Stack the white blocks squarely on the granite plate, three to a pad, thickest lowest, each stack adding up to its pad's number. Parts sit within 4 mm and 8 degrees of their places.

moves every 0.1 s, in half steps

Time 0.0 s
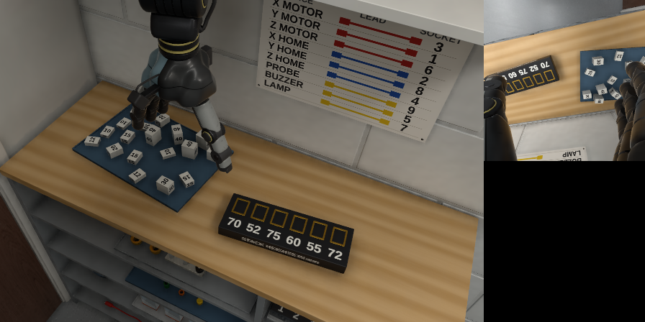C548 R481640386500600500423500564152t500408676i530590678m500590678r470590678e468499297

hold
hold
Re518504494
Re531506491
Re534508491
Re531508491
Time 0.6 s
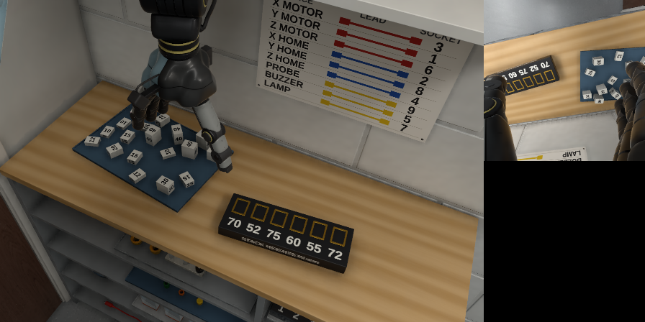C548 R481640386500600500423500564152t500408676i530590678m500590678r470590678e472500296

Re533510490
Re535510490
R502502499e535512490
Re537512492
Re538514490
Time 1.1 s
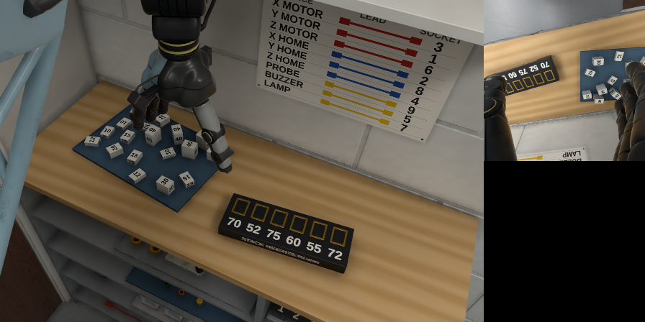C548 R481640386500600500423500564152t500408676i530590678m500590678r470590678e481502294

Re541516491
Re541518491
Re541518491
Re544520491
R500502500e547524491
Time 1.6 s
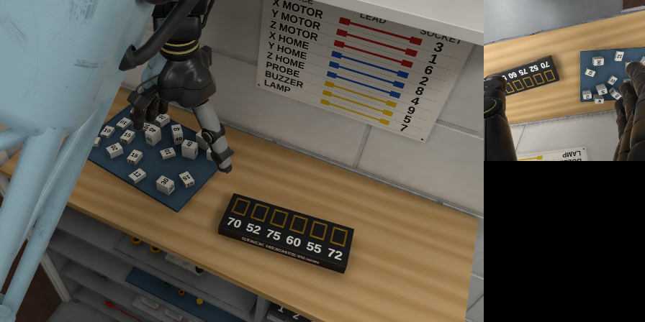C548 R481640386500600500423500564152t500408676i530590678m500590678r470590678e491507291

Re547526491
Re547526491
Re548528493
Re551532493
R502502499e551534493
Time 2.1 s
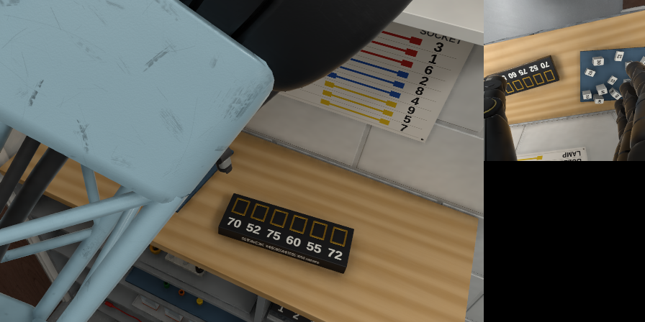C548 R481640386500600501423499564152t500408676i530590678m500590678r470590678e503513289

Re549536495
Re549538495
Re550542496
R498502501e550544499
Re550546499
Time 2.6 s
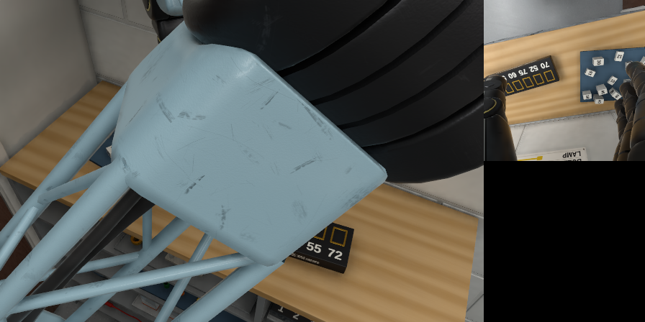C548 R481640386500600501423499564152t500408676i530590678m500590678r470590678e516523287

Re551550501
Re550552502
Re548554503
R499502498497500500500e545556503
Re545558505
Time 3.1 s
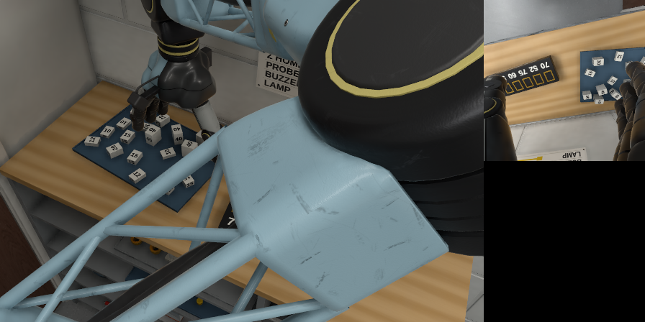C548 R481640386500600500423499564152t500408676i530590678m500590678r470590678e529537287

Re543560507
Re542560505
R498502501e541564506
Re539566510
Re537568512
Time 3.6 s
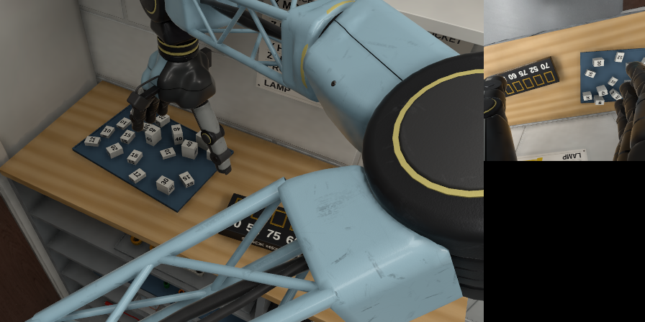C548 R481640386500600500423500564152t500408676i530590678m500590678r470590678e539553289

Re534568511
R499502498e531570514
R497502500e530570512
Re525570516
Re515550513
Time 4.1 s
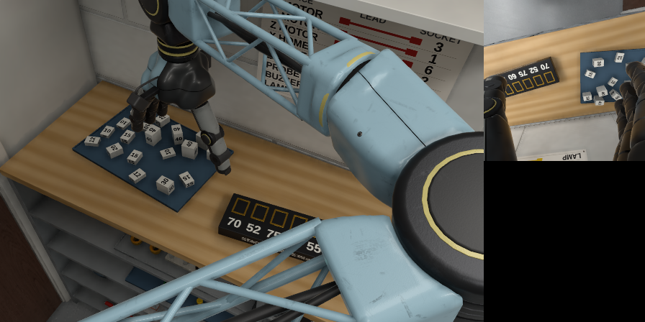C548 R481640386499600500423499564152t500408676i530590678m500590678r470590678e547571292

hold
hold
hold
hold
Ri500501500r500501500
Ri500508497r500508497
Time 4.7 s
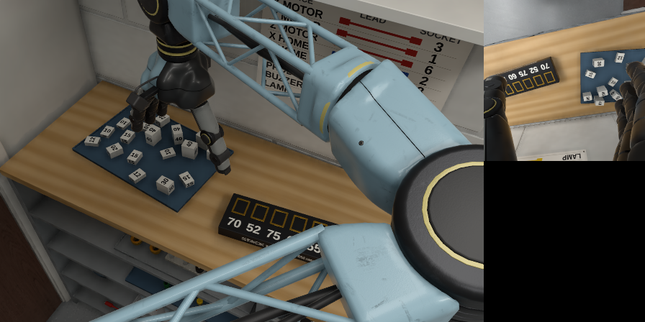C548 R481640386500600500423500564152t500408676i530591678m500590678r470591678e548573293

Ri500517491r500517491
Ri500528483r500528483
hold
Ri500518487r500518487
Ri500509493r500509493
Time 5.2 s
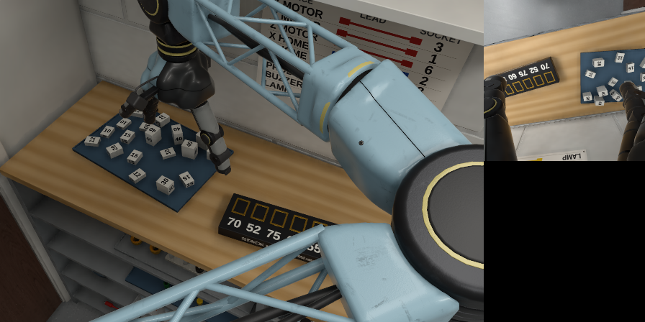C548 R481640386500600500423500564152t500407676i530622660m500590678r470622660e548573293

hold
hold
R490506503500498500500t500503500m500498500
R476514508t500506500m500494500
R454526519500496500500t500509500m500491500e490508546
R438536528500492500500t500510500m500490500e483514566
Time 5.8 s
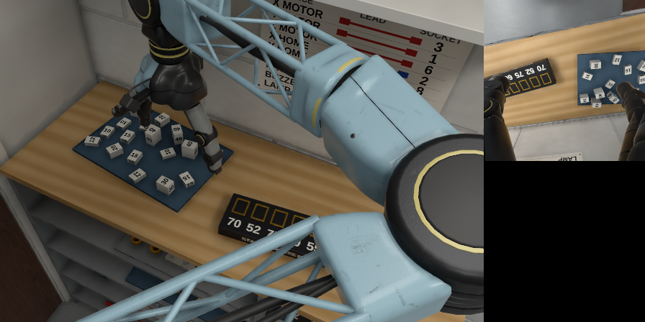C548 R476643388500600500422500563147t500413676i530624658m500584679r470624658e547574297

R420548540500490500500t500510499m500490499e477520587
R410554550500490500500t500509499m500490499e468524601
R407558560502488499500t500507500m500490500e458528612
R411558567502488499500t500506500m500490500e454532610
R417558573501488502500t500506500m500494500e447530605
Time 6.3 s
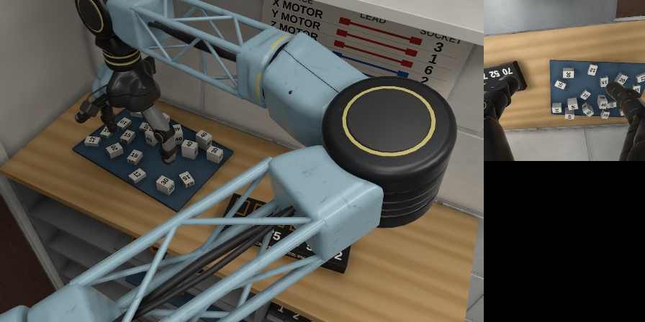C548 R455656402501600499417501555119t500426676i530624658m500568678r470624658e538580324

R419556578501490502500t500507500m500495500e443536603
R426556584503490500500t500508500m500495500e440540598
R429554588503488500500m500499500e436540593
R436554593503488500500t500504501i500499500m500487501r500499500e432542589
R442550594503490500500t500497500i500501499m500498500r500501499e433542580
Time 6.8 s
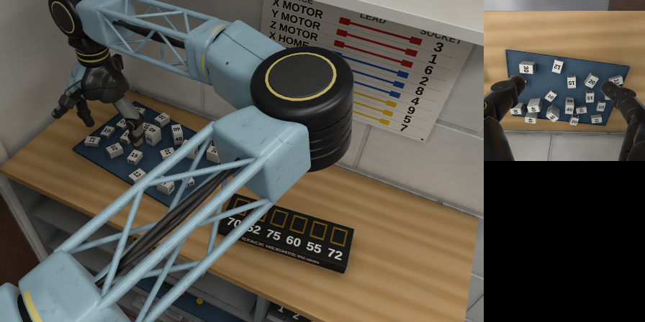C548 R436670423500600499412501547104t500434676i530623659m500561678r470623659e521589349

R451546587503492500500t500500499e439534565
R461536574503494500500t500503499e448528551
R474524554503494500500t500510500i500501499m500486500r500501499e463520534
R484516535t500503500i500503497m500501500r500503497e479514519
R494506518t500501500e490510510
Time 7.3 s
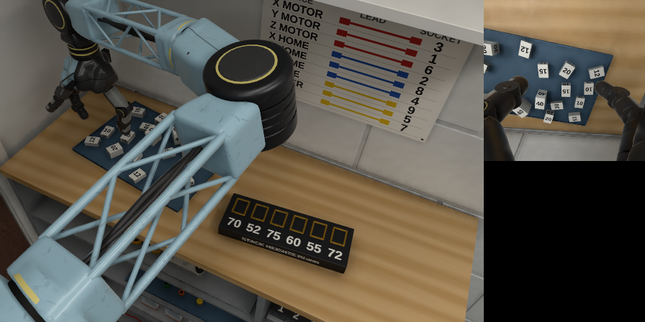C548 R426679440500600499409501542091t500439676i530621660m500552678r470621660e508596362

Rr500505496e500502500
Ri500505496
Rr500503497
Ri500503497
hold
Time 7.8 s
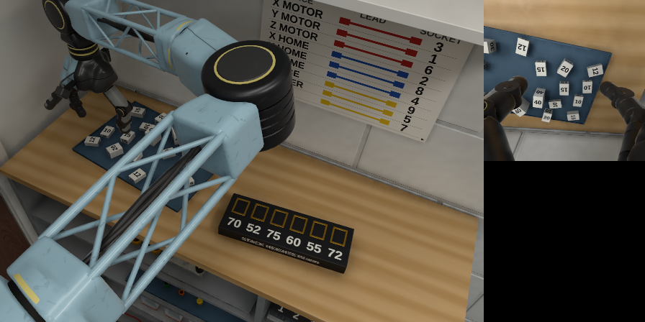C548 R426679441500600500409500542099t500438676i530625657m500560678r470625657e508597362

R505502496t500504500m500497500
R514504492t500508500m500493500
R528506483502502499500t500511500m500490500
R542510472502504499500t500510500m500488500e538504470
R554514462500504500500m500488500e552506457
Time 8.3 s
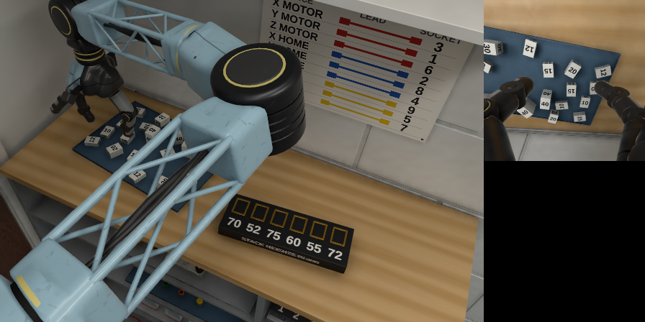C548 R431680438501600501410500543081t500447676i530625656m500551678r470625656e513596359

R567518455498506501500t500505500m500488500e557508450
R571520452500506500500t500507500m500488500e561502442
R573522450500506500500t500509500m500489500e558504442
R573522450500506500500t500511500m500495500e554508442
R570522453498506501500t500501500e551510442
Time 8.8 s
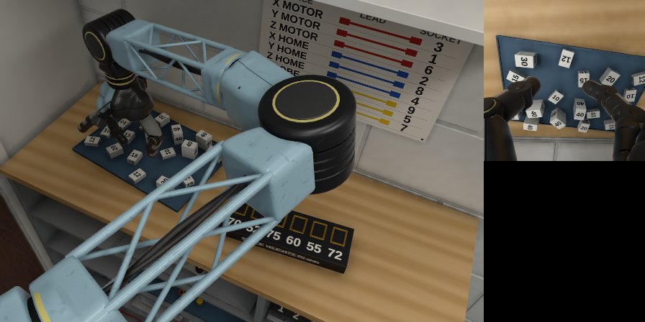C548 R449686426500600501412500548055t500457676i530625656m500535678r470625656e528598344

R562522456498506501500t500508499i500497503m500487497r500497503e545504444
R554520465t500502500i500500501m500498500r500500501e534504456
R540518474499504498500t500505500e524506469
R528516481t500504499m500499500
R519514485t500504500m500503500
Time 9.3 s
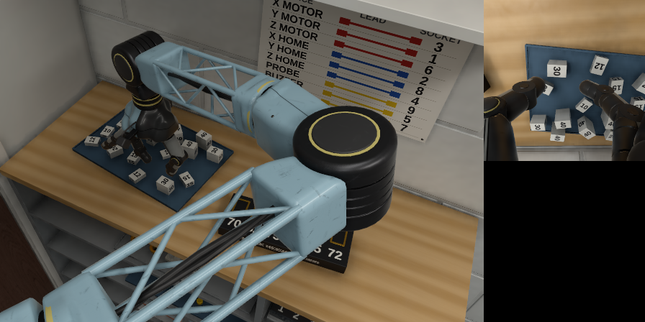C548 R461691418500600501414500551046t500462676i530624658m500531678r470624658e536600334

R515512490m500502500
R509508495
R503504498
hold
hold
hold
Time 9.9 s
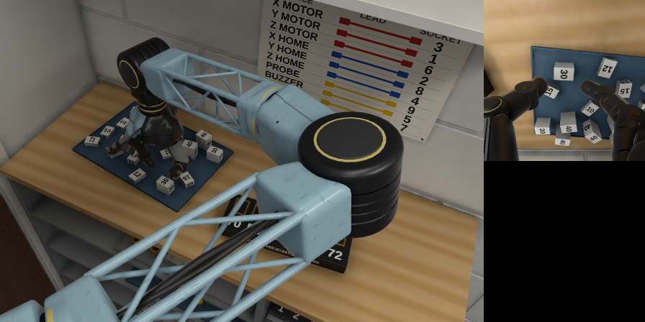C548 R463693416500600500414500551045t500465676i530624658m500533678r470624658e537600332

R500508500
R500518500498502501500
R503534500e503526500
R503542500e503530500
R502544499e503528500
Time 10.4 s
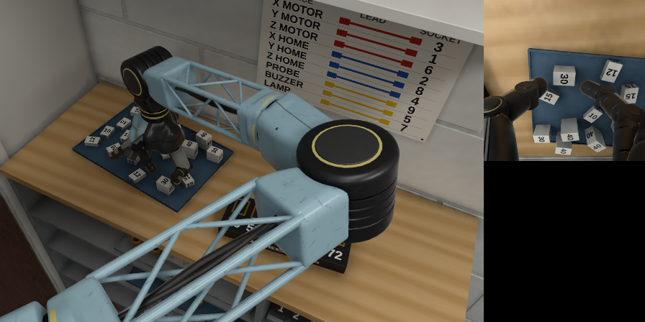C548 R464699416500600499414500552045t500465676i530624658m500533678r470624658e537604332

R500538500e501520502
R500528500e500516503
R500518500
hold
hold
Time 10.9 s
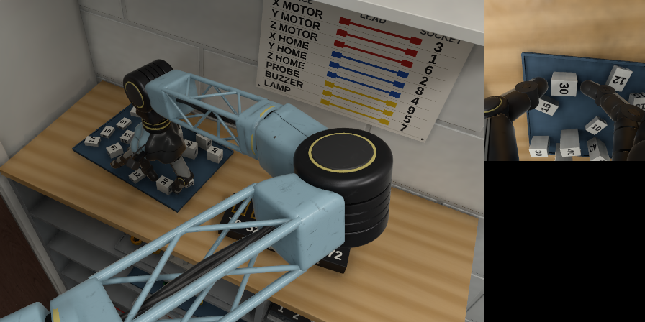C548 R464705416500600499414500552045t500465676i530624658m500533678r470624658e537607333

R502500499
hold
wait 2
Rt500503500m500497500
Rt500505500m500496500
Rm500496500
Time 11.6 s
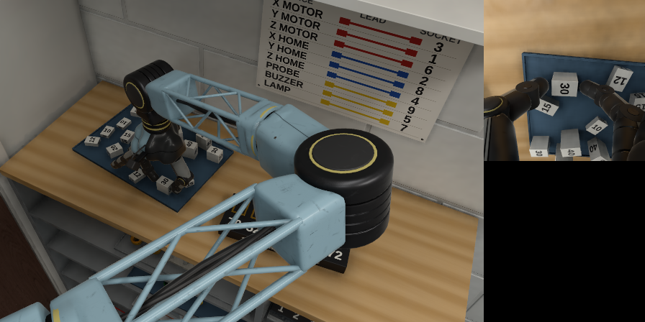C548 R464705416500600500414500552041t500467676i530624658m500531678r470624658e537607333

Rt500505500m500496500
Rt500505500m500496500
Rt500505500m500496500
Rt500500501m500501500
Rt500503499i500499500m500495499r500499500
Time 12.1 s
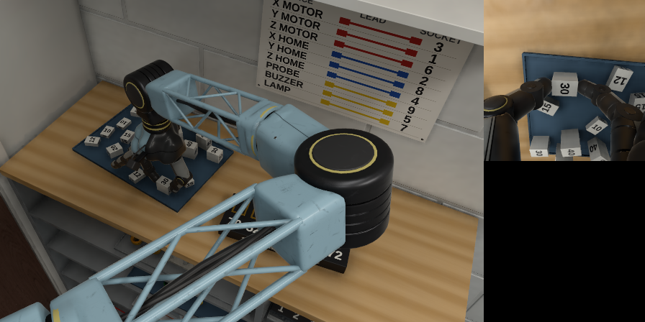C548 R464705416500600500414500552033t500471676i530624658m500528678r470624658e537607333

Rt500506498i500496503m500489497r500496503
Rt500509496i500492506m500485495r500492506
R502492499t500509497i500493506r500493506
R506478498502502499500t500510497i500495504m500485496r500495504
R524464492502510499500i500497502r500497502e514482476
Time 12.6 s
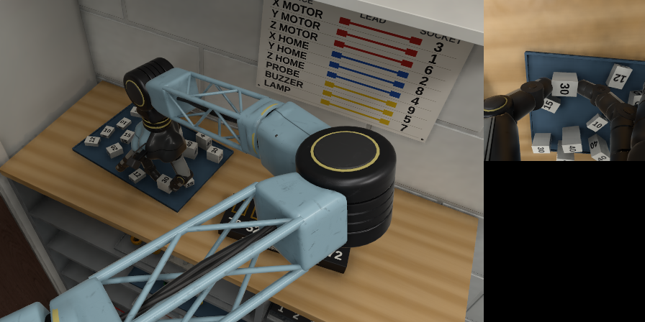C548 R465703416500600500415500553030t500473675i530612668m500526678r470612668e537606333

R552456482500524500500i500497502m500486496r500497502e527474453
R585454472500538500500i500497502e537472433
R611460464500548500500i500497502m500485495r500497502e545468411
R622470458500554500500e544474404
R628476456500556500500e540480402
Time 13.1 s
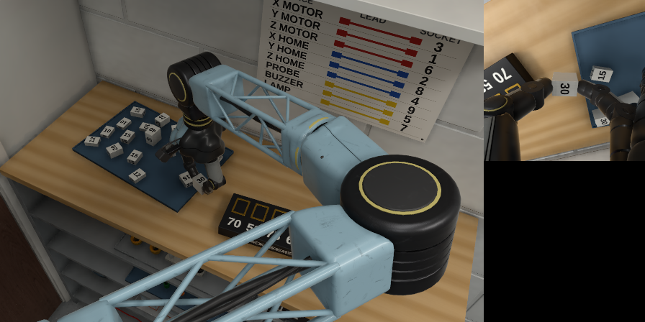C548 R489693408500600501441500581030t500473675i530607671m500526678r470607671e547599315

R627480454500558500500e534482404
R627482454500558500500e530484405
R628482456499556498500e523484416
R628482456499556498500e518484420
R628484456499556498500e515484422
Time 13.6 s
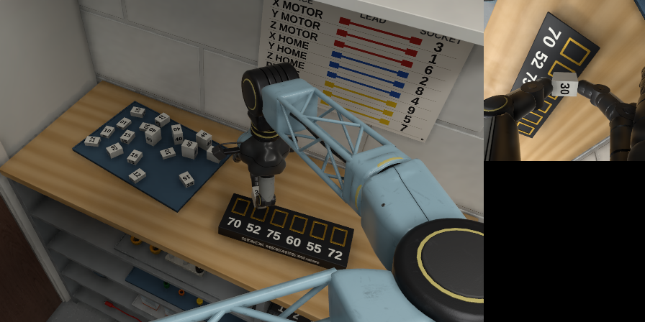C548 R522689396500600500488500599030t500473675i530607671m500526678r470607671e554595291

R627486454499556498500e512488427
R619488458499554498500e509492437
R607494462499548498500e507496447
R583502470502538499500
R554510481502524499500
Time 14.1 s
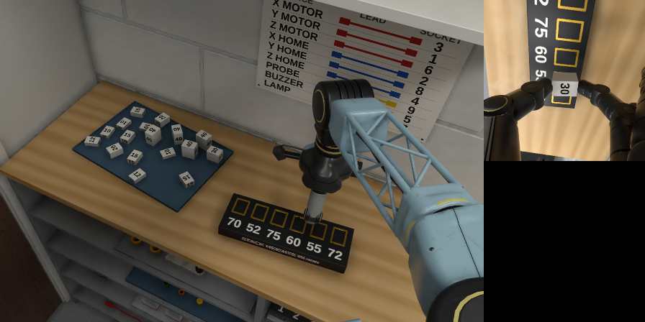C548 R549688387499600501529500596030t500473675i530607671m500526678r470607671e557594275

R528508491499512498500
R510504497499504498500
hold
hold
hold
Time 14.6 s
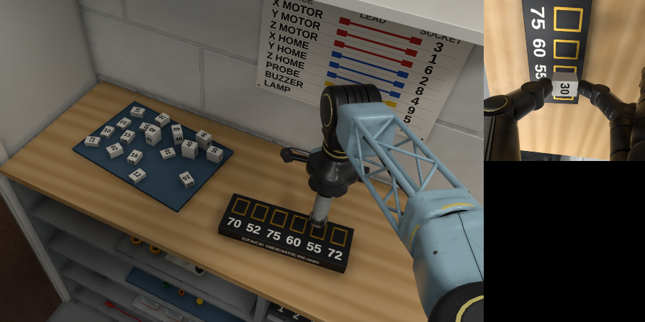C548 R551689386500600500532500595030t500473675i530607671m500526678r470607671e557594274

R507514499504500502500
R516526498505502503500e506532482
R515532496507502505500e507538479
R506528498507500505500
R499526498508498504500
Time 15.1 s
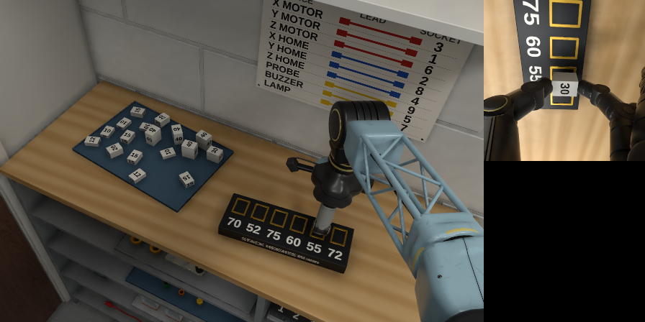C548 R553695386496600505533497594030t500473675i530607671m500526678r470607671e558600271

R500524497508500504500
R502518496
R500510497
R500502497
R502500493
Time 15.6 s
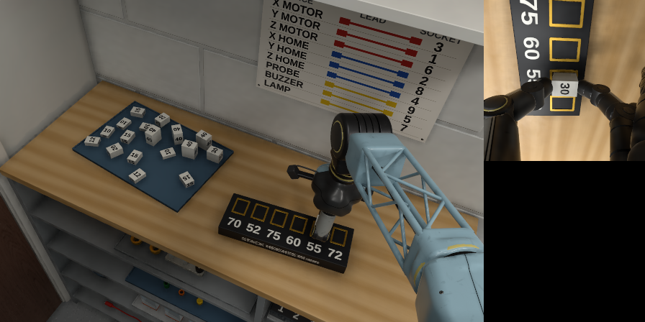C548 R554698385495600508533494594030t500473675i530607671m500526678r470607671e558603268

R502502493495500497500
R499504498489500493500
R498504504488500491500
R498504504489500493500e497496532
hold
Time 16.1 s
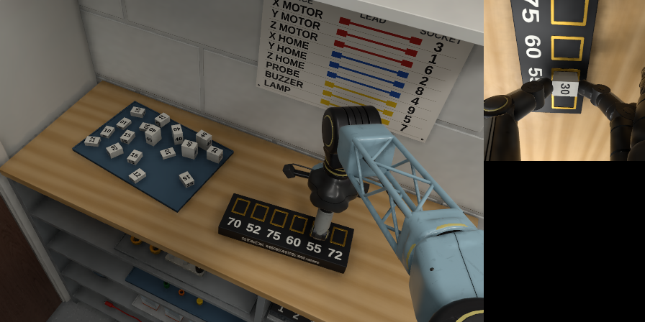C548 R553699385500600501533500594030t500473675i530607671m500526678r470607671e558600274

R500504503
hold
hold
R500500500
hold
R500500500
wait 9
Rt500507498m500488496
R500502500t500503499m500495499
Rt500499500m500501500
hold
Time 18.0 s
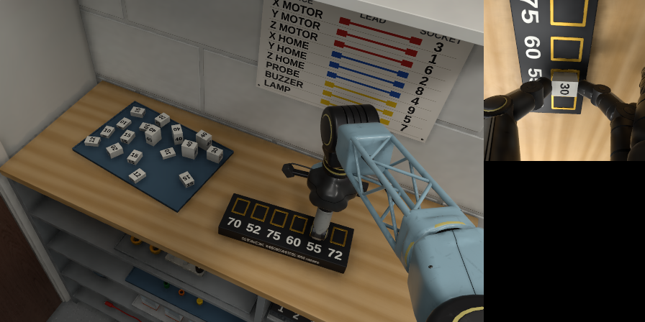C548 R553699385500600500533500594033t500472676i530607671m500528678r470607671e558600274

R502500499t500499500m500501500
R500496500t500499500
R500484500t500497500m500502500
R495470504500502500500t500494500i500505497m500505500r500505497
R481454515500512500500i500510493m500505500r500510493e495474514
R461444531500522500500i500513490m500503500r500513490e492468529
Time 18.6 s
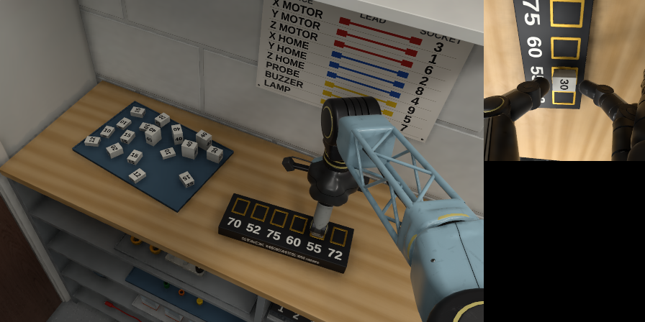C548 R552693386500600500536500593042t500467676i530611668m500532678r470611668e557597275

R434450555499538498500i500512491r500512491e489472554
R413464571499550498500i500508493r500509493e485476578
R399484579500558500500i500505496r500505496e480482592
R398494580500560500500i500504496r500504496e476484595
R396504579502560499500e472494598
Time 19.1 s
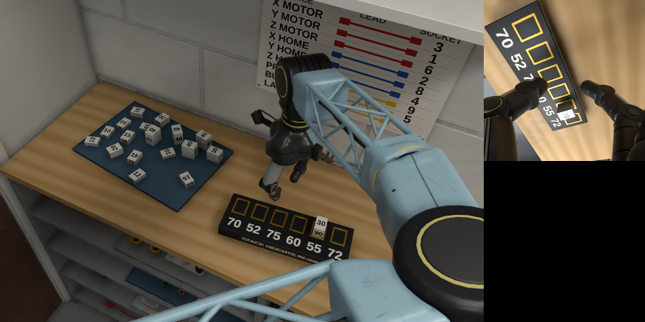C548 R530686403500600499572500569044t500465676i530623659m500533678r470622659e553591294

R398508580502558499500i500502498e470500597
R398508580502558499500e465502598
R398506580502560499500e460500598
R396508581502560499500e452500601
R396510579502558499500e448504599
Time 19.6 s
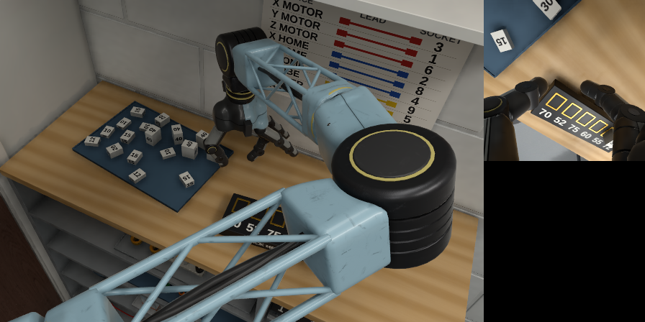C548 R504688424500600499597500523044t500465676i530625657m500533678r470624657e543591320

R396510579502558499500e444502594
R400510576502558499500e440506592
R410512570503552498500e443506580
R426514558503544498500e451512567
R450516539503530500500
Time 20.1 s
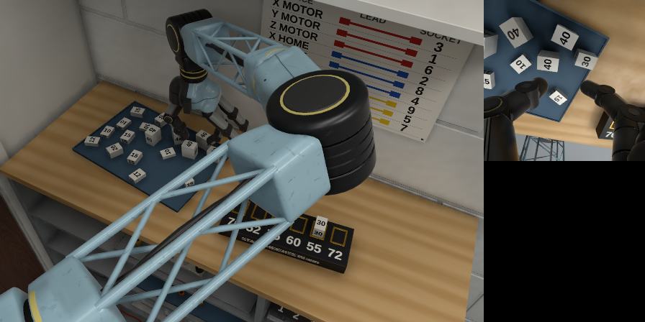C548 R480691442501600499597499475044t500465676i530625657m500533678r470624657e528592343

R468514525503518500500
R486510511
hold
hold
R502498499500500500500
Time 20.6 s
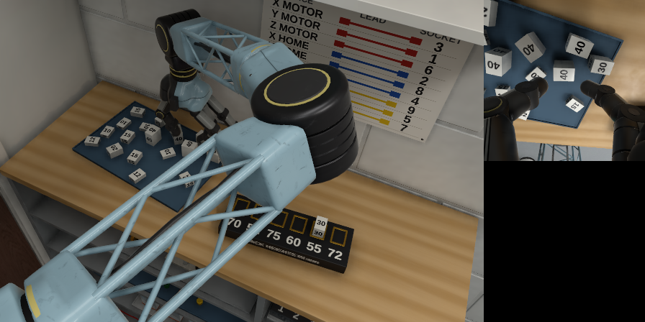C548 R476693445500600500595500467044t500465676i530625657m500533678r470624657e525594346

R500500500t500501500m500499500
R500508503t500502500i500499501m500496500r500499501
R500518503501498502500t500501500i500500501m500499500r500501500
R500532503t500503499i500499501m500496499r500499501
R500540500500498500500t500501500i500500499m500501500r500499500e501528504
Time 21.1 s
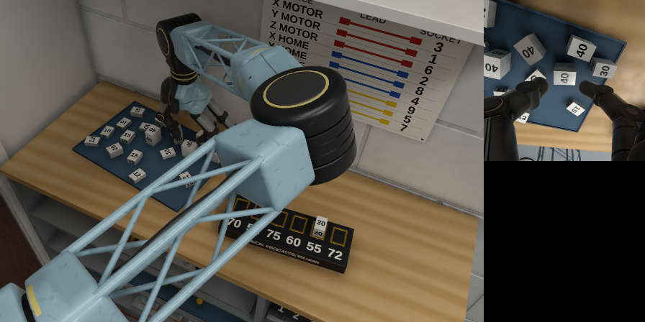C548 R476696446500600500595500468041t500466676i530625657m500530678r470625657e525595347

R500538500r500500499
R500526500t500499501i500504497r500503497
R500510500r500503497
Ri500504496
Ri500501499
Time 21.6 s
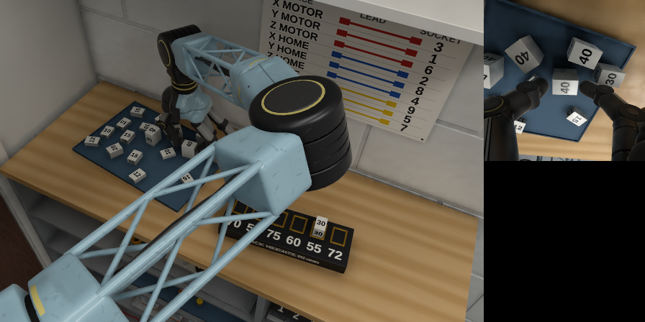C548 R476702446500600500595500468042t500466676i530625657m500531678r470619662e524599348

Rr500503497
Rt500502500m500499501r500506495
Rt500506500m500496501
Rm500495500
Rt500506500m500494500
Rt500506500m500494500
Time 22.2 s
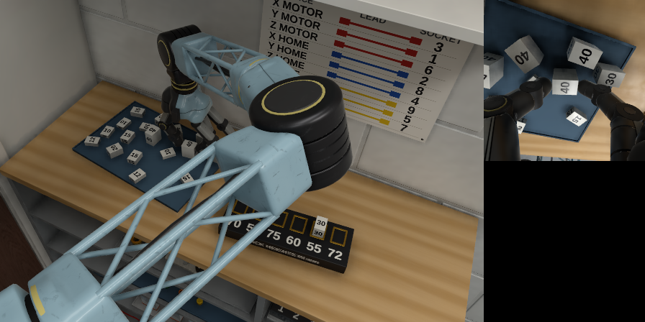C548 R476702446500600500595500468033t500471676i530625657m500528679r470624658e524599348

Rt500501500m500498500
Rt500504498i500498502m500493497r500499500
Rt500507497i500493506m500487495r500496504
R500498500t500510496m500484494r500493506
R502484499t500510497i500492506r500492506
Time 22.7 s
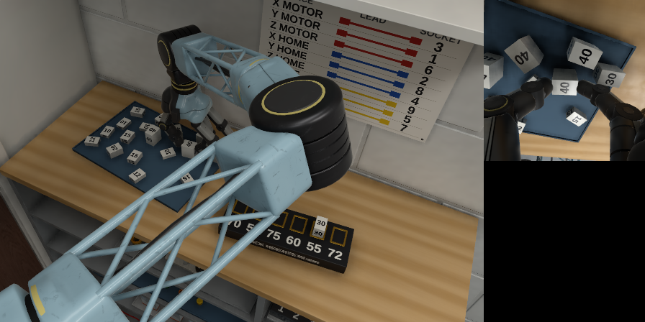C548 R476702446500600500595500468030t500473676i530619662m500526678r470620661e524599348

R505468496501498502500i500492506r500492506
R519446488501490502500i500492506r500492506e517474476
R536432474500482500500i500492505r500492505e528466461
R562434456498468501500i500492505r500492505e543466438
R585448436498458501500i500492505r500492505e555474421
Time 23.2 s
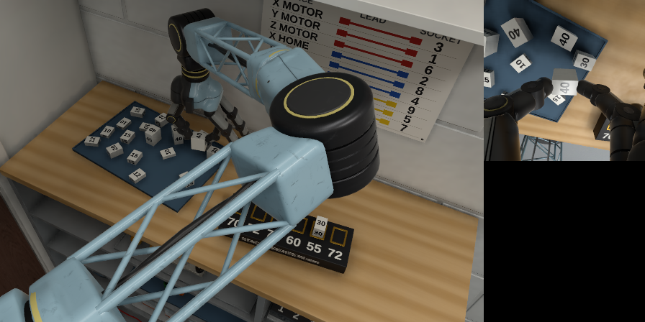C548 R485688439500600501599500485030t500473676i530607670m500526678r470607670e530592340

R603464427498450501500i500492505r500492505e561484409
R605478423498448501500i500492504r500492504e558492406
R605486423498448501500e554498404
R605492423498448501500e549498403
R606492422498446501500i500496502r500496502e543498406
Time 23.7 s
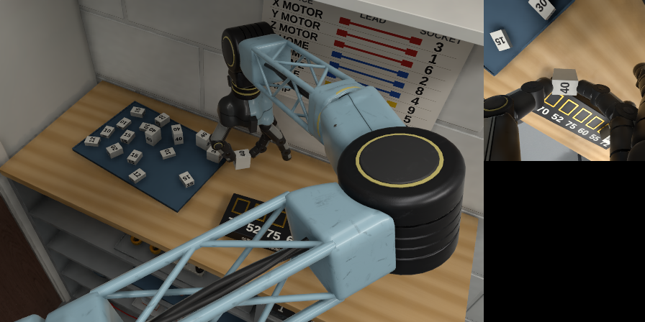C548 R512684420500600501595500531030t500473676i530598675m500526678r470598675e545590315

R605494423498446501500e539502406
R605494423498446501500e534506407
R606494422498448501500e530506408
R606494422498448501500e525506409
R605494423498446501500e521508413
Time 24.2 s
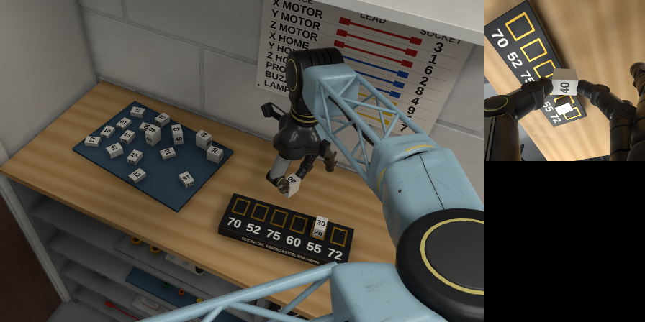C548 R539683400499600501570500572030t500473676i530595677m500526678r470595677e554591290

R605500423498446501500e517514418
R602504425500448500500e514514420
R592512433500454500500e511518433
R575520444499462498500e507520451
R548528465499476498500e505520471
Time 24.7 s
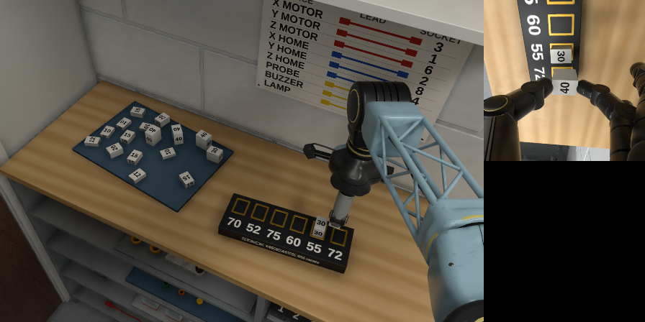C548 R562686383499600500536500593030t500473676i530595677m500526678r470595677e557596271

R524526482499486498500e502510486
R508516494e500502497
Re500502500
hold
hold
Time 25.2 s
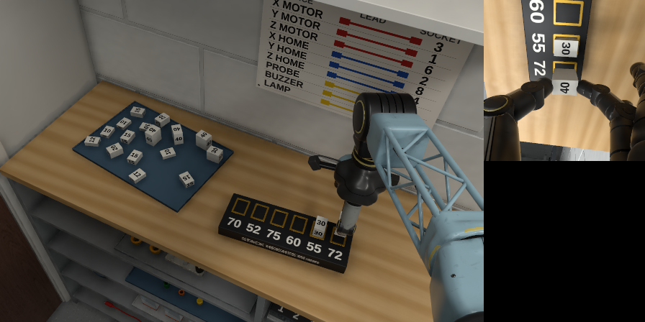C548 R564689382500600500532500595030t500473676i530595677m500526678r470595677e557598269

R500508500505500503500
R500520497512500509500
R502526496512502509500
R502524496508502507500
R500518500
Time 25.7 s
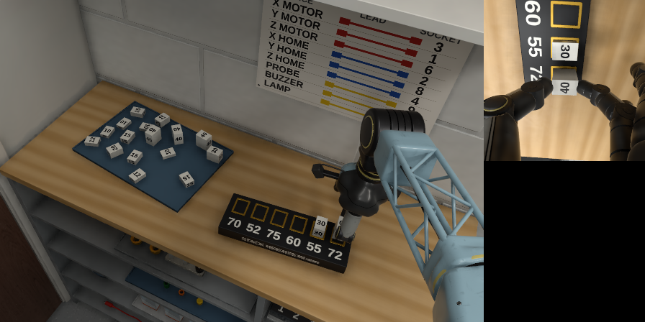C548 R564694382494600507533495594030t500473676i530594677m500526678r470595677e558603265

R500512497
R503502495
R502498493
R500500497496500495500e500500503
R498502501491500492500e499492521
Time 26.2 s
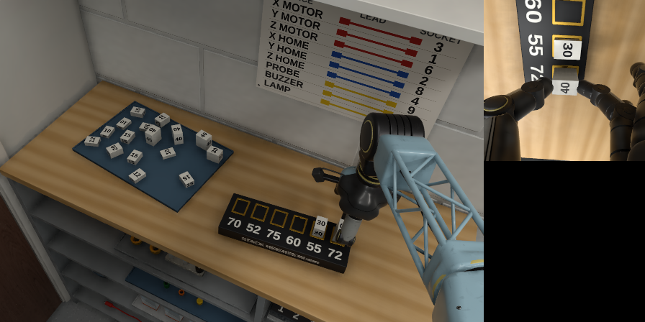C548 R565695381496600506533496594030t500473676i530594677m500526678r470595677e558603264

R495502504488500491500
R497500505489500493500
R497502502
hold
hold
R500498500
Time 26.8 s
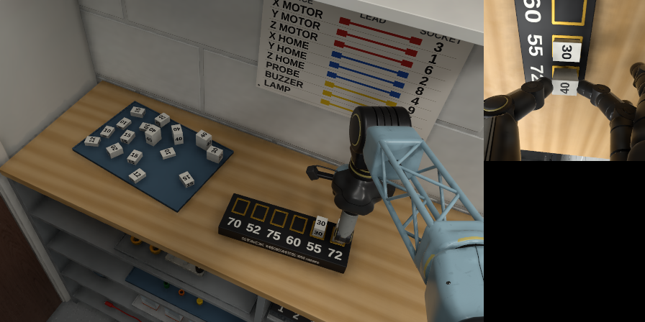C548 R564696381500600500533500594030t500473676i530594677m500526678r470595677e558601270

hold
hold
hold
R500500500t500508498m500487497
R498502501t500503499m500495499
Rt500499500m500501500
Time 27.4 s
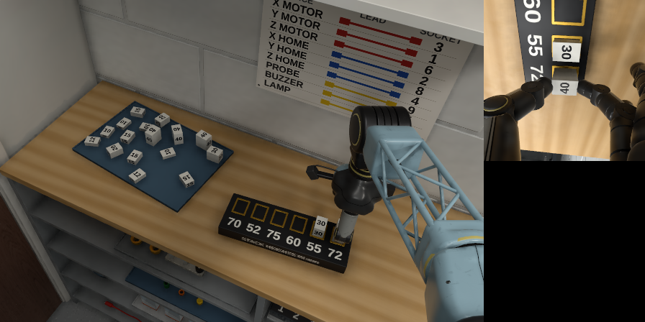C548 R564696382500600500533500594031t500472676i530594677m500526678r470595677e558601270

R498500501
Rm500501500
R500496500t500499500
R498484501t500498500m500502500
R494472505t500493500i500507497m500506500r500507497
R474462518t500493500i500517491m500506500r500517491e497480515
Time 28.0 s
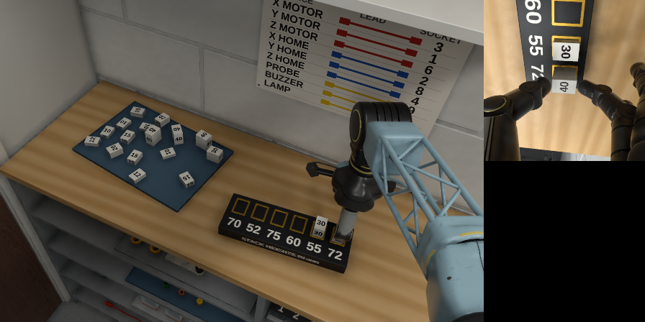C548 R564693382500600500533500594037t500469676i530596676m500530678r470596676e558599270

R449458532497502500500t500495500i500521487m500504500r500521487e495478532
R424466552497504500500t500498500i500519487m500501500r500519487e492480552
R407476566500506500500i500513490r500513490e491484566
R396490571500506500500i500509492r500509492e488490575
R393498571500506500500i500506495r500506495e486496580
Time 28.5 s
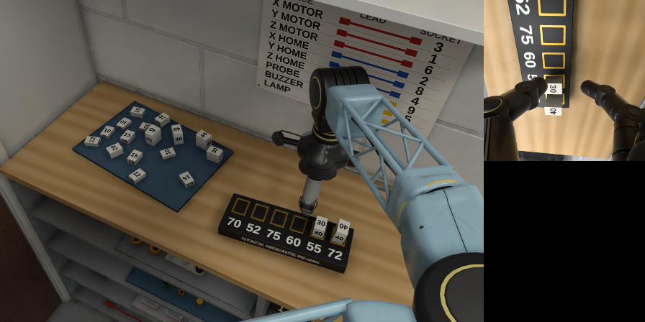C548 R544685395500600500536500593046t500464676i530621660m500533678r470621660e555594283

R393504571500504500500e483502585
R395506570500504500500e480504584
R395506570500506500500e475504588
R393506571501506502500e472508588
R393504571501504502500e468508589
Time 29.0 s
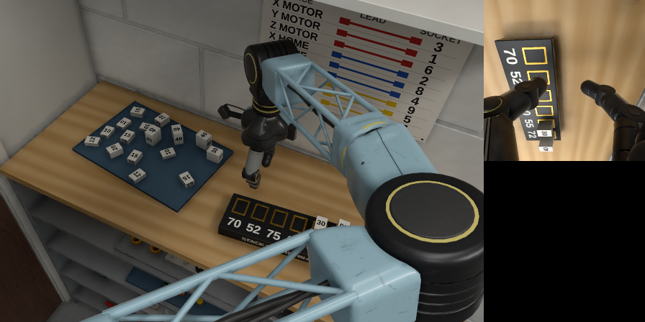C548 R517687413500600499541501591046t500464676i530625657m500533678r470625657e550595306

R395504570502504499500e462506591
R395504570502506499500e457508592
R393506571502506499500e452510594
R396506571501506502500e449508588
R395506570501506502500e442508591
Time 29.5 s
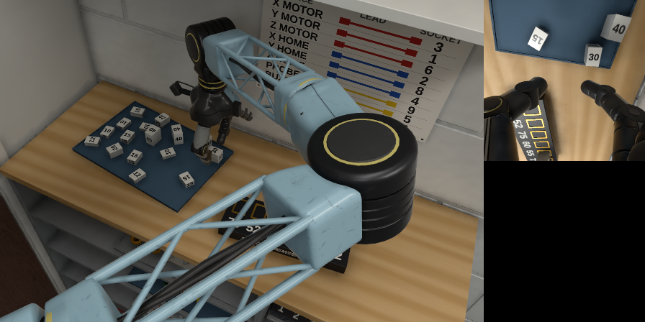C548 R490688431500600499545501589046t500464676i530625657m500533678r470625657e538597330

R395504570e440508585
R393504571502504499500e432514589
R395506570502506499500e430516583
R396510569503506500500e426518581
R407512560503504500500e430514570
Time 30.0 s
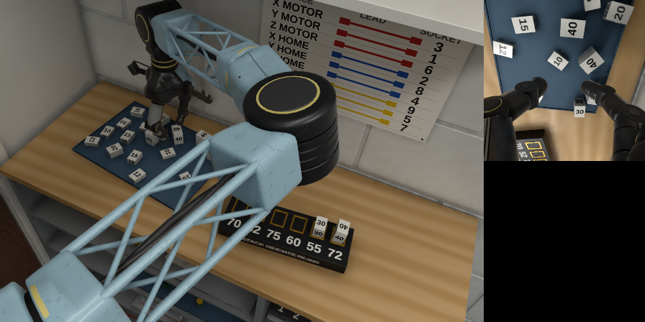C548 R463690449500600498550501587046t500464676i530625657m500533678r470625657e520600353

R423512550503504500500e441510554
R446514535e457514539
R468514520
R486510508502500499500
R497502502
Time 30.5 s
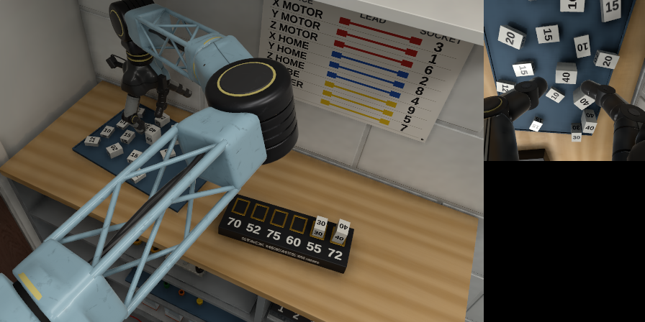C548 R450693458500600499552501586046t500464676i530625657m500533678r470625657e509603362

hold
hold
hold
hold
R502510499501502502500
R504520499
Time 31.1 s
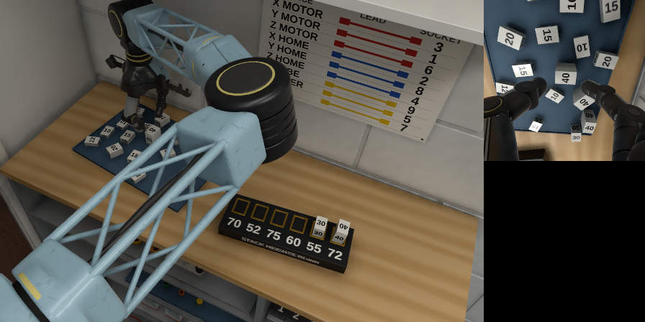C548 R450694458500600500552500585046t500464676i530625657m500533678r470625657e510603362

R504536499
R503542500502502499500e501528502
R502538499e501528502
R502526499e502514499
hold
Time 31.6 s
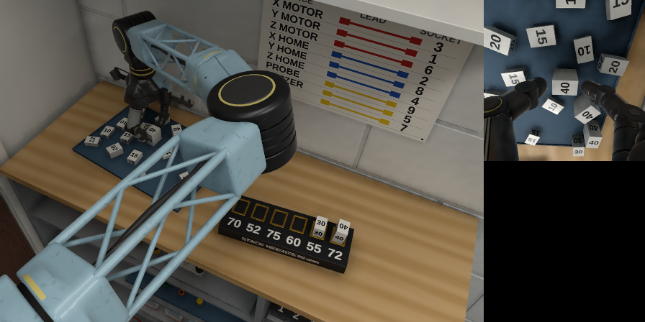C548 R451702458500600500553500585046t500464676i530625657m500533678r470625657e510608362

R500504500
R500500500
hold
Rt500502500m500498500
Rt500505500m500495500
hold
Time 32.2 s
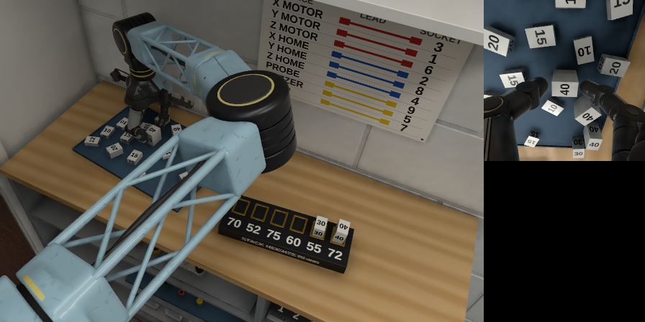C548 R451703458500600500553500585040t500467676i530625657m500531678r470625657e510608362

Rt500505500m500495500
Rt500505500m500495500
Rt500505500m500495500
Rt500505500m500500499
Rt500502499m500497499
Rt500505498i500496503m500491497r500497502
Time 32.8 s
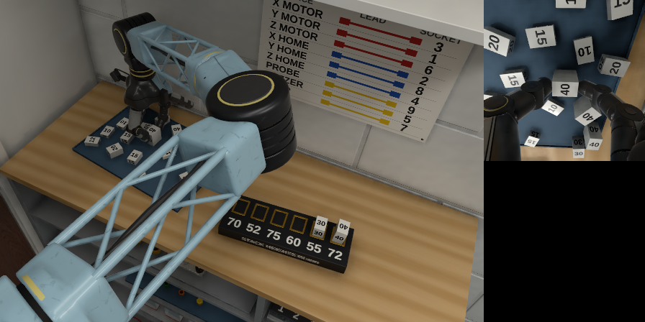C548 R451703458500600500553500585032t500472676i530624657m500528678r470625657e510608362

Rt500508497i500493506m500485496r500493506
R500498500t500509497i500493506m500484495r500493506
R500486500t500509497i500492506r500492506
R503470498i500492506r500492506
R515448486498498501500i500492506r500492506e518472484
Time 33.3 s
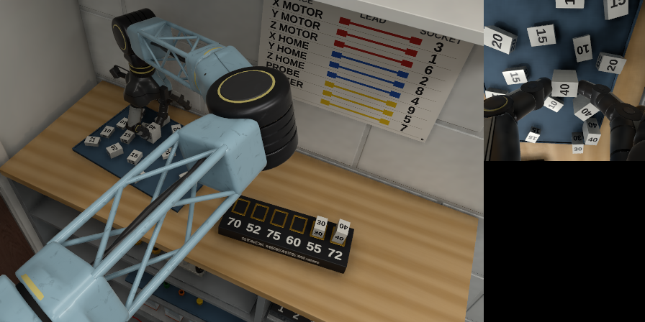C548 R451699457500600500553500585030t500473676i530613666m500526678r470613666e510606362

R531434471498496501500i500492505r500492505e535464467
R556436448500494500500i500492505r500492505e560460443
R576448428500492500500i500493504r500492505e573462428
R590468414498490501500i500492504r500492505e582472413
R593480412498490501500e580478407
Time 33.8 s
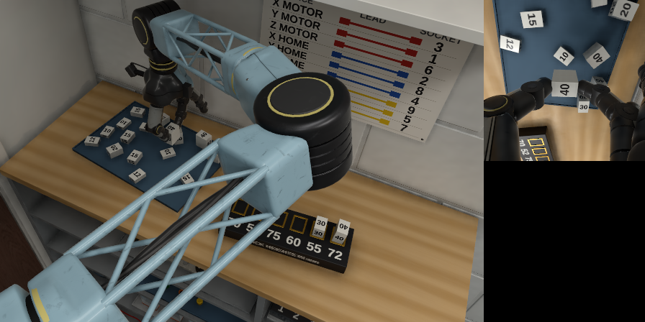C548 R468687441500600501547499588030t500473676i530601673m500526678r470602674e525597347

R592490410498490501500i500494503r500497502e576486402
R594494409498490501500i500494503r500499500e567488404
R594498409497490502500e564490399
R595500410496490501500e556490400
R593500412497490500500r500498501e553492395
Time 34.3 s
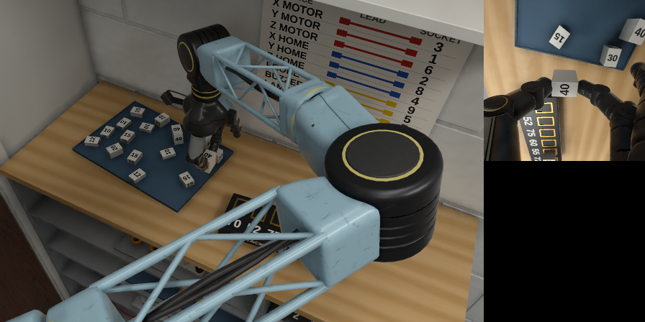C548 R492686418500600501539499592030t500473676i530595676m500526678r470599674e543594321

R591502411498490501500e547496395
R582506420498492501500r500497501e539498404
R568510434497492500500e528500422
R544514455e517504451
R527514473r500498500
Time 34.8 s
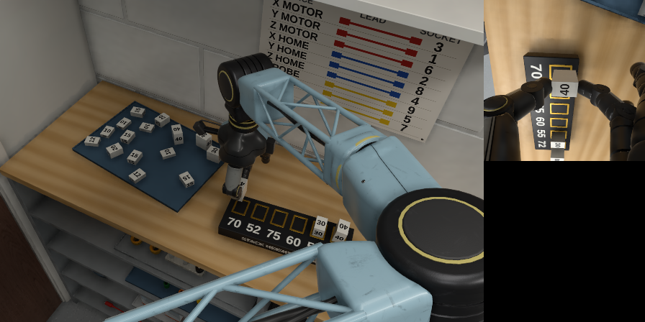C548 R509689402500600500533500595030t500473676i530595677m500526678r470596676e552594299

R511508489
R505504496
R500498500500498500500
hold
R500498500500500500500
R499500498
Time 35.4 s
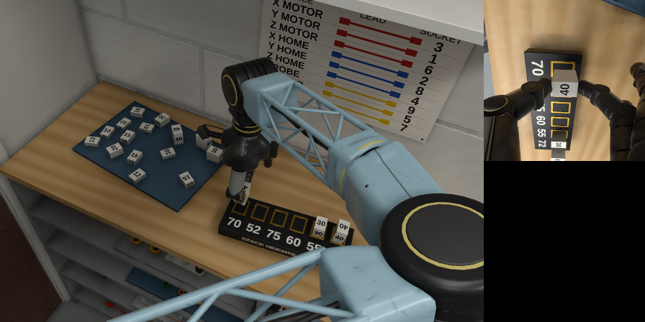C548 R510690401500600500532500595030t500473676i530595677m500526678r470594676e552594297

R498510497505502503500
R496522495512504509500
R499528493512502509500e514538463
R501524494508500507500
R499518498505500503500
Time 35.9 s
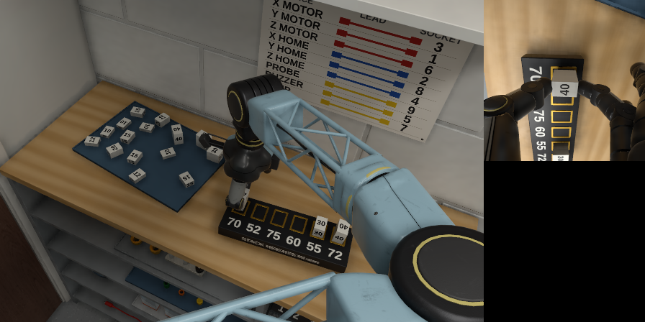C548 R510695400495600507533496594030t500473676i530595677m500526678r470594676e555600292

R499510498
R502504493
R504500492
R502502496495500497500
R498502501489500493500
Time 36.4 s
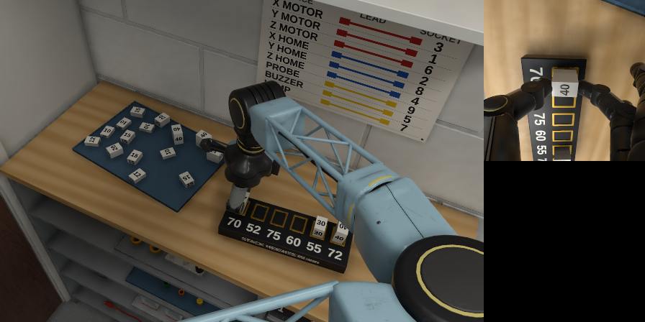C548 R510696399495600507534495594030t500473675i530595677m500526678r470594676e555601291

R497504505488500491500
R497504505489500493500
hold
hold
hold
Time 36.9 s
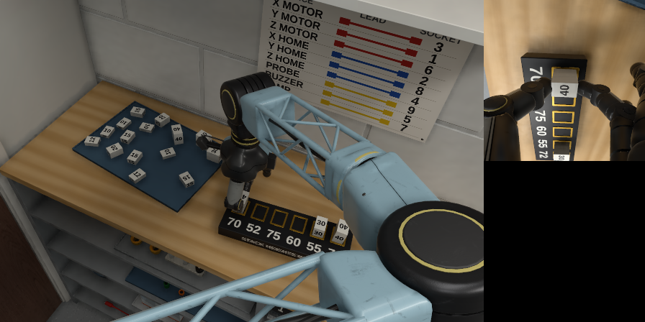C548 R510697400499600500534500594030t500473675i530595677m500526677r470594676e553598298

R500498500
hold
hold
hold
R500502500t500508498m500488497
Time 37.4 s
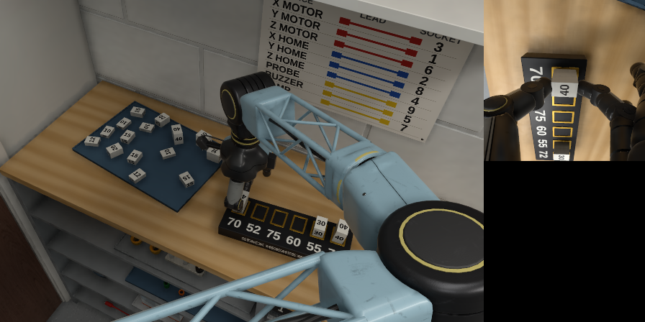C548 R509696400499600500534500594030t500473675i530595677m500526677r470594676e553597298

R500504500499500498500t500503499m500495499
Rt500499500m500501500
R497502500
R497500500t500499500m500501500
R498496501t500499500
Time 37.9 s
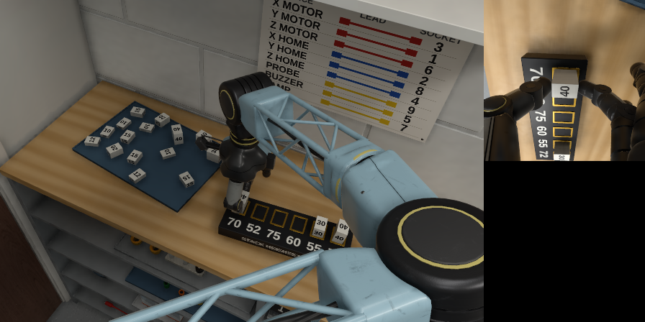C548 R509697400500600500534500594034t500471676i530595677m500528678r470594676e553597298

R498484501t500497500i500504498m500502500r500504498
R497470505500498500500t500493500i500510495m500506500r500510495
R484452522500492500500t500493500i500517491r500515492e490480520
R468444543500484500500t500495500i500519489m500504500r500520488e484482541
R445456573500472500500t500498500i500516489e472492575
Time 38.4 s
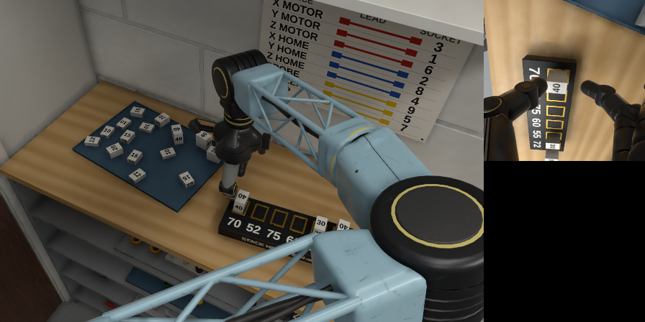C548 R505687406500600500526500597046t500464676i530613667m500533678r470612666e551593302

R430474593500462500500i500511492r500511493e461502602
R420494606498458501500i500508493r500507495e450512618
R419506607500458500500i500506495r500506495e444522617
R419512604500458500500i500504496r500505496e439528614
R419516604502458499500r500504497e436530606
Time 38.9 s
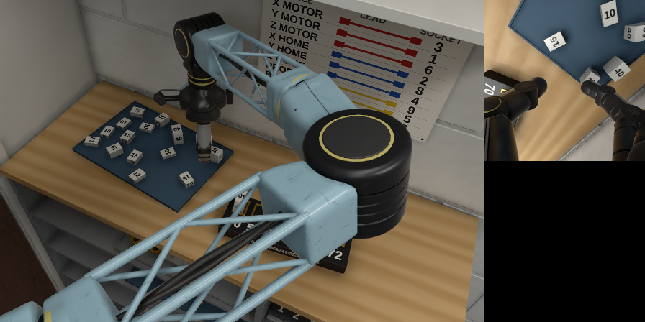C548 R485686432500600499489501599046t500464676i530623658m500534678r470623658e538597330

R420518606502458499500e427526605
R422520602502460499500i500504496e426530596
R430520593503464500500i500505496e430532583
R442522578503470500500e438528567
R461520554503478500500i500504496
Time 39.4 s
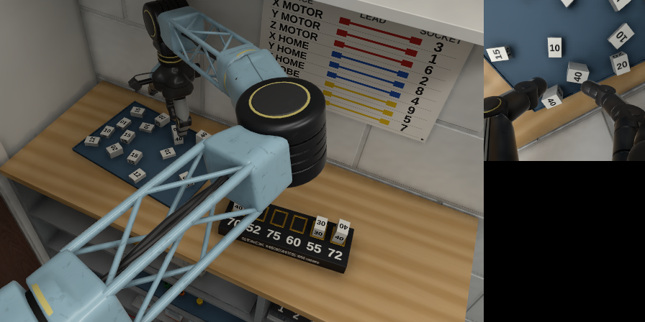C548 R467691456500600499459501591046t500464676i530624658m500534678r470625657e519605354

R476518531502488499500i500501499
R491512512502494499500
R498504504503498500500
hold
hold
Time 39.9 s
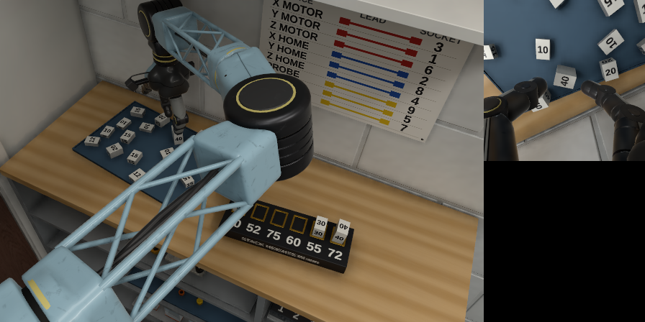C548 R465693459500600500455500589046t500464676i530625657m500534678r470625657e515606358

hold
hold
R502500499
R502500499
R502500499
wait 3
R504508502
R508516504500502500500
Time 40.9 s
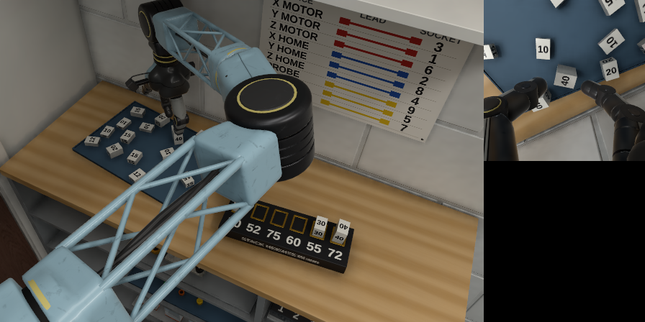C548 R465694459500600500455500589046t500464676i530625657m500534678r470625657e516606357

R509532505e498524504
R507542505e497528505
R502540503e498522501
R500526500e500514500
R499510498
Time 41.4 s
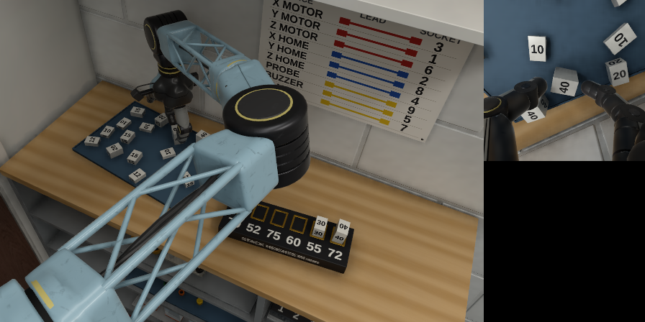C548 R467702460500600500456500590046t500464676i530625657m500534678r470625657e515611358

hold
R500500500
hold
Rt500501500m500499500
Rt500505500m500496500
hold
Rt500505500m500496500
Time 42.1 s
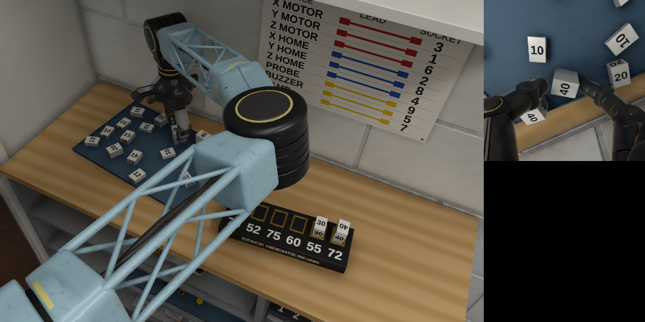C548 R467703460500600500456500590040t500467676i530625657m500531678r470625657e515612358

Rt500505500m500496500
Rt500504500m500496500
Rt500504500m500496500
Rt500500501m500499500
Rt500503499i500498502m500494498r500499501
Rt500507498i500494505m500489497r500495504
R500498500t500510497i500493506m500485496r500492507
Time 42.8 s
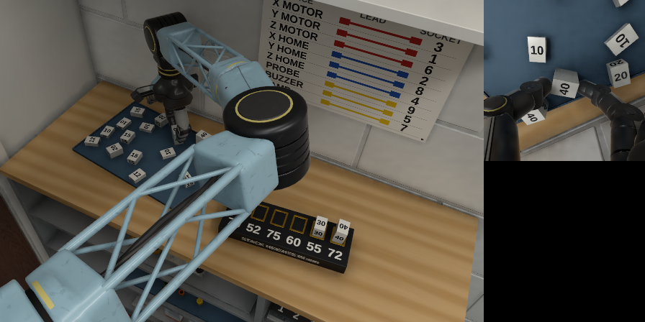C548 R467703460500600500456500590032t500472676i530623659m500527678r470623658e515612358

R502486499i500493506m500486496r500492506
R503470498t500510497i500492506m500486496r500492506
R513450487501504502500i500492506r500492506e518472484
R527436473501508502500i500492506r500492505e532468470
R554434452500512500500i500492505m500485495r500492505e552464446
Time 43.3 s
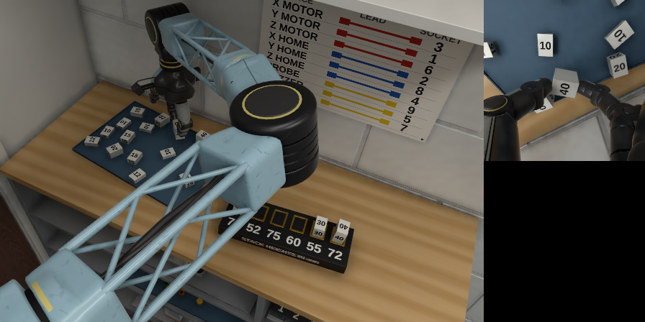C548 R470694457500600500458500591031t500472676i530611668m500526678r470611668e519607355

R572444433500516500500i500494504r500492505e564460429
R585462421498520501500i500498501r500492505e571468416
R591474416498522501500i500497502r500492504e571476409
R592486413498524501500e565480408
R592490413498524501500e562482403
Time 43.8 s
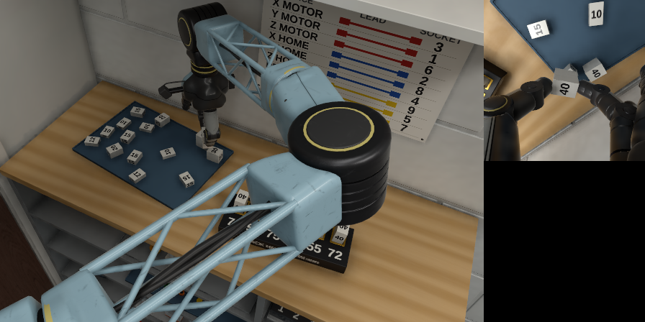C548 R490685438500600501474499597030t500472676i530605672m500526678r470599675e536599333

R592492413498522501500i500499500r500496501e556484403
R592494413497522500500e548484406
R592494413497522500500e544488404
R592492413498522501500i500497501e540490402
R593494414498522501500i500495502e535486402
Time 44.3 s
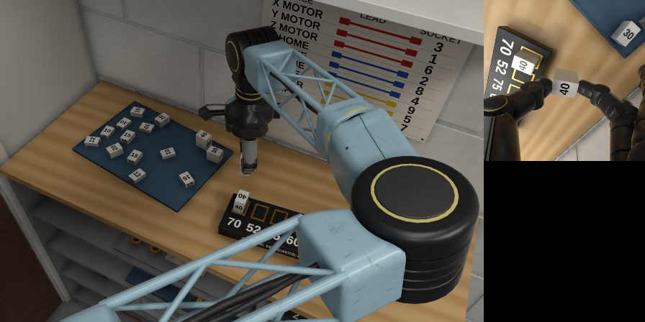C548 R514684415500600501494499600030t500472676i530603673m500526678r470594676e549595308

R593496414499524498500e529486404
R590500414499522498500i500495502e524490405
R589504415498522501500e522496404
R579512426498518501500e516500419
R563520441500516500500e512510437
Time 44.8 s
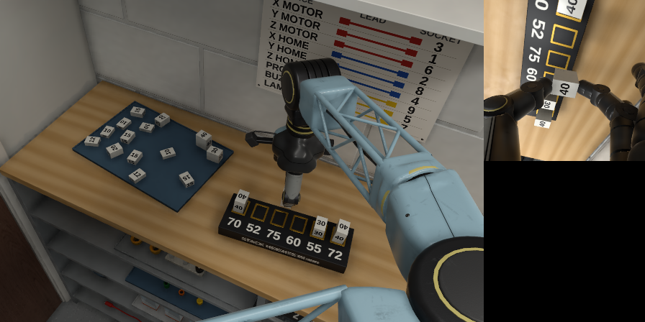C548 R537685394499600501513500599030t500472676i530596676m500526678r470594676e555593283

R537526463499510498500
R520526480
R507516492
hold
hold
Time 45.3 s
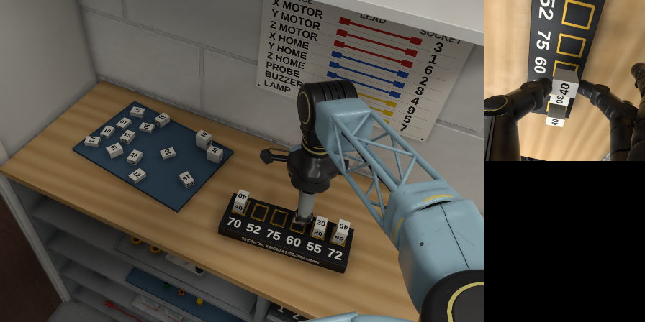C548 R542690389500600500518500598030t500472676i530596676m500526678r470594676e557596278

R498498501
hold
hold
hold
R498498501
hold
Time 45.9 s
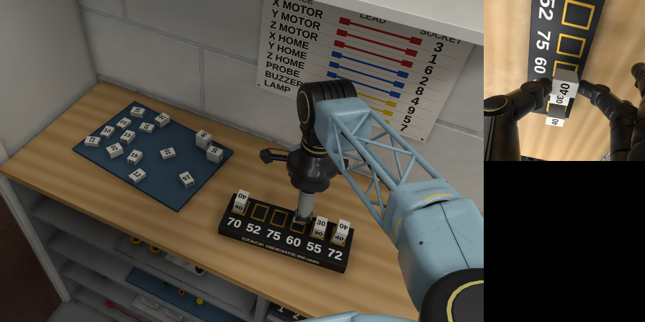C548 R542689389500600500518500598030t500472676i530596676m500526678r470594676e556595278

hold
hold
R502512499507502505500
R504524499512502509500
R506530495512500509500e508542465
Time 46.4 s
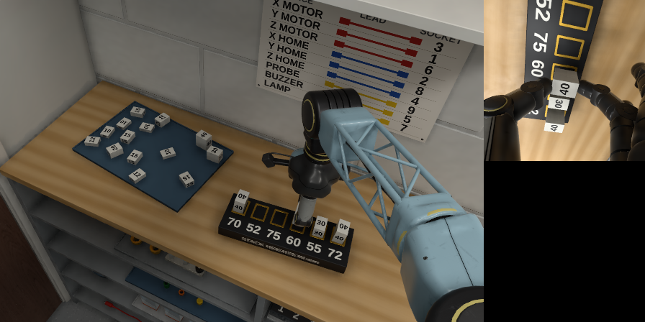C548 R542693389497600505519496598030t500472676i530596676m500526678r470594676e557598275

R503524498508500507500
R499518498505500503500
R500510497
R501504494
R504500492
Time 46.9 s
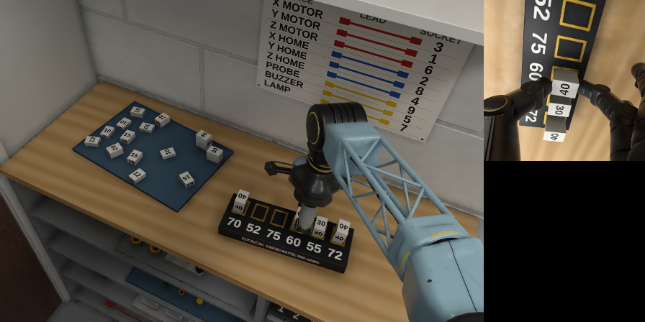C548 R543696388494600508518493598030t500472676i530596676m500526678r470594676e558603272

R502502496495500497500
R498502501489500493500
R497504505488500491500
R495504504489500493500
hold
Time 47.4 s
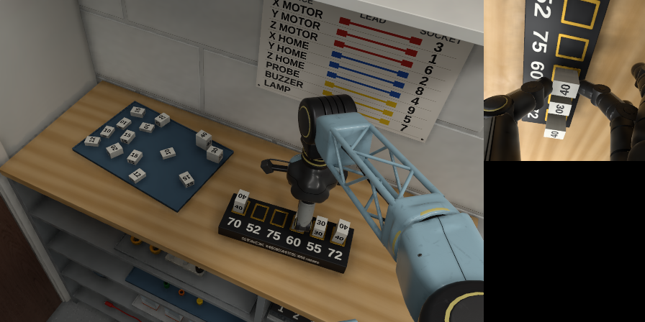C548 R543696389499600501518499598030t500473675i530596676m500526678r470594676e557599277

hold
hold
R500498500500500500500
hold
hold
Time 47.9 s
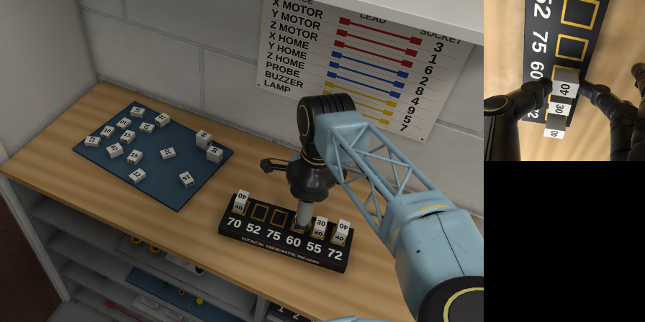C548 R542696389500600501518499598030t500473675i530596676m500526678r470594676e557599278

hold
R500502500499500498500t500506499m500491498
R500504500496500498500t500501500m500498500
Rt500499500m500501500
R497502500
R499498498t500499500m500501500
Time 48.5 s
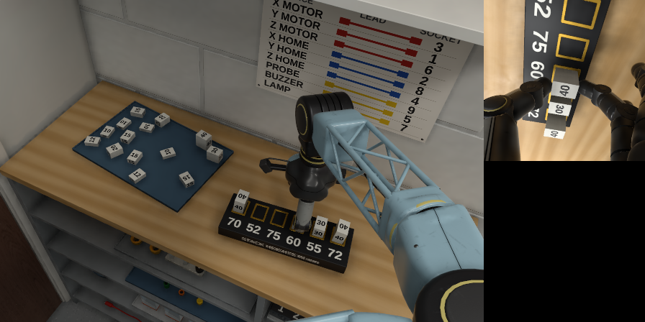C548 R542697389500600499518501598034t500471676i530596676m500528678r470594676e557598279

R500494500
R500486500t500496500i500502499m500503500r500502499
R497474502500498500500t500494500i500514493m500506500r500514493
R485456517500490500500i500520489m500505500r500520489e496480508
R470446533500478500500i500519488m500502500r500517490e494484525
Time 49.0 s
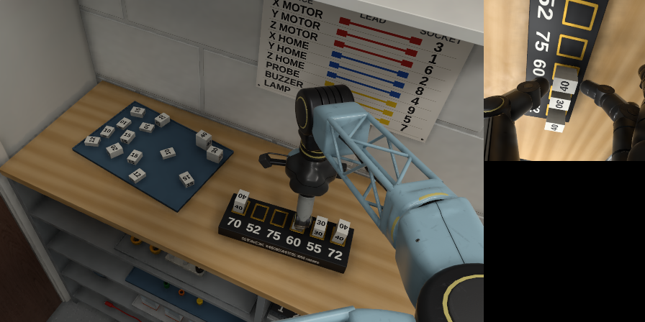C548 R541691390500600499516501599043t500467676i530607670m500533678r470606670e556595280

R450454557500462500500t500498500i500514490r500514490e489488554
R433472573498450501500i500510492r500511492e485496578
R421488584498444501500i500507494e480504592
R420500586498444501500i500504496r500506495e477514594
R421508584501444502500e474522594
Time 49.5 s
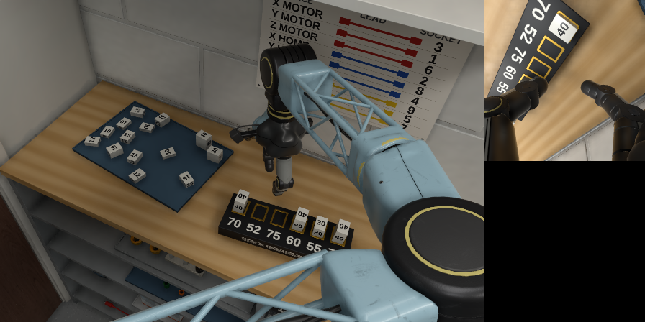C548 R525685408500600499474501596045t500465676i530623658m500533678r470623659e552595299

R421512584501442502500e470522595
R421514584500442500500e464520597
R420516586500442500500e460524595
R421518584501444502500e458526589
R424518582501446502500e452520588
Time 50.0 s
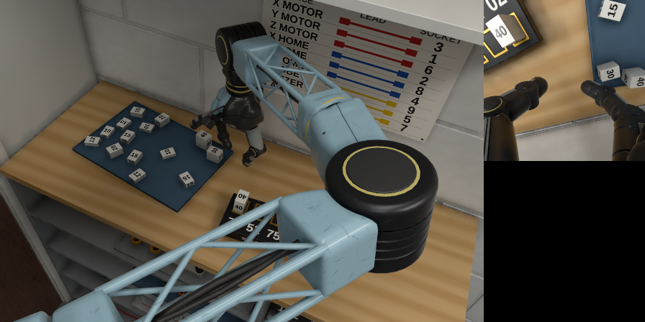C548 R505689429500600498429501571045t500465676i530624657m500533678r470624657e542601324

R431518571501452502500e455518576
R443518560502460499500e461520561
R462518540502472499500
R478516524503482500500
R490510510
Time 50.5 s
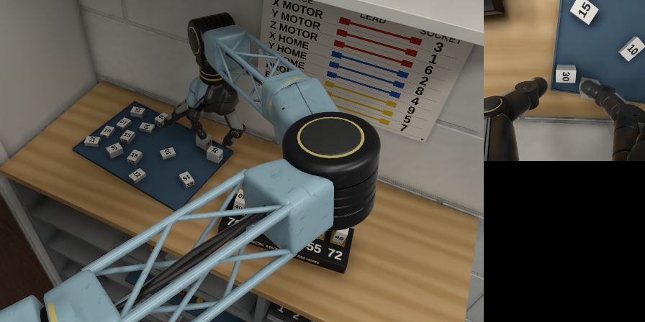C548 R492693443500600499411501545045t500465676i530624657m500533678r470624657e533606338

hold
R499500498500500500500
hold
hold
R503506500
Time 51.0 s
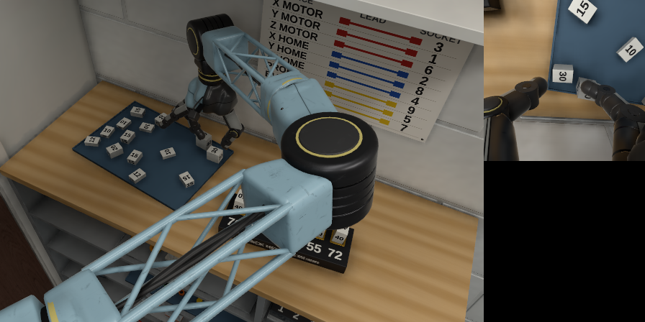C548 R491694443500600499410501544045t500465676i530624657m500533678r470624657e533606339

R506514501503502500500
R506526501
R506536501e501526502
R501542502
R500540500
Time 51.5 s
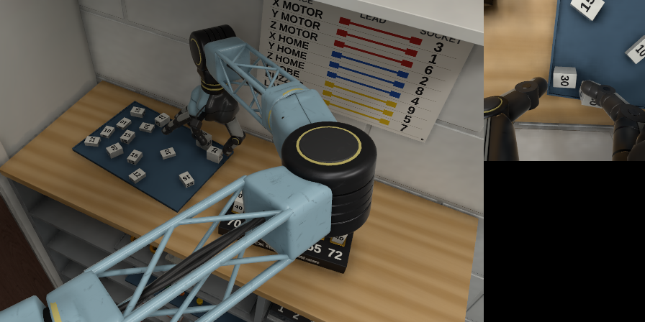C548 R493701444500600500411500545045t500465676i530624657m500533678r470624657e533610339

R499530498
R500516500
R500508500
hold
hold
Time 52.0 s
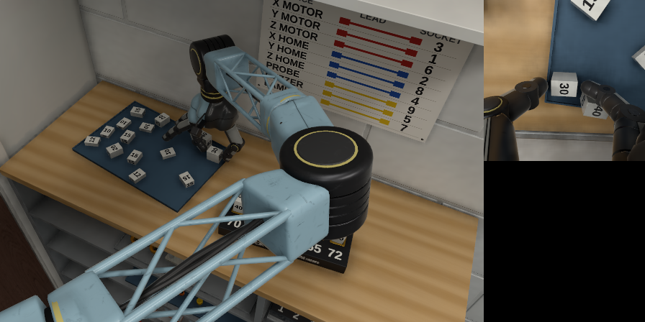C548 R493705444500600500411500545045t500465676i530624657m500533678r470624657e533612339

hold
Rt500504500m500496500
Rt500505500m500495500
Rt500505500m500495500
Rt500505500m500495500
Rt500505500m500495500
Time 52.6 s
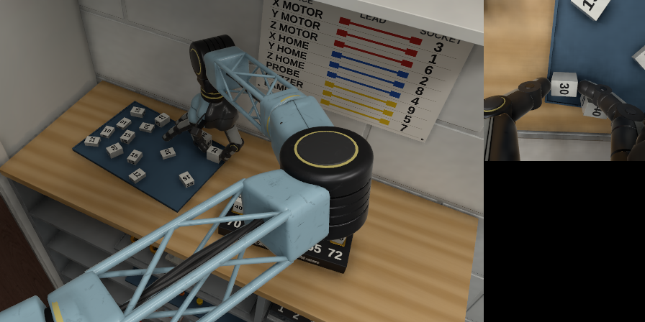C548 R493705444500600500411500545035t500470676i530624657m500528678r470624657e533612339

Rt500505500m500495500
Rt500502499m500498499
Rt500505498i500497503m500492497r500497503
Rt500508497i500494505m500487495r500494505
Rt500510497i500493506m500485495r500493506
R502492499500502500500i500492506r500492506
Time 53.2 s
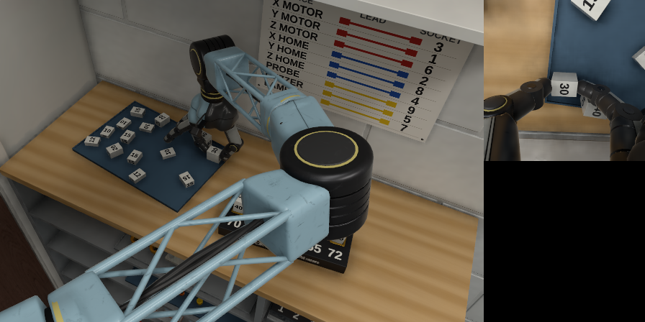C548 R493705444500600500411500545030t500472676i530619661m500526677r470620661e533612339

R502478496498504501500i500492506r500492506e503494495
R509464485497512500500i500492506r500492506e513484487
R519454470499528498500i500492505r500492505e521470468
R530448454502542499500i500492505r500492505e531462453
R538452438500554500500i500492505r500492505e539464436
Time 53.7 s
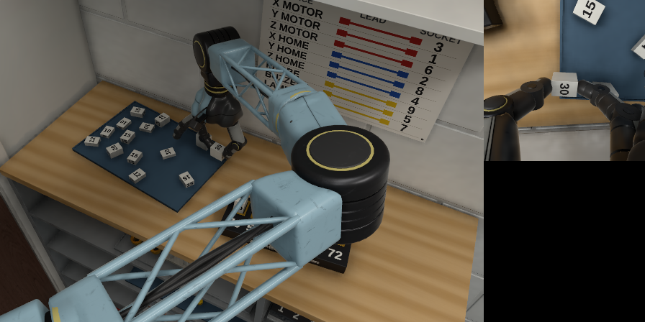C548 R496697438501600500420500560030t500472676i530608669m500526677r470608669e537607333

R541462432500560500500i500492505r500492505e540468431
R541468430500562500500i500492504r500492504e537470430
R541470430500560500500i500494503r500493503e534472430
R541474430498560501500i500495502r500495502e530470431
R543476431498560501500i500496502r500496502e527470431
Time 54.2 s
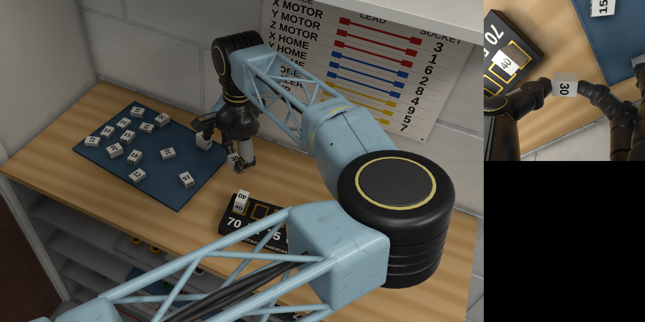C548 R506688420500600501462500593030t500472676i530598675m500526677r470597675e547599315

R541478430497562500500e526476429
R541484430499562498500e523476429
R541490430500560500500e520478428
R538502435500556500500e518486432
R534516443498550501500e515498445
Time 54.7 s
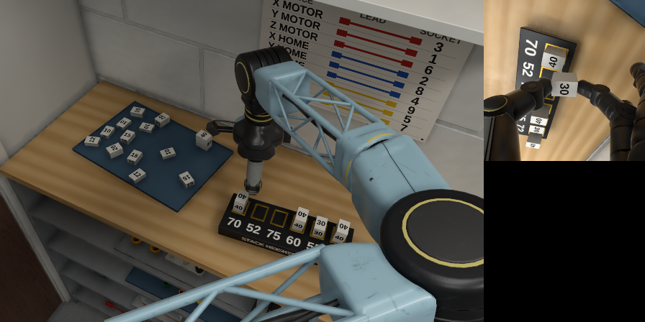C548 R517685402500600500515500599030t500472676i530595676m500526677r470594677e553593296

R525528457498536501500e510504461
R514532476497520500500e507510479
R504524489e503514495
R499512498e501508502
R500504500500500500500
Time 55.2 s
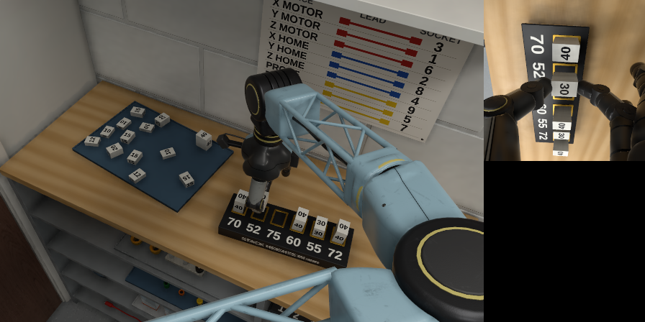C548 R520692396500600499533501595030t500472676i530595677m500526677r470594677e554595291

hold
hold
R500512500508498504500
R503524500513498507500
R505530496513500507500
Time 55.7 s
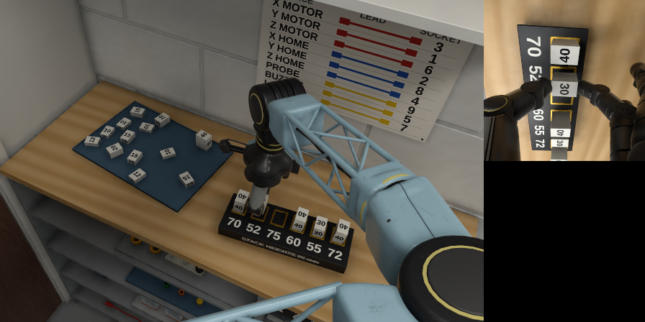C548 R521695397497600505532496595030t500472676i530595677m500526677r470594677e555598288

R503526498509500505500
R499518498505500503500e505524486
R500510497
R502504496
R502500493
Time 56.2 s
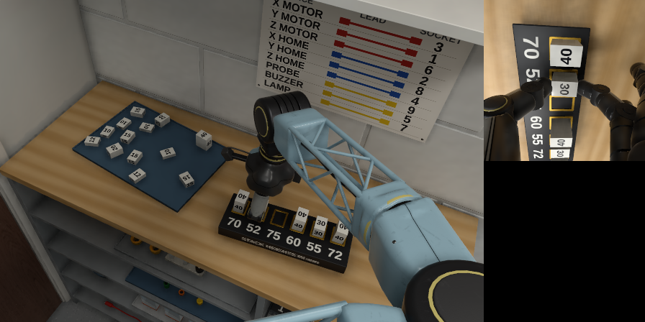C548 R521698396495600508532494594030t500472676i530595677m500526677r470594677e556602284

R501502494495500497500
R500504500489500493500
R497504505488500491500
R498504504491500492500
hold
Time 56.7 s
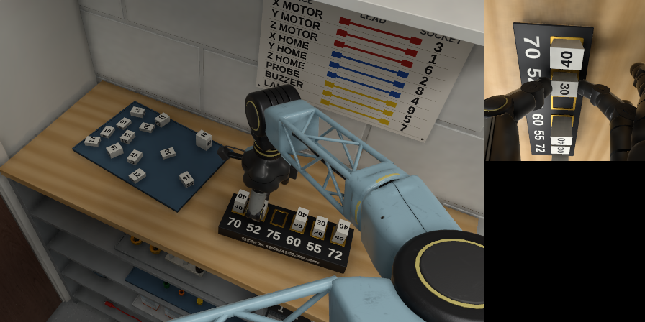C548 R521699396500600501532499595030t500473675i530595677m500526677r470594677e555599290

hold
R500500500
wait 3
R500498500
hold
hold
R500500500
Rm500486496
R500502500t500504499m500493498
R500502500497500500500t500499500m500499500
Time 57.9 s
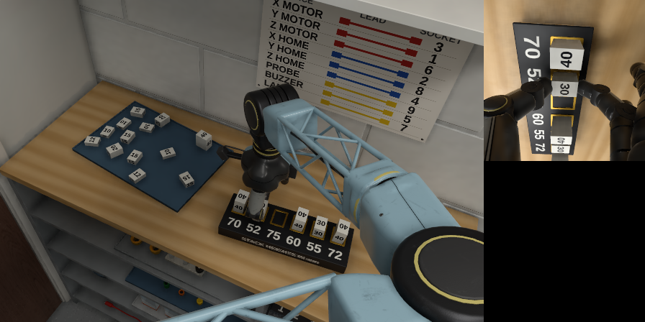C548 R521699396500600501532499595030t500473675i530595677m500526678r470594677e555598291

R503502500m500501500
Rt500499500
R500500500t500499500m500501500
Rt500499500m500502500
R498490501t500494500i500504498m500505500r500504498
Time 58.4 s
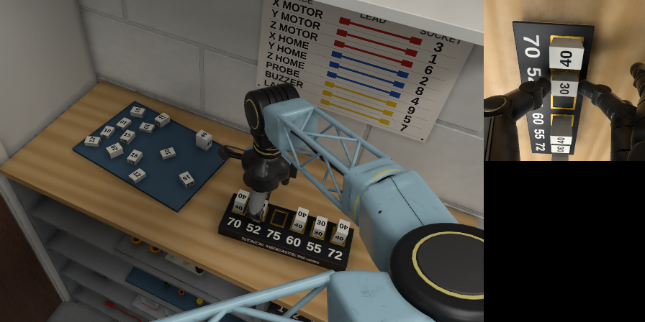C548 R521699396500600500532500595034t500470676i530595677m500528678r470594677e554598292

R500478500t500493500i500516491m500505500r500516491
R495464509498494501500t500495500i500520488r500520489e497484505
R484452525498484501500i500516490r500520488e492480522
R470454549498470501500i500514490r500516489e486488547
R456468573500456500500i500510492r500510492e478496573
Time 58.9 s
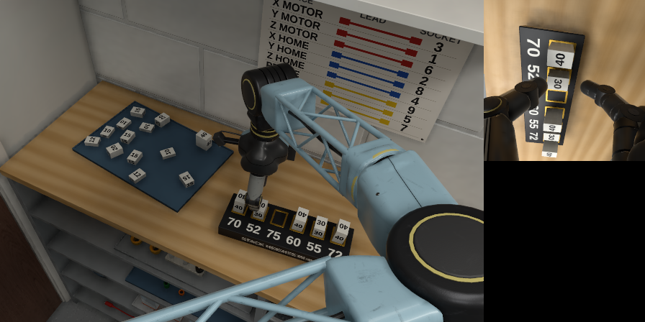C548 R518690401500600499521501598045t500464676i530615664m500533678r470618663e553594296

R447488588500448500500i500509493r500506495e473514589
R443498593500444500500r500504497e467516597
R443502593500444500500e464522594
R443504593500444500500i500501499e459518593
R443506593501444502500e456522590
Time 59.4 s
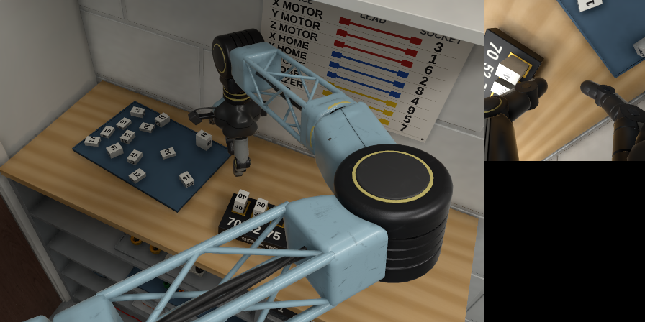C548 R504689424500600499473501596045t500464676i530624657m500533678r470624658e544599320

R442506591501444502500e452522588
R443504590501444502500e448522586
R443504590502444499500e443520586
R450508582502448499500e444518577
R457508572502456499500e448516566
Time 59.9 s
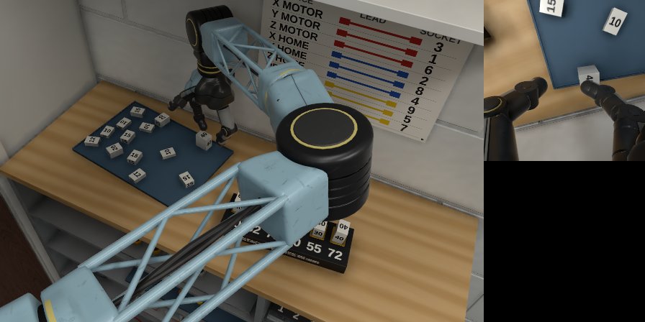C548 R489691447500600498430501572045t500464676i530624657m500533678r470624658e530604342

R469510552503468500500e465518543
R481516530503482500500e478518527
R493516513502492499500e490508510
hold
hold
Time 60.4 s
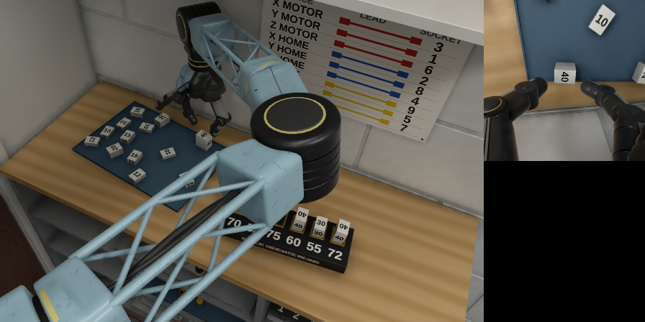C548 R485694455500600499420501559045t500464676i530624657m500533678r470624658e524607350

hold
R500502500501500502500
R500510500
R499522498
R500534500
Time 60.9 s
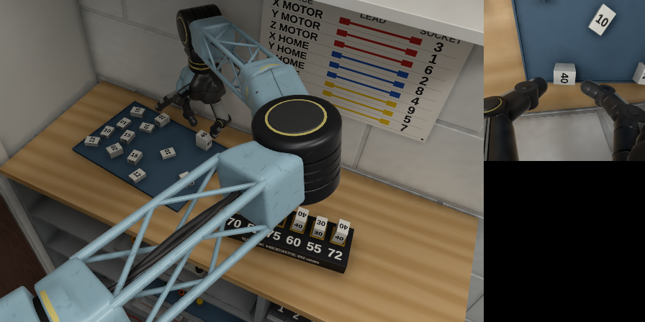C548 R485696455500600500420500559045t500464676i530624657m500533678r470624658e524608349

R500540500e500524500
R500534500e500522500
R499524498e503514500
Re503508500
hold
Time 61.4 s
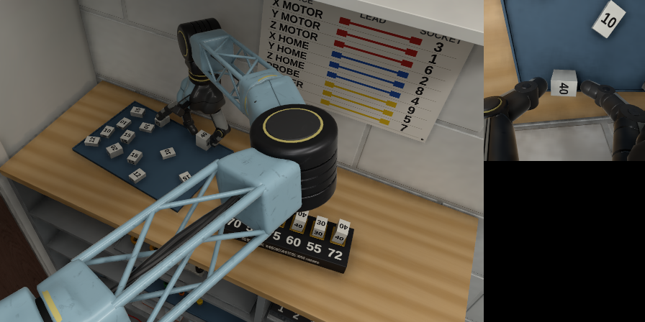C548 R485703455500600500420500559045t500464676i530624657m500533678r470624658e524612350

hold
R500500500
Rt500502500m500499500
Rt500505500m500495500
hold
Rt500505500m500495500
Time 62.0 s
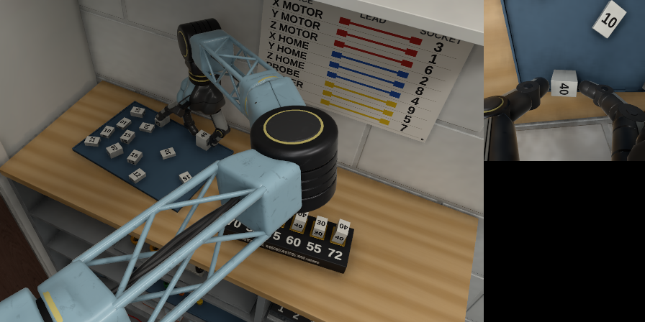C548 R485703455500600500420500559039t500468676i530624657m500530678r470624658e524613350

Rt500505500m500495500
Rt500505500m500495500
Rt500501500m500495500
Rt500503499i500499501m500495498r500500499
Rt500506498i500495505m500490497r500497502
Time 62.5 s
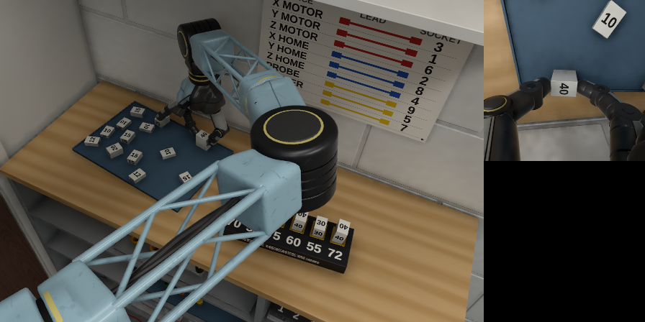C548 R485703455500600500420500559032t500471676i530624657m500526678r470622660e524613350

Rt500510497i500493506m500486495r500493506
R502498499i500493506r500493506
R502488499502502499500t500510497i500492506m500485495r500494504
R505474493502504499500i500492506r500494504
R517460476502514499500i500492506r500495503
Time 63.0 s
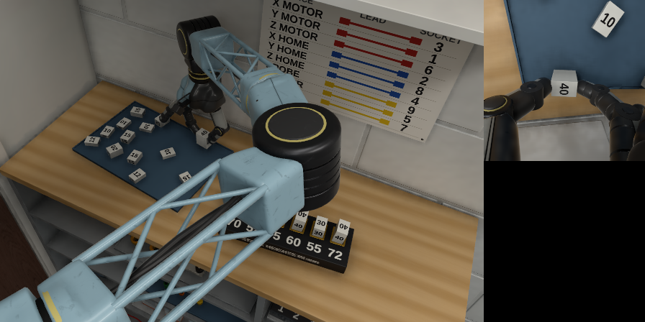C548 R485700454500600500421500561030t500472676i530613666m500525678r470610668e525611349

R534454456501526502500i500492505r500493504e540470454
R551456432501538502500i500492505r500493504e555470431
R563462415498548501500i500493504r500493504e561470416
R568470406498554501500i500493504r500493504e561468409
R570474405498556501500e557468404
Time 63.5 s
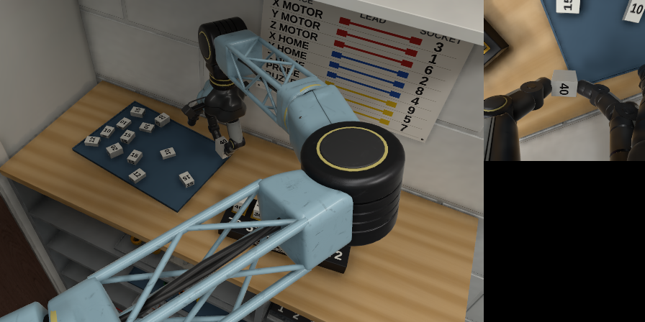C548 R500690435500600501450499587030t500472676i530602673m500525678r470601674e538603331

R572476403498556501500i500495502r500496502e554472400
R573480402498556501500e548474399
R573482402498556501500i500497501e542474398
R573482402498556501500i500496502r500498500e537474398
R572486403497556500500e531476400
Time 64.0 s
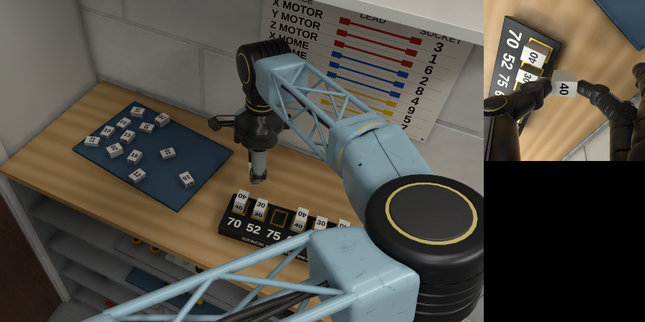C548 R518686410500600501498499600030t500472676i530596676m500525678r470596676e550596304

R571492406497556500500r500498501e526480401
R560504418498548501500e521490413
R549512433500538500500e514496430
R532520457499524498500
R516520478497512500500
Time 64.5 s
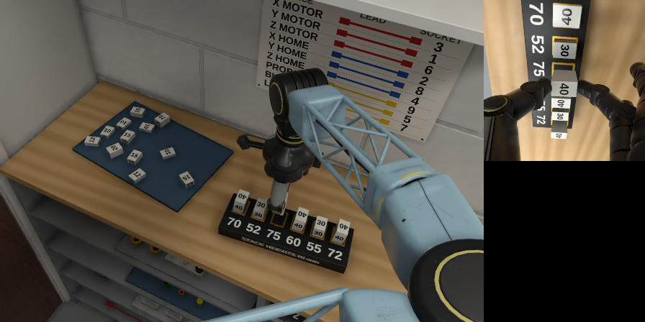C548 R531688393500600501532499595030t500472676i530594677m500525678r470595676e555593284

R505514493498504501500
hold
hold
hold
R500510500505498503500
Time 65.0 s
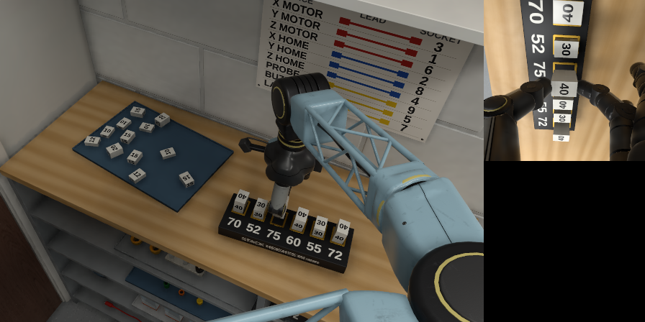C548 R531690393500600501532500595030t500472676i530594677m500525678r470595676e555594284

R503522500511498507500
R505528496512500509500e510538464
R503522498511500507500e508534465
R500516497507500505500
R500508497
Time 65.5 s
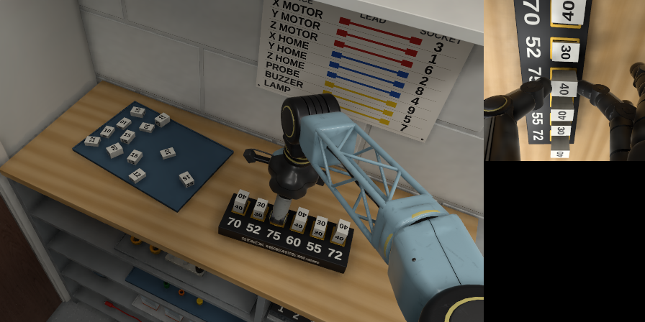C548 R532696392494599508532494595030t500472676i530594677m500525678r470595676e557601277

R502502496
R504500492
R502500493499500498500
R500500500495500497500
R498500504492500493500
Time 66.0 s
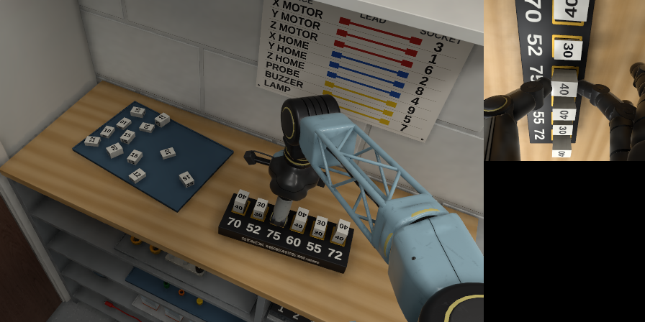C548 R532696392495600507532495595030t500472676i530594677m500525678r470595676e557600277

R497502505489500493500
R497502502491500492500
R497504505492500493500
R497502502e498500517
hold
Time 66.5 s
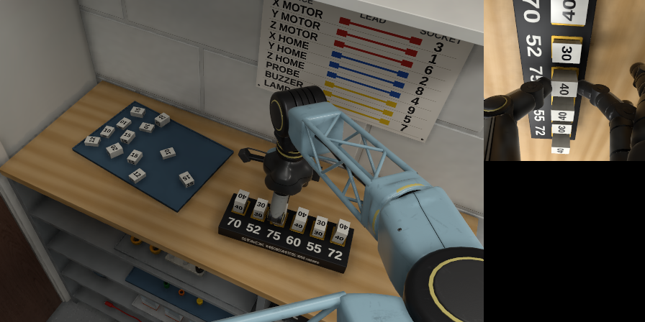C548 R531697393500600500532500595030t500472675i530594677m500525678r470595676e556597284

R500502500499500498500
hold
hold
R500498500
hold
hold
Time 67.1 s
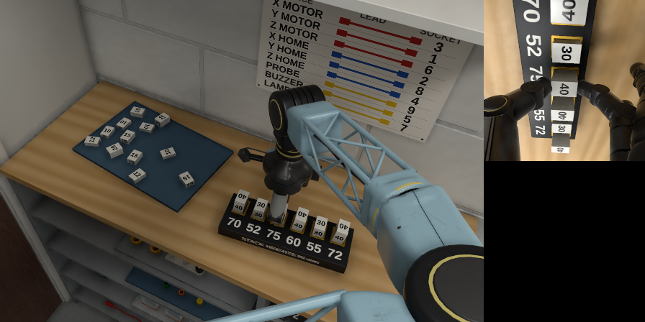C548 R531697393501600500532500595030t500472675i530594677m500525678r470595676e556597285

hold
R500500500t500508498m500487496
R500502500500500503500t500503499m500495498
Rt500499500m500501500
hold
R500500500t500499500
Rt500499500m500501500
R500498500t500498500m500502500
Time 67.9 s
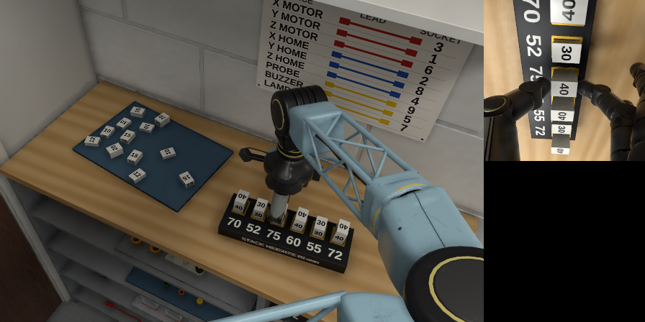C548 R531697393499600500532500595034t500470676i530594677m500527678r470595676e556598285

Rt500494500i500507497m500507500r500507497
R505500496501500502500t500492500i500517491m500508500r500517491
R511502494502500506500i500523486r500521487
R521506491503500508500t500496500i500520487r500517488
R531508491503500508500i500512491r500510492e506520472
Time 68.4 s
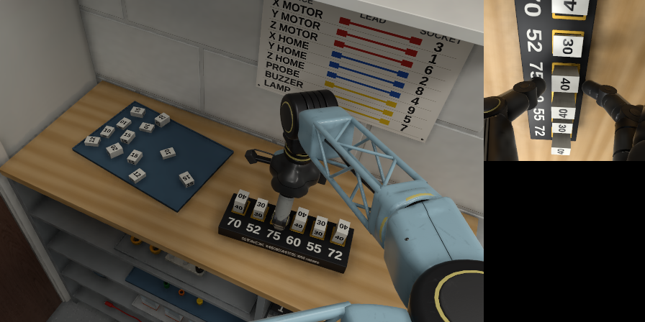C548 R534697392496600501532500595050t500462676i530619662m500535678r470614666e556599282

R539512488503500508500i500508493e507524469
R540512486502500509500e506526472
R533508487r500505496e504516479
R522506493i500505496r500505496
R510502497r500505496
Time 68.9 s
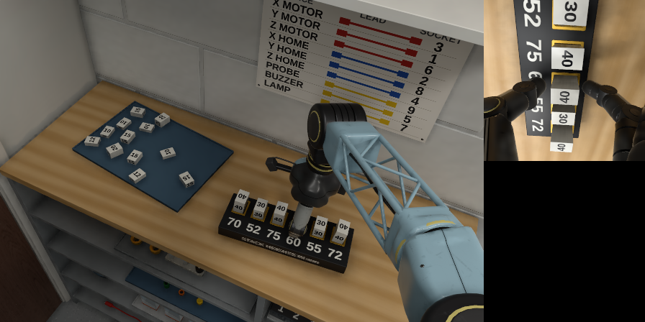C548 R542700389491600503532500595050t500462676i530622660m500536678r470620661e558604276

Ri500505496r500505495
Ri500502498r500504496
Rr500504496
Rt500501500m500499500r500504496
Rt500505500m500495500
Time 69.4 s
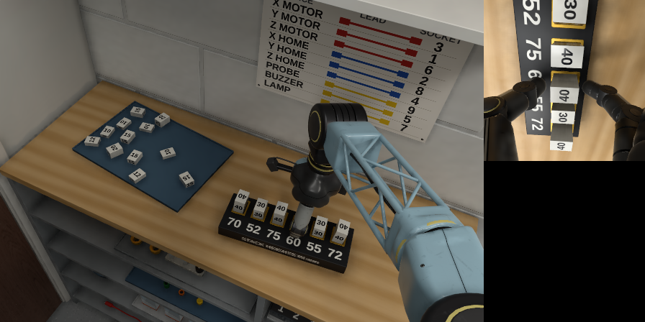C548 R542699389492600502532500595050t500462676i530622659m500535678r470621661e558603276

hold
Rt500505500m500495500
Rt500505500m500495500
Rt500505500m500495500
Rt500505500m500495500
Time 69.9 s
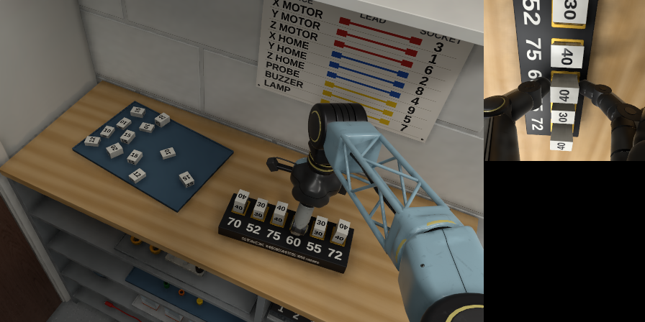C548 R542699389492600502532500595035t500470676i530622659m500528678r470620661e558603276

Rt500505500m500495500
Rt500505500m500501500
Rt500502499i500502498m500495498r500504496
Rt500505498i500498501m500489497r500501499
Rt500508497i500494505m500483495r500497503
Ri500492506m500485495r500494505
Rt500509497i500494505m500485495r500493505
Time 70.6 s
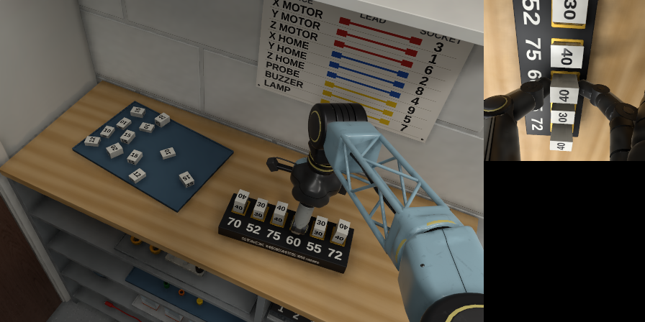C548 R543699389492600503532500595030t500472675i530614666m500526678r470616664e558604276

R502498499502500499500i500496503r500493505
R503498498i500498501
Ri500498501r500495503
R502500499498500497500
R500500500497500492500i500496502r500495503
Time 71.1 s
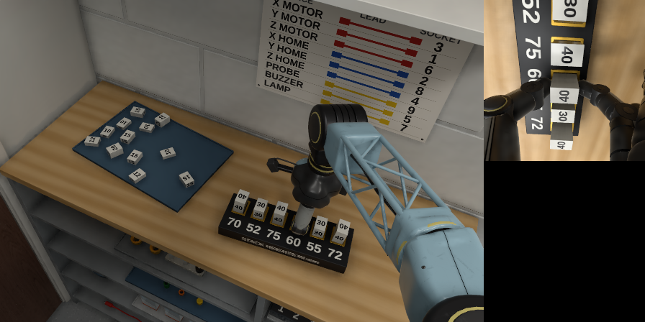C548 R543699389493600503532500595030t500472675i530608670m500526678r470607671e558603276

R498502501497500490500i500495503r500495503
R497502500497500490500i500494503r500495503
R498502501497500492500i500495503
R500504500498500494500
Ri500496502
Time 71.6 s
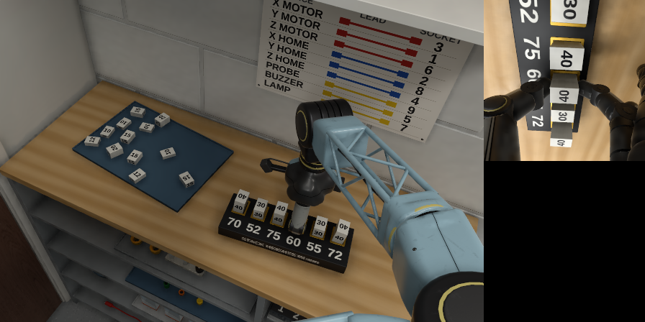C548 R542700389500600500532500595030t500472675i530601674m500525677r470602674e557599280

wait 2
R500500500
Ri500498500r500499500
hold
Ri500497501r500499500
R500500500r500497501
hold
Rr500496502
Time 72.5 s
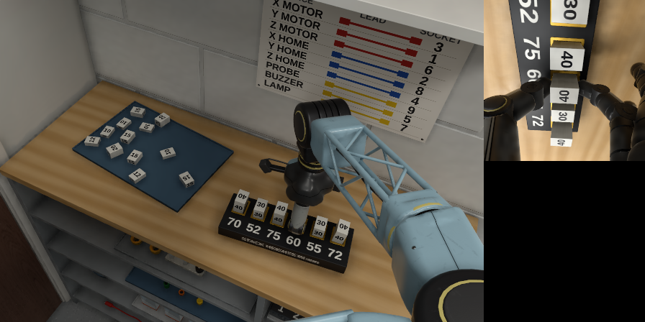C548 R542700389500600500532500595030t500472675i530595676m500525678r470597675e557599280

hold
Rt500506498m500490497
R502502499t500502499m500497499r500501499
Rt500499500m500501500r500502499
hold
Rt500499500
R502500499t500499500m500501500
R500498500t500496500m500503500
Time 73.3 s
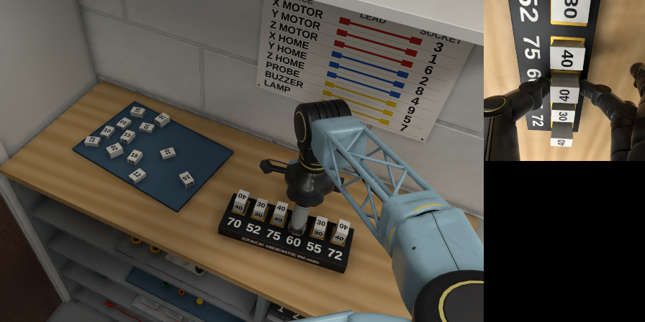C548 R543700389500600500532500595034t500470675i530594676m500528678r470598675e557599280

R500498500t500492500i500511494m500508500r500510495
R500498500500500503500i500519489m500508500r500517490
R506498498i500521488m500505500r500520487
R516498495501500504500i500518488r500516488
R528498491502500506500i500512491r500511491
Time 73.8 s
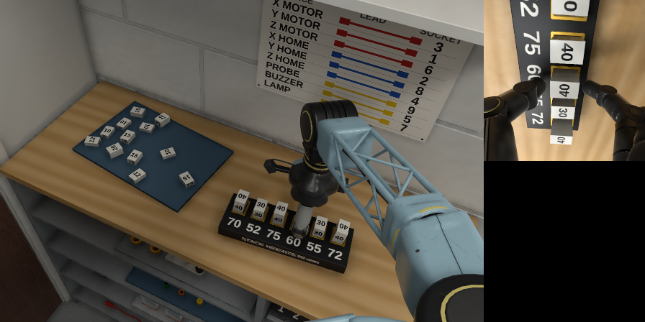C548 R545700388498600501532500595049t500463675i530618663m500535678r470619661e557599279

R540496484502502506500i500508494e505516471
R555496480502502506500
R564498478502500506500i500502498r500502498
R566502477502500506500i500501499e503514472
R560504479501500504500i500503497e503520475
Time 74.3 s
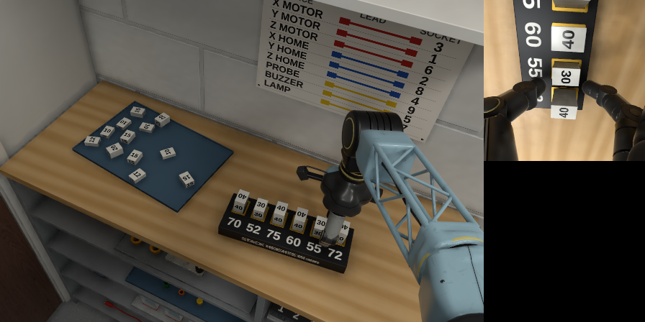C548 R559699383493600502532500595049t500463675i530622659m500535678r470624657e558602271

R543504484e502512486
R528502491
R512500496500500500500
hold
R500500500
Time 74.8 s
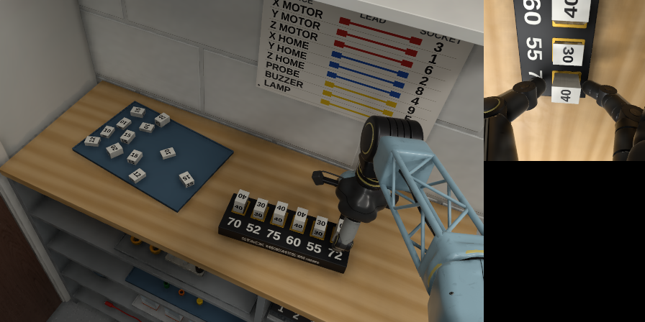C548 R564700381492600502533500595049t500463675i530622659m500535678r470624657e558604269

hold
hold
Ri500502498
Rt500503500m500497500
Rt500504500m500495500
hold
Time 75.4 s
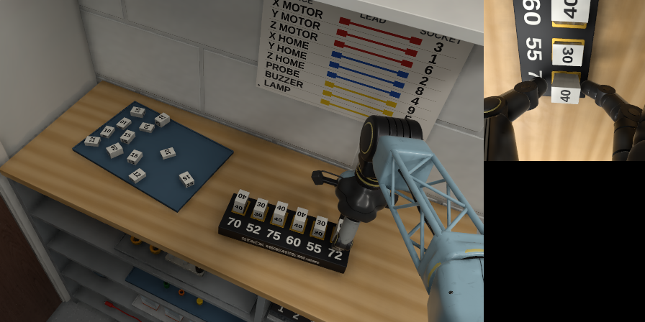C548 R564700381492600502533500595044t500465675i530621660m500532678r470624657e558604269

Rt500504500m500495500
Rt500504500m500496500
Rt500504500m500496500
Rt500504500m500495500
Rt500504500m500501500
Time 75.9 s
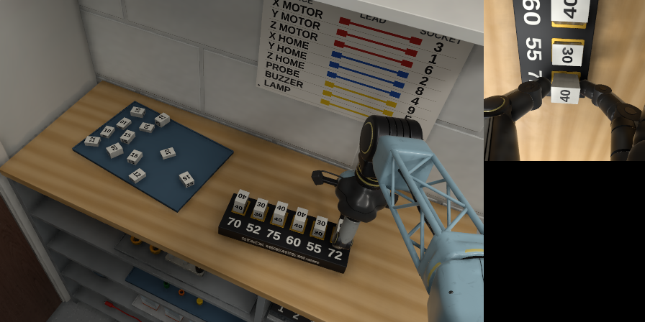C548 R564700381492600502533500595035t500470675i530621660m500528678r470624657e558604269

Rt500504501m500501500
Rt500504501
Rt500504500
Rt500502499m500495499r500499501
Rt500505498i500499500m500489497r500495505
Rt500508497i500495504m500484495r500493506
Ri500493506r500493506
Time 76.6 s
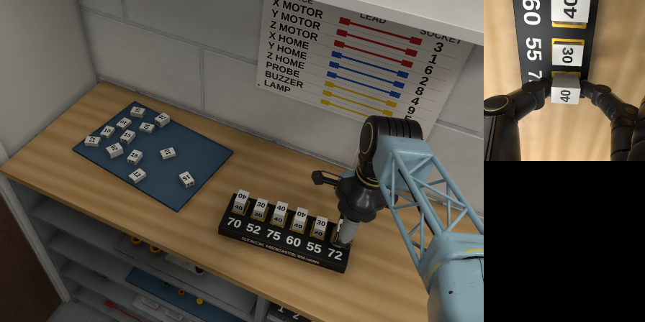C548 R564700381492600502533500595030t500474676i530615665m500527678r470619661e558604269

R502498499502500499500t500509497i500494505m500485496r500492506
Ri500495503r500492506
R504498499i500496503r500492506
R503498500499500498500i500498501r500492505
R500498500498500494500i500501499r500492505
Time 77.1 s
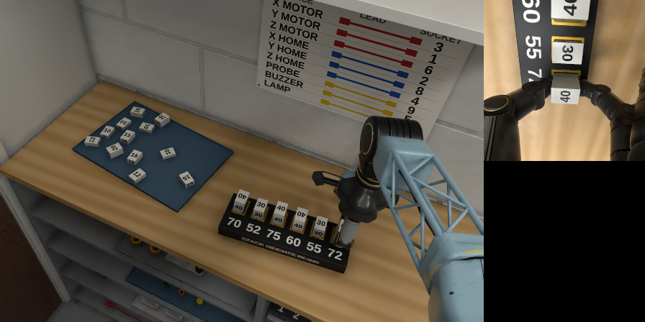C548 R565700381493600503533500595030t500474676i530607671m500527678r470608670e558604268

R498500501498500491500
R497502500498500491500i500497502r500493504
R497502500497500492500i500495503
R498502501497500492500
R498502501i500498501r500497501
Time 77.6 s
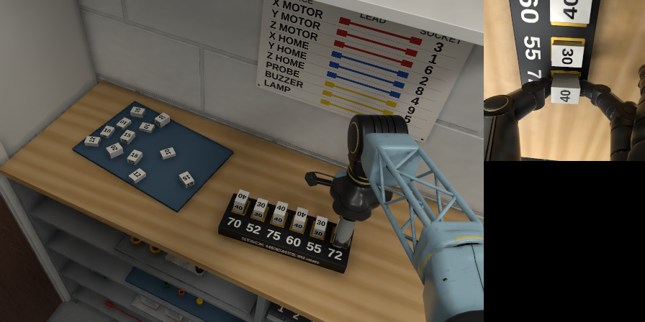C548 R564700381500600500532500595030t500474676i530603673m500527678r470600674e558601271

Ri500498501r500497501
hold
Ri500498501r500496501
Rm500486496
Rt500504499m500493498r500499500
Rt500499500i500501500m500500501r500503499
Rm500501500
Rt500499500
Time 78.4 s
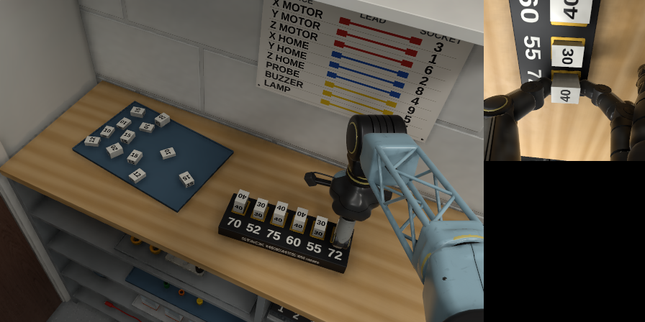C548 R564700381500600500532500595033t500472676i530603673m500529679r470598675e558600271

Rt500499500m500501499
R500498500t500498500m500501500
Rt500494500i500502498m500505500r500503499
Rt500490500i500507495m500508500r500514492
R496500501498500501500t500492500i500515489m500506500r500519489
R488500504500500503500i500517488m500503500r500516489
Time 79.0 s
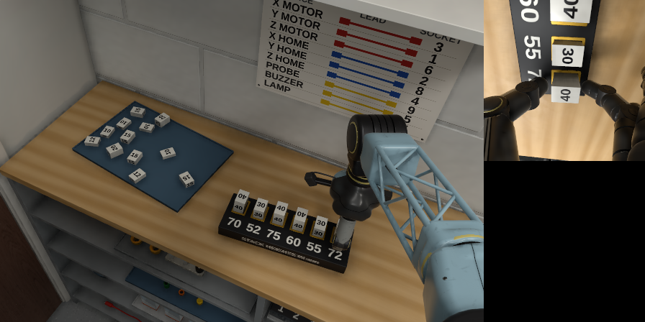C548 R564700381500600500533500595048t500464676i530609669m500535678r470610669e558600271

R476498508i500514490r500513490e501506507
R463496514502500503500i500509493r500505496e501506507
R446496519i500504496r500510491e500506513
R434498523501500504500r500508493
R420498527r500505496
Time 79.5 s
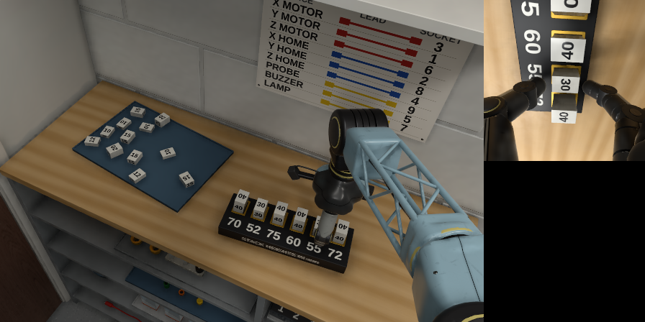C548 R553700385497600501533500595050t500462676i530623658m500536678r470622660e558601274

R411496532r500504496e496494536
R402496534502500503500r500501499e496500536
R400500535r500501499e495506542
R402500534501500504500e493506549
R400502535501500504500e493508549
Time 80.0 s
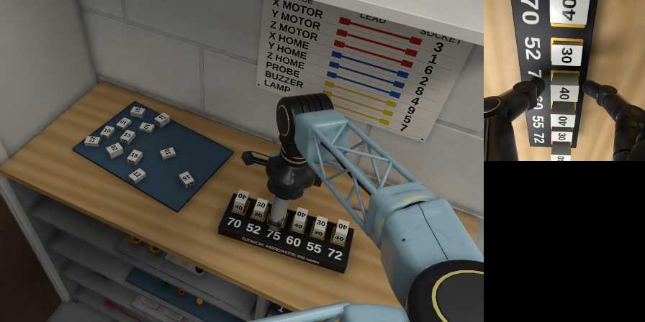C548 R529699394495600502533500595050t500462676i530624657m500536678r470625657e556600284

R411502532501500504500e491506547
R424502526501500504500e492504539
R442502520e493506531
R460500514e496506518
R478500507501500502500e497504512
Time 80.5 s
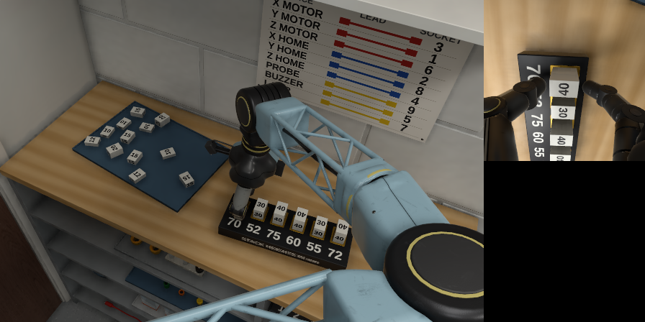C548 R511700400493600502533500594050t500462676i530624657m500536678r470625657e554602294

hold
hold
R500500500
Rm500499500
Rt500504500m500496500
Rt500505500m500495500
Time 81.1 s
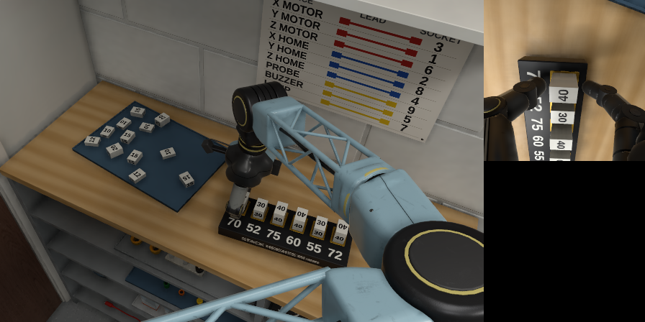C548 R510700400492600503533500594049t500463676i530624657m500535678r470625657e554602295

Rm500495500
Rt500505500m500495500
Rt500505500m500495500
Rt500505500m500495500
Rt500505500m500495500
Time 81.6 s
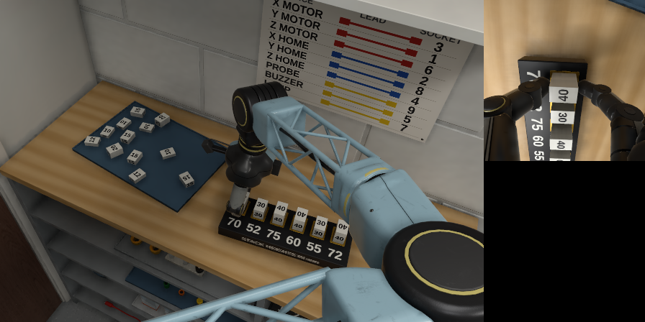C548 R510700400492600503533500594034t500470676i530624657m500527678r470625657e554602295

Rt500499500m500495500
Rt500502499m500497499
Rt500506498i500497503m500492497r500496503
Rt500510497i500493506m500487495r500493506
Rt500510497i500493506m500486495r500493506
R502498499t500510497i500492506r500492506
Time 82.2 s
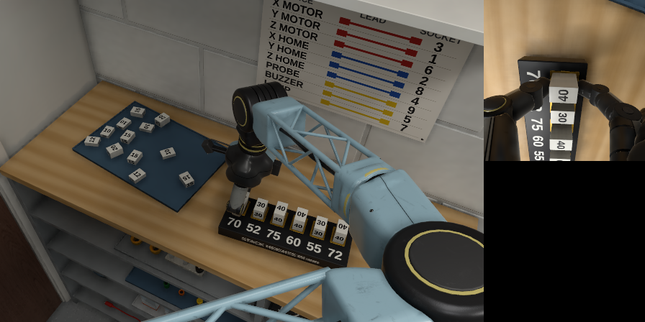C548 R510700400492600503533500594030t500471675i530619662m500525678r470619662e554602295

Ri500492506r500492506
R503498498i500492506r500492506
Ri500492505r500492505
R502498499500500497500i500492505r500492505
R500498500499500496500i500492505r500492505
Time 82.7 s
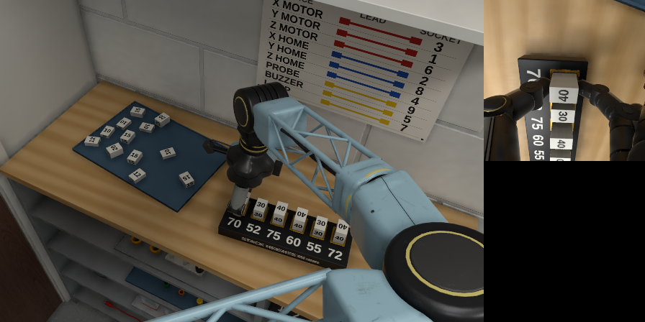C548 R510700400493600503533500594030t500472675i530607670m500525678r470607670e554601294

R498500501498500491500i500492505r500492505
R498500501497500490500
R498502501497500492500
R498502501498500494500
R498502501
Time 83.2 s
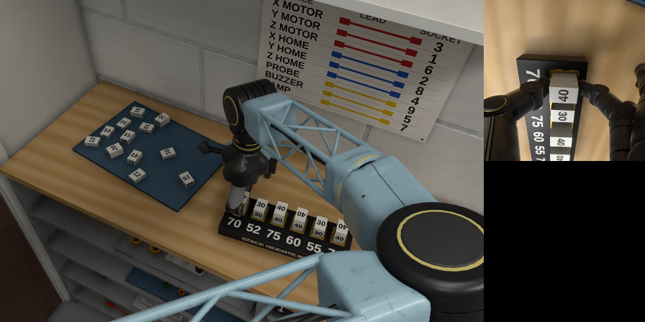C548 R510700400499600501533500594030t500472675i530600675m500525678r470599675e553598298

hold
hold
Rt500509498i500499500
Rt500504499m500494498
R500500500499500498500t500499500i500501500m500500501
Ri500501500m500501500
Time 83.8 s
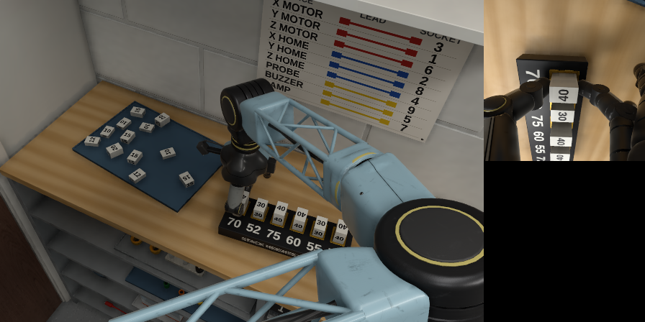C548 R510700400500600500533500594031t500471675i530599675m500525678r470599675e552598299

Rt500499500
Rt500499500m500501500
R500496500t500499500m500501500
R500484500t500495500i500503498m500506500r500503498e500496497
R498468501t500494500i500513492r500514491e501490494
R494444502t500495500i500514491r500515490e496472498
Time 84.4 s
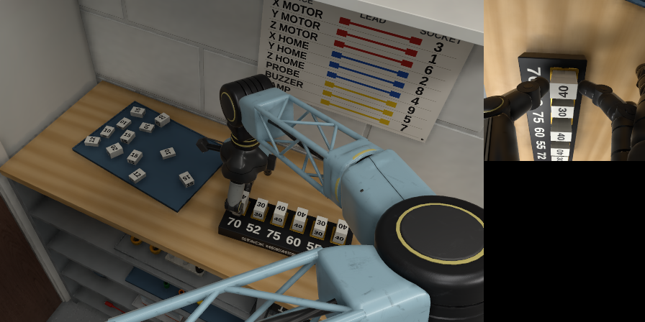C548 R510697400500600500533500594041t500466676i530603673m500531678r470603673e552597299

R482430509500504500500t500499500i500514490r500516489e492460503
R447444529500512500500i500512491r500514490e481468540
R411474552498518501500i500511491r500510492e472488575
R388502565498522501500i500508493r500506495e462502601
R384512566500524500500r500503497e454506607
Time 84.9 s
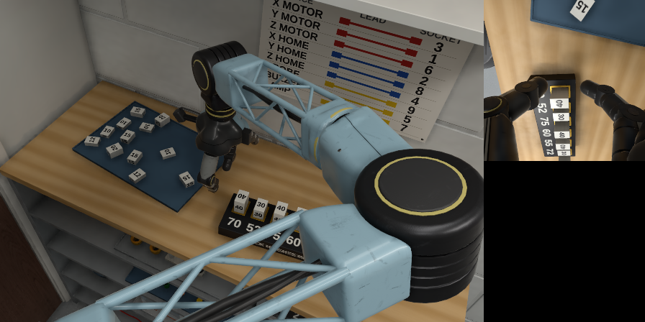C548 R494687409500600499543501590044t500465676i530622659m500532678r470623659e547591311

R384514563502524499500e450510605
R384514563502524499500e446510600
R384514563502522499500e441512600
R386514562502522499500i500501500e437512595
R386514562503522500500e430516595
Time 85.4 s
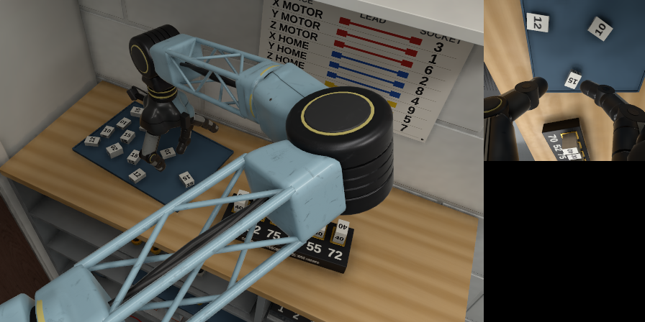C548 R464691425501600499561500579044t500465676i530625657m500532678r470624657e532593338

R386514562503524500500e425516592
R385512564503524500500e421516587
R388514562502522499500e417518583
R398514555502520499500e423518570
R416514545503518500500e433518557
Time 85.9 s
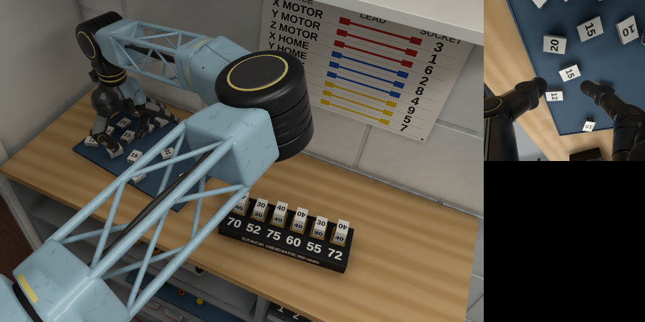C548 R436695441501600499576500565044t500465676i530625657m500532678r470624657e511598360

R447518529503512500500
R474522515
R491516505
hold
hold
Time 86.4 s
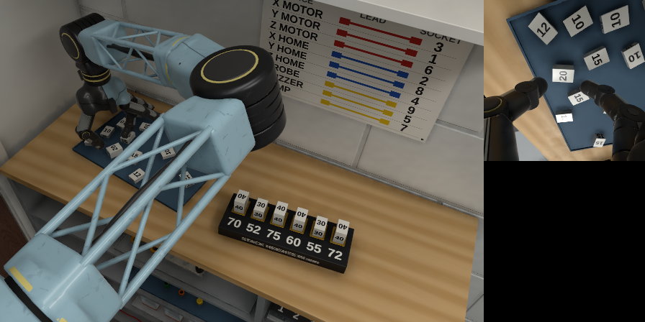C548 R428698445500600499580500561044t500465676i530625657m500532678r470624657e505601365

hold
hold
hold
R500510500m500499500
R499522498500502500500t500504500i500498501m500494499r500498502
R499536498t500501500i500499500m500499500r500501500
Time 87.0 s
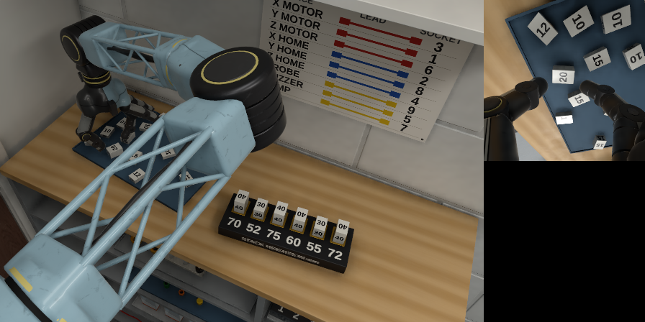C548 R428700445500600500580500560042t500466676i530624657m500531678r470624657e505601366

R499540498t500502500m500497500r500500501e500528503
R499534498t500499500i500502499m500502500r500501499
R499522498
R498508501m500502500r500501499
hold
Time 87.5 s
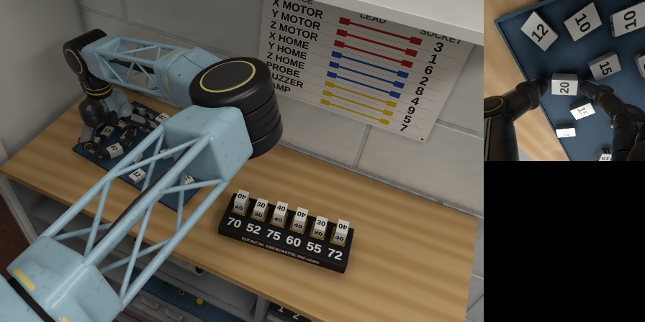C548 R427707445500600500580500560041t500466676i530625657m500531678r470625657e504606366

hold
R500500497
Rt500501500m500499500
Rt500505500m500496500
hold
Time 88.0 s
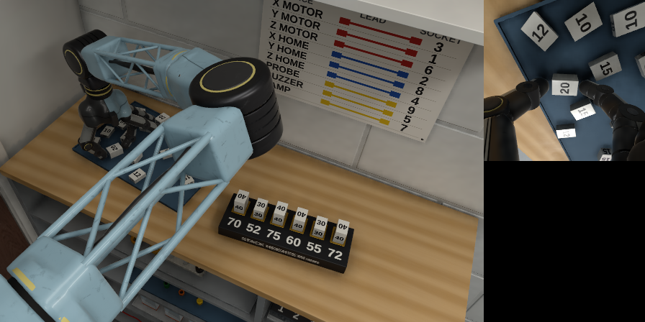C548 R427708445500600500580500560040t500467676i530625657m500530678r470625657e504606366

Rm500496500
Rt500504500m500496500
Rt500504500m500501500
Rt500499500m500499500
Rt500503499i500499501m500494498r500498502
Rt500506498i500495504m500487496r500493506
Rt500509497i500492507m500484495
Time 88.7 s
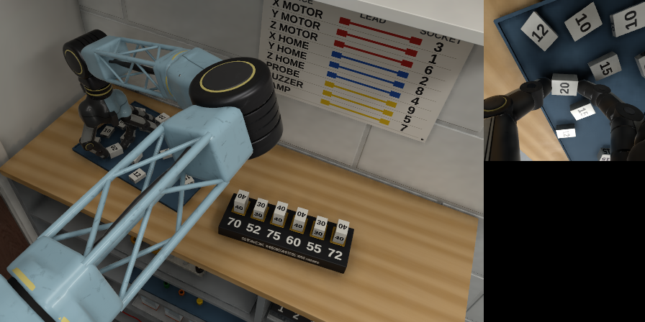C548 R428708445500600500580500560031t500472676i530623658m500526677r470623658e504606366

R500496500i500492506m500486496r500493506
R502484499t500510497i500492506r500492506
R508468497501500502500i500492506r500492506
R527450486501496502500i500492505r500492506e528474478
R553440474500492500500i500492505r500492505e549466459
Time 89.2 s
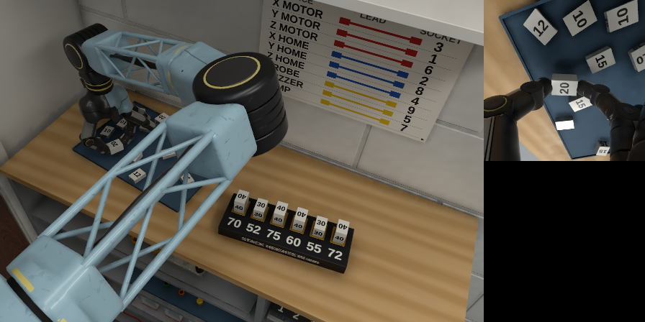C548 R430702444500600500579500561030t500472675i530611668m500525677r470612668e507602364

R582444459500488500500i500492505r500493504e567466443
R603454450498484501500i500492505r500496502e580466424
R617466442498482501500i500492504r500495503e586470412
R620476439498480501500i500495502r500494503e583476407
R617480439498480501500e575482408
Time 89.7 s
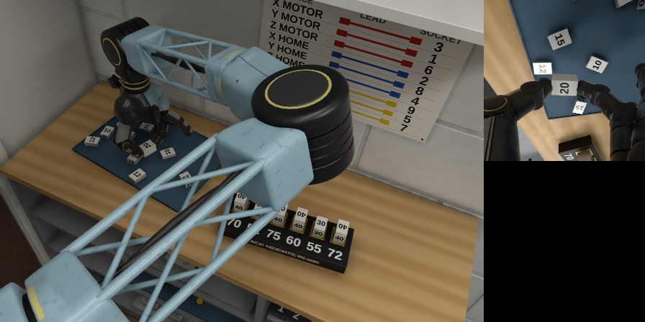C548 R455691431500600501570499571030t500472675i530599675m500525677r470602673e527594345

R617482439497480500500i500496502e570488407
R620482439497480500500r500496501e564488404
R620482439497480500500e559484400
R619484438498482501500r500496501e554488400
R618482440498482501500e546488403
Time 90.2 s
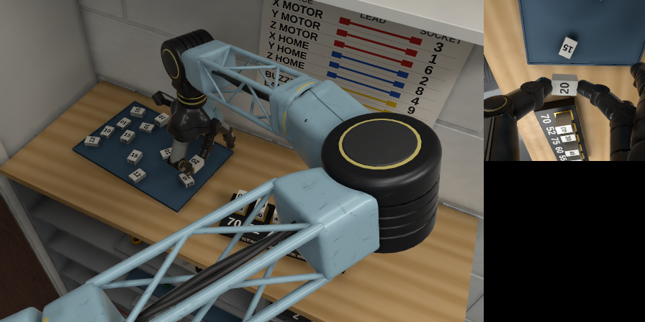C548 R485687415499600501556500583030t500472675i530595677m500525677r470595676e543591319

R619484438497480500500e542492401
R620484439497480500500e536492403
R617486439500482500500e532496404
R617486442500482500500e527498405
R605492446499482498500e520500418
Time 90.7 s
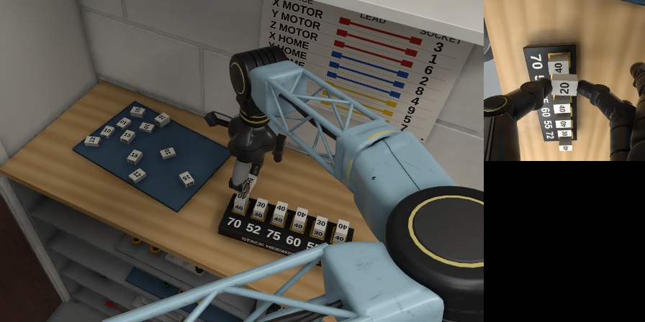C548 R516683400499600501541499591030t500472675i530595677m500525677r470594676e553590293

R591498454497486500500e513500436
R563506466497490500500e510504457
R540510479500494500500
R517510492
R506504498499500498500
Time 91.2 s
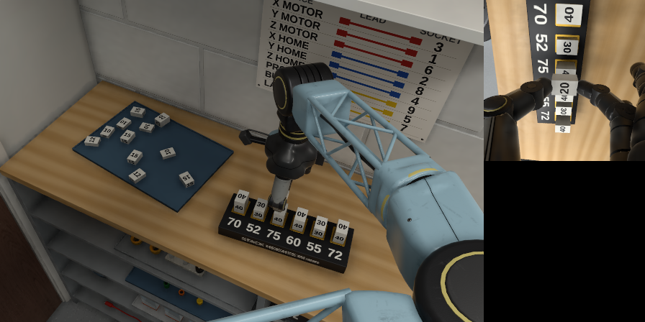C548 R531684392499600501533500594030t500472675i530595677m500525677r470594676e555591282

hold
hold
R498508501499498498500
R500518503
R501526504
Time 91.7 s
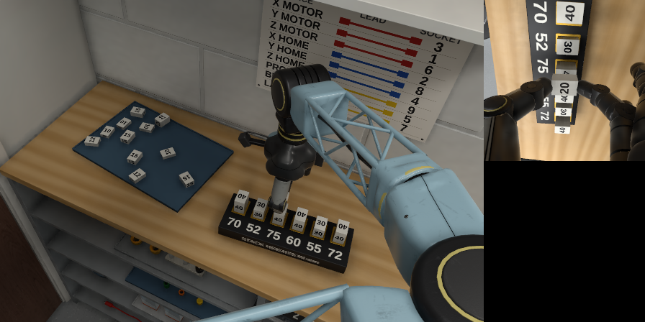C548 R531686392500600499532501595030t500472675i530595677m500525677r470594676e555591284

R502528503502498499500e502520506
R500522503
R498516501
R500506500500500500500
R499502498
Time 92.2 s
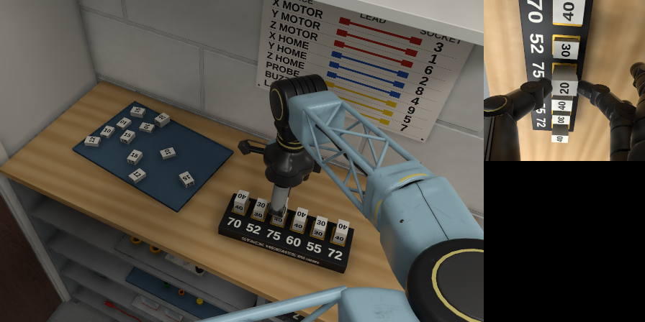C548 R531691393501600500531500595030t500472675i530595677m500525677r470594676e555594285

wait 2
R500500500t500507498m500490497
Rt500502499m500496499
Rt500499500m500501500
hold
R500498500t500499500m500501500
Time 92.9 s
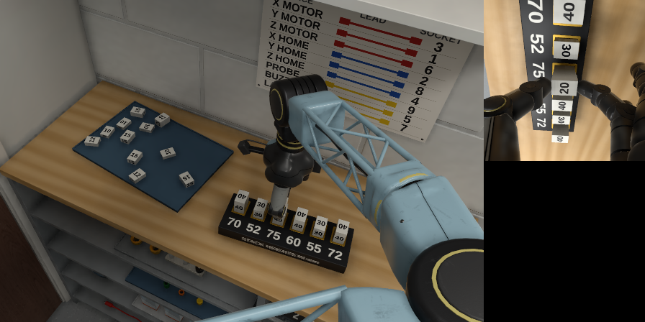C548 R531691393500600500531500595033t500471675i530595677m500527678r470594676e555594285

R500496500t500499500m500501500
R500484500501500502500t500497500i500504498m500503500r500504498
R497470505501498502500t500494500i500512493m500505500r500512494
R480454520500492500500t500495500i500517491r500516491e494482518
R462448542500484500500t500497500i500516490r500521488e488480543
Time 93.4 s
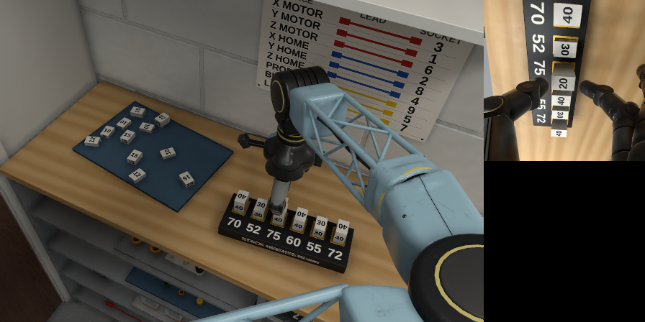C548 R530686394500600500529500596042t500466676i530605671m500531678r470604671e555591285

R437460569498472501500i500516489r500515491e483492572
R420480586498464501500i500512491r500511492e475502598
R408500597500460500500i500510492r500507494e469516613
R408512597500460500500r500506495e463518612
R412518595500460500500i500503497e458522612
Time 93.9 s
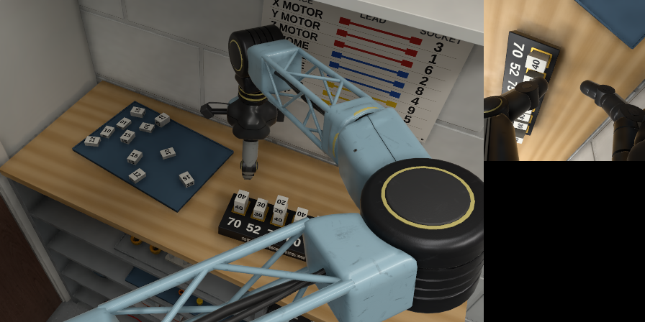C548 R510681415500600500499500600044t500465676i530623659m500532678r470623659e548592309

R412520595502460499500e454526607
R410522596502460499500e447528608
R409522594503460500500e443532603
R410522596503462500500e436528601
R410522593503462500500e431526597
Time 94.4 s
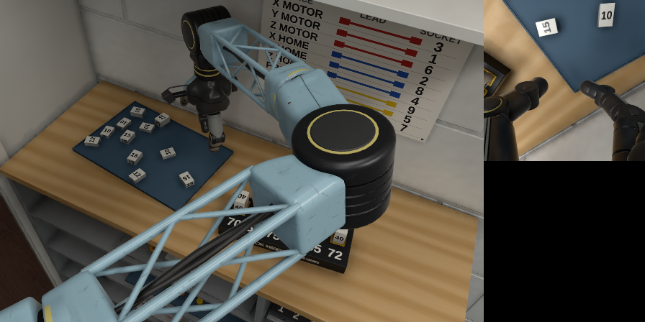C548 R487687440500600499464500593044t500465676i530625657m500532678r470624657e534600337

R412520595502460499500e424530595
R412522595502460499500e418532593
R410524596503460500500e411530590
R413524593503462500500e407528583
R422524582503466500500e411526572
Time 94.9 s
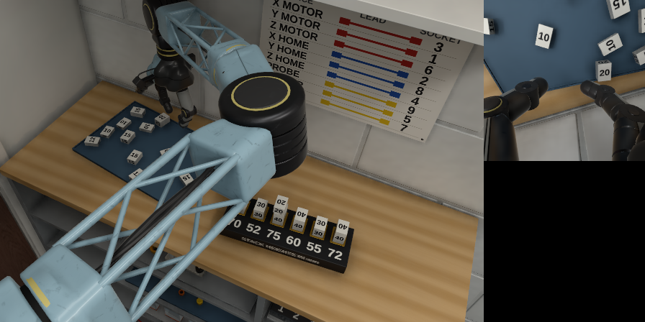C548 R464693464500600499434500575044t500465676i530625657m500532678r470624657e511607361

R435526569502470499500e419526558
R454522549502478499500e441522538
R472518529503488500500
R493510513
R501504504
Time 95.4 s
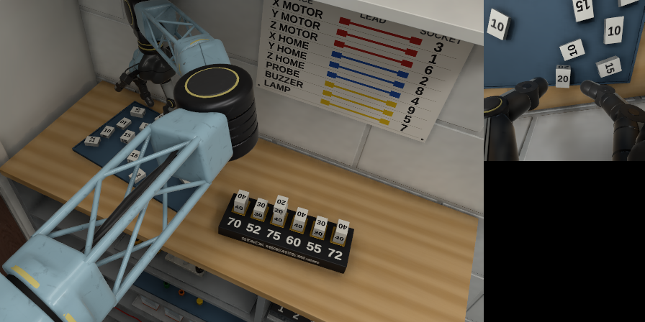C548 R453698476500600499423500563044t500465676i530625657m500532678r470624657e497612371

R503500500502500499500
hold
Rt500501500m500499500
R500502500t500504500m500496500
R503506500
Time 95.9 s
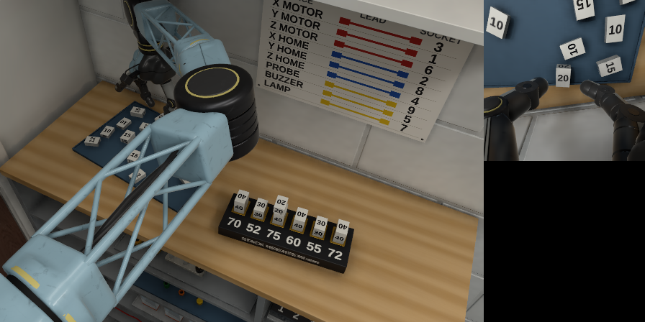C548 R454698476500600500423500563042t500466676i530625657m500532678r470624657e497612371

R503510500t500502500i500499501
R506514501t500505499i500496504m500493498r500497503
R504528499t500502500i500501500m500499500r500500499
R504540499t500503499i500499501m500496499r500499500
R502538499t500500501i500501499m500502501r500502498e498526501
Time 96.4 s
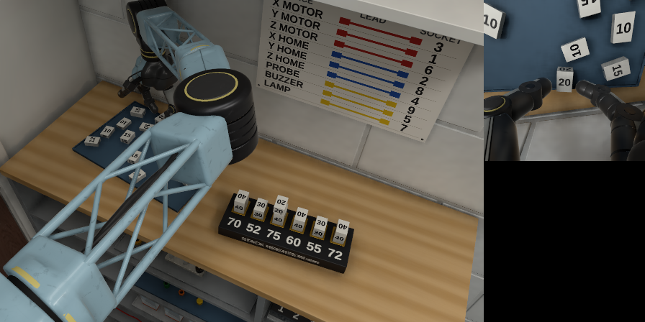C548 R455704476500600500423500563032t500471675i530624658m500526677r470623658e497615371

R500524500i500501499
R500510500i500503497
hold
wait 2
Rt500504500i500502498m500497501
Rt500506500m500496501
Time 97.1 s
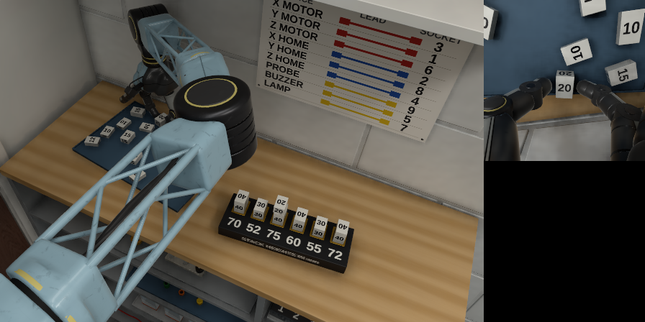C548 R455707476500600500423500563033t500471676i530622659m500527678r470625657e497618371

Rm500495500
Rt500506500i500503497m500494500
Rt500506500m500494500
Rt500505500m500494500
Rt500502499m500496498r500499501
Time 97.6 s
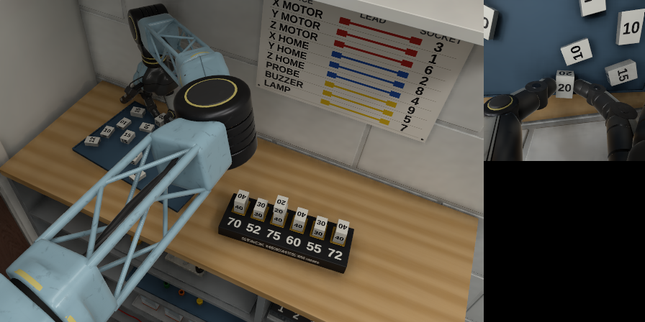C548 R455707476500600500423500563021t500478677i530621661m500521679r470625657e497617371

Rt500506497i500501499m500490496r500495504
Rt500509496i500497503m500485494r500493506
Rt500510496i500493505m500485494r500493506
R502492499i500492506m500484494r500492506
R503478495i500492506r500492506
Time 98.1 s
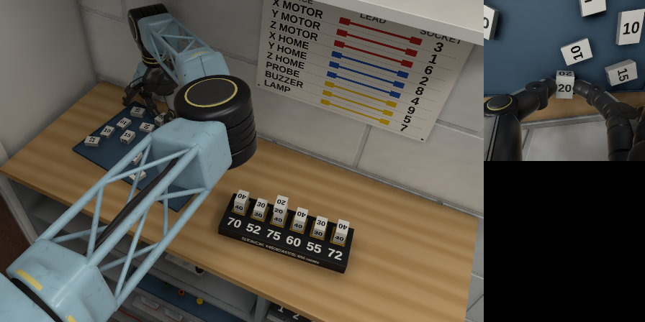C548 R455706476500600500423500563019t500478676i530613666m500520678r470615664e497617371

R518464484503498500500i500492505r500492506
R541456465501496502500r500492505e556472464
R568456444500494500500i500497502r500492505e576470448
R586462428498492501500i500494503r500492505e591472431
R594470416498492501500r500492505e597474419
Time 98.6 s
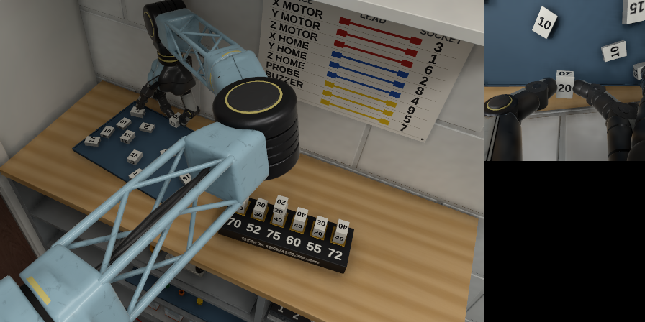C548 R469696464500600501420500559019t500478676i530604672m500520678r470604672e512610361

R601476411498492501500i500496502r500493504e595480413
R601482411498492501500i500496502r500496502e586482412
R602480413498490501500i500496502e579478410
R603482411497490500500e574484406
R603482411497490500500i500497501r500498500e569486403
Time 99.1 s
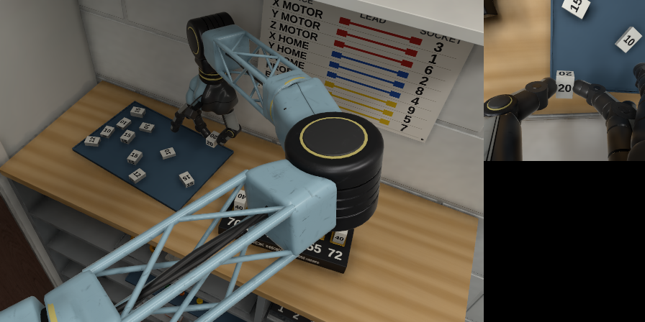C548 R495692441501600502415500552019t500478676i530598675m500520678r470598675e534605337

R602484413497492502500e562486404
R602484413497492502500i500497501r500498501e556484400
R600482414498492501500r500498501e551484399
R599482412497490500500e545486399
R599482412497490500500e540486398
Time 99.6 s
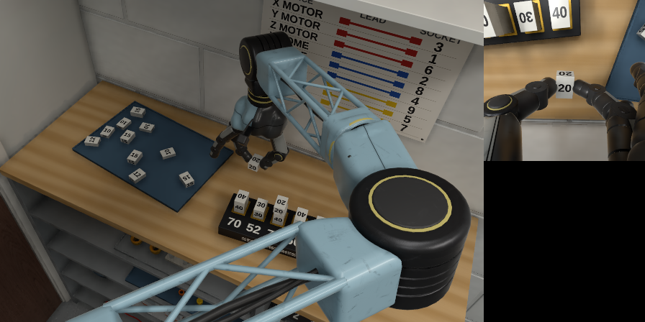C548 R520687419500600501411500545019t500478676i530595676m500520678r470595676e548601311

R599484412498490501500e533486403
R600484414498492501500e529488401
R600482414498492501500e523486403
R600484414499492498500e519488404
R599486412499492498500e516494406
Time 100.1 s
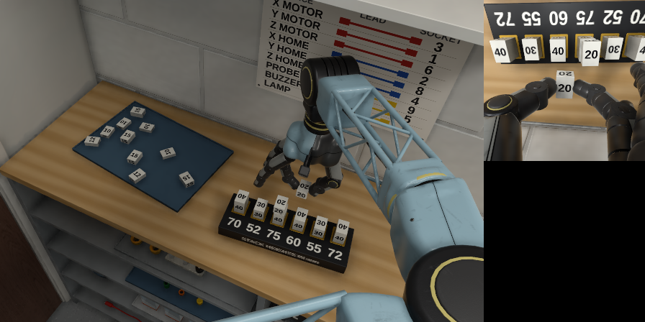C548 R546684397500600501407500538019t500478676i530595676m500520678r470595676e556598285

R593490417498492501500e512498415
R584496426498492501500e507498428
R565502444499494498500e504500446
R542508462499496498500
R521510481
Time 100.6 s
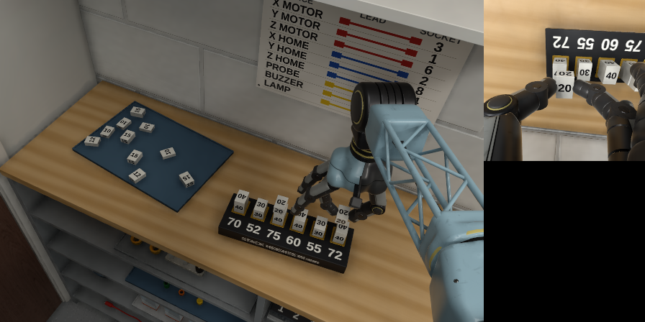C548 R563684382500600501405500532019t500478676i530595676m500520678r470595676e558598268

R508506494
hold
hold
R503508500
R505518503
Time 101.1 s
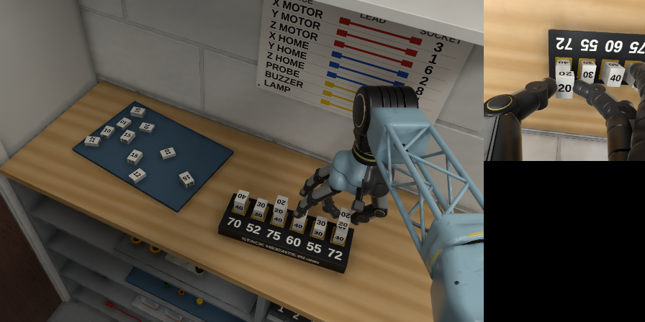C548 R564685381500600501405500533019t500478675i530595676m500520678r470595676e558599268

R505528503
R502530503498502501500e502520509
R501524502e502522506
R501516502500500500500
hold
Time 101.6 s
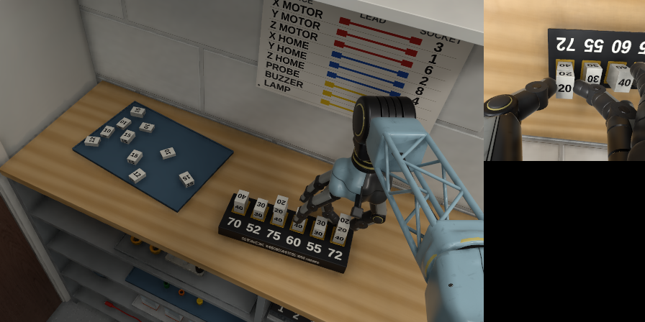C548 R565691382500600500406500533019t500479675i530595676m500520678r470595676e558603269

hold
hold
R500500500
hold
hold
hold
R500500500
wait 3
R500502500t500506498m500489496
R500504500499500498500t500502499m500497499
R498502501t500499500m500501500
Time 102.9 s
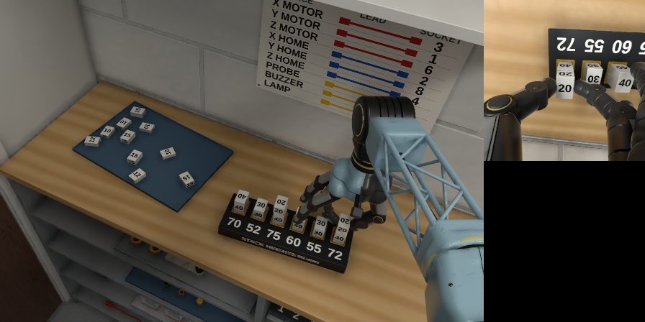C548 R565691382500600500406500533020t500478675i530595676m500521678r470595676e558602269

hold
R499500498t500499500m500501500
R499496498t500499500
R500484500t500496500m500503500
R495470504t500493500i500511494m500505500r500511494
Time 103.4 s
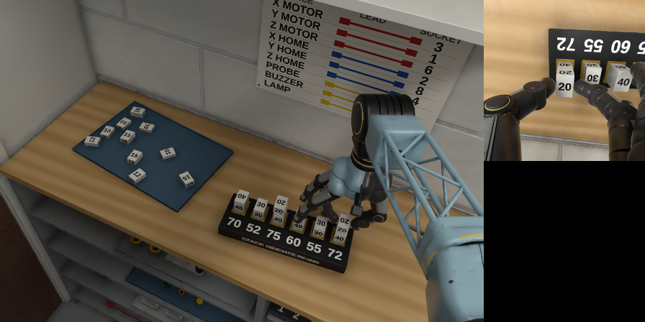C548 R564689382500600500406501533026t500475676i530595676m500524678r470595676e558601270

R479452512t500494500i500519489m500504500r500517491e497476502
R458442520500498500500t500497500i500520488r500517490e495472514
R426446535500496500500i500518488r500516489e495474532
R402460546500496500500i500513491r500514489e493476546
R387476553500494500500i500509493e491482560
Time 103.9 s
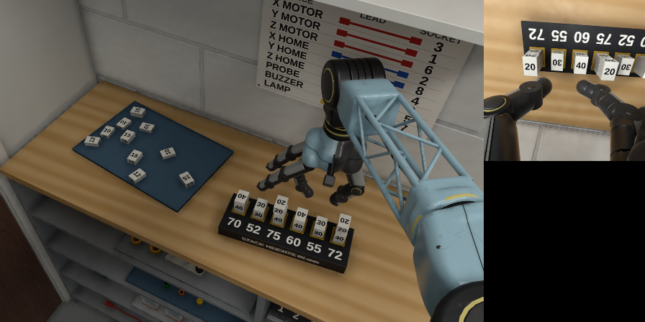C548 R548677390501600500405501531033t500471676i530622660m500527678r470620661e557595275

R384488556r500507495e489488570
R382496557500494500500e487492574
R382502557i500501499e485498578
R384502556501494502500e482500580
R382502554500494503500e479502583
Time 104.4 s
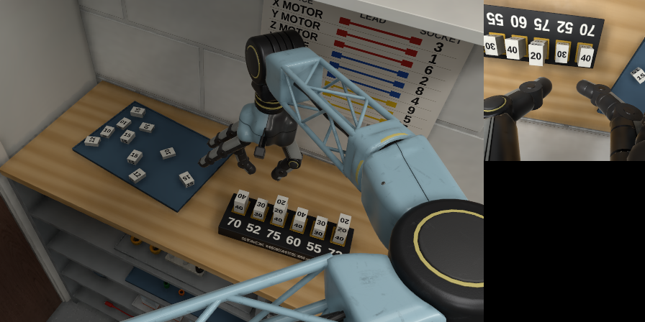C548 R517677404501600500404501526033t500471676i530624657m500527678r470624657e553592294

R382502554501494502500e474504587
R385502554500494500500e471506586
R396502549e469502580
R412502541501496502500e470502569
R438502528e479502547
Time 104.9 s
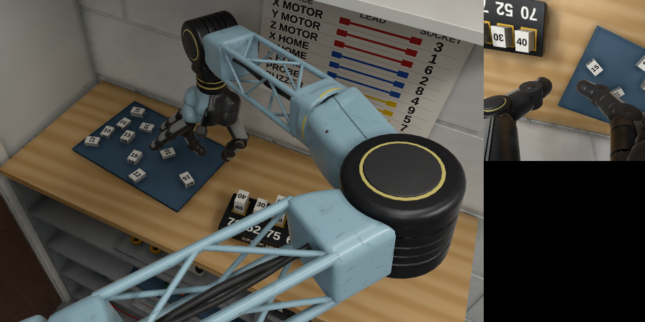C548 R491677416501600500403501522033t500471676i530624657m500527678r470624657e545593315

R461500518501498502500e485504532
R482500509
hold
hold
hold
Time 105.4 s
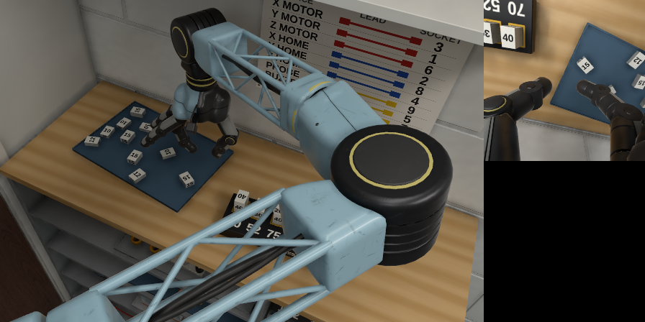C548 R488677418500600500402500522033t500471676i530624657m500527678r470624657e544593319

Rt500499500
Rt500491504m500509503
Rt500470507m500530505
Rt500450504m500548503
Rt500447497m500548498
Rt500462494m500537494
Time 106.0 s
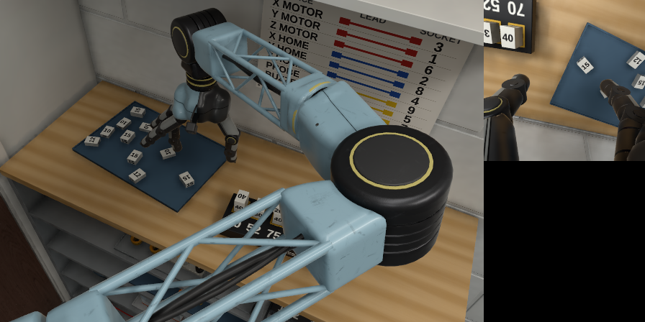C548 R488677418500600500402500522118t500429682i530624657m500571683r470624657e544593319

hold
Rt500489496
hold
R498500501t500499499m500499500
R492502503t500504499m500495500
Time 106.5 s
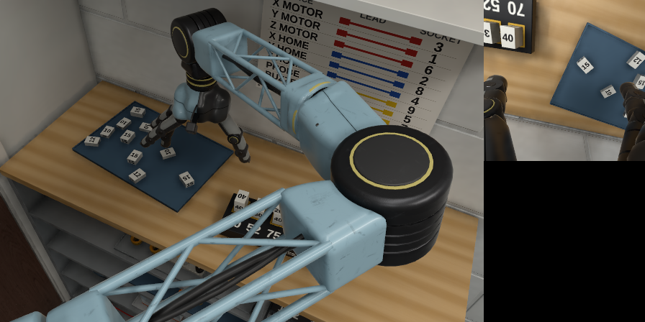C548 R488677418500600500402500522152t500408676i530624657m500590678r470624657e544593319

R485504507500498500500t500508500m500491500
R477506510t500509500m500490500
R470506513t500510500m500490500
R462508517500498500500t500509500m500490500e483510534
R455510520t500508500m500489500e481514538
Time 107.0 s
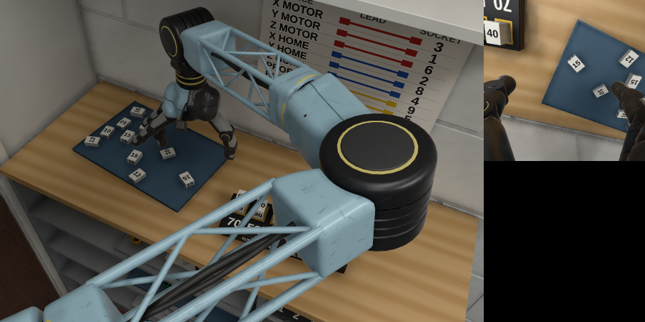C548 R481679421500600500402500521130t500422676i530624657m500575678r470624657e541594325

R446514525500498500500t500506499m500489499e476512544
R440516527500496500500t500506499m500489499e471508548
R435516531t500507499m500489500e467508551
R435516531t500508500m500489501e465514553
R435516531502498499500t500508500m500489500e465514550
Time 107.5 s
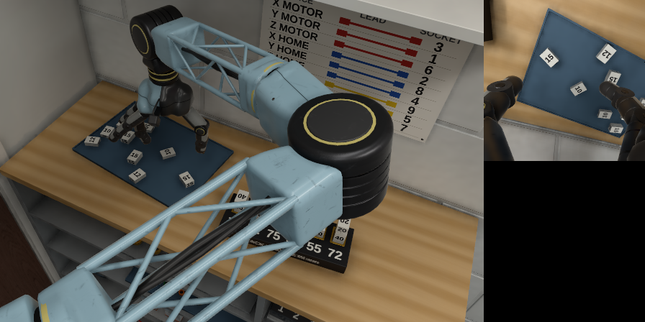C548 R466683428500600499402500519104t500431676i530624657m500558678r470624657e533597337

R435516528502496499500t500509500m500488500e464514548
R435516528t500509500m500488495e463512547
R437516529501496502500t500509500m500488490e462510545
R437516529t500509500m500489486e462510542
R438514528500496500500t500509500m500490487e459516545
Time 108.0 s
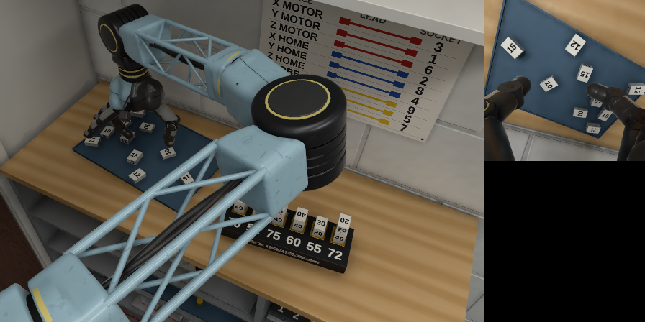C548 R450687436500600499401500516073t500443676i530624657m500539669r470624657e523600350

R440514527t500509499m500497493
R440516527502496499500t500510494m500497496
R441516526t500511488e458512538
R441514526501498502500t500511485e459514535
R444514526501498502500t500508489e459518535
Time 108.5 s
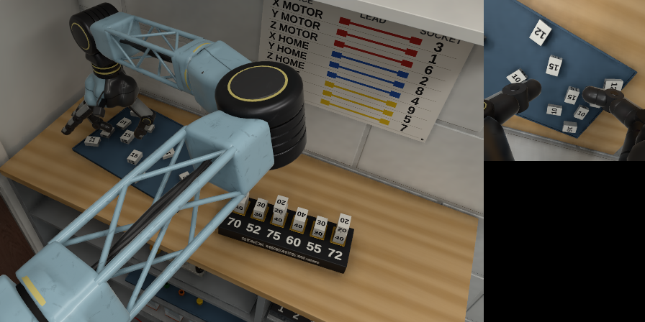C548 R434691442500600499401500513051t500459666i530624657m500533660r470624657e512603361

R444514526t500503494e457512533
R444514526502496499500t500501497e455510533
R446516525t500501498e453516534
R452514523t500501501m500499500
R459514519501498502500t500500503i500498502m500496499r500499501
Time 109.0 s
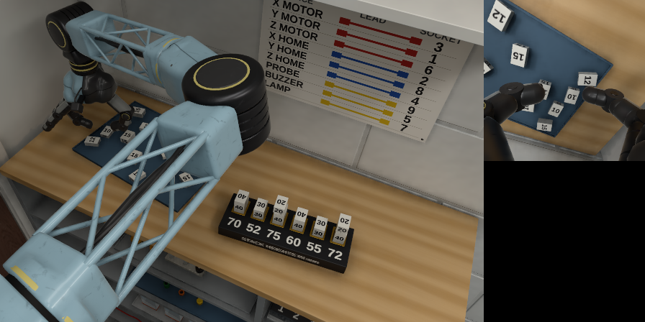C548 R421695449501600499401501511046t500464658i530624657m500533660r470624657e500606369

R464516516t500499501i500501500m500500499r500500499
R467512516t500501499m500501500
R473510511500498500500t500502498r500501499
R479510509r500503497e482510509
R487510505r500503497e489514506
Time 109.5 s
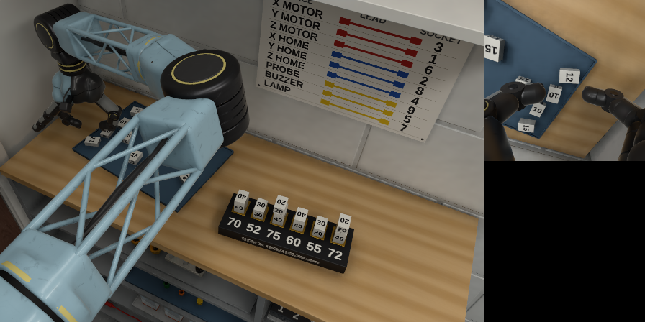C548 R413698453500600499400500510045t500464658i530624658m500532660r470621660e492608374

R490508503r500504496
R492506503
R494514502
R497516502
R500516500
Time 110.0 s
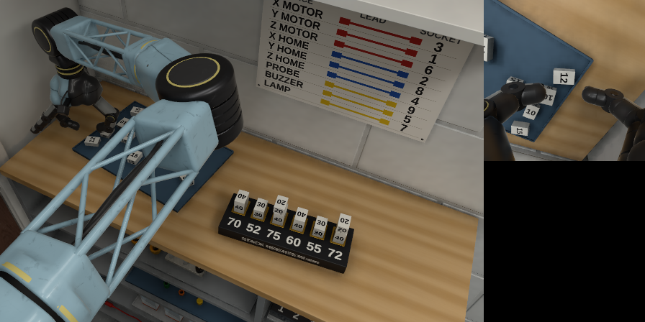C548 R411701454500600499400500510044t500465658i530624658m500533660r470621660e491611375

R502516499
R500516500
R500510500
hold
R502500499
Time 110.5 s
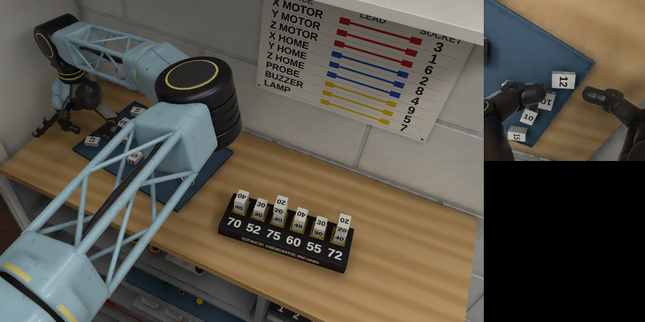C548 R411704454500600499400500510044t500465658i530624658m500533660r470621660e490612375

hold
hold
R500508500503500500500
R502518499e504514499
R502528499
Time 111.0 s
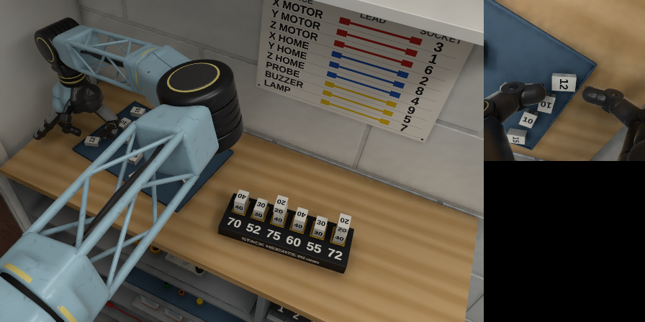C548 R411707453500600500400500510044t500465658i530624658m500533660r470621660e491613375

R503532500
R500528500
R500518500
hold
hold
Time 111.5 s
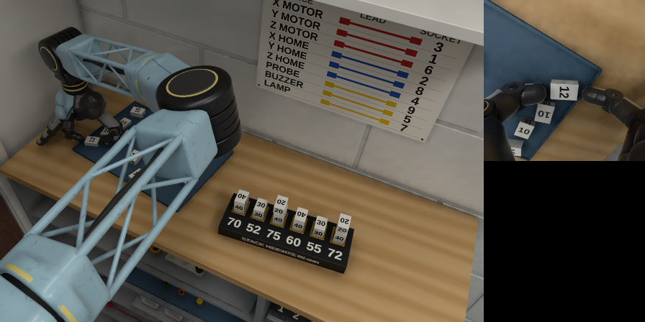C548 R411712454500600500400500510044t500465658i530624658m500533660r470621660e490616375

hold
Rt500501500m500497500r500504496
Rt500503500m500495500
Rt500505500
Rt500506500m500495500r500504496
Rt500505500m500495500
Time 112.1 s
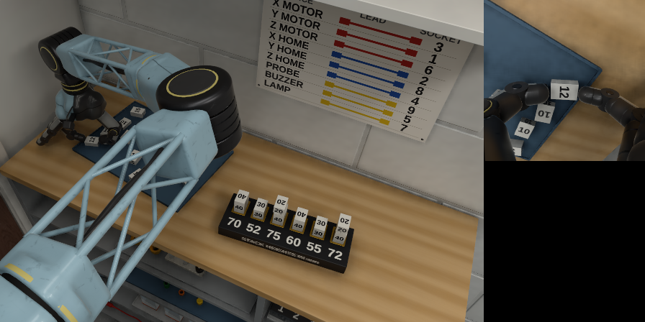C548 R411712454500600500400500510034t500469658i530624658m500527660r470620661e490616375

Rt500504500m500495500
Rt500503500m500501500
Rt500499499m500499499
Rt500501498i500499501m500495498r500503497
Rt500502498i500495505m500492497r500499501
R502496499500502500500t500503498i500490508m500492497r500495504
R502486499t500504499r500493505e504498499
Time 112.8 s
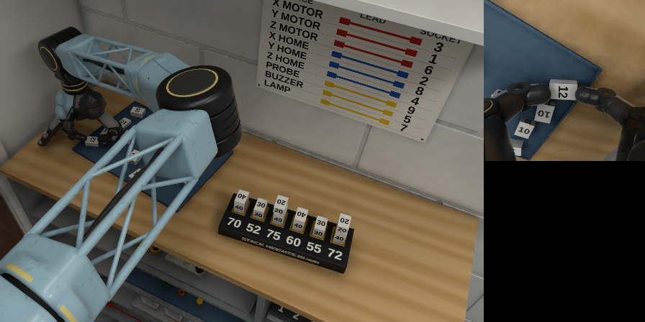C548 R411711454500600500401500510029t500471657i530619662m500523659r470618663e490616375

R511476494500506500500t500503499i500492506m500496499r500495504e513490495
R525466486500512500500i500493505r500497502e527484486
R547458476500522500500t500504499i500494504m500495499r500496502e544472475
R567464465498530501500t500505499i500494503m500494498r500498502e562474462
R588470457500540500500t500505498i500494503m500493497r500495503e581472447
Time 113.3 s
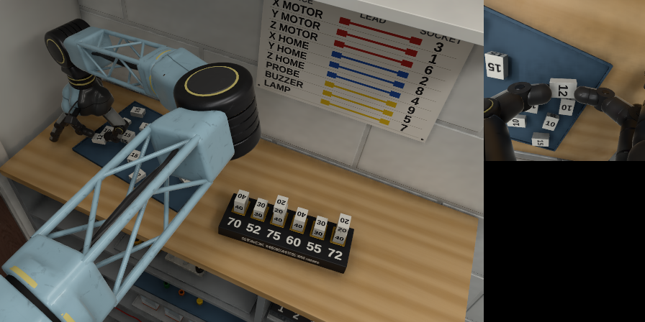C548 R420704449500600501403500524027t500472658i530608670m500523660r470610668e499611370

R603472447500548500500t500506498i500493504m500492497r500492505e589476438
R614472441500554500500i500492505r500494504e594472426
R619482438498556501500i500492504r500494503e589478423
R619484438497556500500e587474414
R619478438497556500500e582474410
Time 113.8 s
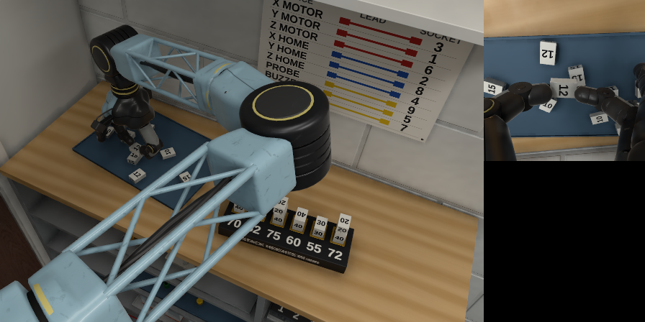C548 R448698435500600501424499565027t500473658i530597675m500523660r470601674e523604350

R619482438499556498500t500505498i500498501m500491496r500496502e575480411
R620482439499556498500i500498501r500495502e571478406
R619482438497556500500e566476403
R619482438498556501500e561478399
R619482438500556500500r500498501e552474401
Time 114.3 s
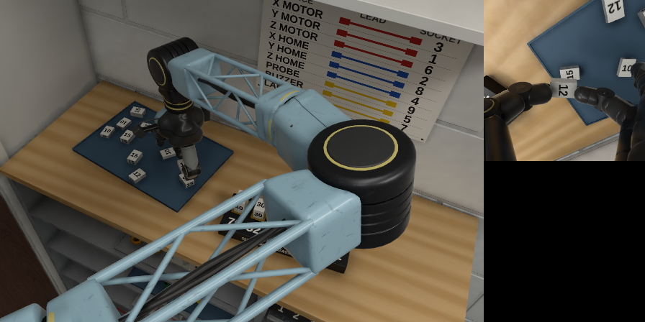C548 R478693418500600501465499594027t500473658i530595676m500523660r470596676e541599325

R619482438499554498500e548478399
R617484439499554498500e540478402
R617486439499556498500e534480404
R611488441499554498500e528482409
R601494447498546501500e523488419
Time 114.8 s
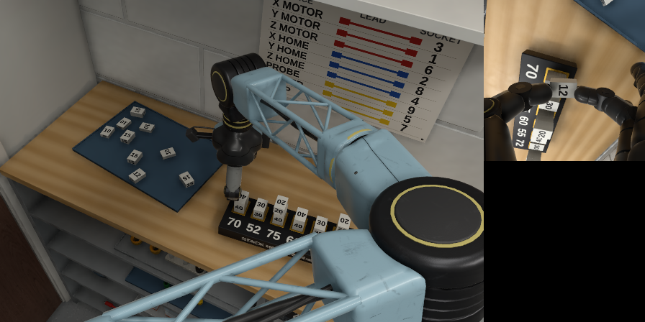C548 R508690403500600501514499599027t500473658i530595676m500523660r470594676e552593300

R578502460500536500500e516494439
R552510472499524498500e508498465
R526510485499512498500e505502481
R510506497
R503500500
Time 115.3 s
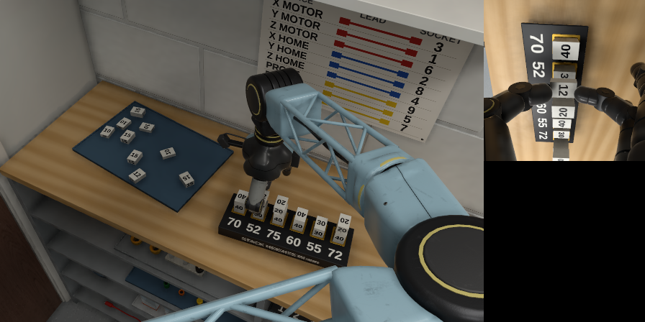C548 R521691396500600500533500594027t500473658i530595676m500523660r470594676e554593290

hold
hold
R500508500
R498518501
R498526501
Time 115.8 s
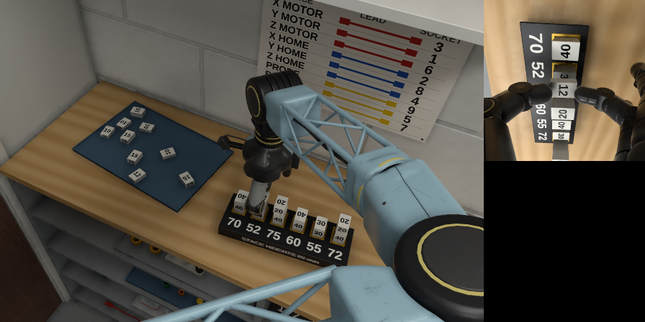C548 R521693396500600500533500595027t500473658i530595676m500523660r470594676e554594291

R498526501
R500522500e501518507
R500516500
hold
hold
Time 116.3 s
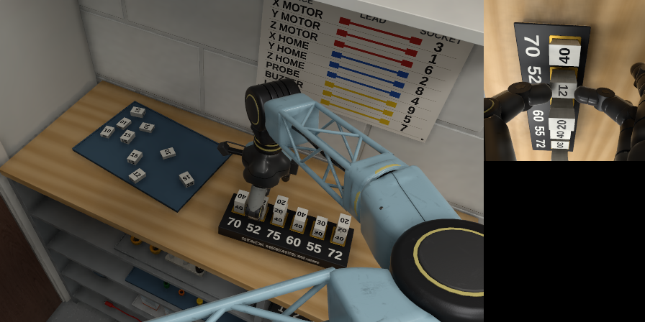C548 R521697397500600500533500594027t500472658i530595676m500522660r470594676e554597292

R500500500
hold
hold
hold
R500500500
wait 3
Rm500492497
R500502500t500503499m500496499
R500504500t500499500m500499500
Rm500501500
R500502500
R500500500t500498500m500502500
R498496501t500497500m500503500
R495486504t500494500i500504498m500507500r500504498
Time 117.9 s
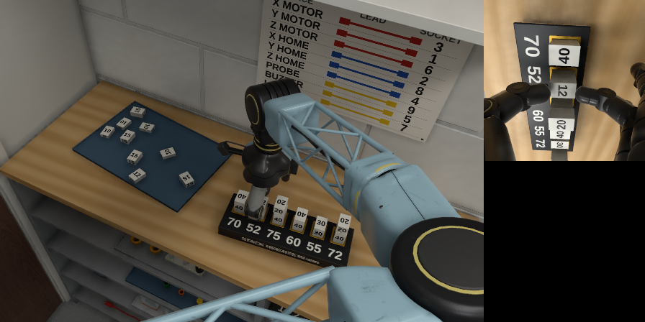C548 R521697397500600500533500595032t500470658i530595676m500525660r470594676e554596292

R487476510500504500500t500493500i500516491m500509500r500516491
R464476528500514500500t500496500i500520489r500520489e490492533
R439484548500522500500i500520488r500520488e483496559
R416496568499530498500i500515489r500515489e474502587
R404504578499536498500r500510492e463502605
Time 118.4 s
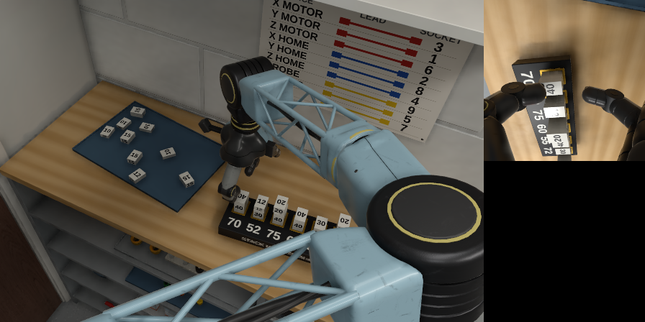C548 R507693408500600500549500587045t500465658i530619662m500533660r470619662e551594303

R397512583500538500500i500505496e457510610
R397518583502538499500i500505496r500505496e451514609
R398520580502538499500i500505496r500503497e447516605
R398520580502538499500e444518600
R396522581502538499500r500502498e435520602
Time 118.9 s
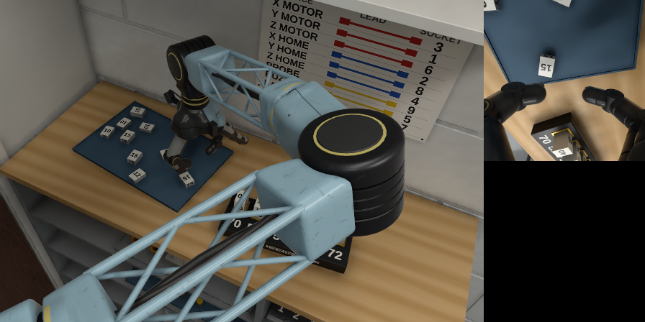C548 R481697429500600499576501565045t500465658i530624657m500533660r470622660e537598331

R399522579502536499500r500504496e431520597
R409524572503532500500r500504496e436522583
R424524559504528499500e445524566
R451522541504520499500r500504496
R470518523503512500500
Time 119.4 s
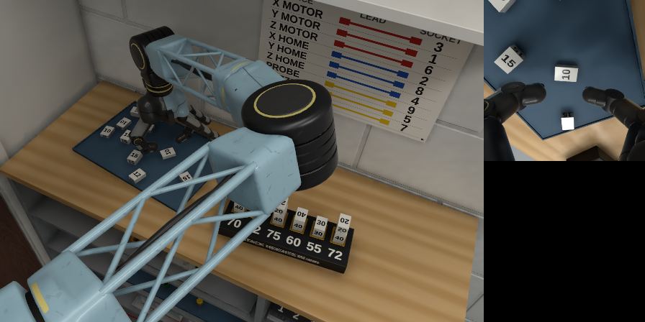C548 R461703444500600499590500545045t500465658i530625657m500533660r470622660e522603351

R487510510
hold
hold
hold
hold
hold
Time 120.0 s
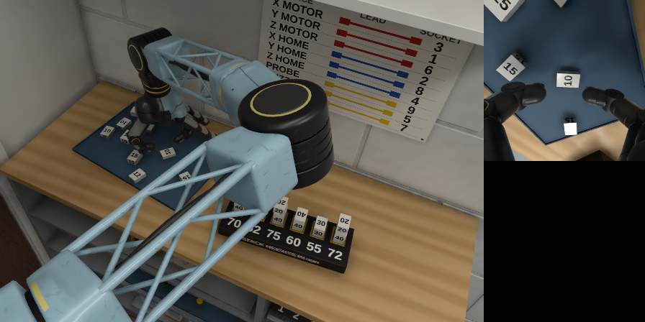C548 R460704445500600500590500544045t500465658i530625657m500533660r470622660e521604353

R503506500502500496500
R507516502504500492500
R507528502
R506538501500502497500e497520505
R503534500e498524504
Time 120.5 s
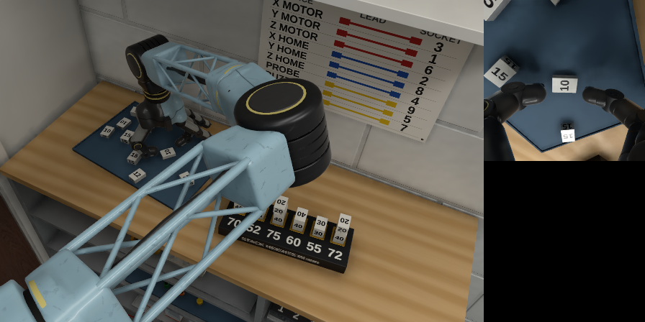C548 R462710445503600501590497543045t500465658i530625657m500533660r470622660e520605354

R500522500e498520504
R500510500e502508499
hold
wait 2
Rt500505500m500497500r500503497
Rt500507500m500495500
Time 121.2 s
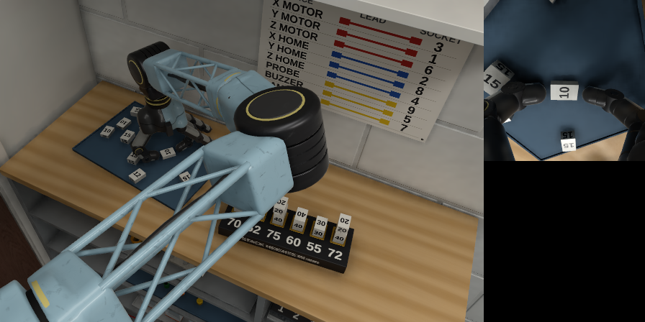C548 R462713445503600501590497543044t500466658i530625657m500533660r470622660e520608354

hold
Rm500495500
Rt500503500m500495500
hold
Rt500498500m500499500
Rt500500499i500497502m500497499r500502498
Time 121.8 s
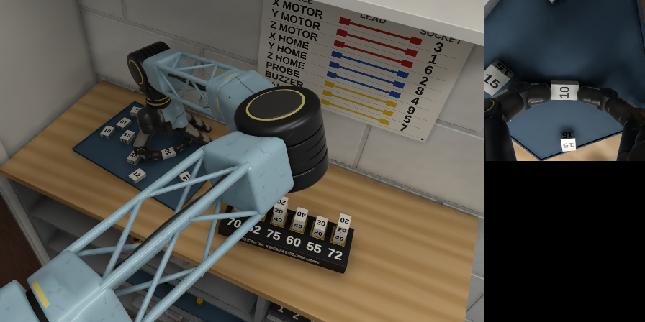C548 R462713445503600501590496543032t500471658i530625657m500526660r470621660e520608354

Rt500502498i500493506m500494497r500498501
Rt500504498i500493506m500493497r500494505
R500494500t500505498i500492506m500493497r500493505
R502486499i500492506r500495504
R507476492500496500500i500492506m500494498r500495503
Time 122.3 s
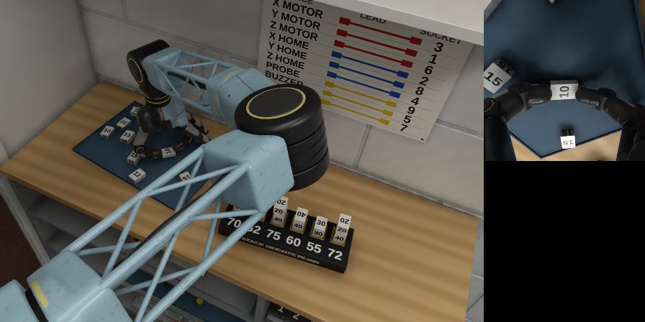C548 R462711445503600501590496543028t500472657i530614666m500524659r470612668e520607354

R518466484498492501500i500492505m500495499r500495503
R535458473500486503500t500504499i500492505m500493498e534478463
R550456461498480504500t500505499i500492505r500494503e546480449
R568458444497474505500i500492505r500494504e557478433
R581458432497470505500i500493504m500492497r500493504e563472418
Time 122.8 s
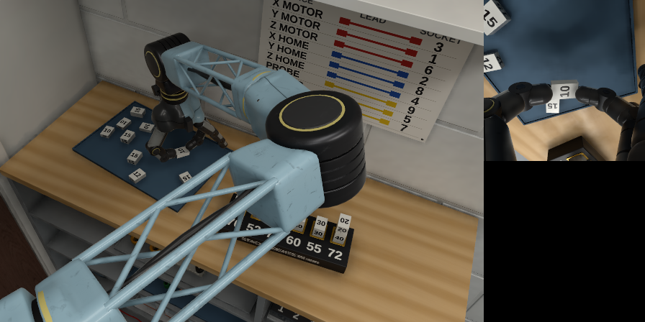C548 R474701435501600501582499558028t500473658i530602674m500524660r470603673e529601343

R590460424498466504500e566470405
R597466419497464502500r500498501e564476399
R597468419497462502500i500498501r500498500e556478400
R597468419497462500500e551476397
R598468418497462500500r500498501e545480396
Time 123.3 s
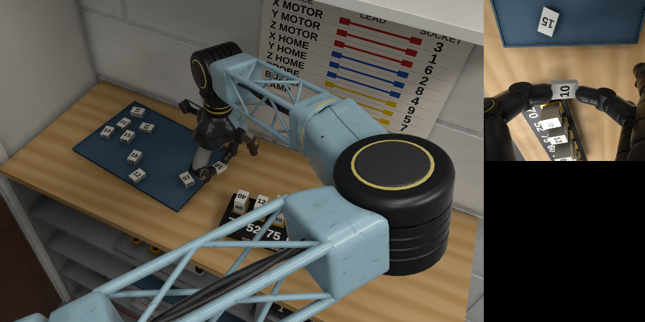C548 R498692415500600501558499581028t500473658i530598675m500524660r470598675e545594317

R598470418498462501500i500499500r500496502e541486394
R593476424498464501500e534486400
R581482432498470501500e525488415
R561494448497476500500i500498501r500499500e518498435
R541504465497484500500e510502461
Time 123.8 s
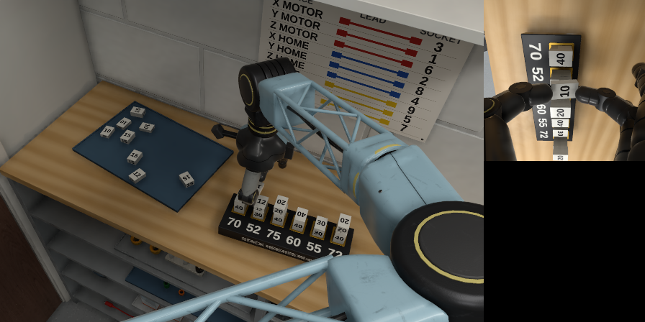C548 R518688398500600501534499594028t500473658i530596676m500524660r470594677e553591293

R522508483497492500500
R509504495
hold
hold
hold
R499508498510500497500
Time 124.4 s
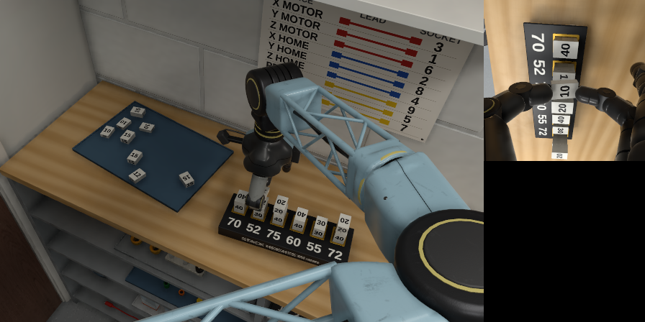C548 R520689397500600500532500595028t500473658i530595677m500524660r470594676e554592291

R500518497519500492500
R501528494524500491500e511514456
R499530498522500493500e510520461
R499524498515500496500e507518474
R497514500e505510486
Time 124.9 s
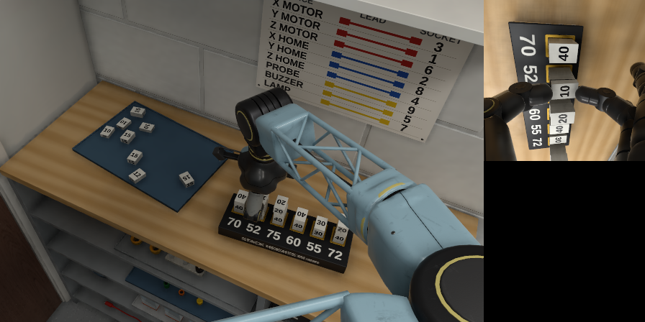C548 R521694397506599516532483593028t500473658i530595677m500524660r470595676e556594283

hold
R500504500
hold
hold
R500500500
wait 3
Rm500493497
R500502500t500502500m500497499
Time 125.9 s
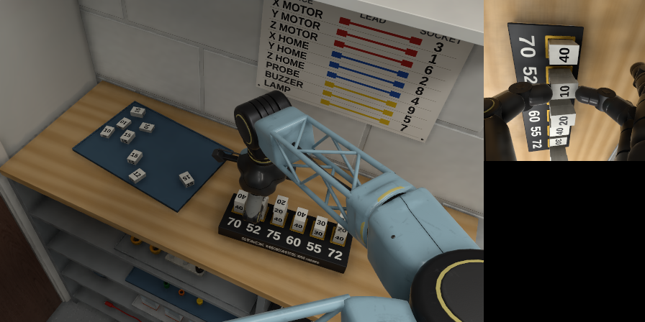C548 R520695397506598517531483593028t500473658i530595677m500524660r470595676e556595282

Rt500499500m500501500
hold
Rt500499500m500501500
R500502500t500498500m500502500
Rt500497500m500503500
Rt500493500i500507497m500507500r500507497
Rt500493500i500517491m500508500r500518490
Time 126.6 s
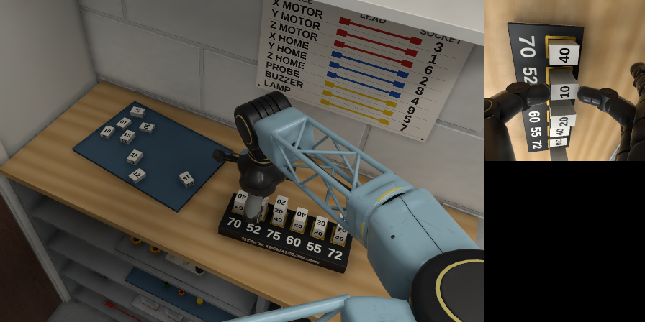C548 R520695397506598516531483593035t500469658i530596676m500528660r470596676e556595282

Rt500495500i500521487m500505500r500520489
Rt500498500i500518487r500518488
Ri500514489r500513490
Ri500509492r500509492
Ri500506495
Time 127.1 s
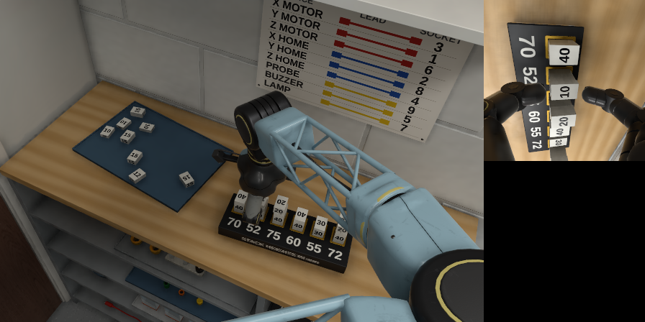C548 R520695397506598516531483593044t500465658i530621660m500533660r470621660e556595283

Rr500504497
R500498500
R500496500
R498490501500498500500
R492482503500496500500
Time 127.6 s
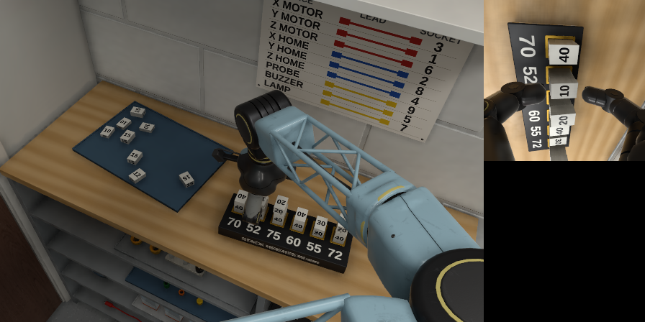C548 R520694397506598516531483593045t500465658i530624657m500533660r470625657e556594282

R474478515494486499500e494488528
R451482531489474499500e487490561
R426496548483460501500e478502598
R409510556477450503500e470512620
R402520559480446503500e463522625
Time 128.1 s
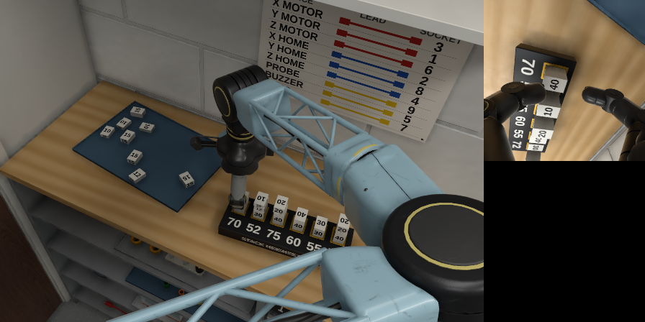C548 R506692405502600507505493600044t500465658i530624657m500533660r470625657e552594300

R398526562484446502500e460528618
R399530559491446502500e457528607
R402532559498446501500e457528594
R413532551500452500500e460528579
R427530540500462500500e465530566
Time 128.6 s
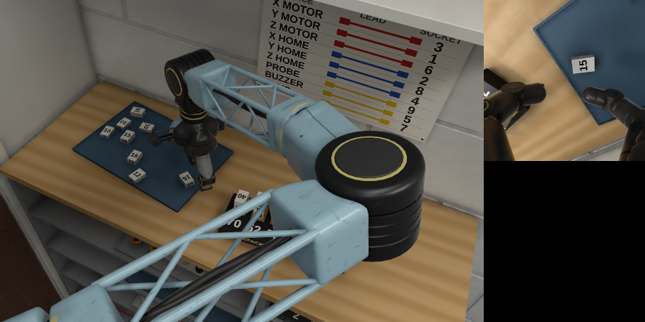C548 R481700420500600499459501591044t500465658i530624657m500533660r470625657e541601327

R451524528501474502500
R470522516501484502500
R488512507503492500500
hold
hold
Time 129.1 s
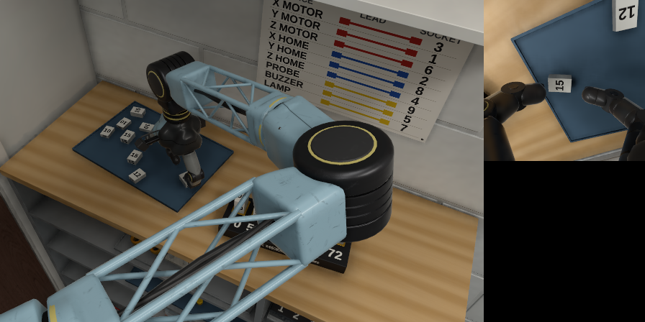C548 R474704424500600500446500584044t500465658i530624657m500533660r470625657e537604333

hold
hold
R504506499
R509514498
R510528497
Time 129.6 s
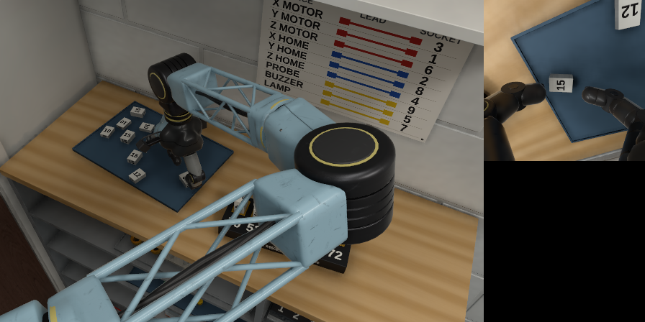C548 R475706424500600500446500584044t500465658i530624657m500533660r470625657e537605333

R510536497e503524498
R508534497
R503524498
hold
hold
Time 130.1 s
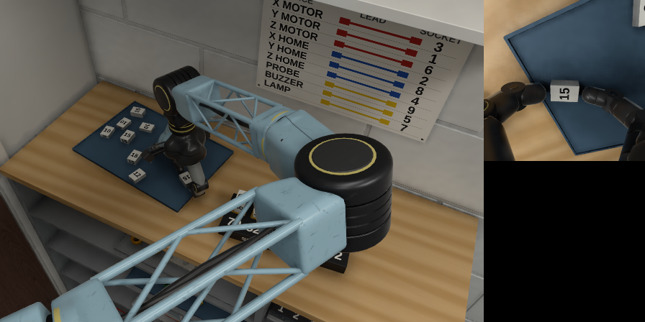C548 R476712423500600500447500585044t500465658i530624657m500533660r470625657e538609333

R500500500
hold
Rt500504500m500498500
Rt500507500m500495500
hold
Rt500505500m500495500
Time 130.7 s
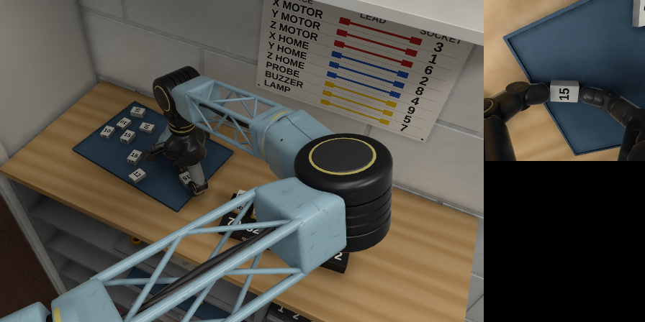C548 R476712423500600500447500585035t500470658i530624657m500528660r470625657e538609333

Rt500503500m500495500
Rt500498500m500495500
Rt500499499m500498499
Rt500501499i500495504m500496498r500497503
Rt500504498i500493506m500494497r500492507
Ri500492506r500491508
R500498500t500506498i500492506m500493497r500491507
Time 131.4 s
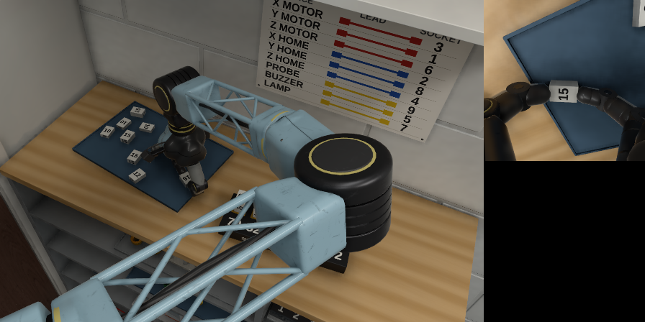C548 R476712423500600500447500585031t500471657i530619661m500525659r470619662e538609333

R500490500i500492506m500493498r500491507
R502480499497500500500i500492505r500492506
R509466495497502500500i500492505r500492506e505484491
R521454491500506500500i500492505r500496503e511480481
R542448480500514500500i500492505e524472459
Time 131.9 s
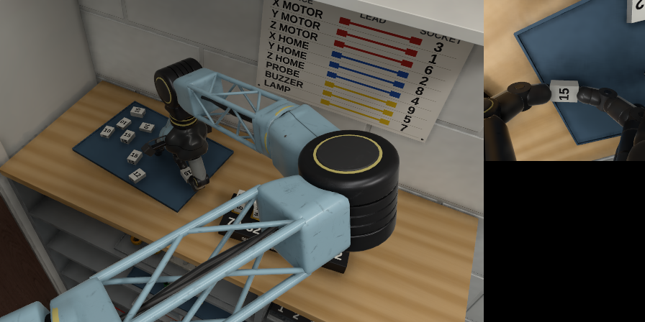C548 R478706422500600500448500585030t500472657i530608669m500525660r470609670e539606330

R562446469500522500500i500492504e530464444
R585448459500528500500i500492504e534460430
R600454452498532501500i500493504m500492497r500499500e537462418
R611460446498536501500e538472409
R614466444499538498500e534476410
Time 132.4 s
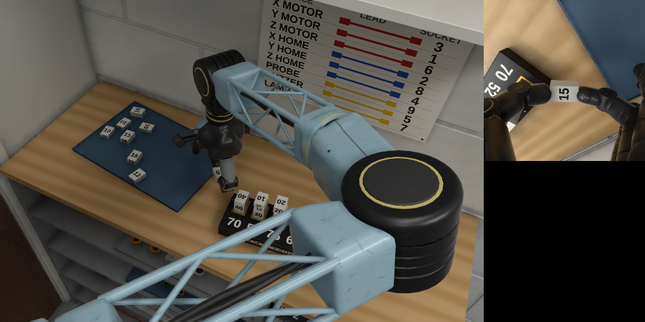C548 R500694412499600500471500596030t500472657i530597675m500525660r470605672e548597312

R615468443499538498500e530474408
R614470444499538498500e523476416
R616472444500538500500e521478413
R616472444500538500500e516478419
R618478443499538498500e512482422
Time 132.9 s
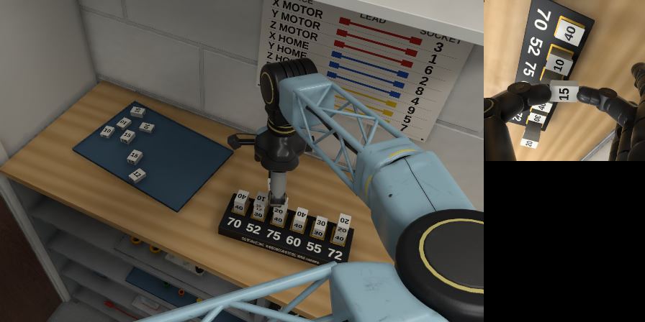C548 R529686397500600500505500600030t500472657i530596676m500525660r470602674e554591289

R614488444499538498500e510492431
R599508451499534498500e510506444
R580522460499528498500
R549532475500516500500
R521532488500508500500
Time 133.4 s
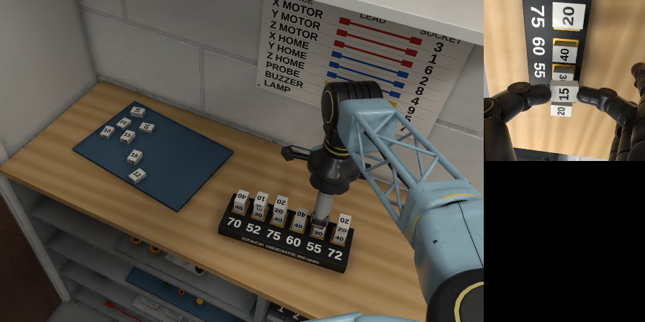C548 R552689386499600500531500595030t500472657i530596676m500525660r470602674e556592275

R505520496
hold
hold
hold
R500508500
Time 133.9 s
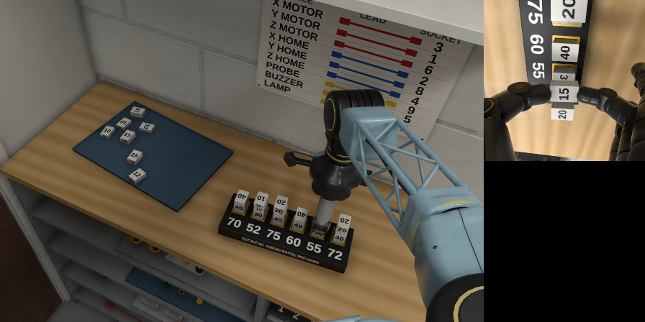C548 R553691386500600500532500595030t500472657i530596676m500525660r470602674e556593275

R502520499500500497500e502512499
R502530499e503520500
R502532499
R500526500
R500518500
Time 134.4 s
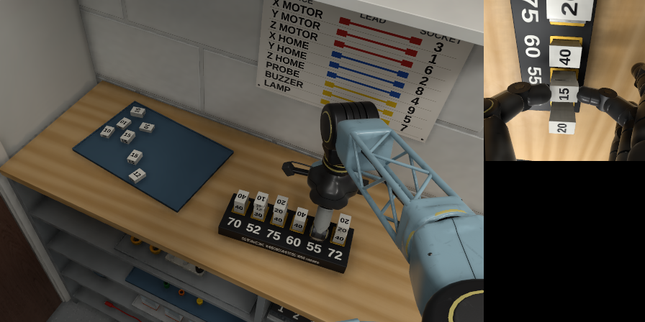C548 R553698386501600500532500595030t500472657i530596676m500525660r470602674e557596276

R500508500
hold
hold
R500502500501500502500t500502500i500499500m500496499r500503498
Rt500500501i500501500m500499500r500501500
Rt500499500i500501500m500501500
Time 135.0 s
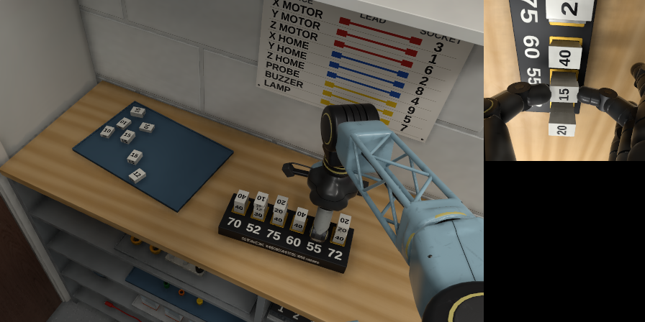C548 R553699386500600500532500595031t500471658i530595676m500526660r470601675e557597276

R500500500
Rt500499500i500499500m500501500
R500496500t500499500i500501499m500502500
R500484500t500494501i500506497m500506500r500505497
R494470502t500493501i500517491m500506500r500513491e499488498
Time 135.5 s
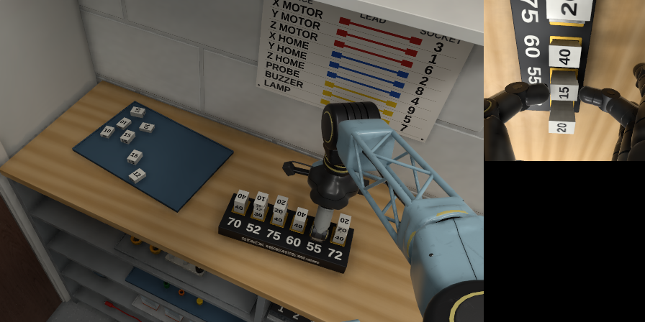C548 R553697386500600500532499595039t500468658i530600674m500530660r470605672e557596276

R475452510498502501500t500495500i500517490r500515489e497480505
R446448519498506501500t500498499i500519487r500510493e494472518
R415458534500510500500i500511492r500511491e490468536
R391476539500512500500i500509492r500508493e488476553
R378496545500512500500i500505495r500506495e488490565
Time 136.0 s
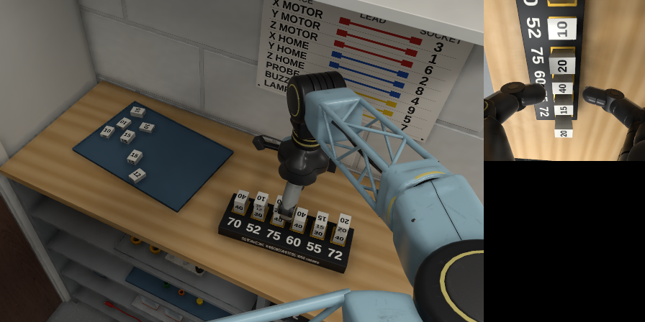C548 R534687393500600500539500592045t500465657i530621660m500533660r470620661e555590282

R375508545500512500500t500500501e485494572
R375516545500514500500e483502579
R378518545500514500500r500503497e480506582
R376520546501512502500e477512584
R376520543501512502500i500501500r500502498e471510589
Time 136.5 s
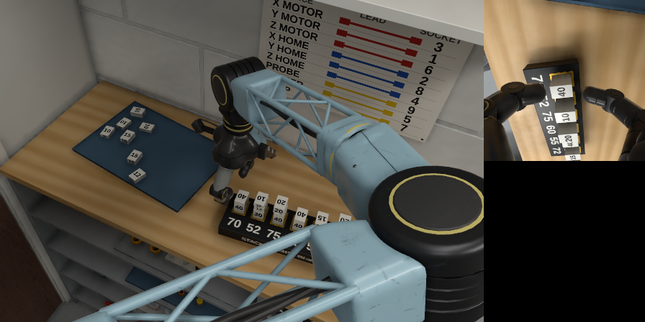C548 R502692404500600500549500587045t500465658i530624657m500533660r470622660e550590302

R376520543500514500500r500504496e466510593
R376520543500514500500e462512594
R376520546501512502500e456518596
R378520545501512502500e452518594
R378520545503514500500e447518592
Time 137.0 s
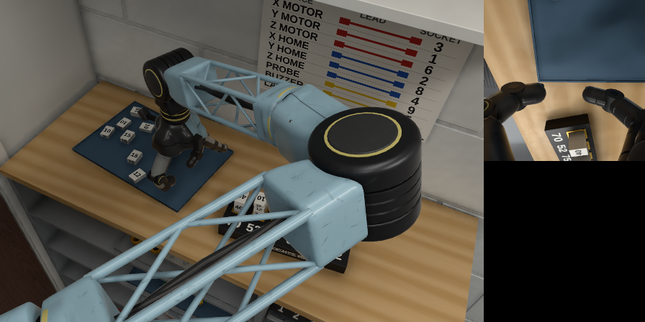C548 R471697415500600499560501580045t500465658i530625657m500533660r470622660e539593327

R378522542502514499500e442518591
R390524538500510500500e443520583
R408524532501508502500e449520568
R438522521503506500500e465520546
R463516514503504500500
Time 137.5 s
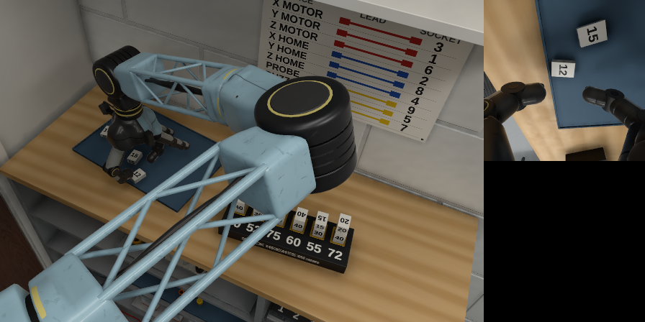C548 R448703423500600500566500575045t500465658i530625657m500533660r470622660e526598346

R485510507
hold
hold
hold
R496506501503500498500
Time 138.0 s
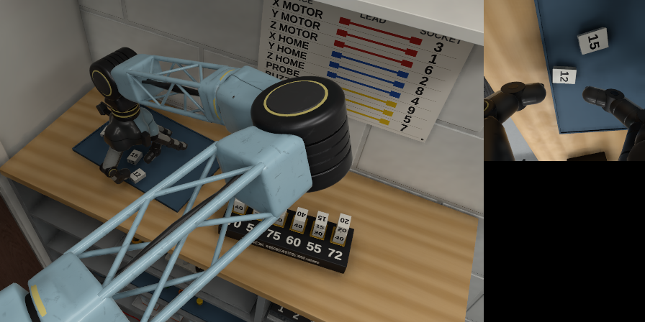C548 R446704424500600500567500575045t500465658i530625657m500533660r470622660e525599348

R492516503503502495500
R492532503
R495542504e495524509
R497538502e496528508
R498524501
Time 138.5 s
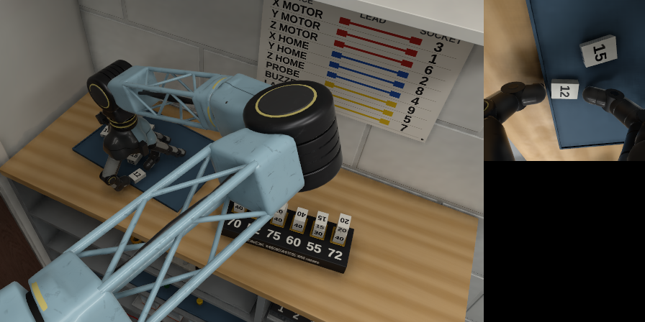C548 R445712425502600502567498574045t500465658i530625657m500533660r470622660e523603351

R500510500502500499500
hold
R502504499
hold
Rt500503501m500498500r500503497
Rt500506501m500495500
hold
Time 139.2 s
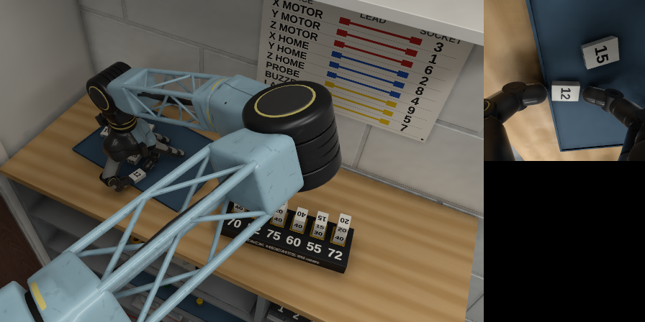C548 R445712425502600502567497574041t500467657i530625657m500532660r470621660e522603351

Rm500495500
Rt500503501m500495500
Rm500499500
Rm500501500
Rt500499500i500499501m500498499
Rt500500499i500497503m500494498r500501499
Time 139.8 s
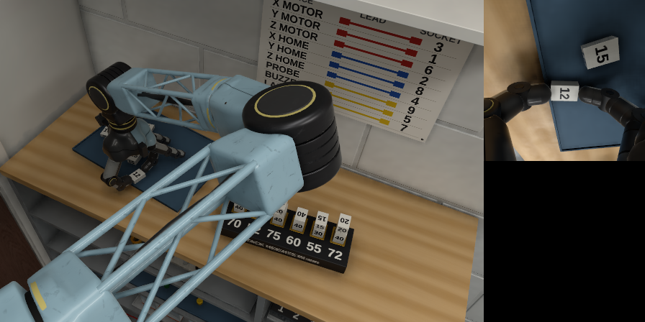C548 R445712425502600502567497574033t500471657i530625657m500527660r470621660e522603351

Rt500502499i500493506m500491497r500497503
R502502499t500503499i500491507r500493505
R502492499t500504499i500492507m500493497r500492506
R506480498t500505499i500492506m500493498r500492506
R516466495500498500500i500492505r500492505
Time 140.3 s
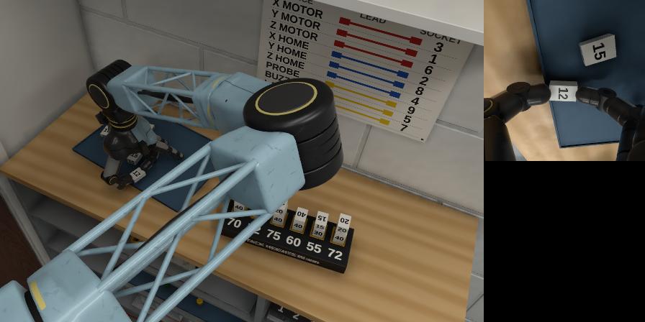C548 R446710425502600502567497574030t500471657i530613666m500524659r470612668e523602350

R531460488498496501500i500492505r500493504e523480472
R552460482498494501500t500505498i500492505m500492497e537482456
R570464476498494504500t500505499i500492505r500494503e547478440
R589464468498492504500t500505498i500492504r500493504e553474428
R604466461497490502500t500506498m500493498r500493504e557478417
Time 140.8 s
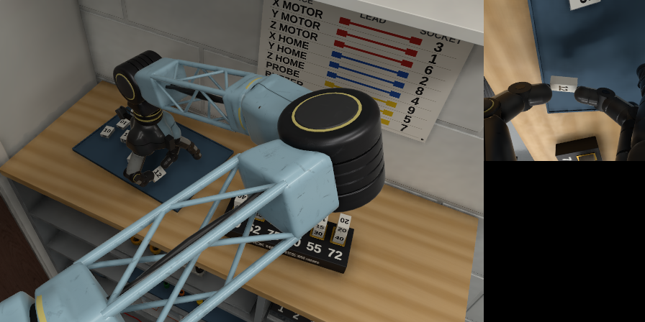C548 R462701419500600502563499578027t500472658i530600674m500523659r470601674e532596338

R613470460497490502500i500496502r500494503e555482414
R616474457498488501500i500495502r500497501e553482408
R618476456497488500500e547482410
R618476456499488498500m500492497r500498501e541484412
R616478457500490500500e537484410
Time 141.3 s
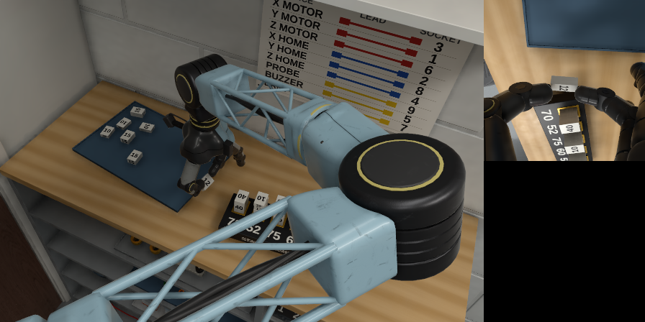C548 R492694408500600501554499584027t500473658i530595676m500523661r470596676e546591315

R616478457500490500500e532486411
R619476458498488501500e527488415
R618476459497488500500e524490417
R618476456499490498500e520492421
R618478456499490498500e516492424
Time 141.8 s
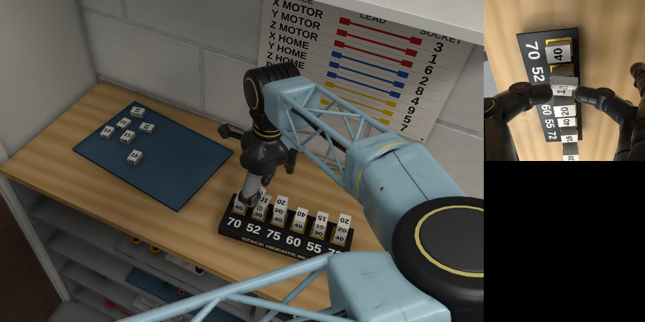C548 R523688397500600501545499589027t500473658i530594676m500523661r470595677e553589292

R618476456500488500500e513492429
R616478457500488500500e511496433
R616480457500488500500e509500440
R615482458499490498500e507502447
R603486463499490498500e504500456
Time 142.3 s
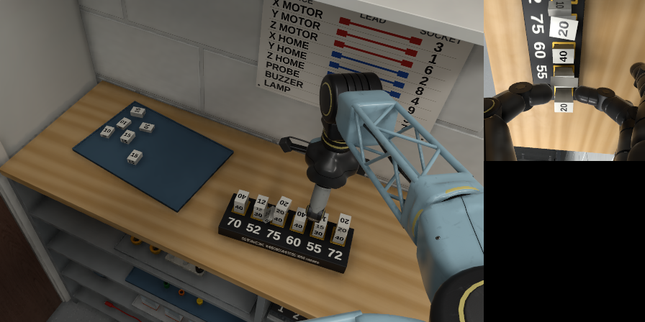C548 R552683386500600501536499593027t500473658i530594676m500523661r470595677e556588275

R587494468499492498500e503502468
R560504479500494500500e502506480
R537510486e503510490
R516508495e502508496
R506502498
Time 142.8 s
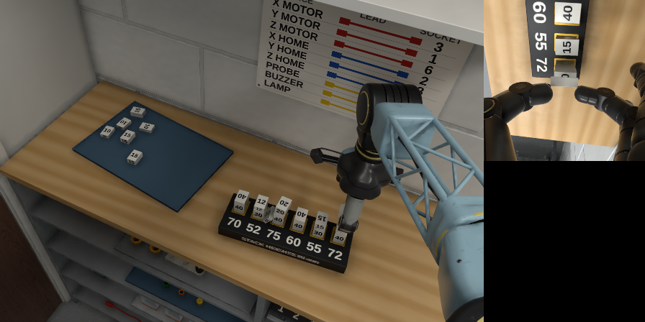C548 R564684382499600501532499595027t500473658i530594676m500523661r470595677e556590270

hold
R497500500499500498500
R498500501
R504500499
R512498496
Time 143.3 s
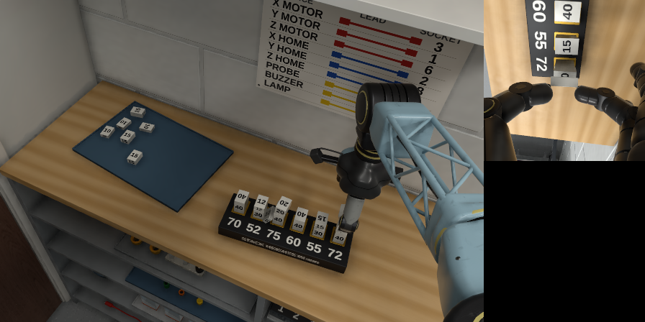C548 R565684382500600500532500595027t500473658i530594676m500523661r470595677e556590270

R519496492
R528496491
R540496486499500498500e501504492
R550496483e501506489
R558500480502500499500e503512485
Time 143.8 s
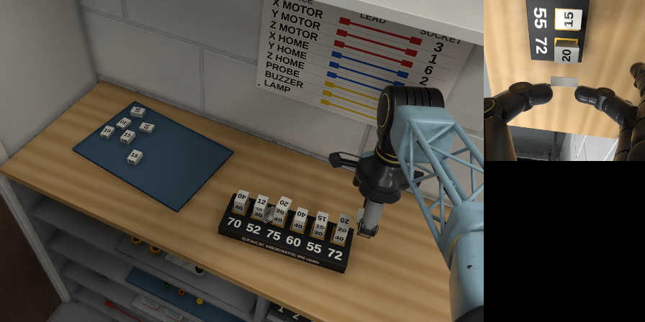C548 R574683378501600500532500595027t500473658i530594676m500523661r470595677e556590268

R566508477504500499500e504516479
R569526474504500499500e504524476
R564542475504500499500e505532481
R548556483505500496500e506536488
R530566489505500496500e505542491
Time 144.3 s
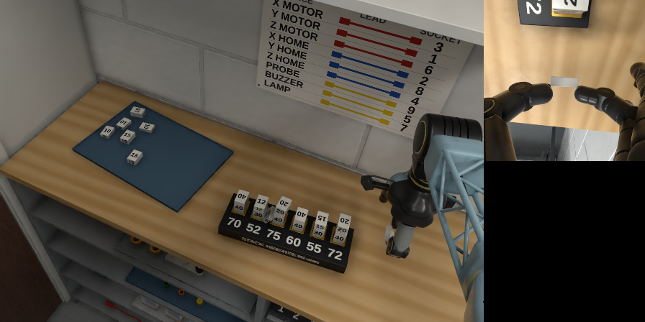C548 R589693373501600504532496595027t500473658i530594676m500523661r470595677e558597263

R513564495505500496500e504540489
R505560496506500498500
R500546497505500496500
R499538498505500496500
R498524501
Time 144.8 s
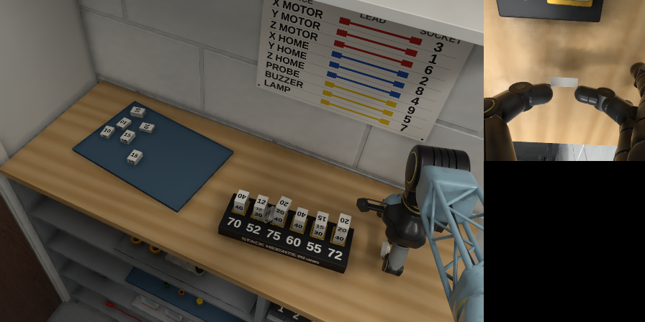C548 R591706373503600508532492594027t500473658i530594676m500523661r470595677e558605262

R499516498
hold
hold
hold
R498502501501498502500
R495504504
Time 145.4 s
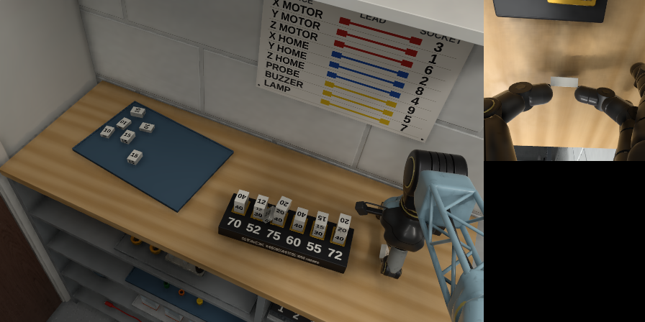C548 R590707373503600508532491594027t500473658i530594676m500523661r470595677e559606261

R492506503e501514502
R488504504e501512502
R485506504e500504500
R487502505
R487504505
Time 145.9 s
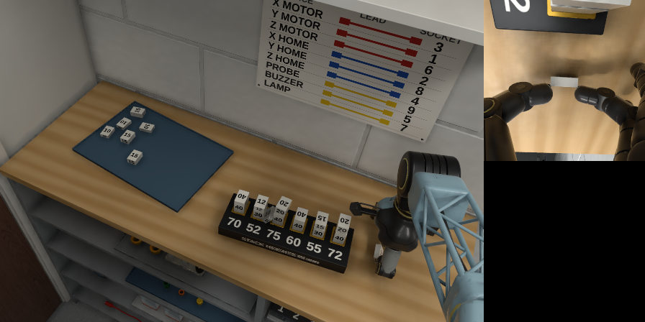C548 R588709374503600508531491595027t500473658i530594676m500523661r470595677e559608261

R487504505
R485506504
R485508504
R487508503
R487508503
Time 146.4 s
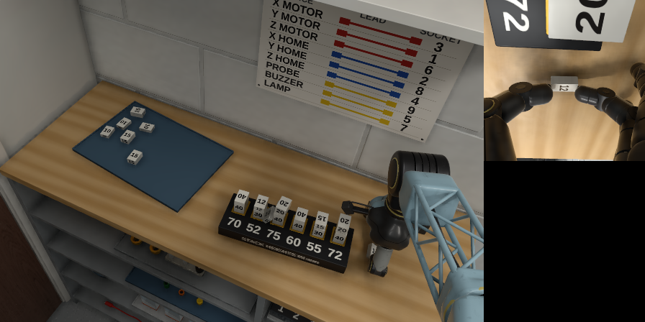C548 R584710375503600508531491595027t500473658i530594676m500523661r470595677e559607262

R487506503m500491495
R490504503
hold
R498500501
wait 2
Rt500502499m500495498
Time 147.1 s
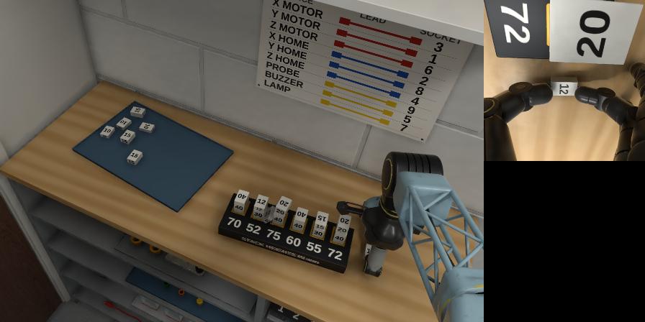C548 R582711376503600508531491595027t500473658i530594676m500523661r470595677e559607263

Rt500501500m500499500
Rt500499500m500501500
hold
Rt500498500m500502500
Rt500496500i500514493m500505500r500513493
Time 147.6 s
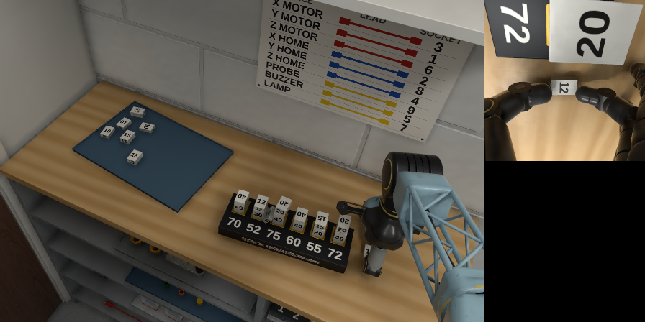C548 R582711376503600508531491595029t500472658i530595676m500525661r470595677e559607263

Rt500493500i500517491m500508499r500520488
Rt500493500i500517490m500508499r500522486
Ri500516489r500516489
Ri500514490m500502500r500511491
Ri500510492r500507494
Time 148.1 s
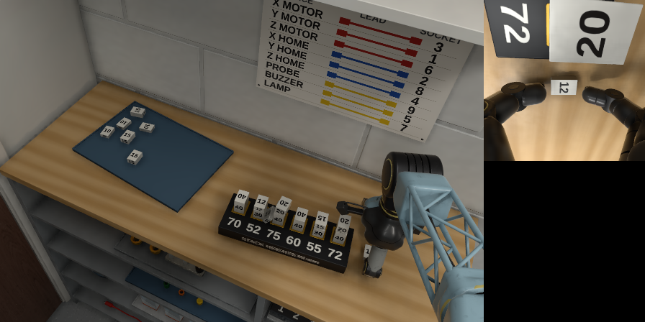C548 R582711376503600508531491595044t500465657i530621660m500533660r470621660e559607263

Ri500505495
Rr500503498
Ri500502498
hold
hold
R500504500497502502500
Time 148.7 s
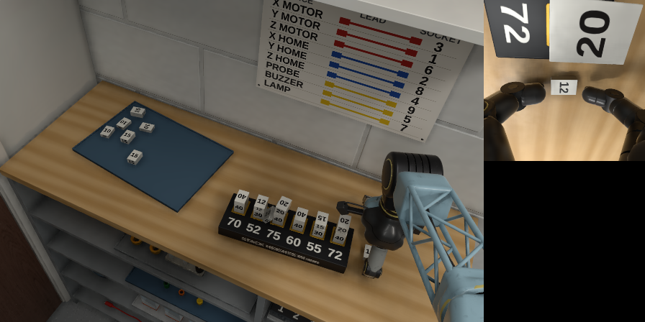C548 R582711376503600508531491595045t500465658i530625656m500533660r470625657e559607263

R497508500492502503500e501512517
R498514501492502503500e500512520
R498514501494500502500e500510520
R500512500496500501500
R500506500
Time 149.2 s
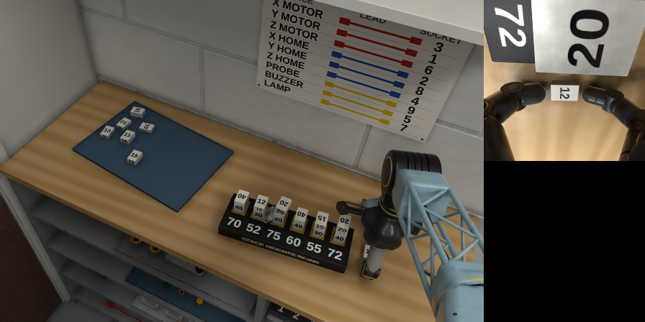C548 R582714376500600503532497595045t500465658i530625657m500533660r470625657e559610267

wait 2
R500500500
hold
Rm500498500
Rt500503500m500495500
hold
Rt500504500m500495500
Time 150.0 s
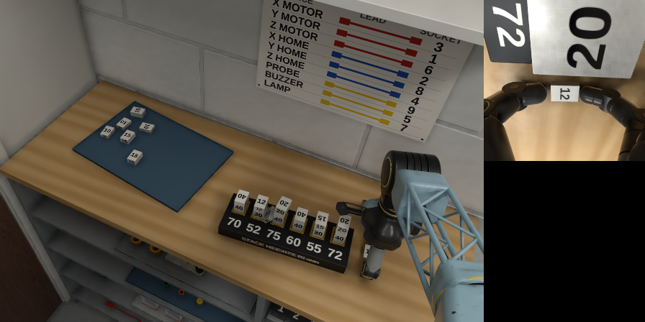C548 R582714376500600503533497594039t500467658i530625657m500529660r470625657e559610267

Rt500506500m500495500
Rm500495500
Rt500504500m500495500
Rt500499500m500499499
Rt500501499i500497503m500496498r500498502
Rt500503498i500494505m500493496r500494505
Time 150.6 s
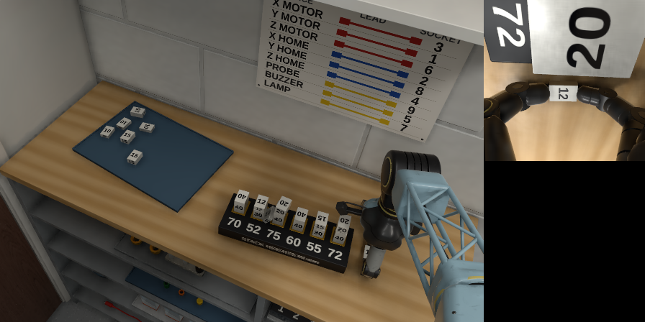C548 R582714376500600503533497594032t500470658i530624657m500525660r470624657e559610267

Ri500493506r500491508
R500492500t500505498i500492506m500492497r500492507
R498482501i500492506r500492506
R494466502i500492506r500492506
R490452503497500500500i500492505r500494504e498472501
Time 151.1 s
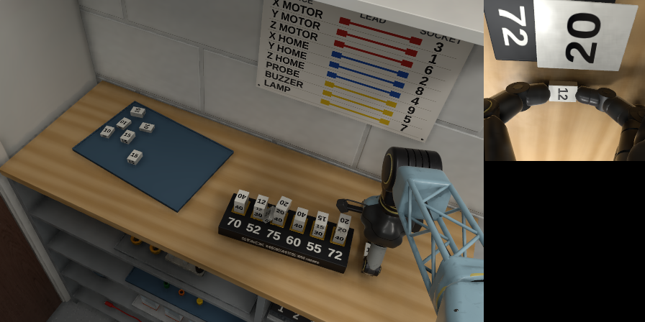C548 R582711376501600503533497594030t500470657i530613666m500524659r470610669e559607267

R481434508i500492505r500498501e498466504
R469422512i500492505e497454505
R455410517497500500500i500492505e494444512
R445406520496498501500i500492504e492444516
R442416523i500492504
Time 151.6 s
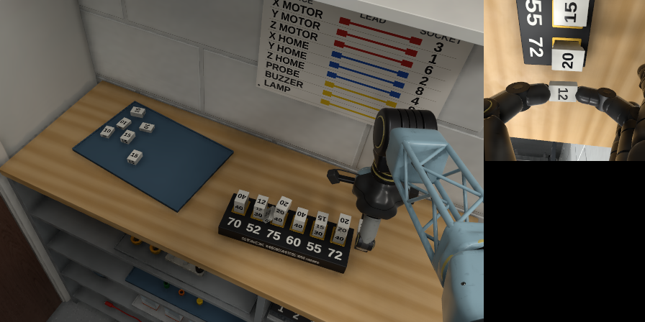C548 R573691379501600501532499595030t500470657i530601673m500524659r470603673e557595268

R445434520
R460470514
R477502510
R492514503
hold
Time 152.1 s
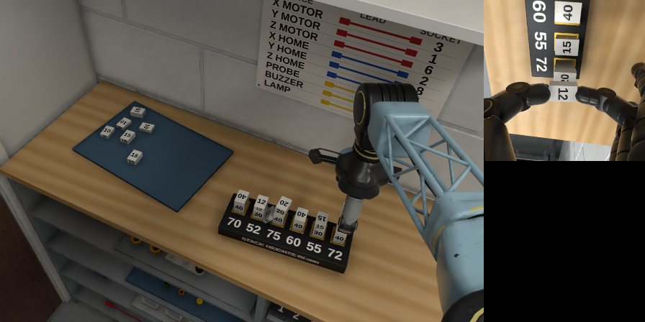C548 R564685382501600500532500595030t500470657i530596676m500524659r470603673e556589271

hold
R500510500501500502500e503516498
R501522502501502502500e504522499
R501532502e504522505
R501532502e503520508
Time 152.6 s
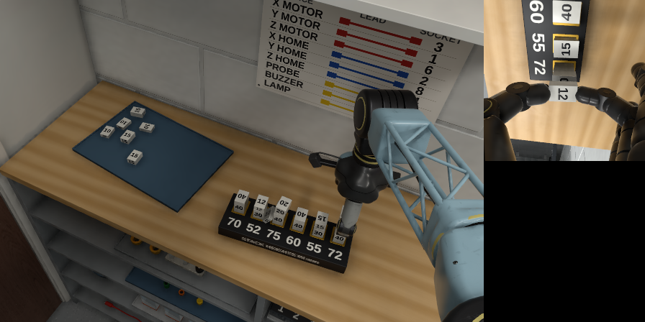C548 R564688382500600500533500595030t500470657i530596676m500524659r470603673e557593271

R501526502
R500516500
R499508498
hold
hold
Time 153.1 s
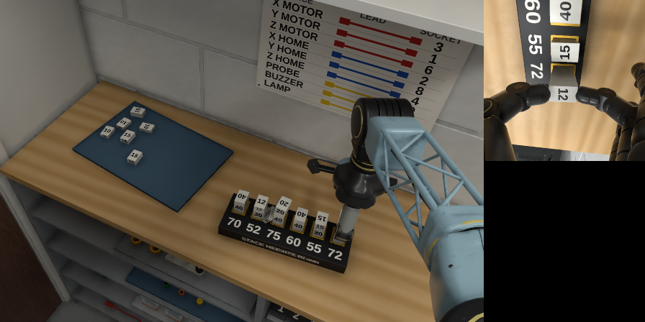C548 R564692382500600501533499595030t500471657i530596676m500524659r470603673e557595271

R500502500t500502499m500496499r500503498
R500502500497500500500t500500501m500499500r500501500
Rt500499500m500501500
R500500500t500499500
Rt500499500m500501500
R500496500t500499500i500502499m500502500
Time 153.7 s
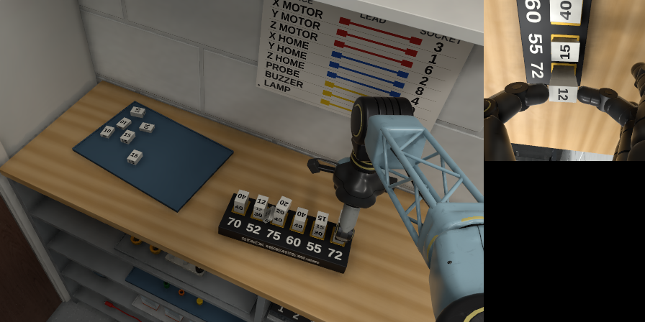C548 R564692382500600499533501595034t500469657i530596676m500526660r470603673e557595272

R497484502t500495500i500505497m500506500r500503498
R491470507500498500500t500493500i500516491m500507500r500512492
R468462525500488500500t500496500i500520488r500516489e495482517
R443462547500478500500t500499500i500519488r500515488e494488538
R415476569500468500500i500513490r500510492e492496562
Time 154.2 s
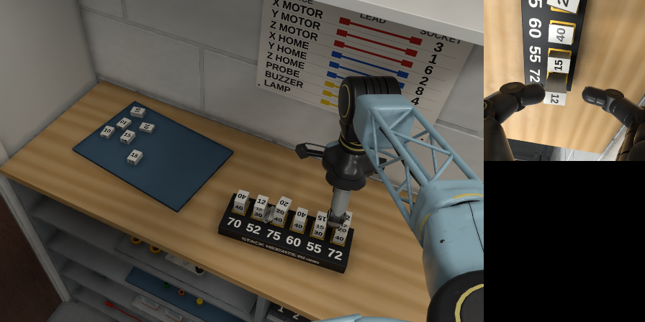C548 R556684389500600500523500597045t500464657i530617663m500533660r470617664e556591276

R400490580500464500500i500508493r500508493e489500580
R394506585498462501500i500505495r500508493e486510589
R394512585500460503500i500504497r500505496e483516592
R394516585501460502500e478518596
R393518584500462500500e472516598
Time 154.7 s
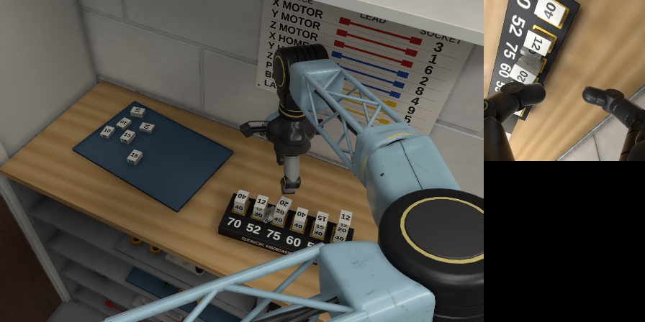C548 R529686410500600499488501599045t500465657i530625656m500533660r470624657e552594298

R393518584500462500500e468520599
R393518584501460502500e464522597
R396516584501460502500e460524595
R396516584503462500500e454524597
R393518584502462499500e447522598
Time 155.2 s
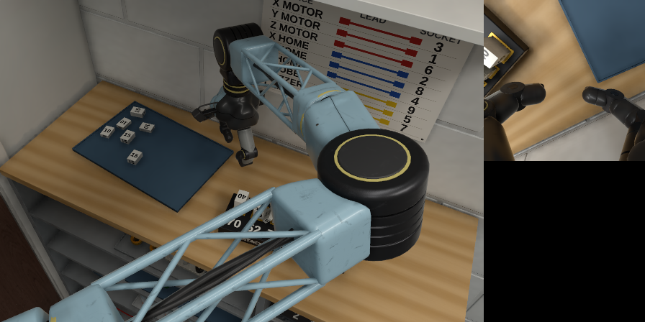C548 R502691432500600499455501589045t500465657i530625657m500533660r470625657e542599324

R393518584500460500500e440524598
R393516584501460502500e434524597
R393516584501462502500e431524590
R394516583503462500500e423522590
R393516584503460500500e417520588
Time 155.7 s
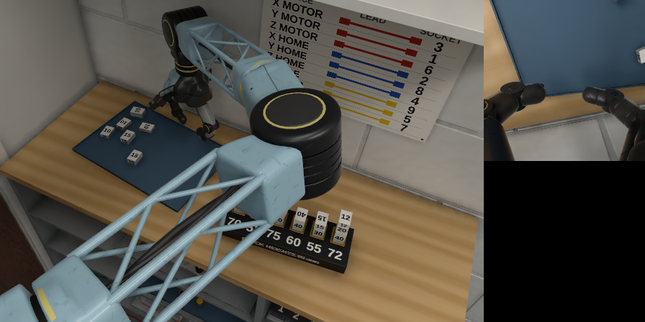C548 R475695454500600499427501568045t500465657i530625657m500533660r470625657e524605349

R393518584503460500500e410522586
R393518584503462500500e403526584
R396518584503462500500e398528577
R397518583503462500500e393530574
R405522574502464499500e391530565
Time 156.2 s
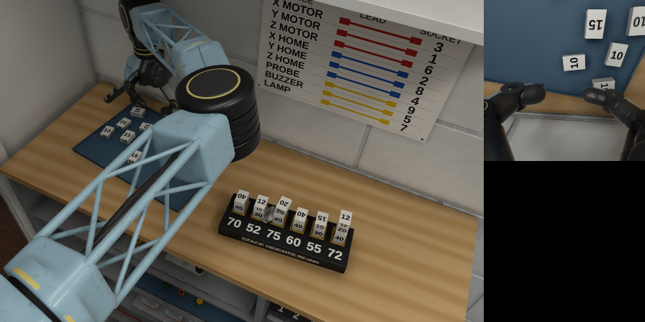C548 R448700475499600498408500539045t500465657i530625657m500533660r470625657e498612371

R418520564502470499500e401524549
R443522544503478500500
R467516529504488499500
R489512511
R497504505503498500500
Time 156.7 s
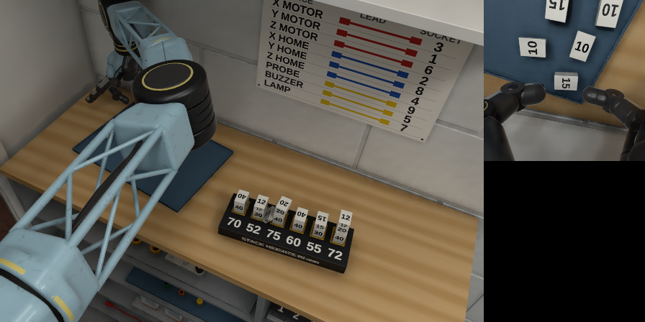C548 R437705484500600499403500526045t500465657i530625657m500533660r470625657e480617379

hold
hold
hold
hold
R500506500501500502500
R497516500502500506500
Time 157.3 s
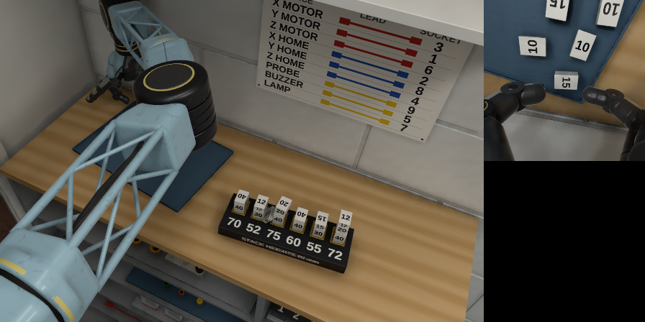C548 R437705484499600500403499525045t500465657i530625657m500533660r470625657e481617379

R497530500
R498538501
R498534501e494526502
R500522500
R502510499
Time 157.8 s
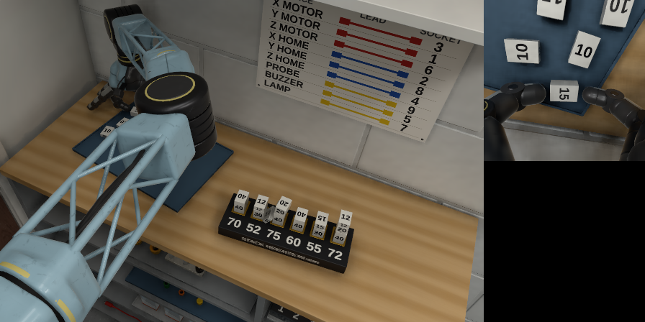C548 R436713484497600500403497525045t500465657i530625657m500533660r470625657e481623379

hold
hold
hold
Rm500499500
Rt500503500m500495500
hold
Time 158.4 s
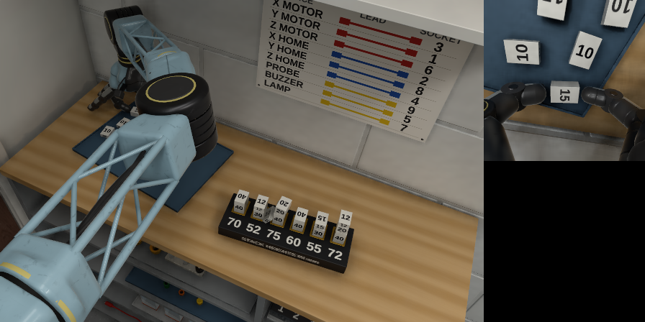C548 R437713484497600501403497525042t500466657i530625657m500531660r470625657e481623379

Rt500505500m500496500
Rt500506501m500496501
Rm500496501
Rt500504500m500495500
Rt500500499m500501500
Ri500499501m500497498r500499501
Rt500502498i500496503m500494497r500495504
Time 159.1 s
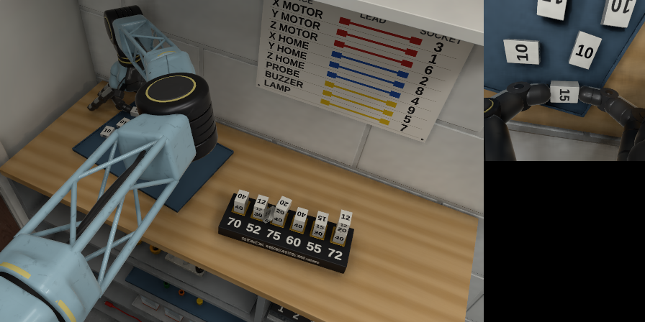C548 R436713484497600501403497525033t500471658i530625657m500527660r470625657e481623379

Rt500503498i500492507m500491496r500493506
R502490499i500492506r500493506
R503480495500502500500t500505499i500492506r500492506
R513466485500510500500i500492506m500493498r500492506
R525462470499518498500i500492505r500492506
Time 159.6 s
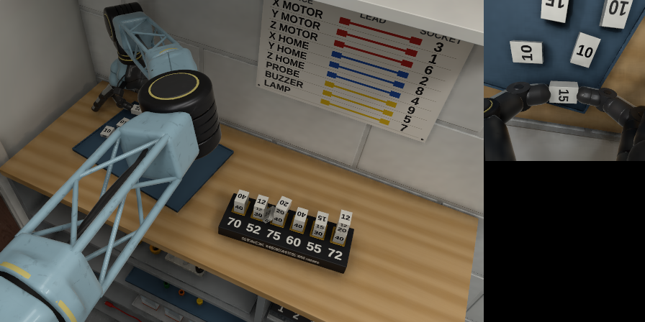C548 R437709483497600501404497528030t500471657i530614666m500525659r470614666e483620378

R544458453499528498500i500492505r500492505e568464470
R558462434498536497500i500492505m500492497r500492505e587464455
R574466416498546497500i500492505e603468440
R584470406498552497500i500492505r500494503e607462429
R589472400499556498500e608464421
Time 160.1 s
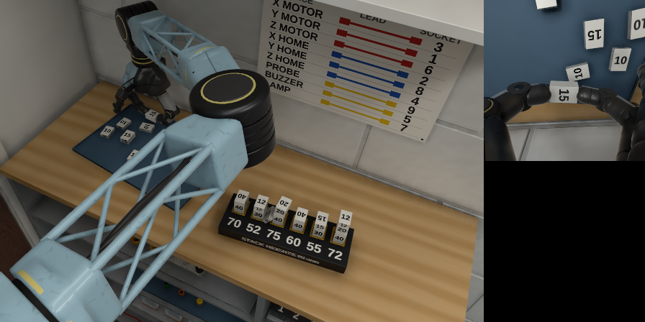C548 R453700465500600501419500559030t500471658i530601674m500525660r470604672e506610365

R591474398498556501500i500497501r500495502e603464414
R589478397498558501500r500495502e597468409
R591478399498558501500r500495502e590468404
R590476397498558501500i500497501r500496502e582468403
R591476396496558501500e577468397
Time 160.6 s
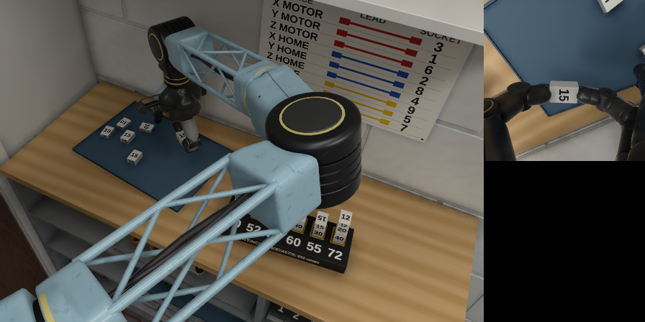C548 R475694440500600502458498591030t500471658i530598675m500525660r470596676e531601341

R591478396496558501500e568468396
R591478399498556501500e561466394
R591478398498556501500e558470386
R591480399498556501500e549470388
R581488406497552500500e540472395
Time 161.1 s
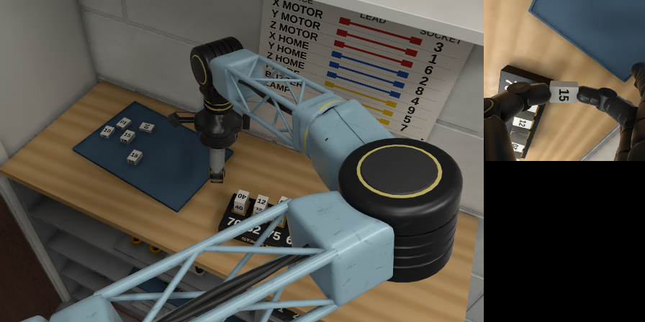C548 R498689413500600501507499600030t500471658i530595676m500525660r470595676e547593312

R570494420497546500500e531482410
R550502443497532500500
R531508465497520500500
R512508486
hold
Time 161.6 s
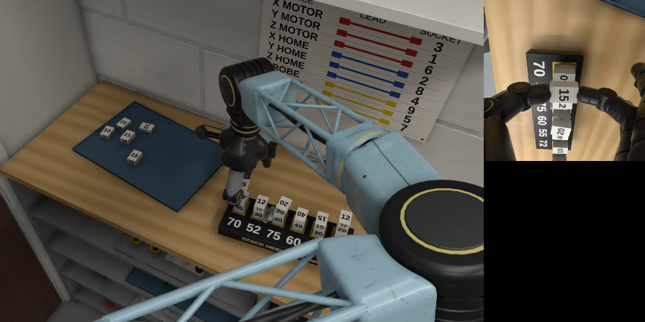C548 R509690400500600500532500595030t500471658i530595676m500525660r470595676e551590298

R500500500500500500500
hold
R500500500
R500508500
R500520500
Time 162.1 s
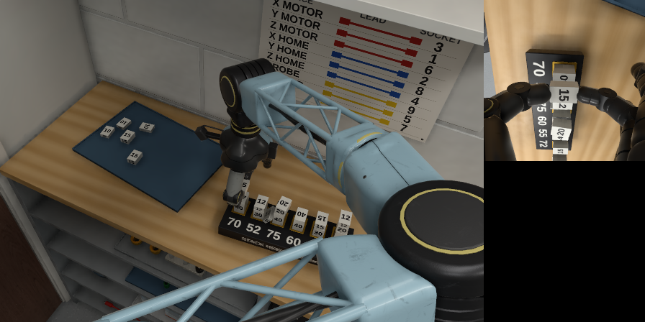C548 R509690400500600500532500595030t500471658i530595676m500525660r470595676e551590298

R500528500e504522502
R500532500
R502526499
R500516500
R500506500
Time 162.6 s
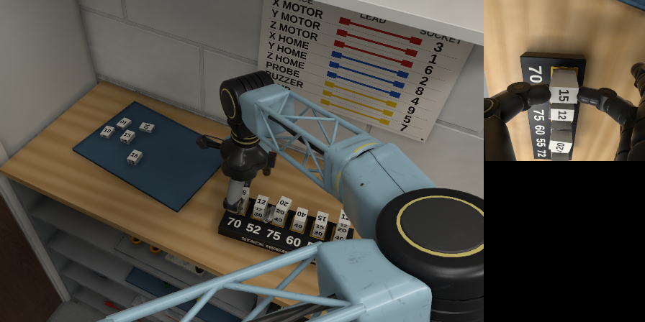C548 R510696400500600500532500595030t500471658i530595676m500525660r470595676e552594299

hold
hold
R500500500
hold
hold
hold
R500500500
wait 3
Rm500493498
R500502500t500502499m500497499
Rt500499500m500499500
Rm500501500
R498502501t500499500
Rt500499500m500501500
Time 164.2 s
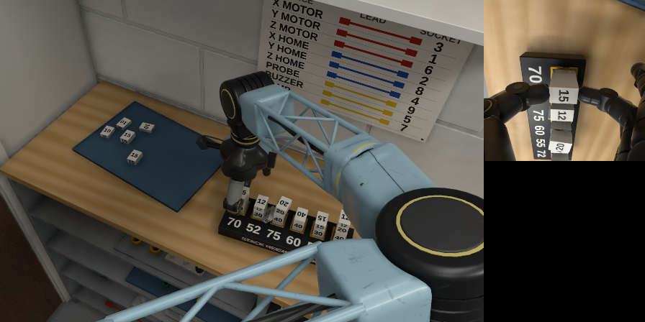C548 R510697400500600500532500595033t500470658i530595676m500526660r470595676e552594299

R500498500t500498500m500501500
Rt500494500i500504498m500506500r500504498
Rt500492501i500515492m500508500r500516491
R503498498499500498500t500495500i500517491r500520489
R508498494499500496500t500498500i500516490m500503500r500520488
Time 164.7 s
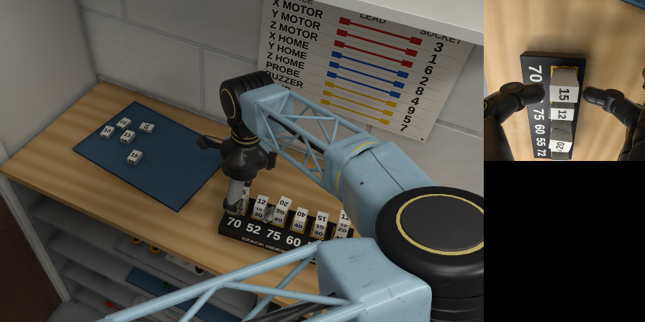C548 R510696400501600500532500595047t500464658i530610669m500534660r470612667e552594299

R518498491497500492500i500515489r500515489
R531498488496500488500i500512490
R543498487495500484500i500509493e495482504
R546500484494500482500r500505496
R545504483495500484500i500502498
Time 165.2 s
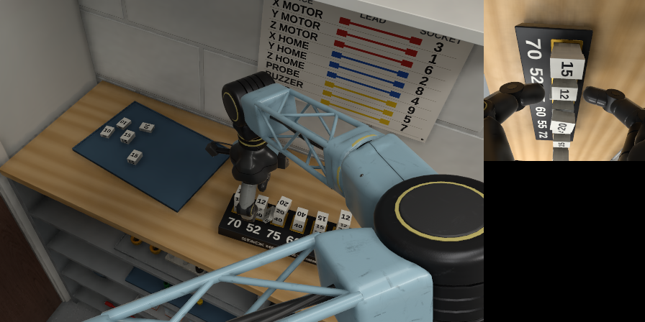C548 R519696397512599496532500595047t500464658i530625657m500534660r470622660e551589299

R540508484496500485500r500504496
R529512482496500488500e500496497
R519516485497500492500i500504496
R510524490i500505496
R503528495
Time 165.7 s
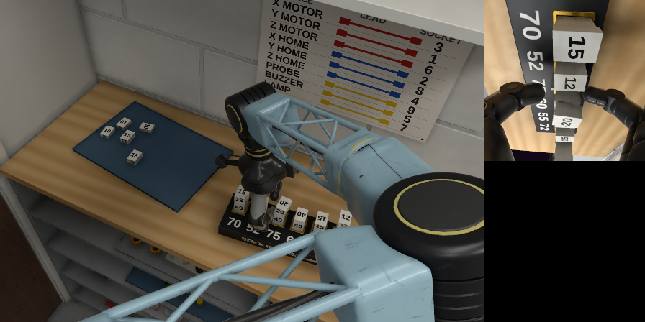C548 R525701393519598493532500595047t500464658i530623659m500534660r470624657e551588299

R499528498
R499524498i500501499
R500516500
R500508500
R500504500
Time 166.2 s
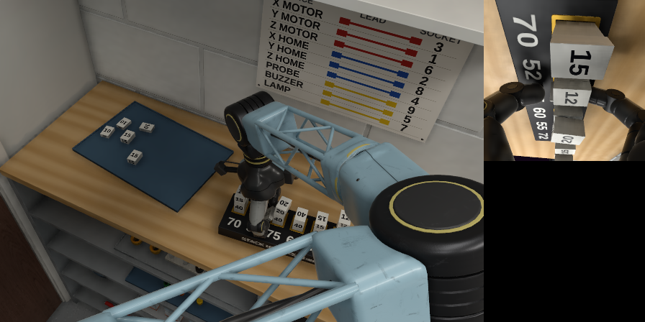C548 R525705393519598493532500595047t500464658i530625657m500534660r470624657e551591301

hold
R500500500
hold
hold
R502500503
R504500505500500497500e499508506
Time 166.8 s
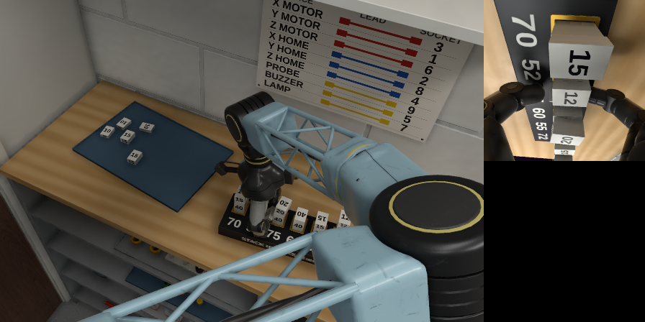C548 R526706393519598493532500595047t500464658i530625657m500534660r470624657e551591301

R503500508
R503500510
R503500510
R503500508
R501500504
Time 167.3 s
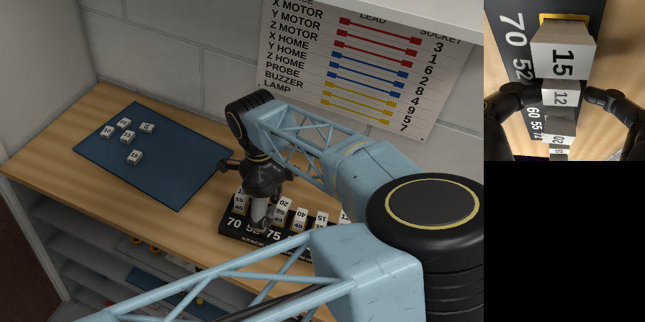C548 R526706396520598493533500595047t500463658i530625657m500534660r470624657e551592302

hold
hold
hold
R498500494t500503500m500497500
R497500490498498501500t500504500m500495500
Rm500495500
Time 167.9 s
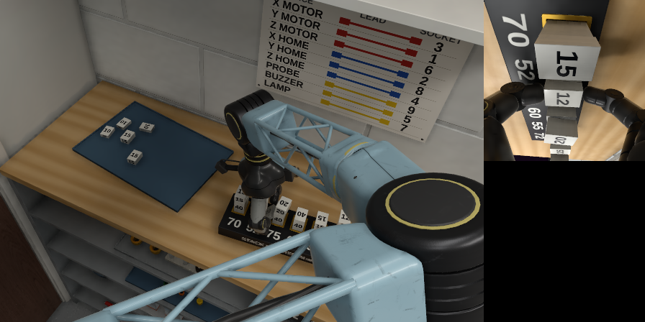C548 R526706395520598493532500595043t500465658i530625657m500532660r470624657e551592302

R500500497t500504500m500495500
Rt500506500m500495500
Rm500495500
Rt500504500m500495500
Rt500499500m500499500
Rt500500499i500498502m500496498r500498502
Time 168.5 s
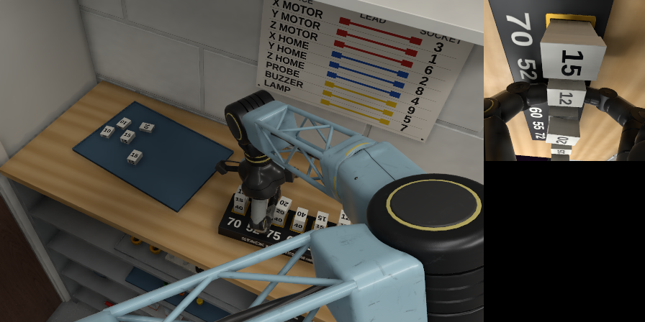C548 R526706394520598493532500595032t500470658i530625657m500526660r470624657e551591302

Rt500502498i500494505m500494497r500493506
Rt500504498i500493506m500493497
Rt500505498i500492506m500492497r500492506
Rt500505499i500492506r500492506
Ri500492506r500492506
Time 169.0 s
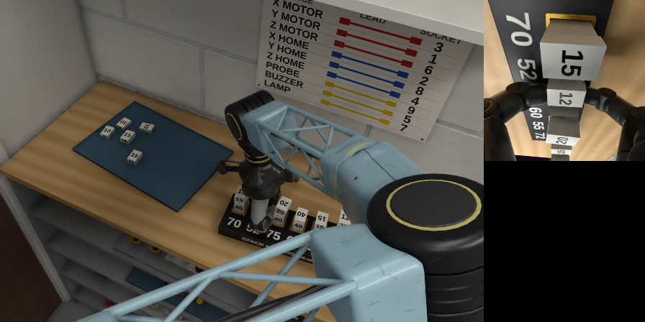C548 R526706394520598493532500595030t500470657i530615665m500524659r470615664e551592302

Ri500492505r500492505
Ri500492505r500492505
Rt500505498i500492505r500492505
R500498500498502491500i500492505r500492505
R501496502495502481500i500493504r500492505
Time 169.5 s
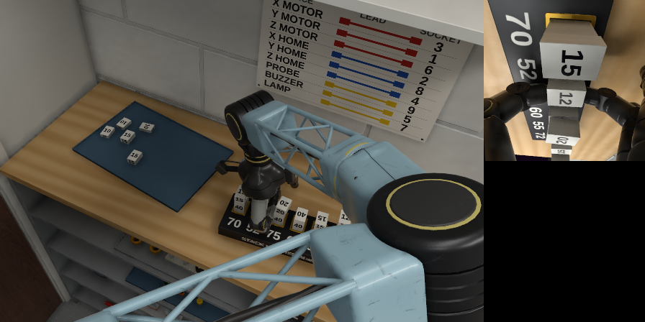C548 R526706394522597493532500595030t500471657i530603672m500524660r470603672e550591303

R500494503491500472500e473476559
R500492500488500466500
R498490501488500461500i500498501r500499500
R498488501488500461500e458482579
R498484501489498470500
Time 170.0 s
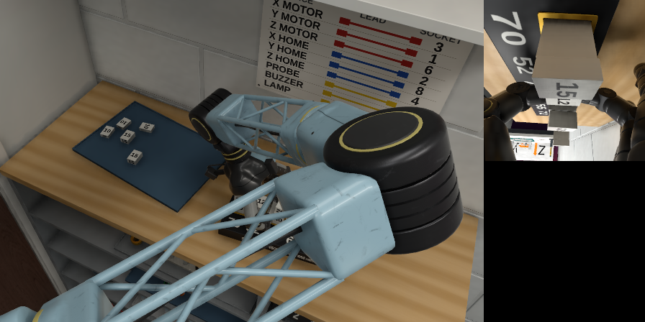C548 R527704394548586484533499594030t500471657i530598675m500524660r470597675e542585320

R500482500492498481500i500498500r500498501
R500474500
R500470500i500498500r500497501
R502466499499502498500e500480490
R500466497
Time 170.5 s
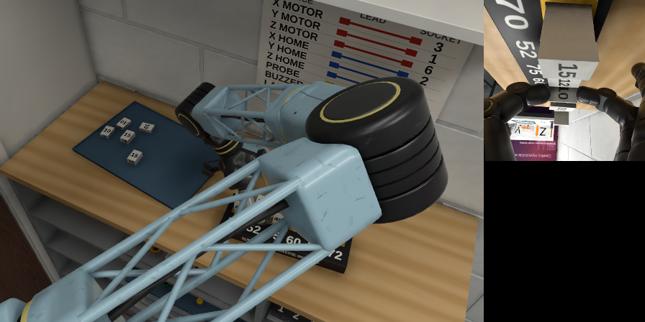C548 R527697394555581482532500595030t500471657i530595676m500524660r470595676e538580323

R500464500500500503500
R500466500503500510500
R500476500507500522500e525490447
R500486500510500533500e537506428
R497492500512500539500e543516418
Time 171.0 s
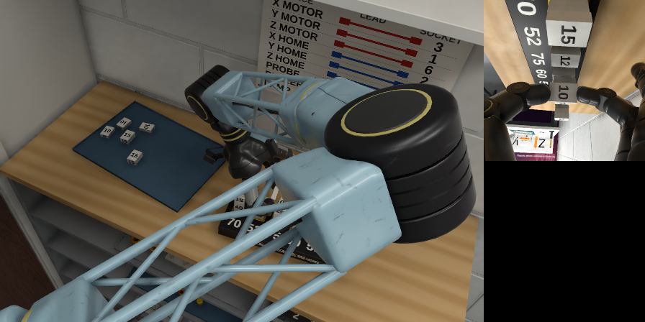C548 R526690394544588485532500595030t500471657i530595676m500524660r470594676e542577314

R496494501514502540500e541524417
R494494502515502542500
R494496502515500542500
R491496502515500542500e535550424
R490498503515500542500e533560426
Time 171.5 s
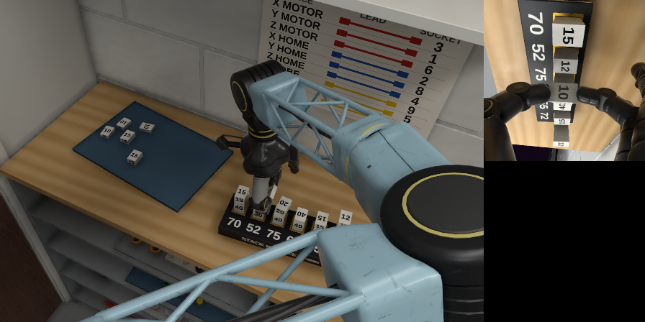C548 R524689395512599496532500595030t500471657i530595676m500524660r470594676e551584295

R488502504515502542500e530568431
R490504503515502542500e525572437
R488504504513500543500e521580443
R490506503513500543500e516582446
R492508503515500542500e513592449
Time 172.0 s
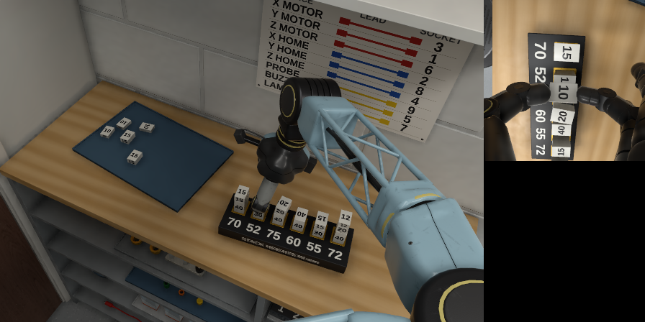C548 R521689396476597508532500595030t500471657i530595676m500524660r470594676e557602280

R492508503514502540500e510592454
R494510502514502540500e504598456
R496514501515500542500
R497512500516500546500
R497514500516500546500
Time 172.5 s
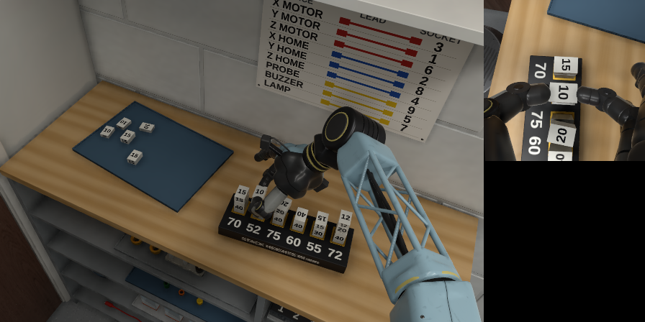C548 R519690397443580520532500595030t500471657i530595676m500524660r470594676e558627269

R498510501509500531500e490578480
R497506500e495538494
R497502500500500503500e499510498
hold
hold
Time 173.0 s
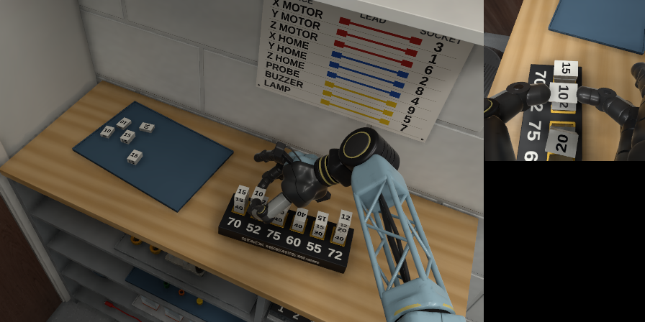C548 R519692397433571523532500595030t500471657i530595676m500524660r470594676e556637267

hold
R503502500
R508506501
R508510501500498500500
R508512501
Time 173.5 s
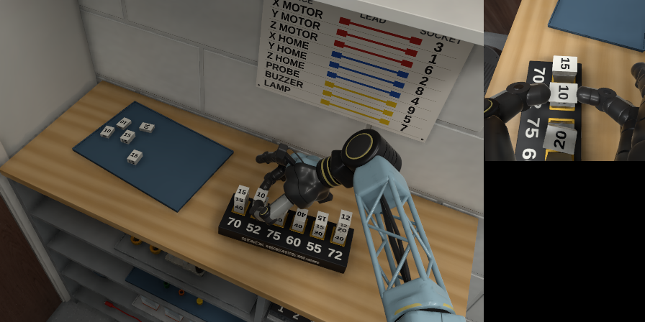C548 R520693397433570522531500595030t500471657i530595676m500524660r470594676e556637268

R504514499
R502512499
R500510500
R500508500
R500506500
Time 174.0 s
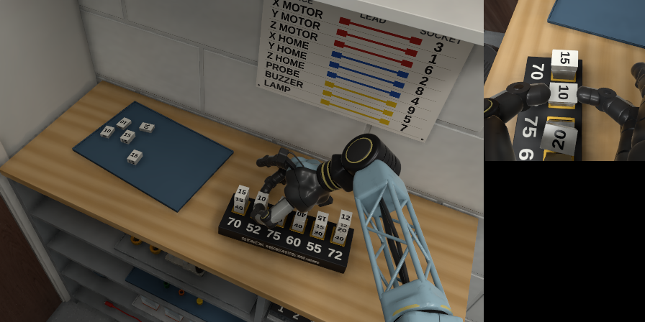C548 R521696397433571522531500595030t500471657i530595676m500524660r470594676e556638268

R500504500
hold
hold
R500500500
hold
hold
hold
R500500500
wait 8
Rt500503500m500496499
R500502500t500501500m500499500
R500504500t500499500m500501500
hold
R498502501t500499500m500501500
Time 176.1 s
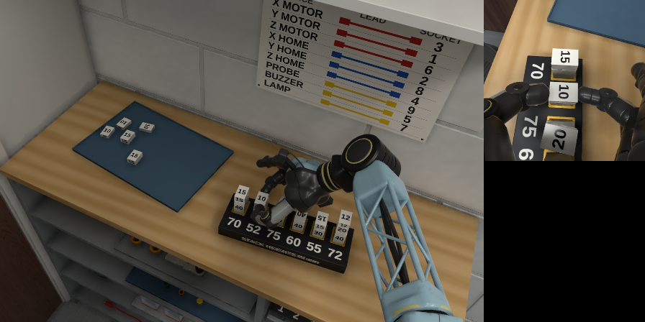C548 R521696397433571522531500595033t500470658i530595676m500526660r470594676e556638268

Rt500498500
Rt500495500m500504499
Rt500492501i500513493m500509500r500515492
Rt500494500i500520489m500508500r500517491
Rt500498500m500505500r500517490
Ri500514491m500501500r500516489
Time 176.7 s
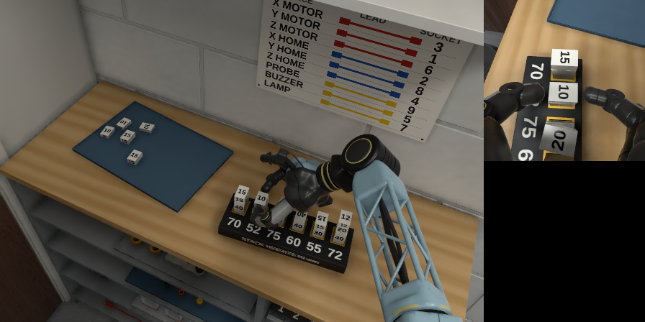C548 R521696397433571522531500595048t500463658i530612667m500534660r470610668e556638268

Ri500511491r500514490
R500498500i500509493r500510492
Rr500505496
R500498500r500502498
R500498500i500500499r500503497
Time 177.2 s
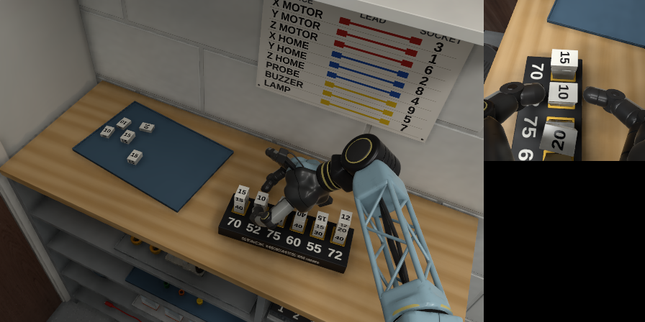C548 R521696397433571522531500595047t500464658i530624657m500534660r470623658e556638268

R500496500
R500494500i500501499
R500488500499500496500i500503497
R502480499496500488500i500503497
R503474498493500478500i500505496
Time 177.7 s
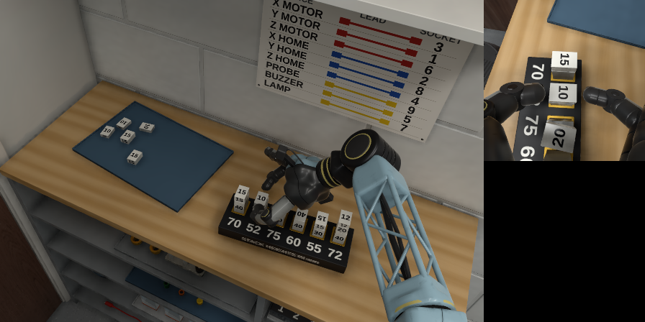C548 R521694397435573521531500595047t500464658i530621661m500534660r470625657e557634268

R508472497489502470500i500503497e510420513
R513472495486504465500e508410517
R518472491484508464500i500504496e505400519
R521476488483510462500i500503497e500398520
R523478487483510462500e496400524
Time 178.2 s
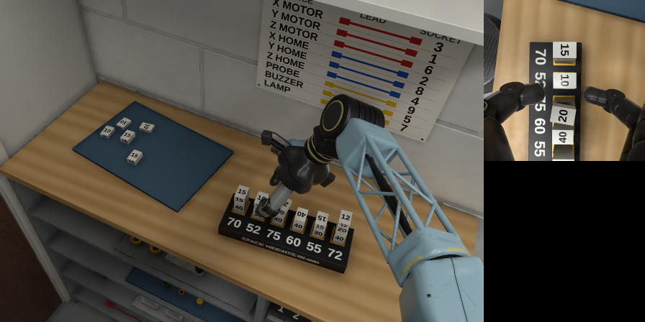C548 R525688395460591514537502593047t500464658i530620661m500534660r470625657e558611272

R523484490483510462500e492408529
R523490490485510461500i500503497
R520494490486508463500
R517498492488508469500i500503497
R512500496490506475500i500503497
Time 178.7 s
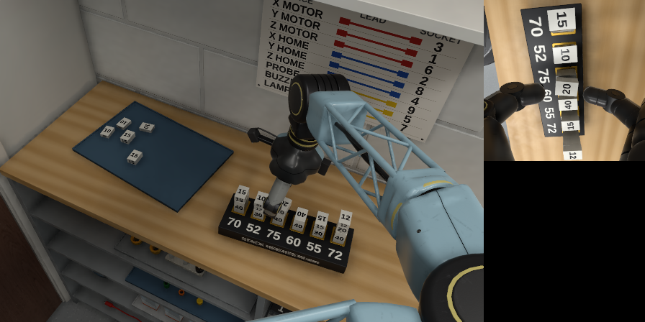C548 R530686392490599504545501589047t500464658i530618663m500534660r470625657e555590280

R509502495492504481500i500503497e490472526
R503502498496500488500
R502502499498500494500
hold
Ri500506495
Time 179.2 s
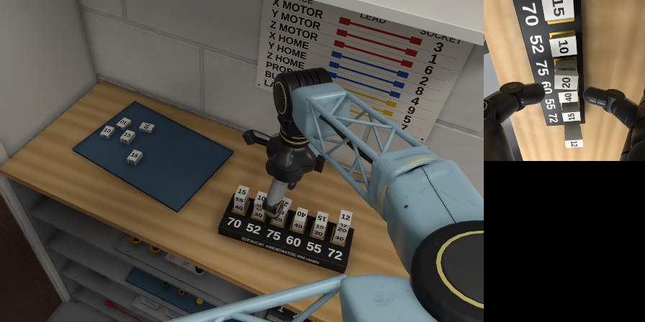C548 R532687392500600500547500588047t500464658i530616665m500534660r470625657e554586284

hold
R500504500
R503512500i500505496
R504524502i500505496
R504536502i500505496
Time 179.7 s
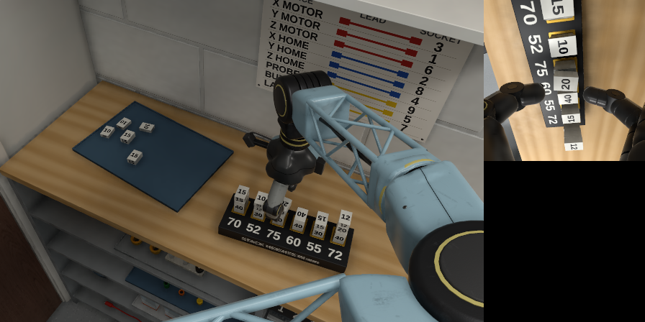C548 R532689392500600500547500588047t500464658i530621661m500534660r470625657e554587284

R501540502i500504496e505528506
R500532500
R499520498
hold
hold
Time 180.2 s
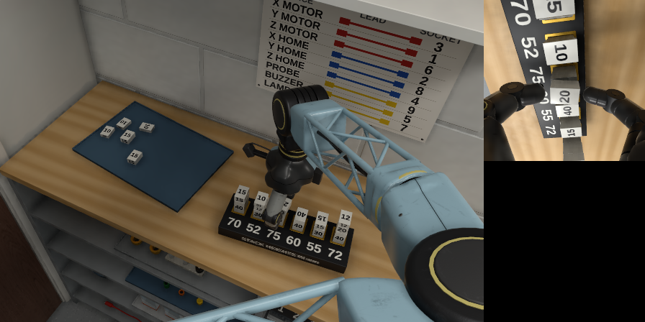C548 R532696392500600500547500588047t500464658i530624657m500534660r470625657e555591286

hold
Rm500499500
Rt500504500m500496500
Rm500495500
hold
Rt500504500m500496500
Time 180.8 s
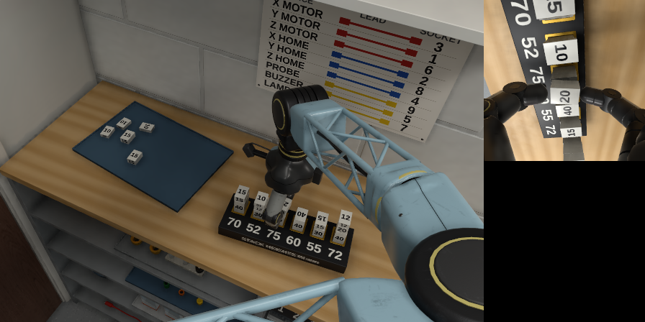C548 R532696392500600500547500588039t500467658i530624657m500529660r470625657e555591286

Rt500505500m500496500
Rm500496500
Rt500504500m500496500
Rt500499500m500500501
Rt500500499i500498502m500497499r500498502
Rt500502498i500494505m500494497r500493506
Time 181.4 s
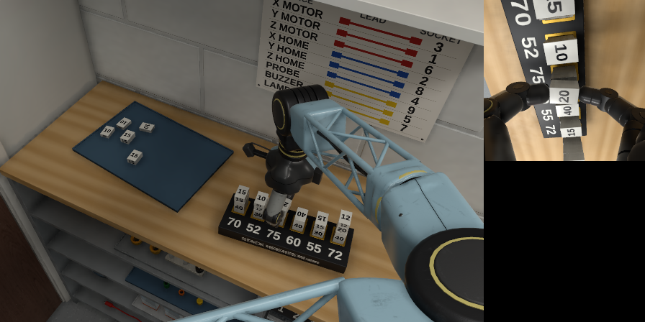C548 R532696392500600500547500588033t500470658i530624658m500526660r470624657e555591285

Rt500504498i500493506m500492496
Ri500492506m500494497r500492506
R500492500t500505499i500492506m500493498r500492506
R500486500i500492506r500492506
R498478501500496500500i500492505r500492505
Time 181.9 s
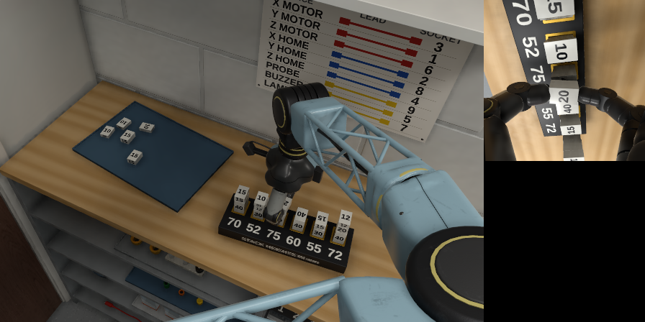C548 R532694392500600500547500588030t500471658i530612667m500525660r470612667e555590285

R497474502501490502500i500492505m500492497r500492505
R495480504500484500500i500492505r500492505
R494490502498480501500i500492505r500492505e500502503
R492498503498482501500i500492505r500492505e501510502
R496500501500486500500i500493504r500494503
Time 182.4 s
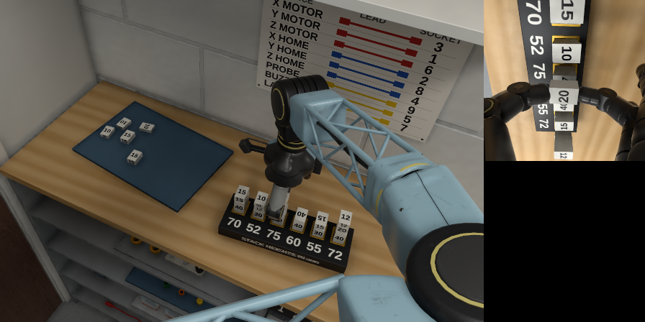C548 R531691393500600500534500594030t500471658i530600674m500525660r470600674e554589285

hold
hold
Ri500499500r500497501
hold
hold
R501506502i500498500
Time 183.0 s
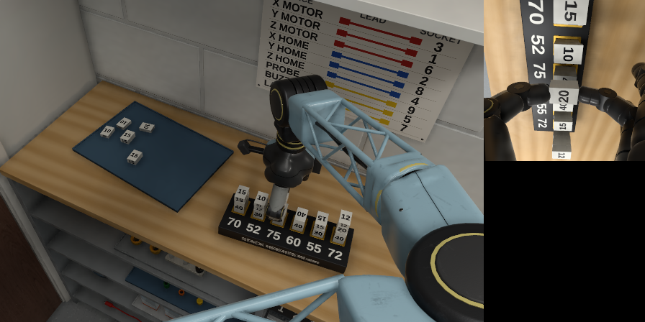C548 R531691393500600500532500595030t500471658i530596676m500525660r470595676e554589285

R502512503500498500500
R501518504
R500520503
R500518500
R502512499
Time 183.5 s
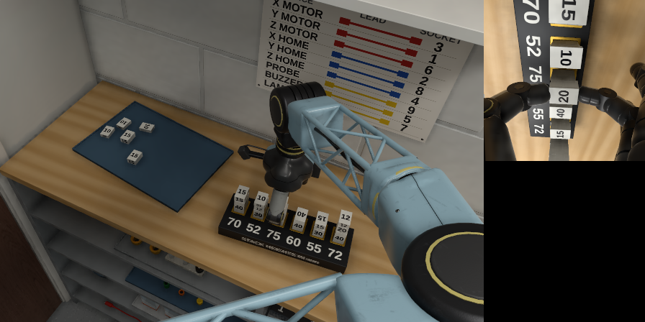C548 R531696393500600500531500595030t500471658i530594676m500525660r470595676e554591287

R500506500
hold
hold
R500500500
hold
hold
hold
R500500500
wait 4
Rt500502499m500496499
R499502498t500500499m500499500
Rt500499500m500501500
Rt500499500
Rt500499500m500501500
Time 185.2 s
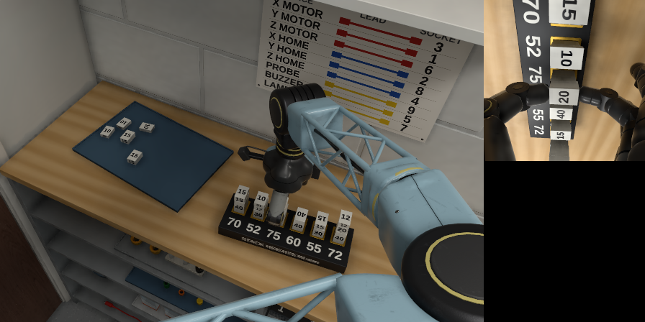C548 R531696393500600500531500595033t500470657i530594676m500527660r470595676e554591287

Rt500498500i500502499m500501500r500502499
Rt500494501i500504498m500506500r500504498
Ri500517491m500507500r500515492
Rt500496500i500520489r500517490
Ri500516490m500502500r500516490
Ri500515490r500515489
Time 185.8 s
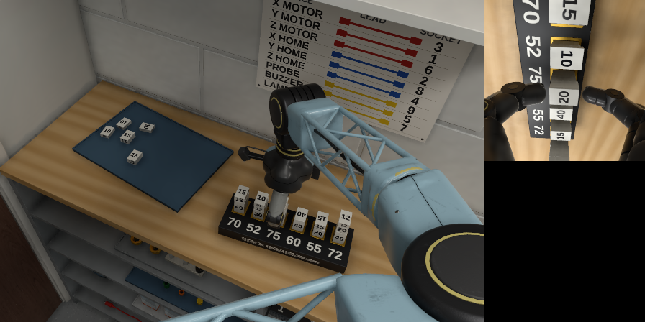C548 R531696393500600500531500595045t500465658i530613666m500533660r470611667e554591287

R500498500i500510492r500511492
Ri500508494r500509493
R500498500i500504497
R498490501
R497478502
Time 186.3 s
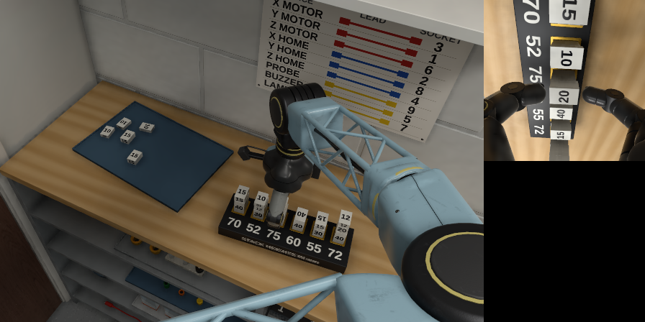C548 R531695393500600500531500595045t500465657i530625657m500533660r470624658e554591287

R480466513
R454460529500498500500e489480531
R426466548e485488555
R401482562500498500500e479498577
R390498571500498500500e473504595
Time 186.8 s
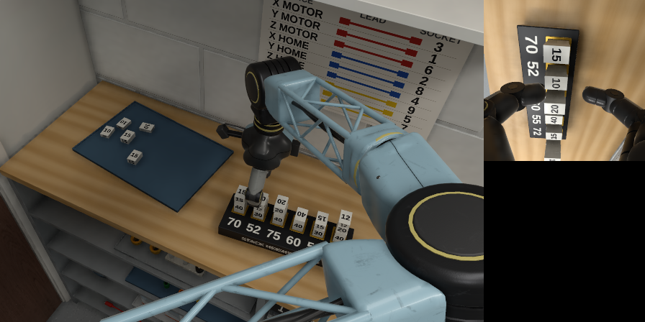C548 R517688402500600500530500595045t500465657i530624657m500533660r470624657e551587297

R386508572e466508603
R387514570500498500500e464512600
R386516569500496500500e458516602
R386516572e452518601
R386516572503498500500e445518602
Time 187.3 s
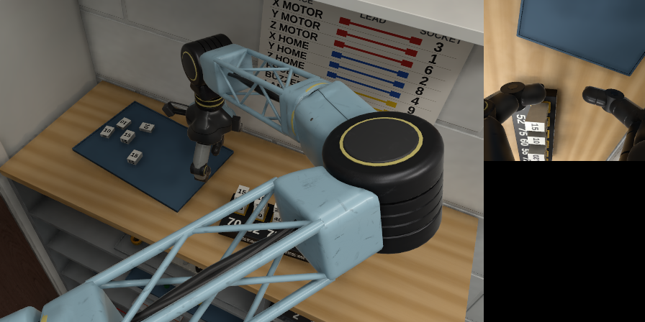C548 R488691420500600499528501596045t500465657i530624657m500533660r470624657e541590324

R385516570503498500500e443520596
R386514569e437522595
R387516570501496502500e430524595
R386516572e423522593
R385516570503496500500e418522590
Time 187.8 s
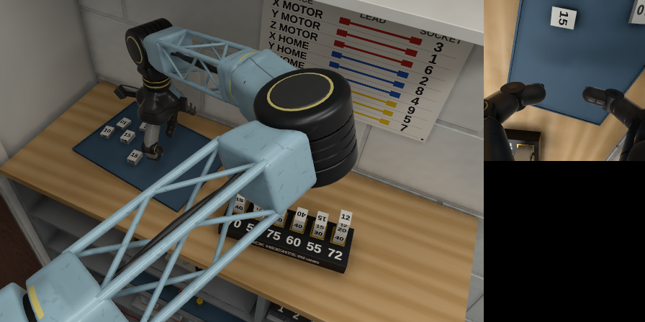C548 R459695438499600499526501597045t500465657i530624657m500533660r470624657e523596349

R386516569e414524585
R387516570e409528582
R387518570502498499500e404526575
R394520565e405526567
R406520558503498500500e415524554
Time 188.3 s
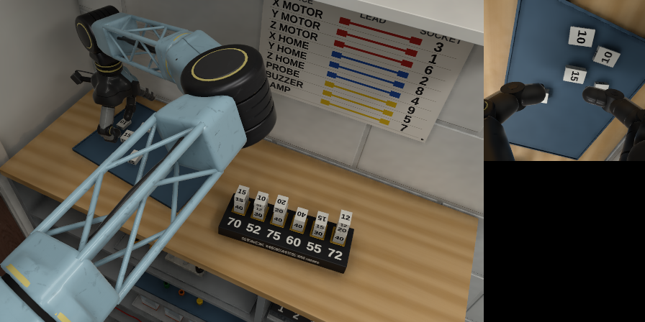C548 R430700456500600499524501597045t500465657i530624657m500533660r470624657e499603369

R429520543503498500500e436524538
R454520529e456520525
R477514516e475514514
R492508506
hold
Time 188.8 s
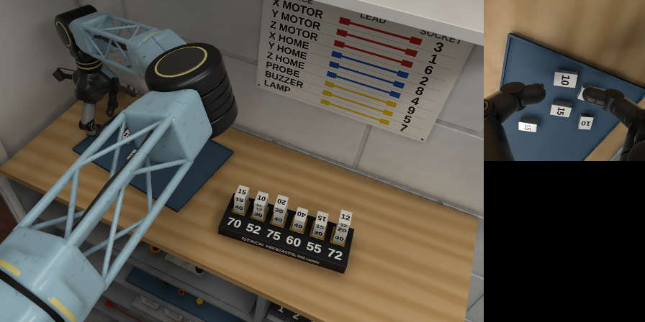C548 R419704463500600499524501597045t500465657i530624657m500533660r470624657e488607376

hold
hold
hold
R500510500504500499500
R502522499508500497500
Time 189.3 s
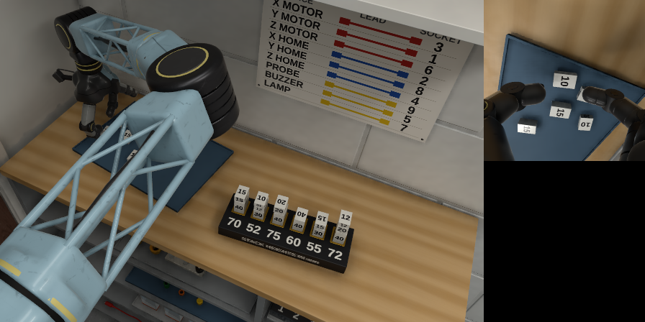C548 R419705463500600501524499597045t500465657i530624657m500533660r470624657e488607376

R502536499506500498500
R503540500
R503536500
R501522502e502516499
R500508500e503510498
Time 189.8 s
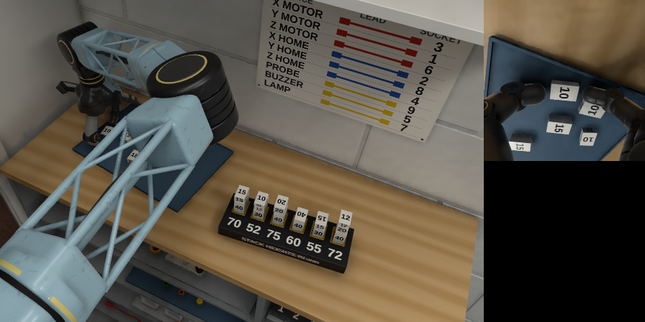C548 R419713463501600503524497597045t500465657i530624657m500533660r470624657e488611376

Re503504498
Rt500500501
hold
Rt500503501m500498500
Rt500507500m500495500
hold
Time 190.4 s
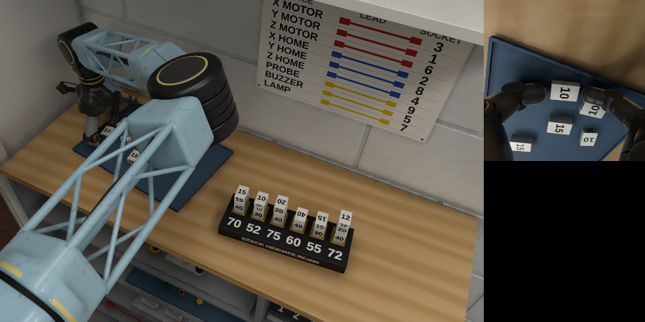C548 R419713463501600503524497597042t500466658i530624657m500531660r470624657e488611376

Rm500495500
Rt500504500m500495500
Rm500495500
Rt500503500m500501500
Rt500499500m500498499
R500502500t500501499i500497502m500495498r500496504
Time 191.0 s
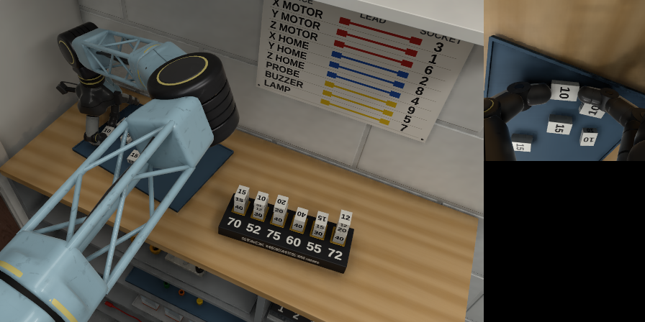C548 R419713463501600503524497597033t500471658i530624657m500527660r470624657e488611376

Rt500502498i500492506m500491496r500493506
R500500500i500490508m500493497r500493506
R500490500t500505499i500492506m500492498r500492506
R502480499i500496503m500493498r500492506
R512464493r500492506
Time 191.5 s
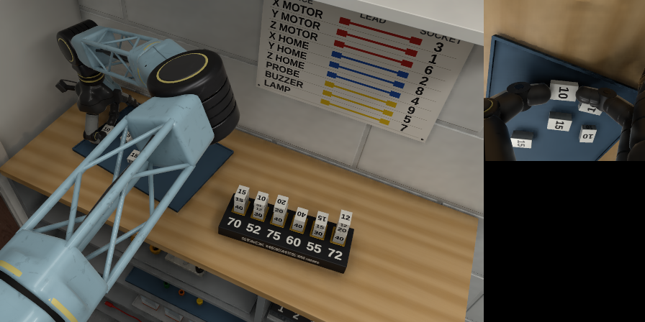C548 R419711463501600503524497597030t500471658i530608670m500524660r470613666e488610376

R525452486t500505498i500500499m500492497r500492505e529474485
R545448473497500500500r500492505e546472474
R566452461496500501500e563466461
R587458449494500502500i500503498r500494503e577466450
R601460441e589466435
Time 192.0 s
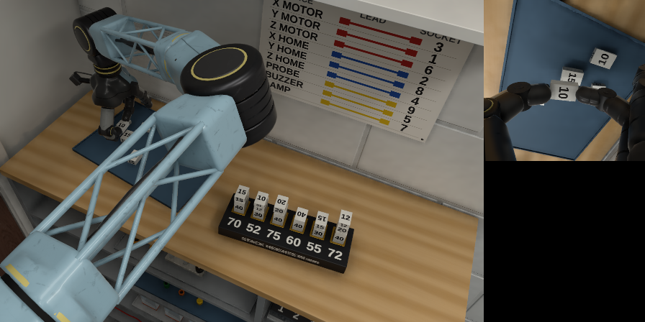C548 R435699454500600501524499597030t500471658i530603673m500524660r470602673e501602368

R609468435r500495502e591470428
R614476431r500495502e591472421
R615478430497502500500r500495502e587472417
R615480430e582476413
R614480431e577478410
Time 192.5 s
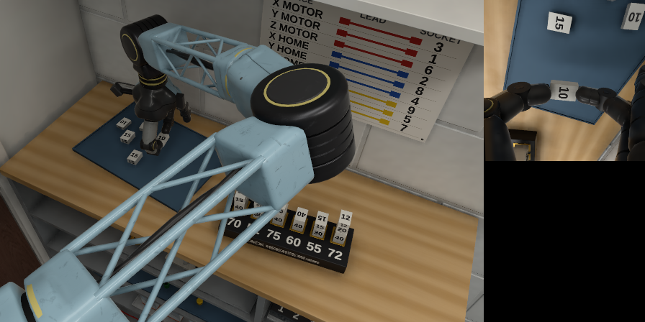C548 R463693436501600501524498597030t500471658i530605672m500524660r470596676e524594347

R614480431e569480410
R615478433e564478407
R614478431497500502500e560478402
R614480431e555480401
R614480431e547482405
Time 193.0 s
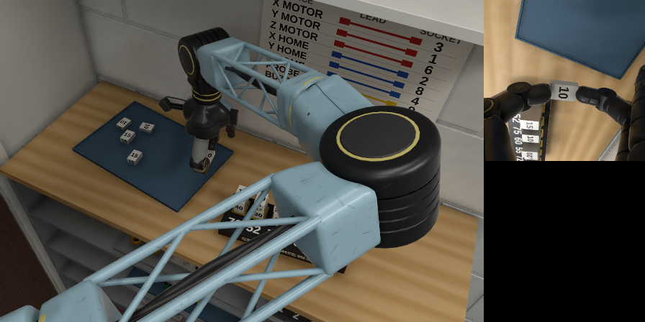C548 R492687419500600501524499597030t500471658i530605672m500524660r470596676e541589322

R614480431e542482404
R613480430e538484402
R614480431e533486403
R614482431e529492404
R612488432e524494407
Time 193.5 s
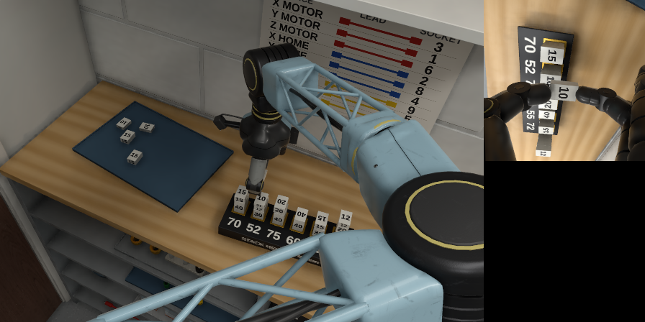C548 R522683401500600501524499597030t500471658i530605672m500524660r470596676e551585296

R609498432e519498414
R598514441499502498500e516506429
R579528451e512516447
R548536470
R522534486
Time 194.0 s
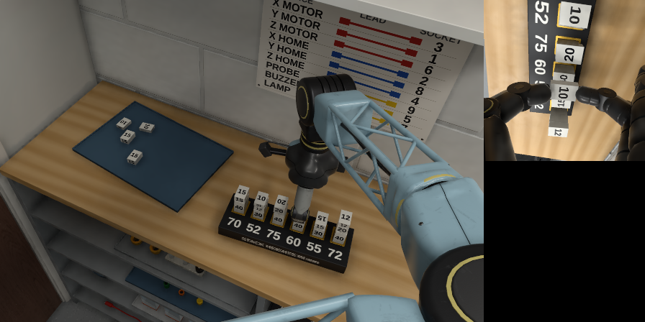C548 R541688389500600501525499597030t500471658i530605672m500524660r470596676e555588280

R506520498
R502508499
R500500500500500500500
hold
hold
R500508500
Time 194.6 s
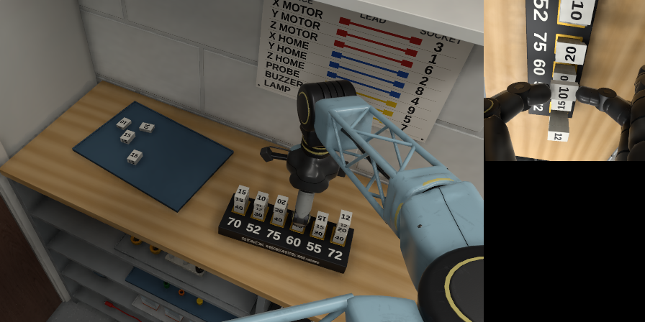C548 R542690389500600500525500597030t500471658i530605672m500524660r470596676e555589280

R501518502500502500500
R501528504e504522505
R500530503
R500526500
R500516500
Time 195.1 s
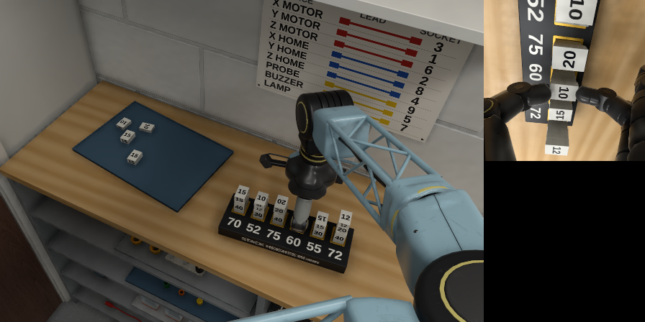C548 R542696390500600500526500597030t500471658i530605672m500524660r470596676e556593281

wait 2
Ri500503498m500493498r500499501
hold
R500502500t500504499m500495499r500499500
Rt500501500i500501499m500498500r500500499
R500500500498500501500t500499500i500501500m500500499r500501499
Rm500501500
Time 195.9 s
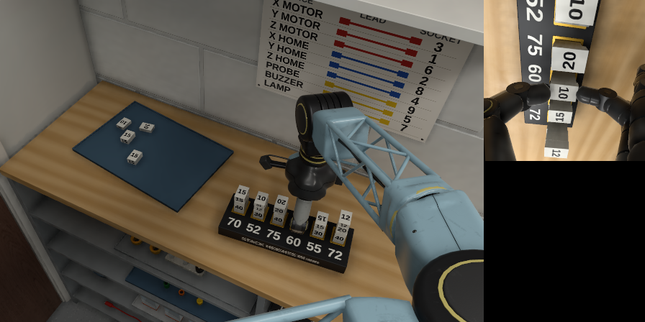C548 R542697390500600500526500597032t500470658i530603673m500525660r470595676e556593281

Rt500499500i500502499
R500498500t500499500m500501500
R500496500t500497500i500501500m500503500r500502499
R500484500t500493500i500507495m500508500r500511495
R495470504t500494500i500509494m500507500r500519489e498484497
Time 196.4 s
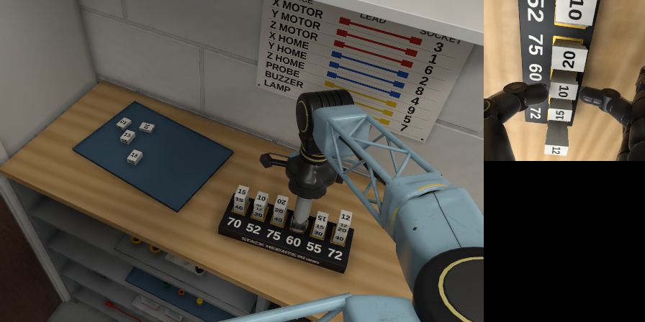C548 R542695390500600500526500597041t500466658i530606671m500530660r470602673e556592281

R478452517500502500500t500497500i500515489m500504500r500520488e495478509
R455446533500504500500r500516489e491476527
R425456554500504500500i500507494r500511491e484474558
R404476565500506500500i500505495r500507494e480484579
R391498575500506500500i500506495e476496595
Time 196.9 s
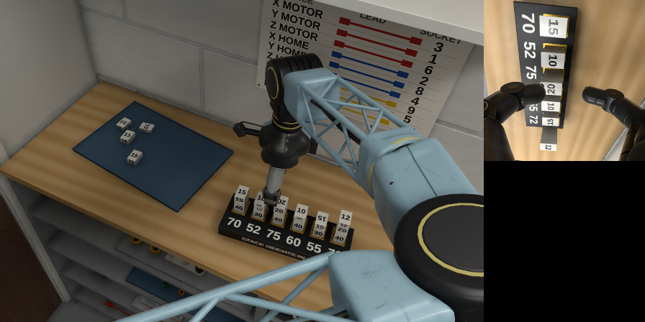C548 R525685401500600500529500596045t500464657i530620661m500533660r470623658e553587291

R391508575500506500500e472506598
R391514575500506500500r500501499e468510601
R391516575500508500500e465514598
R392518577500508500500e459518600
R393520574502506499500e454518600
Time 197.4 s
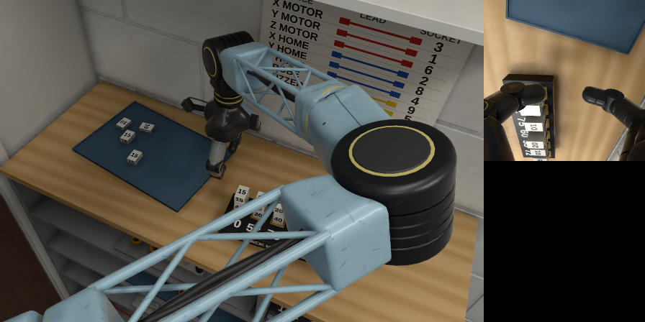C548 R498689421500600499536501593045t500465657i530625657m500533660r470624657e544589318

R393518574503506500500e450516595
R393516574503506500500e446518593
R394516575503506500500e440520592
R391518575502506499500e433522593
R391518575502506499500e426524594
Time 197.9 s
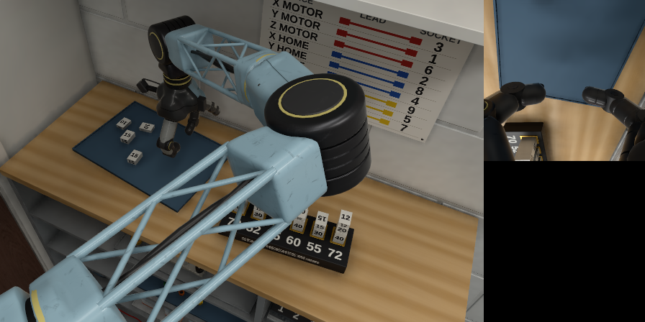C548 R470693440500600499541501591045t500465657i530625657m500533660r470624657e528594343

R393518574502506499500e422526589
R394518573503506500500e419526584
R394518573503508500500e415522577
R393520574503508500500e406526578
R394522573502506499500e405528570
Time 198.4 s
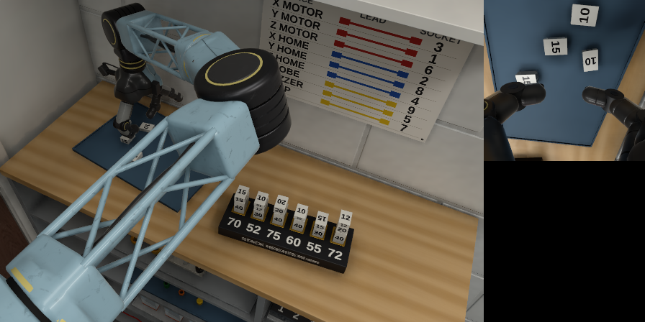C548 R443699459499600499547501588045t500465657i530625657m500533660r470624657e506601364

R404522565502504499500e407530563
R421520554503504500500e422524546
R446518538504504499500e447518529
R467516523
R486508511
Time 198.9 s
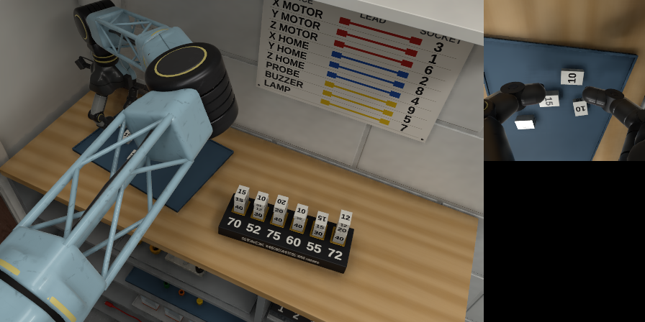C548 R427703470500600499549500587045t500465657i530625657m500533660r470624657e488607376

hold
hold
hold
hold
R502506503503500500500
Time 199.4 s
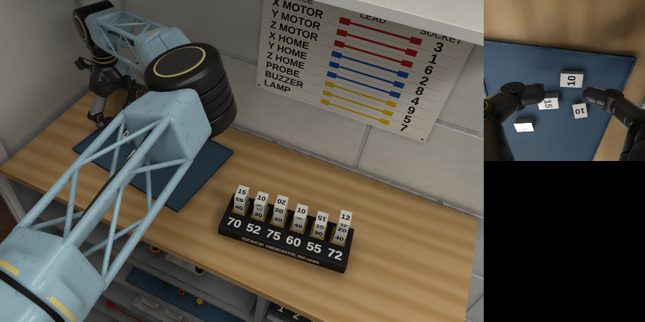C548 R427704470500600500549500587045t500465657i530625657m500533660r470624657e487607376

R504510505506500498500
R508520507
R509528511
R507536509
R502534503e497524502
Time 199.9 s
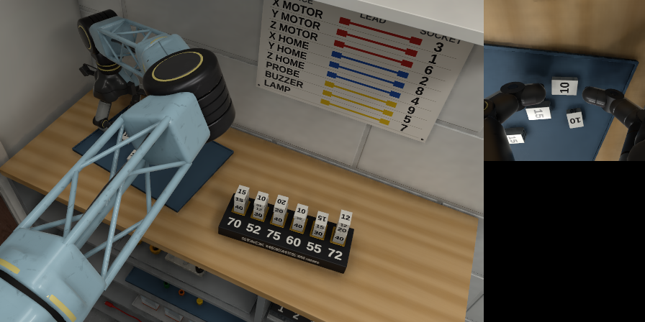C548 R428711472501600502549498587045t500465657i530625657m500533660r470624657e486610377

R500524500e498518501
R502516499e502510499
Re502502499
R500502500
Rt500500501
hold
Rt500503501m500499500
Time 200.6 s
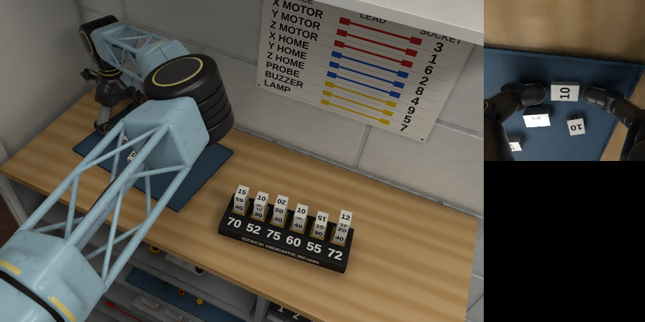C548 R428713472501600502549498587045t500465657i530625657m500533660r470624657e486612377

Rt500506501m500495501
Rm500495500
Rt500506500m500495500
Rm500495500
Rt500504500m500495500
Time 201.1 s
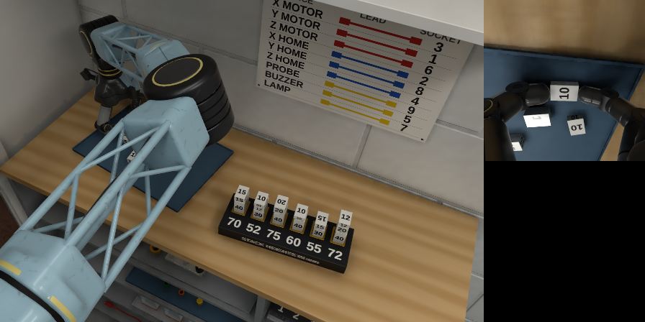C548 R428713472501600502549498587033t500470658i530625657m500527660r470624657e486612377

Rm500495500
Rt500499500m500499499
Rt500500499i500499501m500497498r500498502
Rt500502499i500495504m500494497r500494505
R500500500t500504499i500492507m500492497r500493506
R502492499i500492506m500493498r500492506
R503480498t500506499i500492506m500493498r500492506
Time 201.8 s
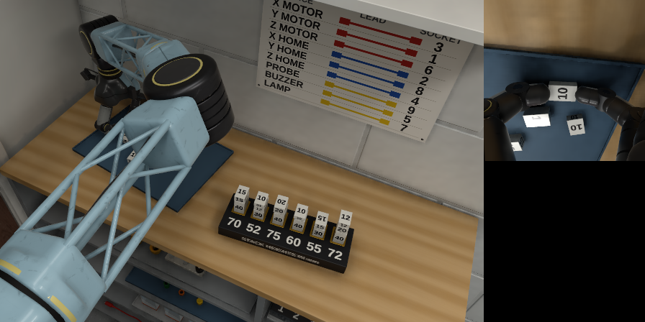C548 R428713472501600502549498587030t500470657i530618663m500524659r470618662e486612377

R508464491i500492506r500492506
R519454482t500506498i500492505m500493497r500492505e529472485
R537450466497498500500i500492505m500492497r500492505e549468472
R555452450i500492505r500492505e566464461
R573456438496496501500i500492505r500492505e580464450
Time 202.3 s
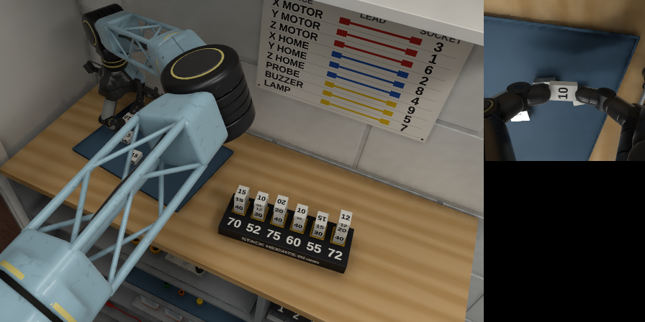C548 R435702465501600502549497587030t500471658i530606671m500524660r470606670e496604371

R587464427496496501500i500493504r500492504e590466437
R598472421497496502500r500493504e594468429
R602476420497496502500e594468419
R604476421497494502500i500498501r500496502e589470415
R604480421e580476417
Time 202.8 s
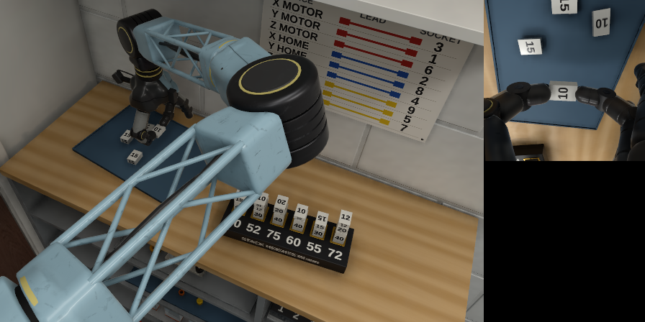C548 R459695446500600502545498589030t500471658i530599675m500524660r470597676e519595352

R604480421497496500500e576478412
R605482420497494500500e571478409
R606480422e566476405
R606480422498496501500e560478405
R605480423498496501500e556480400
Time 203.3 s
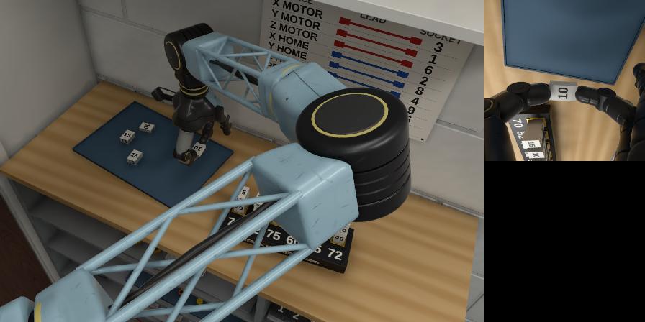C548 R486690426501600502541498591030t500471658i530598675m500524660r470595676e538589328

R603480424497494500500e549482403
R603480424497494500500e543484403
R604480426e538482402
R606480425498496501500e534486400
R607482426498496501500e529488404
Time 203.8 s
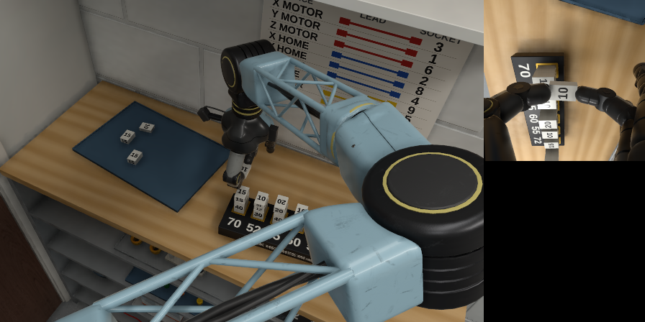C548 R513685407501600501537499593030t500471658i530598675m500524660r470595676e549585302

R606486427497494500500e524492407
R605490430e519496414
R596502440498496501500e515502428
R580510453500496500500e511508443
R553520471
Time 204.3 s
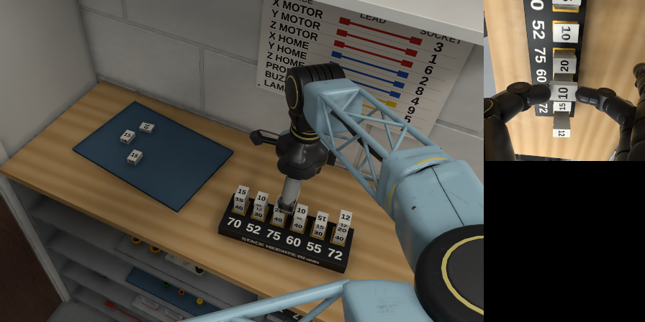C548 R538684391500600501533499595030t500471658i530598675m500524660r470595676e554585281

R529524485
R511516494
hold
R500500500
hold
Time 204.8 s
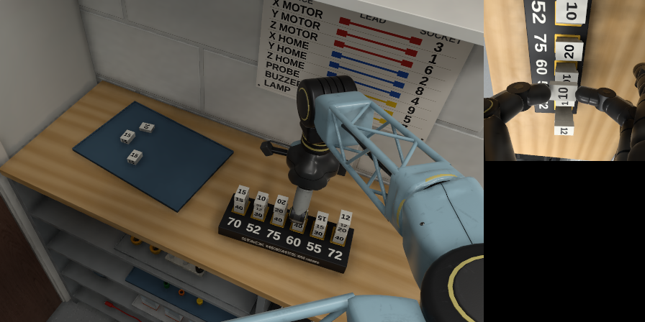C548 R542687389501600501532499595030t500471658i530598675m500524660r470595676e555586279

hold
hold
R501508502498500501500
R504520505
R502530506e505526509
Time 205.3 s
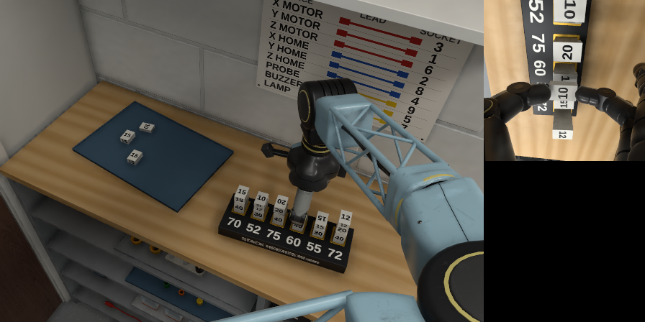C548 R542690389500600500533500595030t500471658i530598675m500524660r470595676e555587280

R501532504
R501526502500498500500
R501518502
R500508500500500500500
hold
hold
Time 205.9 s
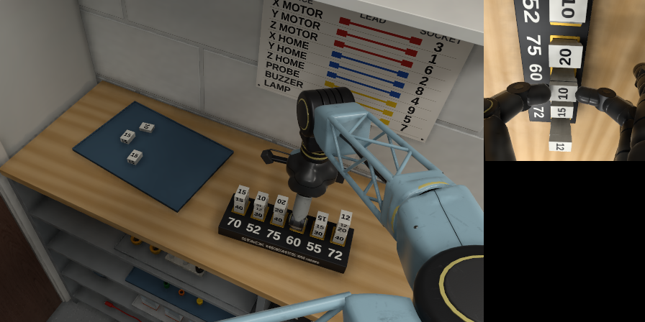C548 R542694390500600500532500595029t500471657i530598675m500524660r470595676e555591281

R500500500
hold
hold
Ri500499500m500493498
R500500500
hold
Ri500498501
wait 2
Rt500502499i500500499m500497499
R500504500t500499500i500501499m500499500
Ri500502499m500501500
R500502500t500499500
R500500500t500499500m500501500
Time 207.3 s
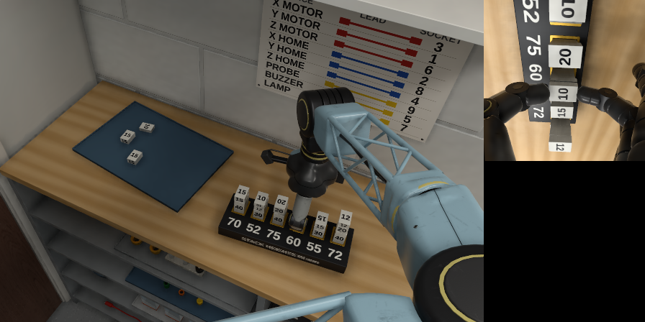C548 R542694390500600500532500595033t500470658i530597675m500526660r470595676e555591281

R500498500t500498500m500502500
R498490501t500494501i500503499m500506500r500504498
R497478502t500492501i500515492m500508500r500516491
R481466515500508500500t500496500i500518489m500506500r500520488e494480512
R459460532500518500500t500499500i500516490m500502500e491478530
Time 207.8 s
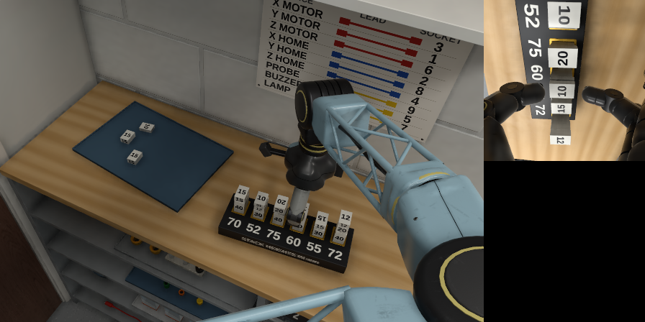C548 R540690392500600500536500593046t500464658i530612667m500533660r470610668e555589282

R434468555500530500500t500501500i500513490r500514490e486484560
R413484571500538500500i500510492r500511492e479484583
R400500580500544500500t500501500i500507494r500509493e474494597
R399510582500544497500e469500603
R399514582500544497500i500502498e466506603
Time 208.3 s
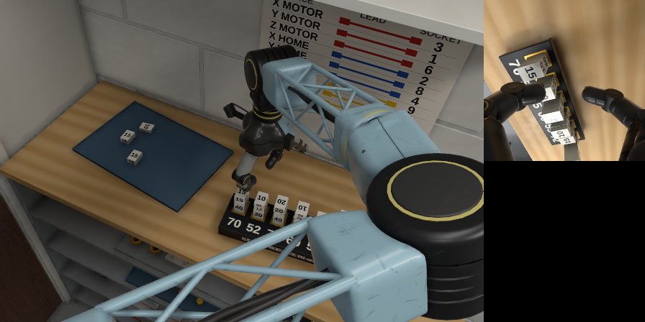C548 R517688410500600499566500575045t500465658i530624658m500533660r470624658e549586302

R400516580502544499500r500501499e462508601
R400518580503544500500e456510600
R399520579502544499500e452514598
R399518582502544499500e447514598
R399518582502544499500e441514597
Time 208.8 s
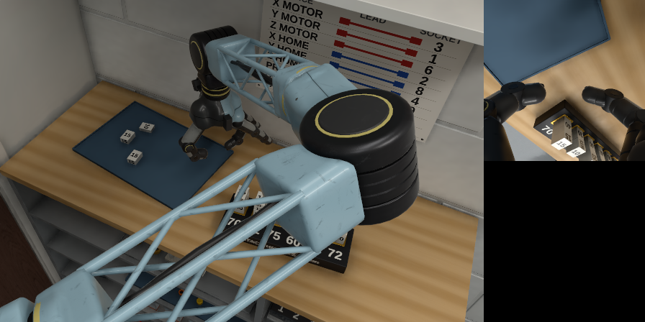C548 R491692431500600499590500543045t500465658i530625657m500533660r470624657e537589329

R400518580502544499500e436514593
R399518579502542499500e430516593
R398518580504542499500e428518587
R398518580504544499500e421520587
R399518579502544499500e418522580
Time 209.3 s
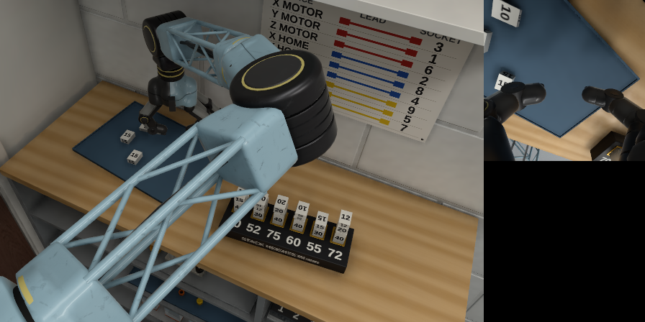C548 R465697452500600499600500505045t500465658i530625657m500533660r470624657e519593353

R402520579502544499500e410524580
R408520574503540498500e413526571
R420522563504534499500e423524558
R440522547503526500500e441522541
R463520531503516500500e461516525
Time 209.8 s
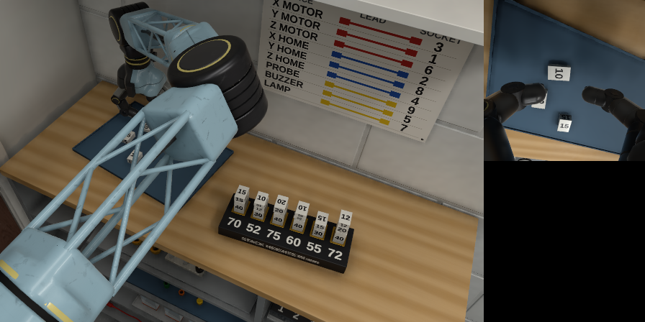C548 R445703468500600499597500474045t500465658i530625657m500533660r470624657e497600370

R482514516503508500500e481510512
R494506505e495504504
Re503498498
hold
hold
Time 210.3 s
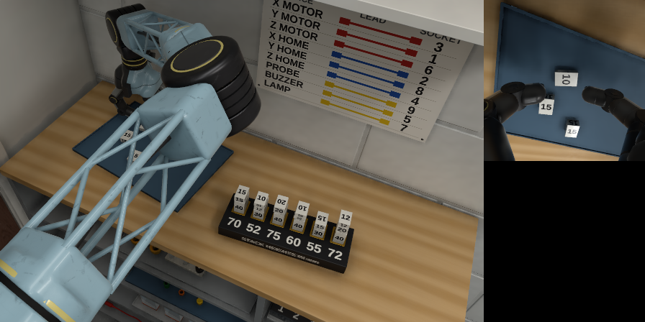C548 R444704469499600500596501472045t500465658i530625657m500533660r470624657e495601372

hold
R500506500499498496500
R503516500498498491500
R501532502
R503542500e493530508
R502538499
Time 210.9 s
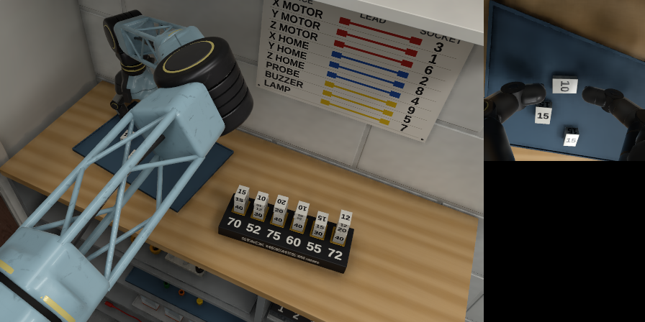C548 R444710469503600499596497473045t500465658i530625657m500533660r470624657e492604373

R500526497500498500500
hold
R500502500
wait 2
Rt500505501m500496500
Rt500506501m500495500
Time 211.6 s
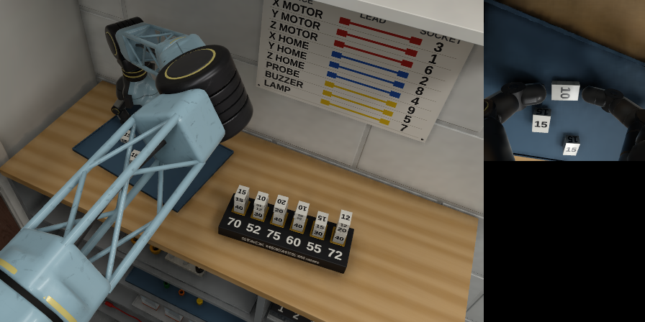C548 R444713469503600499596497474043t500465658i530625657m500532660r470624657e492606374

Rm500495500
Rt500505500m500495500
Rt500504500m500495500
Rm500495500
Rt500498500m500499500
Rt500500499i500499501m500497498r500499501
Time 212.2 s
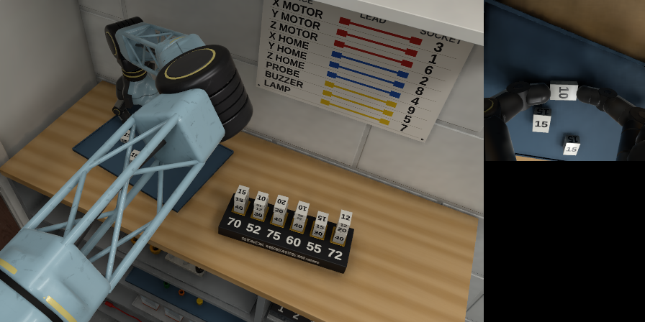C548 R444713469503600499596497474032t500470658i530625657m500526661r470624657e492606374

Rt500502498i500493506m500494497r500493506
Rt500504498m500492496
R502496499i500492506m500493497r500492506
R502486499t500505499i500492506m500493498r500492506
R508472494500498500500i500492506r500492506
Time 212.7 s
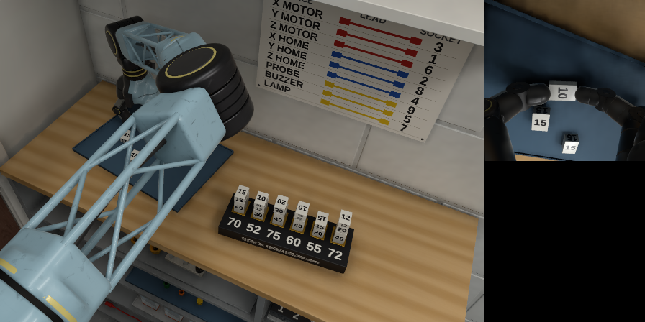C548 R445712469503600499596497474030t500471657i530614665m500524660r470614665e493605373

R517462486500494500500i500492505r500492505
R535460473500486503500t500506498i500492505m500492497r500492505e545470470
R552462459500480503500i500492505m500493498r500492505e564474458
R571464447498474504500t500504500i500492505m500495499r500492505e578474444
R582466439498468504500t500499502i500519486m500502503r500519486e583472435
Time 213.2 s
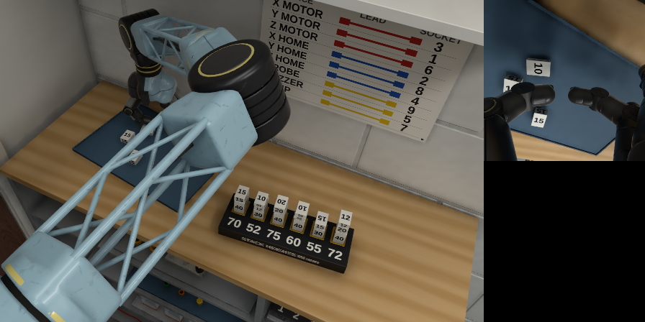C548 R457702459502600500599498490015t500477656i530603673m500514657r470603673e505598365

R557478456498478504500t500501502m500500503
R524490482t500504501m500498502
R497502500t500506501m500496501
Rt500506500m500495500
R502500499500500500500t500505500m500495500
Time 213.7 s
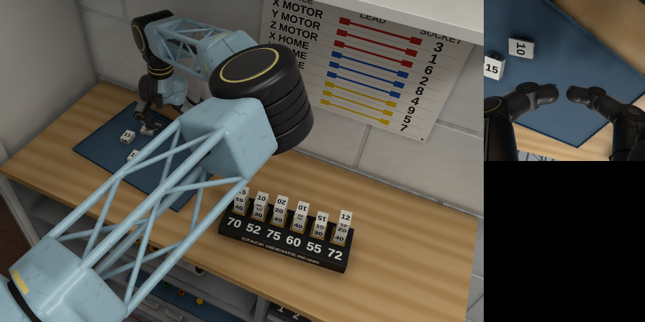C548 R462700456501600500600499497007t500481658i530624657m500512660r470624657e512596359

Rt500505500m500495500
Rt500504500m500495500
R498500501t500499500m500506500
R494502505500502500500t500494500m500511500
R486504508500504500500t500490500m500514500
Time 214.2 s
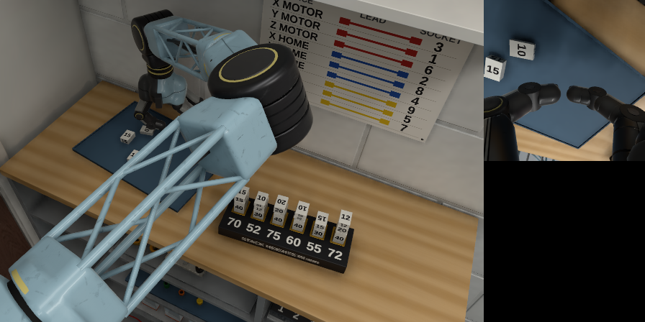C548 R461700456500600500600500496010t500482658i530625657m500515660r470624657e512596359

R479506512500506500500t500488500m500513500
R472506517500508500500t500488499m500512500
R468508520500508500500t500488501m500512500
R464508523500510500500m500508500e472514522
R463510521501510502500e475514520
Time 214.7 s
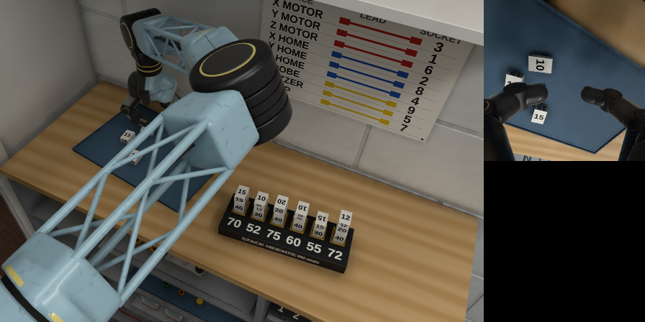C548 R453702461500600499599500489042t500466659i530625657m500532660r470624657e505597364

R466508522503510500500t500498500e473512521
R468508520502508499500t500499499e472510519
R471506518500508500500e474510518
R479506512500506500500e481506512
R486502508e488502507
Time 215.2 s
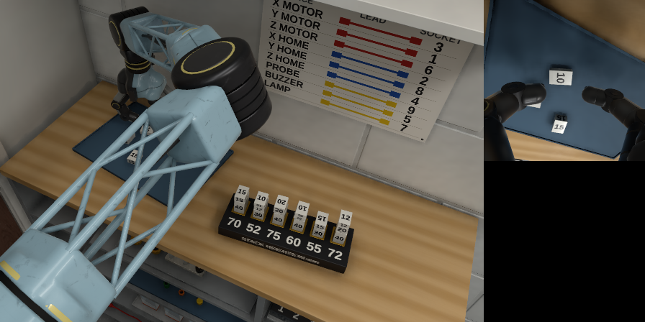C548 R446704465500600500598500482044t500465658i530625657m500533660r470624657e499600369

R489502506500502500500e491502505
R491502505500502500500e494506505
Re498504501
hold
hold
hold
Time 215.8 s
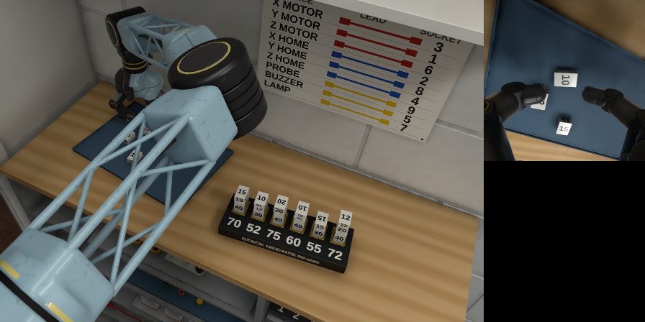C548 R445705466500600500598500481044t500465658i530625657m500533660r470624657e497601370

R501508502500500497500
R501520502499500493500
R500534500
R500540500500502497500
R503532500
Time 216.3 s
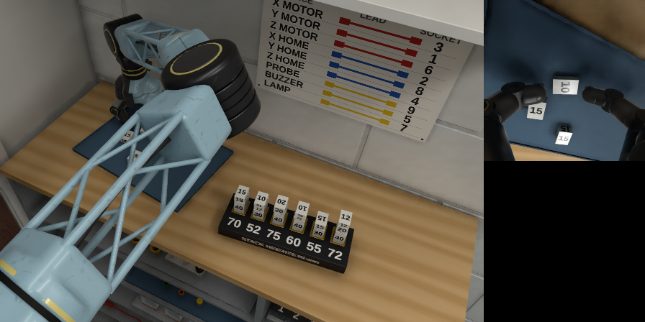C548 R445711466503600499598497481044t500465658i530625657m500533660r470624657e495603372

R502520499
R500510497
Re503510500
hold
hold
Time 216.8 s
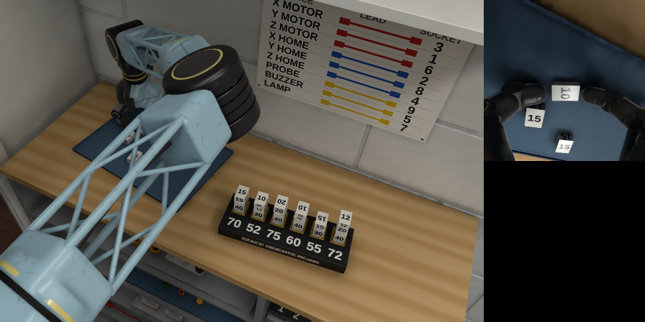C548 R445713466503600500598497480044t500465657i530625657m500533660r470624657e495605372

Rt500503501m500498500
R502500496t500506501m500495500
hold
Rt500505500m500495500
Rt500504500m500495500
Rm500495500
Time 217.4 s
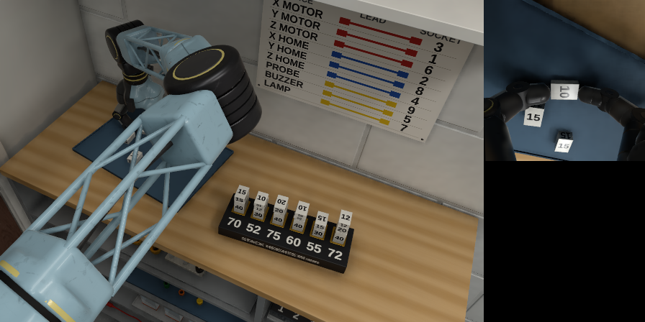C548 R445713466503600500598497480033t500470658i530625657m500527660r470624657e495605372

Rt500503500m500501500
Rt500499499i500499501m500498499r500499501
Rt500501498i500495504m500495497r500495504
Rt500503498i500493506m500491496r500493506
Ri500492506r500492506
Rt500505499i500492506m500493498r500492506
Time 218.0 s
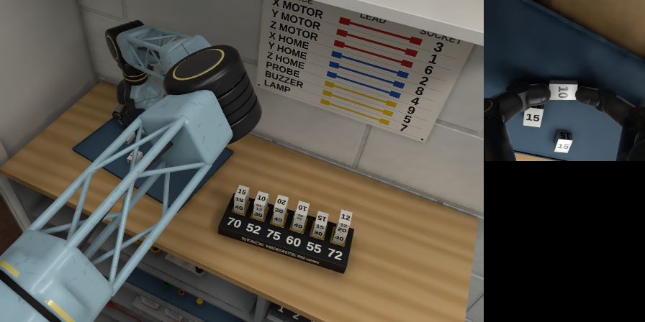C548 R445713466503600500598497480030t500471657i530617663m500524659r470617663e495605372

Ri500492506r500492506
Ri500492505r500492505
Ri500492505m500493498r500492505
R500502500500500503500i500492505r500492505
R500504500501498504500i500492505m500494499r500492505
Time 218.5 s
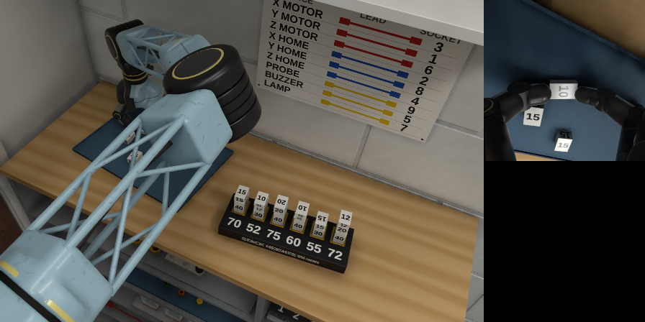C548 R446713466503600500598497480028t500472658i530610668m500523659r470608670e495605372

R500506500t500503499i500492505m500496499r500492504
R498508501499500506500i500493504r500496502
R498508501501500507500i500496503r500499501
hold
Ri500497502r500500501
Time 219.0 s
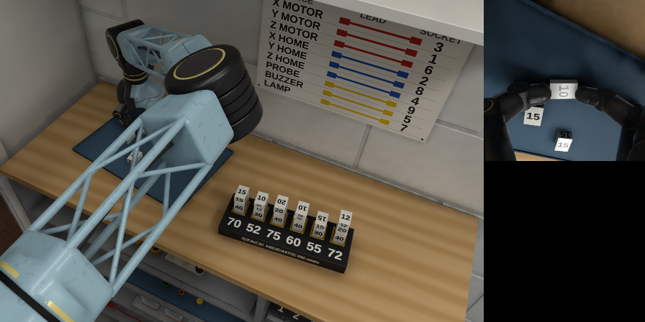C548 R445712466503600500598497480028t500472658i530610668m500523660r470608670e496605371

hold
Ri500498501m500496499r500500499
Rt500501500i500499501m500499500r500502499
R500506500t500499500i500500501m500501500r500500499
Ri500499501r500499501
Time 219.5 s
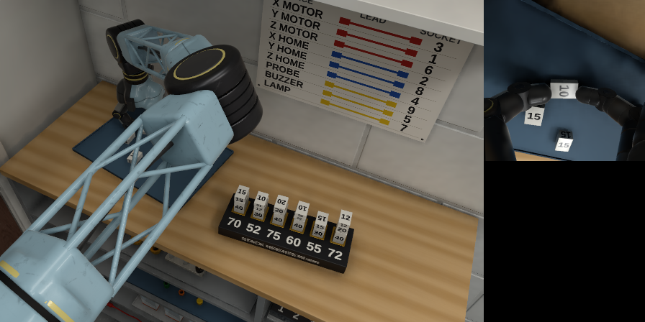C548 R445712466502600500598498480030t500472658i530612668m500525660r470610669e496605371

Rt500498500i500499500m500501500r500498501
R500506500t500498500i500501499m500501500
Rt500496500i500499500m500503500r500498501
Rt500493500i500503498m500508500r500503498
R500504500t500495500i500506495m500509500r500506495
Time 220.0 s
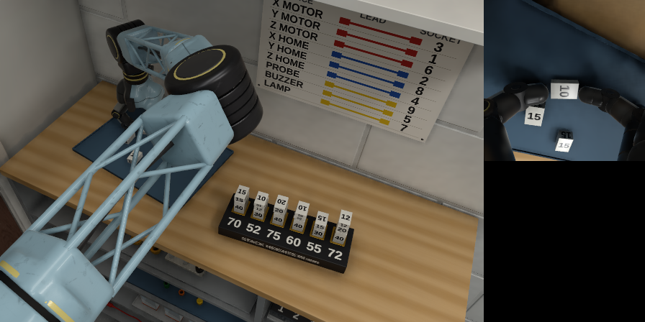C548 R445713466502600500598498480040t500467657i530613666m500530660r470611668e496605371

R500504500i500508494m500506500r500508494
Ri500509493m500502500r500509493
R500502500i500509493r500511492
Ri500508493r500507494
Ri500503498
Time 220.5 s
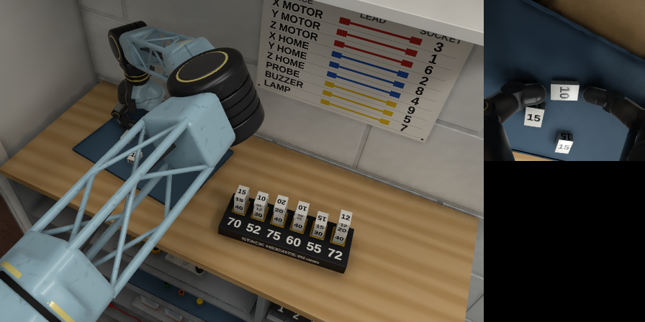C548 R445713466500600500598500480045t500465657i530626656m500534660r470624658e497606371

R500502500t500500501i500499500m500499500
hold
Ri500499500
Ri500502498
hold
Rt500503501i500504496m500499501
Rt500506500i500504497m500496500
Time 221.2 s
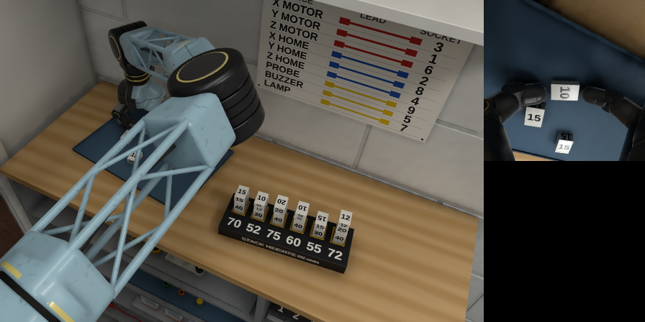C548 R445713466500600500598500480043t500466658i530621660m500532660r470624657e497606371

Rm500495500
Rt500505500m500495500
Rt500504500m500495500
Rm500495500
R502502499t500503500m500495500
Rt500499500m500499500
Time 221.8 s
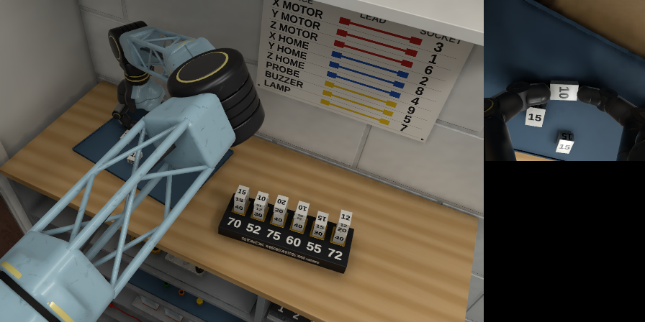C548 R445713466500600500598500480032t500471658i530625657m500526660r470624657e497606371

Rt500501499i500497502m500497498r500498502
Rt500503498i500493506m500494497r500494505
Ri500493506m500493497r500493506
Rt500505499i500492506m500492498r500492506
Ri500492506r500492506
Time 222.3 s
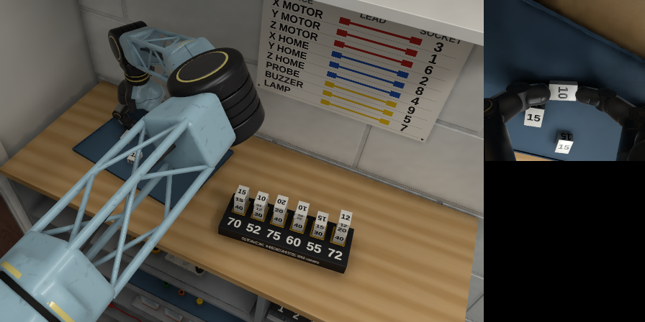C548 R445713466501600500598500480030t500471657i530620661m500524660r470617663e497606371

Rt500505499i500492506r500492506
Rt500506498i500492506m500493497r500492505
Rr500492505
Ri500492506r500492505
Rr500492505
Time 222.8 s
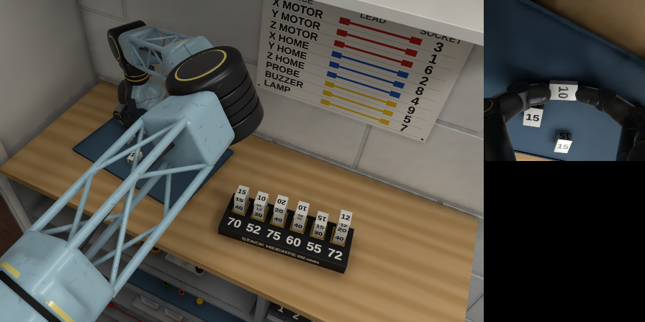C548 R446713466502600500598498480030t500471658i530617664m500524660r470612666e496605371

R497502500
R497498500t500505498i500492505r500492505
R497494500
R497490500i500492505r500492505
R497486500i500492505r500492505
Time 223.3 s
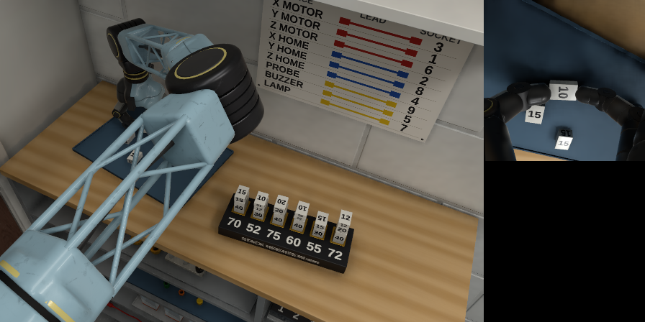C548 R445711466501600500598499480030t500471658i530609669m500524660r470605671e496604371

R498482501i500492505r500492504
R500478500i500492505r500492504
R502478499i500491504r500494503e506496498
R502480499
R500486500i500495502
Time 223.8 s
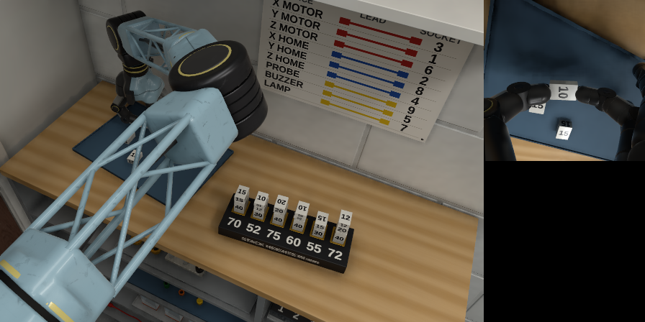C548 R445707466500600500598500480030t500471658i530596675m500524660r470595676e497602370

R500490500
hold
hold
hold
hold
R506498495500498500500
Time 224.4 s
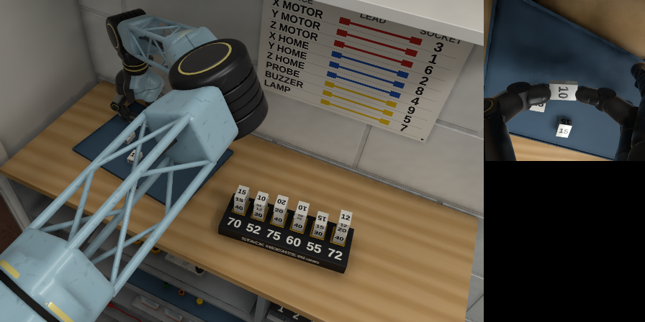C548 R445706466500600500598500481030t500471658i530595676m500524660r470595676e498601370

R514496489500494500500
R530490479498490501500
R541488471498484501500
R555484460498480501500e552484462
R565482449498476501500e563482451
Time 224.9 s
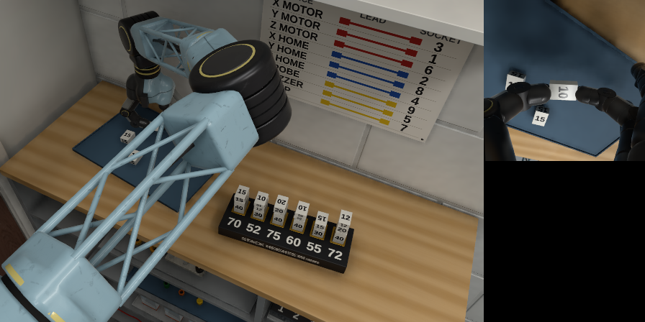C548 R455703459500600500600500493030t500471658i530595676m500524660r470595676e505598365

R580476440498470501500e575478436
R591472434498466501500e577474430
R600472427497462500500e580476420
R605470423497460500500e577474414
R607470419498460501500e575474408
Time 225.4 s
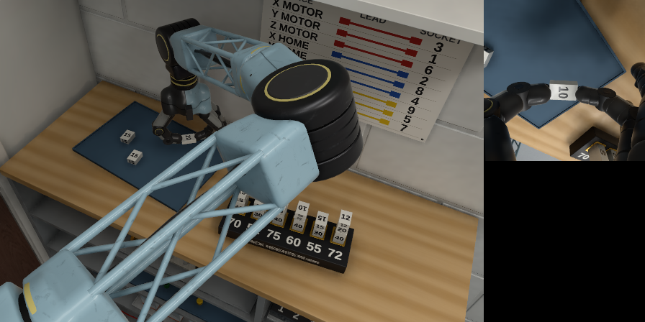C548 R479696441501600500597499526030t500471658i530595676m500524660r470595676e525591346

R607470419497460502500e570476405
R608470421497460502500e565478401
R606470422498460501500e559482400
R605470420498460501500e554484400
R605470420497460500500e546484400
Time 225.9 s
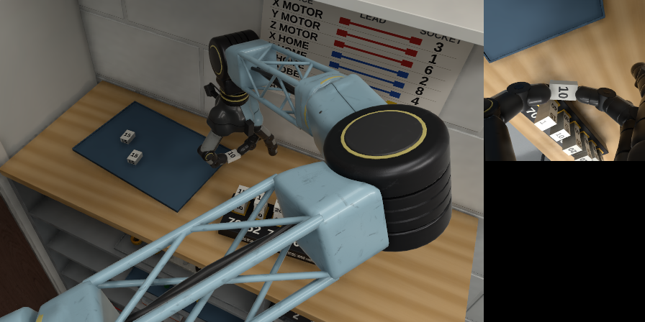C548 R506688420500600501581499559030t500471658i530595676m500524660r470595676e542586319

R606470422497460500500e540486402
R606468422498460501500e536488400
R607470419497460502500e532490399
R607474419497460502500e526492403
R605480420498460501500e523498406
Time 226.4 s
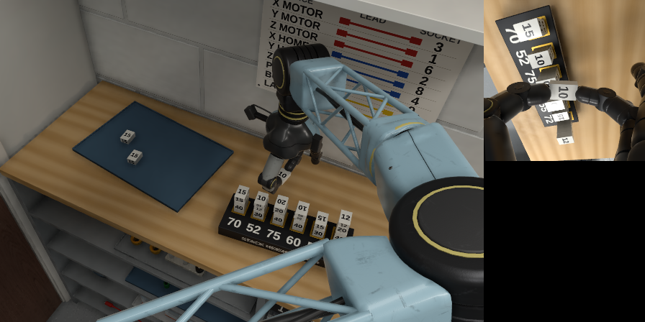C548 R534681400500600500555500584030t500471658i530595676m500524660r470595676e551583293

R604490421498460501500e520504408
R593510430497466500500e516516426
R575530444499472498500e512524445
R545538467499482498500e509526470
R522534483
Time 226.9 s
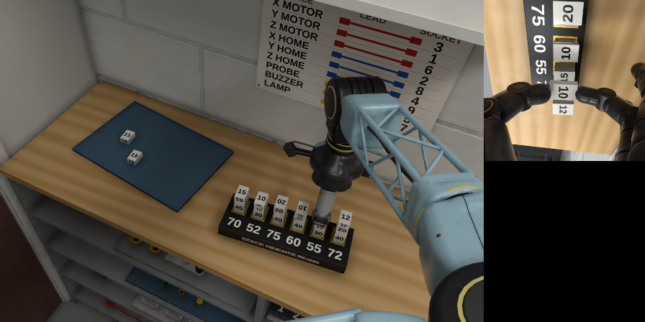C548 R552686386500600500532500595030t500471658i530595676m500524660r470595676e555587275

R505522496
hold
R498500501500500500500
hold
hold
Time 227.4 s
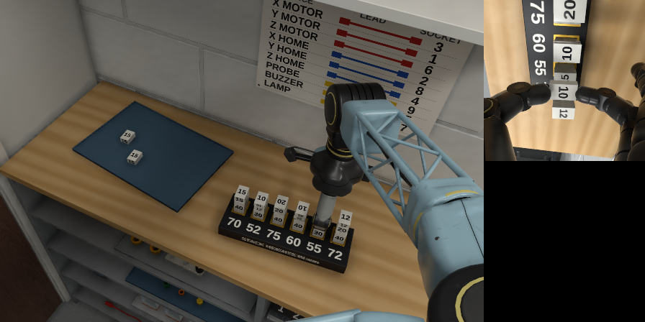C548 R553688386500600500532500595030t500471658i530595676m500524660r470595676e556589275

R501508502
R503520500
R504532502
R501534502502498499500
R500528500e503518500
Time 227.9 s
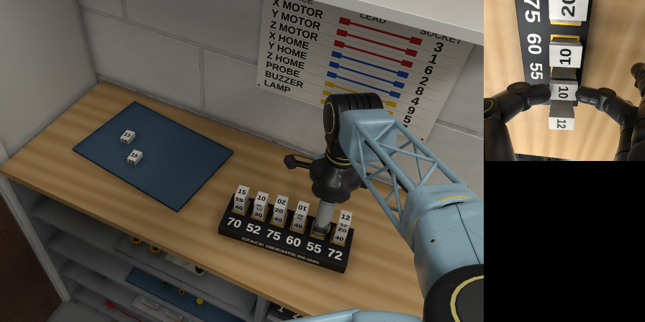C548 R553694386500600500532500595030t500471658i530595676m500524660r470595676e556591277

R500518500e503516500
hold
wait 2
Rt500504499i500499500m500494498
Rt500501500i500499500m500498500
R500500500498500501500t500499500i500501500m500500501
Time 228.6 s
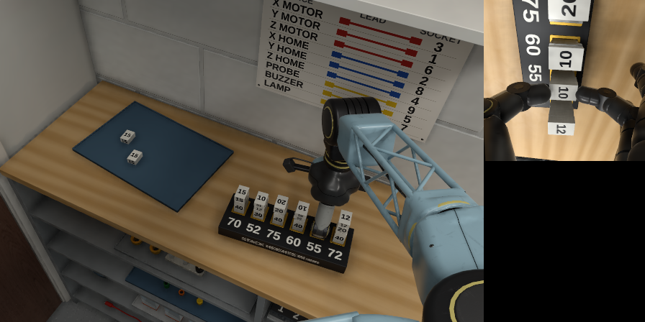C548 R553695386500600500532500595031t500471658i530594676m500525660r470595676e556593276

Ri500501500m500501500
Rt500499500
R498496501t500499500m500501499
R497484502t500497500m500503500
R492472506t500493500i500509495m500508500r500510495
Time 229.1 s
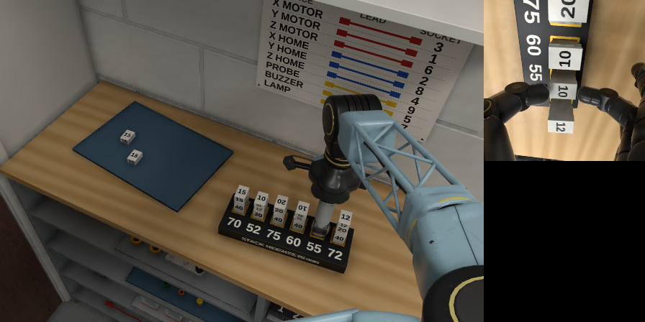C548 R553694386500600500532500595035t500468658i530596676m500527660r470595676e556592277

R471462518t500495500i500518490m500507500r500517491e495478509
R443460534500502500500t500497500i500520488m500504500r500520488e492480529
R414470552500502500500i500519487r500516489e489484551
R398484565500502500500i500512491r500513490e485490572
R389500569i500508493r500509492e483498582
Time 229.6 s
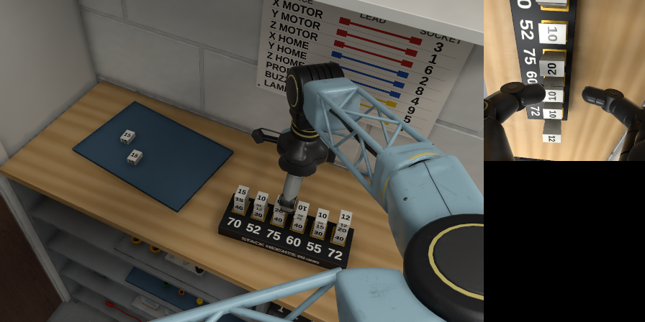C548 R534687398500600500533500594045t500464657i530621660m500533660r470620661e554588287

R386508569500502500500r500506495e479502587
R388510568t500501500i500503498e476506590
R388512568e472508591
R389512569500502500500e467510591
R388512568e463512592
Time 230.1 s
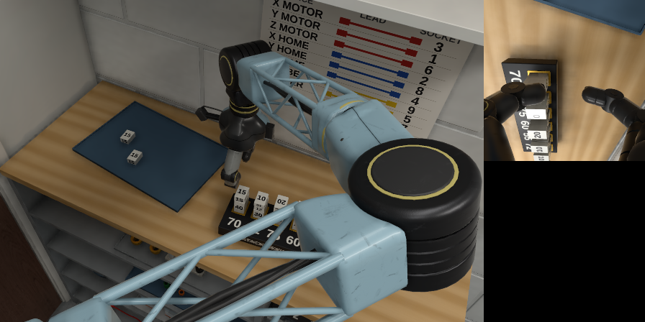C548 R506689415500600499535501594044t500465658i530625657m500533660r470624657e547589311

R388512568e459514593
R388512568503502500500e453512593
R389512569e449514591
R388512568e442516594
R388512568e437520592
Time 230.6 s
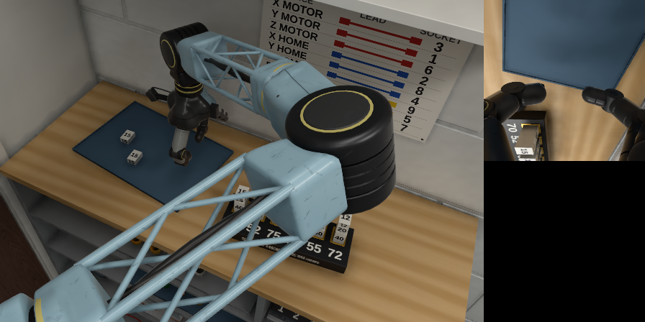C548 R477693433500600499536501593044t500465658i530625657m500533660r470624657e534592335

R388512568502502499500e432518589
R388512568e427522588
R388514568e423522583
R388518568503502500500e419522578
R392520564e417522573
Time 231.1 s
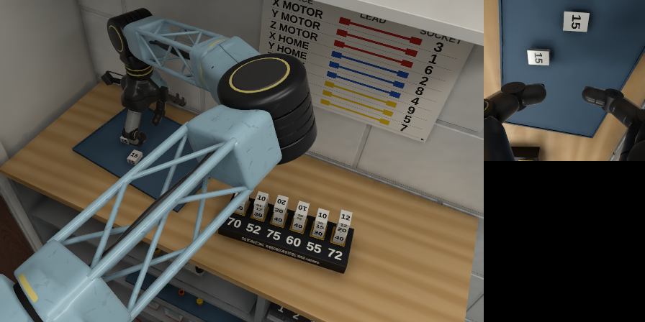C548 R448697450500600499538501593044t500465658i530625657m500533660r470624657e514598358

R405526557e422526563
R420532547e431532554
R448532531
R474528515
R494516505
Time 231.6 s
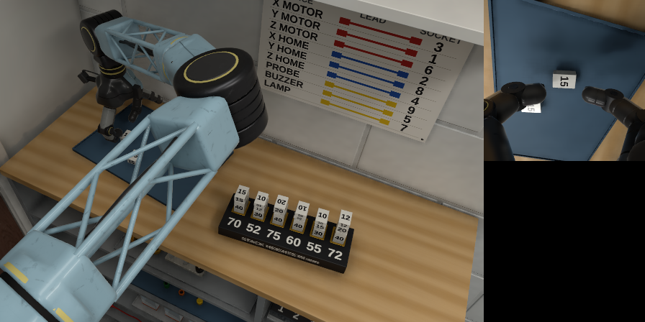C548 R433704459500600499538500593044t500465658i530625657m500533660r470624657e499605370

hold
R500500500
R502500499500502500500
hold
hold
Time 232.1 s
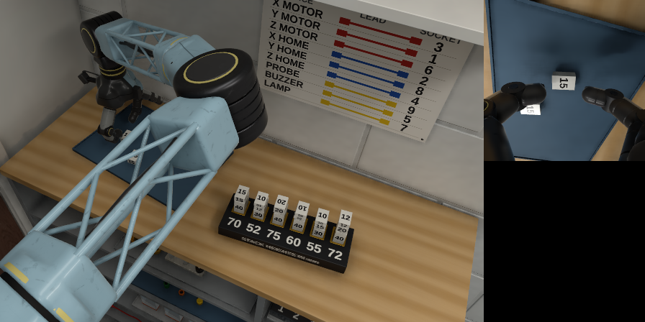C548 R433704459500600500539500592044t500465658i530625657m500533660r470624657e498605370

R500510500504500499500
R500520497506500498500
R502534496506500498500
R502538496e503524500
R502534499
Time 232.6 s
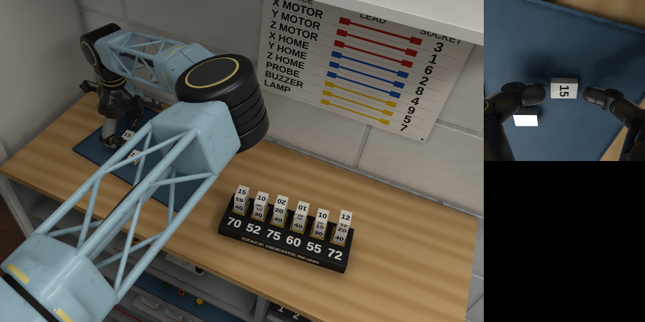C548 R433711459501600503539497592044t500465658i530625657m500533660r470624657e499607370

R502522499
hold
R500502497
hold
Rt500499501
Rt500502501m500498500
Rt500506501m500495500
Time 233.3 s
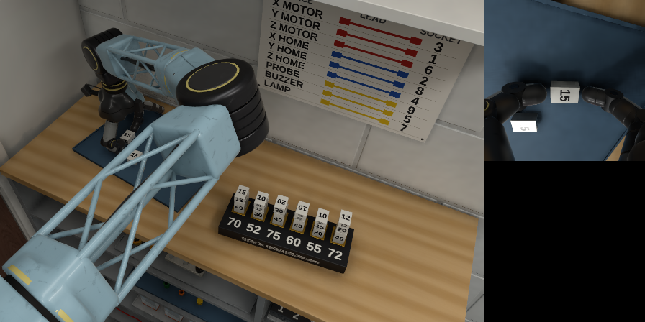C548 R433713459501600503539497592042t500466657i530625657m500532660r470624657e499609370

hold
Rm500495500
Rt500504500m500495500
Rm500499500
Rt500503500m500501500
Rt500500499i500499501m500497498
Rt500501499i500496503m500493498r500495504
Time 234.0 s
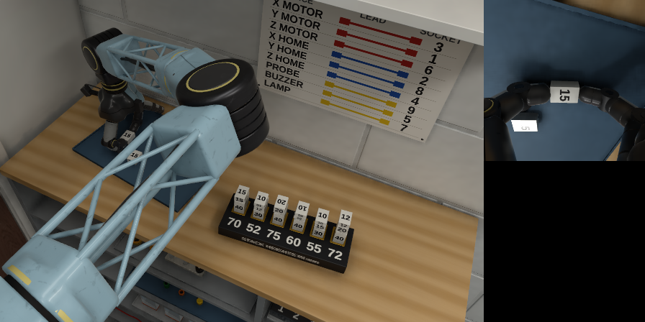C548 R433713458501600503539497592033t500471658i530625657m500527660r470624657e499609370

Rt500503498i500493506m500491497r500493506
R500500500i500493506r500493506
R500492500t500505499i500492506m500493498r500492506
R503480498i500492506r500492506
R515468490i500492506r500492506
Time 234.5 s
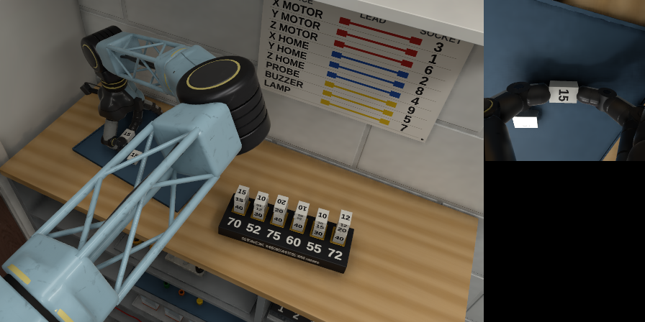C548 R434711458501600503539496592030t500471658i530613666m500525660r470613666e500608369

R529460482498500501500t500505498i500492505m500492497r500492505e530476479
R549458469496498501500i500492505r500492505e545476467
R565460457496498501500i500494504r500492505e560474453
R584464445496498501500i500493504r500492504e571472442
R597466436e578470431
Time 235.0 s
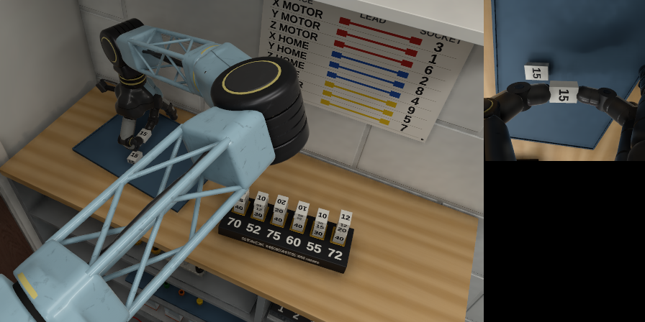C548 R450701448501600501537498593030t500471658i530602673m500525660r470601674e512601360

R604466431497498502500i500498501r500496502e581468421
R606472427i500498501r500496502e579472416
R607474429e573472412
R609474428497498500500e568476411
R609474428e564476407
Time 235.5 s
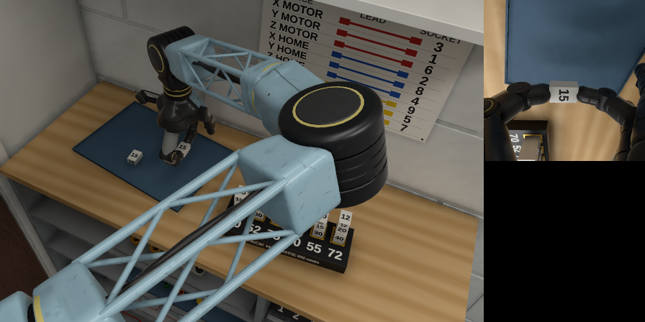C548 R477694430500600501535499594030t500471658i530600675m500525660r470596676e532593338

R607472429497498500500e559472403
R607474429e553474402
R607474429498498501500e548478402
R607474429498498501500e544482400
R606474427e538482399
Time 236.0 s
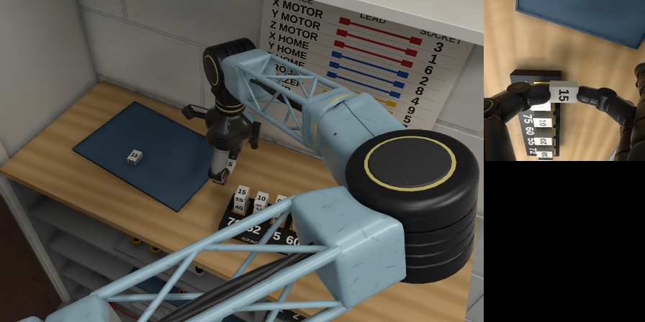C548 R504687411500600501534499594030t500471658i530599675m500525660r470596676e546587312

R606476427497498500500e532482401
R607480429e526484406
R598484436e520488416
R582492446500498500500e516494429
R554500462e510498454
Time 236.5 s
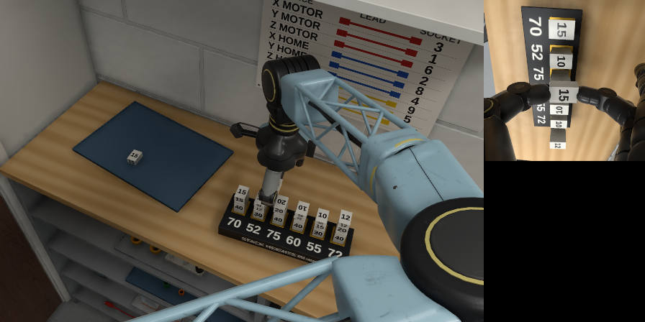C548 R528683395500600501532499595030t500471658i530599675m500525660r470596676e553584288

R533508477e506504475
R515508490
hold
R500498500499500498500
hold
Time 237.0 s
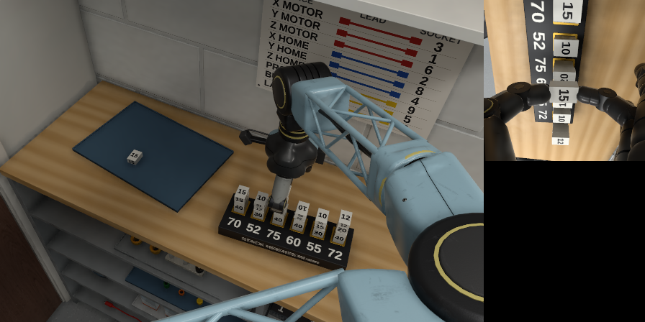C548 R531685393500600500532499595030t500471658i530599675m500525660r470596676e553585285

R498502501
R499510498
R499520498498500501500
R500528500
R500532500e503522508
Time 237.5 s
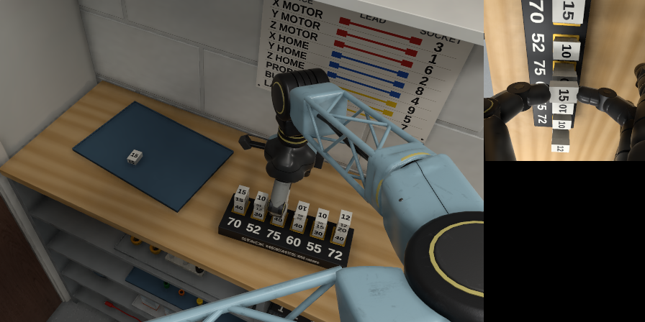C548 R531689393500600499532501595030t500471658i530599675m500525660r470596676e553586286

R500526500e504520502
R500516500
R500506500
hold
hold
hold
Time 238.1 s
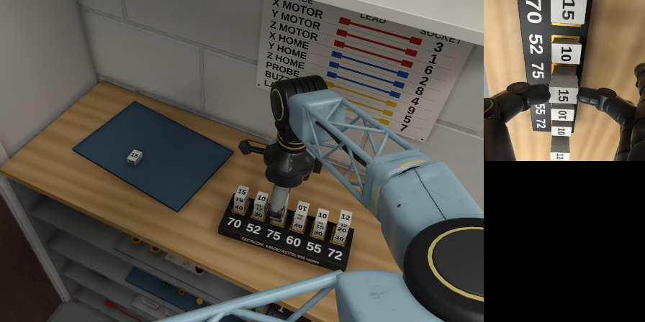C548 R531692393500600500532500595030t500471658i530599675m500524659r470596676e554589286

R500500500
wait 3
R500500500
hold
hold
R500500500
Rt500503499i500499500m500495499r500499500
R500502500t500501500m500498500
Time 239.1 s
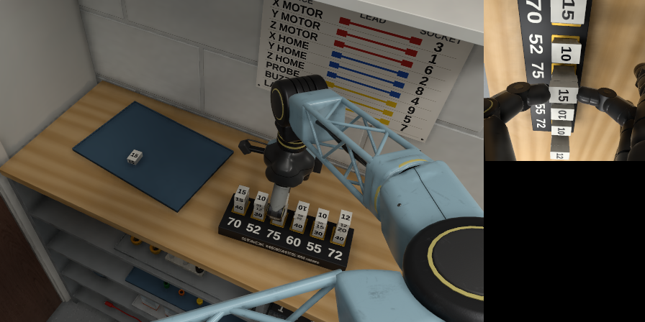C548 R531692393500600500532500595030t500471658i530599675m500524660r470595676e554588286

R500504500t500499500i500501500m500501500r500501500
Ri500501500r500501500
R499502498t500499500
R500498500t500499500m500501500
R500494500t500496500m500503500
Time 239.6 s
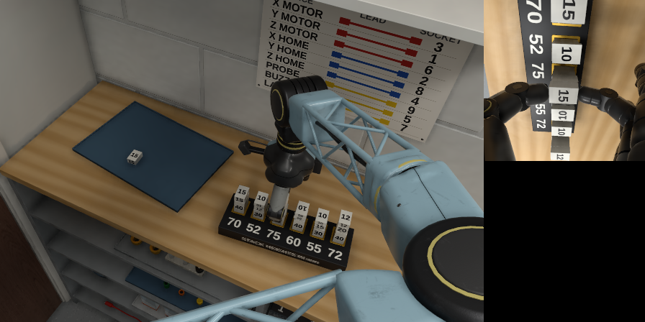C548 R531692393500600500532500595034t500469658i530600675m500526660r470596676e554588287

R497482502t500493501i500509494m500507500r500510494
R489472506t500494500i500517489r500517490
R464464518t500498500i500519487r500522486e492482519
R436468535500502500500i500515489r500518488e488486543
R405484551i500510492r500512491e482492568
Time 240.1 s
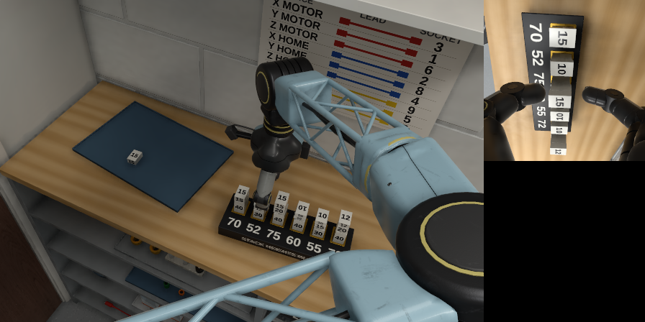C548 R522685398500600500533500595045t500464658i530619661m500533660r470620661e552585290

R390502558500502500500i500506495r500506494e475500588
R383516561500502500500r500503497e471510596
R384522560i500502498r500502498e466514600
R384526560500502500500r500503497e464518600
R384526560e458520599
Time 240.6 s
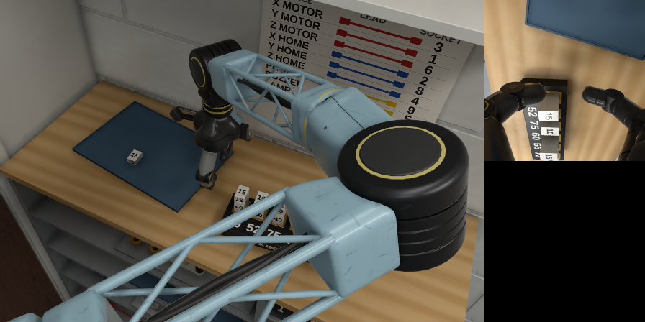C548 R492690413500600499535501594045t500465658i530624657m500533660r470621661e545587314

R383526561502502499500r500505496e454522597
R384528560r500503497e448524596
R384526560503502500500r500505496e443524596
R384528560r500502498e439524591
R384528560e432526591
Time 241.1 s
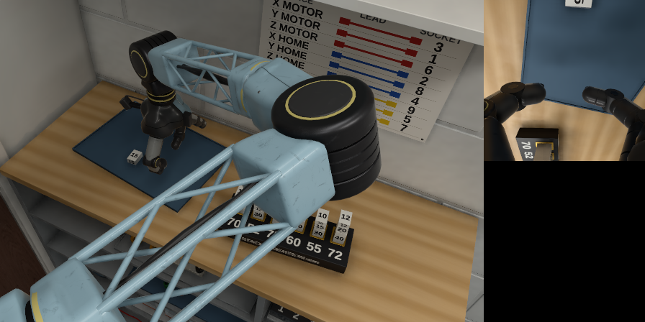C548 R463697429500600499536501593045t500465658i530625657m500533660r470624657e530593340

R388530558502502499500e430528585
R401528552e432528576
R418528541e443528560
R444524529
R467520516
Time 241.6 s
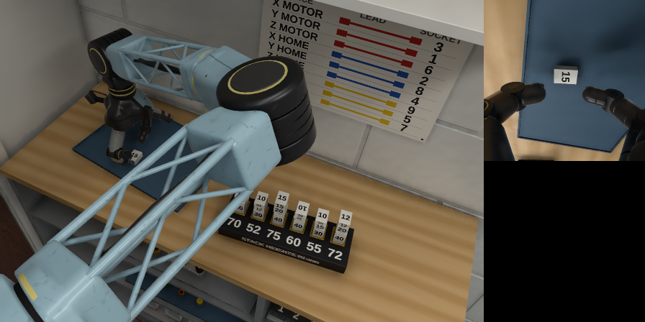C548 R442704440501600499537501593045t500465658i530625657m500533660r470625657e514599358

R487512505
R496504501
R500500500501500502500
hold
hold
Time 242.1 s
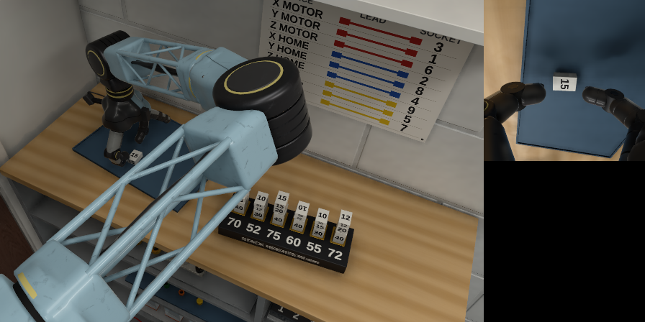C548 R441705440500600500537500593045t500465658i530625657m500533660r470625657e513600359

R503506498504502499500
R503518498507502499500
R504530499506502498500e504518499
R503538500
R502534499
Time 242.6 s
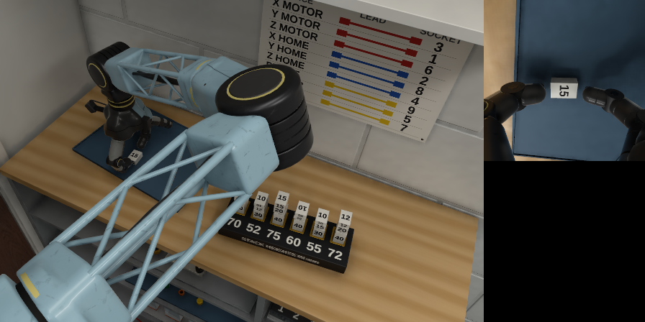C548 R441711440501600503538497592045t500465658i530625657m500533660r470625657e514603359

R502522499
hold
R500502500
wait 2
Rt500504500m500498500
Rt500507500m500495500
hold
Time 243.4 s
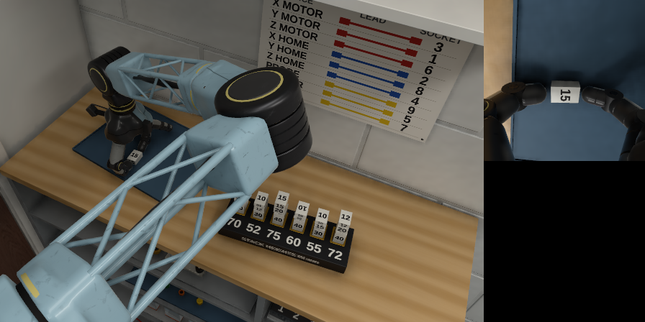C548 R441713440501600503538497592042t500467658i530625657m500531660r470625657e513604359

Rm500495500
Rt500504500m500495500
Rm500499500
Rm500501500
Rt500499500i500499501m500498499r500499500
Rt500501499i500496504m500494498r500496504
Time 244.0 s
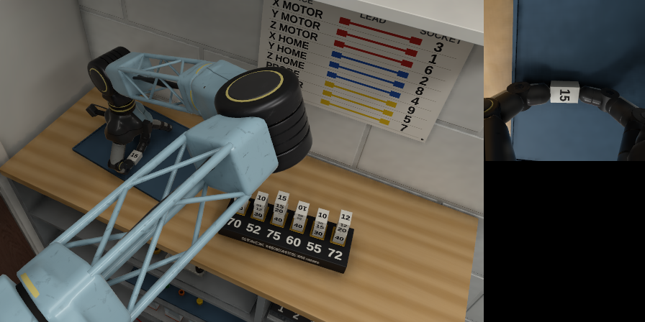C548 R441713440501600503538497592033t500471657i530624657m500527660r470624657e513604359

Rt500502499i500493506m500491497r500493506
R500498500i500493506r500492506
R502490499t500505499i500492506m500493498r500492506
R506478498i500492506r500492506
R517464492i500492506m500493498r500492505
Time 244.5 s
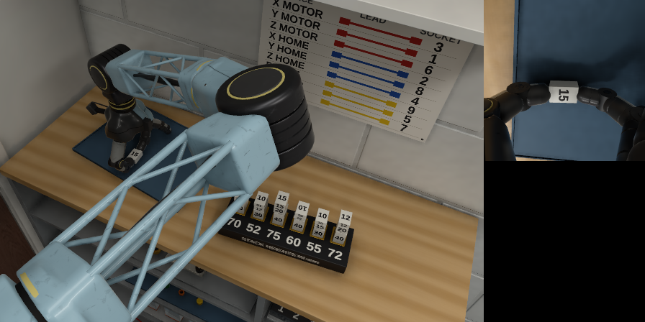C548 R442710440501600503538497592030t500471658i530613666m500525660r470613666e514603359

R531456481498500501500t500505498i500492505r500492505e527480473
R551454468497498502500i500492505m500492497r500492505
R571456457497498502500t500505498i500493504r500492505
R589454448497498502500i500492504r500492505e563466428
R601456441496498501500r500492504e569472416
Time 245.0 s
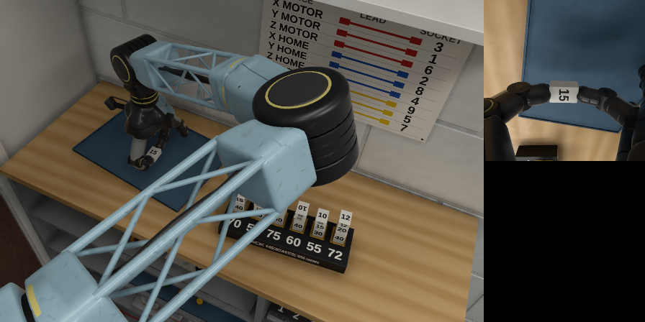C548 R459699430500600502537498593030t500471658i530602673m500525660r470601674e525595346

R610460436496498501500i500494503e567474410
R612462435498498501500i500494503e563468402
R611464434498496501500r500497501e559468398
R612466432e552470398
R613466434497498500500e547474397
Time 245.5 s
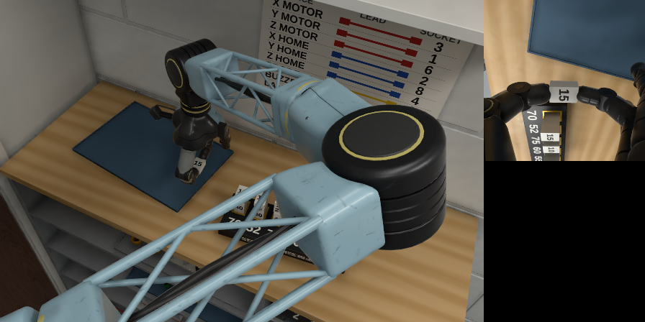C548 R487690413500600501534499594030t500471658i530595676m500525660r470595676e542587321

R610468437497498500500e542480398
R600476442e534486410
R583486450498498501500e523486426
R557498466e515494450
R535504480499498498500e509502473
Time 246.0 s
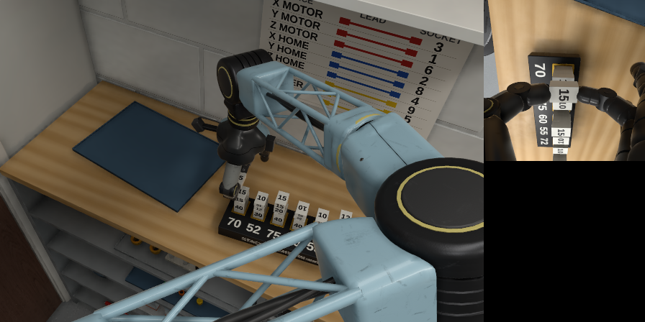C548 R508686401499600501533499595030t500471658i530595676m500525660r470594676e550583299

R515506490e504504492
hold
hold
hold
R501510502
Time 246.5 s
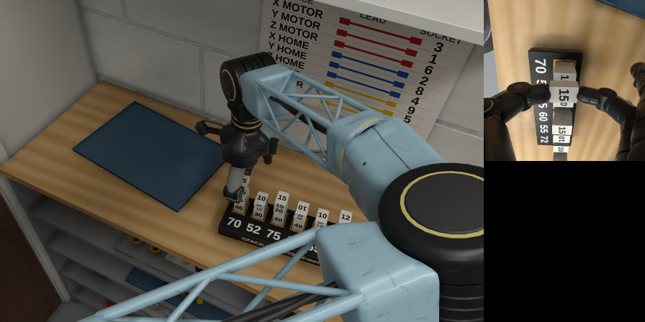C548 R509686400500600501532500595030t500471658i530595676m500525660r470594676e550584298

R501520502499502498500
R501530502
R500530503
R500524500500502500500
R500516500e504518499
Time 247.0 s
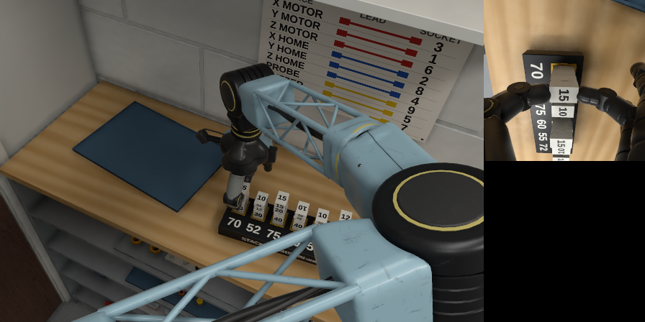C548 R510693401500600500534500594030t500471658i530595676m500525660r470594676e550586300

Re503512498
hold
R499504498
hold
R500500500
hold
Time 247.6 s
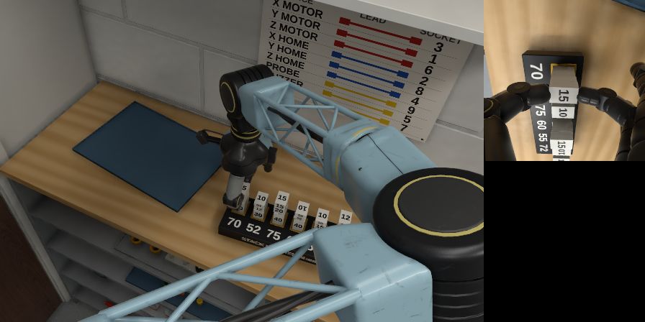C548 R510693401500600500534500594030t500471657i530595676m500524659r470594676e550588300

hold
hold
R500500500
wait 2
R500500500
Rm500493498
R500502500t500502499m500497499
R500504500t500499500m500499500
R499506498498500501500m500501500
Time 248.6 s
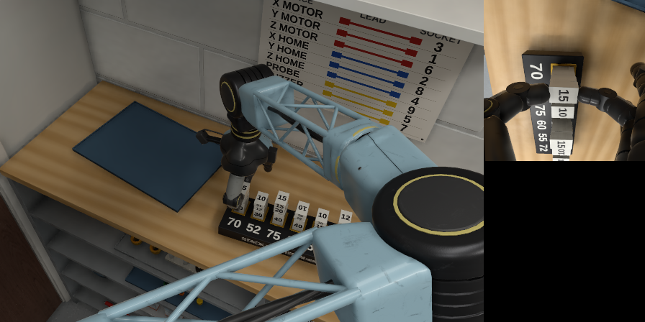C548 R510693401500600500534500594032t500470658i530595676m500525660r470594676e550587300

R499504498t500499500
R500500500t500499500m500501500
Rt500498500m500501500
R500492500t500494500i500504498m500506500r500504498
R500484500t500490503i500516491m500510502r500515492
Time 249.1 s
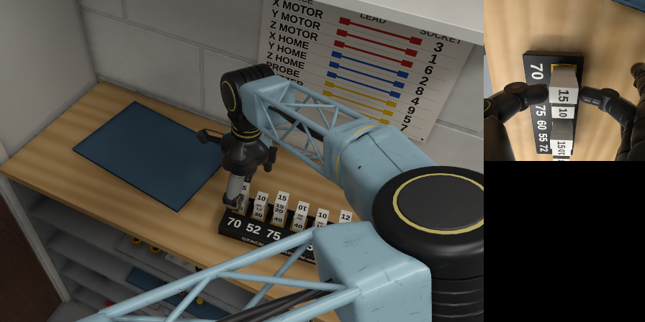C548 R510693401500600499534501594039t500467658i530597676m500529660r470596675e550587300

R502468499t500489509i500517491m500512507r500520489
R505450496t500489513i500516490m500511511r500520488e499476483
R516434488t500491515i500515489m500507513r500516489e503470468
R529426475t500491510i500512491m500510511r500510492e503460452
R537430469t500490506i500509492m500511507r500506495e502460448
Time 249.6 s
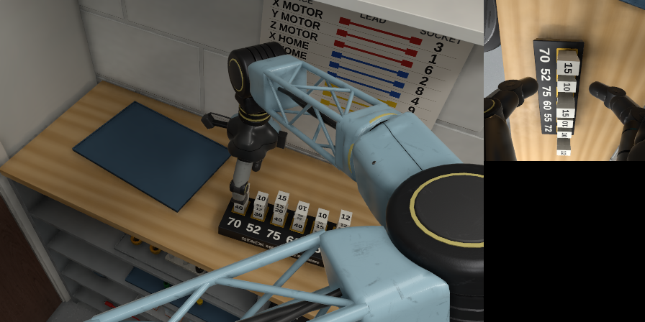C548 R514678397500600500534500594073t500451675i530621660m500547676r470622660e550580294

R538442468t500490502m500512503r500503497e503470449
R531460475t500489500i500502498m500512501e502480460
R524476482498500501500t500488499i500502499m500512500
R511488491t500488499m500512500r500504497
R505494496t500488500m500511500
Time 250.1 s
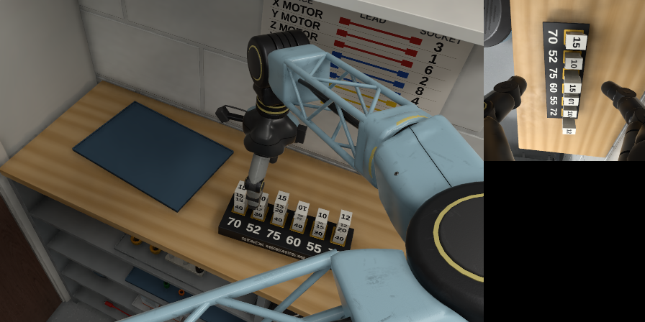C548 R520670392500600500534501594108t500434676i530625657m500565678r470623658e551575285

R500498500500500500500t500486500m500511500r500503497
Rt500487500m500511500r500501499
Rt500489500m500512500
Rt500489500m500512500
Rt500488500m500511500
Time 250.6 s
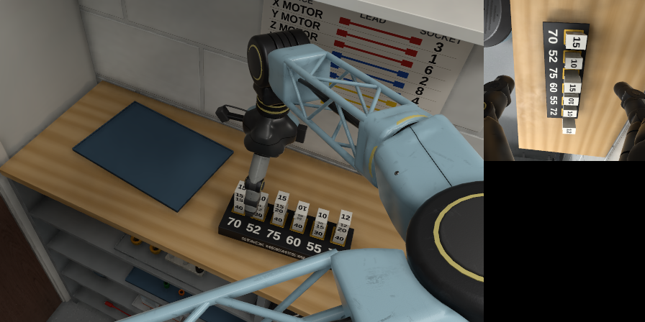C548 R520670392500600500534501594144t500416676i530625657m500583678r470625657e550575285

Rt500490500m500509500
hold
Rt500497500
hold
Rt500499500
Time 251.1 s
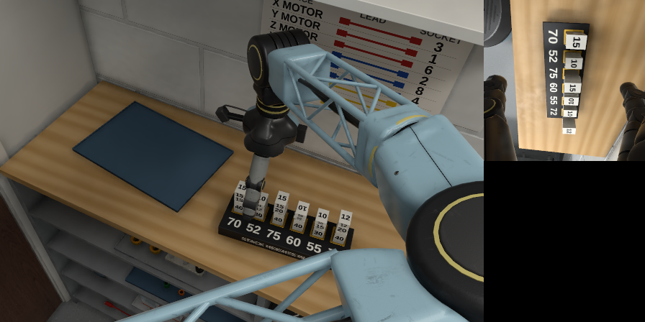C548 R520670392500600500534501594152t500408676i530625657m500590678r470625657e550575285

hold
hold
hold
hold
hold
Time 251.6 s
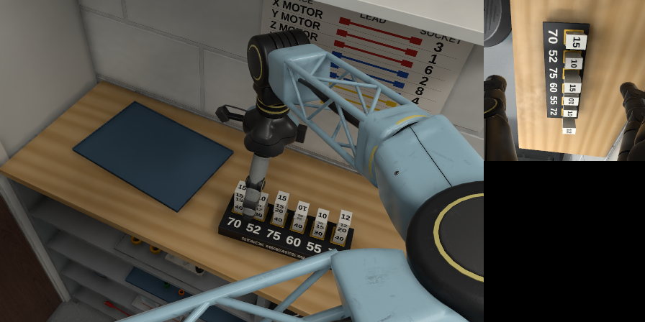C548 R520670392500600500534501594152t500407676i530625657m500590678r470625657e550575285

done
